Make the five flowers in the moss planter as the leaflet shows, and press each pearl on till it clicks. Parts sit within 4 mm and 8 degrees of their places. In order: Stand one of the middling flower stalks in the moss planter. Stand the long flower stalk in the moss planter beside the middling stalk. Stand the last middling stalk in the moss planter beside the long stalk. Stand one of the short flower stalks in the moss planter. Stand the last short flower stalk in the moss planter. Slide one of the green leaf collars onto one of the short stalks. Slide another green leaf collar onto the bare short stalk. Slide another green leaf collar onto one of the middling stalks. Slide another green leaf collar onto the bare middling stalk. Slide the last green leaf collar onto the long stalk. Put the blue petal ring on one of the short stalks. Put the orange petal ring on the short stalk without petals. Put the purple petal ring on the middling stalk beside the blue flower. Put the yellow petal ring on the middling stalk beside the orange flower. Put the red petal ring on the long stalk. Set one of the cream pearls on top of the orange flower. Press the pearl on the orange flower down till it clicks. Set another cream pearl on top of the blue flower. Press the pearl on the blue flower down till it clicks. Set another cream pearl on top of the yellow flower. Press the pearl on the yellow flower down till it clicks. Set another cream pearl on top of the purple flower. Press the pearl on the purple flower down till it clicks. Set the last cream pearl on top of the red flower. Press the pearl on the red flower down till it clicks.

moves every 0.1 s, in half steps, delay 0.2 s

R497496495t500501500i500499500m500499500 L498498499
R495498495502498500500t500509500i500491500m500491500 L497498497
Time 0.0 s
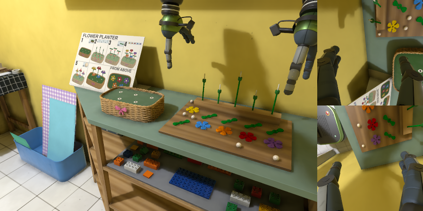C526 R585545373500600500565500576126t500425646i512574647m488574647e548459321 L520543451531588536443548433126t500575645i512426647m488426647e457480376

R495498497502496500500t500512500i500488500m500488500 L495496497501500498500
R491504498506492499500t500511499i500489499m500489499 L492492494505500495500
R490506502508486498500t500510499i500490499m500490499 L487490489508500492500
R485514506512478497500t500511500i500489500m500489500 L479486482514498489500
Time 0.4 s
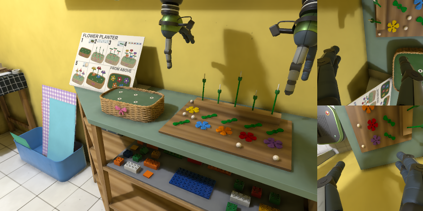C526 R585546374500600501564500577111t500435646i512563647m488563647e548459321 L520543451531588537443548433126t500575645i512426647m488426647e457481376

R482518510516472496500t500512500i500488500m500488500 L471482474516498488500
R478520513519464496500t500512500i500488500m500488500 L459476464519498485500
R475522514521458495500t500512500i500488500m500488500 L446472451521498483500
R470520513523450495500t500512500i500488500m500488500 L432468438521498483500
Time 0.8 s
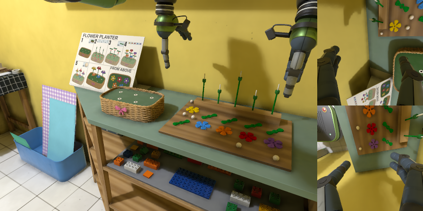C526 R584549376501600508553493584084t500449645i512550647m488550647e545465319 L517541448536582543447557437126t500575645i512426647m488426647e451487370

R465518510523446493500t500512500i500488500m500488500 L421466424521498483500
R463514507521442493500t500512500i500488500m500488500 L414468413519498483500
R460510503519440492500t500512500i500488500m500488500 L408470404517498486500
R458504497517440492500t500512500i500488500m500488500 L405474401514498489500
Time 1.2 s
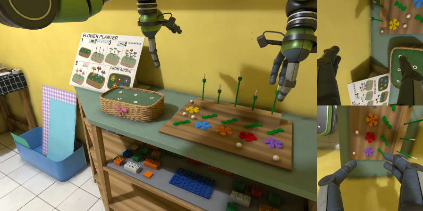C526 R579552379499598521526480594056t500463646i512536647m488536647e538476313 L506535438544573553454569444126t500575645i512426647m488426647e438498354

R457500491514440491500t500512500i500488500m500488500 L402480397510498491500
R458496487510440491500t500505499i500496499m500496499 L404488397
R459494483508440490500t500514495i500489497m500489497 L404494395503496497500
R460490478504440489500t500504499i500497499m500497499 L406500394500496500500
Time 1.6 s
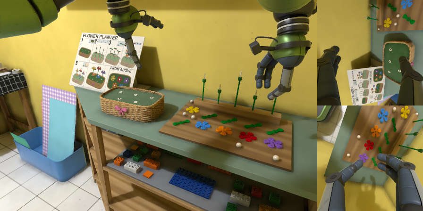C526 R572553379495595529490470595027t500478646i512522647m488522647e530485306 L490531421547565559459576449126t500575645i512426647m488426647e421505334

R461486474504440489500t500512496i500490497m500490497 L408508394499496502500
R463482472499440488500t500495502i500503501m500503501 L408518394493498506500
R466482467497440488500t500504499i500496500m500496500 L410526394492498508500
R468480466495440487500t500493503i500504502m500504502 L410536394488498511500
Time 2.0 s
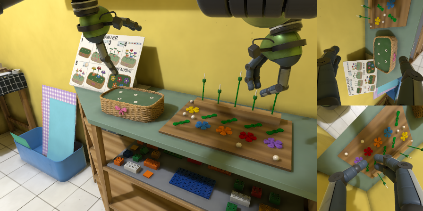C526 R564551375489595529451470582010t500487642i512514644m488514644e521493297 L472532401546566560460575448126t500575645i512426647m488426647e402502310

R473476463493442485500 L409546392484498512500
R475474461490444484500 L406558388481498515500
R478472458488444484500i500502501m500502501 L405568382477498518500
R482472459486446485500 L404576378473498518500
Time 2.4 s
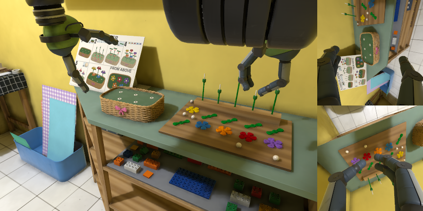C526 R559547369489597521424478561019t500481645i512518646m488518646e515497290 L456539382541573554456568441126t500575645i512426647m488426647e390495293

R487470460484450485500 L403580375472498521500
R492470465484456485500 L409578379472498521500
R494472466484462485500 L414572386474498520500
R496476472487468489500 L426562400477498518500
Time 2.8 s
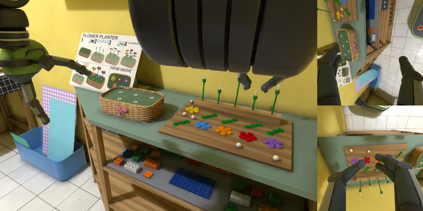C526 R557543362492599511409488539021t500480645i512519647m488519647e512500285 L442551363532584544451555432126t500575645i512426647m488426647e383487283

R497480478490474490500 L435552414481498515500
R500484484492482492500 L452538433486498509500
R500490490495488495500 L466526452489500507500
R500494492495494497500 L481514472493500504500
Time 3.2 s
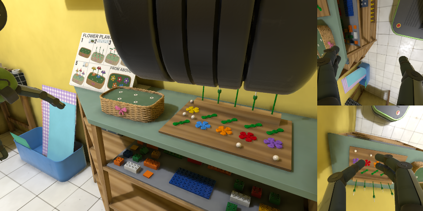C526 R556539358498600502402497522021t500480645i512519647m488519647e510501282 L429562346523592533447540426126t500575645i512426647m488426647e377479275

R499498496498496499500 L491506486497500503500
hold
hold
hold
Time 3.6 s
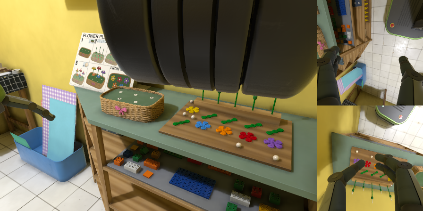C526 R557538357500600500402500517021t500480645i512519647m488519647e509501281 L426565341521593529446536424126t500575645i512426647m488426647e376477273

hold
hold
R499498496
hold
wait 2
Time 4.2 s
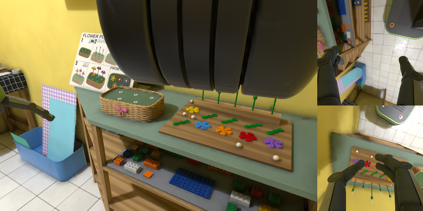C526 R556538357500600500401500517021t500480645i512519647m488519647e509501281 L425565341521593529446536424126t500575645i512426647m488426647e376476273

B501501500
B507504503
B517510509
B529518515
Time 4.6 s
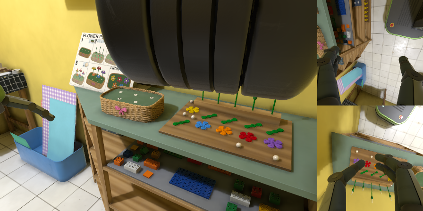C526 R556538357500600500401500517021t500480645i512519647m488519647e509501282 L425565342521593530446536424126t500575645i512426647m488426647e376476274

B539525520
L501504514 B547529523
B552532526
B554534527
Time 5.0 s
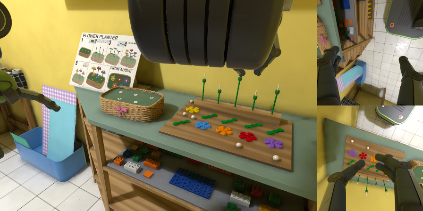C526 R554538381500600500401500511021t500480645i512519647m488519647e511501304 L424565359519593531450536421126t500575645i512426647m488426647e379477288

B553534527
B549532525
B543528522
B535522518
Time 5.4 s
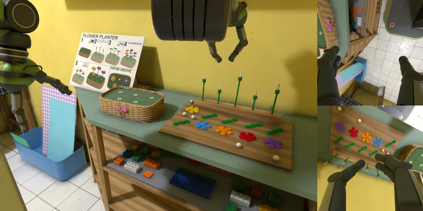C526 R549538417500600499400500504021t500480645i512519647m488519647e512501335 L421565384516593532457536417126t500575645i512426647m488426647e381476309

B525515513
B514508507
hold
hold
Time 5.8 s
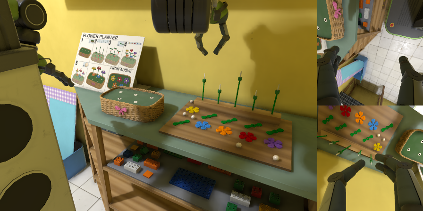C526 R545538434500600499400500500021t500480645i512519647m488519647e512501349 L419565397515593532460536415126t500575645i512426647m488426647e382476319

hold
hold
hold
hold
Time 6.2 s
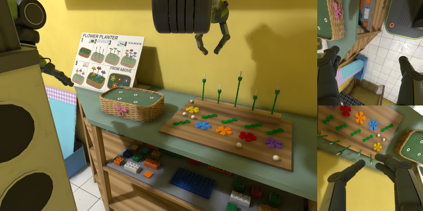C526 R545538433500600500400500500021t500480645i512519647m488519647e512501351 L419565395515593533460536416126t500575645i512426647m488426647e382476320

hold
hold
hold
hold
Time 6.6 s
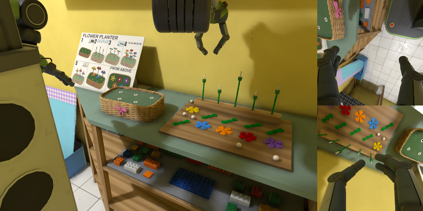C526 R545538434500600500400500500021t500480645i512519647m488519647e512501351 L419565397515593532460536416126t500575645i512426647m488426647e382477320

R500502498 L500504498
R500514500e500516500 L500516500e500516500
R500528500e500530500 L500528500e500528500
R500534500e500536500 L500532500e498534500
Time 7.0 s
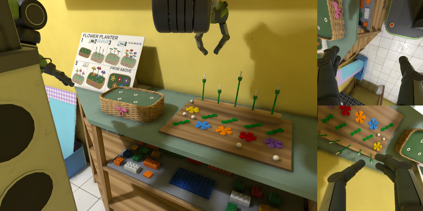C526 R545539434500600500400500500021t500480645i512519647m488519647e512502351 L419566396515593533460536416126t500575645i512426647m488426647e382477320

R500522498e500526500 L500522498e500524498
hold
hold
hold
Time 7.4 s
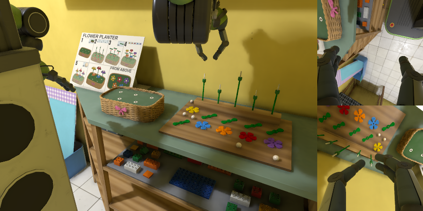C526 R545543434500600500400500500021t500480645i512519647m488519647e512506351 L419570396515593533460536416126t500575645i512426647m488426647e382481320

hold
hold
R500504510500498500500
R499512523500496500500
R499526541500486500500
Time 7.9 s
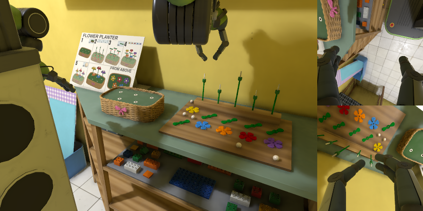C526 R545543434500600500400500500021t500480645i512519647m488519647e512506351 L419570396515593533460536416126t500575645i512426647m488426647e382482320

R499542558500476500500
R499552566502468500500
R498558564502468500500
R498548552502474500500
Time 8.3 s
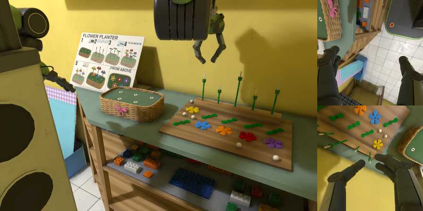C526 R545548441500600499400500490021t500480645i512519647m488519647e512505355 L419570396515593533460536416126t500575645i512426647m488426647e382482320

R498536535
R500518518502492500500
hold
hold
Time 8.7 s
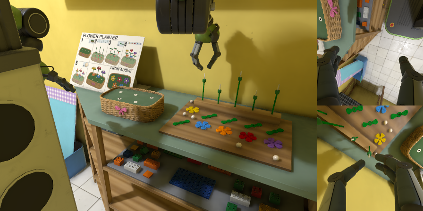C526 R545556450500600499403500477021t500480645i512519647m488519647e513503361 L419570396515593533460536416126t500575645i512426647m488426647e382482320

hold
R500508500
R500516500
R500530500
R502538500
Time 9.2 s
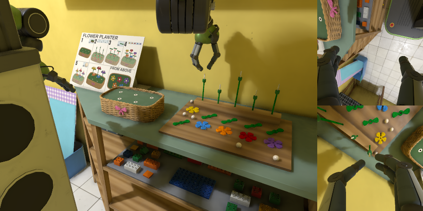C526 R545557451500600500403500476021t500480645i512519647m488519647e513503362 L419570396515593533460536416126t500575645i512426647m488426647e382482320

R501546498
R501544498
R500538498
R500530498
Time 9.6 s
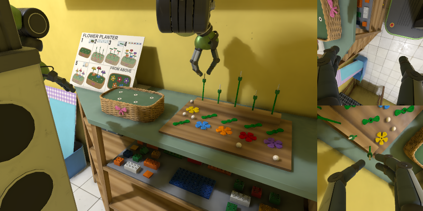C526 R545563451500600500403500476021t500480645i512519647m488519647e513503362 L419570396515593533460536416126t500575645i512426647m488426647e382482320

R500518498
hold
hold
hold
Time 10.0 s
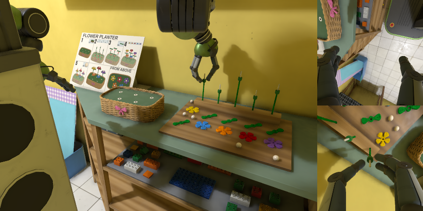C526 R545569451500600500403500476021t500480645i512519647m488519647e513502363 L419570396515593533460536416126t500575645i512426647m488426647e382482320

Rt500504500i500495500m500495500
hold
Rt500505500i500495500m500495500
Rt500505500i500494500m500494500
Rt500505500i500495500m500495500
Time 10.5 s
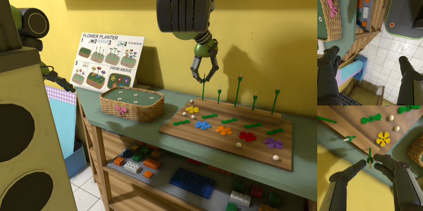C526 R545569451500600500403500476014t500484645i512515647m488515647e513502363 L419570396515593533460536416126t500575645i512426647m488426647e382482320

Rt500505500i500494500m500494500
Rt500499500i500500499m500494500
Rm500494500
Rt500505498i500495498m500498499
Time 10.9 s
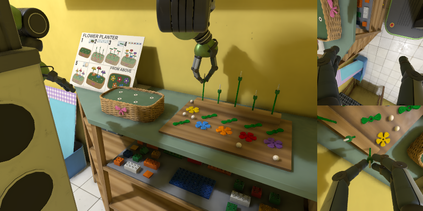C526 R545569451500600500403500476006t500487646i512512648m488508647e513502363 L419570396515593533460536416126t500575645i512426647m488426647e382482320

R500500498t500507497i500494498m500499498
R500498498t500507498i500494499
R500490498i500493498
R500478498t500504499i500493498
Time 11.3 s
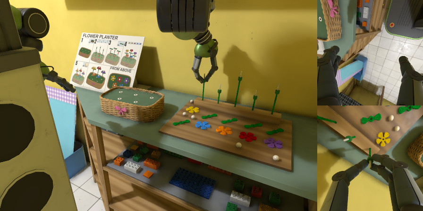C526 R545569451500600500403500476003t500488645i512512647m488505646e513502362 L419570396515593533460536416126t500575645i512426647m488426647e382482320

R500466498
R500456498
R498448499
R492440500
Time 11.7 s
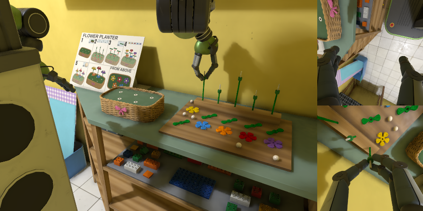C526 R545566451500600500403500476003t500488645i512513647m488505645e513503362 L419570396515593533460536416126t500575645i512426647m488426647e382482320

R468432503
R438430508
R407440513
R389454515499500502500
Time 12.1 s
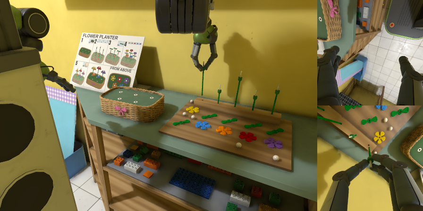C526 R541554452500600500403500476003t500488645i512513647m488505645e512503362 L419570396515593533460536416126t500575645i512426647m488426647e382482320

R377468518
R373478517
R371484518499500502500
R371488518
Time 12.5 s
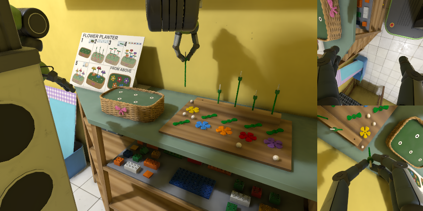C526 R523548454500600500403500476003t500488645i512513647m488505645e508502364 L419570396515593533460536416126t500575645i512426647m488426647e382482320

R371492518499500502500
R371496519499500504500
R371500518
R371504519499500504500
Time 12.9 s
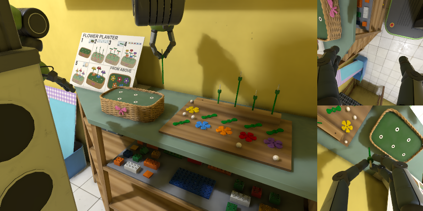C526 R498546458499600499403499476003t500488645i512513647m488505645e498498370 L419570396515593533460536416126t500575645i512426647m488426647e382482320

R371508518
R373514517499500502500
R380522515499500502500
R394528514
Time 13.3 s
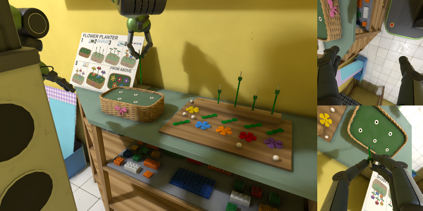C526 R479547461497600498403497476003t500488645i512513647m488505645e491494375 L419570396515593533460536416126t500575645i512426647m488426647e382482320

R420528510
R446524506
R471514500
R489508498
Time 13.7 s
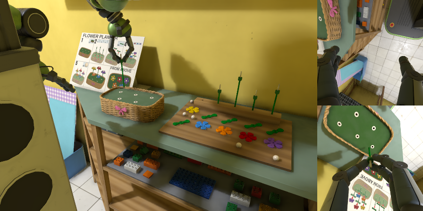C526 R460553464497600498403496476003t500488645i512513647m488505645e480486383 L419570396515593533460536416126t500575645i512426647m488426647e382482320

hold
hold
hold
hold
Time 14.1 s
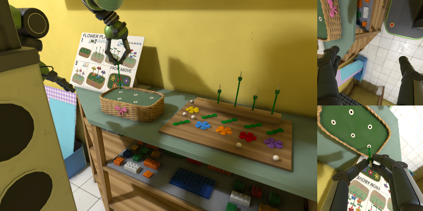C526 R459554464497600498403496476003t500488645i512513647m488505645e480485383 L419570396515593533460536416126t500575645i512426647m488426647e382482320

hold
hold
R502496500
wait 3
R501502496
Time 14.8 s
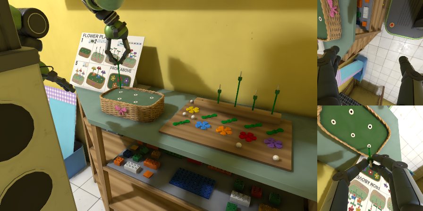C526 R459553464497600498403496476003t500488645i512513647m488505645e480485384 L419570396515593532460536416126t500575645i512426647m488426647e382482320

R501504494
R500506492
R500504492
R501506494
R501508496
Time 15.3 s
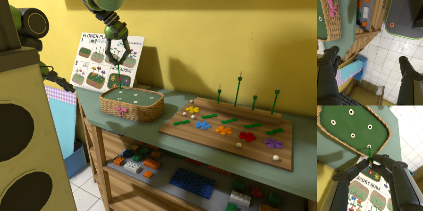C526 R459554464497600498403496476003t500488645i512513647m488505645e480485383 L419570396515593532460536416126t500575645i512426647m488426647e382482320

R501512498
R500512498
R500516500
R502520500498500500500
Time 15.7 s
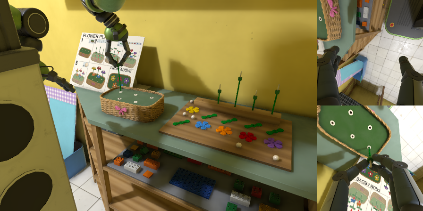C526 R459556463497600498403496476003t500488645i512513647m488505645e480485383 L419570396515593533460536416126t500575645i512426647m488426647e382482320

R502528500
R502534500498500500500
R502534500
R500528500
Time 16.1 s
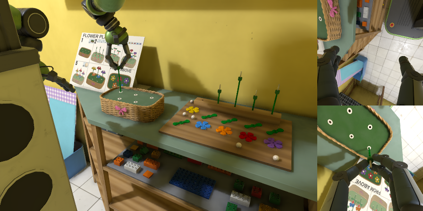C526 R459560463496600497403496476003t500488645i512513647m488505645e479483385 L419570396515593533460536416126t500575645i512426647m488426647e382482320

R501520498
R501512498
hold
hold
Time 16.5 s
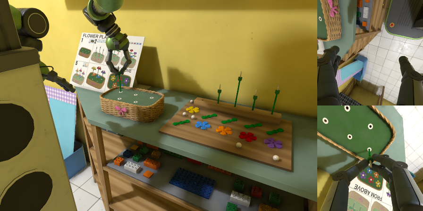C526 R459565464496600496403496476003t500488645i512513647m488505645e478481387 L419570396515593532460536416126t500575645i512426647m488426647e382482320

hold
Rt500503499i500495498
Rt500501500i500498500
Rt500499500i500501500m500501500
Rt500498500i500502500m500503500
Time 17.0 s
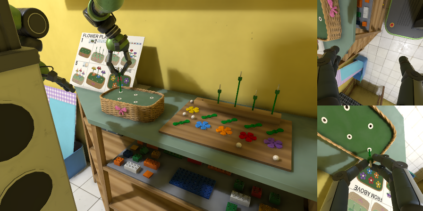C526 R459565464496600496403496476003t500488645i512513647m488505645e478481387 L419570396515593533460536416126t500575645i512426647m488426647e382482320

Rt500496500i500503500m500504500
Rt500495500i500504500m500505500
Rt500494500i500505499m500509501
Ri500503499m500509501
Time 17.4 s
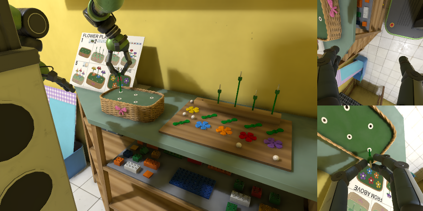C526 R459566464496600496403496476011t500485646i512516648m488509645e478481387 L419570396515593532460536416126t500575645i512426647m488426647e382482320

Rm500507501
hold
R500496498
R500484498
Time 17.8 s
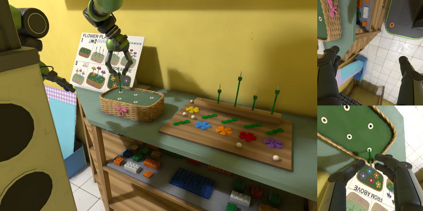C526 R459566464496600496403496476020t500480646i512519647m488517646e478481387 L419570396515593532460536416126t500575645i512426647m488426647e382482320

R500468498
R501448498
R507432496
R536430488
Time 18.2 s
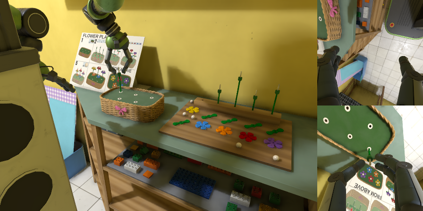C526 R459562464496600497403496476021t500480646i512519647m488518646e478482386 L419570396515593532460536416126t500575645i512426647m488426647e382482320

R571436479
R606454469
R623470465
R633482463500500498500
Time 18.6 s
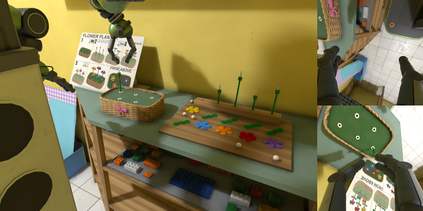C526 R465551462496600497403496476021t500480646i512519647m488518646e483488381 L419570396515593532460536416126t500575645i512426647m488426647e382482320

R635488463
R635490463501500498500
R635492463
R635494463501500498500
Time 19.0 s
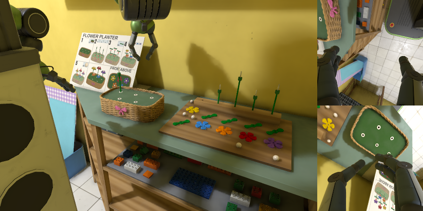C526 R488548456496600497403496476021t500480646i512519647m488518646e493497372 L419570396515593532460536416126t500575645i512426647m488426647e382482320

R636496465
R636496465501500496500
R634498465
R633498463
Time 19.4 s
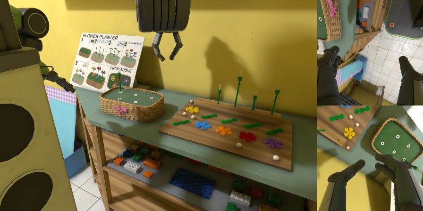C526 R511547451497600498403497476021t500480646i512519647m488518646e502502363 L419570396515593533460536416126t500575645i512426647m488426647e382482320

R633498463501500498500
R633500463503500497500
R633502463
R633504463
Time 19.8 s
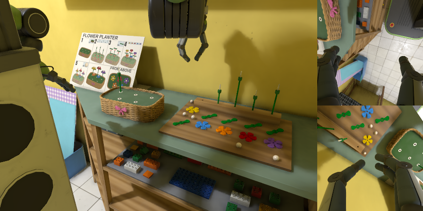C526 R534547445498600498403498476021t500480646i512519647m488518646e509504358 L419570396515593533460536416126t500575645i512426647m488426647e382482320

R631504464501502498500
R625508465
R616512469501500498500
R593512475
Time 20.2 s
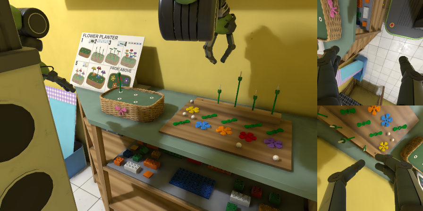C526 R557547439499600499403498476021t500480646i512519647m488518646e515505354 L419570396515593533460536416126t500575645i512426647m488426647e382482320

R565510481
R536506488
hold
hold
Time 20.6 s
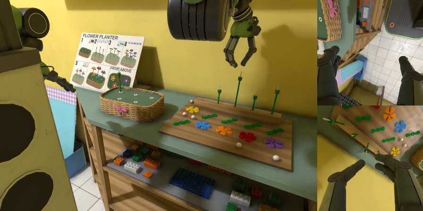C526 R573550435499600500403499476021t500480646i512519647m488518646e520505354 L419570396515593533460536416126t500575645i512426647m488426647e382482320

hold
hold
hold
R498498500
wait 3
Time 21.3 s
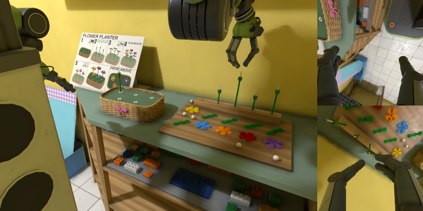C526 R574550435500600500403500476021t500480646i512519647m488518646e520505354 L419570396515593533460536416126t500575645i512426647m488426647e382482320

R499506496
R501516494
R503530493
R501538496
R499544496
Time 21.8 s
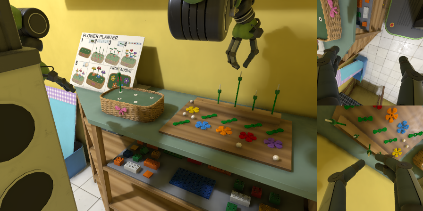C526 R574551435500600500403500476021t500480646i512519647m488518646e520505353 L419570396515593533460536416126t500575645i512426647m488426647e382482320

R500544498
R500540498
R500530498
R500518498
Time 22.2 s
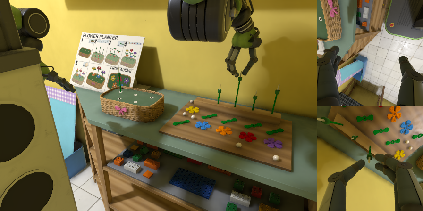C526 R574559435499600500403499476021t500480646i512519647m488518646e520505353 L419570396515593533460536416126t500575645i512426647m488426647e382482320

hold
hold
hold
Rt500504500i500495500m500497501
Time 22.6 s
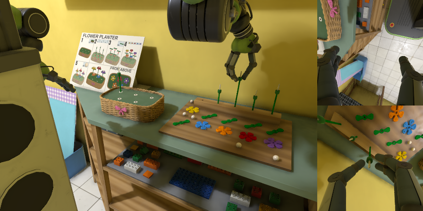C526 R574562434500600500403500476021t500480646i512519647m488518646e520505352 L419570396515593533460536416126t500575645i512426647m488426647e382482320

Rt500505500m500496501
Rt500505500i500494500m500495500
Rt500505500i500494500m500494500
Rt500505500i500494500m500494500
Rt500503500i500497500m500494500
Rt500500499i500499499m500494499
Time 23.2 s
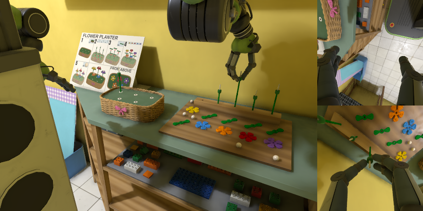C526 R574562434500600500403500476010t500486646i512513647m488513647e520505352 L419570396515593533460536416126t500575645i512426647m488426647e382482320

Rt500503499i500496498m500498499
Rt500506498i500494498m500498499
Rm500499499
R500496498i500494498
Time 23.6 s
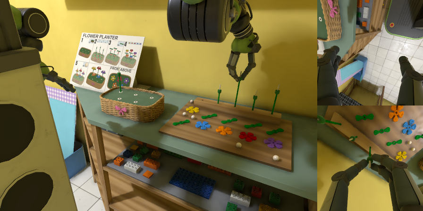C526 R574562434500600500403500476005t500487646i512512647m488507646e520505352 L419570396515593533460536416126t500575645i512426647m488426647e382482320

R500488498i500493498
R500478498
R498466499
R498456499
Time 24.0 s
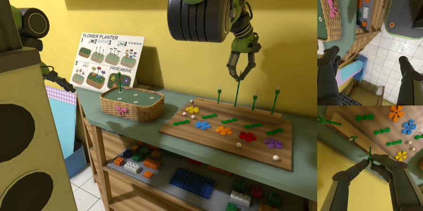C526 R574562434500600500403500476004t500488646i512513647m488506646e520505352 L419570396515593533460536416126t500575645i512426647m488426647e382482320

R496446499
R487440497
R460438495
R426440492
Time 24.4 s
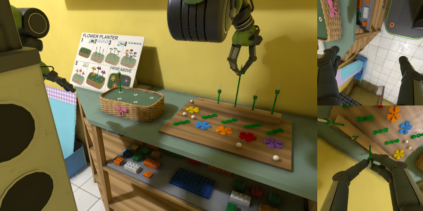C526 R574555434500600500403500476004t500488646i512512648m488506646e520505352 L419570396515593533460536416126t500575645i512426647m488426647e382482320

R398452493
R380464497
R371476501
R368484506499500502500
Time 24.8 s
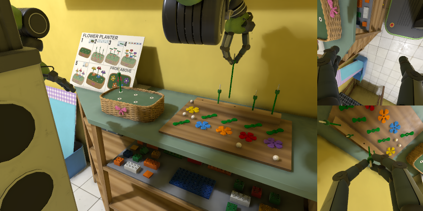C526 R564545434500600500403500476004t500488646i512512648m488506646e516506350 L419570396515593533460536416126t500575645i512426647m488426647e382482320

R367490510
R368494514497500503500
R369496518
R370498522499500502500
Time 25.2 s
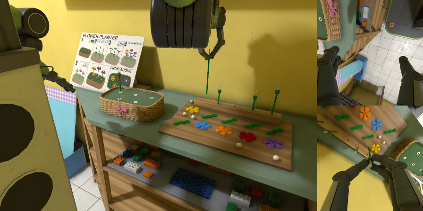C526 R541542434500600500403500476004t500488646i512512648m488506646e511507348 L419570396515593533460536416126t500575645i512426647m488426647e382482320

R370500524499500504500
R371502528
R372502532499500504500
R373506536
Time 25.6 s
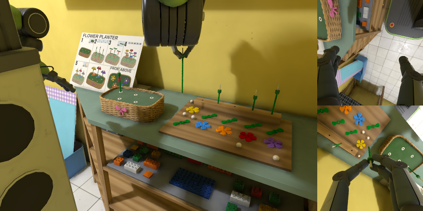C526 R516542438499600499403498476004t500488646i512512648m488506646e504506352 L419570396515593533460536416126t500575645i512426647m488426647e382482320

R374508539
R377510545499500502500
R387514551
R402516554
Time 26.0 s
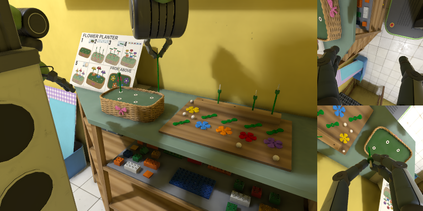C526 R497543444498600498403497476004t500488646i512512648m488506646e499504358 L419570396515593533460536416126t500575645i512426647m488426647e382482320

R427514548
R451512536
R476506520
R492502508500500502500
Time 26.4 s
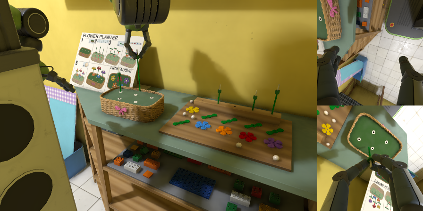C526 R479545453497600497403497476004t500488646i512512648m488506646e491498369 L419570396515593533460536416126t500575645i512426647m488426647e382482320

R500500500
hold
hold
hold
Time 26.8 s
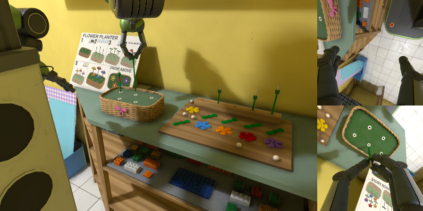C526 R476546456497600497403496476004t500488646i512512648m488506645e490496372 L419570396515593533460536416126t500575645i512426647m488426647e382482320

hold
hold
hold
R503498497
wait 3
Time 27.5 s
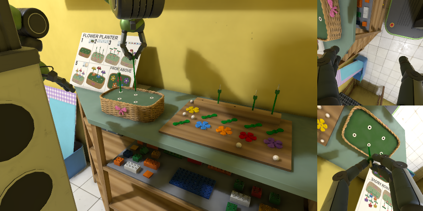C526 R476546456497600497403496476004t500488646i512512648m488506645e490496372 L419570396515593532460536416126t500575645i512426647m488426647e382482320

R501502494
R500504492
R500506490
R500506490
R500508492
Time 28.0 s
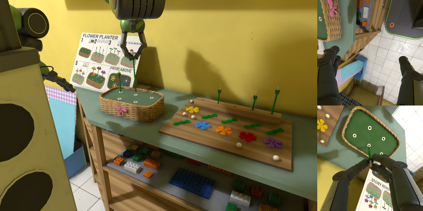C526 R476547455497600497403496476004t500488646i512512648m488506646e490496371 L419570396515593532460536416126t500575645i512426647m488426647e382482320

R501508494
R501510496
R501514498
R502518500498500500500
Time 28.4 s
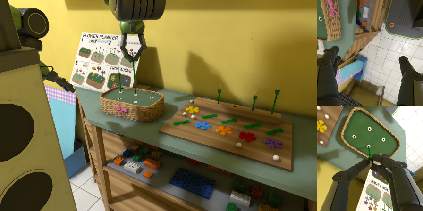C526 R476548454497600497403496476004t500488646i512512648m488506646e490497371 L419570396515593533460536416126t500575645i512426647m488426647e382482320

R502522501t500503499i500492497
R501528506496500501500
R501534506494500499500
R501532504
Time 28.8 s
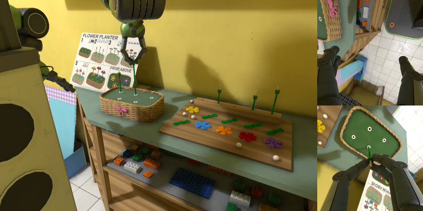C526 R476552454496600496403496476004t500488646i512512648m488506646e490496371 L419570396515593533460536416126t500575645i512426647m488426647e382482320

R500528502
R500520498
R501512498
hold
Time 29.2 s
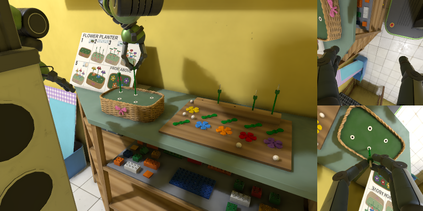C526 R476557455497600493403495476004t500488646i512512648m488506645e489495374 L419570396515593532460536416126t500575645i512426647m488426647e382482320

R501502498
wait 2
Rt500503499i500494498
Rt500501500i500498499
Rt500499500i500501500m500501500
Rt500498500i500502500m500503500
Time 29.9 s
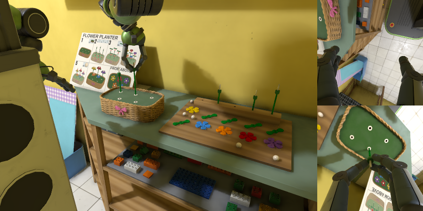C526 R476558455497600494403495476004t500488646i512512648m488506645e489495374 L419570396515593533460536416126t500575645i512426647m488426647e382482320

Rt500496500i500503500m500504500
Rt500495500i500504500m500505500
Rt500494500i500506500m500509501
Ri500504499m500509501
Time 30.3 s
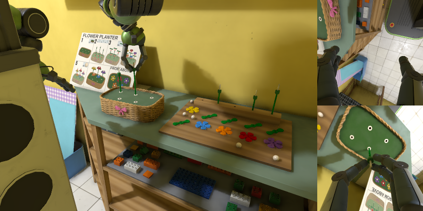C526 R476559455497600494403495476009t500485646i512515648m488509645e489495374 L419570396515593533460536416126t500575645i512426647m488426647e382482320

Ri500502499
Ri500500499
R501496498
R501484498
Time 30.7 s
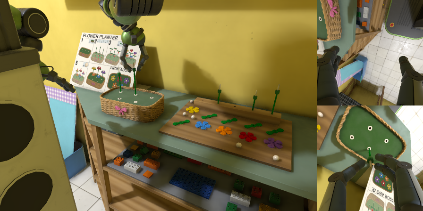C526 R476559455497600494403495476021t500480646i512519647m488517646e489495374 L419570396515593532460536416126t500575645i512426647m488426647e382482320

R501468498
R501446498
R507434496
R538434487
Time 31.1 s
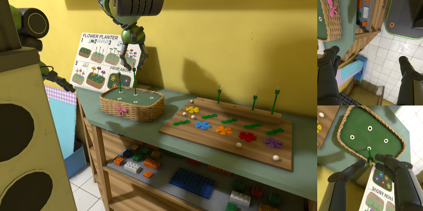C526 R476555455497600494403495476021t500480646i512519647m488518646e490495373 L419570396515593532460536416126t500575645i512426647m488426647e382482320

R575446477
R607466465
R624482461502500500500
R632496457
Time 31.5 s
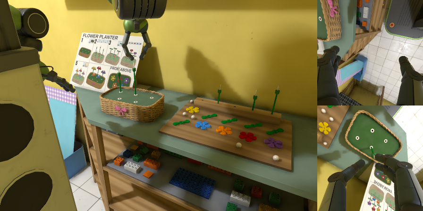C526 R481546454497600494403495476021t500480646i512519647m488518646e492497371 L419570396515593532460536416126t500575645i512426647m488426647e382482320

R634502459
R634506459501500498500
R634508459
R632510459503500497500
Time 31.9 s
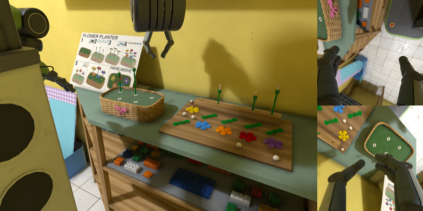C526 R503544448496600495403495476021t500480646i512519647m488518646e501502362 L419570396515593533460536416126t500575645i512426647m488426647e382482320

R632510457
R632512457503500497500
R632512457
R632514459
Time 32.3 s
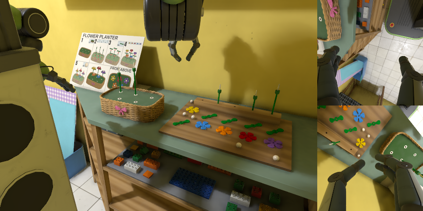C526 R526546441497600496403496476021t500480646i512519647m488518646e508506354 L419570396515593533460536416126t500575645i512426647m488426647e382482320

R632516459501500498500
R632514459503500497500
R630516460
R630516460503500495500
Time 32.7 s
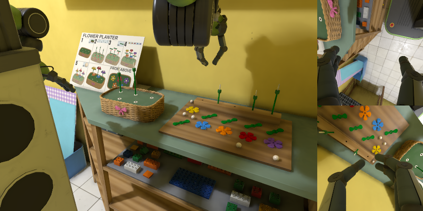C526 R552548433498600497403497476021t500480646i512519647m488518646e514507349 L419570396515593533460536416126t500575645i512426647m488426647e382482320

R630518460
R632518459
R630520460503500497500
R624520461
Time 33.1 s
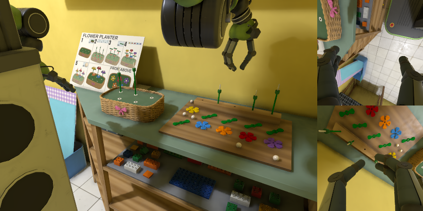C526 R574552427499600499403499476021t500480646i512519647m488518646e519507348 L419570396515593533460536416126t500575645i512426647m488426647e382482320

R613520464
R590516471
R565514479
R536508488
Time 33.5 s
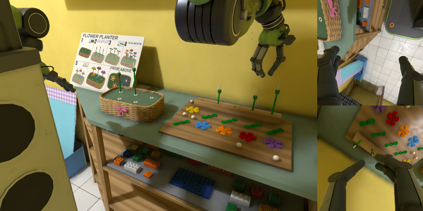C526 R595555421499600500403499476021t500480646i512519647m488518646e526505349 L419570396515593533460536416126t500575645i512426647m488426647e382482320

hold
hold
hold
hold
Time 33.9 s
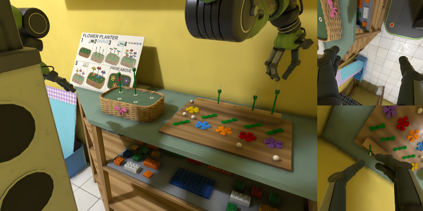C526 R602557419500600500403500476021t500480646i512519647m488518646e528504350 L419570396515593533460536416126t500575645i512426647m488426647e382482320

hold
R496498499
hold
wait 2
R498506499
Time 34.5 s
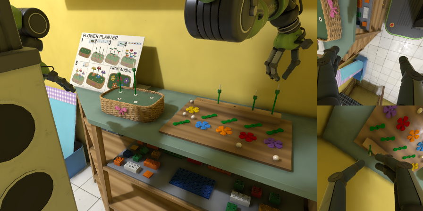C526 R602557419500600500403500476021t500480646i512519647m488518646e528505350 L419570396515593533460536416126t500575645i512426647m488426647e382482320

R498516499
R498530499
R498538499
R498544499
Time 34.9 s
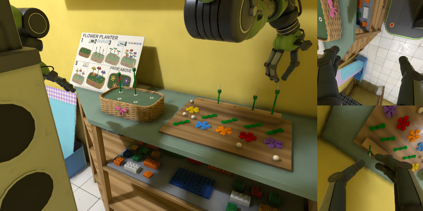C526 R601558419500600500403500476021t500480646i512519647m488518646e528505350 L419570396515593533460536416126t500575645i512426647m488426647e382482320

R498544499
R498538499
R498528499
R500518498
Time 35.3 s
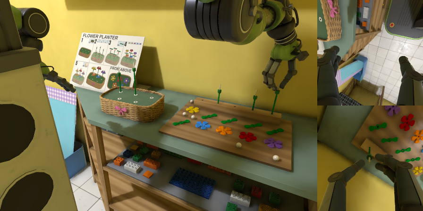C526 R601566419500600500403500476021t500480646i512519647m488518646e528505350 L419570396515593533460536416126t500575645i512426647m488426647e382482320

hold
hold
hold
R498498499t500505500i500496500m500496500
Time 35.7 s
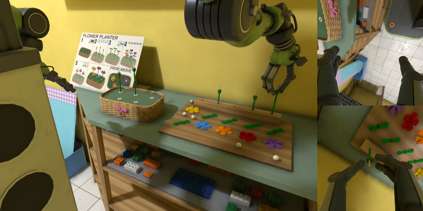C526 R601569419500600500403500476021t500480646i512519647m488518646e528504350 L419570396515593533460536416126t500575645i512426647m488426647e382482320

Rt500506500i500495500m500495500
Rt500506500i500495500
Rt500506500i500495500m500495500
Rt500506500i500495500m500495500
Rt500501500i500499500m500495500
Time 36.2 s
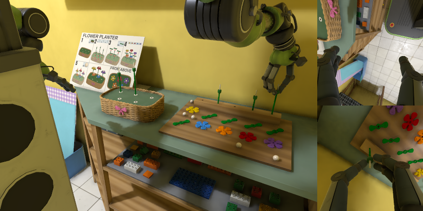C526 R601569419500600500403500476010t500487646i512514647m488513647e528505350 L419570396515593533460536416126t500575645i512426647m488426647e382482320

Rm500495500
Ri500500499m500495500
Rt500503499i500498499m500499500
Rt500506498i500495499m500499499
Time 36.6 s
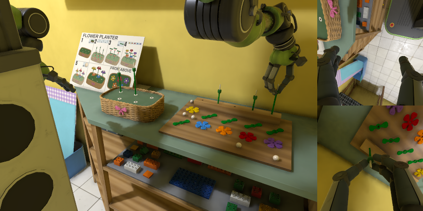C526 R601569419500600500403500476006t500487646i512514647m488507647e528505350 L419570396515593533460536416126t500575645i512426647m488426647e382482320

R500496498t500506498m500499499
R500488498i500494498
R500476498
R498462500
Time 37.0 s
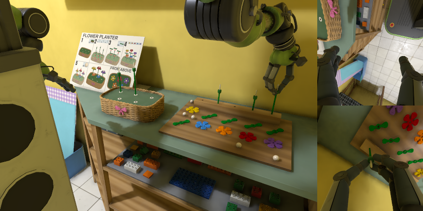C526 R601569419500600500403500476003t500489646i512514647m488506646e528505350 L419570396515593533460536416126t500575645i512426647m488426647e382482320

R496452501
R487442499
R472440496
R437446496
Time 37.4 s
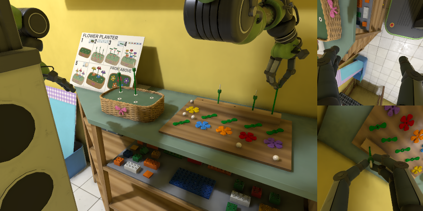C526 R601563419500600500403500476003t500489646i512514647m488506646e528505349 L419570396515593533460536416126t500575645i512426647m488426647e382482320

R401456498
R373468503
R362476507
R359484512499500502500
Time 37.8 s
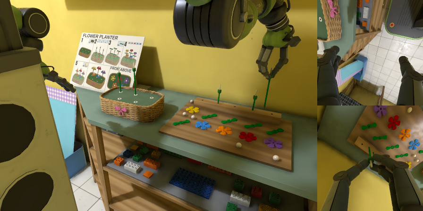C526 R590554419500600500403500476003t500489646i512514647m488506646e523507346 L419570396515593533460536416126t500575645i512426647m488426647e382482320

R358490518
R359492522
R360494526499500504500
R361496528
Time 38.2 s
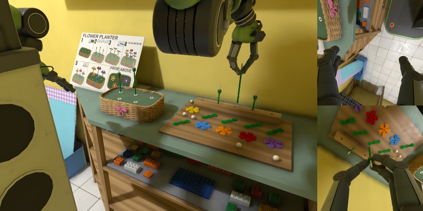C526 R566551421500600500403500476003t500489646i512514647m488506646e514509340 L419570396515593533460536416126t500575645i512426647m488426647e382482320

R359496530
R360496534497500503500
R363498538
R364498542
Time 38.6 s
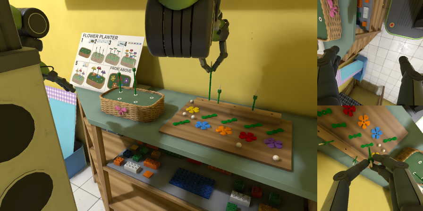C526 R542551426499600499403499476003t500489646i512514647m488506646e510509338 L419570396515593533460536416126t500575645i512426647m488426647e382482320

R365500546499500504500
R366502549
R371504554
R380508558
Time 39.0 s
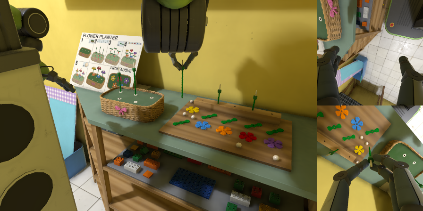C526 R516551434498600498403498476003t500490646i512514647m488506646e505508346 L419570396515593533460536416126t500575645i512426647m488426647e382482320

R393510560
R418512552
R444510542
R471508525500500502500
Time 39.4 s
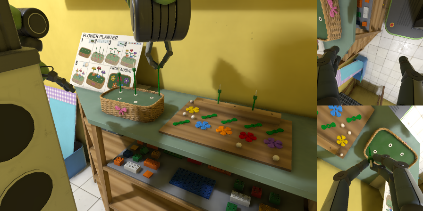C526 R498552443498600498403497476003t500490646i512514647m488506646e501505355 L419570396515593533460536416126t500575645i512426647m488426647e382482320

hold
R498500500
R500498498500500502500
hold
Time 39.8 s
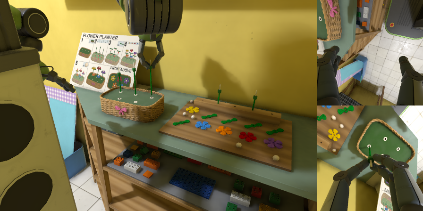C526 R493554447497600497403497476003t500490646i512514647m488506646e498503361 L419570396515593532460536416126t500575645i512426647m488426647e382482320

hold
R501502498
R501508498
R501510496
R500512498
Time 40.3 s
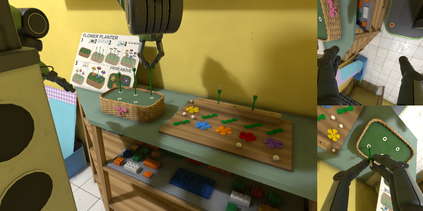C526 R492553447496600498403496476003t500490646i512514647m488506646e498503361 L419570396515593533460536416126t500575645i512426647m488426647e382482320

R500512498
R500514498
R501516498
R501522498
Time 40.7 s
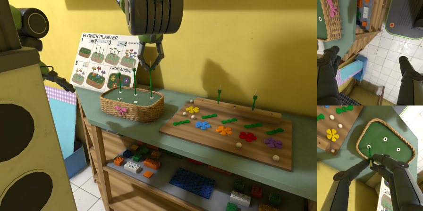C526 R492556447496600497403496476003t500490646i512514647m488506646e498503361 L419570396515593533460536416126t500575645i512426647m488426647e382482320

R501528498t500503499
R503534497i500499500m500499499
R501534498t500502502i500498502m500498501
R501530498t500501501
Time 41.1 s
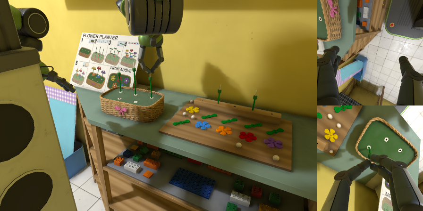C526 R493559447496600497403496476000t500493644i512509645m488506646e498503360 L419570396515593533460536416126t500575645i512426647m488426647e382482320

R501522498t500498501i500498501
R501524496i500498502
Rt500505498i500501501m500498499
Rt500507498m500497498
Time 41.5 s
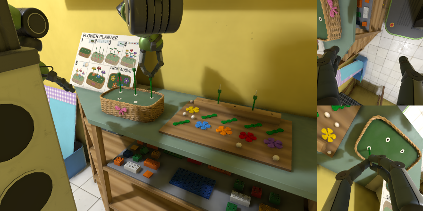C526 R492562447496600498403496476000t500492646i512505644m488504647e498503361 L419570396515593533460536416126t500575645i512426647m488426647e382482320

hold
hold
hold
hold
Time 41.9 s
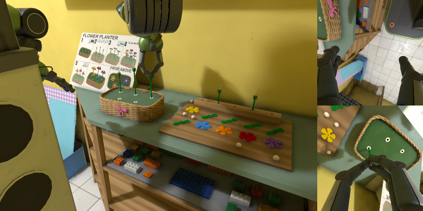C526 R492563447496600498403496476000t500494645i512506644m488503646e498503361 L419570396515593533460536416126t500575645i512426647m488426647e382482320

R503510495t500503499i500501502m500500499
R503500495t500496500i500506503m500506501
R503498495t500489501i500511503m500512501
R501496498t500486501i500512503m500514501
R501486498t500490500i500513502m500510500
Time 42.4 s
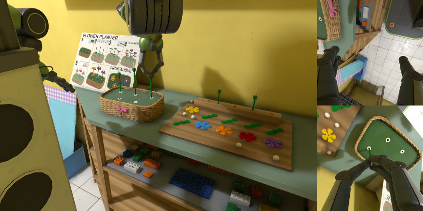C526 R493562447496600497403496476001t500490645i512508644m488508646e498503361 L419570396515593533460536416126t500575645i512426647m488426647e382482320

R501472498i500512502
R505450497i500505501
R518438496i500500501
R550446495i500498500
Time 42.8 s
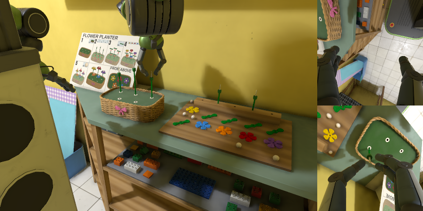C526 R493560447496600497403496476021t500481645i512520647m488518646e498503360 L419570396515593532460536416126t500575645i512426647m488426647e382482320

R587466494
R615490490501500498500
R625506490
R627516489
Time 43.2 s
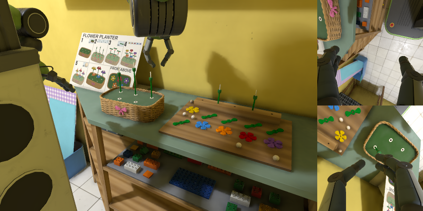C526 R502551446496600498403496476021t500481645i512519647m488518646e501504359 L419570396515593533460536416126t500575645i512426647m488426647e382482320

R625522490501500498500
R623526490501500496500
R623528492503500495500
R623532490
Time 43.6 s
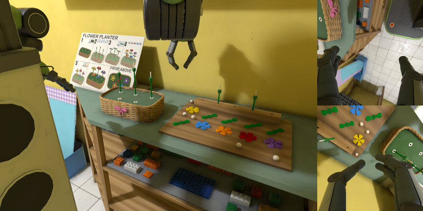C526 R524554445497600498403497476021t500481645i512519647m488518646e507505356 L419570396515593533460536416126t500575645i512426647m488426647e382482320

R621534491503500495500
R613536490
R601534491
R579528494
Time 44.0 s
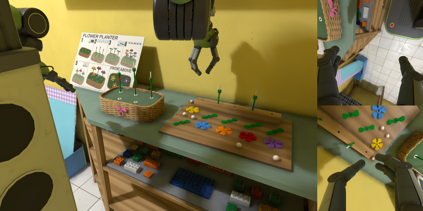C526 R545560444499600499403499476021t500481645i512519647m488518646e512505355 L419570396515593533460536416126t500575645i512426647m488426647e382482320

R554522496
R530512497
hold
R503500497
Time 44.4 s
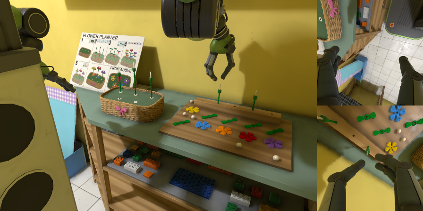C526 R558565443499600500403499476021t500481645i512519647m488518646e516504357 L419570396515593533460536416126t500575645i512426647m488426647e382482320

hold
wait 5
R499508496
R499516496
R499530496
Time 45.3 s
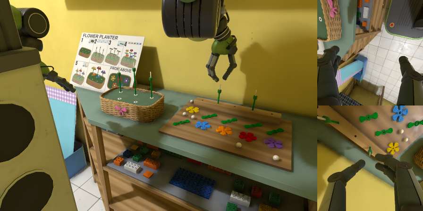C526 R559565443500600500403500476021t500481645i512519647m488518646e517504357 L419570396515593533460536416126t500575645i512426647m488426647e382482320

R500538498
R500544498
R500544498
R500538498
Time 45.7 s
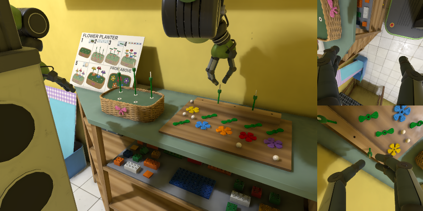C526 R559570443500600500403500476021t500481645i512519647m488518646e517504357 L419570396515593533460536416126t500575645i512426647m488426647e382482320

R500530498
hold
hold
R500500498
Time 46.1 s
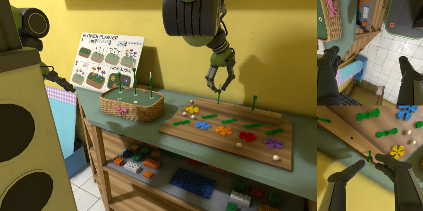C526 R559577443500600500403500476021t500481645i512519647m488518646e517504358 L419570396515593533460536416126t500575645i512426647m488426647e382482320

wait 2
Rt500504500i500494499m500495500
hold
Rt500504500i500494500m500495500
Rt500504500i500495500m500495500
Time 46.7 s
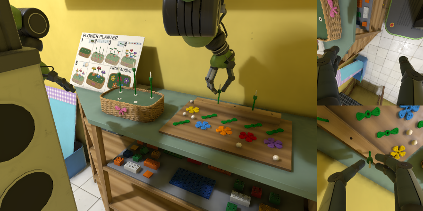C526 R559578443500600500403500476019t500481645i512518647m488518646e517504358 L419570396515593533460536416126t500575645i512426647m488426647e382482320

Rt500504500i500496500m500495500
Rt500505500i500495500m500495500
Rt500499500i500500499m500495500
Rm500495500
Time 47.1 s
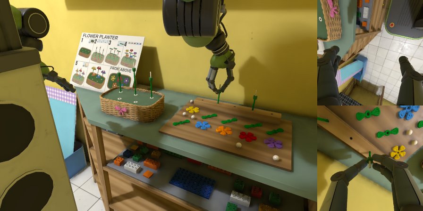C526 R559578443500600500403500476009t500486645i512512647m488511647e517504358 L419570396515593533460536416126t500575645i512426647m488426647e382482320

Rt500503499i500497499m500499500
Rt500507498i500495499m500498499
R500494498i500494499
R500484498t500504499m500499499
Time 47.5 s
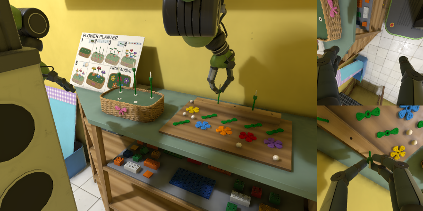C526 R559578443500600500403500476007t500486646i512512646m488506647e517504358 L419570396515593533460536416126t500575645i512426647m488426647e382482320

R500472498i500493498
R500460500
R498450499
R495442497
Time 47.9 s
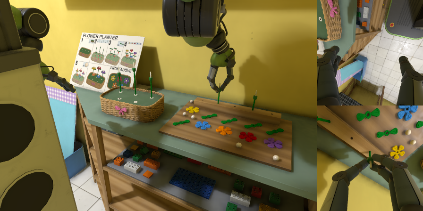C526 R559576443500600500403500476004t500488645i512512647m488505646e517504358 L419570396515593533460536416126t500575645i512426647m488426647e382482320

R475438491500498500500
R447436484500496500500
R413442479500490500500
R390450476498484500500
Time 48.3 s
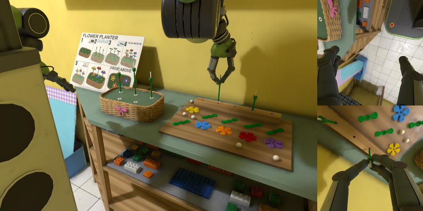C526 R558566443500600500403500476004t500488646i512512647m488505645e516505356 L419570396515593533460536416126t500575645i512426647m488426647e382482320

R376464477498478500500
R370474481499476502500
R369482485499474502500
R368486489497472503500
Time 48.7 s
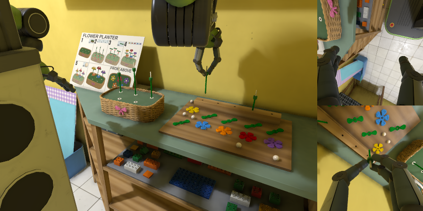C526 R542558439501600500405500468004t500488646i512512647m488505645e511507348 L419570396515593533460536416126t500575645i512426647m488426647e382482320

R367490492497472503500
R366492496497472503500
R366496498499472502500
R367498500499472502500
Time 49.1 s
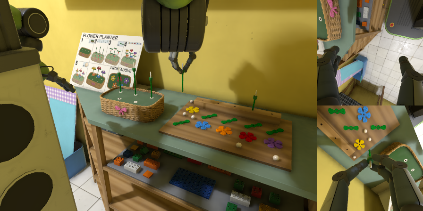C526 R519555437500600499412499453004t500488646i512512647m488505645e506508344 L419570396515593533460536416126t500575645i512426647m488426647e382482320

R367500504499474504500
R366502508499474504500
R368508514499474502500
R369512518499474502500
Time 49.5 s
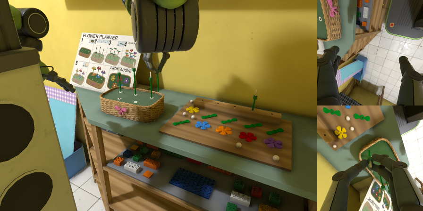C526 R493554437500600498421498438004t500488646i512512647m488505645e501508345 L419570396515593533460536416126t500575645i512426647m488426647e382482320

R376520524499478502500
R386526530499482502500
R409530531
R435528529500494502500
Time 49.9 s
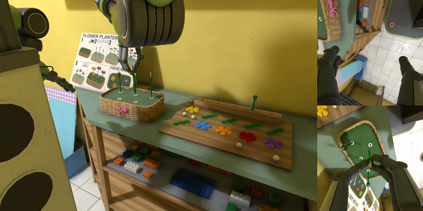C526 R471557440499600496431497427004t500488646i512512647m488505645e494505353 L419570396515593533460536416126t500575645i512426647m488426647e382482320

R464520521
Ri500493497
R497502503
hold
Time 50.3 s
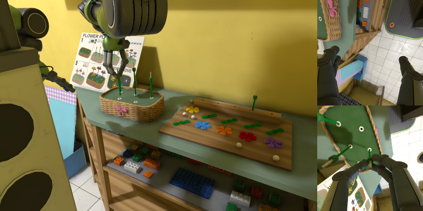C526 R460561445499600496434496425004t500488646i512512647m488505645e489503358 L419570396515593533460536416126t500575645i512426647m488426647e382482320

hold
hold
hold
hold
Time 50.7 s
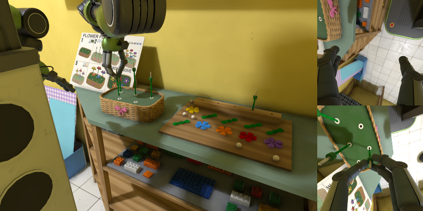C526 R459562445499600496434496425004t500488646i512512647m488505645e489502358 L419570396515593533460536416126t500575645i512426647m488426647e382482320

R502500500
R504500499
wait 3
R501504496
R501508494
R501510494
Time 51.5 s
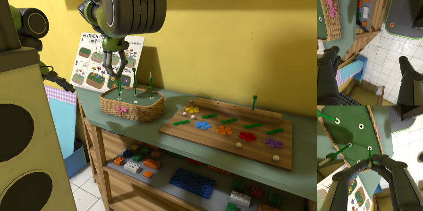C526 R460562446499600496434496425004t500488646i512512647m488505645e489502358 L419570396515593533460536416126t500575645i512426647m488426647e382482320

R501510498
R501512498
R502514500
R501518498
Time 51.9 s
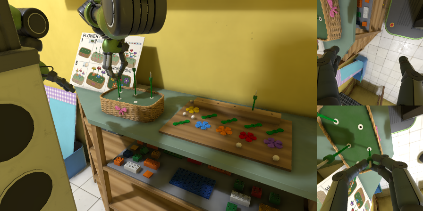C526 R460564445499600496434496425004t500488646i512512647m488505645e489503358 L419570396515593533460536416126t500575645i512426647m488426647e382482320

R501522498
R500528498500500498500
R500532500
R500532500
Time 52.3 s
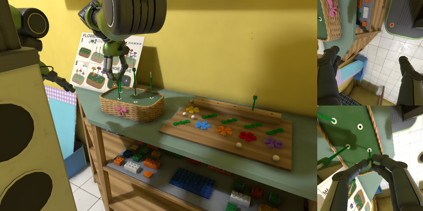C526 R460567445499600496434496425004t500488646i512512647m488505645e489502358 L419570396515593533460536416126t500575645i512426647m488426647e382482320

R502528500
R501520498
R501512498
R500506498
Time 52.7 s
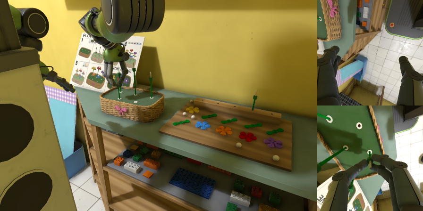C526 R460572445500600496434497425004t500488646i512512647m488505645e488502359 L419570396515593533460536416126t500575645i512426647m488426647e382482320

hold
hold
hold
Rt500502500i500497499
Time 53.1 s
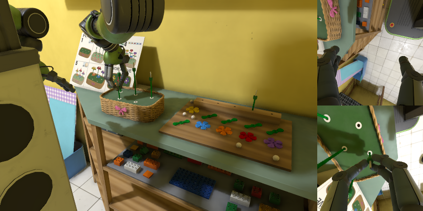C526 R459574445500600496434497425004t500488646i512512647m488505645e488502360 L419570396515593533460536416126t500575645i512426647m488426647e382482320

Rt500499500i500499500
Rt500498500i500501500m500502500
Rt500497500i500503500m500503500
Rt500496500i500504500m500505500
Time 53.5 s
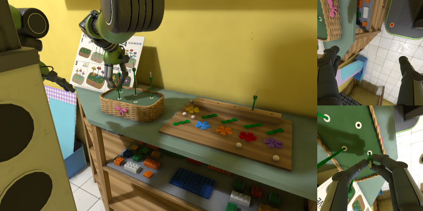C526 R459574445500600496434497425005t500487646i512512647m488505645e488502360 L419570396515593533460536416126t500575645i512426647m488426647e382482320

R502500500t500494500i500507500m500510501
Rt500496500i500504500m500510501
hold
hold
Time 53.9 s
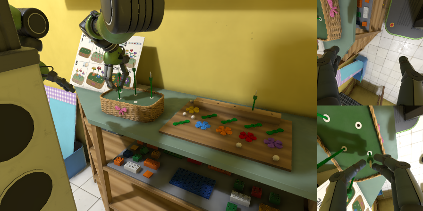C526 R459574445500600496434497425016t500482646i512517647m488512646e488502360 L419570396515593533460536416126t500575645i512426647m488426647e382482320

Rm500502500
R501492498
R501478498
R501458498
R501440498
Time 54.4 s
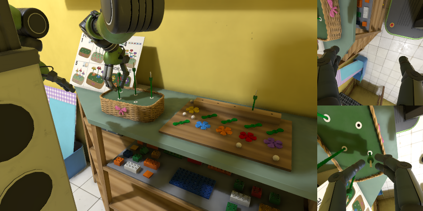C526 R460573445500600496434497425021t500481646i512518647m488518646e488502359 L419570396515593533460536416126t500575645i512426647m488426647e382482320

R511426493
R527414484500502500500
R555416473500506500500
R584426462500508500500
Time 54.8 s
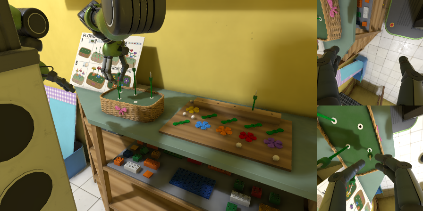C526 R460565445500600496434497425021t500481646i512518647m488518646e489503358 L419570396515593533460536416126t500575645i512426647m488426647e382482320

R609446456500512500500
R621462456500516498500
R628476458500518498500
R629484462500520498500
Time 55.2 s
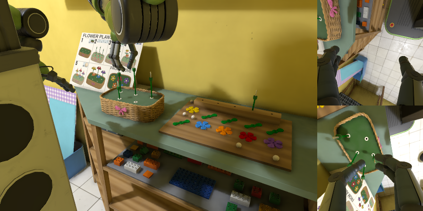C526 R474551439499600497430497429021t500481646i512518647m488518646e497507348 L419570396515593533460536416126t500575645i512426647m488426647e382482320

R632490466500520498500
R632494467501522498500
R633498469501522498500
R631502472501522498500
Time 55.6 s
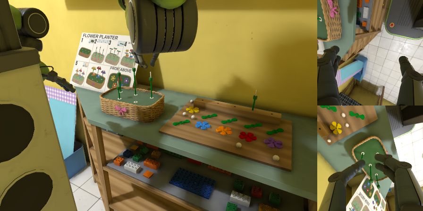C526 R494548434499600497423497436021t500481646i512518647m488518646e502509342 L419570396515593533460536416126t500575645i512426647m488426647e382482320

R631504474501520498500
R632508476501520498500
R633510480501520498500
R633512482501522498500
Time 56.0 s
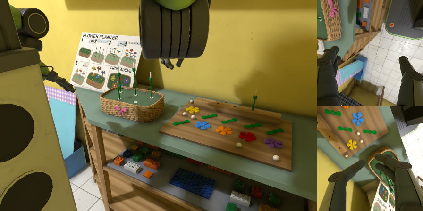C526 R517548429499600498416498446021t500480646i512518647m488518646e506510336 L419570396515593533460536416126t500575645i512426647m488426647e382482320

R632516484501522498500
R632518486501522498500
R633522490501520498500
R632524492501520498500
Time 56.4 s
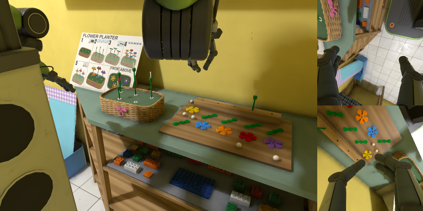C526 R542551425499600499409499459021t500480646i512518647m488518646e510510336 L419570396515593533460536416126t500575645i512426647m488426647e382482320

R630530495501520498500
R630534501501518498500
R624540504501514498500
R615544508501510498500
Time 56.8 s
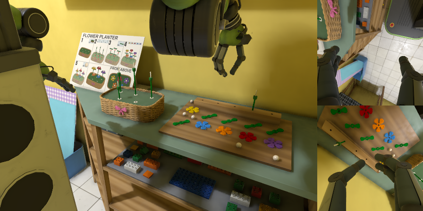C526 R562555424499600499405499469021t500480646i512518647m488518646e513509340 L419570396515593533460536416126t500575645i512426647m488426647e382482320

R593542511
R569536513500504498500
R542524511
hold
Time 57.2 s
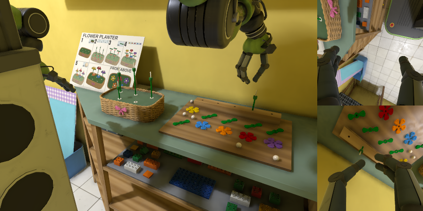C526 R584563426499600500403499476021t500480646i512518647m488518646e522506349 L419570396515593533460536416126t500575645i512426647m488426647e382482320

hold
hold
hold
hold
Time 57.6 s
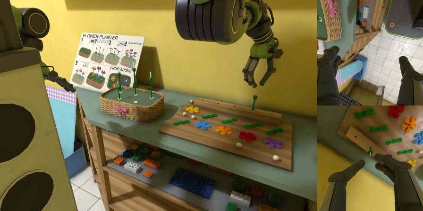C526 R588565427500600499403500476021t500480646i512518647m488518646e524505351 L419570396515593533460536416126t500575645i512426647m488426647e382482320

hold
hold
R498500499
hold
R498498499
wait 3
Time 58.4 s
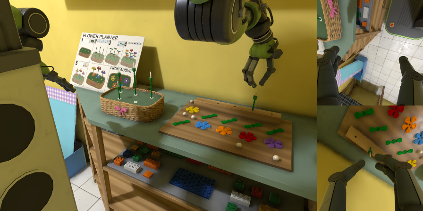C526 R588565427500600499403500476021t500480646i512518647m488518646e524505351 L419570396515593533460536416126t500575645i512426647m488426647e382482320

R498506499
R498516499502500500500
R497530497
R499538496
R500544498
R500544498
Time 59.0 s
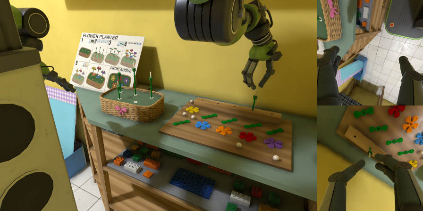C526 R587569427500600500403500476021t500480646i512518647m488518646e523505351 L419570396515593533460536416126t500575645i512426647m488426647e382482320

R498538500
R498530499
hold
hold
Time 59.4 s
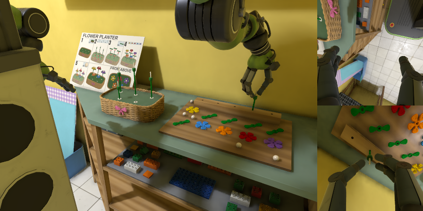C526 R587575427500600500403500476021t500480646i512518647m488518646e524505351 L419570396515593533460536416126t500575645i512426647m488426647e382482320

R500500498
R500500498
hold
hold
Rt500506499i500494499m500496500
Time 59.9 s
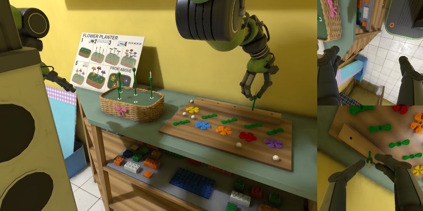C526 R587578427500600500403500476021t500480646i512518647m488518646e524505352 L419570396515593533460536416126t500575645i512426647m488426647e382482320

hold
Rt500506500i500494500m500496501
Rt500504500i500495500m500495500
Rt500504500i500495500m500495500
Rt500499500i500500499m500494500
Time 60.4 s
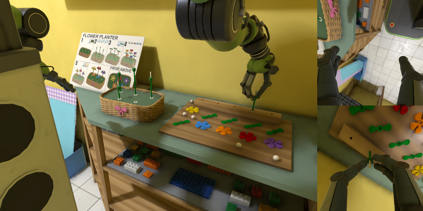C526 R587578427500600500403500476011t500486645i512513647m488515647e524505352 L419570396515593533460536416126t500575645i512426647m488426647e382482320

Ri500500499m500495500
Rm500494500
Rt500503499i500498499m500499499
Rt500506498i500495499m500498498
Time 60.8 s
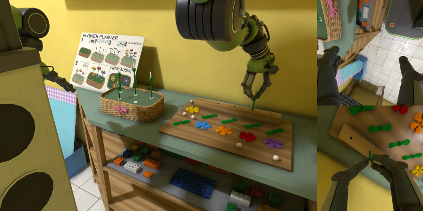C526 R587578427500600500403500476008t500486646i512513647m488508647e524505352 L419570396515593533460536416126t500575645i512426647m488426647e382482320

R498492499
R498482499
R500470500t500503499i500495498
R500458500
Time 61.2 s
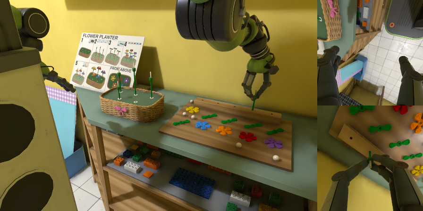C526 R587578427500600500403500476004t500488645i512513647m488506645e524505352 L419570396515593533460536416126t500575645i512426647m488426647e382482320

R496448499
R490438500
R467434501
R431436506
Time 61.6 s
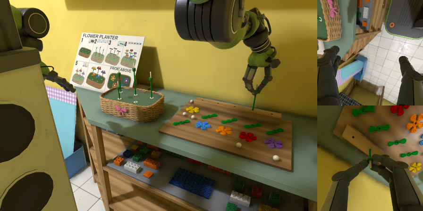C526 R587570427500600500403501476004t500488645i512512647m488505645e523505350 L419570396515593533460536416126t500575645i512426647m488426647e382482320

R397448509499502502500
R376462512499506502500
R365474513499508502500
R361484512499508502500
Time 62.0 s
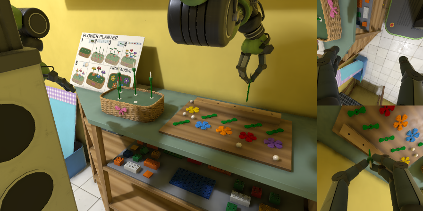C526 R575560428500600500403500477004t500488645i512512647m488505645e517507347 L419570396515593533460536416126t500575645i512426647m488426647e382482320

R360490514499508502500
R359494512499508502500
R361496513499508502500
R361498513499508504500
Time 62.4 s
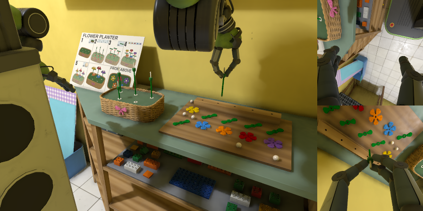C526 R555557430500600500402500481004t500488645i512512647m488505645e513508345 L419570396515593533460536416126t500575645i512426647m488426647e382482320

R361500513499506504500
R360502514499506504500
R360504514499508502500
R361506513499508502500
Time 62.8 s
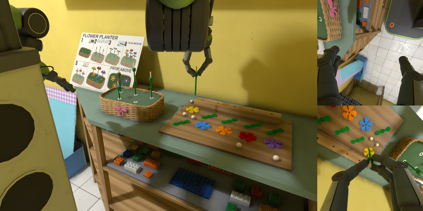C526 R528557433499600499401498486004t500488645i512512647m488505645e507508345 L419570396515593533460536416126t500575645i512426647m488426647e382482320

R361508513499508502500
R361510513499508504500
R365512513499506504500
R371514511
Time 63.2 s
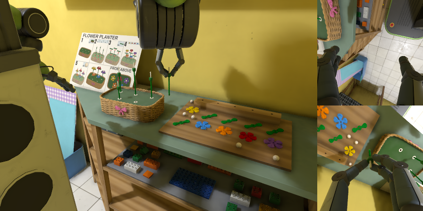C526 R504558435498600499400498491004t500488645i512512647m488505645e502507350 L419570396515593533460536416126t500575645i512426647m488426647e382482320

R391516509499502502500
R417514507
R448510504
R473506500
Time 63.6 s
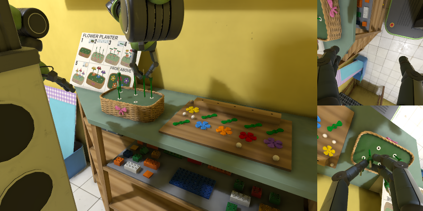C526 R482561437497600498400497493004t500488645i512512647m488505645e495504356 L419570396515593533460536416126t500575645i512426647m488426647e382482320

hold
hold
hold
hold
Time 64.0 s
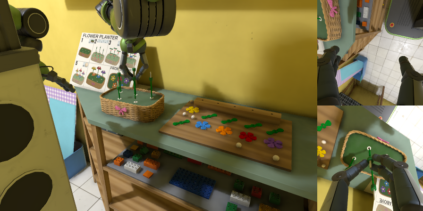C526 R477562437496600498400496493004t500488645i512512647m488505645e494504357 L419570396515593533460536416126t500575645i512426647m488426647e382482320

hold
R504500499
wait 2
Rt500502500i500494498
hold
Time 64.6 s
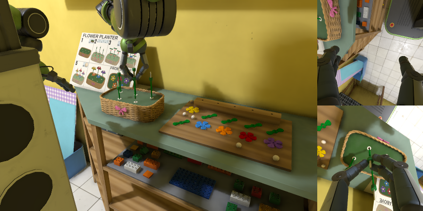C526 R478562437496600498400496493004t500488645i512512647m488505645e494504357 L419570396515593533460536416126t500575645i512426647m488426647e382482320

hold
R501502496
R501506496
R501510496
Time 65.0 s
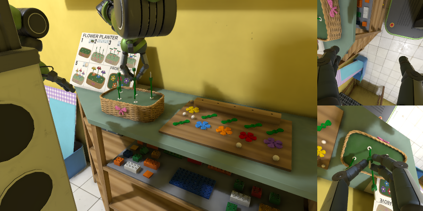C526 R478562437496600498400496493004t500487646i512512647m488505645e494504357 L419570396515593533460536416126t500575645i512426647m488426647e382482320

R501512498
R501512498
R500514498
R500518498
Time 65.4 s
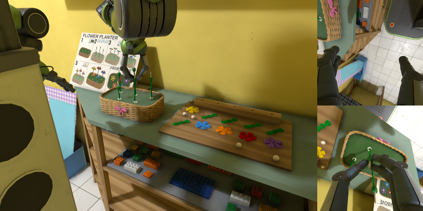C526 R478563437496600498400496493004t500487646i512512647m488505645e494504357 L419570396515593533460536416126t500575645i512426647m488426647e382482320

R500522498
R500530498
R500534498500500498500t500504498
R500532500
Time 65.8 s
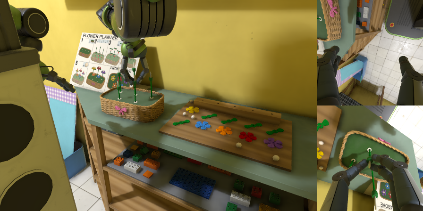C526 R478567437496600498400496493003t500488646i512510646m488505645e494504357 L419570396515593533460536416126t500575645i512426647m488426647e382482320

R501528498
R501520498m500499500
R501514498
hold
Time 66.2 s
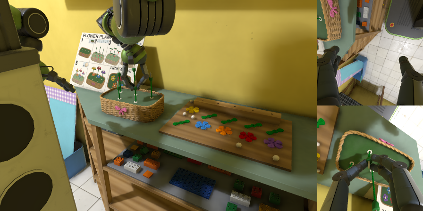C526 R478573437497600498400497493001t500489645i512510646m488505645e494503358 L419570396515593533460536416126t500575645i512426647m488426647e382482320

hold
hold
Rt500502500i500497499
Rt500501500i500499500
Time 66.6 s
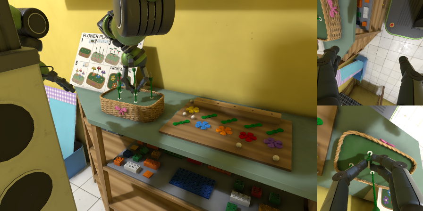C526 R478574437497600498400497493001t500489645i512510646m488505645e494503358 L419570396515593533460536416126t500575645i512426647m488426647e382482320

Rt500499500i500501500m500501500
Rt500498499i500502500m500503500
Rt500497499i500503499m500504500
Rt500496500i500504500m500505500
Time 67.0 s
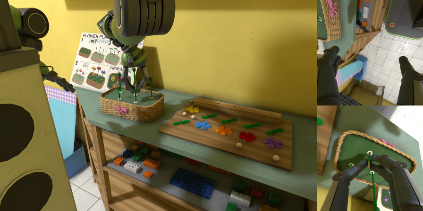C526 R478574437497600498400497493002t500488645i512511646m488505645e494503358 L419570396515593533460536416126t500575645i512426647m488426647e382482320

Rt500494500i500507500m500510501
Rt500495501i500505501m500510502
hold
hold
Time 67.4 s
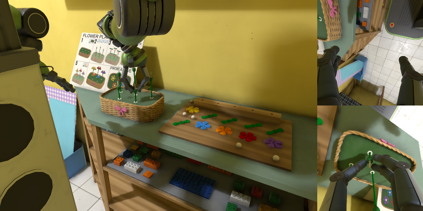C526 R478574437497600498400497493015t500483645i512516646m488512645e494503358 L419570396515593533460536416126t500575645i512426647m488426647e382482320

Rm500502500
R500490500
R500478498
R501462498
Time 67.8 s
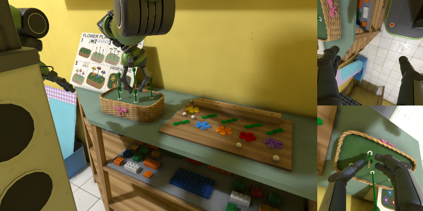C526 R478574437497600498400497493020t500481646i512518647m488518647e494503358 L419570396515593533460536416126t500575645i512426647m488426647e382482320

R501452498
R501454498
R501462498
R501478498
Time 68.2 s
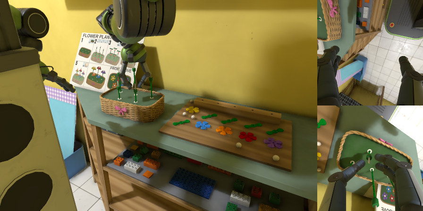C526 R478568437497600498400497493020t500481646i512518647m488518646e494504357 L419570396515593533460536416126t500575645i512426647m488426647e382482320

hold
hold
hold
Rt500499500i500501500
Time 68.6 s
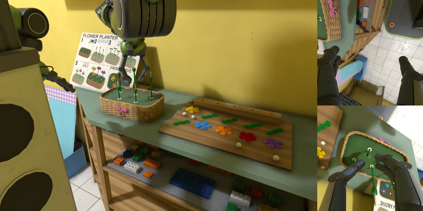C526 R478564437497600498400497493020t500481646i512518647m488518646e494504357 L419570396515593533460536416126t500575645i512426647m488426647e382482320

Rt500492503i500508503m500508503
Rt500474505i500526505m500525505
Rt500460503i500541503m500539503
Rt500455497i500542498m500546497
Ri500532495m500533495
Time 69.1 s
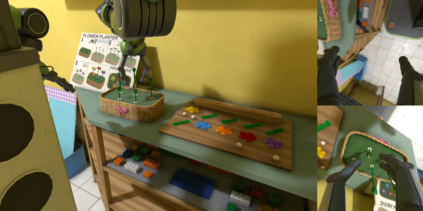C526 R478564437497600498400497493052t500464650i512534651m488534651e494504357 L419570396515593533460536416126t500575645i512426647m488426647e382482320

Rt500483495i500518495
Rm500507498
hold
R501498498t500504500i500497500m500496500
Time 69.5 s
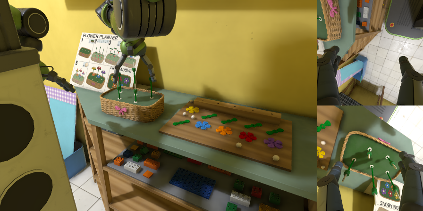C526 R478564437497600498400497493126t500427646i512572647m488572647e494504357 L419570396515593533460536416126t500575645i512426647m488426647e382482320

R513488493506502501500t500513500i500488500m500488500
R527480484515508503500i500488500
R556478467526524504500t500511499i500489499m500490499
R581486452532544507500t500512500i500489500m500490500
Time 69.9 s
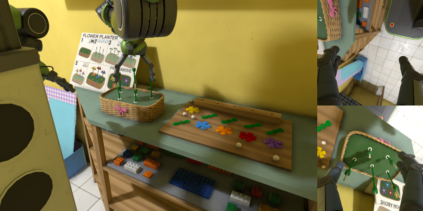C526 R479563437497600499400497494114t500434646i512565647m488565647e494504356 L419570396515593532460536416126t500575645i512426647m488426647e382482320

R601506442533566511500t500512500i500489500m500489500
R609530440528582514500t500513500i500488500m500488500
R607554440518592516500t500512495i500488497m500489499
R602570446506594517500t500512490i500488492m500489494
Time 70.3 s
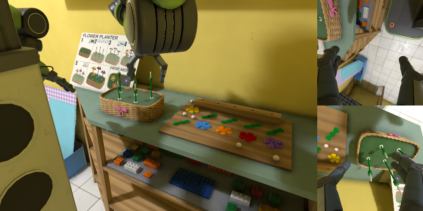C526 R492562429495598519402491520087t500448645i512552647m488553647e502509342 L419570396515593533460536416126t500575645i512426647m488426647e382482320

R594584452491594516500t500513485i500487485m500488488
R585594458479592515500t500512488i500489487m500488485
R570598467470584511500t500511494i500490492m500489490
R559598472463570507500t500510498i500490497m500489495
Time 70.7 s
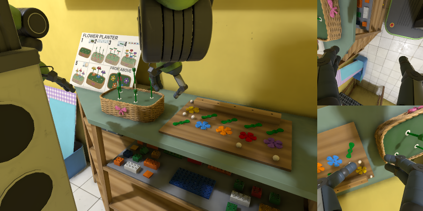C526 R510574421497597524429481568053t500465633i512534636m488536638e506510333 L419570396515593533460536416126t500575645i512426647m488426647e382482320

R543582480466548502500t500506499i500494499m500490498
R528562487473526498500t500505500i500495500m500494500
R513534493t500501500i500499500m500499500
R505514497494502499500t500503499i500498499m500499499
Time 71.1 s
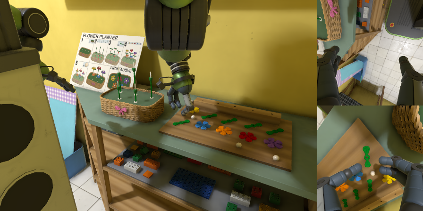C526 R519590416499600505462495592031t500476629i512524631m488524631e508508346 L419570396515593533460536416126t500575645i512426647m488426647e382482320

Rt500502500i500497500m500498500
Rt500502499i500499499m500498499
Rt500502499i500498500m500498500
Rt500500501
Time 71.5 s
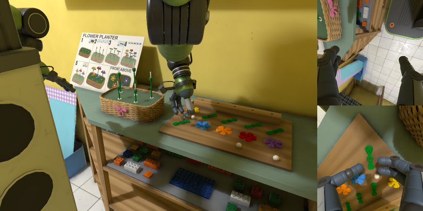C526 R521593415500600500464500593026t500478629i512522630m488522630e509507351 L419570396515593533460536416126t500575645i512426647m488426647e382482320

Rt500499501
hold
R498500500
hold
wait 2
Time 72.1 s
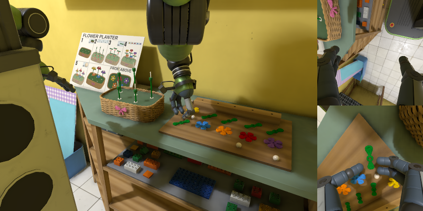C526 R521593415500600500464500593025t500478630i512521630m488520630e509507351 L419570396515593533460536416126t500575645i512426647m488426647e382482320

R500510498
R499520496
R499528496
R500528498
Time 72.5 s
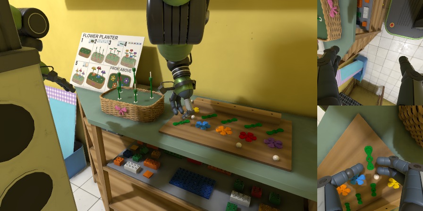C526 R520594416500600500464500593025t500478630i512521630m488520630e509506352 L419570396515593533460536416126t500575645i512426647m488426647e382482320

R500526498
R500522500
R500516498
hold
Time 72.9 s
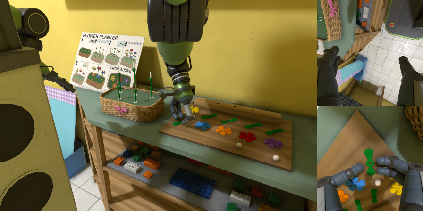C526 R520599415500600500464500593025t500478630i512520630m488520630e509506354 L419570396515593533460536416126t500575645i512426647m488426647e382482320

R500502498
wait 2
Rt500505500i500496500m500496500
hold
Ri500496500m500495500
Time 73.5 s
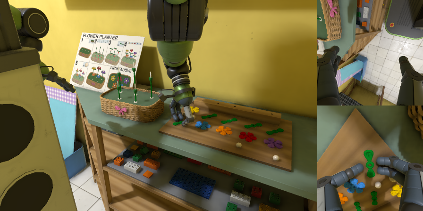C526 R520600415500600500464500593025t500478629i512520630m488520630e509505355 L419570396515593533460536416126t500575645i512426647m488426647e382482320

Rt500505500i500496500m500495500
Ri500496500m500496500
Rt500504500i500496500m500495500
Rt500499500i500496500m500500501
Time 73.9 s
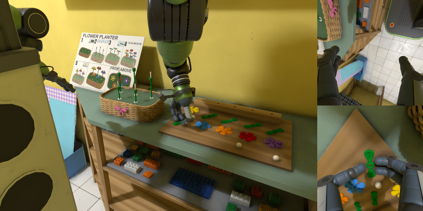C526 R520600415500600500464500593014t500484629i512515630m488515630e509505355 L419570396515593533460536416126t500575645i512426647m488426647e382482320

Rt500501499i500500499m500499499
Rt500503498i500499499m500498499
hold
hold
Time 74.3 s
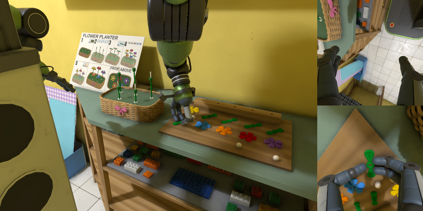C526 R520600415500600500464500593012t500484629i512514630m488513630e509505355 L419570396515593533460536416126t500575645i512426647m488426647e382482320

R500496498t500503499m500498499
R500488498
R500478498i500498499
R498466499500490498500
R493458497500474498500
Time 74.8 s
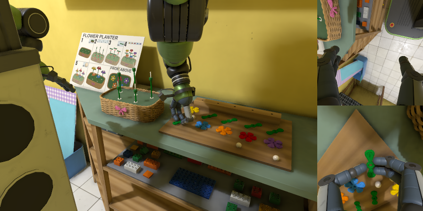C526 R520599415500600500464500593011t500485629i512514630m488513630e509506355 L419570396515593533460536416126t500575645i512426647m488426647e382482320

R489456498500452500500
R485462495500432500500
R481470496500416500500
R476476495500408500500
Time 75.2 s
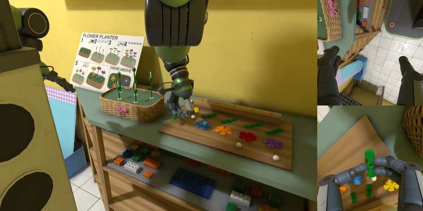C526 R519592415500600500443500582011t500485629i512514630m488513630e507507348 L419570396515593533460536416126t500575645i512426647m488426647e382482320

R474478496500406500500
R473480498500406500500
R473482498500406498500
R473482498502406500500
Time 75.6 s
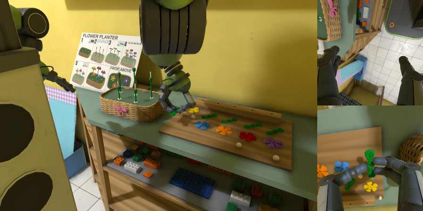C526 R515588415499600500411500546011t500485629i512514630m488513630e506509341 L419570396515593533460536416126t500575645i512426647m488426647e382482320

R473484498502404500500
R471484498500404500500
R471484498500404500500
R471484500500406500500
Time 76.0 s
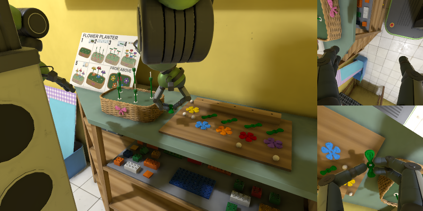C526 R510585415500600500400500491011t500485629i512514630m488513630e506510332 L419570396515593533460536416126t500575645i512426647m488426647e382482320

R471486500502406500500
R470486503502406501500
R460480505502412501500
R443472509502424501500
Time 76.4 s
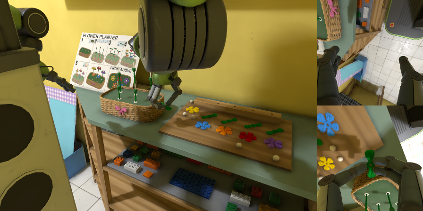C526 R505583415501600499421500439011t500485629i512514630m488513630e508510323 L419570396515593533460536416126t500575645i512426647m488426647e382482320

R420462516500444500500
R399454523500468500500
R386450532
R382452540
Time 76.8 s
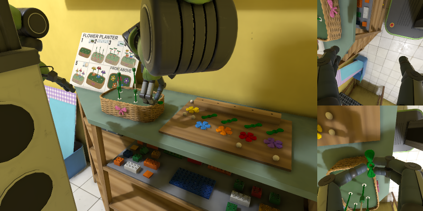C526 R494578416501600500453500412011t500485629i512514630m488513630e509510318 L419570396515593533460536416126t500575645i512426647m488426647e382482320

R382454548
R384456556
R391462562
R403470570
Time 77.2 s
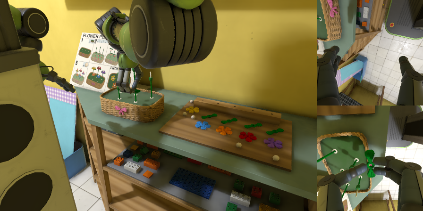C526 R472569425501600500456500410011t500485629i512514630m488513630e503510332 L419570396515593533460536416126t500575645i512426647m488426647e382482320

R423484567
R448496559
R472502539
R488502521
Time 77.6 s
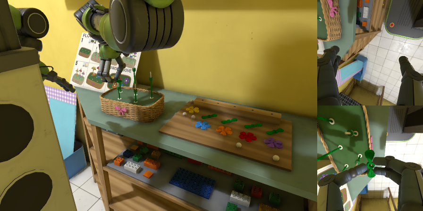C526 R457565436501600500456500410011t500485629i512514630m488513630e494507347 L419570396515593533460536416126t500575645i512426647m488426647e382482320

hold
hold
hold
hold
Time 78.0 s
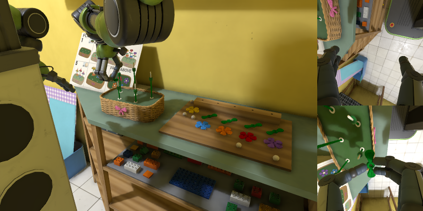C526 R456566439500600500456500410011t500485629i512514630m488513630e492506350 L419570396515593533460536416126t500575645i512426647m488426647e382482320

Rt500502500m500497498
hold
R504500501
R510500506
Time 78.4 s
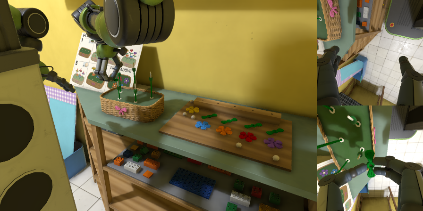C526 R456566439500600500456500410011t500485629i512514630m488513630e492506350 L419570396515593533460536416126t500575645i512426647m488426647e382482320

R517500512500498500500
R523502521
R524504523
R521508520500498500500
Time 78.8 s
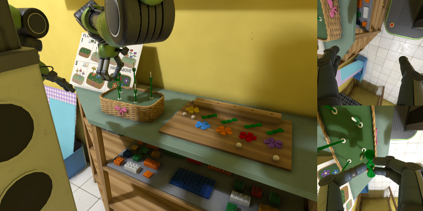C526 R458566441500600500456500410011t500485630i512514630m488513630e492506350 L419570396515593533460536416126t500575645i512426647m488426647e382482320

R515508511
R507508504
R504506501
R502508500
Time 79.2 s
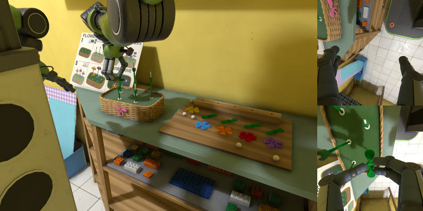C526 R460567444500600499457500410011t500485630i512514630m488513630e493505352 L419570396515593533460536416126t500575645i512426647m488426647e382482320

R502510500
R502512500
R500516500
R500520500
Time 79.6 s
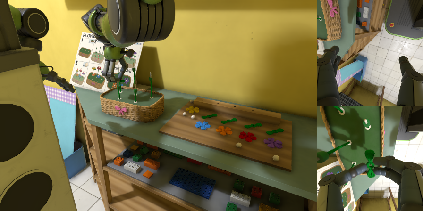C526 R461569444501600499457500410011t500485630i512514630m488513630e493505352 L419570396515593533460536416126t500575645i512426647m488426647e382482320

R500524498
R500522498
R500516500
hold
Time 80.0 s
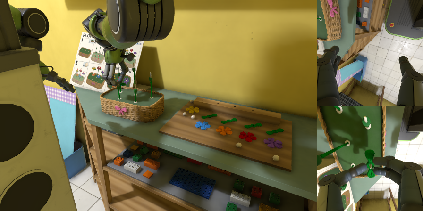C526 R460573444501600499457500410011t500485630i512514630m488513630e492505353 L419570396515593533460536416126t500575645i512426647m488426647e382482320

hold
hold
hold
hold
hold
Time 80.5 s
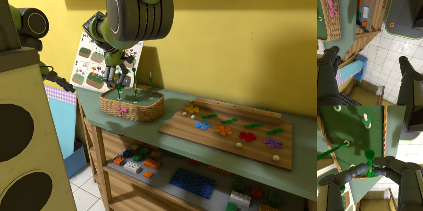C526 R460574444501600500457500410011t500485630i512514630m488513630e492505353 L419570396515593533460536416126t500575645i512426647m488426647e382482320

R501498498
hold
hold
R501500498
hold
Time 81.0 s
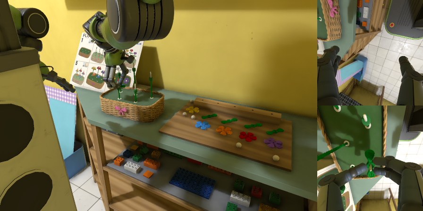C526 R460574444501600500457500410011t500485630i512514630m488513630e492505353 L419570396515593533460536416126t500575645i512426647m488426647e382482320

hold
Rt500502499i500499499m500499499
Rt500500501i500499500m500499500
Rt500498500i500502500m500502500
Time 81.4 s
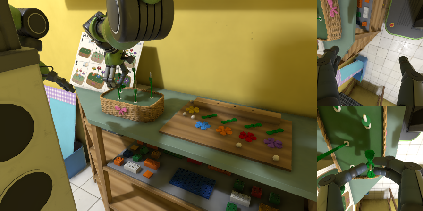C526 R461574444501600500457500410012t500485630i512514630m488513630e492505353 L419570396515593533460536416126t500575645i512426647m488426647e382482320

Rt500497500i500503500m500503500
Rt500496500i500505500m500504500
Rt500495500i500505500m500505500
Rm500504500
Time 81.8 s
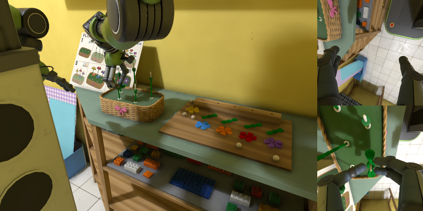C526 R461574444501600500457500410017t500482630i512517630m488516630e492505353 L419570396515593533460536416126t500575645i512426647m488426647e382482320

Rm500503500
hold
hold
R501490498
R501474498
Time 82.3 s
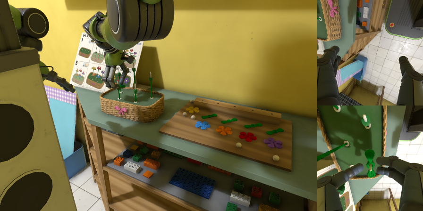C526 R461574444501600500457500410025t500478630i512520630m488520630e492505353 L419570396515593533460536416126t500575645i512426647m488426647e382482320

R503458487500502500500
R508446463500504500500
R520452434500516500500
R537474403500534500500
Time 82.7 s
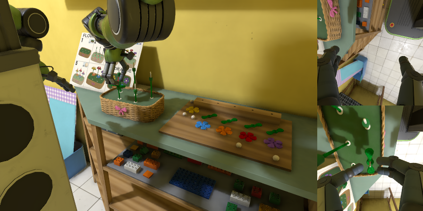C526 R461570443500600500457500410025t500478630i512520630m488520630e493505352 L419570396515593532460536416126t500575645i512426647m488426647e382482320

R559498390500556500500
R575518390500576500500
R590528401500590500500
R600538415498598499500
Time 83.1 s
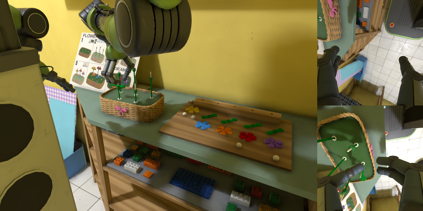C526 R469566425500600500433500425025t500478630i512520630m488520630e500509337 L419570396515593533460536416126t500575645i512426647m488426647e382482320

R609542430498600499500
R615546445498600499500
R620548458500600498500
R624548469500598498500
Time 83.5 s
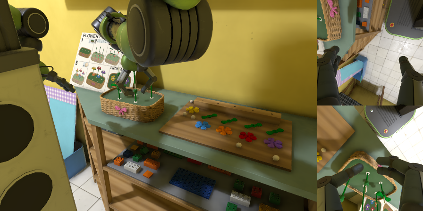C526 R484572414499600500406499467025t500478630i512520630m488520630e504510331 L419570396515593533460536416126t500575645i512426647m488426647e382482320

R627548481500598498500
R628548493498598499500
R627546508498598499500
R626544520500598498500
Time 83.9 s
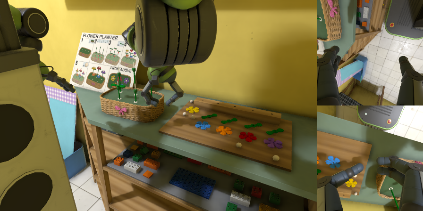C526 R505580409499600500403499525025t500478630i512520630m488520630e506510329 L419570396515593533460536416126t500575645i512426647m488426647e382482320

R625540533500596498500
R623538545500594498500
R617534555500582498500
R607528562500562498500
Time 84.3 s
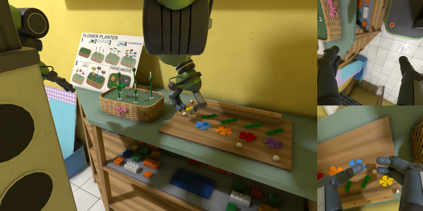C526 R527588413499600500433500574025t500478630i512520630m488520630e508509341 L419570396515593533460536416126t500575645i512426647m488426647e382482320

R588520560500540498500
R565512551500522500500
R541506534500510500500
R520502516
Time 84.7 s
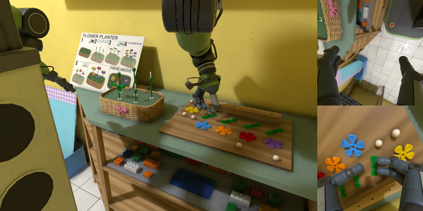C526 R544593423500600499463500593025t500478630i512520630m488520630e516502362 L419570396515593533460536416126t500575645i512426647m488426647e382482320

hold
hold
hold
hold
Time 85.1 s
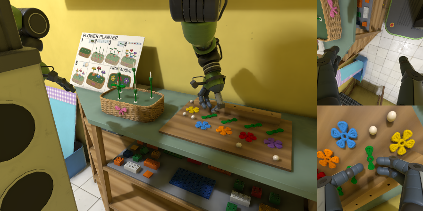C526 R548593426499600499466500594025t500478630i512520630m488520630e520498370 L419570396515593533460536416126t500575645i512426647m488426647e382482320

hold
hold
R498500500
hold
hold
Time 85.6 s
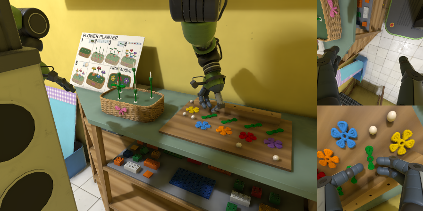C526 R548593426500600499465500594025t500478630i512520630m488520630e520498370 L419570396515593532460536416126t500575645i512426647m488426647e382482320

hold
R500508498
R500518498
R500526498
R500528498
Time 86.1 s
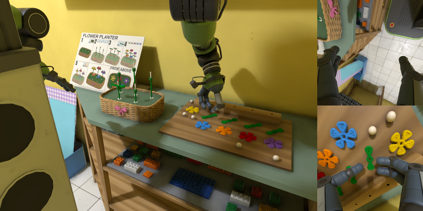C526 R548594427500600500465500594025t500478630i512520630m488520630e520498371 L419570396515593533460536416126t500575645i512426647m488426647e382482320

R500526498
R500522498
R500514498
hold
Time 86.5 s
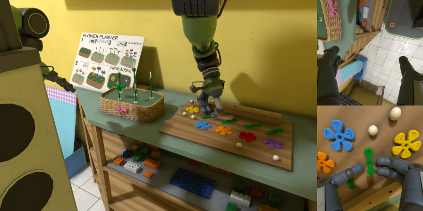C526 R548599427500600499465500594025t500478630i512520630m488520630e522495375 L419570396515593533460536416126t500575645i512426647m488426647e382482320

hold
hold
R500500498502500500500
hold
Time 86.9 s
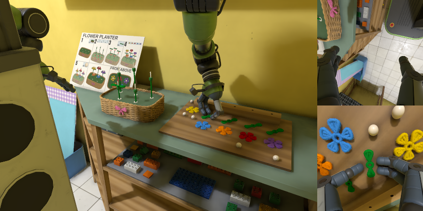C526 R548600427500600499465500594025t500478629i512520630m488520630e522493377 L419570396515593533460536416126t500575645i512426647m488426647e382482320

hold
hold
hold
Rt500505500i500495500m500495500
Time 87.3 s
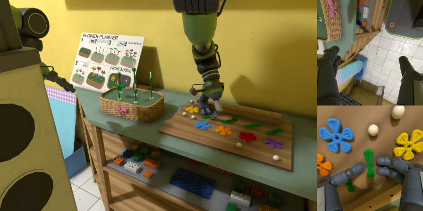C526 R548600427500600500465500594025t500478629i512520630m488520630e522494376 L419570396515593533460536416126t500575645i512426647m488426647e382482320

hold
Rt500505500
Rt500505500i500495500m500495500
Rt500505500i500495500m500495500
Rt500505500i500495500m500495500
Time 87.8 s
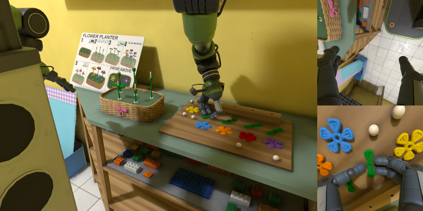C526 R548600426500600500465500594016t500483629i512516630m488515630e522494376 L419570396515593533460536416126t500575645i512426647m488426647e382482320

Rt500501499i500500499m500500499
Rt500503497i500498498m500498498
hold
R500496498t500504498i500497499m500497499
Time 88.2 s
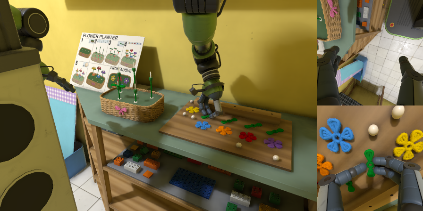C526 R548600427500600500465500594012t500485630i512514631m488514631e522494376 L419570396515593533460536416126t500575645i512426647m488426647e382482320

R500488498
R500476498
R489462496500496500500
R471452488500490500500
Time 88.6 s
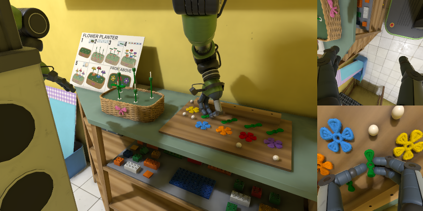C526 R548599427500600500465500594011t500485629i512514631m488514631e521495374 L419570396515593532460536416126t500575645i512426647m488426647e382482320

R443446482500470500500
R417448476500446500500
R400452476500422500500
R396458477500408500500
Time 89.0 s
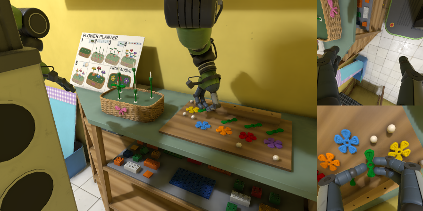C526 R542591425500600500456500590011t500486629i512514631m488514631e517500366 L419570396515593532460536416126t500575645i512426647m488426647e382482320

R401462482500402500500
R405466487500400500500t500502499
R406466491500400500500
R406464495500400500500
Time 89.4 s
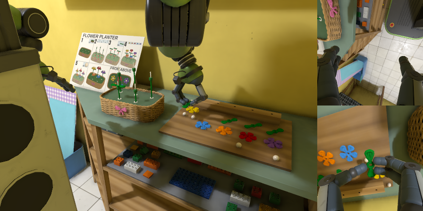C526 R523583421500600500413500549011t500486629i512514631m488514631e507508346 L419570396515593533460536416126t500575645i512426647m488426647e382482320

R405464497500400500500
R405464499500400500500
R406464503500402500500
R407464505500402502500
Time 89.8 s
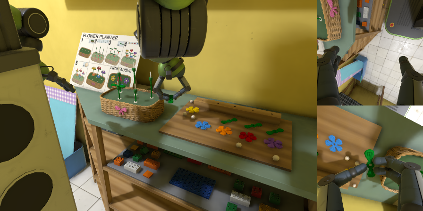C526 R507577421500600500400500491011t500485629i512514631m488514631e505510336 L419570396515593533460536416126t500575645i512426647m488426647e382482320

R408464509500402502500
R407462513500402502500
R405464522500406502500
R400464531500418502500
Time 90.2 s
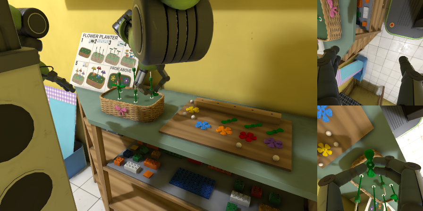C526 R493572422501600499418500443011t500485629i512514631m488514631e505510331 L419570396515593533460536416126t500575645i512426647m488426647e382482320

R411470539500438502500
R433482538500462502500
R458492530
R481498517
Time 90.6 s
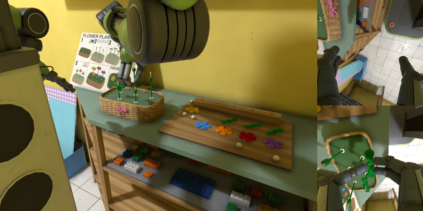C526 R475566428501600499453500412011t500485629i512514631m488514631e503510335 L419570396515593533460536416126t500575645i512426647m488426647e382482320

hold
Rt500502500i500496498m500497498
hold
hold
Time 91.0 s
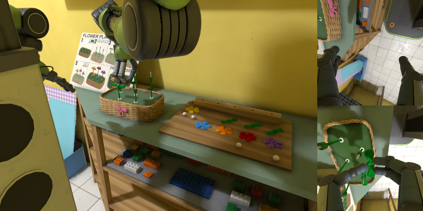C526 R473566430500600500456500410011t500485629i512514631m488514631e502509337 L419570396515593533460536416126t500575645i512426647m488426647e382482320

hold
hold
R505500505
R513500511
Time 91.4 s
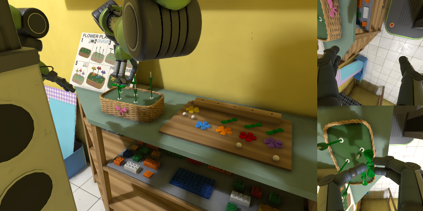C526 R473566430500600500455500410012t500484630i512513630m488513630e502509337 L419570396515593533460536416126t500575645i512426647m488426647e382482320

R521502520
R526502525
R526504523
R518506516
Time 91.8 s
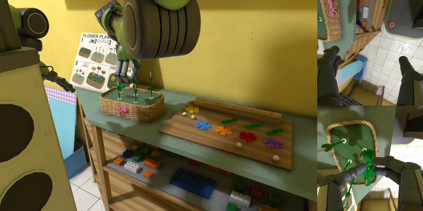C526 R475566433500600500455500411012t500484630i512513630m488513630e501509338 L419570396515593533460536416126t500575645i512426647m488426647e382482320

R512508507
R505508503
R502508500
R500510498
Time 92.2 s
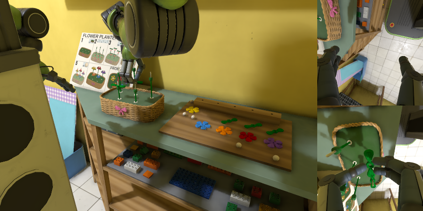C526 R478567435500600499455499411012t500484630i512513630m488513630e501509340 L419570396515593533460536416126t500575645i512426647m488426647e382482320

R500510498
R500514498
R500518500
R498524500
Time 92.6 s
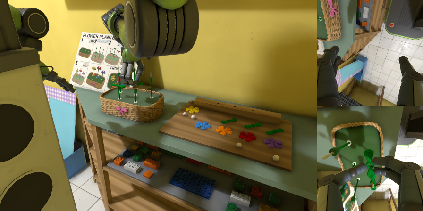C526 R478569435500600500455500410012t500484630i512513630m488513630e501509340 L419570396515593533460536416126t500575645i512426647m488426647e382482320

R496524501
R496520499
hold
hold
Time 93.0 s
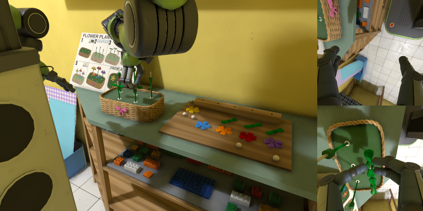C526 R477573436500600499455500411012t500484630i512513630m488513630e501509340 L419570396515593533460536416126t500575645i512426647m488426647e382482320

hold
Ri500498499m500498499
Rt500501500i500499500m500499500
Rt500499500i500501500m500501500
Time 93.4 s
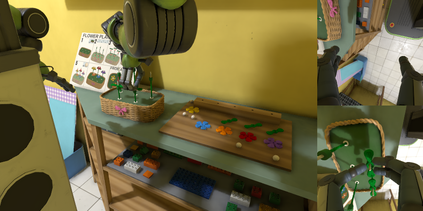C526 R477574436500600500455500410012t500484630i512513630m488513630e501509340 L419570396515593533460536416126t500575645i512426647m488426647e382482320

Rt500498500i500502500m500502500
Rt500496500i500504500m500504500
Rt500495500i500505500m500505500
Ri500505500m500505500
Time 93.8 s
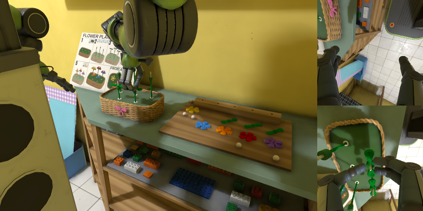C526 R477574436500600500455500410015t500483630i512515631m488515630e501509340 L419570396515593533460536416126t500575645i512426647m488426647e382482320

hold
Ri500502500
Rm500501500
R502498500
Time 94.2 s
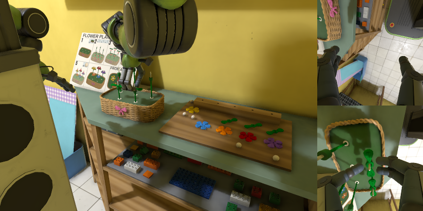C526 R477574436500600500455500410024t500478630i512520631m488520630e501509340 L419570396515593533460536416126t500575645i512426647m488426647e382482320

R502486500
R503470497
R514450489500502500500
R531442474500510500500
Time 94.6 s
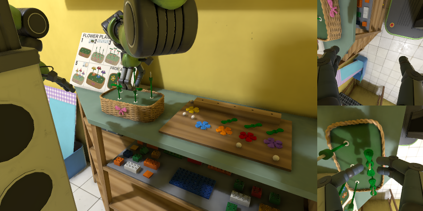C526 R477573436500600500455500410025t500478630i512520631m488520631e501509340 L419570396515593533460536416126t500575645i512426647m488426647e382482320

R562456459500528500500
R588480447500550500500
R604502445500570498500
R608514451500584498500
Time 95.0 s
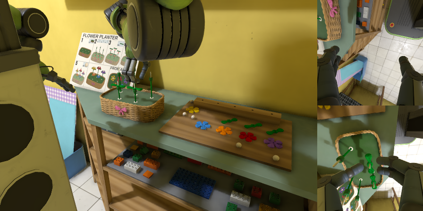C526 R486564430500600500443500418025t500478630i512520631m488520631e504510334 L419570396515593533460536416126t500575645i512426647m488426647e382482320

R606522459500592498500
R604526464500594498500
R603528468500594498500
R604530470498594499500
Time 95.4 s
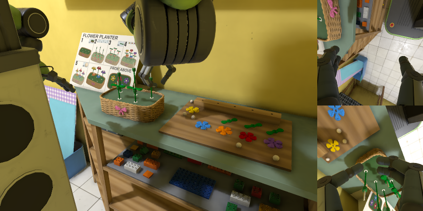C526 R502567423499600500413500450025t500478630i512520631m488520631e506510330 L419570396515593533460536416126t500575645i512426647m488426647e382482320

R603532474498596499500
R604534478498596499500
R604536480500594498500
R605538484500594498500
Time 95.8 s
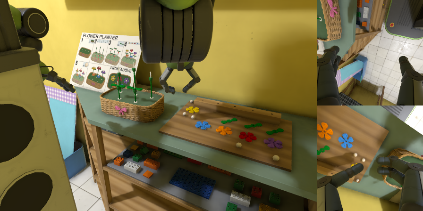C526 R520572418499600500400499504025t500478630i512520631m488520631e506510332 L419570396515593533460536416126t500575645i512426647m488426647e382482320

R603540484500594498500
R602540489500594498500
R605544492500592498500
R606548496498588499500
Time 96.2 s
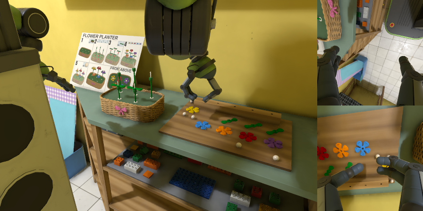C526 R537579416499600500418499557025t500478630i512520631m488520631e509509340 L419570396515593533460536416126t500575645i512426647m488426647e382482320

R603552503498574500500
R596552509500556500500
R576544511500536500500
R552534511
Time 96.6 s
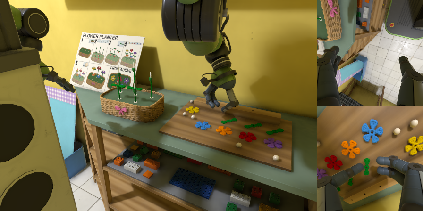C526 R557589416499600500458500591025t500478630i512520631m488520631e520504357 L419570396515593533460536416126t500575645i512426647m488426647e382482320

R528518506
R511506502501502498500
hold
hold
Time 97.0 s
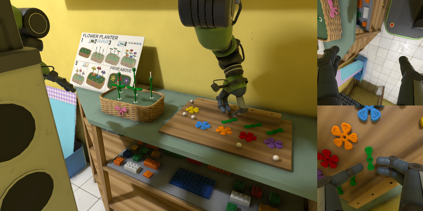C526 R564593417499600499465500594025t500478630i512520631m488520631e525500364 L419570396515593532460536416126t500575645i512426647m488426647e382482320

hold
hold
R500510498500498500500
R500520498
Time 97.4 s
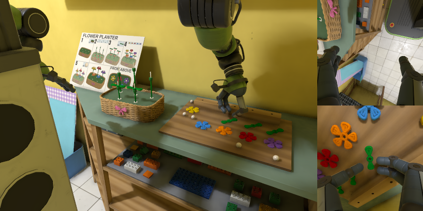C526 R564593417500600500466500594025t500478630i512520631m488520631e525500364 L419570396515593533460536416126t500575645i512426647m488426647e382482320

R500528498
R498528499
R498526500
R498522500
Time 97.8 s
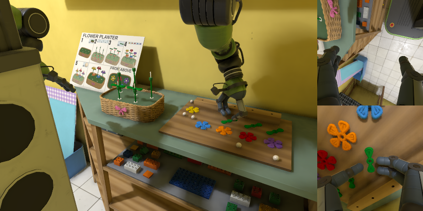C526 R564597417500600500465500594025t500478630i512520631m488520631e526499365 L419570396515593533460536416126t500575645i512426647m488426647e382482320

R500514498
hold
hold
hold
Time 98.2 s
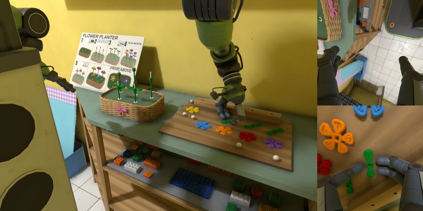C526 R564600417500600500465500594025t500478630i512520631m488520631e527497369 L419570396515593533460536416126t500575645i512426647m488426647e382482320

hold
Rt500505500i500495500m500495500
hold
Rt500505500i500495500m500495500
Rt500505500i500495500m500495500
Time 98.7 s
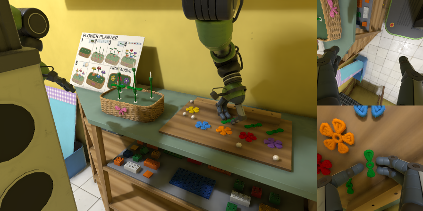C526 R564600417500600500465500594021t500480630i512518631m488518631e527497369 L419570396515593533460536416126t500575645i512426647m488426647e382482320

Rt500505500i500495500m500495500
Rt500505500i500495500m500495500
Rt500501499i500499499m500499499
Rt500503498i500498498m500498498
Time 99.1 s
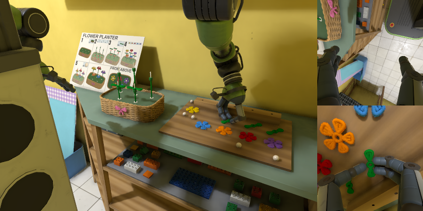C526 R564600417500600500465500594012t500484630i512513632m488513631e527497369 L419570396515593533460536416126t500575645i512426647m488426647e382482320

hold
R498496499t500504498i500497498
R498490500m500497499
R500478500
R498462499500498500500
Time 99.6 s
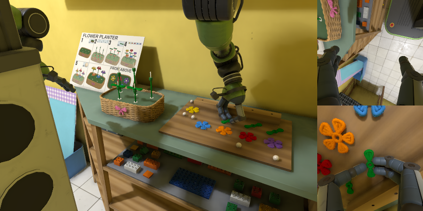C526 R564600417500600500465500594012t500485629i512513631m488513631e527497368 L419570396515593533460536416126t500575645i512426647m488426647e382482320

R491442498500496500500
R473426498500490500500
R449410500500480500500
R425408503500464500500
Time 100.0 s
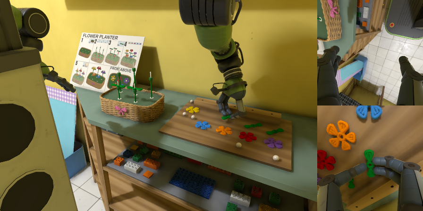C526 R564593418500600500464500593011t500485629i512513631m488513631e524501362 L419570396515593532460536416126t500575645i512426647m488426647e382482320

R403412506500448500500
R392422513500434500500
R385430516500424500500
R382438521498418500500
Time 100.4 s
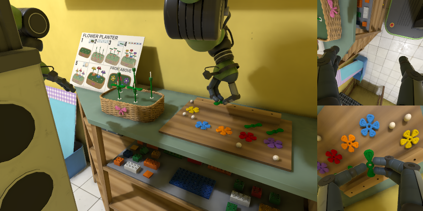C526 R553580418500600500448500585011t500485629i512513631m488513631e517505354 L419570396515593533460536416126t500575645i512426647m488426647e382482320

R378444524498416500500
R377448528500416500500
R378452530500418502500
R379454534500418502500
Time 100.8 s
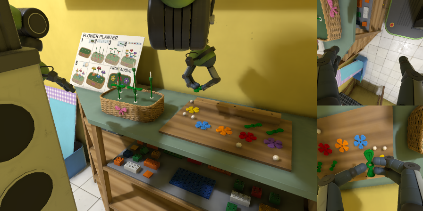C526 R531567422501600500412501548011t500485629i512513631m488513631e508508344 L419570396515593533460536416126t500575645i512426647m488426647e382482320

R379456536500418502500
R378458539500416500500
R378462540500416500500
R376466543500418502500
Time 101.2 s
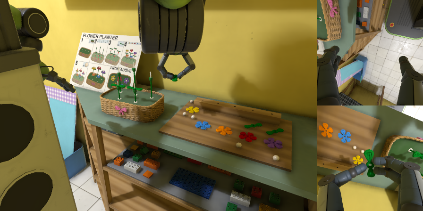C526 R510559428500600500400500500011t500485629i512513631m488513631e504508343 L419570396515593533460536416126t500575645i512426647m488426647e382482320

R379470546500418502500
R378474551500418502500
R381478554500418502500
R380486558500422502500
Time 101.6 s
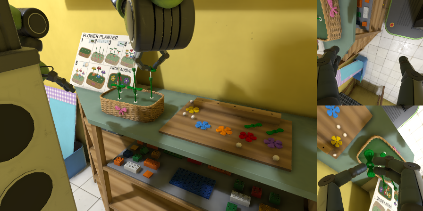C526 R491554435501600500409501458011t500485629i512513631m488513631e500508346 L419570396515593533460536416126t500575645i512426647m488426647e382482320

R383494562500430502500
R390506564500442502500
R402518566500458502500
R423528559502474501500
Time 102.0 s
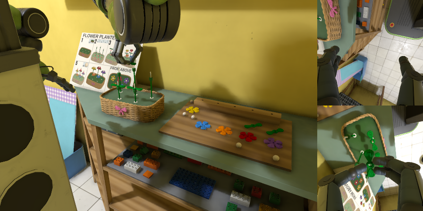C526 R470552445501600499438500421011t500485629i512513631m488513631e494505353 L419570396515593533460536416126t500575645i512426647m488426647e382482320

R449530547502486501500
R472524531
hold
R499504504
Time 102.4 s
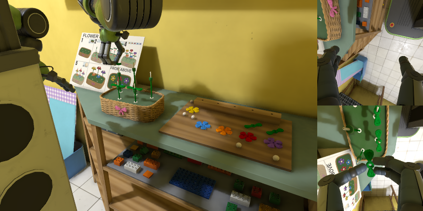C526 R455556455502600499455500410011t500485629i512513631m488513631e487500363 L419570396515593533460536416126t500575645i512426647m488426647e382482320

hold
hold
hold
Rt500503499i500497499m500496498
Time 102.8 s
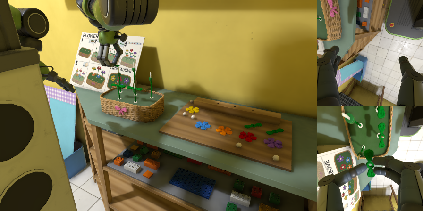C526 R454557457501600500456500410011t500485629i512513631m488513631e486499365 L419570396515593533460536416126t500575645i512426647m488426647e382482320

hold
hold
R503498497
hold
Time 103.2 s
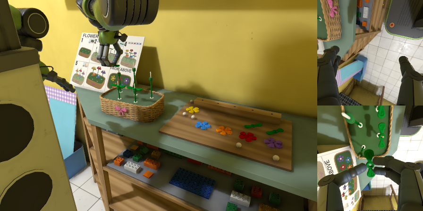C526 R454557457501600500456500410011t500484629i512513631m488513631e486499365 L419570396515593533460536416126t500575645i512426647m488426647e382482320

hold
hold
R507500503
R512500509
R519502518
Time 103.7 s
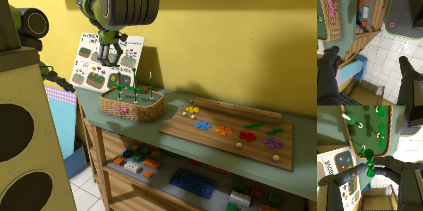C526 R454557457501600500456500410011t500484629i512513631m488513631e486499365 L419570396515593533460536416126t500575645i512426647m488426647e382482320

R523502521500498500500
R521506520
R518506514
R510508508
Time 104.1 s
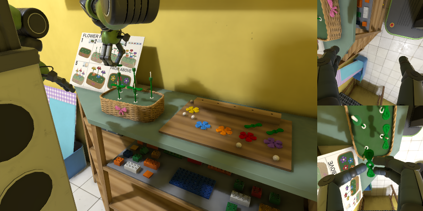C526 R457558460501600500456500410011t500484629i512513631m488513631e487498366 L419570396515593533460536416126t500575645i512426647m488426647e382482320

R505506503
R502506500502498500500
R501508498
R501510498
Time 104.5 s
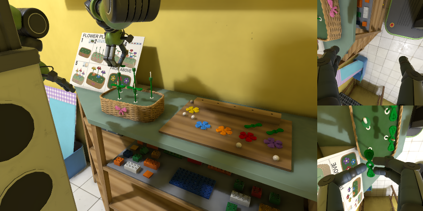C526 R459559462501600500457500410011t500484629i512513631m488513631e487498368 L419570396515593532460536416126t500575645i512426647m488426647e382482320

R501514498
R501518498
R500524498
R500522498
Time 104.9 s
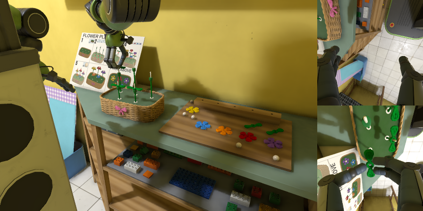C526 R459561462501600500457501409011t500484629i512513631m488513631e487498368 L419570396515593533460536416126t500575645i512426647m488426647e382482320

R500518498
R500510498
hold
hold
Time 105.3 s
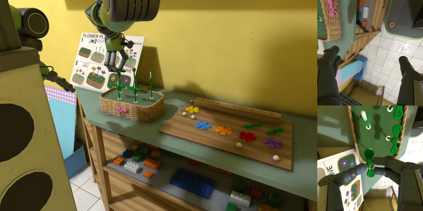C526 R459565462501600500458501409011t500484629i512513631m488513631e487497368 L419570396515593533460536416126t500575645i512426647m488426647e382482320

R501500498
hold
hold
Rt500502499i500498499m500498499
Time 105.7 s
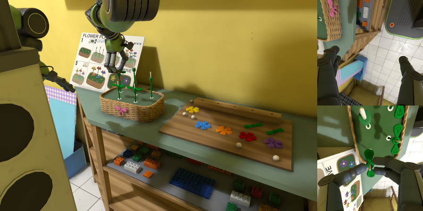C526 R459566462501600501457501409011t500484629i512513631m488513631e487497368 L419570396515593533460536416126t500575645i512426647m488426647e382482320

Rt500499500i500499500m500499500
Rt500498500i500502500m500502500
Rt500497500i500503500m500503500
Rt500496500i500505500m500505500
Rt500496500i500506500m500506500
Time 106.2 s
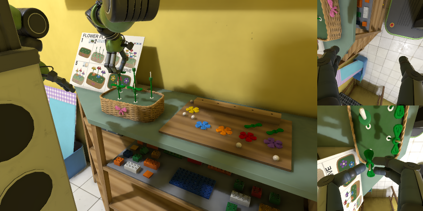C526 R459566462501600501457501409014t500483630i512514631m488514631e487497368 L419570396515593533460536416126t500575645i512426647m488426647e382482320

Rm500505500
hold
hold
hold
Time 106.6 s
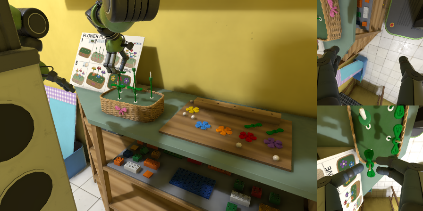C526 R459566462501600501457501409024t500479630i512520631m488520631e487497368 L419570396515593533460536416126t500575645i512426647m488426647e382482320

R501490498
R501474498
R507452496500502500500
R520428489
R546420477500508500500
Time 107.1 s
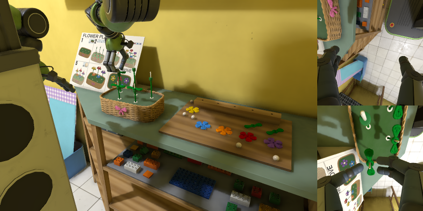C526 R459563462501600501457501410025t500478630i512520631m488520631e487497368 L419570396515593532460536416126t500575645i512426647m488426647e382482320

R577428462500518500500
R605450449498530500500
R622470443498542500500
R628486440498552500500
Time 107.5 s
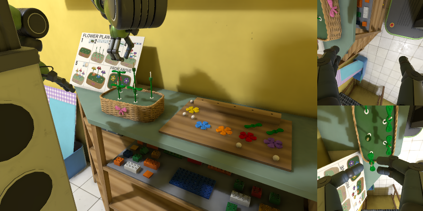C526 R467551458501600501452501413025t500478630i512520631m488520631e490500364 L419570396515593532460536416126t500575645i512426647m488426647e382482320

R630498439500562500500
R630506439500568498500
R630512439500570498500
R630516439498572499500
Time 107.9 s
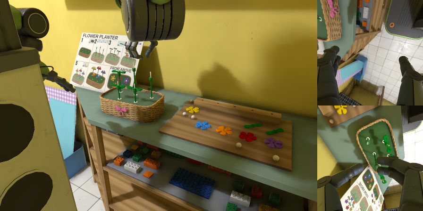C526 R489548448500600501427500431025t500478630i512520631m488520631e498505355 L419570396515593533460536416126t500575645i512426647m488426647e382482320

R630520439498572499500
R628524440500572498500
R628528440500572498500
R628532440500570498500
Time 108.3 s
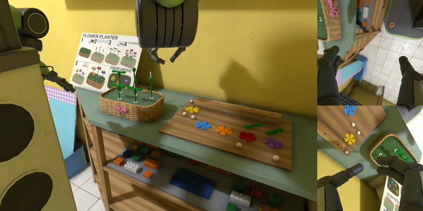C526 R511551438500600500405500467025t500478630i512520631m488520631e504507348 L419570396515593533460536416126t500575645i512426647m488426647e382482320

R626534440500570498500
R624536441500570498500
R624538443500572498500
R622542443500572500500
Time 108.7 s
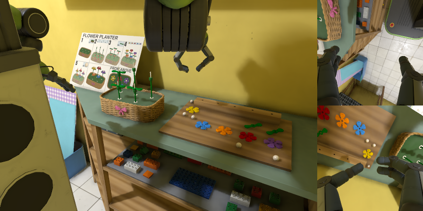C526 R532556428500600500400500509025t500478630i512520631m488520631e508508344 L419570396515593533460536416126t500575645i512426647m488426647e382482320

R622544443498572500500
R620548443498570499500
R618550444500570498500
R616554444500570498500
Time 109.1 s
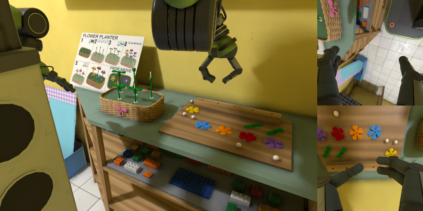C526 R554564419499600500413499550025t500478630i512520631m488520631e512508345 L419570396515593533460536416126t500575645i512426647m488426647e382482320

R615558445500568498500
R613564445500562498500
R609570446500554498500
R601574450500544498500
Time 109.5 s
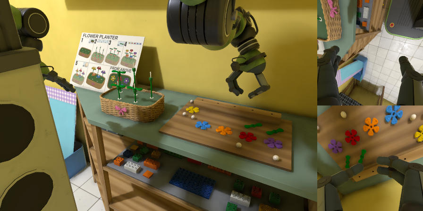C526 R576575409500600500444500583025t500478630i512520631m488520631e522505351 L419570396515593533460536416126t500575645i512426647m488426647e382482320

R592576454500532500500
R574570464500520500500
R553558473
R531538483500504498500
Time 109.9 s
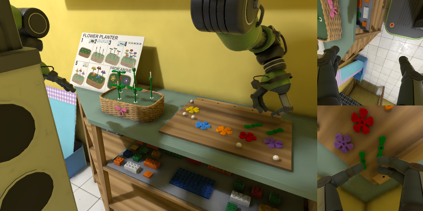C526 R593588401499600500464500593025t500478630i512520631m488520631e534500357 L419570396515593533460536416126t500575645i512426647m488426647e382482320

R514518491
hold
hold
hold
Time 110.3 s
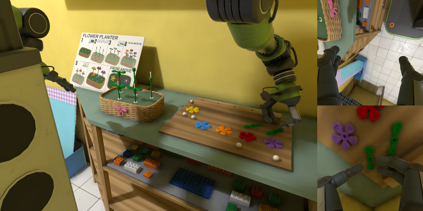C526 R597593399499600499465500594025t500478630i512520631m488520631e539498360 L419570396515593533460536416126t500575645i512426647m488426647e382482320

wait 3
R498500500
hold
hold
R498498499
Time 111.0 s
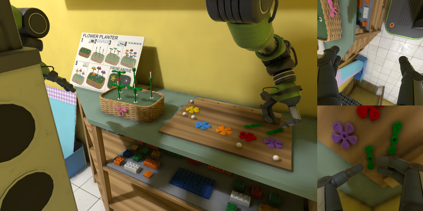C526 R597593399500600499465501594025t500478630i512520631m488520631e539498360 L419570396515593533460536416126t500575645i512426647m488426647e382482320

hold
hold
R498508499
R497518497502500500500
R498526499
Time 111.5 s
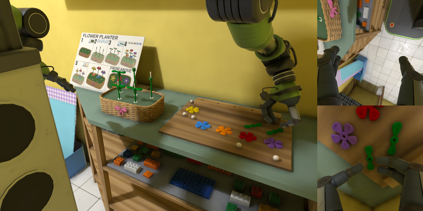C526 R597594399500600499465501594025t500478630i512520631m488520631e539498360 L419570396515593533460536416126t500575645i512426647m488426647e382482320

R500528498
R500526500
R500522498
R498514499
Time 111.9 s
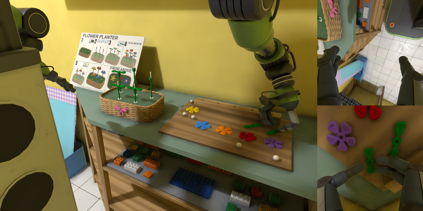C526 R597597399500600500465500594025t500478630i512520631m488520631e541496362 L419570396515593533460536416126t500575645i512426647m488426647e382482320

hold
hold
hold
hold
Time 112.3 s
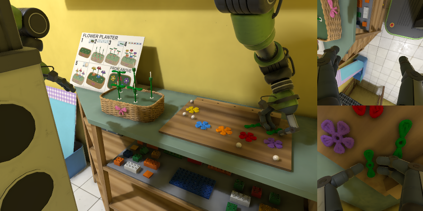C526 R597600399500600500465500594025t500478629i512520631m488520631e543494364 L419570396515593533460536416126t500575645i512426647m488426647e382482320

Rt500505500i500494499m500495499
hold
Rm500495500
Rt500505500i500495500m500495500
Ri500495500m500495500
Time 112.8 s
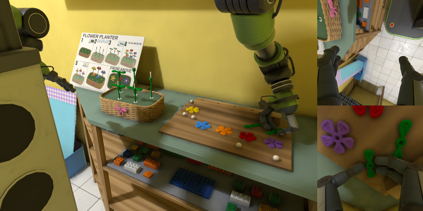C526 R597600399500600500465500594017t500482629i512516630m488517630e543494364 L419570396515593533460536416126t500575645i512426647m488426647e382482320

Rt500504500i500495500m500495500
Rt500501499i500500499m500500499
Rt500503498i500499498m500499498
R498500499
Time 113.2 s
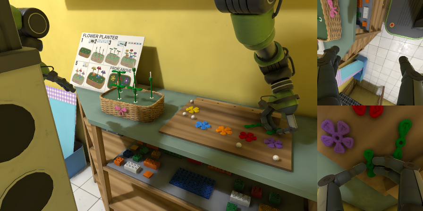C526 R597600399500600500465500594012t500484630i512513631m488513631e543494364 L419570396515593533460536416126t500575645i512426647m488426647e382482320

R498496499i500498499m500497499
R500488498t500503499
R500478500
R494462501i500497499
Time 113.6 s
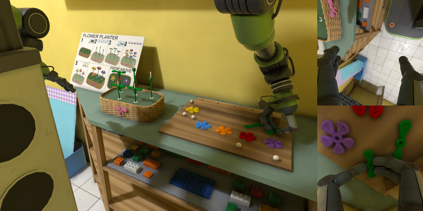C526 R597600399500600500465500594012t500484629i512513630m488514630e543494364 L419570396515593533460536416126t500575645i512426647m488426647e382482320

R483446506500496500500
R458434514500488500500
R430430524500474500500
R403432535500456500500
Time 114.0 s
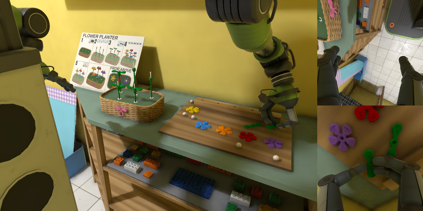C526 R596594400500600500464500593012t500485629i512513630m488513631e539498360 L419570396515593533460536416126t500575645i512426647m488426647e382482320

R388438540500438500500
R381444544500424500500
R379450544500416500500
R377454545500410500500
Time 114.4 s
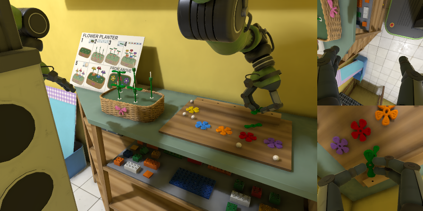C526 R577581406500600500436500577012t500484629i512513630m488513631e521506349 L419570396515593533460536416126t500575645i512426647m488426647e382482320

R379456544500408500500
R377456545500408500500
R379458544500410502500
R377458547500410502500
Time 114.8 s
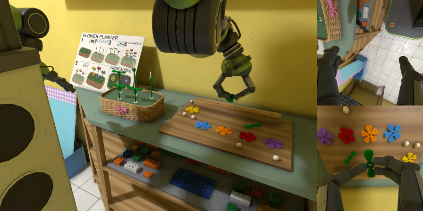C526 R559574413501600500408501540012t500484629i512513630m488513631e513509341 L419570396515593533460536416126t500575645i512426647m488426647e382482320

R379460546500410502500
R377460547500408502500
R377462547500408502500
R377464547500408502500
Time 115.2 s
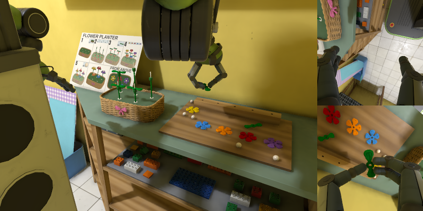C526 R538567421501600500401501487012t500484629i512513630m488513631e509510334 L419570396515593533460536416126t500575645i512426647m488426647e382482320

R377464547500410502500
R375468547500412502500
R376470549502420501500
R378476549502432501500
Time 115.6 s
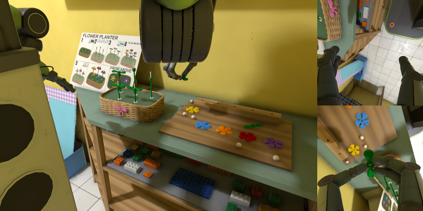C526 R517561429501600499422500437012t500484629i512513630m488513631e507510332 L419570396515593533460536416126t500575645i512426647m488426647e382482320

R383482545500450502500
R400492537500468502500
R423498530500482502500
R451502519
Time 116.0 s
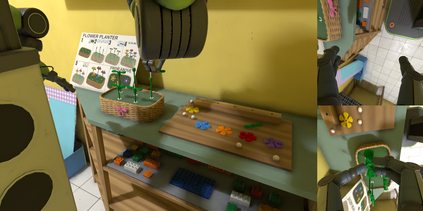C526 R497557437501600500451501413012t500484629i512513630m488513631e505510337 L419570396515593533460536416126t500575645i512426647m488426647e382482320

hold
R492500502
R500500498500500502500
hold
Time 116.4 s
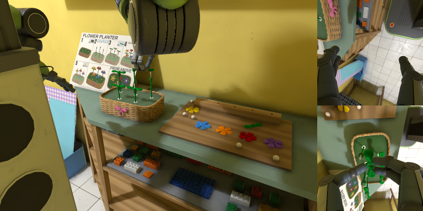C526 R488557440501600500456500410012t500484629i512513630m488513631e502509341 L419570396515593533460536416126t500575645i512426647m488426647e382482320

hold
hold
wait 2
R502500500
hold
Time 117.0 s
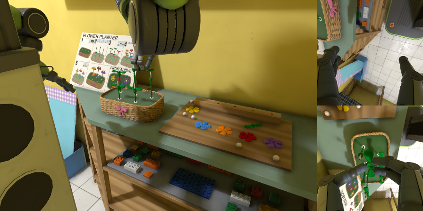C526 R488557440500600500456500410012t500484629i512513630m488513631e503509341 L419570396515593533460536416126t500575645i512426647m488426647e382482320

hold
R505500503
R510500508
R518502516
R521504520500502500500
R521506518
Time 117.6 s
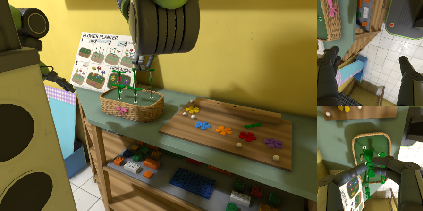C526 R490558442500600500456500410012t500484629i512513630m488513631e503509342 L419570396515593533460536416126t500575645i512426647m488426647e382482320

R515508513
R510508506
R503506503
R502506500
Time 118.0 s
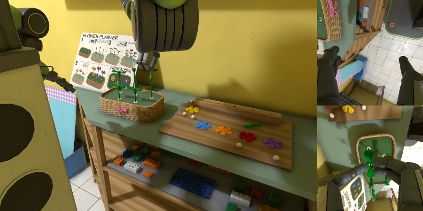C526 R492559444500600500455500411012t500484629i512513630m488513631e503508344 L419570396515593533460536416126t500575645i512426647m488426647e382482320

R500508500
R500512498
R500514498
R502518500
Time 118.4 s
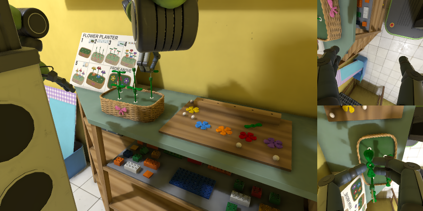C526 R493560445500600500455500411012t500484629i512513630m488513631e503508345 L419570396515593533460536416126t500575645i512426647m488426647e382482320

R502524501
R503524503
R503520503
hold
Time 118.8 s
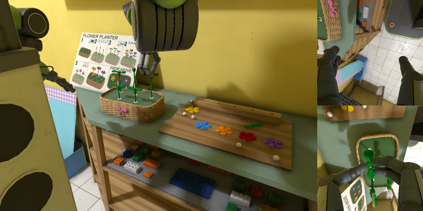C526 R493564445500600500455500411012t500484629i512513630m488513631e503508345 L419570396515593533460536416126t500575645i512426647m488426647e382482320

hold
hold
hold
hold
R500500498t500501499i500499499m500499499
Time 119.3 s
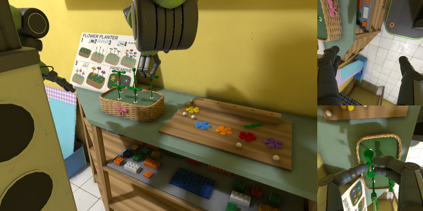C526 R493566445500600500455500411012t500484629i512513630m488513631e503508345 L419570396515593533460536416126t500575645i512426647m488426647e382482320

Rt500499500i500499500m500499500
Rt500498500i500502500m500502500
Rt500497500i500503500m500503500
Rt500496500i500505500m500505500
Rt500496500i500506500m500506500
hold
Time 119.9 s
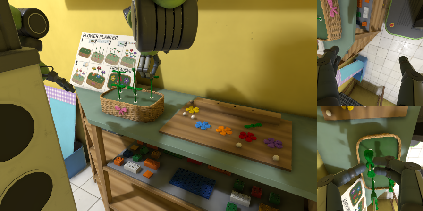C526 R493566445500600500455500411015t500482629i512514630m488515631e503508345 L419570396515593533460536416126t500575645i512426647m488426647e382482320

hold
R501492498m500501500
R501476498
R509460496500502500500
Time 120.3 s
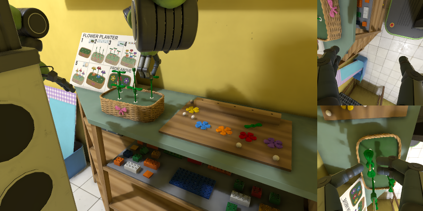C526 R493566445500600500455500411024t500479629i512520631m488520631e503508345 L419570396515593533460536416126t500575645i512426647m488426647e382482320

R526446490500506500500
R554454477500518500500
R584478464500534500500
R604506453500554500500
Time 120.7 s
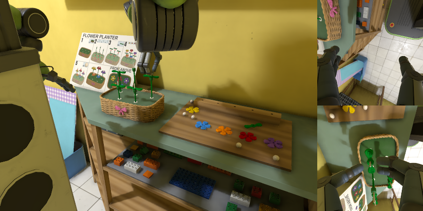C526 R495559444500600500453500412025t500478629i512520631m488521631e504508344 L419570396515593533460536416126t500575645i512426647m488426647e382482320

R614526451500574500500
R612536452500586498500
R609540454500592498500
R605544455500594498500
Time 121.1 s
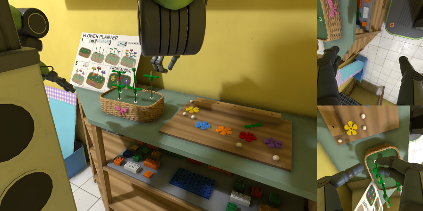C526 R510559438500600500432500427025t500478629i512520631m488521631e506509340 L419570396515593533460536416126t500575645i512426647m488426647e382482320

R605544457500594498500
R605548457500594498500
R605548455500594498500
R605550455500594498500
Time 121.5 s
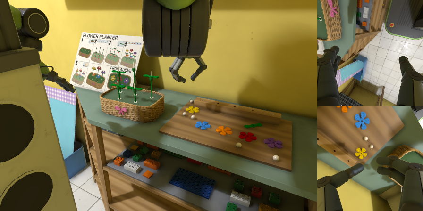C526 R531567430500600500402500481025t500478629i512520631m488521631e508509341 L419570396515593533460536416126t500575645i512426647m488426647e382482320

R603550456498594499500
R601550456498594499500
R601550456498594499500
R603552456500592498500
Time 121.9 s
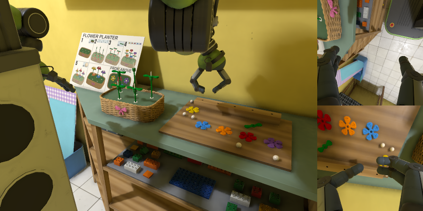C526 R547575423500600500404500529025t500478629i512520631m488521631e511508345 L419570396515593533460536416126t500575645i512426647m488426647e382482320

R605552455500588498500
R605552455500578500500
R601550456500562500500
R586542462500540500500
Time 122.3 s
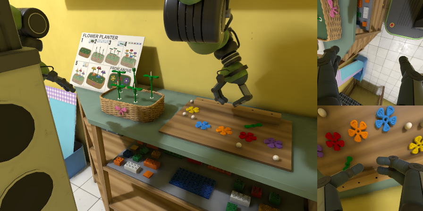C526 R567585415500600500439500579025t500478629i512520631m488521631e522504356 L419570396515593533460536416126t500575645i512426647m488426647e382482320

R565532471500522498500
R541518480
R520508489
hold
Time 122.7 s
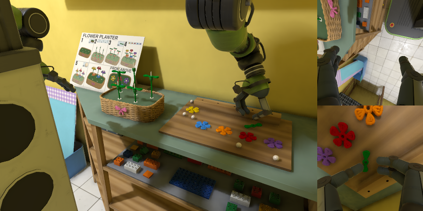C526 R580592410499600500459500591025t500478629i512520631m488521631e530500360 L419570396515593533460536416126t500575645i512426647m488426647e382482320

R500500498500500500500
hold
hold
R498508499
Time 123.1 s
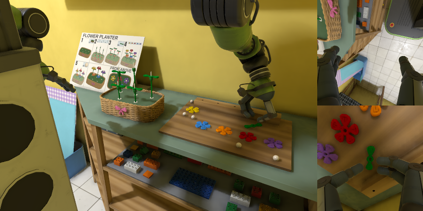C526 R583594408500600500460500592025t500478629i512520631m488521631e532500361 L419570396515593533460536416126t500575645i512426647m488426647e382482320

R498518499
R498526499
R500528498
R500526498
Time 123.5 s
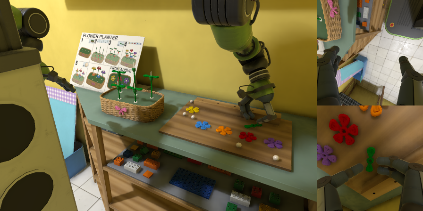C526 R582596408500600500460500592025t500478629i512520631m488521631e532499362 L419570396515593533460536416126t500575645i512426647m488426647e382482320

R500522498
hold
R498506499
Rt500500501
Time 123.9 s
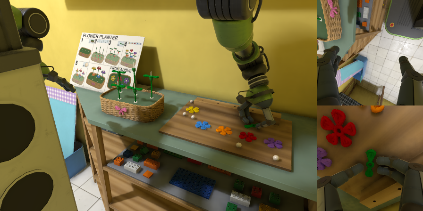C526 R583600408500600500460500592025t500478629i512520631m488521631e535497365 L419570396515593533460536416126t500575645i512426647m488426647e382482320

hold
hold
Rt500504501i500495500m500495500
Rt500505500
Rt500505500i500495500m500495500
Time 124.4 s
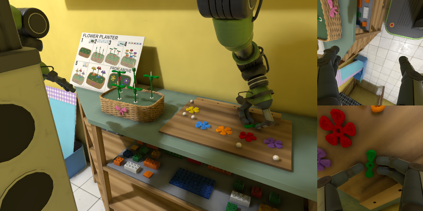C526 R583600408500600499460500592025t500479629i512520631m488520631e535496366 L419570396515593533460536416126t500575645i512426647m488426647e382482320

Rt500505500i500495500m500495500
Rt500505500i500495500m500495500
Rt500505500i500495500m500495500
Rt500501500i500499500m500499500
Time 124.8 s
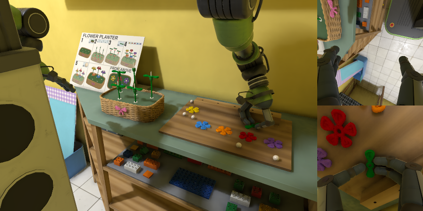C526 R583600408500600499460501592015t500483629i512515631m488515631e535496366 L419570396515593533460536416126t500575645i512426647m488426647e382482320

Rt500502498i500499498m500499498
Rt500503497i500498498m500498498
Rt500504498
R500498500
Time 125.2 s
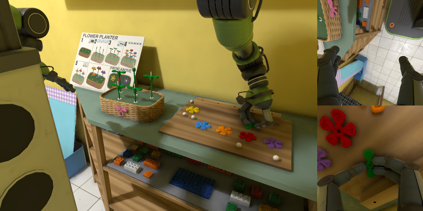C526 R582600408500600499460500592012t500483629i512513630m488513630e535496366 L419570396515593533460536416126t500575645i512426647m488426647e382482320

R500496500
R500488500
R498476499i500497499m500497499
R492460500500498500500
R481444504500494500500
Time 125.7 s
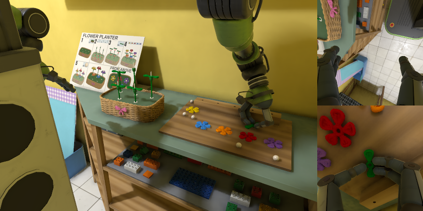C526 R583600409500600500460500592012t500484629i512513630m488513630e535496366 L419570396515593533460536416126t500575645i512426647m488426647e382482320

R458430514500486500500
R430424524500474500500
R403426533500458500500
R388432538500440500500
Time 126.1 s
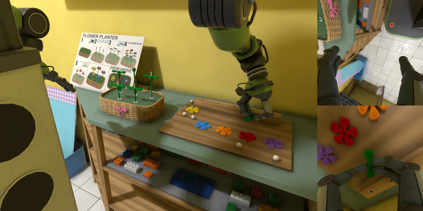C526 R580592410500600500457500590012t500484629i512513631m488513631e529501360 L419570396515593533460536416126t500575645i512426647m488426647e382482320

R380440542500426500500
R376444543500416500500
R376446543500412500500
R376448543500412502500
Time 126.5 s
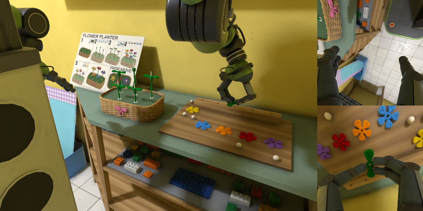C526 R563580416500600500432500573012t500484629i512513631m488513631e518506351 L419570396515593533460536416126t500575645i512426647m488426647e382482320

R376448543500412502500
R376450543500412502500
R377450545500412500500
R377452545500412500500
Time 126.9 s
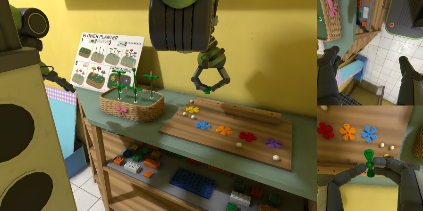C526 R541570423500600500404501529012t500484629i512513631m488513631e510508344 L419570396515593533460536416126t500575645i512426647m488426647e382482320

R377452545500412502500
R377454545500412502500
R375456545500412502500
R375456545500414502500
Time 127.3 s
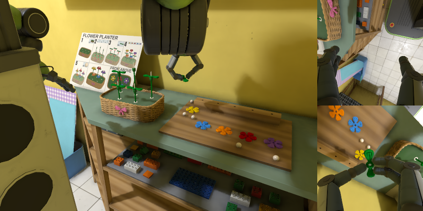C526 R517561432501600499404501471012t500484629i512513631m488513631e505509341 L419570396515593533460536416126t500575645i512426647m488426647e382482320

R373458546500416502500
R373462546500422502500
R377468545500434502500
R383476543500452502500
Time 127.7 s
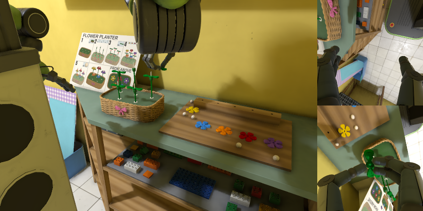C526 R496554440501600499431500427012t500484629i512513631m488513631e502508345 L419570396515593533460536416126t500575645i512426647m488426647e382482320

R397486536500468502500
R420496527
R450500516
R477502507500498502500
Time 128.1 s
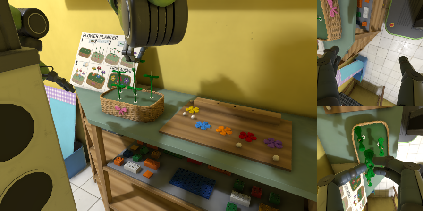C526 R478550446501600500453500412012t500484629i512513631m488513631e498506351 L419570396515593533460536416126t500575645i512426647m488426647e382482320

R492500502
hold
R502498500502500501500
hold
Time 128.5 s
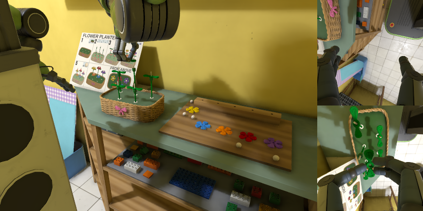C526 R471550449501600500456500410012t500484629i512513631m488513631e495505354 L419570396515593533460536416126t500575645i512426647m488426647e382482320

R501500498
hold
R505500503t500502500i500496498
R510500510
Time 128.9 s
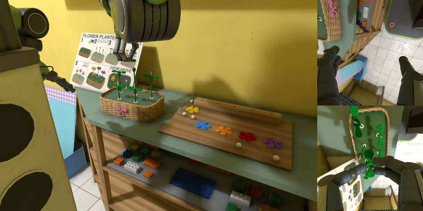C526 R471550449500600500456500410011t500484629i512513631m488513631e496505353 L419570396515593533460536416126t500575645i512426647m488426647e382482320

R519502518
R521504522500498500500
R521506520
R516506515
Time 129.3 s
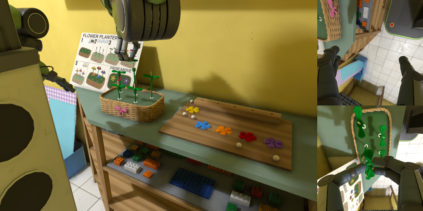C526 R473551451500600500456501410012t500483630i512512631m488513631e496505354 L419570396515593533460536416126t500575645i512426647m488426647e382482320

R510506508
R504508501
R502508500
R501508498
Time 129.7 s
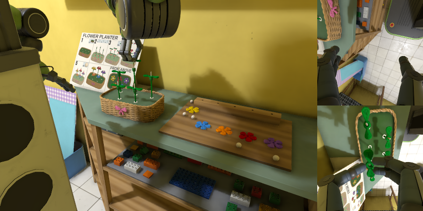C526 R476552454500600500457500410012t500483630i512512631m488513631e496504356 L419570396515593533460536416126t500575645i512426647m488426647e382482320

R501510498
R501512498
R500520500
R500524500
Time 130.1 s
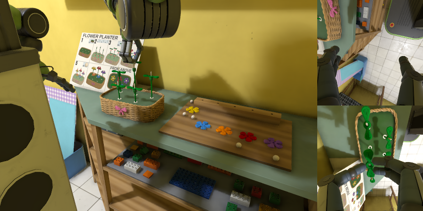C526 R476554454500600500457500410012t500483630i512512631m488513631e496504356 L419570396515593533460536416126t500575645i512426647m488426647e382482320

R500524500
R500518500
hold
R501504498
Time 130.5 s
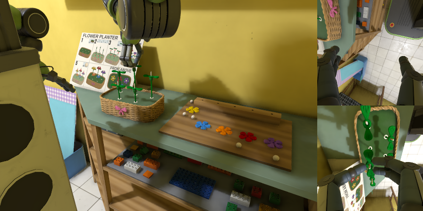C526 R476558454500600500457500410012t500483630i512512631m488513631e496504356 L419570396515593533460536416126t500575645i512426647m488426647e382482320

Rt500504498i500497498
R501500498
hold
hold
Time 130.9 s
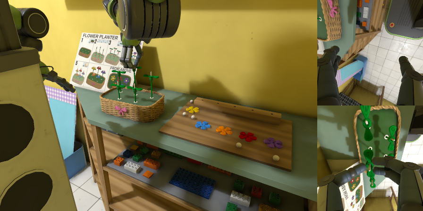C526 R476559454500600500457500410012t500484630i512512630m488513631e496504356 L419570396515593533460536416126t500575645i512426647m488426647e382482320

Rt500502499i500499499m500499499
Rt500500501i500499500m500499500
Rt500498500i500501500m500502500
Rt500497500i500503500m500503500
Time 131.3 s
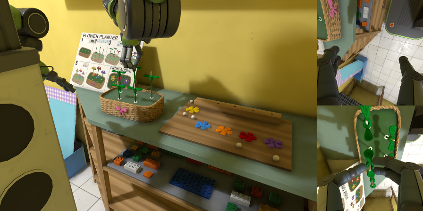C526 R476559454500600500457500410012t500484630i512513631m488513631e496504356 L419570396515593533460536416126t500575645i512426647m488426647e382482320

Rt500496500i500504500m500504500
Rt500492500i500509500m500509500
Rt500485501i500516500m500516500
Rt500486502i500517502m500517502
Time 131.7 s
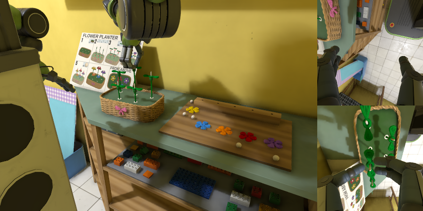C526 R476559454500600500457500410022t500479630i512517631m488517631e496504356 L419570396515593533460536416126t500575645i512426647m488426647e382482320

Ri500512503
Ri500506502m500506502
hold
hold
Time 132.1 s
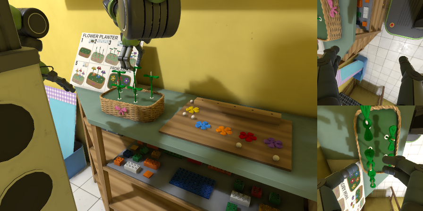C526 R476559454500600500457500410052t500465632i512533633m488534633e496504356 L419570396515593533460536416126t500575645i512426647m488426647e382482320

R500492498
R500476498
R508458492
R527444482500502500500
R553454463500510500500
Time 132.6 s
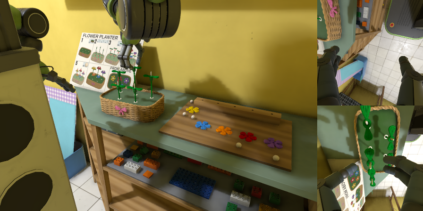C526 R476556454500600500457501410052t500465632i512534633m488534633e496504356 L419570396515593533460536416126t500575645i512426647m488426647e382482320

R580482445500520500500
R599514430500530500500
R606536424500538500500
R606548424500544500500
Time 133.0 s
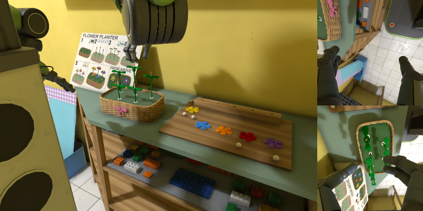C526 R485550448500600501450501413052t500465632i512534633m488534633e499506351 L419570396515593532460536416126t500575645i512426647m488426647e382482320

R604556425498546499500
R600562428498546499500
R599566430500546498500
R597572430500548498500
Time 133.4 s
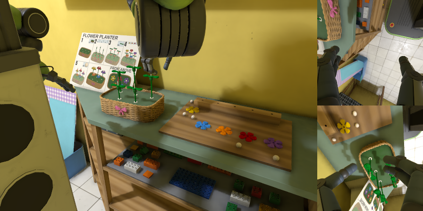C526 R505560433500600500428500431052t500465632i512534633m488534633e505510336 L419570396515593533460536416126t500575645i512426647m488426647e382482320

R595576431500548498500
R593580433500546500500
R590584436500546500500
R583588440500540498500
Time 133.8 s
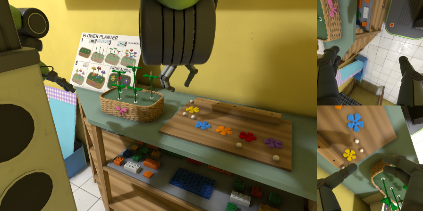C526 R522573422500600500411500454052t500465632i512534633m488534633e507510328 L419570396515593533460536416126t500575645i512426647m488426647e382482320

R574588448500532498500
R558580458500522498500
R542564470
R524542480
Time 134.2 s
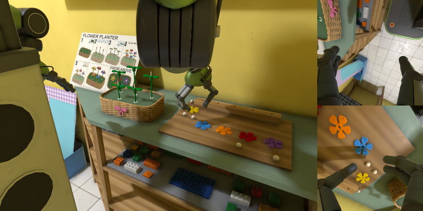C526 R534586414500600500404500472052t500465632i512534633m488534633e507510326 L419570396515593533460536416126t500575645i512426647m488426647e382482320

R512522489
hold
hold
hold
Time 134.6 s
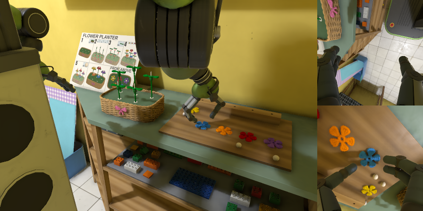C526 R538594410500600500403500475052t500465632i512534633m488534633e507510326 L419570396515593533460536416126t500575645i512426647m488426647e382482320

R500508500500502500500
R500516498
R500522498
R500522498
R500520500
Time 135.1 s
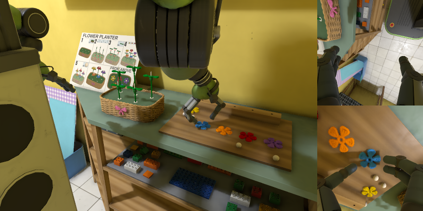C526 R538595410500600500403500476052t500465632i512534633m488534633e507510326 L419570396515593533460536416126t500575645i512426647m488426647e382482320

R500520500
hold
hold
hold
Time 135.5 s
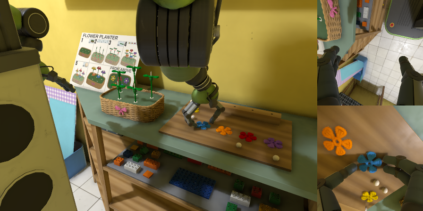C526 R538599410500600499403500476052t500465632i512534633m488534633e507510328 L419570396515593533460536416126t500575645i512426647m488426647e382482320

hold
Rt500505497i500495497m500495497
hold
Rt500505498
Rt500505500i500495500m500495500
Rt500505500i500495500m500495500
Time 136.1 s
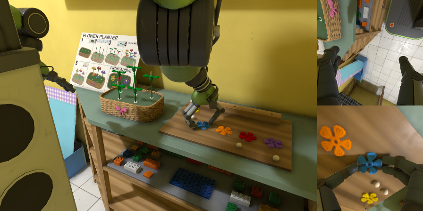C526 R538599410500600500403500476045t500468630i512530631m488531631e507510328 L419570396515593533460536416126t500575645i512426647m488426647e382482320

Rt500505500i500500501m500495500
Rt500505500i500501500m500501500
Rt500502499i500498499m500498499
Rt500504498i500496498m500496498
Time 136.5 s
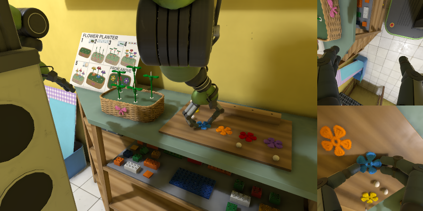C526 R539599410500600500403500476039t500472630i512528631m488528631e507510328 L419570396515593533460536416126t500575645i512426647m488426647e382482320

Ri500495498m500495498
R500500498
R500496498
R500488500
R500478500
R490464500
R473448498
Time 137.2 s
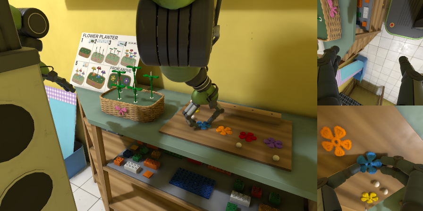C526 R538599410500600500403500476039t500472630i512528631m488528631e507510327 L419570396515593533460536416126t500575645i512426647m488426647e382482320

R444440498502500501500
R414436501
R390438511503502503500
R379438518501502506500
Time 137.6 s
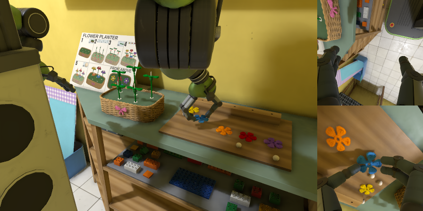C526 R534591410500600500403500476039t500472630i512528631m488528631e507510324 L419570396515593533460536416126t500575645i512426647m488426647e382482320

R375440529502502508500
R377440537
R378440542501502506500
R382440548501502506500
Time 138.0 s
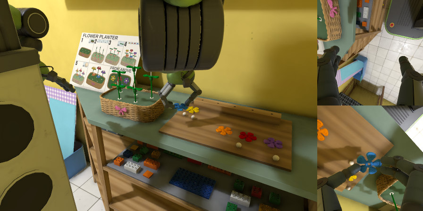C526 R512579413498600502403499477039t500472630i512528631m488528631e507510324 L419570396515593533460536416126t500575645i512426647m488426647e382482320

R384440556502502508500
R388442565504502507500
R393446572
R405454577501500506500
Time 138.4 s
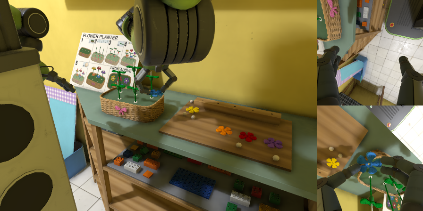C526 R492569422495600504402496478039t500472630i512528631m488528631e503510336 L419570396515593533460536416126t500575645i512426647m488426647e382482320

R423466575
R449480563501500504500
R471490544
hold
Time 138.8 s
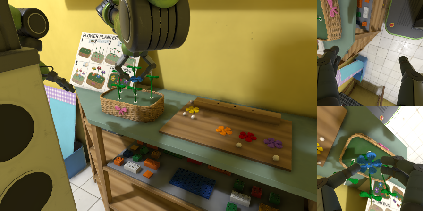C526 R476562434493600505403494478039t500472630i512528631m488528631e496506350 L419570396515593533460536416126t500575645i512426647m488426647e382482320

hold
hold
hold
hold
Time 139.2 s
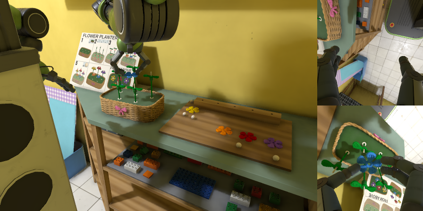C526 R474561439492600505403493479039t500472630i512528631m488528631e495505353 L419570396515593532460536416126t500575645i512426647m488426647e382482320

R505504495
R510508491
R517516484
R518522481
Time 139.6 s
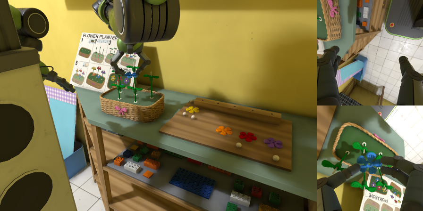C526 R474561438492600505403493479039t500472630i512528631m488528631e495505353 L419570396515593533460536416126t500575645i512426647m488426647e382482320

R515526484
R510522491
R505518495
R503512497
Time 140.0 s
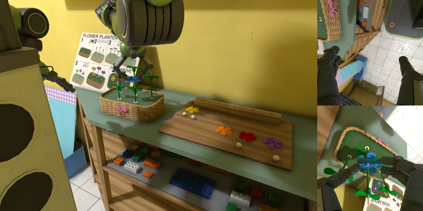C526 R476565436492600505403493479039t500472630i512528631m488528631e497506350 L419570396515593533460536416126t500575645i512426647m488426647e382482320

R501510498
R502508500
R500510500
R500512500
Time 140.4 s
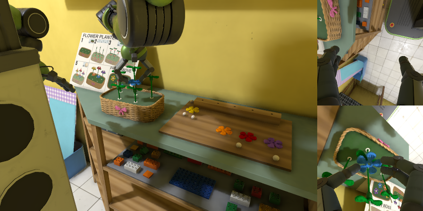C526 R477567436492600505403493479039t500472630i512528631m488528631e497507349 L419570396515593533460536416126t500575645i512426647m488426647e382482320

R500514498
R501516496
R501514496
R501512498
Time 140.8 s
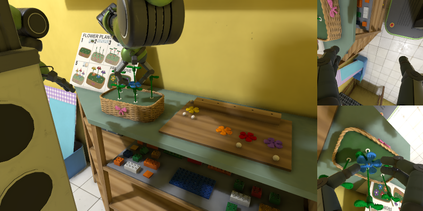C526 R477570436492600505403493479039t500472630i512528631m488528631e497507350 L419570396515593533460536416126t500575645i512426647m488426647e382482320

hold
hold
hold
Rt500502499i500498500m500498500
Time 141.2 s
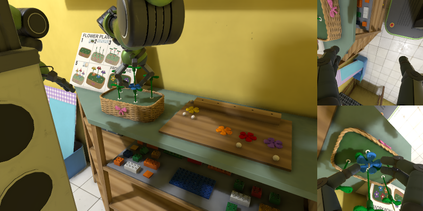C526 R477571436492600505403493479039t500472630i512528631m488528631e497506350 L419570396515593533460536416126t500575645i512426647m488426647e382482320

Rt500501500i500500501m500500501
Rt500498500i500502500m500502500
Rt500497500i500503500m500503500
Rt500495500i500504501m500504500
Rt500493503i500505502m500505502
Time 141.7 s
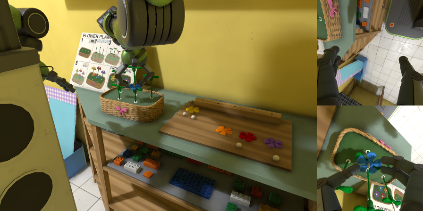C526 R477571436492600505403493479040t500471630i512529631m488529631e497506350 L419570396515593533460536416126t500575645i512426647m488426647e382482320

Rt500494503
Rt500495504
R501492498m500501501
R501478498
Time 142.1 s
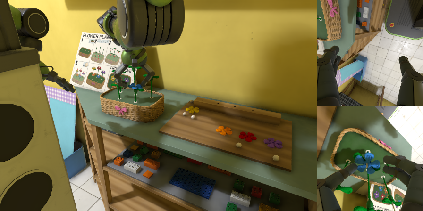C526 R477571436492600505403493479052t500465632i512534633m488533633e497507350 L419570396515593533460536416126t500575645i512426647m488426647e382482320

R513460493t500500499
R531448485500502500500t500502499
R561458472500504498500t500502499
R591482458498508499500
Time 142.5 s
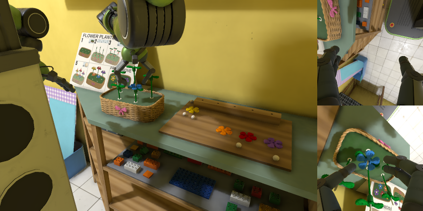C526 R479566435492600505402493479054t500463633i512534633m488534633e498507348 L419570396515593532460536416126t500575645i512426647m488426647e382482320

R612512450497512497500
R619530446497514497500
R619540446497516495500
R619546446497516495500
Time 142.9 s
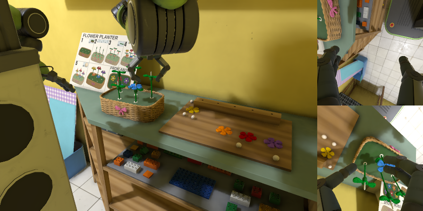C526 R496566427493600504401494485053t500464633i512534633m488534633e503509339 L419570396515593533460536416126t500575645i512426647m488426647e382482320

R617550446497516495500
R615552447497516495500
R613554447497518495500
R613554447497518495500
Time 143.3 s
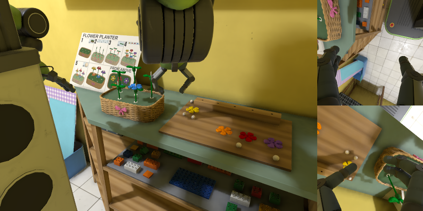C526 R514573419496600503400496493053t500464633i512534633m488534633e506510332 L419570396515593533460536416126t500575645i512426647m488426647e382482320

R613556447497516495500
R613558449497516495500
R612556452497514495500
R606554453497512497500
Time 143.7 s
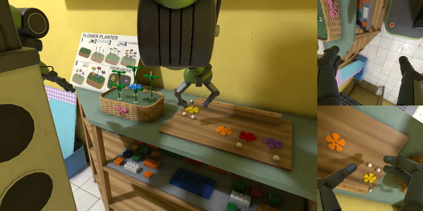C526 R533582411498600501400498503053t500464633i512534633m488534633e507510327 L419570396515593533460536416126t500575645i512426647m488426647e382482320

R589546459499508496500
R567536470
R543522480
R522510491
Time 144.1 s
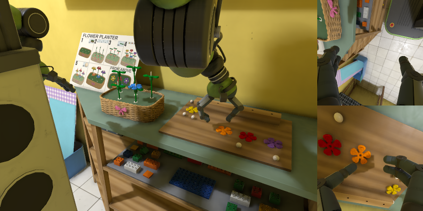C526 R552592402499600500401499510053t500464633i512534633m488534633e508510327 L419570396515593533460536416126t500575645i512426647m488426647e382482320

hold
hold
hold
hold
hold
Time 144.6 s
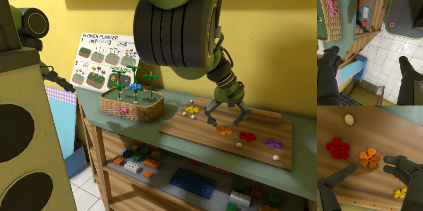C526 R555593401500600500401500510053t500464633i512534633m488534633e508510327 L419570396515593533460536416126t500575645i512426647m488426647e382482320

R500508498
R499516496500502500500
R500522498
R500522500
R500522500
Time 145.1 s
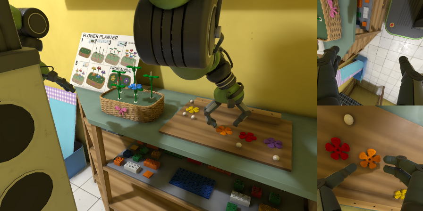C526 R555595401500600500401500511053t500464633i512534633m488534633e508510327 L419570396515593533460536416126t500575645i512426647m488426647e382482320

R500520498
hold
hold
hold
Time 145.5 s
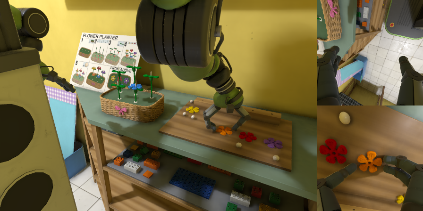C526 R555599401500600500401500511053t500464633i512534633m488534633e508510329 L419570396515593533460536416126t500575645i512426647m488426647e382482320

hold
Rt500505497i500494498m500495497
hold
hold
Rt500503499i500496499m500496499
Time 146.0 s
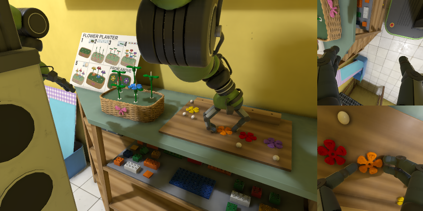C526 R555599401500600500401500511048t500467631i512532632m488532632e508510329 L419570396515593533460536416126t500575645i512426647m488426647e382482320

Rt500506500i500494500m500495500
Rm500495500
Rt500506500i500500499m500499500
R500502500t500506499m500500499
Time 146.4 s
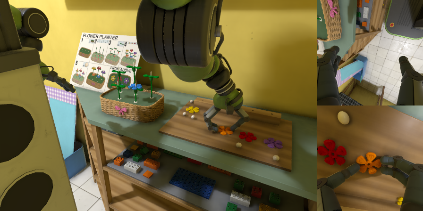C526 R555599401501600500401501511039t500471630i512528631m488527631e508510329 L419570396515593533460536416126t500575645i512426647m488426647e382482320

Rt500503498i500497498m500498499
Rt500504497i500494498m500495498
hold
R500498500i500494499m500495499
R500490500
R500478500
R496462499
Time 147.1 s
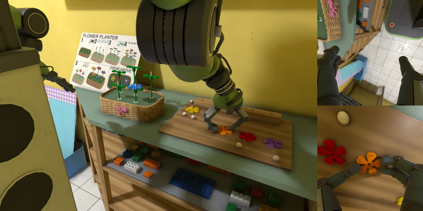C526 R555599401500600500401500511039t500472630i512528631m488527631e508510329 L419570396515593533460536416126t500575645i512426647m488426647e382482320

R490444500
R472430502500498500500
R446418506
R418420511500494500500
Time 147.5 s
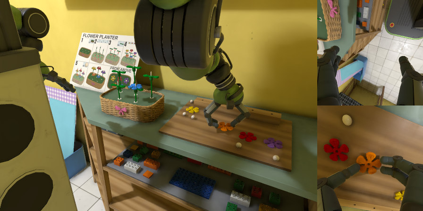C526 R554592401501600500401501511039t500472630i512527631m488527631e507510325 L419570396515593533460536416126t500575645i512426647m488426647e382482320

R400426519502492500500
R387438526502490500500
R382446533502490500500
R379454538502490500500
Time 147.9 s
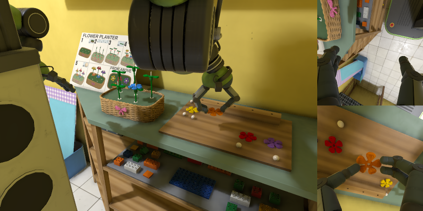C526 R543580403501600501400501508039t500472630i512527631m488527631e506510321 L419570396515593533460536416126t500575645i512426647m488426647e382482320

R380460542502490500500
R379464546504488499500
R380466548502488500500
R378468551502488500500
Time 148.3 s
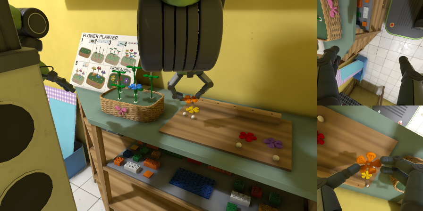C526 R520571410503600502400503502039t500472630i512527631m488527631e507510324 L419570396515593533460536416126t500575645i512426647m488426647e382482320

R379470555502488500500
R382472558504488499500
R383474562503490497500
R383476564501490498500
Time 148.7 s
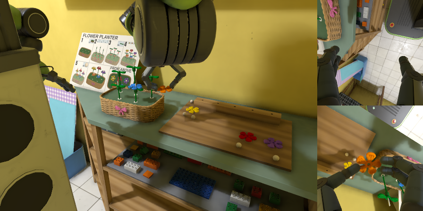C526 R502566417504600504400504496039t500472630i512527631m488527631e505510331 L419570396515593533460536416126t500575645i512426647m488426647e382482320

R386478565502490500500
R389482569502488500500
R391484572502490500500
R398490575502492500500
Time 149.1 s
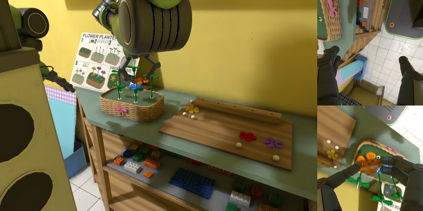C526 R482562428506600506401506489039t500472630i512527631m488527631e498508345 L419570396515593533460536416126t500575645i512426647m488426647e382482320

R409494576502494500500
R428500570
R449504557
R471504535
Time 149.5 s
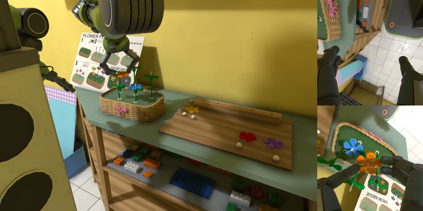C526 R464560441507600507402508484039t500472630i512527631m488527631e486501360 L419570396515593533460536416126t500575645i512426647m488426647e382482320

R488502517
hold
R502500500502498501500
hold
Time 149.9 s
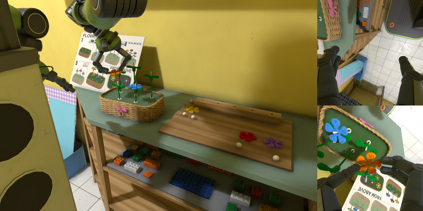C526 R457561449506600507402508484039t500472630i512527631m488527631e480495369 L419570396515593532460536416126t500575645i512426647m488426647e382482320

hold
R504502491500500500500
R509506484
R515514474498500500500
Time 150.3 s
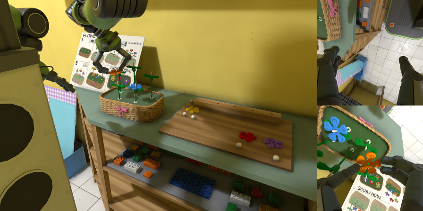C526 R457561449506600508402507483039t500472630i512527631m488527631e481496368 L419570396515593533460536416126t500575645i512426647m488426647e382482320

R518520469499498502500
R516524474
R510524483
R504518493
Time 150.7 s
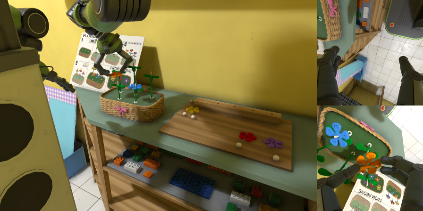C526 R459564445505600507402506482039t500472630i512527631m488527631e483499364 L419570396515593532460536416126t500575645i512426647m488426647e382482320

R501512496
R501508498
R501508498
R501510498
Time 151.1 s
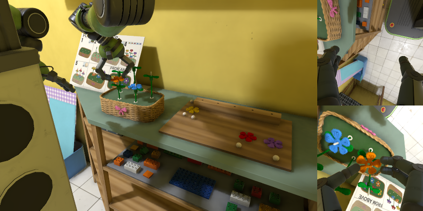C526 R460567444505600507402506482039t500472630i512527631m488527631e484499364 L419570396515593533460536416126t500575645i512426647m488426647e382482320

R502512500
R500514500
R500516500
R500514498
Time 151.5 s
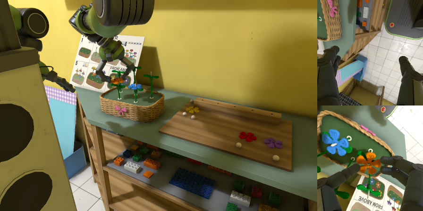C526 R460569444505600507402506482039t500472630i512527631m488527631e483499364 L419570396515593533460536416126t500575645i512426647m488426647e382482320

R501512498
hold
hold
hold
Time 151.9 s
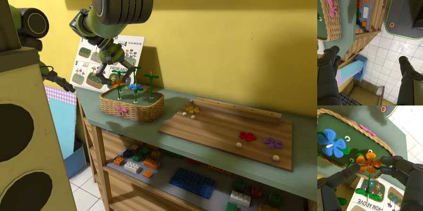C526 R459571444505600507402506482039t500472630i512527631m488527631e483498364 L419570396515593533460536416126t500575645i512426647m488426647e382482320

Rt500502500i500498500m500498499
Rt500500501i500499500m500499500
Rt500498500i500502500m500502500
Rt500497500i500503500m500503500
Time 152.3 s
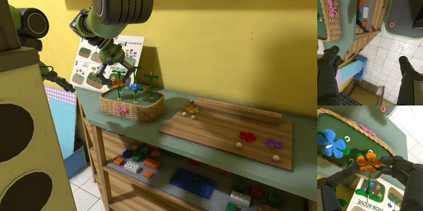C526 R460571444505600507402506482039t500471630i512527631m488527631e483498364 L419570396515593533460536416126t500575645i512426647m488426647e382482320

Rt500496500i500505500m500505500
Rt500495503i500506503m500506503
Rt500496502i500504502
hold
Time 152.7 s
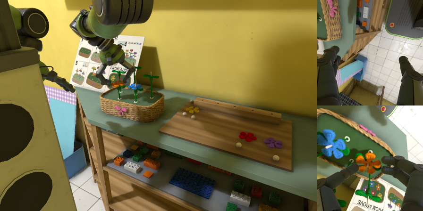C526 R460572444505600507402506482046t500468630i512531631m488531631e483498364 L419570396515593533460536416126t500575645i512426647m488426647e382482320

R500492500
R500478500
R510460491
R527448475
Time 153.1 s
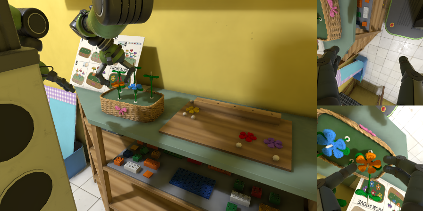C526 R459570444505600507402506482052t500465632i512534633m488534634e483498364 L419570396515593533460536416126t500575645i512426647m488426647e382482320

R553454453498502500500
R577472435498506500500
R597494424498510500500
R609508420498514500500
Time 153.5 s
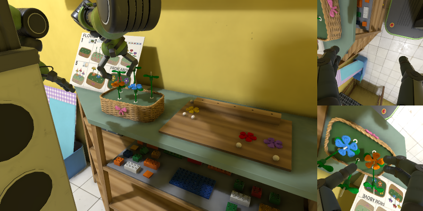C526 R465563439505600507402506482052t500465632i512534633m488534634e487501359 L419570396515593532460536416126t500575645i512426647m488426647e382482320

R611516421498516500500
R612520425498518500500
R613524429498520500500
R613526431498522500500
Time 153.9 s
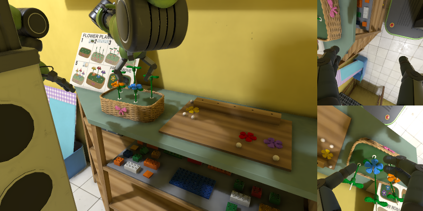C526 R485565425504600505400505492052t500465632i512534633m488534634e500509341 L419570396515593533460536416126t500575645i512426647m488426647e382482320

R614528433499522502500
R614530435499522502500
R615532437498520500500
R615532439498520500500
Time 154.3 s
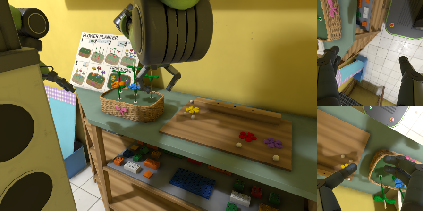C526 R502569415503600504400503503052t500465632i512534633m488534634e505510331 L419570396515593533460536416126t500575645i512426647m488426647e382482320

R616532440498520500500
R616532442498522500500
R618534444498522500500
R619534446498520500500
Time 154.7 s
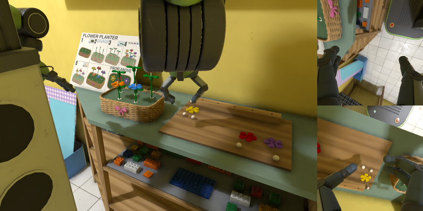C526 R522575404502600502401502515052t500465632i512534633m488534634e507510321 L419570396515593533460536416126t500575645i512426647m488426647e382482320

R619534448500520500500
R619534448500520498500
R620536450498522499500
R623536453498520499500
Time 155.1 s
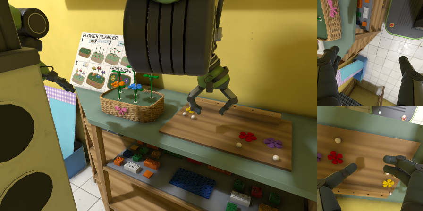C526 R545581394501600501404500529052t500465632i512534633m488534634e505510317 L419570396515593533460536416126t500575645i512426647m488426647e382482320

R624536459498520500500
R625536463498516500500
R622536468498514499500
R617532473498510499500
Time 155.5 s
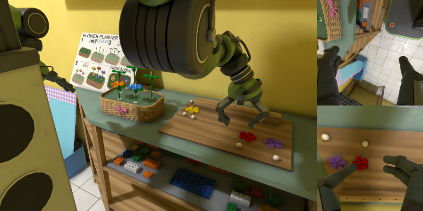C526 R564587387500600500408499539052t500465632i512534633m488534634e505510321 L419570396515593533460536416126t500575645i512426647m488426647e382482320

R601526483
R578520492
R551512499
R527504500
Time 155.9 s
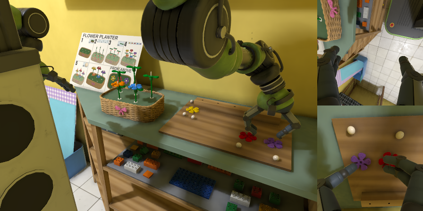C526 R583592383499600500410499544052t500465632i512534633m488534634e511510330 L419570396515593533460536416126t500575645i512426647m488426647e382482320

hold
hold
hold
hold
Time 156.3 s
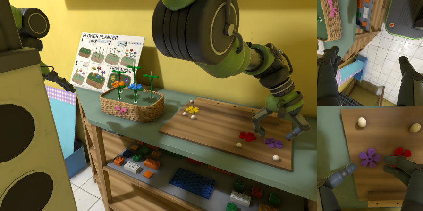C526 R587593383500600499410500544052t500465632i512534633m488534634e515510333 L419570396515593533460536416126t500575645i512426647m488426647e382482320

hold
R498500500
hold
R498500500
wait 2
R498506500
R498514499502500500500
R498522499
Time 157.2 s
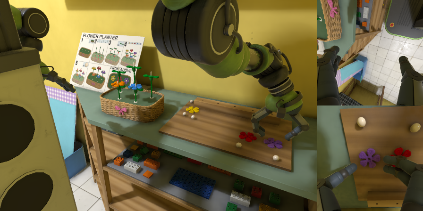C526 R587594383500600499410500544052t500465632i512534633m488534634e515510333 L419570396515593533460536416126t500575645i512426647m488426647e382482320

R500522498
R500522498
R500518500
R498514499
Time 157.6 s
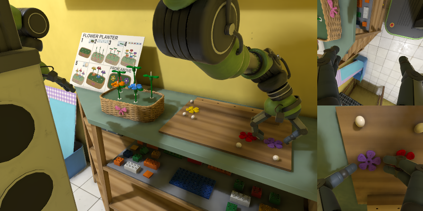C526 R587598383500600500410500544052t500465632i512534633m488534634e515510334 L419570396515593533460536416126t500575645i512426647m488426647e382482320

hold
hold
hold
hold
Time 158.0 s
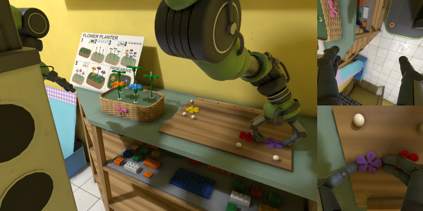C526 R587599383500600500410500544052t500465632i512534633m488534634e516509334 L419570396515593533460536416126t500575645i512426647m488426647e382482320

hold
R500500498
Rm500500499
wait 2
Rt500505498i500495498m500495498
Rm500495498
Rt500505498i500496498
Ri500497499m500496499
Rt500498500i500494499m500498499
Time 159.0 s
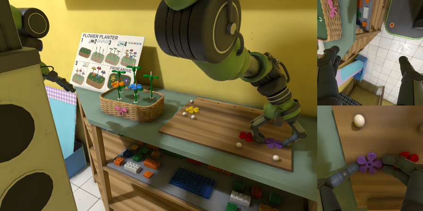C526 R587599383500600500410500544044t500469630i512530632m488530631e516509334 L419570396515593533460536416126t500575645i512426647m488426647e382482320

Rt500502499i500498499
Rt500505498i500498499m500498499
hold
Ri500498499m500498499
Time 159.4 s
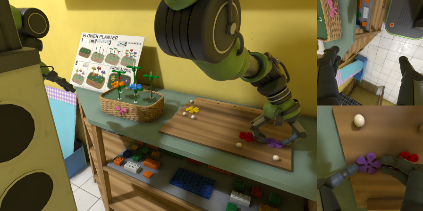C526 R587599383500600500410500544043t500468630i512528631m488528630e516509334 L419570396515593533460536416126t500575645i512426647m488426647e382482320

R498496499t500503499m500497499
R498488499
R498478499
R493464504
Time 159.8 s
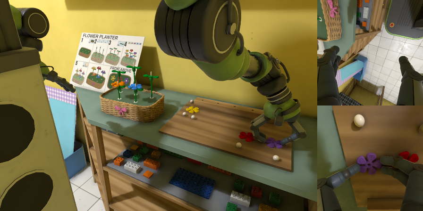C526 R587599383500600500410500544039t500472629i512527630m488528630e516509334 L419570396515593533460536416126t500575645i512426647m488426647e382482320

R482452510500498500500
R459444526500490500500
R431442540500478500500
R408444554500464500500
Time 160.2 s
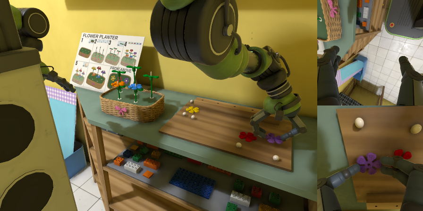C526 R585593384500600500410500543039t500472629i512527630m488528630e512510331 L419570396515593533460536416126t500575645i512426647m488426647e382482320

R395448561500450500500
R392450564500440502500
R392452566500432502500
R392454566500428502500
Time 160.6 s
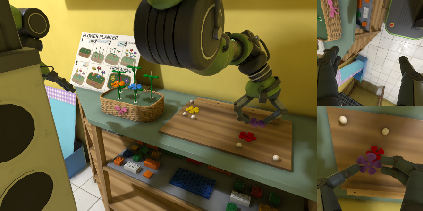C526 R572584391501600500404501526039t500472629i512527630m488528630e508510326 L419570396515593533460536416126t500575645i512426647m488426647e382482320

R392454566500426502500
R390454566500426502500
R390454564500426502500
R390454566500426502500
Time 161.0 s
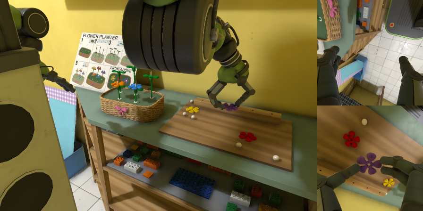C526 R554576402501600500401501486039t500472629i512527630m488528630e505510320 L419570396515593533460536416126t500575645i512426647m488426647e382482320

R390454566500426502500
R391454568500426502500
R390454566500426502500
R390454566502426501500
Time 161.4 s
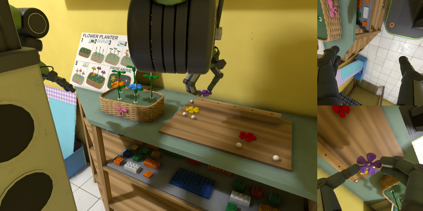C526 R533567415501600499420500441039t500472629i512527630m488528630e506510320 L419570396515593533460536416126t500575645i512426647m488426647e382482320

R390456566502426501500
R391456568500428502500
R391458568500434502500
R393462568500446502500
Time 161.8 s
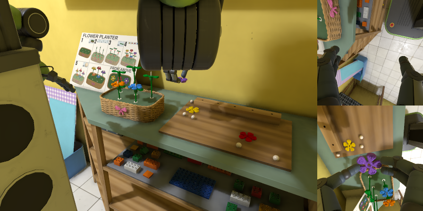C526 R514560426501600500452501412039t500472629i512527630m488528630e507510326 L419570396515593533460536416126t500575645i512426647m488426647e382482320

R396470565500460502500
R412478555500474502500
R432486542500484502500
R457494526
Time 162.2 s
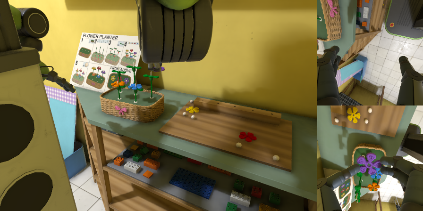C526 R497554436501600500479500402039t500472629i512527630m488528630e506510334 L419570396515593533460536416126t500575645i512426647m488426647e382482320

R478498511
hold
hold
hold
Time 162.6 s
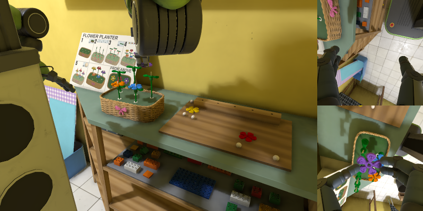C526 R488553442501600500486500401039t500472629i512527630m488528630e503509341 L419570396515593533460536416126t500575645i512426647m488426647e382482320

hold
hold
R502498500
hold
hold
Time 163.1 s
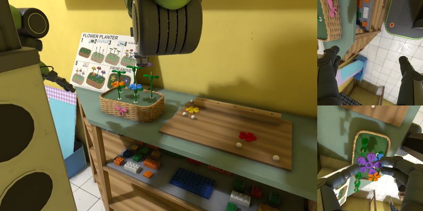C526 R488553442501600500486500401039t500472629i512527630m488528630e504509341 L419570396515593533460536416126t500575645i512426647m488426647e382482320

R509502502
R516506507
R525514511500498500500
R530520514500496500500
R525522511502494500500
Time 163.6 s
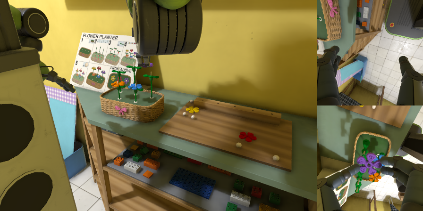C526 R490554443500600500486500401039t500472629i512527630m488528630e504509341 L419570396515593533460536416126t500575645i512426647m488426647e382482320

R516522507502496500500
R509518502
R504512499
R502510500
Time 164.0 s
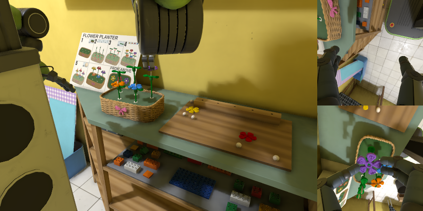C526 R494557445501600500489501401039t500472629i512527630m488528630e504509342 L419570396515593533460536416126t500575645i512426647m488426647e382482320

R500508498
R500510500
R500512498
R500516498
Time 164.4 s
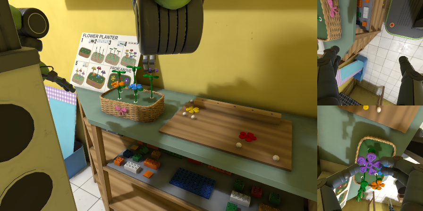C526 R494559445501600501489501401039t500472629i512527630m488528630e504509342 L419570396515593533460536416126t500575645i512426647m488426647e382482320

R499520496
R499522496
R500520498
R500514500t500503500
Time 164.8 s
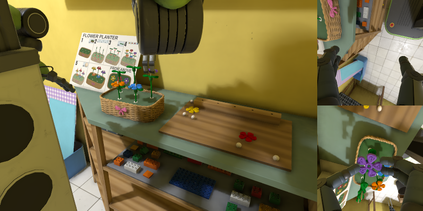C526 R493561445501600501489501401038t500472628i512527630m488528629e504509342 L419570396515593533460536416126t500575645i512426647m488426647e382482320

R500504500t500502500i500498500m500498500
Rt500501502i500498501m500498501
Rt500503501i500496501m500496501
Rt500504501i500496501m500496501
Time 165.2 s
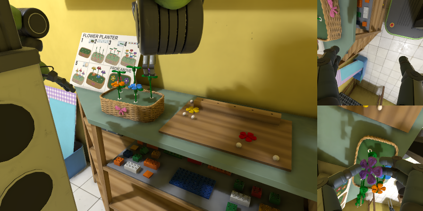C526 R493563445501600501489501401033t500475628i512525630m488525630e504509342 L419570396515593533460536416126t500575645i512426647m488426647e382482320

Rt500505500i500495500m500496500
Rt500499500i500501500m500495500
Ri500502500m500495500
Rm500495500
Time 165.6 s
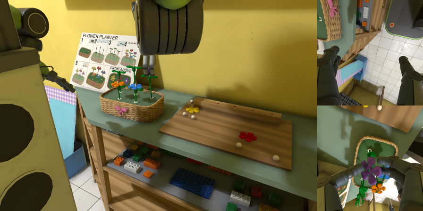C526 R493563445501600501489501401025t500479629i512521631m488521630e504509342 L419570396515593533460536416126t500575645i512426647m488426647e382482320

Rm500495500
Rm500495500
Rm500495500
Rm500495500
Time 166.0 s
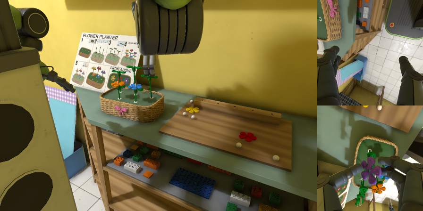C526 R493563445501600501489501401026t500476629i512523631m488515630e504509342 L419570396515593533460536416126t500575645i512426647m488426647e382482320

Rm500495500
Rm500495500
Rm500495500
Rt500501500i500499500m500501500
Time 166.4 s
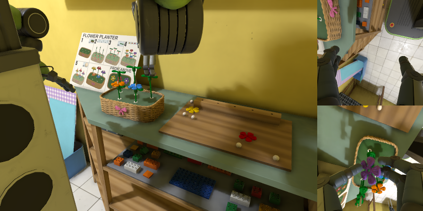C526 R493563445501600501489501401023t500476629i512523631m488509630e504509342 L419570396515593533460536416126t500575645i512426647m488426647e382482320

Rt500503499i500497499m500500499
Rt500505500i500495500m500498500
Ri500495500
Rt500504500i500495500
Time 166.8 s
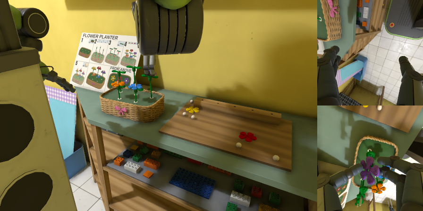C526 R493563445501600501489501401018t500478629i512521630m488507630e504509342 L419570396515593533460536416126t500575645i512426647m488426647e382482320

Rt500499500i500495500m500501500
Rt500499500i500495500
Ri500495500
Ri500495500
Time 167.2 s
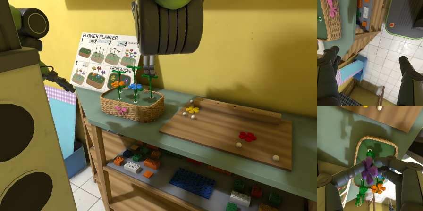C526 R493563445501600501489501401014t500479629i512515631m488507631e504509342 L419570396515593533460536416126t500575645i512426647m488426647e382482320

Ri500495500
Ri500495500
Ri500495500
Ri500495500
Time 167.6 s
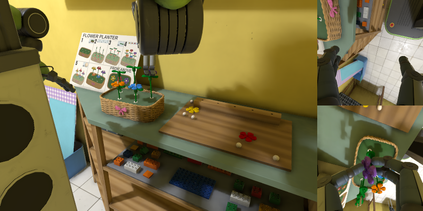C526 R493563445501600501489501401012t500479629i512510631m488507631e504509342 L419570396515593533460536416126t500575645i512426647m488426647e382482320

Rt500502499i500499499m500498499
Rt500504498i500499498m500497498
hold
Rt500503499
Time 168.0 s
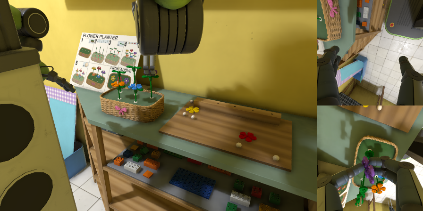C526 R493563445501600501489501401009t500480629i512506630m488506630e504509342 L419570396515593533460536416126t500575645i512426647m488426647e382482320

hold
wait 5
R500498498
R500494498
R500488498
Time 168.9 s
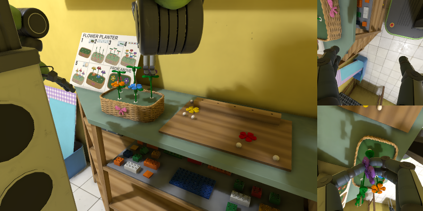C526 R493563445501600501489501401007t500481628i512506629m488506630e504509342 L419570396515593533460536416126t500575645i512426647m488426647e382482320

R502480500
R502470500
R500462500i500499500m500498500
R502458489t500501500
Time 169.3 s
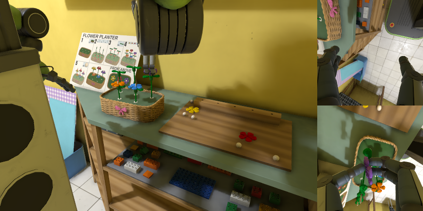C526 R493561444501600501489501401007t500482628i512506629m488505629e504509342 L419570396515593533460536416126t500575645i512426647m488426647e382482320

R502460475500502500500m500499500
R510482446500510500500m500499500
R522512417500520500500
R534542398500532500500
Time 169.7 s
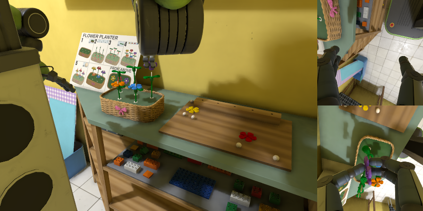C526 R494554442501600501488501401006t500482629i512506629m488504630e505509339 L419570396515593532460536416126t500575645i512426647m488426647e382482320

R545562391498542500500
R552578396498548500500
R558588405498550500500
R561594418500550500500
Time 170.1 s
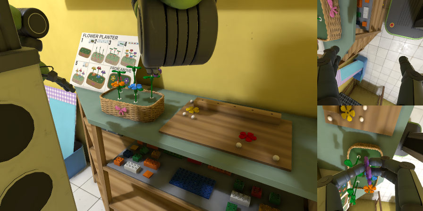C526 R498559428501600501473501404006t500482629i512506629m488504630e507510326 L419570396515593533460536416126t500575645i512426647m488426647e382482320

R566600429500550500500
R567602445500546500500
R569604461500540500500
R559588480500528500500t500502499
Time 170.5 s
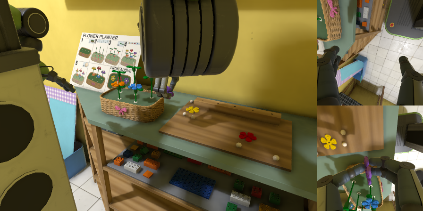C526 R510578412500600500442500418006t500482629i512506629m488504630e508509312 L419570396515593533460536416126t500575645i512426647m488426647e382482320

R544568496500516498500
R528542504t500503499i500499500
hold
Rt500502499
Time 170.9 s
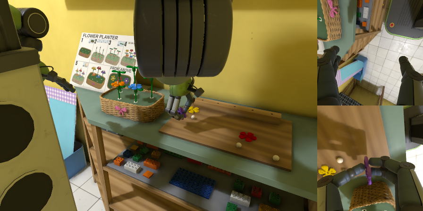C526 R520592409499600500430499429006t500482629i512506629m488504630e507510315 L419570396515593533460536416126t500575645i512426647m488426647e382482320

hold
hold
R502502500507502494500
R502506501512502489500
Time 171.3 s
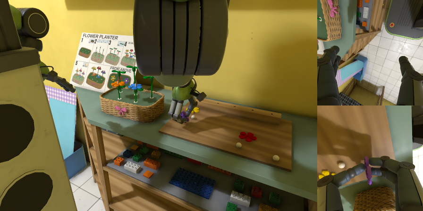C526 R521594409500600500430500429006t500482629i512506630m488504630e507510315 L419570396515593533460536416126t500575645i512426647m488426647e382482320

R505512503520500481500
R506512507525500476500
R505512505523500476500
R505510505520500481500
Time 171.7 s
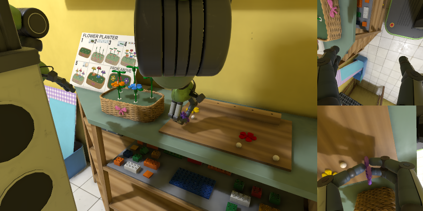C526 R522595410507599507430511430006t500482629i512506630m488504630e508509313 L419570396515593533460536416126t500575645i512426647m488426647e382482320

R503510503514500489500
R502510501
hold
R500504500
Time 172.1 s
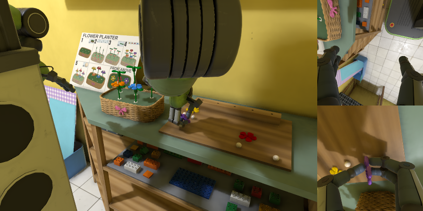C526 R523597411517597518431525432006t500482629i512506630m488504630e508509312 L419570396515593533460536416126t500575645i512426647m488426647e382482320

hold
hold
hold
Rt500501500
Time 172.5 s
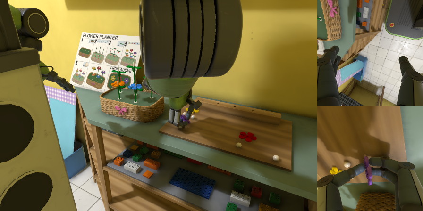C526 R523597411518596519432526432006t500482629i512506630m488505630e508509312 L419570396515593533460536416126t500575645i512426647m488426647e382482320

Rt500500501i500499500m500499500
Rt500498500i500502500m500502500
Rt500497500i500503500m500503500
Rt500496499i500505500m500505500
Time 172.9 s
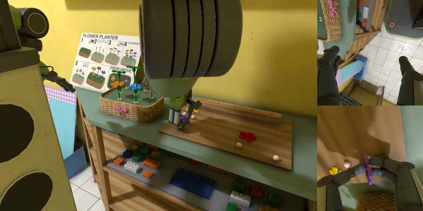C526 R523597411518596519432526432006t500482629i512506630m488505630e508509312 L419570396515593533460536416126t500575645i512426647m488426647e382482320

R500500500t500492500i500513500m500512500
Rt500485505i500518501m500518501
Rt500484510i500522504m500524504
Rt500490505m500518503
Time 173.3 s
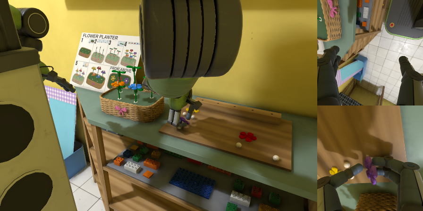C526 R523597411518597519432526432027t500473630i512518630m488516630e508509312 L419570396515593533460536416126t500575645i512426647m488426647e382482320

Rt500498499i500510502
Rt500502496
hold
hold
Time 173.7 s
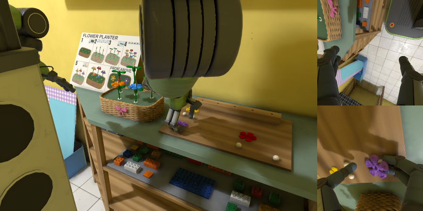C526 R523597411518597519432526432052t500465634i512533633m488533633e508509312 L419570396515593533460536416126t500575645i512426647m488426647e382482320

R498500499
R497500497
R495500495498500500500
R495500495497500503500
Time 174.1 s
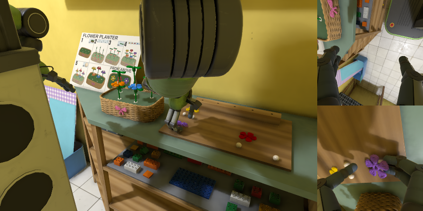C526 R522597411518597519432526432051t500465632i512534633m488534633e508509312 L419570396515593533460536416126t500575645i512426647m488426647e382482320

R495500495493500506500
R495500495492500508500
R495500495490500510500
R495500495489500513500
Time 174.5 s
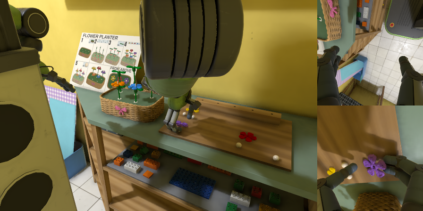C526 R522598410516597516431523431051t500465632i512534633m488534633e508509312 L419570396515593533460536416126t500575645i512426647m488426647e382482320

R495500495487500513500
R495500495487500513500
R494500493489500513500
R494500493488500511500
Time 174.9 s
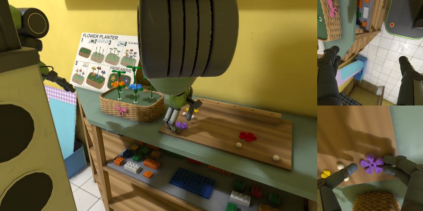C526 R520598408508599509430512430052t500465632i512534633m488534633e508509313 L419570396515593533460536416126t500575645i512426647m488426647e382482320

R494500493490500510500
R493500496492498508500
R494500493494500508500
R495498495
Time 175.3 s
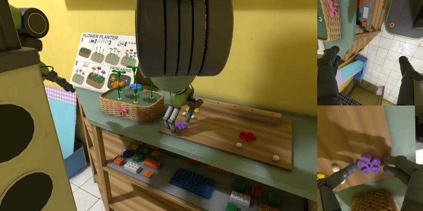C526 R519598407502600503429504430052t500465632i512534633m488534633e507510314 L419570396515593533460536416126t500575645i512426647m488426647e382482320

R497494497
R500488498
R500480498
R500476500
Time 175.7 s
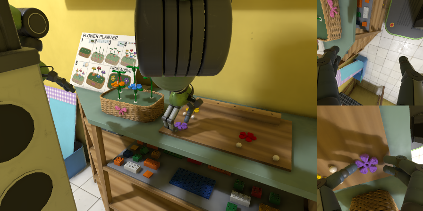C526 R518597407500600501429501429052t500465632i512534633m488534633e507510314 L419570396515593533460536416126t500575645i512426647m488426647e382482320

R500476500
R500480500
hold
hold
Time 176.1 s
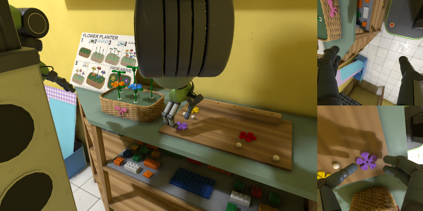C526 R518594406500600501429501429052t500465632i512534633m488534633e507509313 L419570396515593533460536416126t500575645i512426647m488426647e382482320

hold
hold
R497486507500498500500t500501500i500499500m500499500
R493470514500496500500t500503499i500497499m500497499
R482442529500488500500t500501500i500499500m500499500
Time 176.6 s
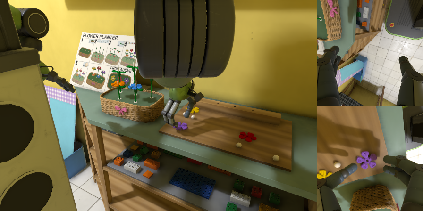C526 R518592406500600501429500429051t500465632i512534633m488534633e507509312 L419570396515593533460536416126t500575645i512426647m488426647e382482320

R473422541500478500500t500502499i500498499m500498499
R464406556500464500500t500503499i500498499m500498499
R458400565498454500500
R453400572498450500500t500500498i500499498m500500498
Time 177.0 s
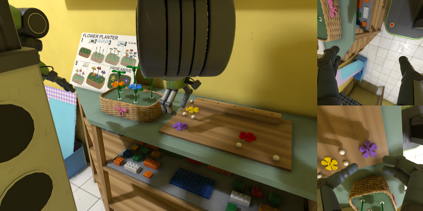C526 R515582412500600501435501424047t500467632i512532633m488532632e507509313 L419570396515593533460536416126t500575645i512426647m488426647e382482320

R449402580500448500500t500499500i500500499m500501500
R444410585500448500500t500498499m500501499
R442420587500448500500t500499499
R441440590500454502500
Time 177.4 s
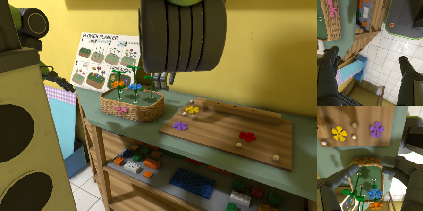C526 R506564426500600500464500407046t500468631i512531631m488531631e507510324 L419570396515593533460536416126t500575645i512426647m488426647e382482320

R442464587500462502500
R455492570500476502500
R468510548500488500500
R485514522
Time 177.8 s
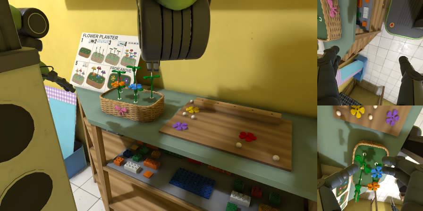C526 R497556439500600500486500401046t500468629i512531631m488531630e506510335 L419570396515593533460536416126t500575645i512426647m488426647e382482320

R494508508
hold
hold
R500510498
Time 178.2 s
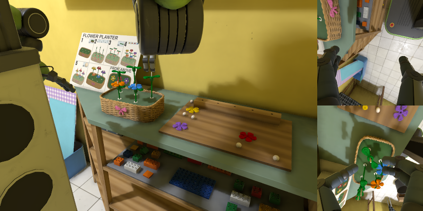C526 R494558444500600500489500401046t500468629i512531631m488531630e504509341 L419570396515593533460536416126t500575645i512426647m488426647e382482320

R500520498
R500530498
R500532498
R500530498
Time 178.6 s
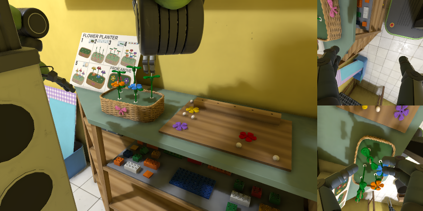C526 R494560444500600500489500401046t500468629i512531631m488531630e505509341 L419570396515593533460536416126t500575645i512426647m488426647e382482320

R501526498
R501516498
hold
R500502500
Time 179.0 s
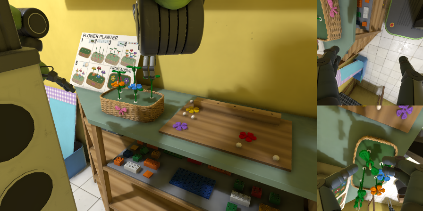C526 R494565444500600500489500401046t500468629i512531631m488531630e505509341 L419570396515593533460536416126t500575645i512426647m488426647e382482320

R500500500500498500500
hold
hold
hold
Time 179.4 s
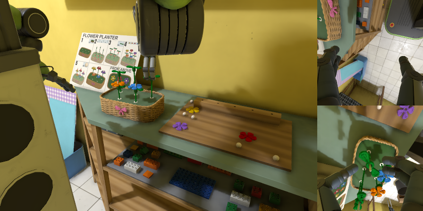C526 R494566444500600500489500401046t500468629i512531631m488531630e505509341 L419570396515593533460536416126t500575645i512426647m488426647e382482320

Rt500505500i500495500m500495500
hold
Rt500505500i500495500m500495500
Rt500505500i500495500m500495500
Rt500505500i500495500m500495500
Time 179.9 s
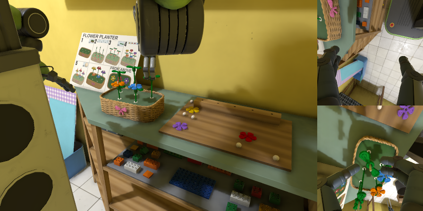C526 R494566444500600500490500401038t500472629i512527631m488527630e505509341 L419570396515593533460536416126t500575645i512426647m488426647e382482320

Rt500505500i500495500m500495500
Rt500505500i500495500m500495500
Rt500505500i500495500m500495500
Rt500505500i500495500m500495500
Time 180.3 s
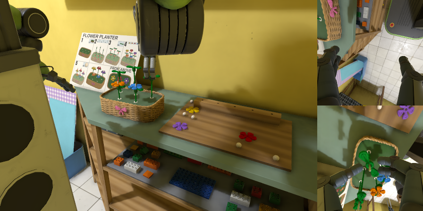C526 R494566444500600500490500401027t500478629i512521631m488522630e505509341 L419570396515593533460536416126t500575645i512426647m488426647e382482320

Rt500505500i500495500m500495500
Rt500505500i500495500m500495500
Rt500505500i500495500m500495500
Rt500505500i500495500m500495500
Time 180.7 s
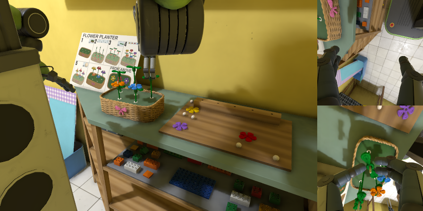C526 R494566444500600500490500401015t500484629i512516631m488516630e505509341 L419570396515593533460536416126t500575645i512426647m488426647e382482320

Rt500499500i500494500m500501500
Rt500502499i500499499m500498499
Rt500504497i500498498m500497498
R500500498500504500500i500500498
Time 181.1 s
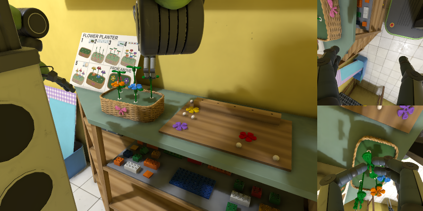C526 R494566444500600500490500401011t500485630i512511632m488515631e505509341 L419570396515593533460536416126t500575645i512426647m488426647e382482320

R500500500500510500500t500505498i500498499
R498500500500518500500i500498499m500496499
R499500502500528500500t500504499
R497500505500536500500
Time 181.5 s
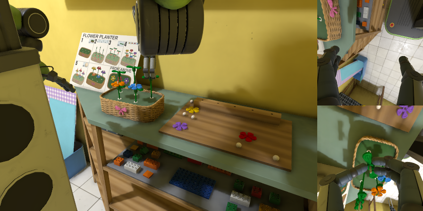C526 R494566444500600500486500401010t500487629i512512631m488514631e504509341 L419570396515593533460536416126t500575645i512426647m488426647e382482320

R497500505500540500500
R499500504500536500500
R499500502500528500500
R499500502500520500500
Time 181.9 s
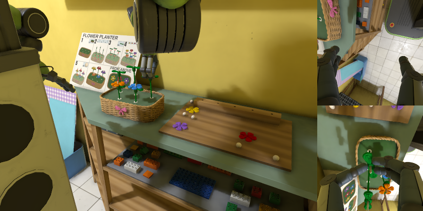C526 R493566445500600500464500407010t500487630i512512631m488515631e503508344 L419570396515593533460536416126t500575645i512426647m488426647e382482320

hold
hold
hold
hold
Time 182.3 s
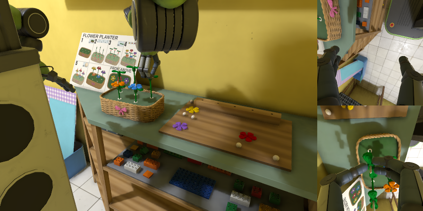C526 R493566445500600500456500410010t500487630i512512631m488514631e503508345 L419570396515593533460536416126t500575645i512426647m488426647e382482320

R503502497500508500500
R505502497500516500500
R507500496500522500500
R505500497500522500500
Rt500503498m500495497
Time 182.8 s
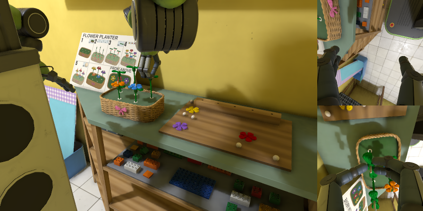C526 R493566445500600500452500412010t500487630i512512631m488514631e503508345 L419570396515593533460536416126t500575645i512426647m488426647e382482320

R501502498500508500500
hold
hold
hold
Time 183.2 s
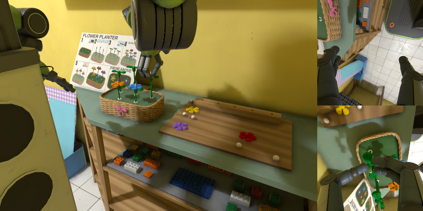C526 R494566445499600500444500417010t500486629i512512631m488514631e502508346 L419570396515593533460536416126t500575645i512426647m488426647e382482320

R502500500t500502499i500499500m500498499
Rt500501500i500500501m500499500
Rt500498500i500502500m500501500
Rt500497500i500503500m500503500
Rt500496500i500504500m500504500
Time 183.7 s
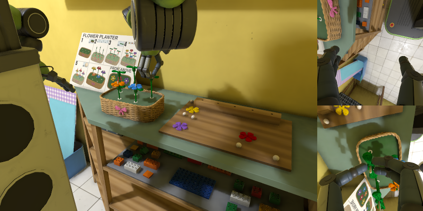C526 R494566445499600500443500418010t500486630i512512631m488514631e502508346 L419570396515593533460536416126t500575645i512426647m488426647e382482320

Rt500492500i500509500m500509500
Rt500485500i500516500m500515500
Rt500484502i500517502m500515502
hold
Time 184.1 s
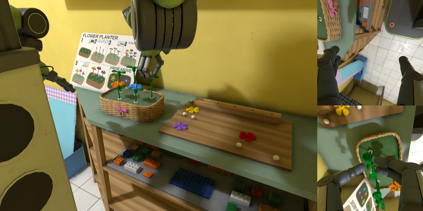C526 R494566445499600500443500418020t500481630i512517631m488519631e502508346 L419570396515593533460536416126t500575645i512426647m488426647e382482320

Rt500494502
Rm500502501
hold
R500492498
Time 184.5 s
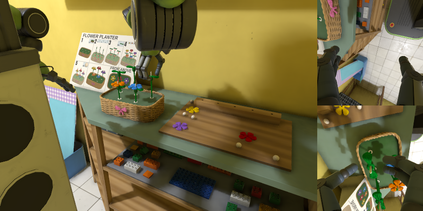C526 R494566445499600500443500418051t500465632i512533633m488533633e502508346 L419570396515593533460536416126t500575645i512426647m488426647e382482320

R500478498
R504464491
R512452481
R529462456500496500500
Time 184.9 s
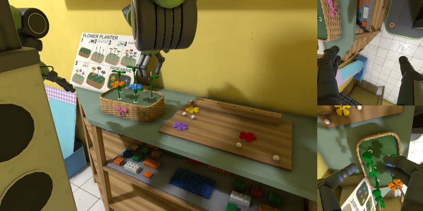C526 R494563445499600500443500418052t500465632i512534633m488534633e502508346 L419570396515593533460536416126t500575645i512426647m488426647e382482320

R547486430500492500500
R563516409500486500500
R567538400500482500500
R566554403500482500500
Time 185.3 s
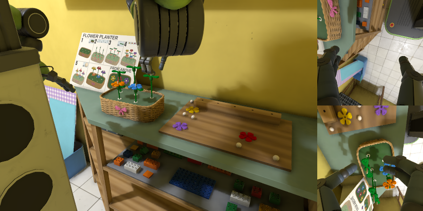C526 R501560435500600500447500415052t500465632i512534633m488534633e505510335 L419570396515593532460536416126t500575645i512426647m488426647e382482320

R561568408500480498500
R555580418500482498500
R549594427500480500500
R541600439500482500500
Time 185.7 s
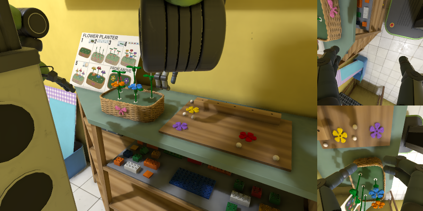C526 R510568421500600500456500410052t500465632i512534633m488534633e507510321 L419570396515593533460536416126t500575645i512426647m488426647e382482320

R532602452502486500500
R523590466502490500500
R515570478
R507546488
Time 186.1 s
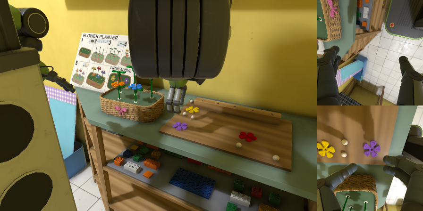C526 R518587410500600500465500406052t500465632i512534633m488534633e506509311 L419570396515593533460536416126t500575645i512426647m488426647e382482320

R503524495
hold
hold
hold
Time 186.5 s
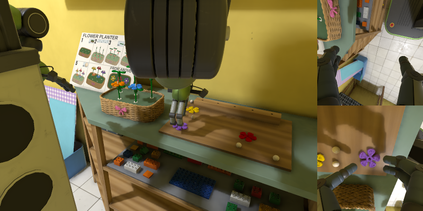C526 R519593409500600500466500406052t500465632i512534633m488534633e506509311 L419570396515593533460536416126t500575645i512426647m488426647e382482320

R500508498
R500516498
R500522498
R500524500
R500522500
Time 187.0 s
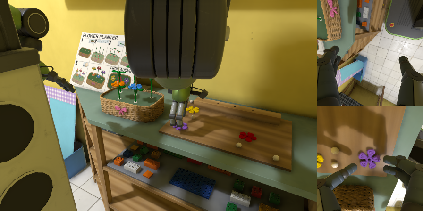C526 R519594408500600500466500406052t500465632i512534633m488534633e506509311 L419570396515593533460536416126t500575645i512426647m488426647e382482320

R500520500
R500512502
R500506500
hold
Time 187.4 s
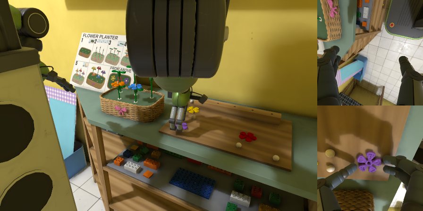C526 R519599408500600500466500406052t500465632i512534633m488534633e506509313 L419570396515593533460536416126t500575645i512426647m488426647e382482320

hold
R500500500t500505497i500495497m500495497
hold
Ri500496498
Rt500504499i500495499m500495499
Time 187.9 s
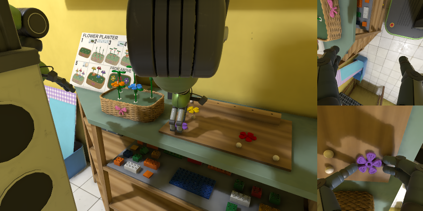C526 R519599408500600500466500406045t500468630i512530631m488530631e506509313 L419570396515593533460536416126t500575645i512426647m488426647e382482320

Rt500505500i500495500m500495500
Rt500505500i500498500m500495500
Rt500505500i500501500m500501500
Rt500502499i500498499m500498499
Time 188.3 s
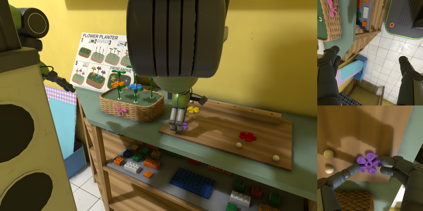C526 R519599409500600501466500406039t500471630i512528631m488527631e506509313 L419570396515593533460536416126t500575645i512426647m488426647e382482320

Rt500503498i500496499m500496499
Rm500495498
R500500500
R500496500t500504499m500496499
R500488500
R500478500
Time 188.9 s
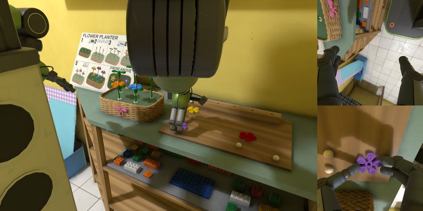C526 R519599408500600500466500406039t500471629i512528631m488527631e506509313 L419570396515593533460536416126t500575645i512426647m488426647e382482320

R499464502
R495446505
R485426516500496498500
R472410531500492498500
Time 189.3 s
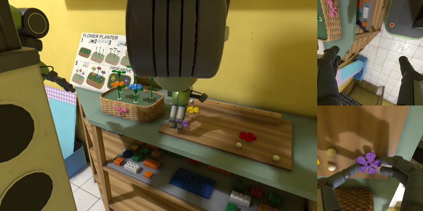C526 R519596409500600501466500406039t500471630i512527631m488527631e506509312 L419570396515593533460536416126t500575645i512426647m488426647e382482320

R457402547498490500500
R446400560498488500500
R438404568498486500500
R434406571500484500500
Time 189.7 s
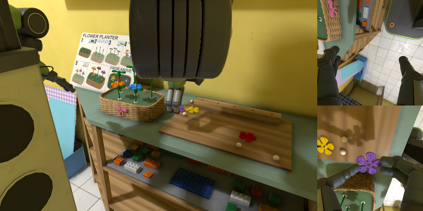C526 R515582413500600501470501405039t500471630i512527631m488527631e507509312 L419570396515593533460536416126t500575645i512426647m488426647e382482320

R433410573500484502500
R433412573500486502500
R433420575500488502500
R433428573500490500500
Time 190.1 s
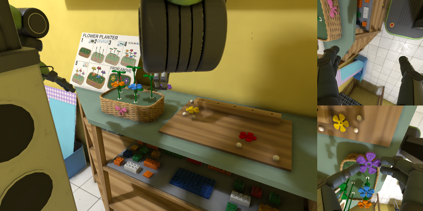C526 R504566425501600500478500402039t500471630i512527631m488527631e507510322 L419570396515593533460536416126t500575645i512426647m488426647e382482320

R441448565500492500500
R452472550
R470492531
R485500516
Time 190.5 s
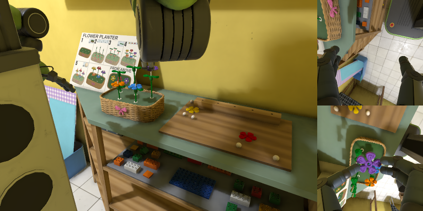C526 R492553437500600500484501401039t500471630i512527631m488527631e505510336 L419570396515593533460536416126t500575645i512426647m488426647e382482320

R495500505
hold
hold
R507502503
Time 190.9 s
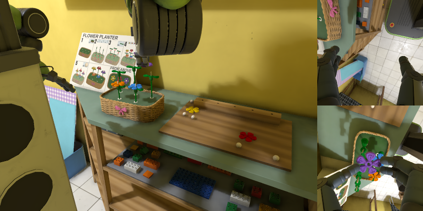C526 R488552442500600500485500401039t500471630i512527631m488527631e504509341 L419570396515593533460536416126t500575645i512426647m488426647e382482320

R514506507
R522516513
R526522516500502500500
R522526513
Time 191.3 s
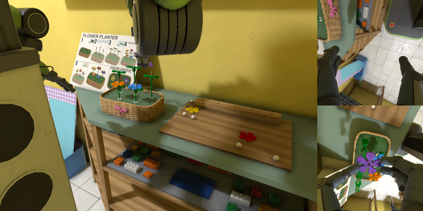C526 R489553442500600500485500401039t500471630i512527631m488527631e504509341 L419570396515593533460536416126t500575645i512426647m488426647e382482320

R514524507
R506518501
R502512500
R500508498
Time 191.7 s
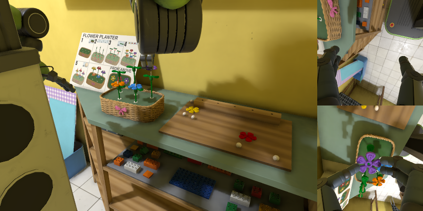C526 R492557445500600500484500401039t500471630i512527631m488527631e504509343 L419570396515593533460536416126t500575645i512426647m488426647e382482320

R500508498
R501510498
R501512498
R501516498
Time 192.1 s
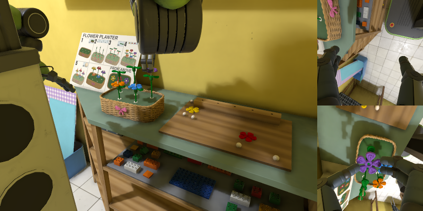C526 R493559445500600500484500401039t500471630i512527631m488527631e504509342 L419570396515593533460536416126t500575645i512426647m488426647e382482320

R500516498
R500514498
R500510498
hold
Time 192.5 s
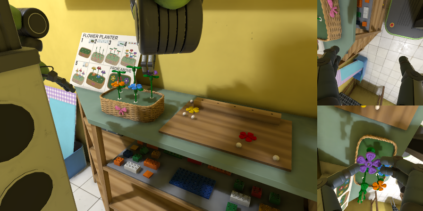C526 R493562445500600500484500401039t500471630i512527631m488527631e504509342 L419570396515593533460536416126t500575645i512426647m488426647e382482320

R500504500
hold
hold
hold
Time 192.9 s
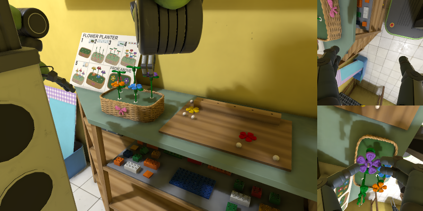C526 R493563444500600500484500401039t500471630i512527631m488527631e504509342 L419570396515593533460536416126t500575645i512426647m488426647e382482320

Rt500503499i500498499m500498499
Rt500501500i500499500m500499500
Rt500499500i500501500m500501500
Rt500498500i500502500m500502500
Rt500496500i500504500m500504500
Rt500495501i500505501m500505500
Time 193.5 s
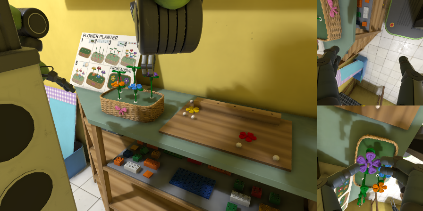C526 R493563445500600500484500401039t500471630i512528631m488527631e504509342 L419570396515593533460536416126t500575645i512426647m488426647e382482320

Rt500495503i500505503m500505503
hold
R501496498i500502501
R501486498m500501500
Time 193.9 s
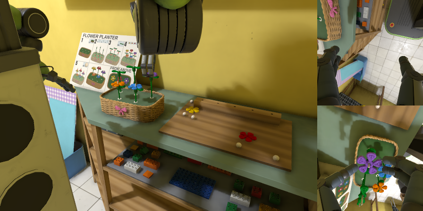C526 R493563445500600500484500401049t500466631i512532632m488532632e504509342 L419570396515593533460536416126t500575645i512426647m488426647e382482320

R503472495
R512462483500506500500
R527460467500514500500
R553482455500538500500
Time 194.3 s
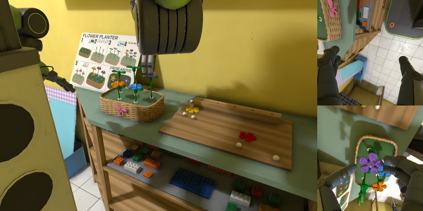C526 R493561444500600500484500401053t500464633i512534633m488534633e504509342 L419570396515593533460536416126t500575645i512426647m488426647e382482320

R575508450500560500500
R587532459500578500500
R590544471500586500500
R587552486500588500500
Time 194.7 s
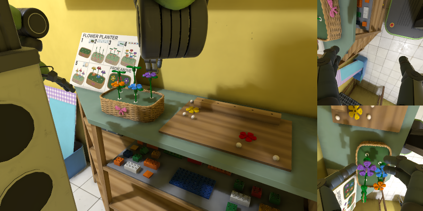C526 R500557438500600501467500406053t500464633i512534633m488534633e506510336 L419570396515593533460536416126t500575645i512426647m488426647e382482320

R583558495498588499500
R579566502498588499500
R572570508500590498500
R565576514500590498500
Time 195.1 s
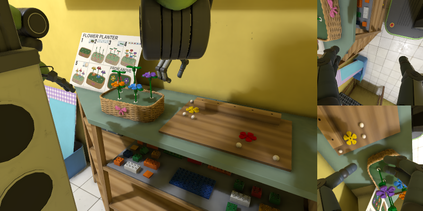C526 R517567435499600500420499440053t500464633i512534633m488534633e507509339 L419570396515593533460536416126t500575645i512426647m488426647e382482320

R559580517500588498500
R552584521500578498500
R544582521500564498500
R533568517501542498500
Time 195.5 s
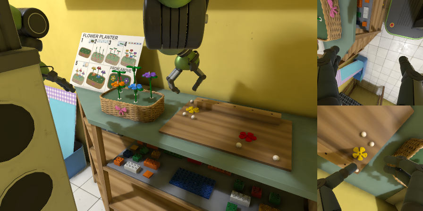C526 R528581437499600500401499488053t500464633i512534633m488534633e508506353 L419570396515593533460536416126t500575645i512426647m488426647e382482320

R524550513502522500500
R512530506
R505512503500502500500
hold
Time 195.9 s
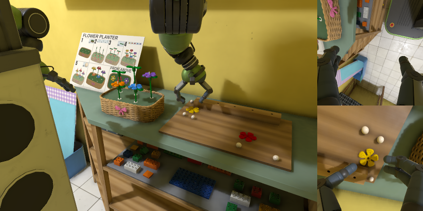C526 R534592441500600500401500512053t500464633i512534633m488534633e510502364 L419570396515593532460536416126t500575645i512426647m488426647e382482320

hold
hold
R500508498
R499516496500502500500
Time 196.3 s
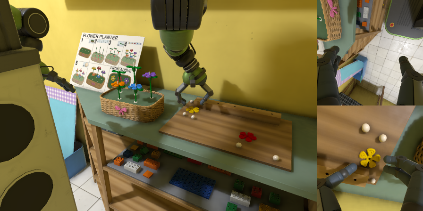C526 R534593441500600500401500513053t500464633i512534633m488534633e510501365 L419570396515593533460536416126t500575645i512426647m488426647e382482320

R499522496
R499524496
R500522498
R500520500
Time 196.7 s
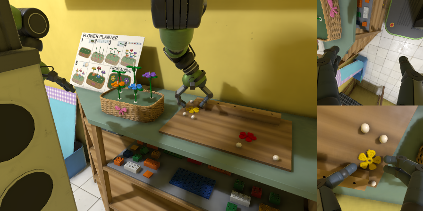C526 R534596441500600500401500514053t500464633i512534633m488534633e510501366 L419570396515593533460536416126t500575645i512426647m488426647e382482320

R500512498
hold
hold
hold
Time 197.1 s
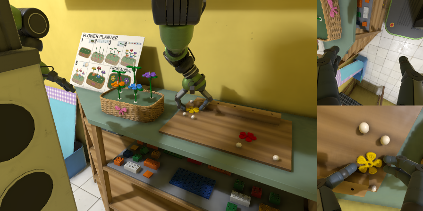C526 R534599441500600500401500514053t500464633i512534633m488534633e510499369 L419570396515593533460536416126t500575645i512426647m488426647e382482320

Rt500505497i500495498m500495498
hold
Ri500495498m500495498
Rt500503499i500497499m500497499
Rt500506499i500494499m500494499
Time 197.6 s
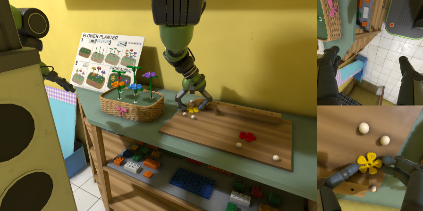C526 R534599440500600500401500514045t500468630i512530632m488530632e510499369 L419570396515593533460536416126t500575645i512426647m488426647e382482320

hold
Rt500501500i500499500m500499500
Rt500502499i500499499m500498499
Rt500504498i500497498
hold
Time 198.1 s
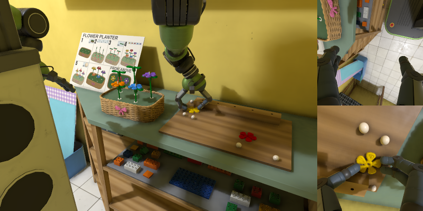C526 R534599441500600500401500514039t500472629i512528631m488528631e510499369 L419570396515593533460536416126t500575645i512426647m488426647e382482320

Rm500496499
R500496500i500496499
R500488500
R500476498
R500458498
R498436499500496500500
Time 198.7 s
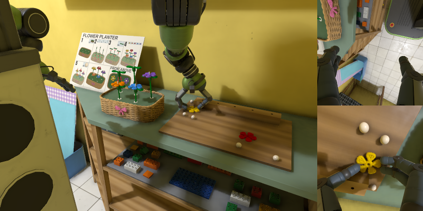C526 R534598441500600500401500514039t500472629i512528631m488527631e510500368 L419570396515593532460536416126t500575645i512426647m488426647e382482320

R490412502500488500500
R480390503500478500500
R466378506500466500500
R451374509500452500500
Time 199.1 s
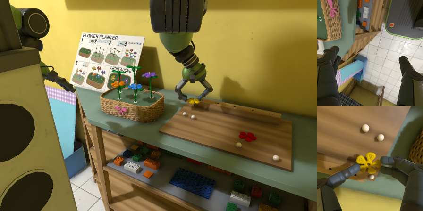C526 R533584441500600500400500508039t500472629i512528631m488527631e509504360 L419570396515593532460536416126t500575645i512426647m488426647e382482320

R435378513500440500500
R420386516500434500500
R406398520500434500500
R396408522500434500500
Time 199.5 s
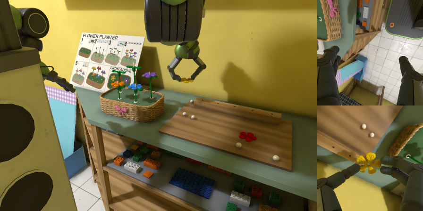C526 R525566443500600500402500481039t500472629i512527631m488527631e507506354 L419570396515593533460536416126t500575645i512426647m488426647e382482320

R388420524500434500500
R381430525500432500500
R375442529500432500500
R371452530500434502500
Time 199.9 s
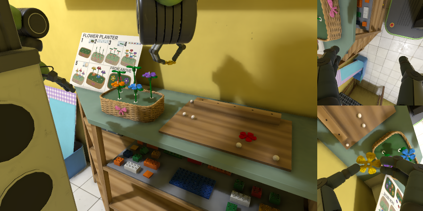C526 R507550447501600500416501445039t500472629i512527631m488527631e504506352 L419570396515593533460536416126t500575645i512426647m488426647e382482320

R369466530499434502500
R367478529499434502500
R365496529500436502500
R367514529500438502500
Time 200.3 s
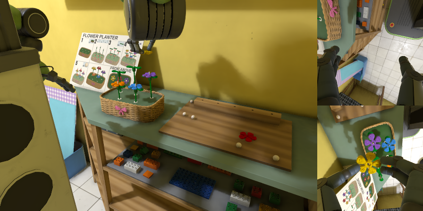C526 R484543452501600500445500417039t500472629i512527631m488527631e499505356 L419570396515593533460536416126t500575645i512426647m488426647e382482320

R377536526500448502500
R393558525500460502500
R418566517500474502500
R445560511502486501500
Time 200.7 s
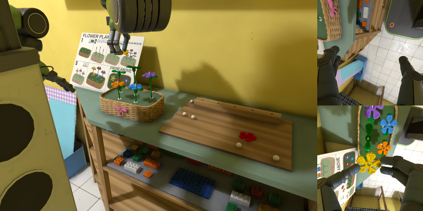C526 R460547458501600499479500402039t500472629i512527631m488527631e490501362 L419570396515593533460536416126t500575645i512426647m488426647e382482320

R470542505
R488524501
R498508499500500502500
R501502498500500502500
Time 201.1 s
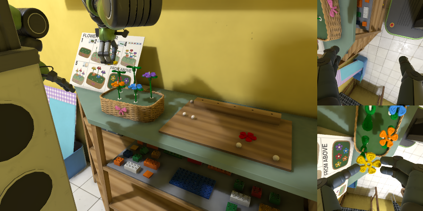C526 R452555459501600500486500401039t500472629i512527631m488527631e488500364 L419570396515593532460536416126t500575645i512426647m488426647e382482320

hold
hold
hold
hold
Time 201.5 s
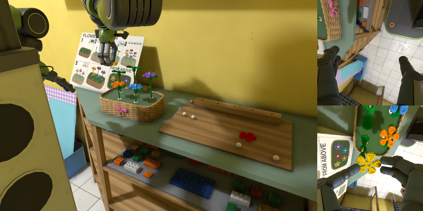C526 R452556459500600500486500401039t500472629i512527631m488527631e488500364 L419570396515593533460536416126t500575645i512426647m488426647e382482320

hold
hold
R503498497
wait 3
R508500500
R515500503
R526502506500498500500
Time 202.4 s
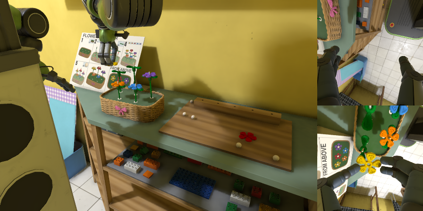C526 R452556459500600500486500401039t500472629i512527631m488527631e488500364 L419570396515593533460536416126t500575645i512426647m488426647e382482320

R532504507500496500500
R532508507
R526510504
R515508501500498500500
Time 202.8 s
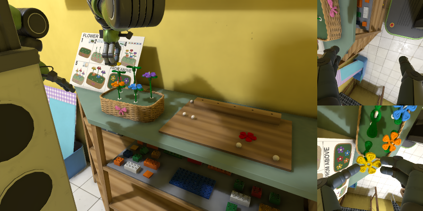C526 R456556461500600500487500401039t500472629i512527631m488527631e489500364 L419570396515593533460536416126t500575645i512426647m488426647e382482320

R506508499
R502506500
R500508498
R500510498
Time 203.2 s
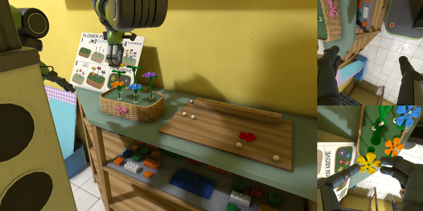C526 R459558461500600500488500401039t500472629i512527631m488527631e490500364 L419570396515593533460536416126t500575645i512426647m488426647e382482320

R501512498
R501514498
R501514498
R500514498
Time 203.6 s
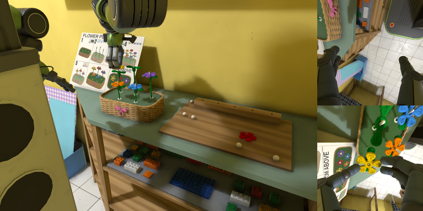C526 R459560461500600500488500401039t500472629i512527631m488527631e490500364 L419570396515593533460536416126t500575645i512426647m488426647e382482320

R500512498
Rt500503500i500497499m500496498
hold
hold
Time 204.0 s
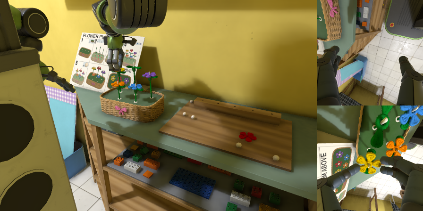C526 R459563461500600500488500401039t500471629i512527631m488527631e490500364 L419570396515593533460536416126t500575645i512426647m488426647e382482320

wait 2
Rt500502499i500499500m500498499
Rt500500499i500500501m500500501
Rt500498500i500502500m500502500
Rt500497500i500503500m500503500
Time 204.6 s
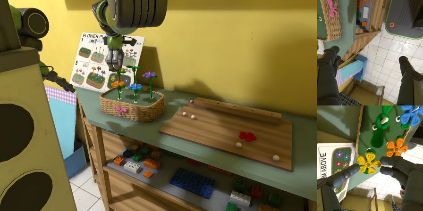C526 R459563461500600500488500401039t500471630i512527630m488527630e490500364 L419570396515593533460536416126t500575645i512426647m488426647e382482320

Rt500495501i500505500m500505500
Rt500495503i500505502m500506502
Ri500504503m500505503
hold
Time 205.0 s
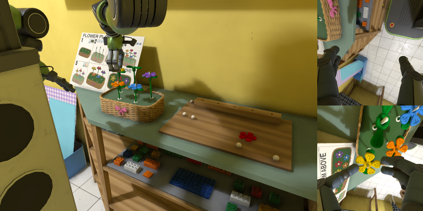C526 R459563461500600500488500401044t500468630i512530631m488529631e490500364 L419570396515593533460536416126t500575645i512426647m488426647e382482320

R501492498t500499501m500501501
R501478498t500499501
R507456496t500499501
R516432490500502500500t500500499
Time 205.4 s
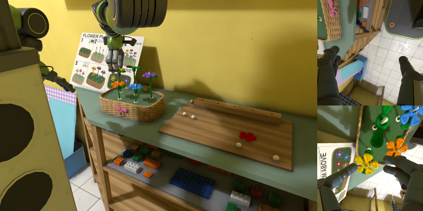C526 R459562461500600500488500401052t500465632i512534634m488534634e490500364 L419570396515593533460536416126t500575645i512426647m488426647e382482320

R537424475500506500500
R568434456500512500500
R595458439500520500500
R609480432500528500500
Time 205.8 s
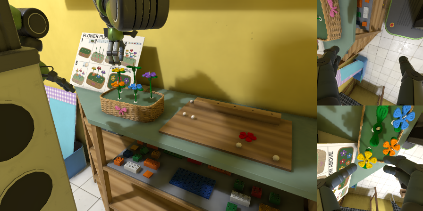C526 R461553460500600500487500401052t500465632i512534634m488534634e492501362 L419570396515593532460536416126t500575645i512426647m488426647e382482320

R613498429500534500500
R612512427498538500500t500500501
R610520427498542499500
R611528429498544499500
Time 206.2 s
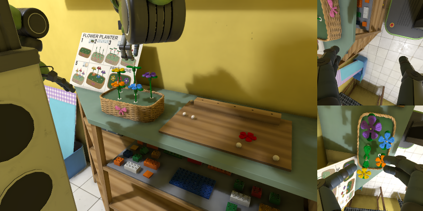C526 R478548449499600501473501404052t500465632i512534634m488534634e499506351 L419570396515593533460536416126t500575645i512426647m488426647e382482320

R609532430500544498500
R609536430500544498500
R609538430500544498500
R609540432500544498500
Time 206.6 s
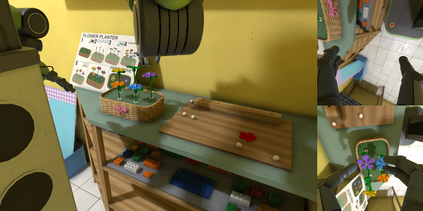C526 R497552437499600500449500414052t500465633i512534634m488534634e504509338 L419570396515593533460536416126t500575645i512426647m488426647e382482320

R607544432500544498500
R606546433500544498500
R606550433500544498500
R604550433500544498500
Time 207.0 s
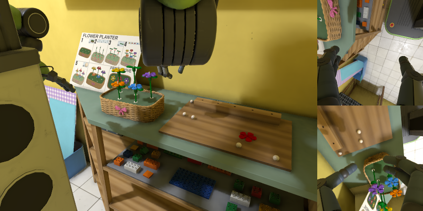C526 R518560424500600500426500432052t500465633i512534634m488534634e507510325 L419570396515593533460536416126t500575645i512426647m488426647e382482320

R604552433500544500500
R602554435500544498500
R602558435500542498500
R600560436500542498500
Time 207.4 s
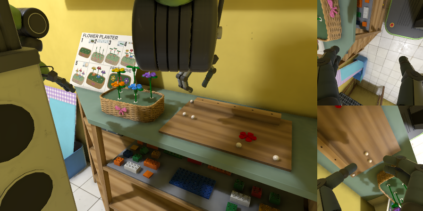C526 R534568414500600500413500451052t500465633i512534634m488534634e506510320 L419570396515593533460536416126t500575645i512426647m488426647e382482320

R600562436500540498500
R599564438500536498500
R593566442500528498500
R586566445500520498500
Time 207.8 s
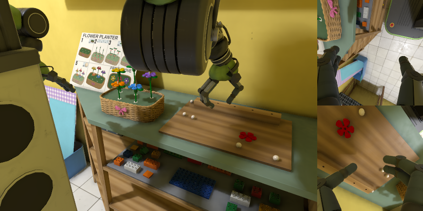C526 R552578403499600500403500475052t500465633i512534634m488534634e505510319 L419570396515593533460536416126t500575645i512426647m488426647e382482320

R572558455500512498500
R554546467500506498500
R534530480
R516516490
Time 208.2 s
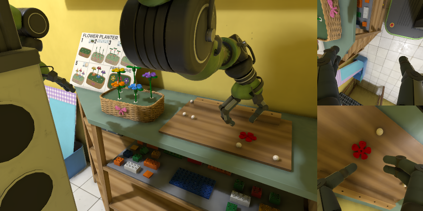C526 R567589394499600500401499489052t500465633i512534634m488534634e505510322 L419570396515593533460536416126t500575645i512426647m488426647e382482320

hold
hold
hold
hold
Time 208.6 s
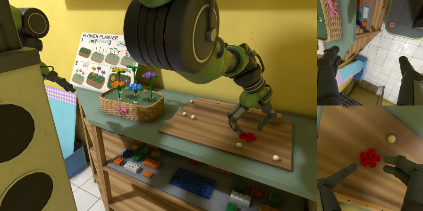C526 R571593391500600500401500489052t500465633i512534634m488534634e506510323 L419570396515593533460536416126t500575645i512426647m488426647e382482320

hold
R498500500
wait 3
R498508500
R498516500
R498522500
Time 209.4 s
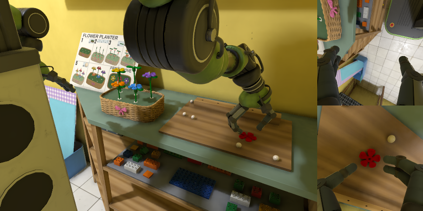C526 R571593392500600500401500489052t500465633i512534634m488534634e506510323 L419570396515593533460536416126t500575645i512426647m488426647e382482320

R498524500
R500522500
R500520500
R500512500
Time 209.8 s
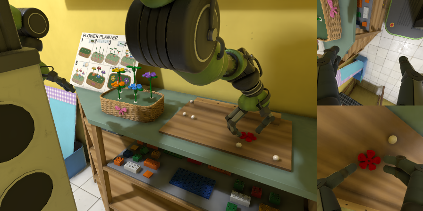C526 R571596392500600500401500489052t500465633i512534634m488534634e506510324 L419570396515593533460536416126t500575645i512426647m488426647e382482320

hold
hold
R500500500
hold
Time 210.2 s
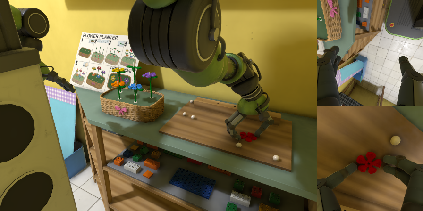C526 R571599392500600500401500489052t500465633i512534634m488534634e507510325 L419570396515593533460536416126t500575645i512426647m488426647e382482320

hold
Rt500505497i500495497m500495497
hold
Rm500495498
Rt500503499i500496499m500496499
Rt500506500i500495500m500495500
Ri500499500m500495500
Rt500501500m500499500
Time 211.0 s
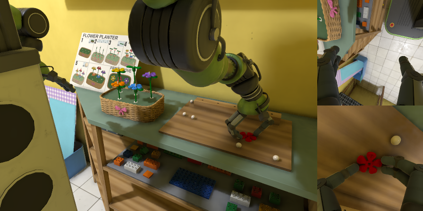C526 R571599392500600500401500489042t500469630i512529631m488529631e507510325 L419570396515593533460536416126t500575645i512426647m488426647e382482320

Rt500502498i500498499m500498499
Rt500503497i500497498m500497498
hold
Rt500504499i500496499m500496499
R500496500
R500488500
R500478498m500497499
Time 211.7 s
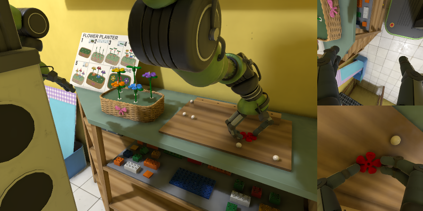C526 R571599392500600500401500489039t500472629i512528631m488527631e507510325 L419570396515593533460536416126t500575645i512426647m488426647e382482320

R495462503
R488446509
R470432523
R445426539
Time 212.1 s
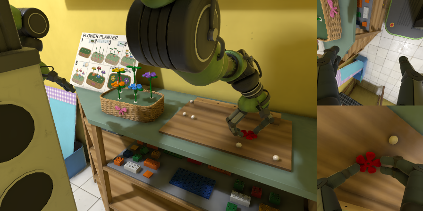C526 R570595392500600500401500489039t500471629i512528631m488527631e506510323 L419570396515593533460536416126t500575645i512426647m488426647e382482320

R423428557
R411432568500498500500
R404438573
R403442578500496502500
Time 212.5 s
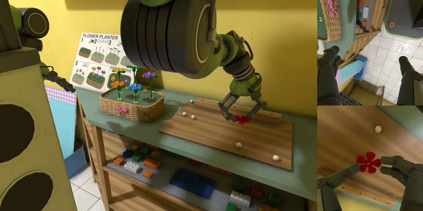C526 R563584397501600500401501489039t500472629i512528631m488527631e505510321 L419570396515593533460536416126t500575645i512426647m488426647e382482320

R401444578
R401446576
R399448577499498502500
R399450577
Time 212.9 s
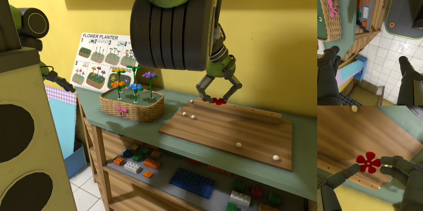C526 R546574410501600500401501488039t500472629i512528631m488527631e507510325 L419570396515593533460536416126t500575645i512426647m488426647e382482320

R399450579500498502500
R399450579500498502500
R399450577500496502500
R399452577
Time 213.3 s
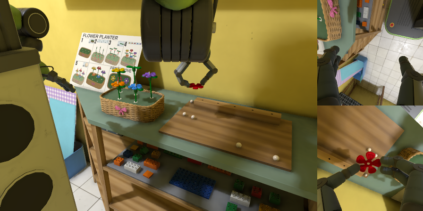C526 R527564425501600500401501487039t500472629i512528631m488527631e507509338 L419570396515593533460536416126t500575645i512426647m488426647e382482320

R399454577
R397456577500498500500
R397458577
R397460577500496500500
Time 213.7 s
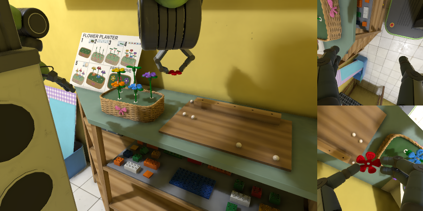C526 R512557437500600500401501485039t500472629i512528631m488527631e504507348 L419570396515593533460536416126t500575645i512426647m488426647e382482320

R399466577
R404474573500498502500
R418484562
R437494545
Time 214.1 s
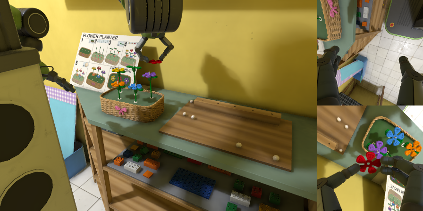C526 R494550450501600500401501484039t500472629i512528631m488527631e497501364 L419570396515593533460536416126t500575645i512426647m488426647e382482320

R459500528
hold
hold
hold
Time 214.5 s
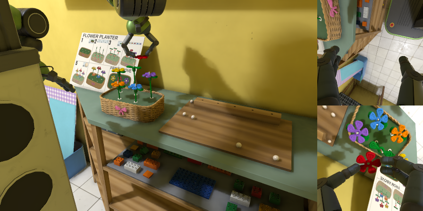C526 R481549460501600500401501483039t500472629i512528631m488527631e490494375 L419570396515593532460536416126t500575645i512426647m488426647e382482320

hold
hold
hold
hold
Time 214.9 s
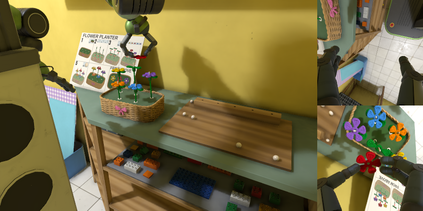C526 R481549460500600500401500483039t500472629i512528631m488527631e490494375 L419570396515593532460536416126t500575645i512426647m488426647e382482320

hold
R503498497
hold
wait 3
R494500491
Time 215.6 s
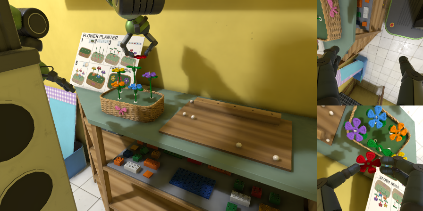C526 R481549460500600500401500483039t500472629i512528631m488527631e490494375 L419570396515593532460536416126t500575645i512426647m488426647e382482320

R486500483
R477502472
R472504466
R474506467
R480508474500498500500
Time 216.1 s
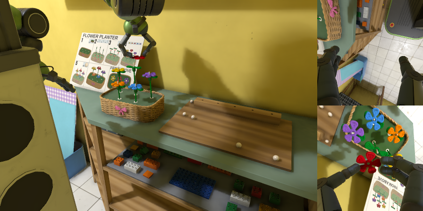C526 R479549458500600500401500483039t500472629i512528631m488527631e490495373 L419570396515593532460536416126t500575645i512426647m488426647e382482320

R489508486
R496508493
R499510496
R501510498
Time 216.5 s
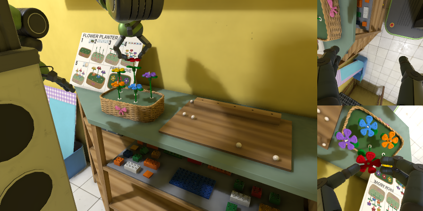C526 R475550454501600500402501483039t500472629i512528631m488527631e489497370 L419570396515593533460536416126t500575645i512426647m488426647e382482320

R501510498
R501512498
R501514498
R501516498
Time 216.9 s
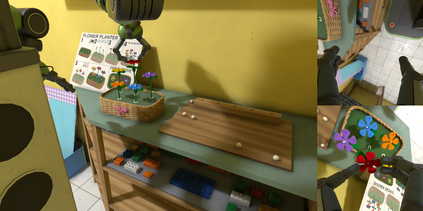C526 R475552453500600500402500482039t500472629i512528631m488527631e489497370 L419570396515593532460536416126t500575645i512426647m488426647e382482320

R500514500
R500510500
hold
R501502498
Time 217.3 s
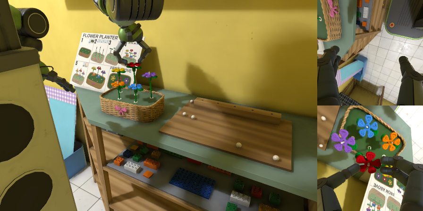C526 R475555454500600500402500482039t500472629i512528631m488527631e489497370 L419570396515593533460536416126t500575645i512426647m488426647e382482320

hold
hold
hold
Rt500502499i500498500m500499500
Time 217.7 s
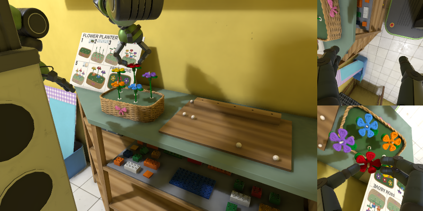C526 R475556454500600500402500482039t500472629i512528631m488527631e489497370 L419570396515593532460536416126t500575645i512426647m488426647e382482320

Rt500500501i500499500m500499500
Rt500498500i500502500m500502500
Rt500497500i500503500m500503500
Rt500495501i500505501m500505500
Rt500495503i500505503m500506503
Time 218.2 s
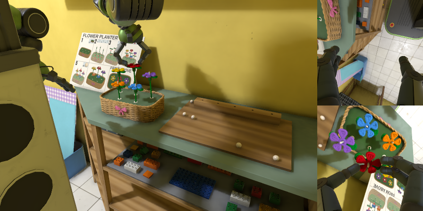C526 R475556454500600500402500482039t500471630i512528631m488527631e489497370 L419570396515593533460536416126t500575645i512426647m488426647e382482320

Ri500504502m500505502
hold
R501492498
R501478498t500499500
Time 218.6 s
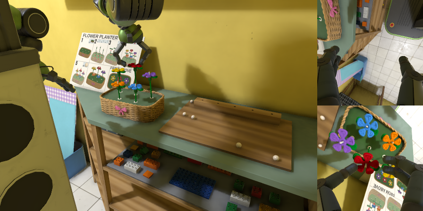C526 R475556454500600500402500482050t500466632i512533633m488533633e489497370 L419570396515593533460536416126t500575645i512426647m488426647e382482320

R506460490
R513442476
R532446454500502500500
R556464432t500501500
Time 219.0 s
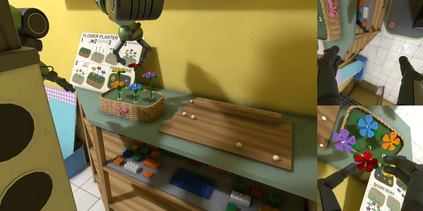C526 R475552453500600500402500482053t500464632i512534633m488534633e490498369 L419570396515593532460536416126t500575645i512426647m488426647e382482320

R580492418498504500500
R594514417498506500500
R600532426500506500500
R602548435500506500500
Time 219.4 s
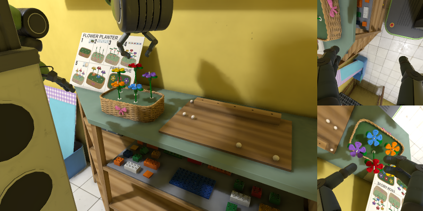C526 R485546442500600500401500484052t500465632i512534633m488534633e496504357 L419570396515593532460536416126t500575645i512426647m488426647e382482320

R601564448500506498500
R597576459500506498500
R591586469500506498500
R585594478500506500500
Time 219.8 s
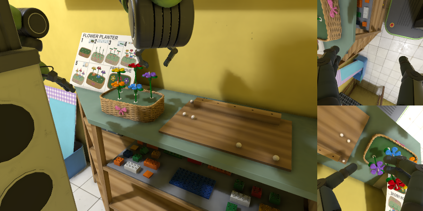C526 R500553433500600500401500487052t500465632i512534633m488534633e502508347 L419570396515593533460536416126t500575645i512426647m488426647e382482320

R575602487500506500500
R567608495500506500500
R555608500502506500500
R546602506
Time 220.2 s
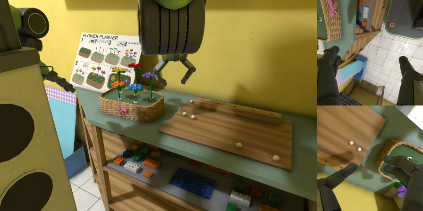C526 R517571428500600499400500491052t500465632i512534633m488534633e506509342 L419570396515593533460536416126t500575645i512426647m488426647e382482320

R536588506
R526570506
R515548505
hold
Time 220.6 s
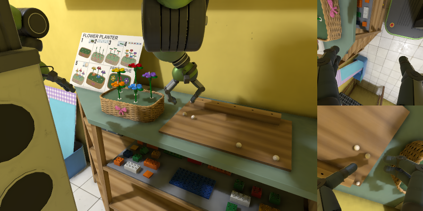C526 R524587429500600500400500493052t500465632i512534633m488534633e507508345 L419570396515593533460536416126t500575645i512426647m488426647e382482320

hold
hold
hold
Rt500508497i500491497m500491497
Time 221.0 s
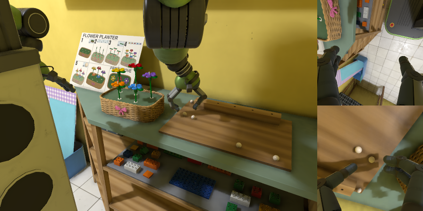C526 R526593430500600500400500493052t500465632i512534633m488534633e507508348 L419570396515593533460536416126t500575645i512426647m488426647e382482320

Rt500512497i500488497m500487497
Rt500500499i500501500m500501500
Rt500504498i500497499m500497499
Rt500504500i500496500m500496500
Rt500504499i500497499m500497499
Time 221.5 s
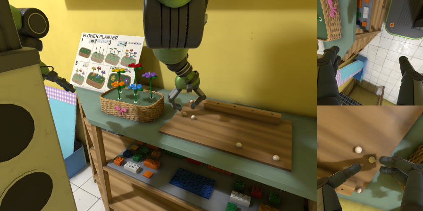C526 R526593430500600500400500493039t500471630i512528632m488528632e507508348 L419570396515593533460536416126t500575645i512426647m488426647e382482320

Rt500504499i500497499m500497499
Rt500501500i500497500m500498500
R500506500t500502499i500498499m500498499
R500516498t500503499i500497499m500497499
R500524498t500500501i500499500m500499500
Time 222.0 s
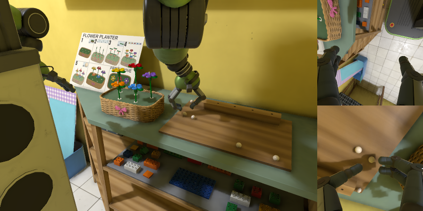C526 R526593430500600500400500493029t500477629i512523631m488523630e507508348 L419570396515593533460536416126t500575645i512426647m488426647e382482320

R500528498t500499501
R500528498
R500526500
R500518500
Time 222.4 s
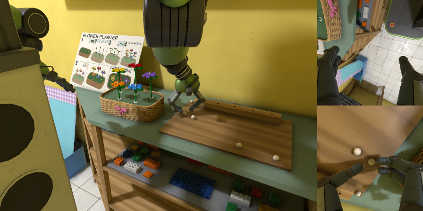C526 R526597430500600500400500493027t500478629i512522630m488522630e507507349 L419570396515593533460536416126t500575645i512426647m488426647e382482320

R500510500
hold
hold
hold
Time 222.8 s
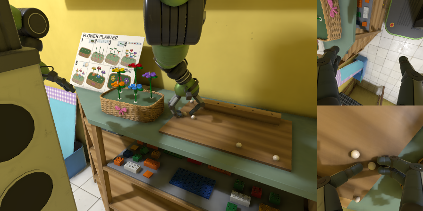C526 R526600430500600500400500493027t500477629i512522630m488522630e507507351 L419570396515593533460536416126t500575645i512426647m488426647e382482320

Rt500504500i500495500m500495500
hold
Rt500505500i500495500m500495500
Rt500504500i500495500m500495500
Rt500504500i500495500m500495500
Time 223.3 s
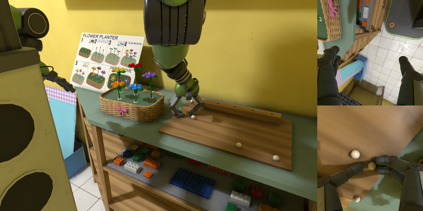C526 R526600430500600500400500493022t500479629i512518630m488519630e507507351 L419570396515593533460536416126t500575645i512426647m488426647e382482320

Rt500504500i500495500m500495500
Rt500504500i500495500m500495500
Rt500504500i500495500m500495500
Rt500504500i500495500m500495500
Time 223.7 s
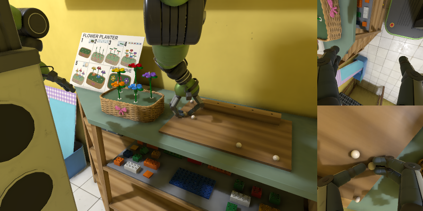C526 R526600430500600500400500493013t500483629i512513630m488513630e507507351 L419570396515593533460536416126t500575645i512426647m488426647e382482320

Rt500499500i500495500m500498500
Rt500501500i500500499
Rt500503499i500500499m500498499
Rt500504498i500500499m500498498
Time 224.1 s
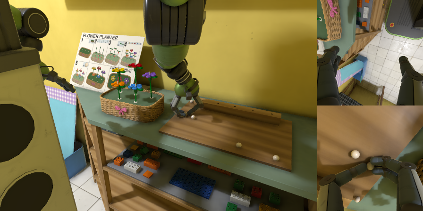C526 R526600430500600500400500493006t500486629i512508631m488509631e507507351 L419570396515593533460536416126t500575645i512426647m488426647e382482320

Ri500498499
R500498498t500503499
R500496498t500501500i500499500m500498500
R500488498
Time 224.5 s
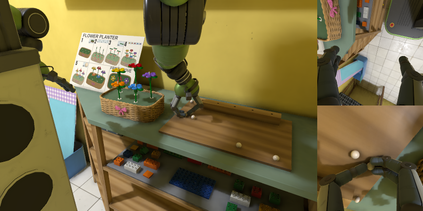C526 R526600430500600500400500493005t500487628i512508630m488509630e507507351 L419570396515593533460536416126t500575645i512426647m488426647e382482320

R500478500
R500462498500494500500t500502499i500498499m500498499
R495444495500480500500
R481428488500466500500
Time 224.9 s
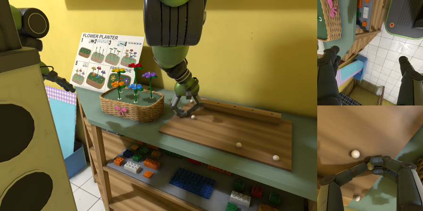C526 R526599430500600500400500493005t500486629i512508631m488509631e507507350 L419570396515593533460536416126t500575645i512426647m488426647e382482320

R460412478500454500500
R438408471500450500500
R418414466500454498500t500503498
R400426468500462500500m500497498
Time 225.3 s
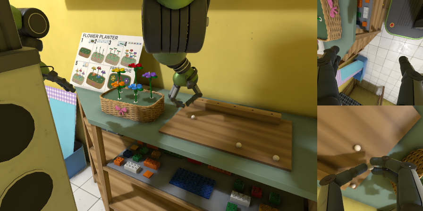C526 R523588429500600500403500477005t500486629i512508630m488509631e507509341 L419570396515593532460536416126t500575645i512426647m488426647e382482320

R389440474498472500500
R383450482t500503499i500498499
R379458491m500498499
R375464500500508502500
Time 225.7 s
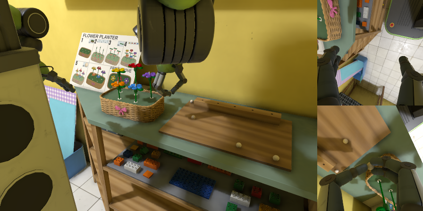C526 R507574423501600501411501455004t500487628i512508630m488509630e506510331 L419570396515593533460536416126t500575645i512426647m488426647e382482320

R373470509500520502500
R372476521500534502500
R374480533498546500500
R380486550498558500500
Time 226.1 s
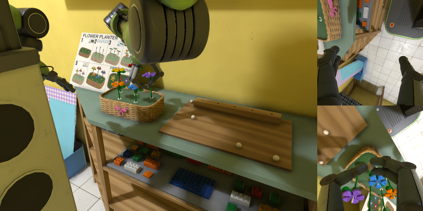C526 R487568422501600501410501456004t500487629i512508630m488508630e503510335 L419570396515593533460536416126t500575645i512426647m488426647e382482320

R388490565499566502500
R405494577500570502500
R428498586500568500500
R453500581500560500500
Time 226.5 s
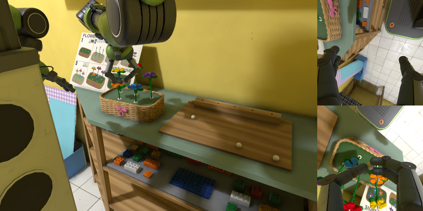C526 R466565430501600500401501486004t500487629i512508630m488508630e491505353 L419570396515593533460536416126t500575645i512426647m488426647e382482320

R476500567500546500500
R493500543500530502500
R501498520
hold
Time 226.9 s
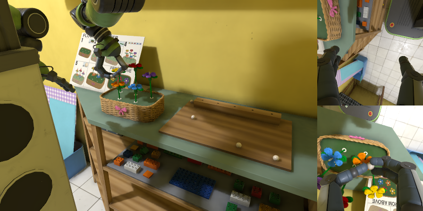C526 R455565444501600500402501522004t500487629i512508630m488508630e479492374 L419570396515593533460536416126t500575645i512426647m488426647e382482320

hold
hold
hold
hold
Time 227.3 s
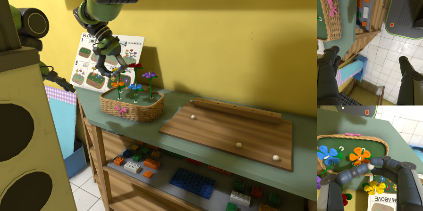C526 R455565447500600500404500528004t500487629i512508630m488508630e478489378 L419570396515593533460536416126t500575645i512426647m488426647e382482320

hold
R507500494
R514502491
R525504486
R531504483
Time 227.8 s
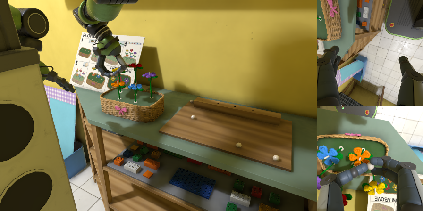C526 R455565447500600500404500528004t500487629i512508630m488508630e478489378 L419570396515593532460536416126t500575645i512426647m488426647e382482320

R529506483
R522508487
R513510493
R505508497
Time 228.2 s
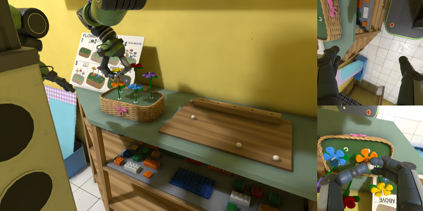C526 R459566444500600500404500528004t500487629i512508630m488508630e481492374 L419570396515593533460536416126t500575645i512426647m488426647e382482320

R501508498
R500506498
R500508498
R501508498
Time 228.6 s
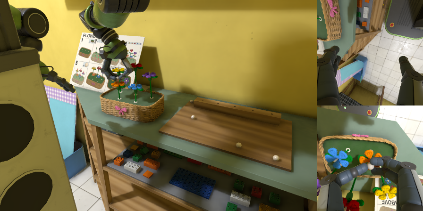C526 R461568444500600500404500528004t500487629i512508630m488508630e482493374 L419570396515593532460536416126t500575645i512426647m488426647e382482320

R501508498
R501506498
hold
hold
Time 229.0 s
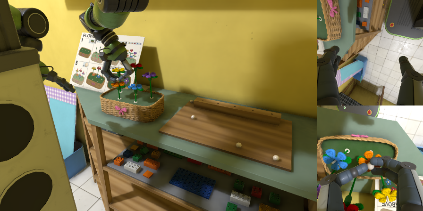C526 R461570444500600500404500528004t500487629i512508630m488508630e482493374 L419570396515593533460536416126t500575645i512426647m488426647e382482320

R501500498
hold
hold
Rt500501499m500499500
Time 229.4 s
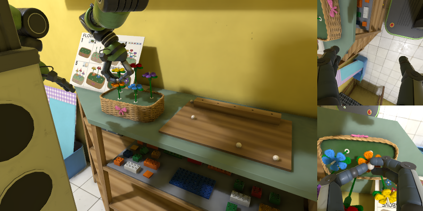C526 R461570444500600500404500528004t500487629i512508630m488508630e482493374 L419570396515593533460536416126t500575645i512426647m488426647e382482320

Rt500500501i500499500m500499500
Rt500498500i500502500m500502500
Rt500497500i500503500m500503500
Rt500496500i500505500m500504500
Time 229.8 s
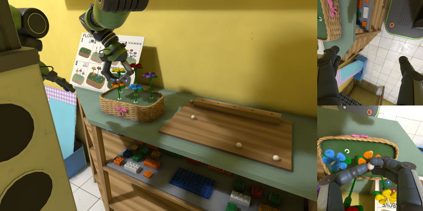C526 R461570444500600500404500528004t500487629i512508630m488509631e482493374 L419570396515593533460536416126t500575645i512426647m488426647e382482320

Rt500493500i500510500m500509500
Rt500495500
Rm500506500
hold
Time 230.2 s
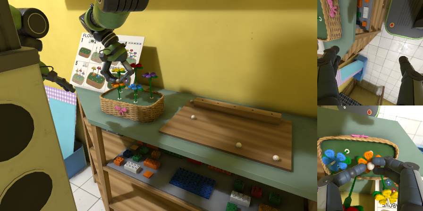C526 R461570444500600500404500528017t500481629i512515631m488515631e482493374 L419570396515593532460536416126t500575645i512426647m488426647e382482320

hold
R502494500
R500486500
R500476498
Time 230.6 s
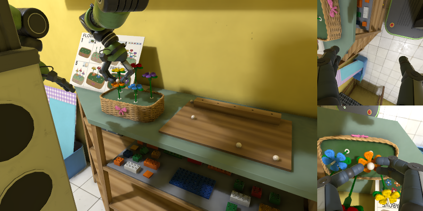C526 R461570444500600500404500528023t500479629i512519631m488519631e482493374 L419570396515593533460536416126t500575645i512426647m488426647e382482320

R500472498
R500476498
hold
hold
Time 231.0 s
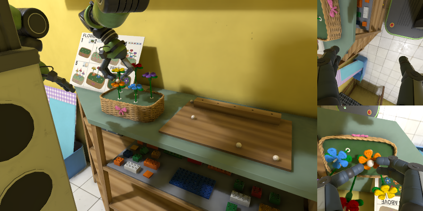C526 R461566444500600500404500528023t500479629i512519631m488519631e482493373 L419570396515593532460536416126t500575645i512426647m488426647e382482320

R501498498
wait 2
Rt500504500i500496500m500496500
Ri500495500m500495500
Rt500504500i500495500m500495500
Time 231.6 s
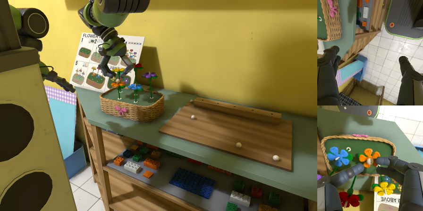C526 R460565444500600500404500528023t500479629i512519631m488519631e482493373 L419570396515593532460536416126t500575645i512426647m488426647e382482320

Rt500504500i500495500m500495500
Rt500504500i500495500m500495500
Rt500504500i500495500m500495500
Rt500504500i500495500m500495500
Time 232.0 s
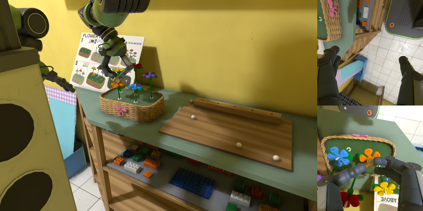C526 R461565444500600500404500528012t500485629i512513631m488513631e482493373 L419570396515593533460536416126t500575645i512426647m488426647e382482320

Rt500504500i500495500m500495500
Rt500504501i500495500m500495500
Rt500504501i500496500m500496500
R501500498t500505500
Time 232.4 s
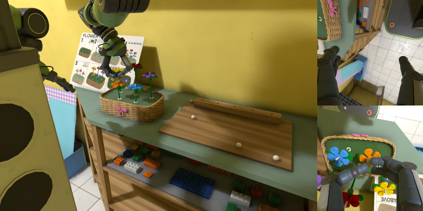C526 R461565444500600500404500528002t500489629i512508631m488508631e482493373 L419570396515593533460536416126t500575645i512426647m488426647e382482320

R507508496t500502499i500498499m500498499
R511514495t500503497i500497498m500497498
R511518495t500503498
R507516496
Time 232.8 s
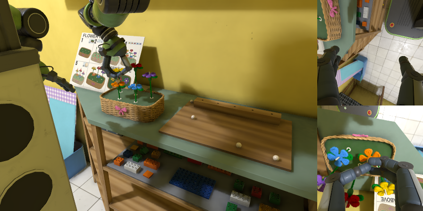C526 R461566444500600500404500528000t500493630i512505631m488505631e482493373 L419570396515593533460536416126t500575645i512426647m488426647e382482320

R505512497t500501500i500499500m500499500
R503510495
R503514495t500501499i500499500m500499500
R503520493t500502499i500498500m500498500
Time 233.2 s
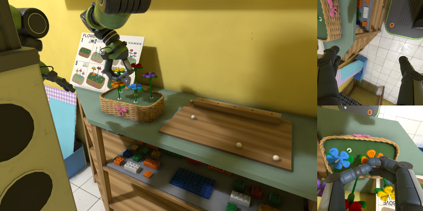C526 R462569443500600500404500528000t500494629i512503630m488503630e483494373 L419570396515593533460536416126t500575645i512426647m488426647e382482320

R503522493
R504524493
R504524493
R505522495
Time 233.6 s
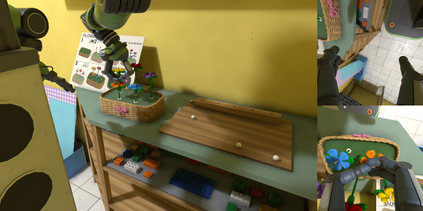C526 R462569443500600501404500528000t500494628i512502628m488501628e483494373 L419570396515593533460536416126t500575645i512426647m488426647e382482320

R505514495
R503508495
R503502497
R501498498
R501496498
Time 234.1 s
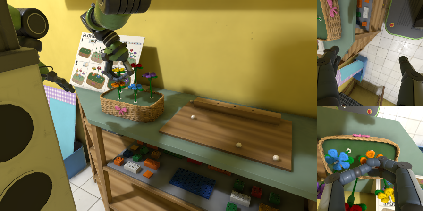C526 R462569443500600501404499528000t500494628i512502628m488501628e483494373 L419570396515593533460536416126t500575645i512426647m488426647e382482320

R501496498
R501494498
Rt500501499i500500499m500501500
R502494500i500500499
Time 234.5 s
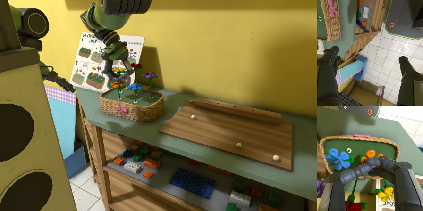C526 R462569443500600500404500528000t500494629i512502630m488502630e483494373 L419570396515593532460536416126t500575645i512426647m488426647e382482320

R502494500
R500492500t500502499i500499500m500499500
R500490500i500498500
R494486499
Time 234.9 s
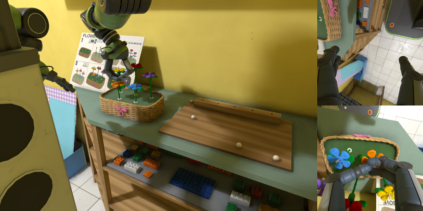C526 R462568443500600500404500528000t500494628i512503629m488503630e483494373 L419570396515593533460536416126t500575645i512426647m488426647e382482320

R490484500i500499499
Rt500501500i500501500m500501500
R496494499i500501500
Ri500499500
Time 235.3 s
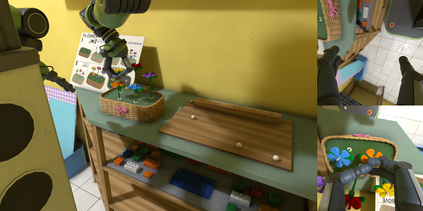C526 R461566444500600500404500528000t500494629i512503630m488502630e483494373 L419570396515593532460536416126t500575645i512426647m488426647e382482320

Ri500499500
Rm500499500
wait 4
Rt500497500i500502500m500503500
Rt500491500i500509500m500510500
Rt500486500i500512500m500512500
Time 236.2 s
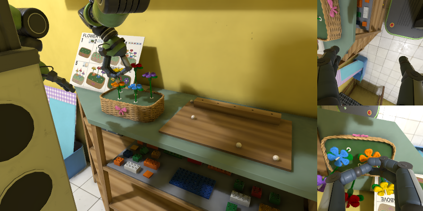C526 R461565444500600500404500528000t500494629i512504630m488503630e482493373 L419570396515593533460536416126t500575645i512426647m488426647e382482320

Rt500488500i500514500m500514500
hold
hold
hold
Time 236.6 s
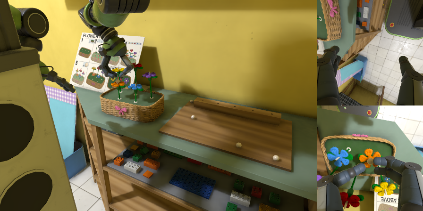C526 R461565444500600500404500528020t500480629i512518630m488518630e482493373 L419570396515593533460536416126t500575645i512426647m488426647e382482320

hold
hold
R505486495500492500500t500498500i500502500m500502500
R509474488500484500500
R532468470500466500500
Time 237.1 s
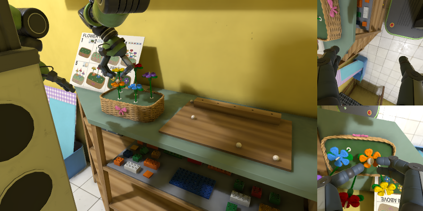C526 R461565444500600500404500528023t500479629i512520630m488520630e482493373 L419570396515593533460536416126t500575645i512426647m488426647e382482320

R557470452500452500500
R586480437500440500500
R604492433500436500500
R615506437500440498500
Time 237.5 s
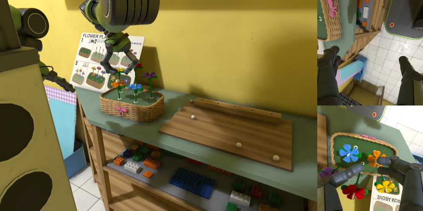C526 R466560439500600500400500508027t500478629i512522630m488522630e487499365 L419570396515593532460536416126t500575645i512426647m488426647e382482320

R620516443500448498500
R620524452501460498500
R621530456501472498500
R619538462
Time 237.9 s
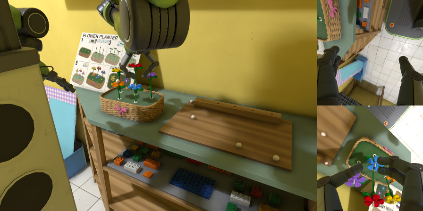C526 R488562428500600500404499471027t500478629i512522630m488522630e501509342 L419570396515593533460536416126t500575645i512426647m488426647e382482320

R618546469500500500500
R616554477500516500500
R613564482500528500500
R606574490501542498500
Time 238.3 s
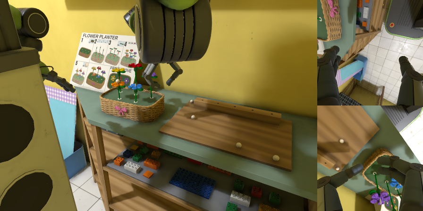C526 R506568423500600500406499466027t500478629i512522630m488522630e505510333 L419570396515593533460536416126t500575645i512426647m488426647e382482320

R598582498501552498500
R585584505501556498500
R570580510500556498500
R549568509500548498500
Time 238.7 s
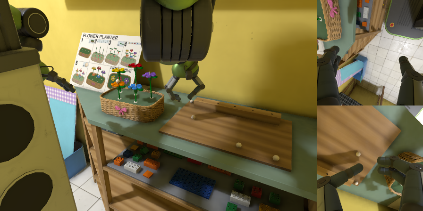C526 R524581421499600500400499490027t500478629i512522630m488522630e507510334 L419570396515593533460536416126t500575645i512426647m488426647e382482320

R533550509500536498500
R517528504500522498500
hold
R502502500
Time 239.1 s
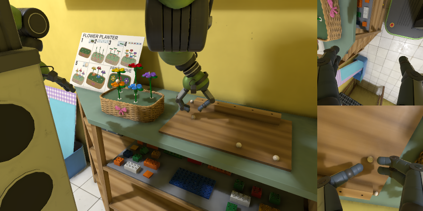C526 R533593423500600500402500518027t500478629i512522630m488522630e509508346 L419570396515593533460536416126t500575645i512426647m488426647e382482320

hold
hold
hold
hold
hold
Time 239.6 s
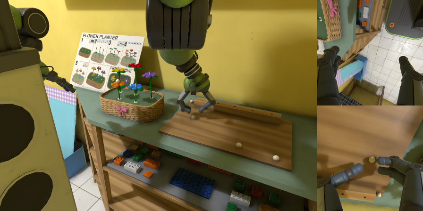C526 R533593423500600499402501520027t500478629i512522630m488522630e509508347 L419570396515593533460536416126t500575645i512426647m488426647e382482320

R498500500
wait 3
R500510498
R500520498
R500528498
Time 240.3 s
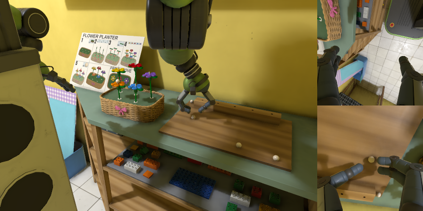C526 R533593424500600499402501520027t500478629i512522630m488522630e509508347 L419570396515593533460536416126t500575645i512426647m488426647e382482320

R500528500
R500526500
R500522498
R500514498
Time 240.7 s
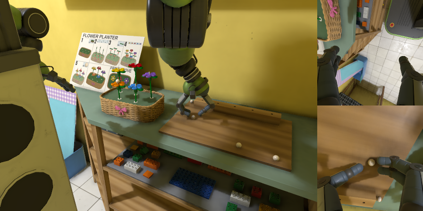C526 R533598424500600499402501520027t500478629i512522630m488522630e509507349 L419570396515593533460536416126t500575645i512426647m488426647e382482320

hold
hold
hold
Rt500504500i500495500m500495500
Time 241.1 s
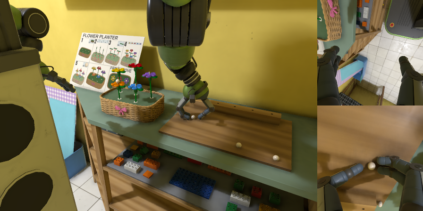C526 R533600423501600499402501520027t500478629i512522630m488522630e509507350 L419570396515593533460536416126t500575645i512426647m488426647e382482320

hold
Rt500504500m500495500
Rt500504500i500495500m500495500
Rt500504500i500495500m500495500
Rt500504500i500495500m500495500
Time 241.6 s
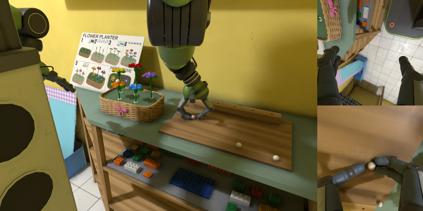C526 R533600424501600500402501520019t500481629i512517630m488517630e509507350 L419570396515593533460536416126t500575645i512426647m488426647e382482320

Rt500504500i500495500m500495500
Rt500504500i500495500m500495500
Rt500504501i500495500m500495500
Rt500499501i500500501m500495500
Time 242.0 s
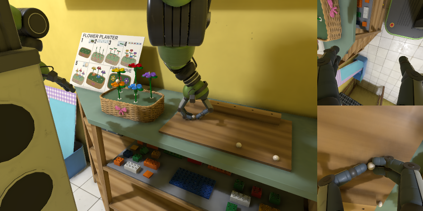C526 R533600424500600500402501520009t500485629i512512630m488512630e509507350 L419570396515593533460536416126t500575645i512426647m488426647e382482320

R500502498t500501499i500499499m500499499
Rt500503497i500498498m500499498
R500500498
R500496500t500504499m500498499
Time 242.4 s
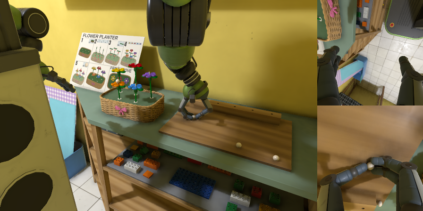C526 R533600424501600500402501520006t500486629i512510631m488509631e509507350 L419570396515593533460536416126t500575645i512426647m488426647e382482320

R500488500i500498499
R500478500
R497462497506500501500
R492444494515500501500
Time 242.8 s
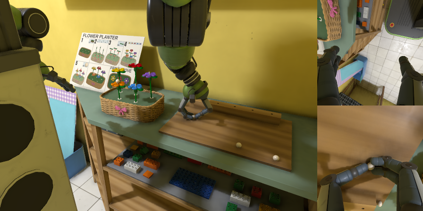C526 R533600424500600499402501520004t500488629i512509630m488509630e509507350 L419570396515593533460536416126t500575645i512426647m488426647e382482320

R477428489523500501500
R453414484529500502500
R428412482531500501500
R406418485531500501500
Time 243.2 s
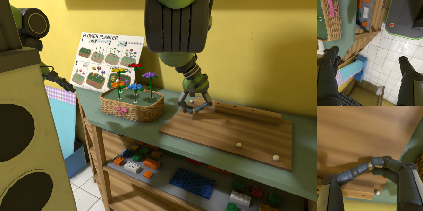C526 R532592423500600506402499520004t500488629i512509630m488509630e508509341 L419570396515593532460536416126t500575645i512426647m488426647e382482320

R394428494525500500500
R385438502516500500500
R382444513506500501500
R379450520496500501500
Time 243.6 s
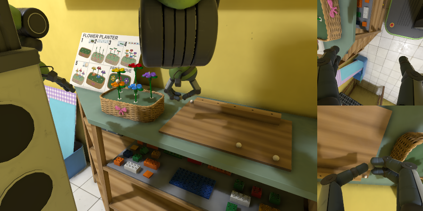C526 R515576421500597525402495519004t500488629i512509630m488509630e507510326 L419570396515593533460536416126t500575645i512426647m488426647e382482320

R380456532486500501500
R380462542478500501500
R387470555472500502500
R398480565467500501500
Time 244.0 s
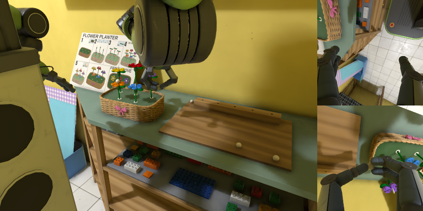C526 R498568424501597524402496519004t500488629i512509630m488509630e505510331 L419570396515593533460536416126t500575645i512426647m488426647e382482320

R420490564469500501500
R449500553476500501500
R474504537484500502500
hold
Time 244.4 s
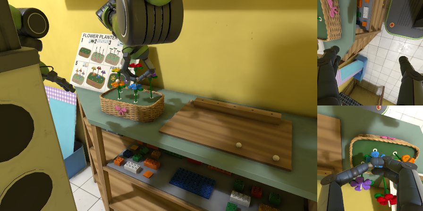C526 R479565435501600505402500520004t500488629i512509630m488509630e493503358 L419570396515593533460536416126t500575645i512426647m488426647e382482320

hold
hold
hold
hold
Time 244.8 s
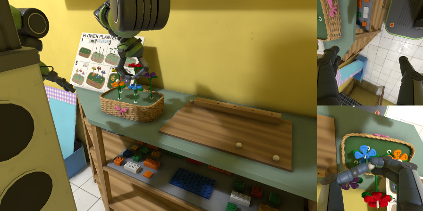C526 R476565438500600500402500520004t500488629i512509630m488509630e492501362 L419570396515593532460536416126t500575645i512426647m488426647e382482320

R506502492
R513504487
R517508484
R515510486
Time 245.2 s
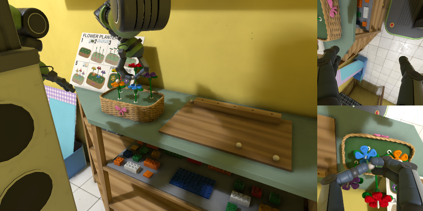C526 R477566437500600500402500520004t500488629i512509630m488509630e492502361 L419570396515593532460536416126t500575645i512426647m488426647e382482320

R510510490
R504508493
R501508498
R500508498
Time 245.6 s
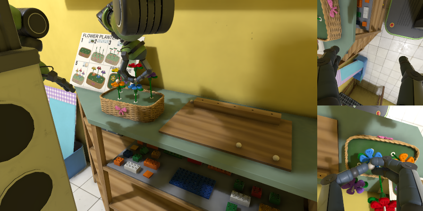C526 R479567436500600500402500520004t500488629i512509630m488509630e493503359 L419570396515593533460536416126t500575645i512426647m488426647e382482320

R500508498
R500508498
R498508499
R493508497
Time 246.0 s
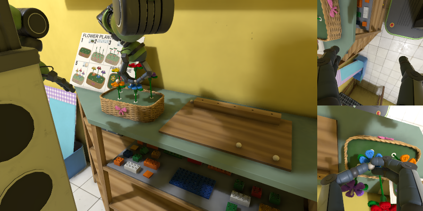C526 R479569436500600500402500520004t500488629i512509630m488509630e493503359 L419570396515593533460536416126t500575645i512426647m488426647e382482320

hold
hold
R500500498
hold
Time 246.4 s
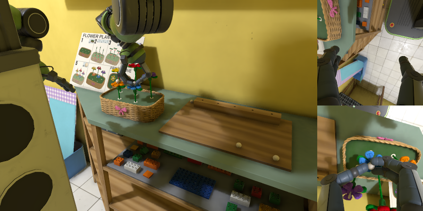C526 R478570435500600500402500520004t500488629i512509630m488509631e493503360 L419570396515593533460536416126t500575645i512426647m488426647e382482320

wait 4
R501500498
hold
hold
Rt500501499i500499500m500499499
Rt500501500i500499500m500499500
Rt500498500i500502500m500502500
Rt500497500i500503500m500503500
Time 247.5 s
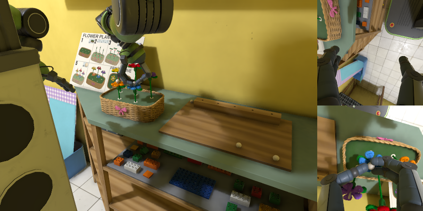C526 R478570435500600500402500520004t500488629i512509630m488509631e493503360 L419570396515593533460536416126t500575645i512426647m488426647e382482320

Rt500496500i500504500m500504500
Rt500492500i500509500m500509500
R502500500t500494500
hold
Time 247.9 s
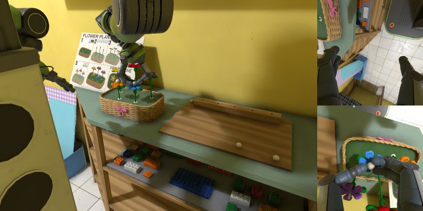C526 R478570435500600500402500520011t500484629i512513631m488513631e493503360 L419570396515593533460536416126t500575645i512426647m488426647e382482320

Ri500502500
hold
R501494498t500500501
R500486498
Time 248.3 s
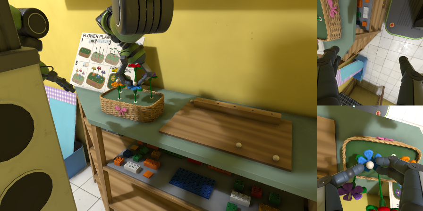C526 R478570435500600500402500520023t500479629i512519630m488519631e493503360 L419570396515593533460536416126t500575645i512426647m488426647e382482320

R500478498
R500472498
R500476498
hold
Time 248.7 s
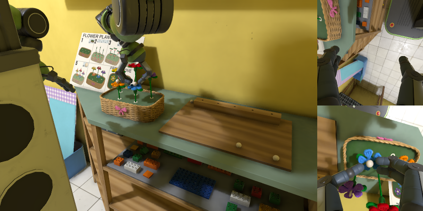C526 R478568435500600500402500520023t500479630i512519630m488520631e493503359 L419570396515593533460536416126t500575645i512426647m488426647e382482320

hold
hold
hold
Rt500505500i500495500m500495500
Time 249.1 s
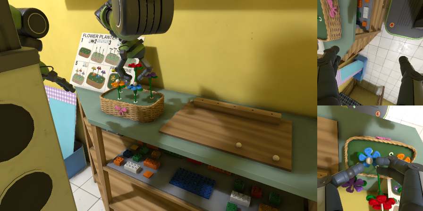C526 R478566435500600500402500520023t500479630i512519630m488520631e493503359 L419570396515593533460536416126t500575645i512426647m488426647e382482320

hold
Rt500506500i500495500m500495500
Rt500506500i500495500m500495500
Rt500505500i500495500m500495500
Rt500506500i500495500m500495500
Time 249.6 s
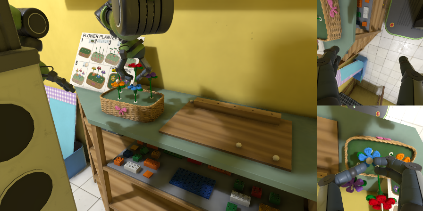C526 R478566435500600500402500520011t500486630i512514631m488514631e493503359 L419570396515593533460536416126t500575645i512426647m488426647e382482320

Rt500506500i500495500m500495500
Rt500506500i500495500m500495500
R505502497i500495500m500495500
R511510493t500502498i500499499m500498499
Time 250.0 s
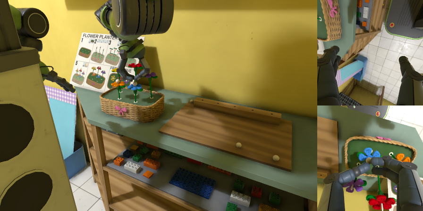C526 R478566435500600500402500520000t500492630i512509631m488509631e493503359 L419570396515593533460536416126t500575645i512426647m488426647e382482320

R514516491t500504497i500497498m500497498
R510518491i500498499
R505514497
R500512500t500501500i500499500m500499500
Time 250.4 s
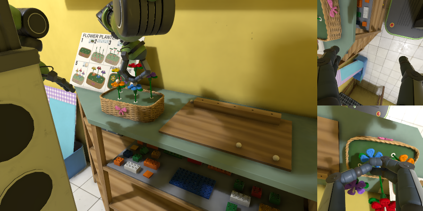C526 R479567435500600500402500520000t500496628i512506630m488505630e494503358 L419570396515593533460536416126t500575645i512426647m488426647e382482320

R499512502m500498500
R500518498t500503499i500498500m500498500
R501522496
R503526495
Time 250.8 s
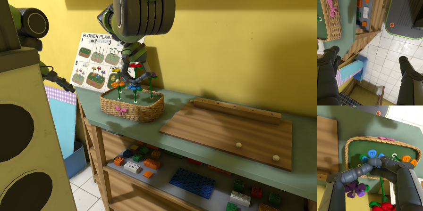C526 R479569435500600501402500520000t500496629i512504629m488504629e494503359 L419570396515593533460536416126t500575645i512426647m488426647e382482320

R503526495
hold
R503520495
R503512495
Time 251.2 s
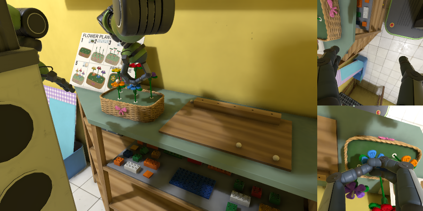C526 R479569435500600501402500520000t500496628i512504628m488504628e494503359 L419570396515593533460536416126t500575645i512426647m488426647e382482320

R503506497
R501500498
R502498500
R500496498
R500496498
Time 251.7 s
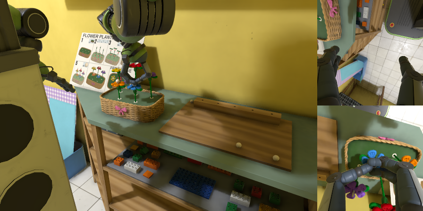C526 R479569435500600501402500520000t500496628i512504629m488504629e494503359 L419570396515593533460536416126t500575645i512426647m488426647e382482320

R500496498
R500496500t500500499m500499500
R500494500i500499500
R502494500i500499500
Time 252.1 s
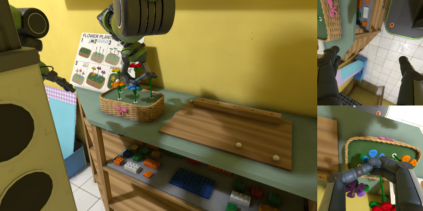C526 R479569435500600500402500520000t500497629i512504630m488505630e494503359 L419570396515593533460536416126t500575645i512426647m488426647e382482320

R502492500t500502499m500498499
R498488499
R492484500t500502499
R490486500t500501499
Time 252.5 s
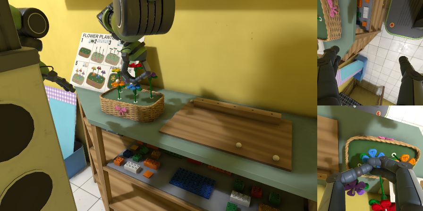C526 R479568435500600500402500520000t500496629i512504630m488505630e494503359 L419570396515593533460536416126t500575645i512426647m488426647e382482320

R494490499t500501500i500501500m500499500
R498496499
Rt500501500
hold
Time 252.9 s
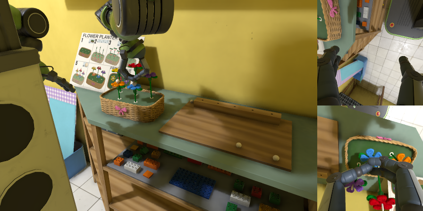C526 R478566435500600500402500520000t500496629i512504630m488504630e493503359 L419570396515593533460536416126t500575645i512426647m488426647e382482320

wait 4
Rt500499500i500501500m500501500
Rt500493500i500507500m500507500
Rt500486500i500512500m500513500
Rt500485500i500513500m500513500
Rt500490500
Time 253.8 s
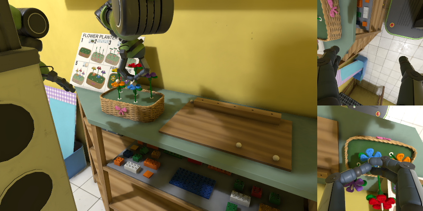C526 R478565435500600500402500520000t500492629i512508630m488508631e493503359 L419570396515593533460536416126t500575645i512426647m488426647e382482320

hold
hold
hold
hold
hold
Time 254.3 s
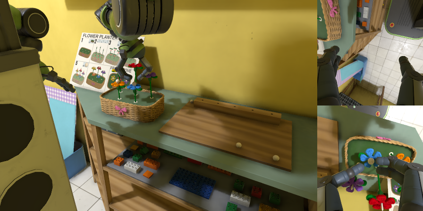C526 R478565435500600500402500520023t500479629i512519630m488519631e493503359 L419570396515593533460536416126t500575645i512426647m488426647e382482320

R503486493500496500500t500501500i500499500m500499500
R506472488500486500500t500503498i500498499m500497499
R519466475500464500500t500501500i500499500m500499500
R535470465500442500500t500503499i500498500m500498499
R556484467500422500500t500500501i500500501m500499500
R571496478500412500500t500502499i500498499m500497499
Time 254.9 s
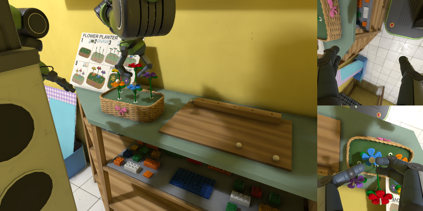C526 R479562434500600500401500512019t500481628i512518630m488518630e494504356 L419570396515593532460536416126t500575645i512426647m488426647e382482320

R578508492500406500500t500500501i500500501m500500501
R581516504501408498500
R591526520501424498500t500499501i500500501
R602534532502444500500m500501500
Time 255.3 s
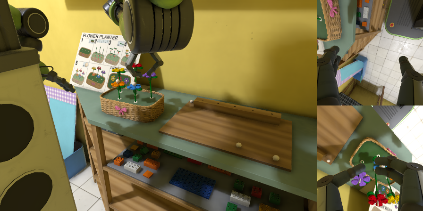C526 R491561430499600499410499457017t500482629i512517630m488516630e503509340 L419570396515593533460536416126t500575645i512426647m488426647e382482320

R609544545502468500500
R609554553
R604562560
R599568565
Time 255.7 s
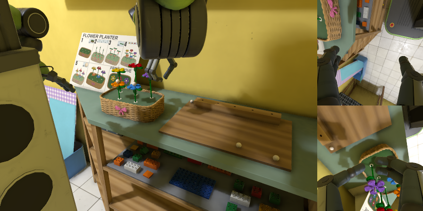C526 R506566435500600499427499432018t500482630i512517631m488517631e505509338 L419570396515593533460536416126t500575645i512426647m488426647e382482320

R594574569
R586576570
R575576567
R563574561
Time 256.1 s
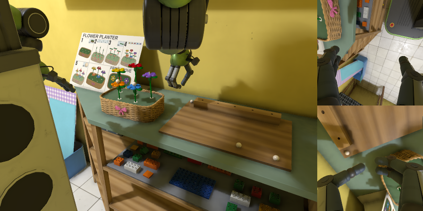C526 R523577446500600499428500430018t500482630i512517631m488517631e508507349 L419570396515593533460536416126t500575645i512426647m488426647e382482320

R548562548
R533546537
R517526521
hold
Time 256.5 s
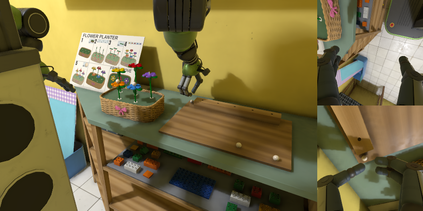C526 R535590457500600499428500430018t500482630i512517631m488517631e512501365 L419570396515593533460536416126t500575645i512426647m488426647e382482320

hold
hold
hold
hold
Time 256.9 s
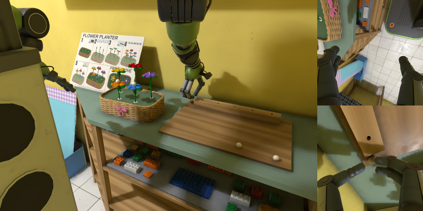C526 R537593459500600500428500431018t500482630i512517631m488517631e513498371 L419570396515593532460536416126t500575645i512426647m488426647e382482320

hold
hold
hold
R498498499
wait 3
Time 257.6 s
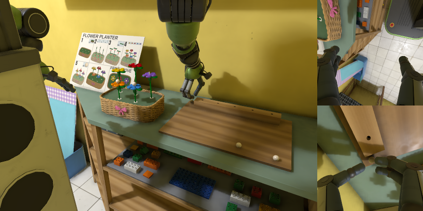C526 R537593460500600500428500431018t500482630i512517631m488517631e513498371 L419570396515593532460536416126t500575645i512426647m488426647e382482320

R500508500
R500520498500498500500
R500526498
R500528498
R500526498
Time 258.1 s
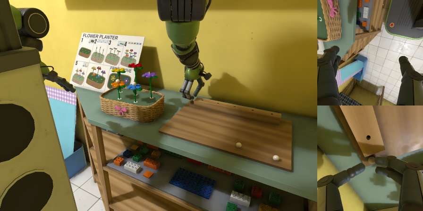C526 R537595460500600500428500430018t500482630i512517631m488517631e514497373 L419570396515593533460536416126t500575645i512426647m488426647e382482320

R500522498
R499514496
R500506498
hold
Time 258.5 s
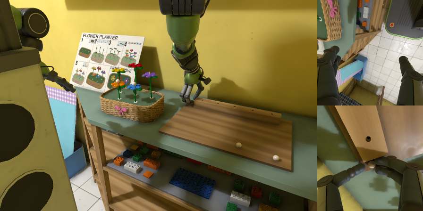C526 R537600460500600500429500430018t500482630i512517631m488517631e514494377 L419570396515593533460536416126t500575645i512426647m488426647e382482320

hold
hold
Rt500504501i500495500m500496500
Rm500495500
Rt500505500i500494500m500495500
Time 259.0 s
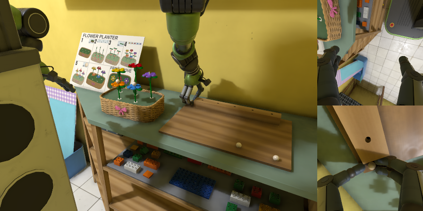C526 R537600460500600500429500430018t500482629i512517631m488517631e514494378 L419570396515593533460536416126t500575645i512426647m488426647e382482320

Rt500506500i500494500m500495500
Rt500506500i500494500m500495500
Rt500503500i500494500m500495500
Rt500501499i500499499m500499499
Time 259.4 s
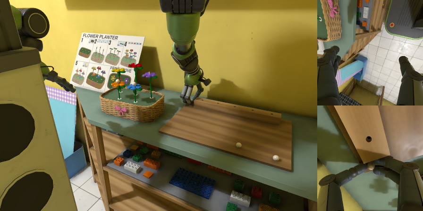C526 R537600460500600500429500430007t500487630i512510631m488512631e514494378 L419570396515593532460536416126t500575645i512426647m488426647e382482320

Rt500503497i500498497m500498498
Rt500504497
R499498496
R500492498i500498500m500498499
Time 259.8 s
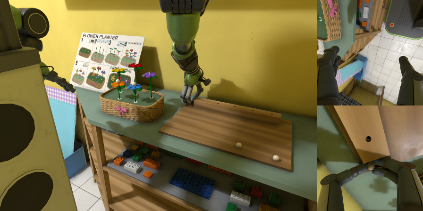C526 R537600460500600500429500430005t500487630i512509631m488510631e514494378 L419570396515593533460536416126t500575645i512426647m488426647e382482320

R500482498
R500470498
R498450499
R493430497500502500500
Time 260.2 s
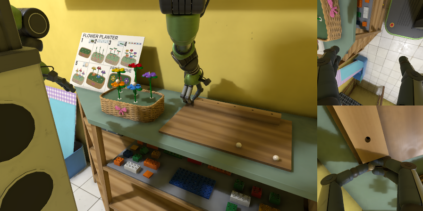C526 R536599460500600500429500430004t500488629i512508631m488510630e514495377 L419570396515593532460536416126t500575645i512426647m488426647e382482320

R482408500500504500500
R467392499500508500500
R447386502500512500500
R433388503500516500500
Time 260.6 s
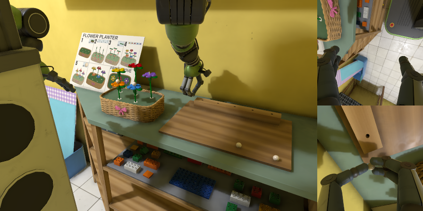C526 R535589460500600500428500431004t500488629i512508631m488510630e512500368 L419570396515593532460536416126t500575645i512426647m488426647e382482320

R417398505498518500500
R407406505498520500500
R399414505498520500500
R393420506500520500500
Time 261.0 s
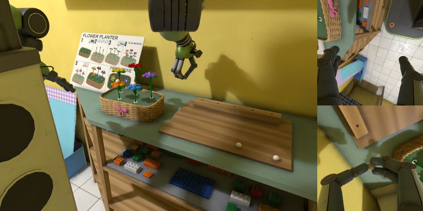C526 R523568460500600500421501438004t500488629i512508631m488510630e507502364 L419570396515593533460536416126t500575645i512426647m488426647e382482320

R389428507500518500500
R384434506500518500500
R380444505498520500500
R378450506499520502500
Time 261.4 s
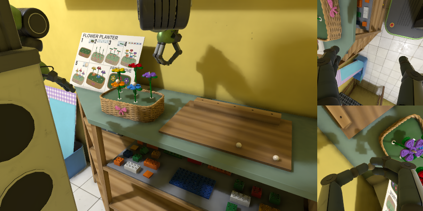C526 R507556461501600501416501446004t500488629i512508631m488510630e502501366 L419570396515593532460536416126t500575645i512426647m488426647e382482320

R374462506499520502500
R372472507500518500500
R370490507500518500500
R374508506500516500500
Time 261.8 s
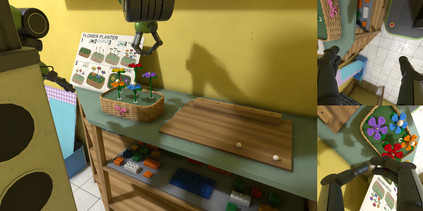C526 R486547462500600500410500457004t500488629i512508631m488510630e494497372 L419570396515593533460536416126t500575645i512426647m488426647e382482320

R388532505500514500500
R406550503500510502500
R436554500
R461546499500502502500
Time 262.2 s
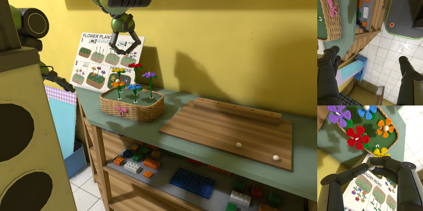C526 R463549464501600500406501467004t500488629i512508631m488510630e480488381 L419570396515593533460536416126t500575645i512426647m488426647e382482320

R483528498
hold
Rt500502500i500497498m500497498
hold
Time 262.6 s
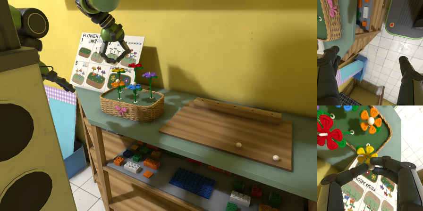C526 R456556464501600500405501468004t500488629i512508631m488510630e477484383 L419570396515593533460536416126t500575645i512426647m488426647e382482320

hold
R507500496
R515502494
R521508495
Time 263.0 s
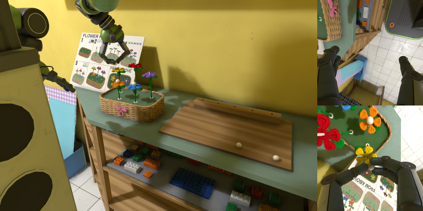C526 R455557464500600500405500468004t500488630i512507630m488510630e477484383 L419570396515593533460536416126t500575645i512426647m488426647e382482320

R519510496
R514510497
R507508496
R503508497t500504498i500499499m500498499
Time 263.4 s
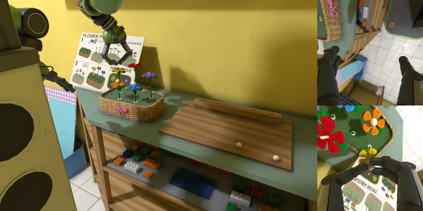C526 R458558464500600500405500468004t500488630i512507630m488510630e479486382 L419570396515593532460536416126t500575645i512426647m488426647e382482320

R501508498
R501508498
R501508496
R502506491
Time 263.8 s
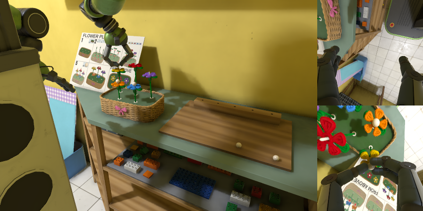C526 R459560464500600500405500468003t500488630i512508630m488510630e479486382 L419570396515593532460536416126t500575645i512426647m488426647e382482320

R503506487
hold
R502502491
hold
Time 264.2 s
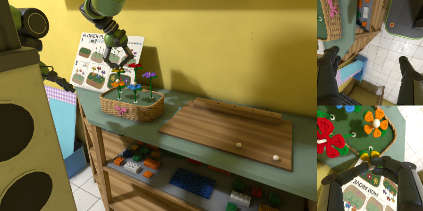C526 R459561463500600500405500468003t500489629i512508630m488510630e480487381 L419570396515593532460536416126t500575645i512426647m488426647e382482320

hold
hold
Rt500501499i500499500m500499500
Rt500500501i500499500m500499500
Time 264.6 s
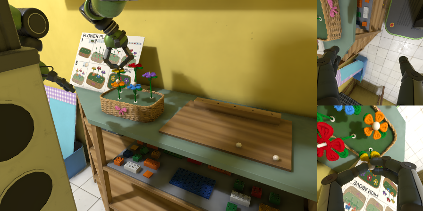C526 R459562462500600500405500468003t500489629i512508630m488510630e480487381 L419570396515593533460536416126t500575645i512426647m488426647e382482320

Rt500498500i500502500m500502500
Rt500497500i500503500m500503500
Rt500496500i500505500m500504500
Rt500493500i500510500m500509500
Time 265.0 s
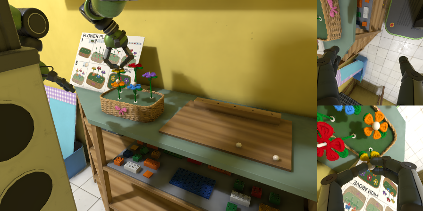C526 R459561462500600500405500468007t500487630i512509630m488512630e480487381 L419570396515593533460536416126t500575645i512426647m488426647e382482320

Ri500511500m500509500
Ri500510500m500508500
hold
Ri500501500m500499500
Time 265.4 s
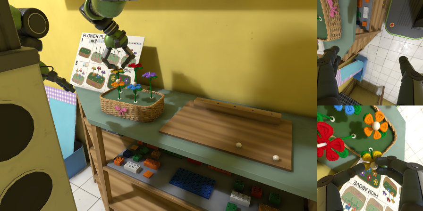C526 R459562462500600500405500468023t500480630i512520630m488521630e480487381 L419570396515593532460536416126t500575645i512426647m488426647e382482320

R501494498i500498500
R501486498
R500478498
R500472498
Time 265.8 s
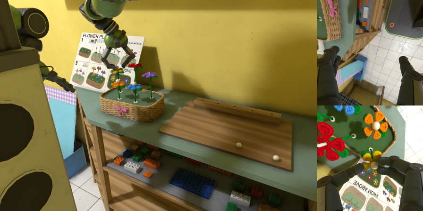C526 R459561462500600500405500468024t500480630i512521630m488520630e480487381 L419570396515593532460536416126t500575645i512426647m488426647e382482320

R499476496
hold
hold
R501498498
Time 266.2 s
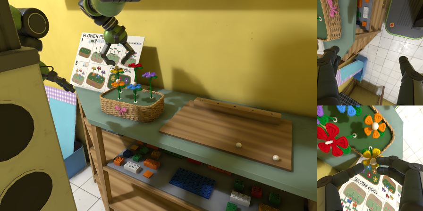C526 R459557462500600500405500468023t500480630i512520630m488520630e480488380 L419570396515593532460536416126t500575645i512426647m488426647e382482320

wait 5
R503498497
hold
hold
hold
Rt500505499i500496500m500496500
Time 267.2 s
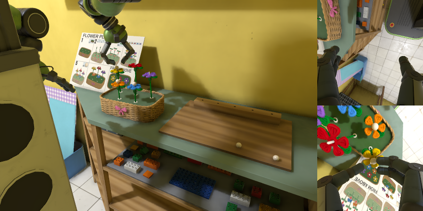C526 R459557462500600500405500468023t500480630i512520630m488520630e480488380 L419570396515593532460536416126t500575645i512426647m488426647e382482320

Rm500495500
Rt500505500i500495500
Rt500505500i500495500m500495500
Rt500505500i500495500m500495500
Rt500505500i500495500m500495500
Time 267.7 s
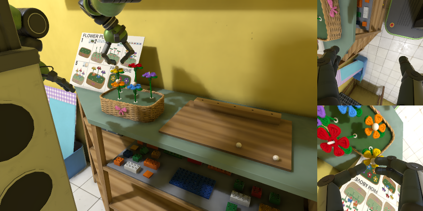C526 R459557462500600500405500468015t500484629i512516630m488516630e480488380 L419570396515593532460536416126t500575645i512426647m488426647e382482320

Rt500505500i500495500m500495500
Rt500505500i500495500m500495500
Rt500505500i500495500m500495500
Rt500503500i500495500m500495500
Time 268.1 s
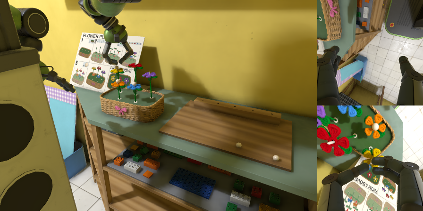C526 R459557462500600500405500468003t500490629i512511630m488510630e480488380 L419570396515593532460536416126t500575645i512426647m488426647e382482320

R500500498i500499500m500499500
R498508499t500503498i500498499m500498499
R497514497t500504498i500498499m500498499
R497518497
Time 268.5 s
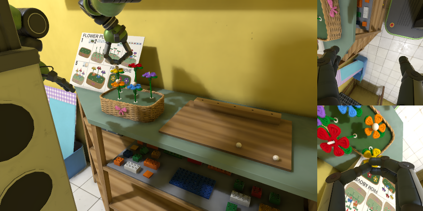C526 R459557462500600500405500468000t500494629i512506631m488506631e480488380 L419570396515593532460536416126t500575645i512426647m488426647e382482320

R500514498t500501500i500499500m500499500
R508512500
R515510501t500502499i500498499m500498499
R514514499
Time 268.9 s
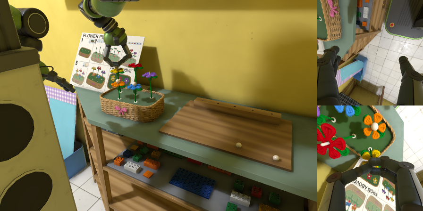C526 R459560462500600500405500468000t500496629i512505630m488505630e480488380 L419570396515593533460536416126t500575645i512426647m488426647e382482320

R509520496t500503498
R507524494
R505526495
Rt500502499
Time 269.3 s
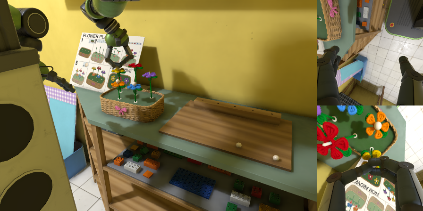C526 R460560462500600501405500468000t500496628i512504629m488504629e480487380 L419570396515593533460536416126t500575645i512426647m488426647e382482320

hold
R504514493
R505506495
R503500497
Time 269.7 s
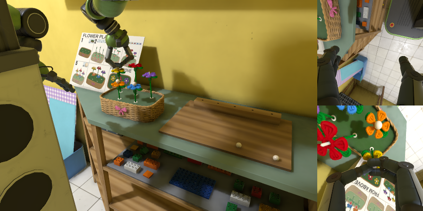C526 R460561463500600501405500468000t500496628i512503627m488503628e480487381 L419570396515593533460536416126t500575645i512426647m488426647e382482320

R501496498
R501494498
R501494498
R501494498
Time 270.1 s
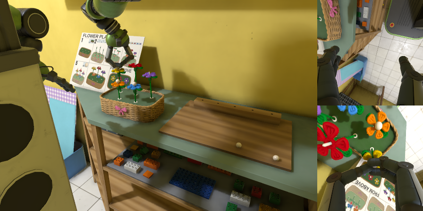C526 R460561463500600500405500468000t500496628i512504629m488504629e480488380 L419570396515593532460536416126t500575645i512426647m488426647e382482320

R501494498t500501499
R501494498
R500494500
R500492500t500502499
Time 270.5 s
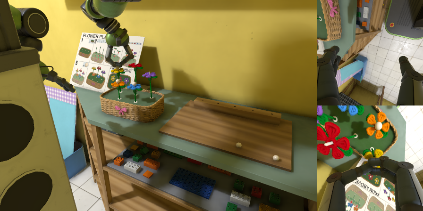C526 R461560462500600500405500468000t500496628i512504629m488505630e480488380 L419570396515593533460536416126t500575645i512426647m488426647e382482320

R500490498
R497486495t500501500i500500501m500499500
R492484492
hold
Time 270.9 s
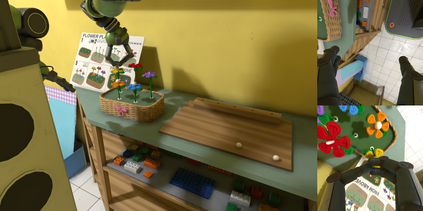C526 R460559463500600500405500468000t500496628i512504629m488505630e480488380 L419570396515593532460536416126t500575645i512426647m488426647e382482320

Rt500501500
hold
Rt500500499
Rm500499500
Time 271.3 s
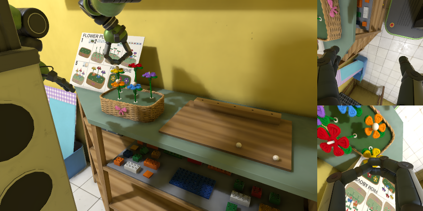C526 R459557462500600500405500468000t500495629i512504630m488504631e480488379 L419570396515593533460536416126t500575645i512426647m488426647e382482320

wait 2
Rt500501500
hold
Rt500499500i500502500m500501500
Rt500493500i500508500m500507500
Rt500486500i500513500m500512500
Rt500486500i500513500m500514500
hold
Rm500505500
hold
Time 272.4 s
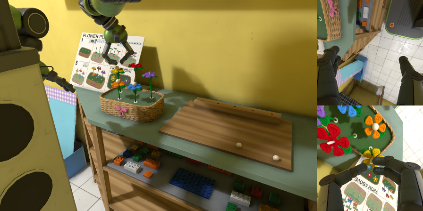C526 R459557462500600500405500468017t500482629i512516630m488516630e480488380 L419570396515593532460536416126t500575645i512426647m488426647e382482320

hold
hold
R497506497
R493516496
R493522496
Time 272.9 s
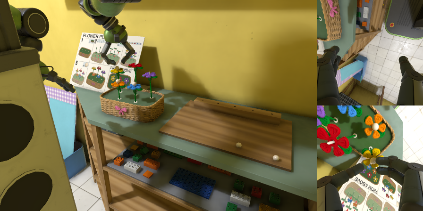C526 R459557462500600500405500468023t500479629i512519630m488519631e480488380 L419570396515593532460536416126t500575645i512426647m488426647e382482320

R495524497
R499516496
hold
hold
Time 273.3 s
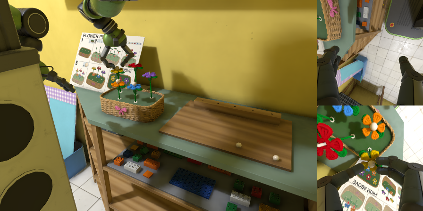C526 R458561462500600500405500468023t500479629i512519630m488519631e479487380 L419570396515593533460536416126t500575645i512426647m488426647e382482320

hold
Rt500504500i500496500m500496500
Rt500505500m500495500
Ri500496500m500495500
Ri500498500m500498500
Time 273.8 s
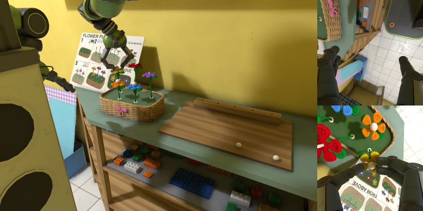C526 R458561461500600500405500468019t500481629i512517630m488518631e479487380 L419570396515593533460536416126t500575645i512426647m488426647e382482320

Rt500502499m500499499
Rt500502500i500497500m500498500
Ri500499500m500499500
Rt500503499i500498499m500497499
R502500500t500501500i500499500m500499500
R506500501t500502499i500498499m500498499
R511500504t500500501i500500501m500500501
R513498503i500500501
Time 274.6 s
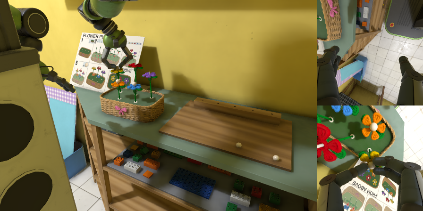C526 R458561462500600500405500468008t500487629i512513630m488512630e479487380 L419570396515593533460536416126t500575645i512426647m488426647e382482320

R511498504t500499501
R509498502
hold
R500498498
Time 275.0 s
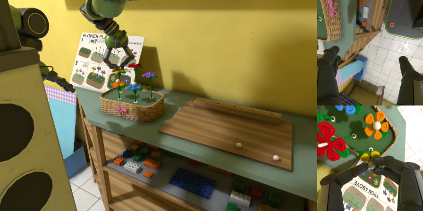C526 R460561462500600500405500468008t500487629i512513631m488512631e480487381 L419570396515593533460536416126t500575645i512426647m488426647e382482320

R497498495
R495498495
R497500495
hold
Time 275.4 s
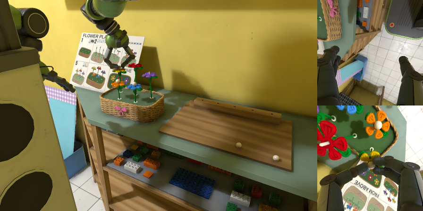C526 R460561463500600500405500468009t500487629i512513631m488512631e480487381 L419570396515593532460536416126t500575645i512426647m488426647e382482320

hold
hold
Rt500493500i500507500m500507500
hold
Rt500494500
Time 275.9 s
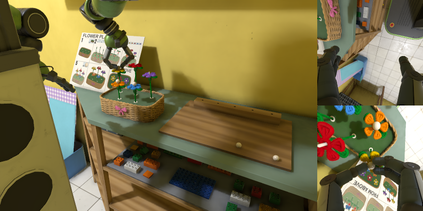C526 R459562462500600500405500468009t500487629i512513631m488512631e480487381 L419570396515593532460536416126t500575645i512426647m488426647e382482320

hold
hold
hold
R500492498
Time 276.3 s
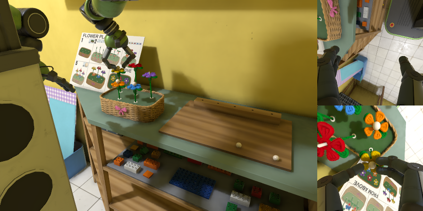C526 R459562462500600500405500468023t500480630i512519631m488519631e480487381 L419570396515593533460536416126t500575645i512426647m488426647e382482320

R500484498
R499478496
R501474496
R501478496
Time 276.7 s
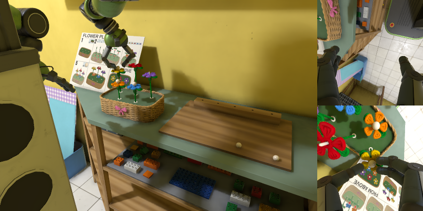C526 R459560462500600500405500468023t500479630i512519631m488519631e480487380 L419570396515593532460536416126t500575645i512426647m488426647e382482320

hold
R501494498
hold
hold
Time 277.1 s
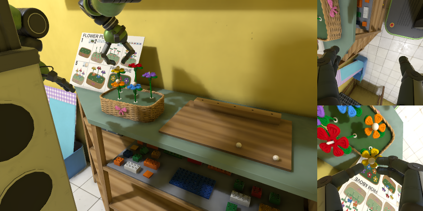C526 R459557462500600500405500468023t500479630i512519631m488519631e480488379 L419570396515593533460536416126t500575645i512426647m488426647e382482320

R503484495t500498500i500502500m500503500
R508466492
R527450475t500498500i500502500m500502500
R552444457500498500500
R579456434500496500500
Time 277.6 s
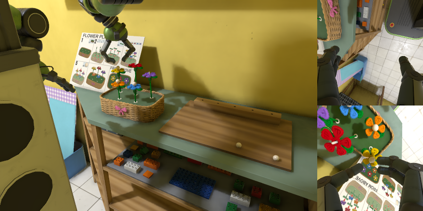C526 R461552461500600500405500468027t500478630i512521631m488522631e481490377 L419570396515593532460536416126t500575645i512426647m488426647e382482320

R597474420500494500500
R605496412500494500500
R606510410500492498500
R606520410500492498500
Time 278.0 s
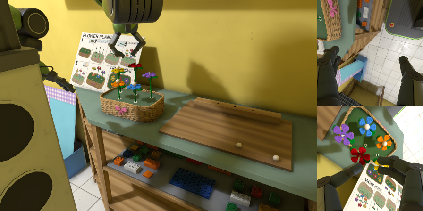C526 R473547451500600501406500466028t500477630i512522631m488522631e488498368 L419570396515593532460536416126t500575645i512426647m488426647e382482320

R605528412500492498500
R605534414500492500500
R603538415498492500500
R603540415498490500500
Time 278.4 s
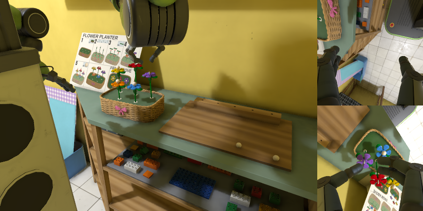C526 R493551434500600501408500461028t500477630i512522631m488522631e501508345 L419570396515593532460536416126t500575645i512426647m488426647e382482320

R601544415500490498500
R600546415500492498500
R598550416500492498500
R598552418500492500500
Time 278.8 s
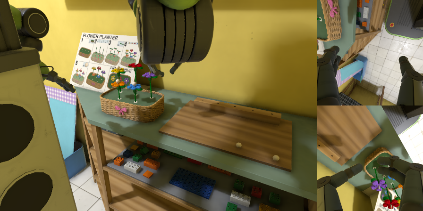C526 R509558422500600500410500456028t500477630i512522631m488522631e506510332 L419570396515593533460536416126t500575645i512426647m488426647e382482320

R598554418502490500500
R597556420501492498500
R597558420501492498500
R595560421500492498500
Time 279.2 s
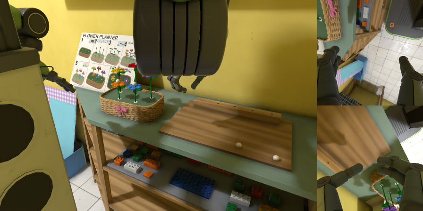C526 R528568406499600500413499451028t500477630i512522631m488522631e506509312 L419570396515593533460536416126t500575645i512426647m488426647e382482320

R595562421500492498500
R593566423500492498500
R592570426501492498500
R587570431
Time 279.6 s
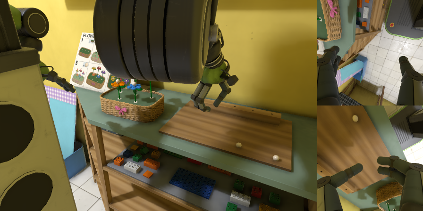C526 R543577394499600500415499447028t500477630i512522631m488522631e501508306 L419570396515593533460536416126t500575645i512426647m488426647e382482320

R578568437
R561558451
R543544465
R524526480
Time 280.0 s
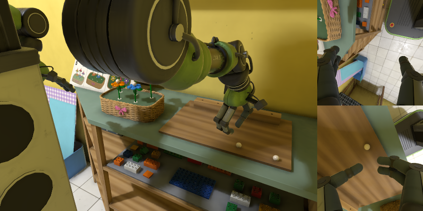C526 R558590382500600501417500445028t500477630i512522631m488522631e493508307 L419570396515593533460536416126t500575645i512426647m488426647e382482320

hold
hold
hold
hold
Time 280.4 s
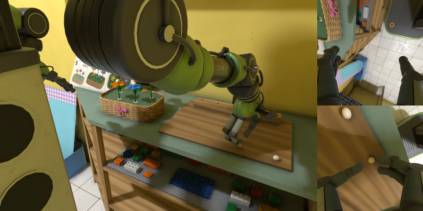C526 R561593379500600501416500445028t500477630i512522631m488522631e493508309 L419570396515593533460536416126t500575645i512426647m488426647e382482320

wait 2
R499500502
hold
R499500502
R499500502
hold
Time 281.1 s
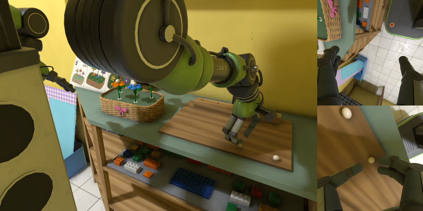C526 R561593380500600501417501445028t500477630i512522631m488522631e493508309 L419570396515593533460536416126t500575645i512426647m488426647e382482320

hold
hold
R500510500500498500500
R500520500
R500528500
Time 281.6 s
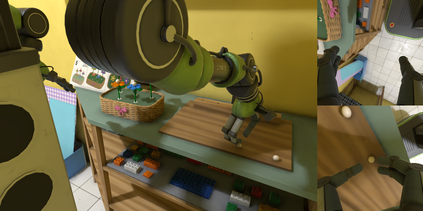C526 R561593380500600501416501445028t500477630i512522631m488522631e493508309 L419570396515593533460536416126t500575645i512426647m488426647e382482320

R500528500
R500528500
R500524498
R500516500
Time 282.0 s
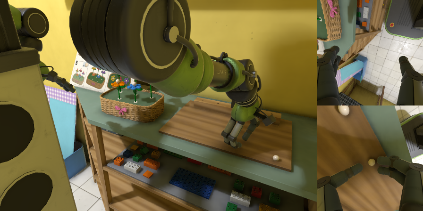C526 R561597380500600501417501444028t500477630i512522631m488522631e494508310 L419570396515593533460536416126t500575645i512426647m488426647e382482320

hold
hold
hold
Rt500504501i500495500m500495500
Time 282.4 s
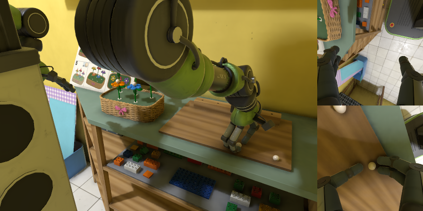C526 R561600380501600501417501444027t500478629i512522631m488522631e495508311 L419570396515593533460536416126t500575645i512426647m488426647e382482320

hold
R498502499t500505501i500495500m500495500
R495504497499500502500t500505500i500495500m500495500
R495504497t500506500i500495500m500495500
Rt500506500i500495500m500495500
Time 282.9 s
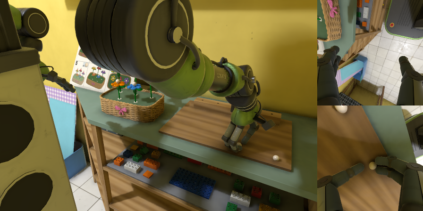C526 R561600380501600501417501444019t500480630i512517631m488517631e495508311 L419570396515593533460536416126t500575645i512426647m488426647e382482320

Rt500505500i500495500m500495500
Rt500505500i500495500m500495500
Rt500505500i500495500m500495500
Rt500501500i500497500m500499500
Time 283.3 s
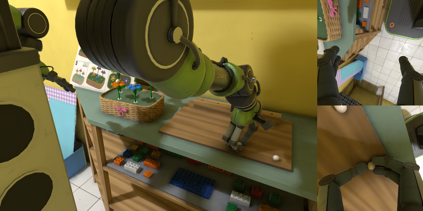C526 R561600380500600501417501444009t500485630i512512631m488512631e495508311 L419570396515593533460536416126t500575645i512426647m488426647e382482320

Rt500502498i500499498m500499498
Rt500504497i500498498m500498498
R498502499
R500498498
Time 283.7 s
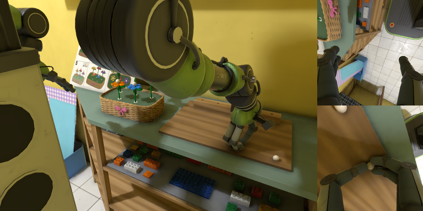C526 R561600380500600501417500444006t500486630i512509631m488510631e495508311 L419570396515593533460536416126t500575645i512426647m488426647e382482320

R500490498t500503499
R500478500
R494462508m500497499
R480446519
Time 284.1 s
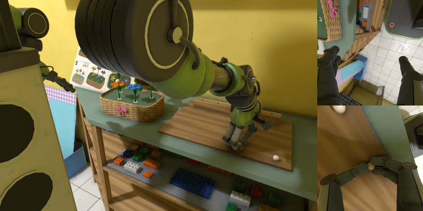C526 R561600380500600500417500444005t500487629i512509631m488509630e494508311 L419570396515593533460536416126t500575645i512426647m488426647e382482320

R458436539
R435434558500498500500t500502499i500497499
R419436576
R411440584500496500500
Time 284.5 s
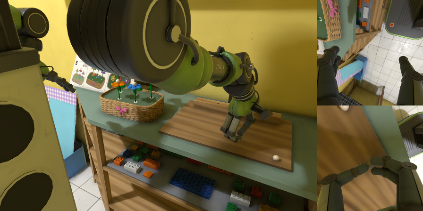C526 R558592382500600500417500444003t500489628i512509630m488508630e494508308 L419570396515593533460536416126t500575645i512426647m488426647e382482320

R407442587
R408442589500496502500
R407442587500496502500
R406442589500496502500
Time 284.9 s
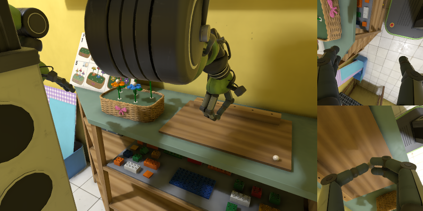C526 R543581396501600500418501443003t500489628i512508631m488508630e500508306 L419570396515593533460536416126t500575645i512426647m488426647e382482320

R405442588500496502500
R405442588500496502500
R405442588499496502500
R405444588499496502500
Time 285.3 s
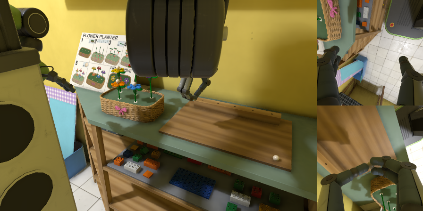C526 R525570413501600501419501441003t500489628i512508631m488508630e507510318 L419570396515593533460536416126t500575645i512426647m488426647e382482320

R405446588
R405448588500496502500
R407450587
R411456584500496500500
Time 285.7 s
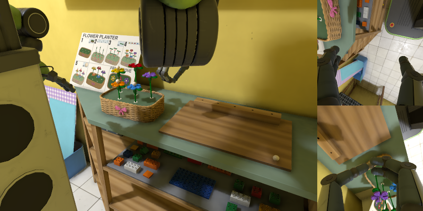C526 R511562426500600500421500439003t500489628i512508631m488508630e506510330 L419570396515593533460536416126t500575645i512426647m488426647e382482320

R422468571
R439480555
R461490534
R481496517
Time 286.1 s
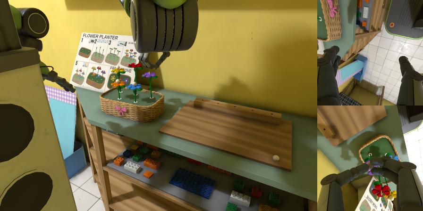C526 R495554440501600500422501438003t500489628i512508631m488508630e502508346 L419570396515593533460536416126t500575645i512426647m488426647e382482320

hold
hold
hold
hold
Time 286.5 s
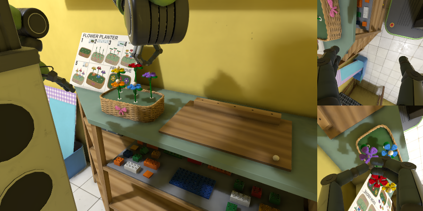C526 R490553445501600500422500437003t500489628i512508631m488508630e500506351 L419570396515593533460536416126t500575645i512426647m488426647e382482320

hold
R501500498
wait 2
R506508499
R508516500
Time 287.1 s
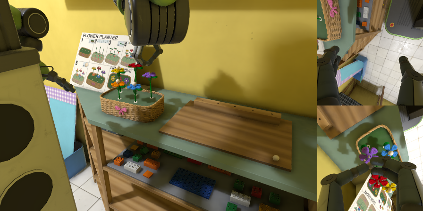C526 R490553445500600500422500437003t500489628i512508631m488508630e500506351 L419570396515593533460536416126t500575645i512426647m488426647e382482320

R508524500
R506526501
R504522499
R502514500
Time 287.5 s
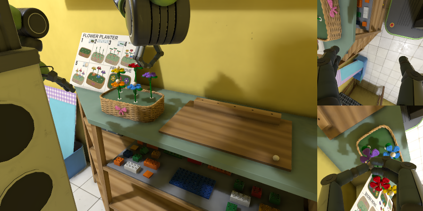C526 R491556445500600500422500437003t500489628i512508631m488508630e500506351 L419570396515593533460536416126t500575645i512426647m488426647e382482320

R501508498
R501508498
R501508498
R502510500
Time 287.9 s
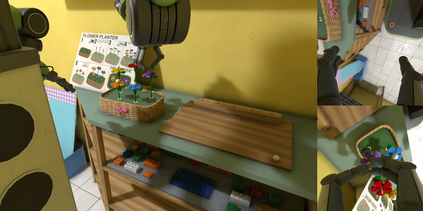C526 R492559445500600500422500437003t500489628i512508631m488508630e500506351 L419570396515593533460536416126t500575645i512426647m488426647e382482320

R506508501
R511508502
Rt500501500i500497497m500497498
hold
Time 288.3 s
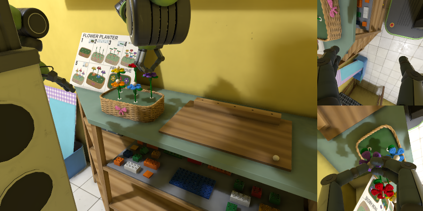C526 R492561445500600500422500437003t500489628i512508631m488508630e500506351 L419570396515593533460536416126t500575645i512426647m488426647e382482320

R502500500
hold
hold
Rt500501500i500499499m500499499
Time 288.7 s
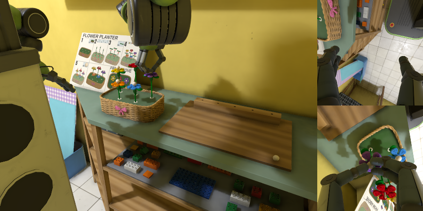C526 R493561446500600500422500437003t500488629i512508630m488508630e500506351 L419570396515593533460536416126t500575645i512426647m488426647e382482320

Rt500500499i500499500m500499500
Rt500498500i500502500m500502500
Rt500497500i500503500m500503500
Rt500496501i500505500m500505500
Rt500492500i500510500m500510500
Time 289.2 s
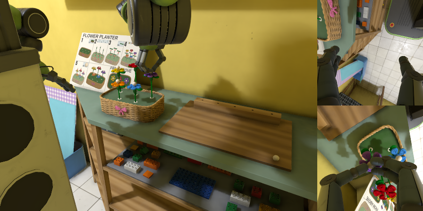C526 R493561446500600500422500437004t500487628i512509630m488509630e500506351 L419570396515593533460536416126t500575645i512426647m488426647e382482320

Rt500494500i500511500m500511500
Rt500496501i500510501m500510501
Ri500508501m500508501
Ri500505501
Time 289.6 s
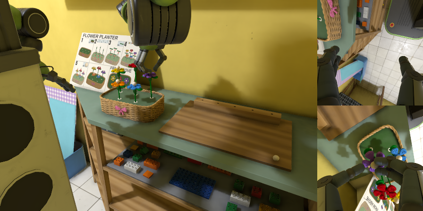C526 R493561446500600500422500437020t500480629i512517629m488517629e500506351 L419570396515593533460536416126t500575645i512426647m488426647e382482320

R499494496i500499500m500499500
R500486498i500497500m500497500
R500478498
R500474498
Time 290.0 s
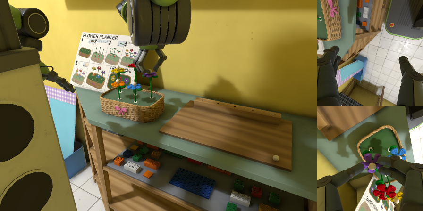C526 R493561445500600500422500437026t500479630i512522630m488522630e500506351 L419570396515593533460536416126t500575645i512426647m488426647e382482320

R500476498
hold
hold
hold
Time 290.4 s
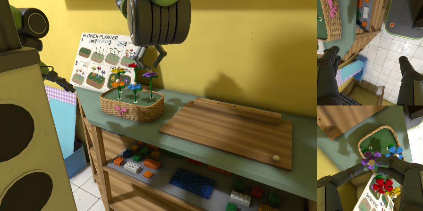C526 R493557445500600500422500437024t500479630i512520630m488520630e500506351 L419570396515593533460536416126t500575645i512426647m488426647e382482320

hold
Rt500505499i500495500m500496500
Rt500505499
Rt500505500i500495500m500495500
Rt500504500i500495500m500495500
Rt500504500i500495500m500496500
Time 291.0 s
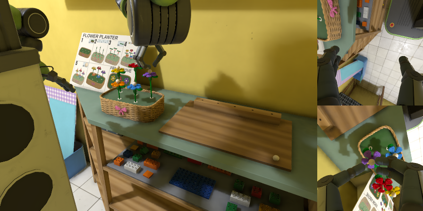C526 R493556445500600500422500437017t500483629i512517630m488518630e500506351 L419570396515593533460536416126t500575645i512426647m488426647e382482320

Rt500505500i500495500m500495500
Rt500505500i500495500m500495500
Rt500504500i500495500m500495500
Rt500505500i500495500m500495500
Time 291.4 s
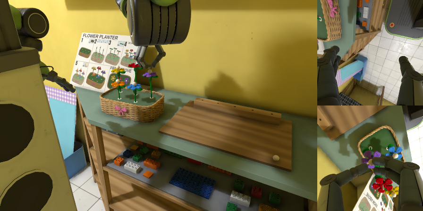C526 R493556445500600500422500437005t500489629i512511630m488512630e500506351 L419570396515593533460536416126t500575645i512426647m488426647e382482320

Ri500496500m500495500
R500504500t500501500i500499500m500499500
R501514504t500502499i500498499m500498499
R499520506t500503498i500497499m500498499
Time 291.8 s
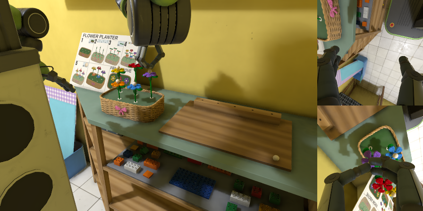C526 R493556445500600500422500437000t500493629i512506631m488507630e500506351 L419570396515593533460536416126t500575645i512426647m488426647e382482320

R501520504
R502516501i500498499
R508512498t500501500
R511512495i500499500
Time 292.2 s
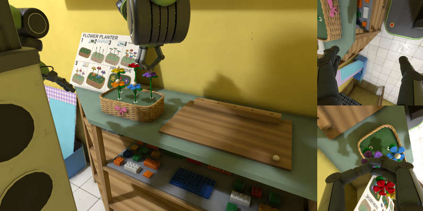C526 R493559446500600500422500437000t500495628i512504630m488505630e500506352 L419570396515593533460536416126t500575645i512426647m488426647e382482320

R508516492t500502499i500499500
R506522492i500499500
R503526493
R503526493
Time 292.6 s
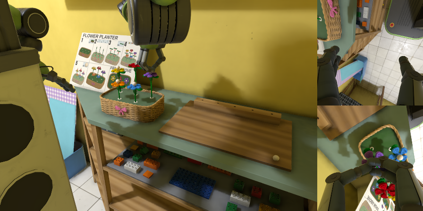C526 R494560446500600501422501437000t500495628i512503629m488504628e501506351 L419570396515593533460536416126t500575645i512426647m488426647e382482320

hold
R503520495
R503512495
R503504497
R504500499
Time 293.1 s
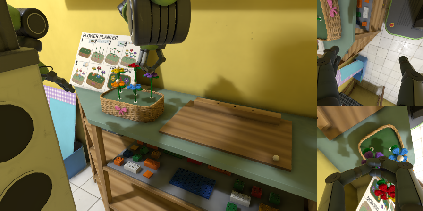C526 R494561446500600501422501437000t500495628i512502627m488503627e501506351 L419570396515593533460536416126t500575645i512426647m488426647e382482320

R502496500
R502496500
R501496498
R501494498
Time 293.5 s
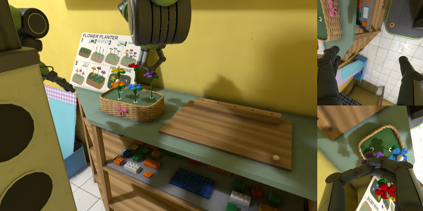C526 R494561446500600500422500437000t500495628i512503629m488504629e501506351 L419570396515593533460536416126t500575645i512426647m488426647e382482320

Rt500502499m500499500
R500494500
R500494500
R500492500
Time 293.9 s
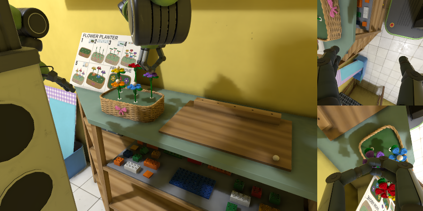C526 R494560446500600500422500437000t500495628i512503630m488505630e501506351 L419570396515593533460536416126t500575645i512426647m488426647e382482320

R497488497
R494482493
R492482492t500501500m500500501
Rm500500501
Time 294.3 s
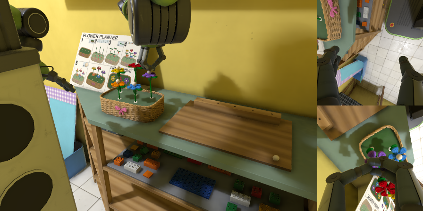C526 R494558446500600500422500437000t500495628i512504630m488504630e500506351 L419570396515593533460536416126t500575645i512426647m488426647e382482320

Rm500499500
Ri500499500
hold
hold
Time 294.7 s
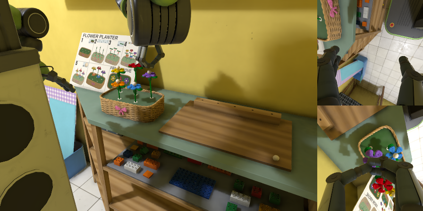C526 R493556446500600500422500437000t500495629i512504630m488504630e500506351 L419570396515593533460536416126t500575645i512426647m488426647e382482320

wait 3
Rt500500499i500501500m500501500
Rt500495500i500506500m500505500
Rt500488501i500512501m500512501
Rt500486500i500513500m500514500
Rt500489500i500511500
hold
Rm500502500
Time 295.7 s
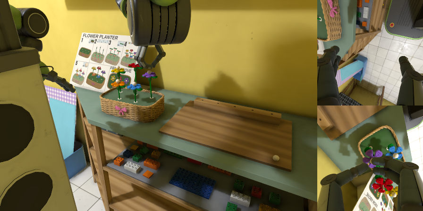C526 R493556446500600500422500437015t500483629i512515630m488516630e500506351 L419570396515593533460536416126t500575645i512426647m488426647e382482320

hold
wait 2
R495508497
R493518496
R493526496
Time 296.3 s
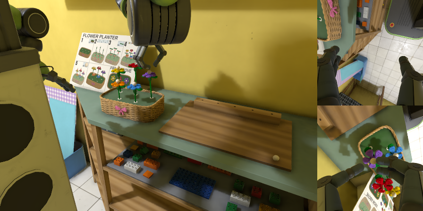C526 R493556446500600500422500437023t500479629i512520630m488519630e500506351 L419570396515593533460536416126t500575645i512426647m488426647e382482320

R497528495
R499520496
R500510498
hold
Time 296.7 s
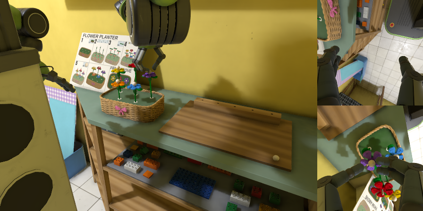C526 R492560445500600500422500437023t500479629i512520630m488519630e500506351 L419570396515593533460536416126t500575645i512426647m488426647e382482320

hold
hold
Rt500504500i500496500m500496500
Rt500505500i500495500m500495500
Rt500505500
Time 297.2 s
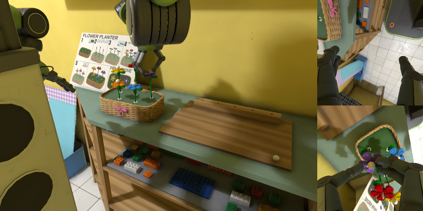C526 R492562445500600500422500437022t500480629i512519630m488519630e500506351 L419570396515593533460536416126t500575645i512426647m488426647e382482320

Rt500504500i500495500m500496500
Rt500502499i500499500m500499500
Rt500502500i500498500m500498500
Rt500502500
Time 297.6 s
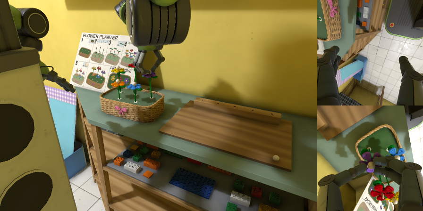C526 R492561445500600500422500437010t500486629i512513630m488513630e500506351 L419570396515593533460536416126t500575645i512426647m488426647e382482320

R506500501t500499500i500500501m500500501
R513500503t500502499i500498499m500499499
R515500505t500500501i500499500m500499500
R513498503t500500501
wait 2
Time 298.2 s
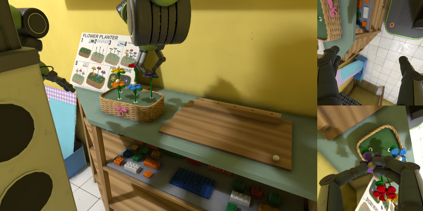C526 R494562446500600500422500437008t500487629i512512630m488512630e501506351 L419570396515593533460536416126t500575645i512426647m488426647e382482320

R500500498
R497500497
R495500497
hold
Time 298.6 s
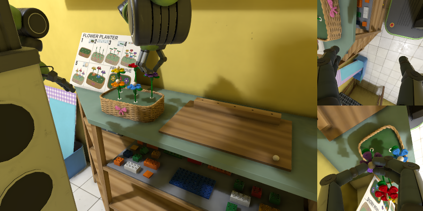C526 R494561446500600500422500437008t500486630i512512630m488512630e501506351 L419570396515593533460536416126t500575645i512426647m488426647e382482320

hold
hold
Rt500496500i500504500m500504500
Rt500493500i500507500m500508500
Ri500507500m500507500
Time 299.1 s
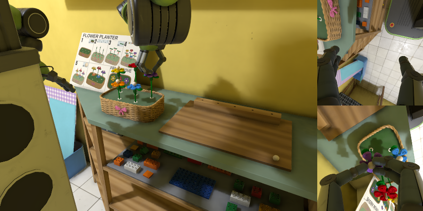C526 R494562446500600500422500437009t500486630i512512630m488512630e500506351 L419570396515593533460536416126t500575645i512426647m488426647e382482320

hold
hold
hold
R500498498
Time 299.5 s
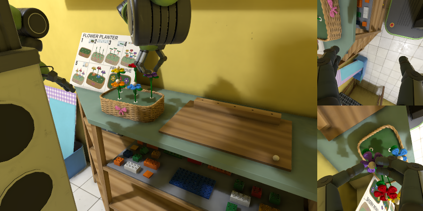C526 R494562446500600500422500437023t500480630i512520631m488519631e500506351 L419570396515593533460536416126t500575645i512426647m488426647e382482320

R499490496
R499480496
R499472496
R498470499
hold
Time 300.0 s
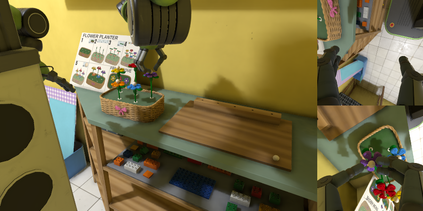C526 R493559446500600500422500437023t500480630i512520631m488520631e500506351 L419570396515593533460536416126t500575645i512426647m488426647e382482320

R500488498
hold
hold
hold
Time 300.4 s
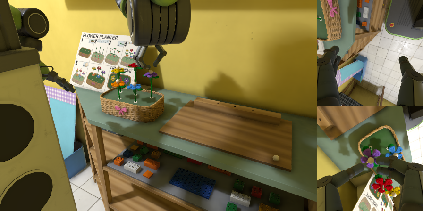C526 R493556445500600500422500437023t500480630i512520631m488520631e500506351 L419570396515593533460536416126t500575645i512426647m488426647e382482320

R506492490t500497500i500502500m500502500
R513486478
R528492452500502500500t500498500m500502500
R545502428500504500500
R563518408500506500500
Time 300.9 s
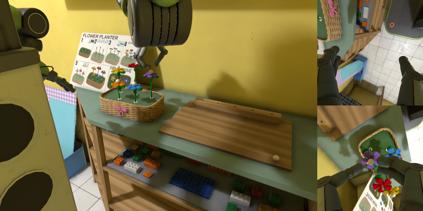C526 R495555442500600500422500438027t500477630i512521631m488521631e501507348 L419570396515593532460536416126t500575645i512426647m488426647e382482320

R573526399500510500500
R577534398500512500500
R579536400500514500500
R582540403500516500500
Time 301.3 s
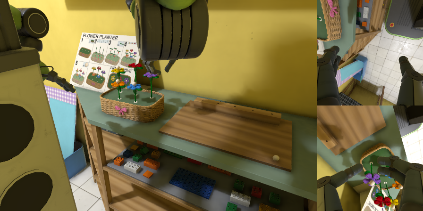C526 R505558428500600500419500441028t500477630i512522631m488522631e505510336 L419570396515593533460536416126t500575645i512426647m488426647e382482320

R583542405500516500500
R583544407500516498500
R585544406500516498500
R586544410500516498500
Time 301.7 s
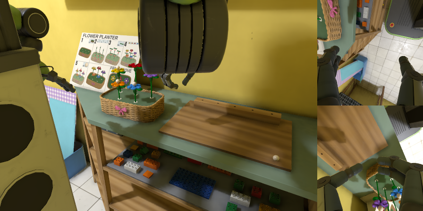C526 R519565412499600500414500448028t500477630i512522631m488522631e507510319 L419570396515593533460536416126t500575645i512426647m488426647e382482320

R588546412500516498500
R589548414500516498500
R591548415500516498500
R592548417500516500500
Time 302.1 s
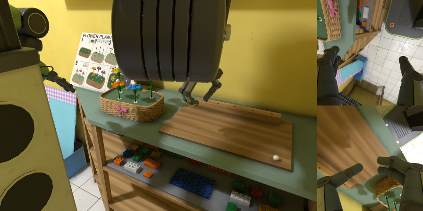C526 R536574395500600500409500458028t500477630i512522631m488522631e502508304 L419570396515593533460536416126t500575645i512426647m488426647e382482320

R594546419500516498500
R595548423500516498500
R597548424500516498500
R600548428500516498500
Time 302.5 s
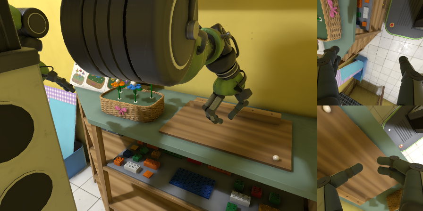C526 R552582381499600500406500467028t500477630i512522631m488522631e494507302 L419570396515593533460536416126t500575645i512426647m488426647e382482320

R603544431500514498500
R603540439500510498500
R599534450500506498500
R582526465500504498500
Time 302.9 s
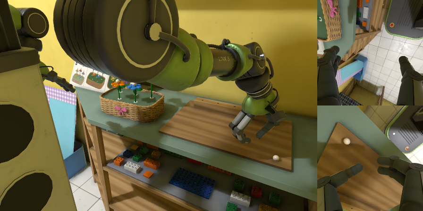C526 R569590369499600501403499475028t500477630i512522631m488522631e490508311 L419570396515593533460536416126t500575645i512426647m488426647e382482320

R561516480
R537508490
hold
hold
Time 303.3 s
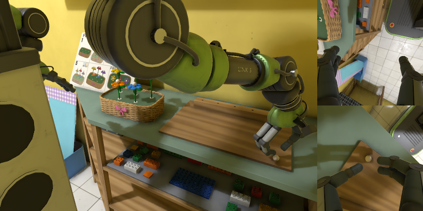C526 R581593364499600501403500476028t500477630i512522631m488522631e494509318 L419570396515593533460536416126t500575645i512426647m488426647e382482320

hold
hold
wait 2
R499500502
hold
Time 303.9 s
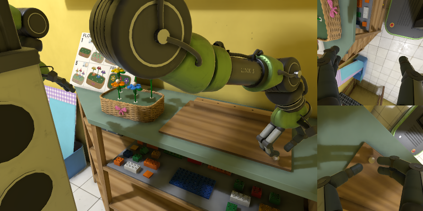C526 R582593364500600500403500476028t500477630i512522631m488522631e495509318 L419570396515593533460536416126t500575645i512426647m488426647e382482320

hold
hold
R498510500
R498520500
R498528500
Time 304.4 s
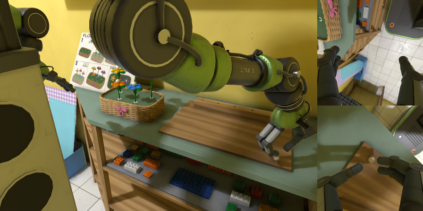C526 R581594364500600500403500476028t500477630i512522631m488522631e495509318 L419570396515593533460536416126t500575645i512426647m488426647e382482320

R500528500
R500526500
R500522500
R500516500
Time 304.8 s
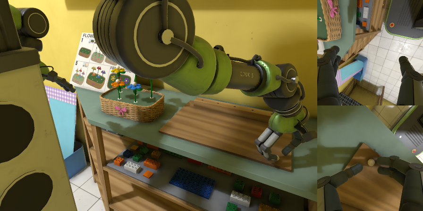C526 R581598364500600500403500476028t500477630i512522631m488522631e496509319 L419570396515593533460536416126t500575645i512426647m488426647e382482320

hold
hold
hold
Rt500504500i500495500m500495500
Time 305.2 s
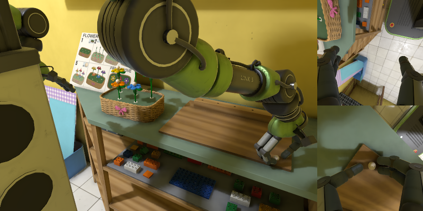C526 R581600364500600500403501476027t500478629i512522631m488522631e497510319 L419570396515593533460536416126t500575645i512426647m488426647e382482320

hold
Rt500505500i500495500m500495500
Rt500505500i500495500m500495500
R496502499i500495500m500495500
Rt500504500i500495500m500495500
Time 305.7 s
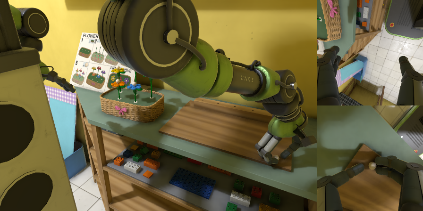C526 R582600365501600501403501476020t500480629i512517631m488517631e497510319 L419570396515593533460536416126t500575645i512426647m488426647e382482320

Rt500504501i500495500m500495500
Rt500504501i500495500m500495500
Rt500505500i500495500m500495500
Rt500501500i500495500m500495500
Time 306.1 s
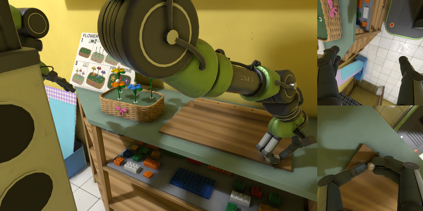C526 R582600365500600500403501476009t500485629i512511631m488511631e497510319 L419570396515593533460536416126t500575645i512426647m488426647e382482320

R496504499t500502499i500499499m500499499
Rt500503498i500498498m500498498
Rt500504498
R498500499t500504498
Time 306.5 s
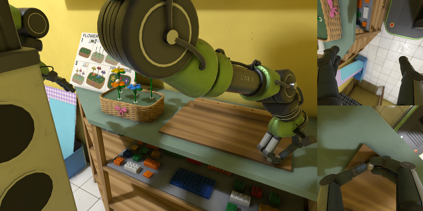C526 R582600365500600500403501476005t500486630i512508631m488508631e497510319 L419570396515593533460536416126t500575645i512426647m488426647e382482320

R498490499
R498478499
R493460504
R479444509
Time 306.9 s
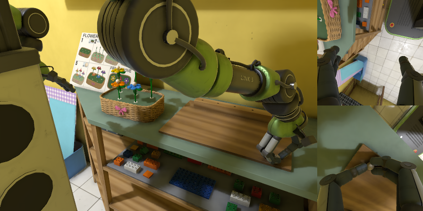C526 R581600364500600500403500476004t500487629i512508630m488508630e497510319 L419570396515593533460536416126t500575645i512426647m488426647e382482320

R455432521t500503499i500498499m500498499
R428430535t500501500i500499500
R406432548
R395440559t500502499i500498499
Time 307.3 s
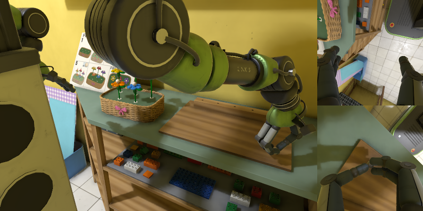C526 R578592366500600500403500476002t500489628i512508630m488508630e493509316 L419570396515593533460536416126t500575645i512426647m488426647e382482320

R392446564m500497499
R391450568
R391452572
R392454576
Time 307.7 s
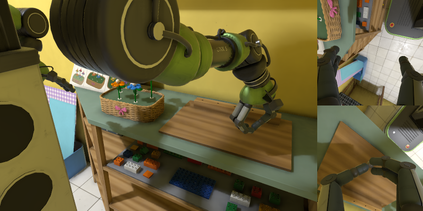C526 R561581375501600500403501476002t500489628i512507630m488508630e491507305 L419570396515593533460536416126t500575645i512426647m488426647e382482320

R393454580
R394456582
R394456582
R394458584
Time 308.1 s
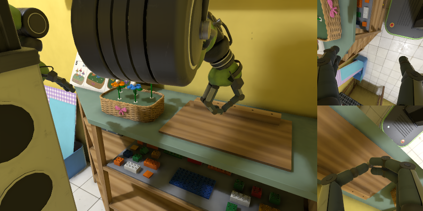C526 R543572387501600500403501476002t500489628i512507630m488508631e500507301 L419570396515593533460536416126t500575645i512426647m488426647e382482320

R395458586
R397460587
R397460589
R397460589
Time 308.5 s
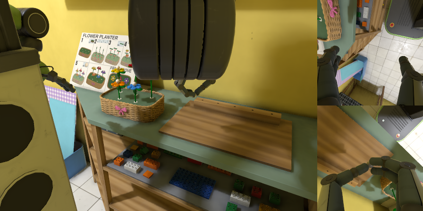C526 R523564403501600501403501476002t500489628i512507630m488508631e508510314 L419570396515593533460536416126t500575645i512426647m488426647e382482320

R400460591
R402462592
R403464594
R405466596t500501500i500499500
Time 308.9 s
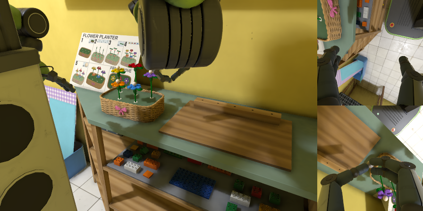C526 R505558418501600501403501476002t500489628i512507630m488508631e505510332 L419570396515593533460536416126t500575645i512426647m488426647e382482320

R406468598
R410472599
R414478600
R424484600
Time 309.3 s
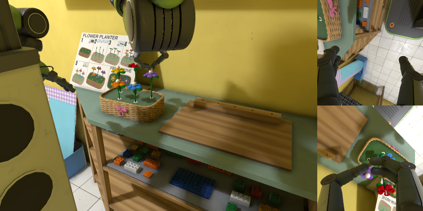C526 R491553433501600500403501476002t500488629i512507630m488507631e500507347 L419570396515593533460536416126t500575645i512426647m488426647e382482320

R438492586t500502499
R456498568i500498499m500497498
R473500543t500503499
R488500521
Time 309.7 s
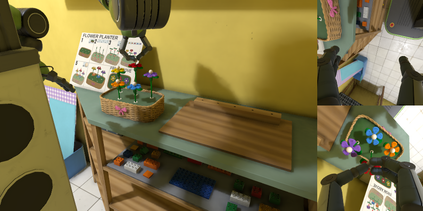C526 R476550451501600500403500476002t500489629i512507630m488507631e490498368 L419570396515593533460536416126t500575645i512426647m488426647e382482320

Rt500501500i500499500m500498499
Rt500501500i500499500
hold
hold
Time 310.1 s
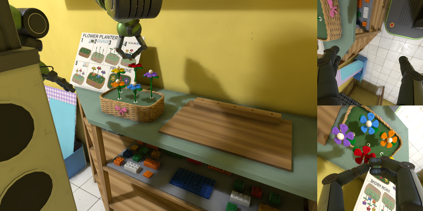C526 R474550456500600500403500476000t500490628i512506630m488505629e488496371 L419570396515593533460536416126t500575645i512426647m488426647e382482320

Ri500499499
Rm500499500
R501498498
R503498495t500501500
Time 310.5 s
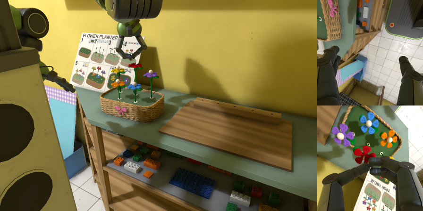C526 R474550456500600500403500476000t500491628i512506630m488505629e488496371 L419570396515593533460536416126t500575645i512426647m488426647e382482320

hold
hold
Ri500498500
hold
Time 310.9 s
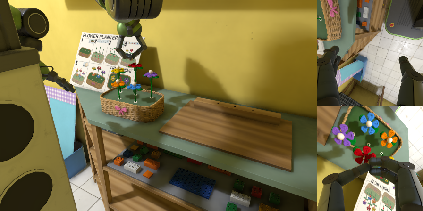C526 R474550455500600500403500476000t500491628i512506630m488505629e489496371 L419570396515593533460536416126t500575645i512426647m488426647e382482320

hold
R510498498i500498499
R518498496
R523500495
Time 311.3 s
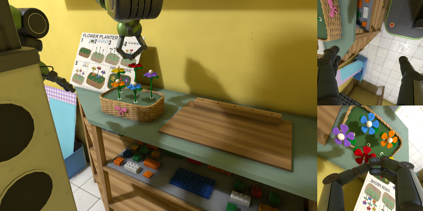C526 R474550455500600500403500476000t500491629i512505631m488504629e489497371 L419570396515593532460536416126t500575645i512426647m488426647e382482320

R523502495
R518504496
R510504498
R503504497
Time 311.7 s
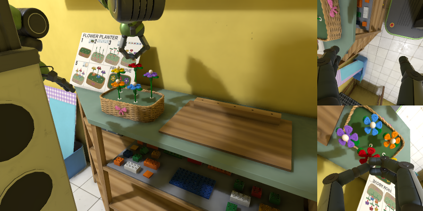C526 R477550455500600500403500476000t500491629i512505631m488504629e490497370 L419570396515593533460536416126t500575645i512426647m488426647e382482320

R501506498
R501506498
R501506498
R501504498
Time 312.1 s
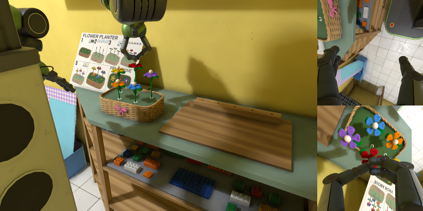C526 R478551455500600500403500476000t500491629i512505631m488504629e491498369 L419570396515593532460536416126t500575645i512426647m488426647e382482320

hold
hold
hold
R499502496
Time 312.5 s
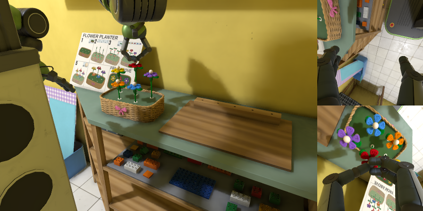C526 R478552455500600500403500476000t500491629i512505631m488504629e491498369 L419570396515593533460536416126t500575645i512426647m488426647e382482320

R497504497
R492504494
R490502494
R490500494
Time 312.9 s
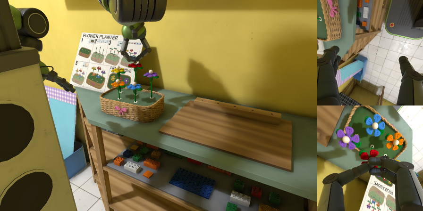C526 R477553455500600500403500476000t500491629i512505631m488504629e490498369 L419570396515593533460536416126t500575645i512426647m488426647e382482320

Rt500501500
hold
hold
hold
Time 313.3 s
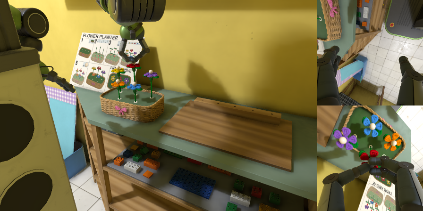C526 R476553454500600500403500476000t500491628i512505631m488504629e490498369 L419570396515593533460536416126t500575645i512426647m488426647e382482320

Rt500498500i500502499m500503501
Rt500492501i500509500m500510501
R501500498t500488501i500513500m500514501
Ri500512500m500513501
Ri500510500m500511501
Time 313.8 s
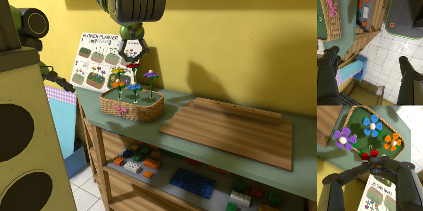C526 R476553454500600500403500476006t500487629i512510631m488509630e490498369 L419570396515593533460536416126t500575645i512426647m488426647e382482320

Ri500508500m500508501
Ri500508501m500507501
Rm500506502
R496492499i500507502
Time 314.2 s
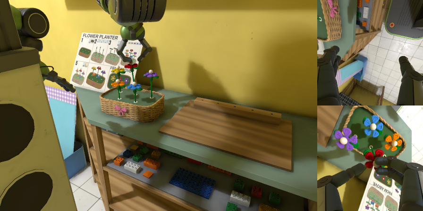C526 R477553454500600500403500476021t500480629i512517629m488519629e490498369 L419570396515593533460536416126t500575645i512426647m488426647e382482320

R496484499i500507503m500501501
R496478499m500497500
R495476497i500507503m500496499
Ri500499501
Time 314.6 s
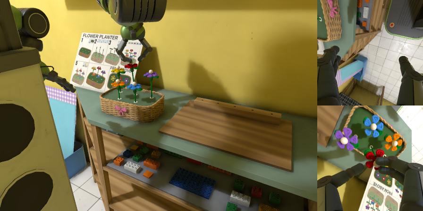C526 R477553454500600500403500476025t500479629i512519629m488524631e490498369 L419570396515593532460536416126t500575645i512426647m488426647e382482320

R500492498i500496499m500498500
Ri500495499
Rm500499500
hold
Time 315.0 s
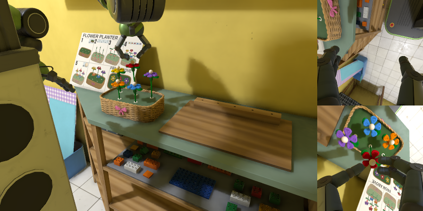C526 R476550454500600500403500476025t500479629i512522631m488520631e490498369 L419570396515593533460536416126t500575645i512426647m488426647e382482320

hold
Rt500505500i500495500m500495500
hold
Rt500505500i500495500m500495500
Rt500505500i500495500m500495500
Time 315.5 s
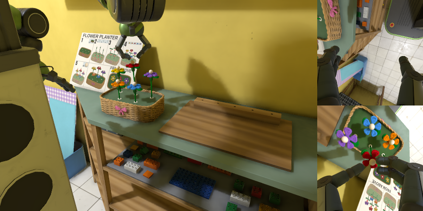C526 R476550454500600500403500476019t500482630i512518631m488518631e490498369 L419570396515593533460536416126t500575645i512426647m488426647e382482320

Rt500505500i500495500m500495500
Rt500505500i500495500m500495500
Rt500505500i500495500m500495500
Rt500505500i500495500m500495500
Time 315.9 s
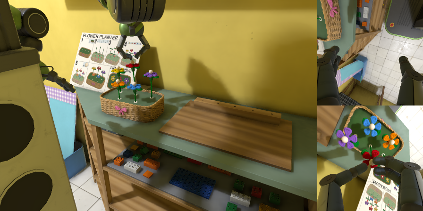C526 R476550454500600500403500476008t500487629i512513631m488513631e490498369 L419570396515593533460536416126t500575645i512426647m488426647e382482320

Rt500505500i500495500m500495500
Rt500501499i500499499m500499499
R502504500t500503498i500497498m500497498
R501512504t500503498i500497499
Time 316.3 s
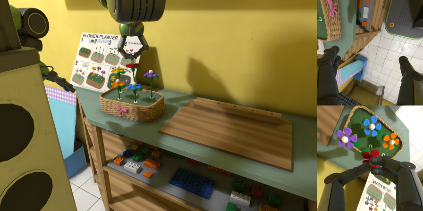C526 R476550454500600500403500476000t500494629i512506631m488506631e490498369 L419570396515593533460536416126t500575645i512426647m488426647e382482320

R501516504i500497499
R501516504m500498500
R505514497t500501500i500499500m500499500
R510512491
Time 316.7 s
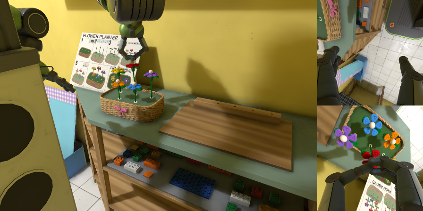C526 R476552455500600500403500476000t500495628i512505630m488505629e490497370 L419570396515593533460536416126t500575645i512426647m488426647e382482320

R512512489
R510516490t500502499m500499500
R506520492i500499500m500499500
R505524495
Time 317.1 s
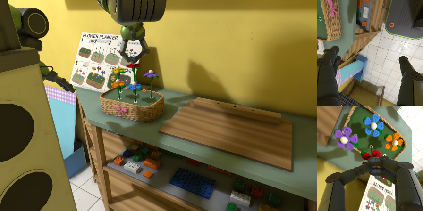C526 R477553454500600501403500476000t500495629i512504629m488504629e490498369 L419570396515593533460536416126t500575645i512426647m488426647e382482320

R503526495
hold
R503518495
R503510495
R503504497
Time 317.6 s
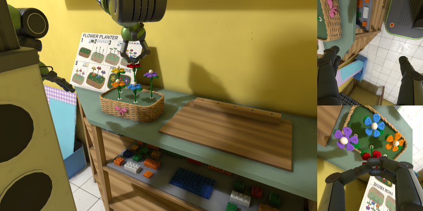C526 R477554454500600501403500476000t500495628i512503628m488503627e491498369 L419570396515593533460536416126t500575645i512426647m488426647e382482320

R503498497
R501496498
R501496498
R501494498
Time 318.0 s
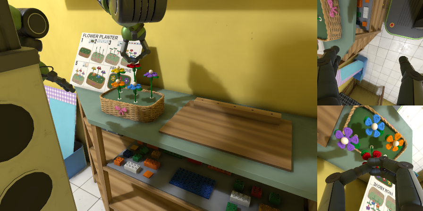C526 R478553454500600501403500476000t500495628i512503629m488504629e491498369 L419570396515593533460536416126t500575645i512426647m488426647e382482320

hold
R500494500m500499500
R500494500t500501500
R500494500t500501499
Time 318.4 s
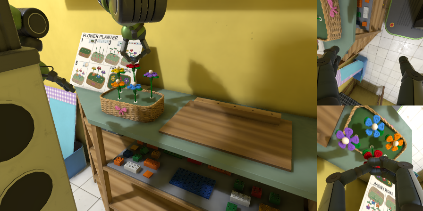C526 R478553454500600500403500476000t500495628i512504630m488505629e491498369 L419570396515593532460536416126t500575645i512426647m488426647e382482320

R501492498t500502499
R498488499
R493484496m500498500
R491484496
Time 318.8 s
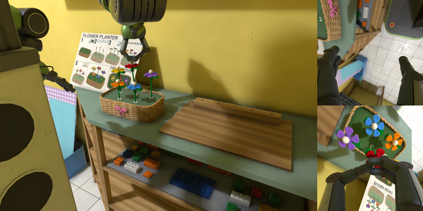C526 R477552454500600500403500476000t500495629i512504630m488505630e490498369 L419570396515593532460536416126t500575645i512426647m488426647e382482320

R493488496t500501500m500499500
hold
hold
hold
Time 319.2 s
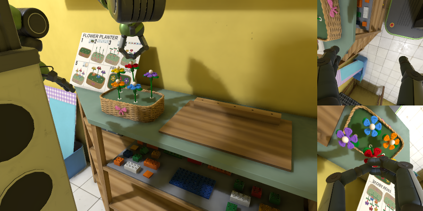C526 R476550454500600500403500476000t500495629i512504630m488504630e490498369 L419570396515593533460536416126t500575645i512426647m488426647e382482320

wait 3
Rt500500499i500501500m500501500
Rt500494500i500506501m500506500
Rt500487501i500513501m500512501
Rt500486500i500514500m500514500
Rt500490500m500510500
hold
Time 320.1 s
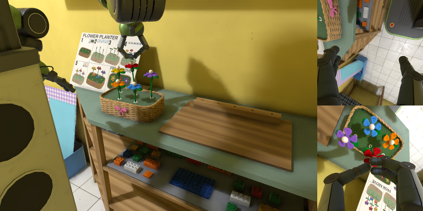C526 R476550454500600500403500476003t500490629i512509631m488509630e490498369 L419570396515593533460536416126t500575645i512426647m488426647e382482320

hold
hold
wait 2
R495508495
R490516492
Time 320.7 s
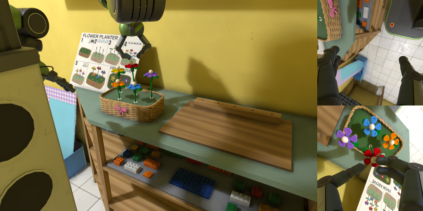C526 R476550454500600500403500476022t500480629i512519630m488519631e490498369 L419570396515593533460536416126t500575645i512426647m488426647e382482320

R490524492
R495526495
hold
R501510498
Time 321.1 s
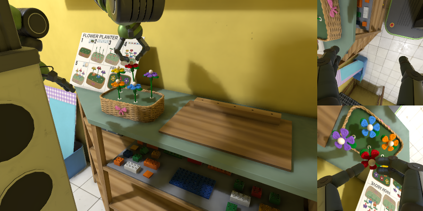C526 R474553453500600500403500476022t500480629i512519630m488519631e489498369 L419570396515593533460536416126t500575645i512426647m488426647e382482320

hold
R501500498
hold
hold
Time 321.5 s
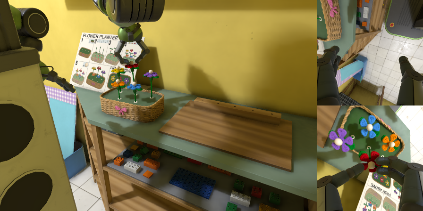C526 R474554453500600500403500476022t500480629i512519630m488519631e489498369 L419570396515593533460536416126t500575645i512426647m488426647e382482320

Rt500505500i500496500m500495500
hold
Rt500505500i500496500m500495500
Rt500501500m500499500
Rt500502499m500498500
Rt500502500i500497500m500498500
Rt500502499i500499500m500499499
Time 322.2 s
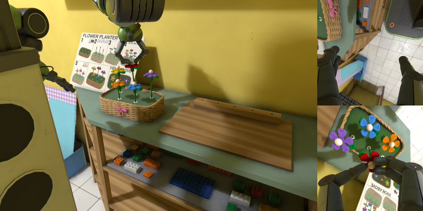C526 R474554453500600500403500476011t500486629i512514630m488514631e489498369 L419570396515593533460536416126t500575645i512426647m488426647e382482320

Rt500503499i500498500m500498499
R506498499t500501500i500500501m500499500
R513498501t500502499i500498499m500498499
R517500504t500499501i500499500m500500501
R517500504
R513500503
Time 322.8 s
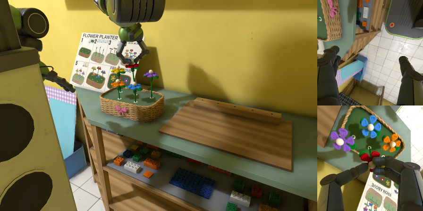C526 R476554453500600500403500476007t500488628i512512630m488512630e490498369 L419570396515593533460536416126t500575645i512426647m488426647e382482320

R508498500
R501498498
R497498497
R495500495
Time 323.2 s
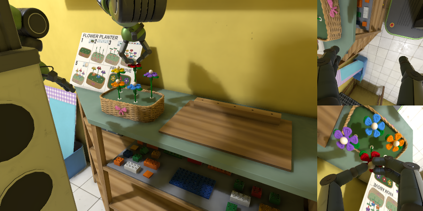C526 R477554454500600500403500476008t500487629i512512630m488512631e490498369 L419570396515593532460536416126t500575645i512426647m488426647e382482320

hold
R497498497
hold
R500498498
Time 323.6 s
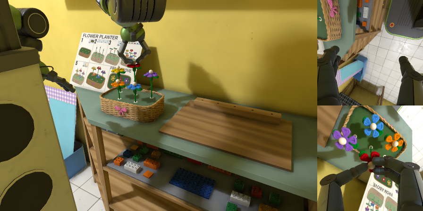C526 R477554454500600500403500476008t500487629i512512630m488512631e490498369 L419570396515593533460536416126t500575645i512426647m488426647e382482320

hold
hold
Rt500492500i500507500m500507500
hold
Rt500494500
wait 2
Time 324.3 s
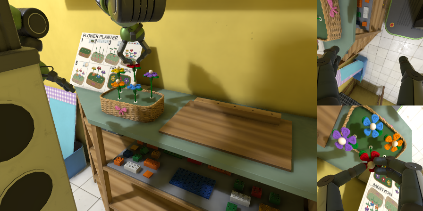C526 R476554454500600500403500476020t500480629i512517630m488518631e490498369 L419570396515593533460536416126t500575645i512426647m488426647e382482320

Ri500501500
R501494498
R500486498
R500476498
R498472499
R500476498
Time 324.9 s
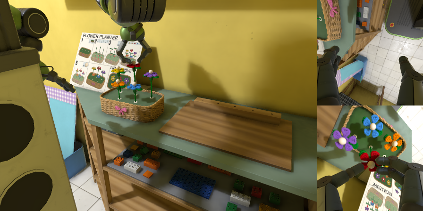C526 R476554454500600500403500476023t500479629i512519630m488519631e490498369 L419570396515593533460536416126t500575645i512426647m488426647e382482320

R500486498
hold
hold
hold
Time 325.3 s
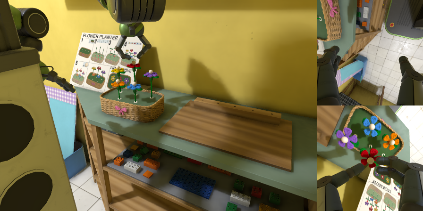C526 R476550454500600500403500476023t500479629i512520630m488519631e490498369 L419570396515593533460536416126t500575645i512426647m488426647e382482320

R503508497
R505516497
R505524497
R503524497
R501518498
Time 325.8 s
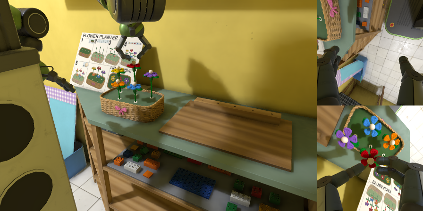C526 R476551454500600500403500476023t500479629i512520630m488519631e490498369 L419570396515593533460536416126t500575645i512426647m488426647e382482320

hold
hold
hold
Rt500504500i500496500m500496500
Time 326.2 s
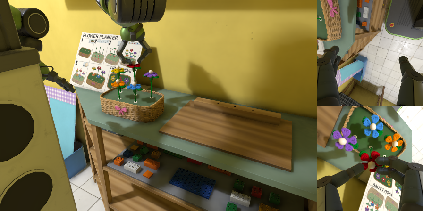C526 R477554454500600500403500476023t500479629i512520630m488519631e490498369 L419570396515593533460536416126t500575645i512426647m488426647e382482320

Rt500505500i500495500m500495500
Rt500505500m500495500
Rt500505500i500495500m500495500
Rt500505500i500495500m500495500
Rt500505500i500495500m500495500
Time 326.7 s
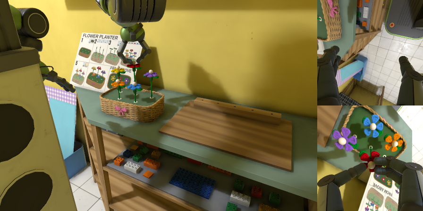C526 R476554454500600500403500476013t500484629i512515630m488515631e490498369 L419570396515593533460536416126t500575645i512426647m488426647e382482320

Rt500505500i500495500m500495500
Rt500501500i500495500m500495500
Rt500499500i500501500m500494500
Rt500502499i500499499m500499499
Rt500506497i500498498m500499498
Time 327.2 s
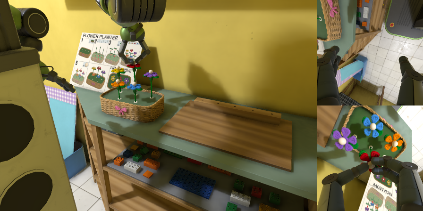C526 R476554454500600500403500476004t500489630i512510631m488509631e490498369 L419570396515593533460536416126t500575645i512426647m488426647e382482320

Rt500505498
hold
R501500498500494500500t500502499
R501500498500488500500
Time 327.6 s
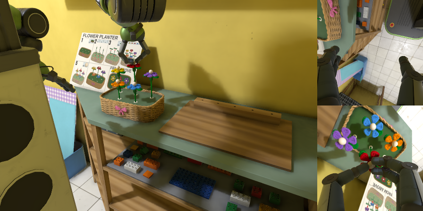C526 R476554454500600500403500476003t500490630i512511631m488508631e490498369 L419570396515593533460536416126t500575645i512426647m488426647e382482320

R500500498500484500500
R500500498500482500500
hold
R501500498
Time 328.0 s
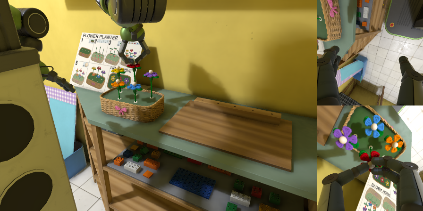C526 R476554454500600500404500471003t500490630i512511631m488508630e490498368 L419570396515593533460536416126t500575645i512426647m488426647e382482320

hold
hold
Rt500501499i500498499m500499500
Rt500501500i500499500m500499500
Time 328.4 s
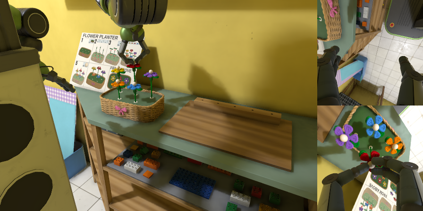C526 R476554454500600500406500466003t500490630i512511631m488508630e491499367 L419570396515593533460536416126t500575645i512426647m488426647e382482320

Rt500499500i500502500m500502500
Rt500497500i500503500m500503500
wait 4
R502500500m500501500
hold
hold
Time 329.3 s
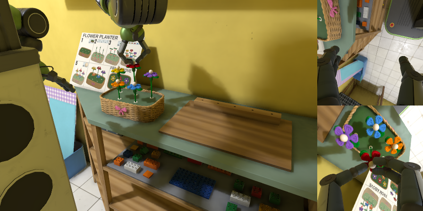C526 R476554454500600500406500466009t500486630i512514631m488511630e491499367 L419570396515593533460536416126t500575645i512426647m488426647e382482320

R502500500
hold
Rm500501501
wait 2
Rt500493500i500509500m500510501
Ri500510500m500512500
Ri500510500m500511500
Ri500503500m500504500
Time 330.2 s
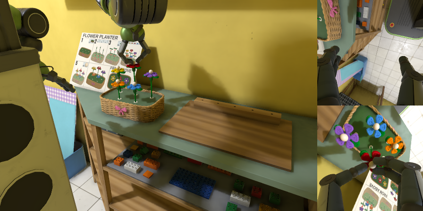C526 R477554454500600500406500466016t500483630i512517631m488516631e491499368 L419570396515593533460536416126t500575645i512426647m488426647e382482320

R500492498i500498500m500499500
R500484498i500496500m500497500
R497476497
R497472497
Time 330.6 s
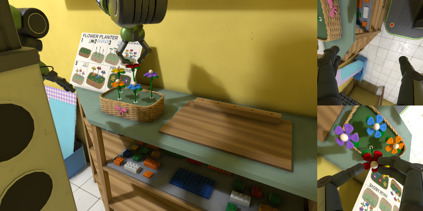C526 R477554454500600500406500466026t500479630i512523631m488522631e491499368 L419570396515593533460536416126t500575645i512426647m488426647e382482320

R499476496
hold
hold
hold
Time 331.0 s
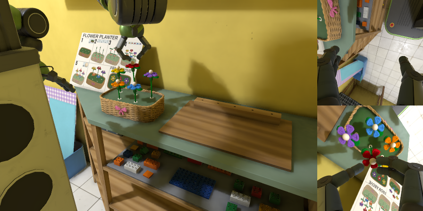C526 R476550454500600500406500466023t500479630i512520631m488520631e490499367 L419570396515593533460536416126t500575645i512426647m488426647e382482320

hold
R497508497
R495516495
R495524495
R499524496
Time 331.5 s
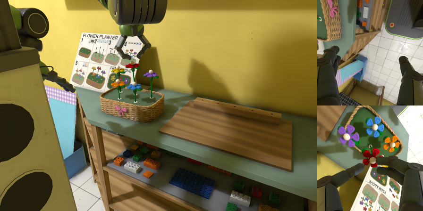C526 R476550454500600500406500466023t500479630i512520631m488520631e490499367 L419570396515593533460536416126t500575645i512426647m488426647e382482320

R501518496
hold
hold
hold
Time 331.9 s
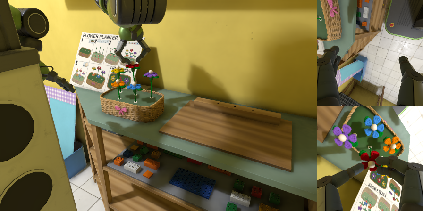C526 R475554453500600500406500466023t500479630i512520631m488520631e490499367 L419570396515593533460536416126t500575645i512426647m488426647e382482320

hold
Rt500505500i500495500m500495500
hold
Rt500505500i500495500m500495500
Rt500501500i500499500m500499500
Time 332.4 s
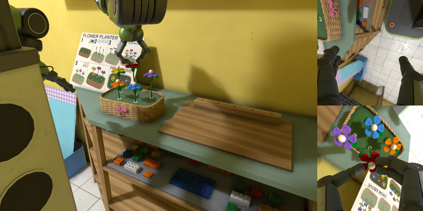C526 R475554453500600500406500466019t500482630i512517631m488518631e490499367 L419570396515593533460536416126t500575645i512426647m488426647e382482320

Rt500503498i500498499m500498499
Rt500502500i500498500m500497500
Rt500502499i500498499m500499499
Rt500503499i500498499m500498499
R502500500t500501500i500499500m500499500
R506500501t500502499i500498500m500498500
R511498502t500499501i500500501m500500501
R513498503
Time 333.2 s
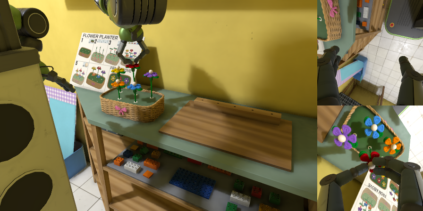C526 R475554453500600500406500466008t500488628i512512630m488512630e490499367 L419570396515593533460536416126t500575645i512426647m488426647e382482320

R513498503
hold
R501500498
R497500495
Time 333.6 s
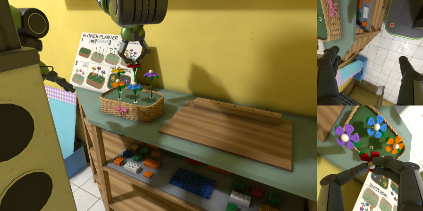C526 R477554454500600500406500466008t500487629i512512631m488512630e491499367 L419570396515593533460536416126t500575645i512426647m488426647e382482320

R495500495
R495498495
hold
hold
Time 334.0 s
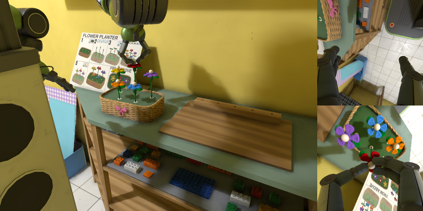C526 R477554454500600500406500466008t500487629i512512631m488512630e491499367 L419570396515593533460536416126t500575645i512426647m488426647e382482320

hold
Rt500495500i500504500m500504500
Rt500492500i500507500m500507500
hold
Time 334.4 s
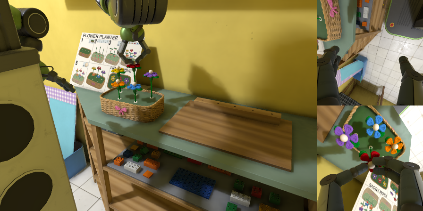C526 R476554454500600500406500466008t500487629i512512631m488512630e491499367 L419570396515593533460536416126t500575645i512426647m488426647e382482320

hold
Rt500499500i500502500m500502500
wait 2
R500490498
R500480498
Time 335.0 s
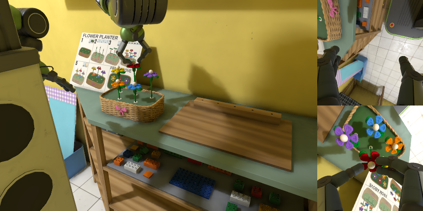C526 R476554454500600500406500466023t500479629i512519631m488519631e491499367 L419570396515593533460536416126t500575645i512426647m488426647e382482320

R498474499
R500474498
R500480498
hold
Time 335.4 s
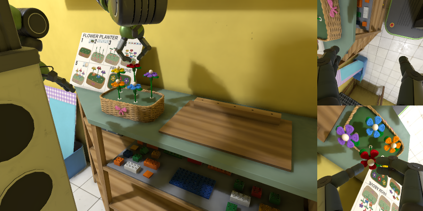C526 R476551454500600500406500466023t500479629i512519631m488519631e491499367 L419570396515593533460536416126t500575645i512426647m488426647e382482320

hold
hold
R501486494t500496500i500505500m500504500
R501472485500498500500t500487500i500513500m500513500
R495470452500494500500t500480512i500520512m500520512
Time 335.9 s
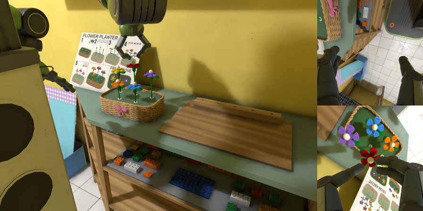C526 R476549454500600500406500466023t500479629i512520631m488520631e490499367 L419570396515593533460536416126t500575645i512426647m488426647e382482320

R491478416500490500500
R489490381500482500500
R488496367500478500500t500497503m500503503
R486498360500476500500i500501501m500501501
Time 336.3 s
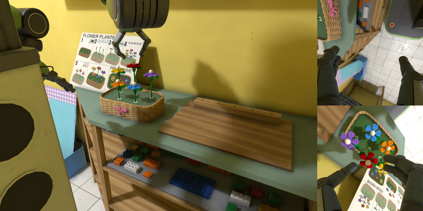C526 R475545448500600500407500463060t500461639i512538640m488538640e492501362 L419570396515593532460536416126t500575645i512426647m488426647e382482320

R486498360500476500500
R487500365498476500500
R490502377498480500500
R492506403498486500500
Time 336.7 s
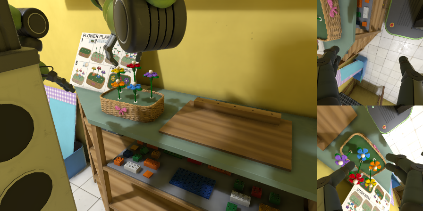C526 R473545422500600501414501450066t500458642i512541643m488541643e500509337 L419570396515593533460536416126t500575645i512426647m488426647e382482320

R494506431
R497506462
hold
hold
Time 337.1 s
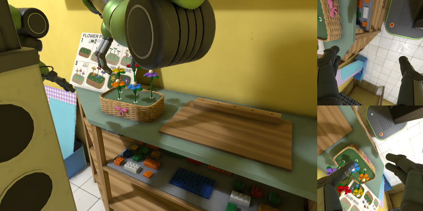C526 R471545406500600501418501443066t500458642i512541643m488541643e505510328 L419570396515593533460536416126t500575645i512426647m488426647e382482320

R500500500
hold
hold
hold
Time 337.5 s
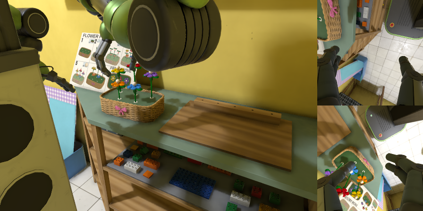C526 R471546404500600500418500443066t500458642i512541643m488541643e506510327 L419570396515593533460536416126t500575645i512426647m488426647e382482320

hold
hold
hold
hold
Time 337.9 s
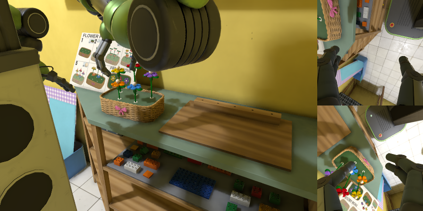C526 R471546404500600500418500443066t500458642i512541643m488541643e506510327 L419570396515593533460536416126t500575645i512426647m488426647e382482320

hold
hold
hold
hold
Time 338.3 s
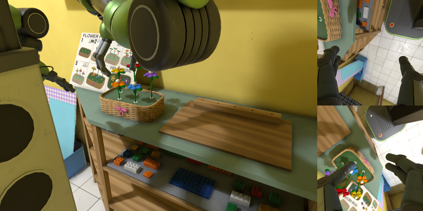C526 R471546404500600500418500443066t500458642i512541643m488541643e506510327 L419570396515593533460536416126t500575645i512426647m488426647e382482320

done
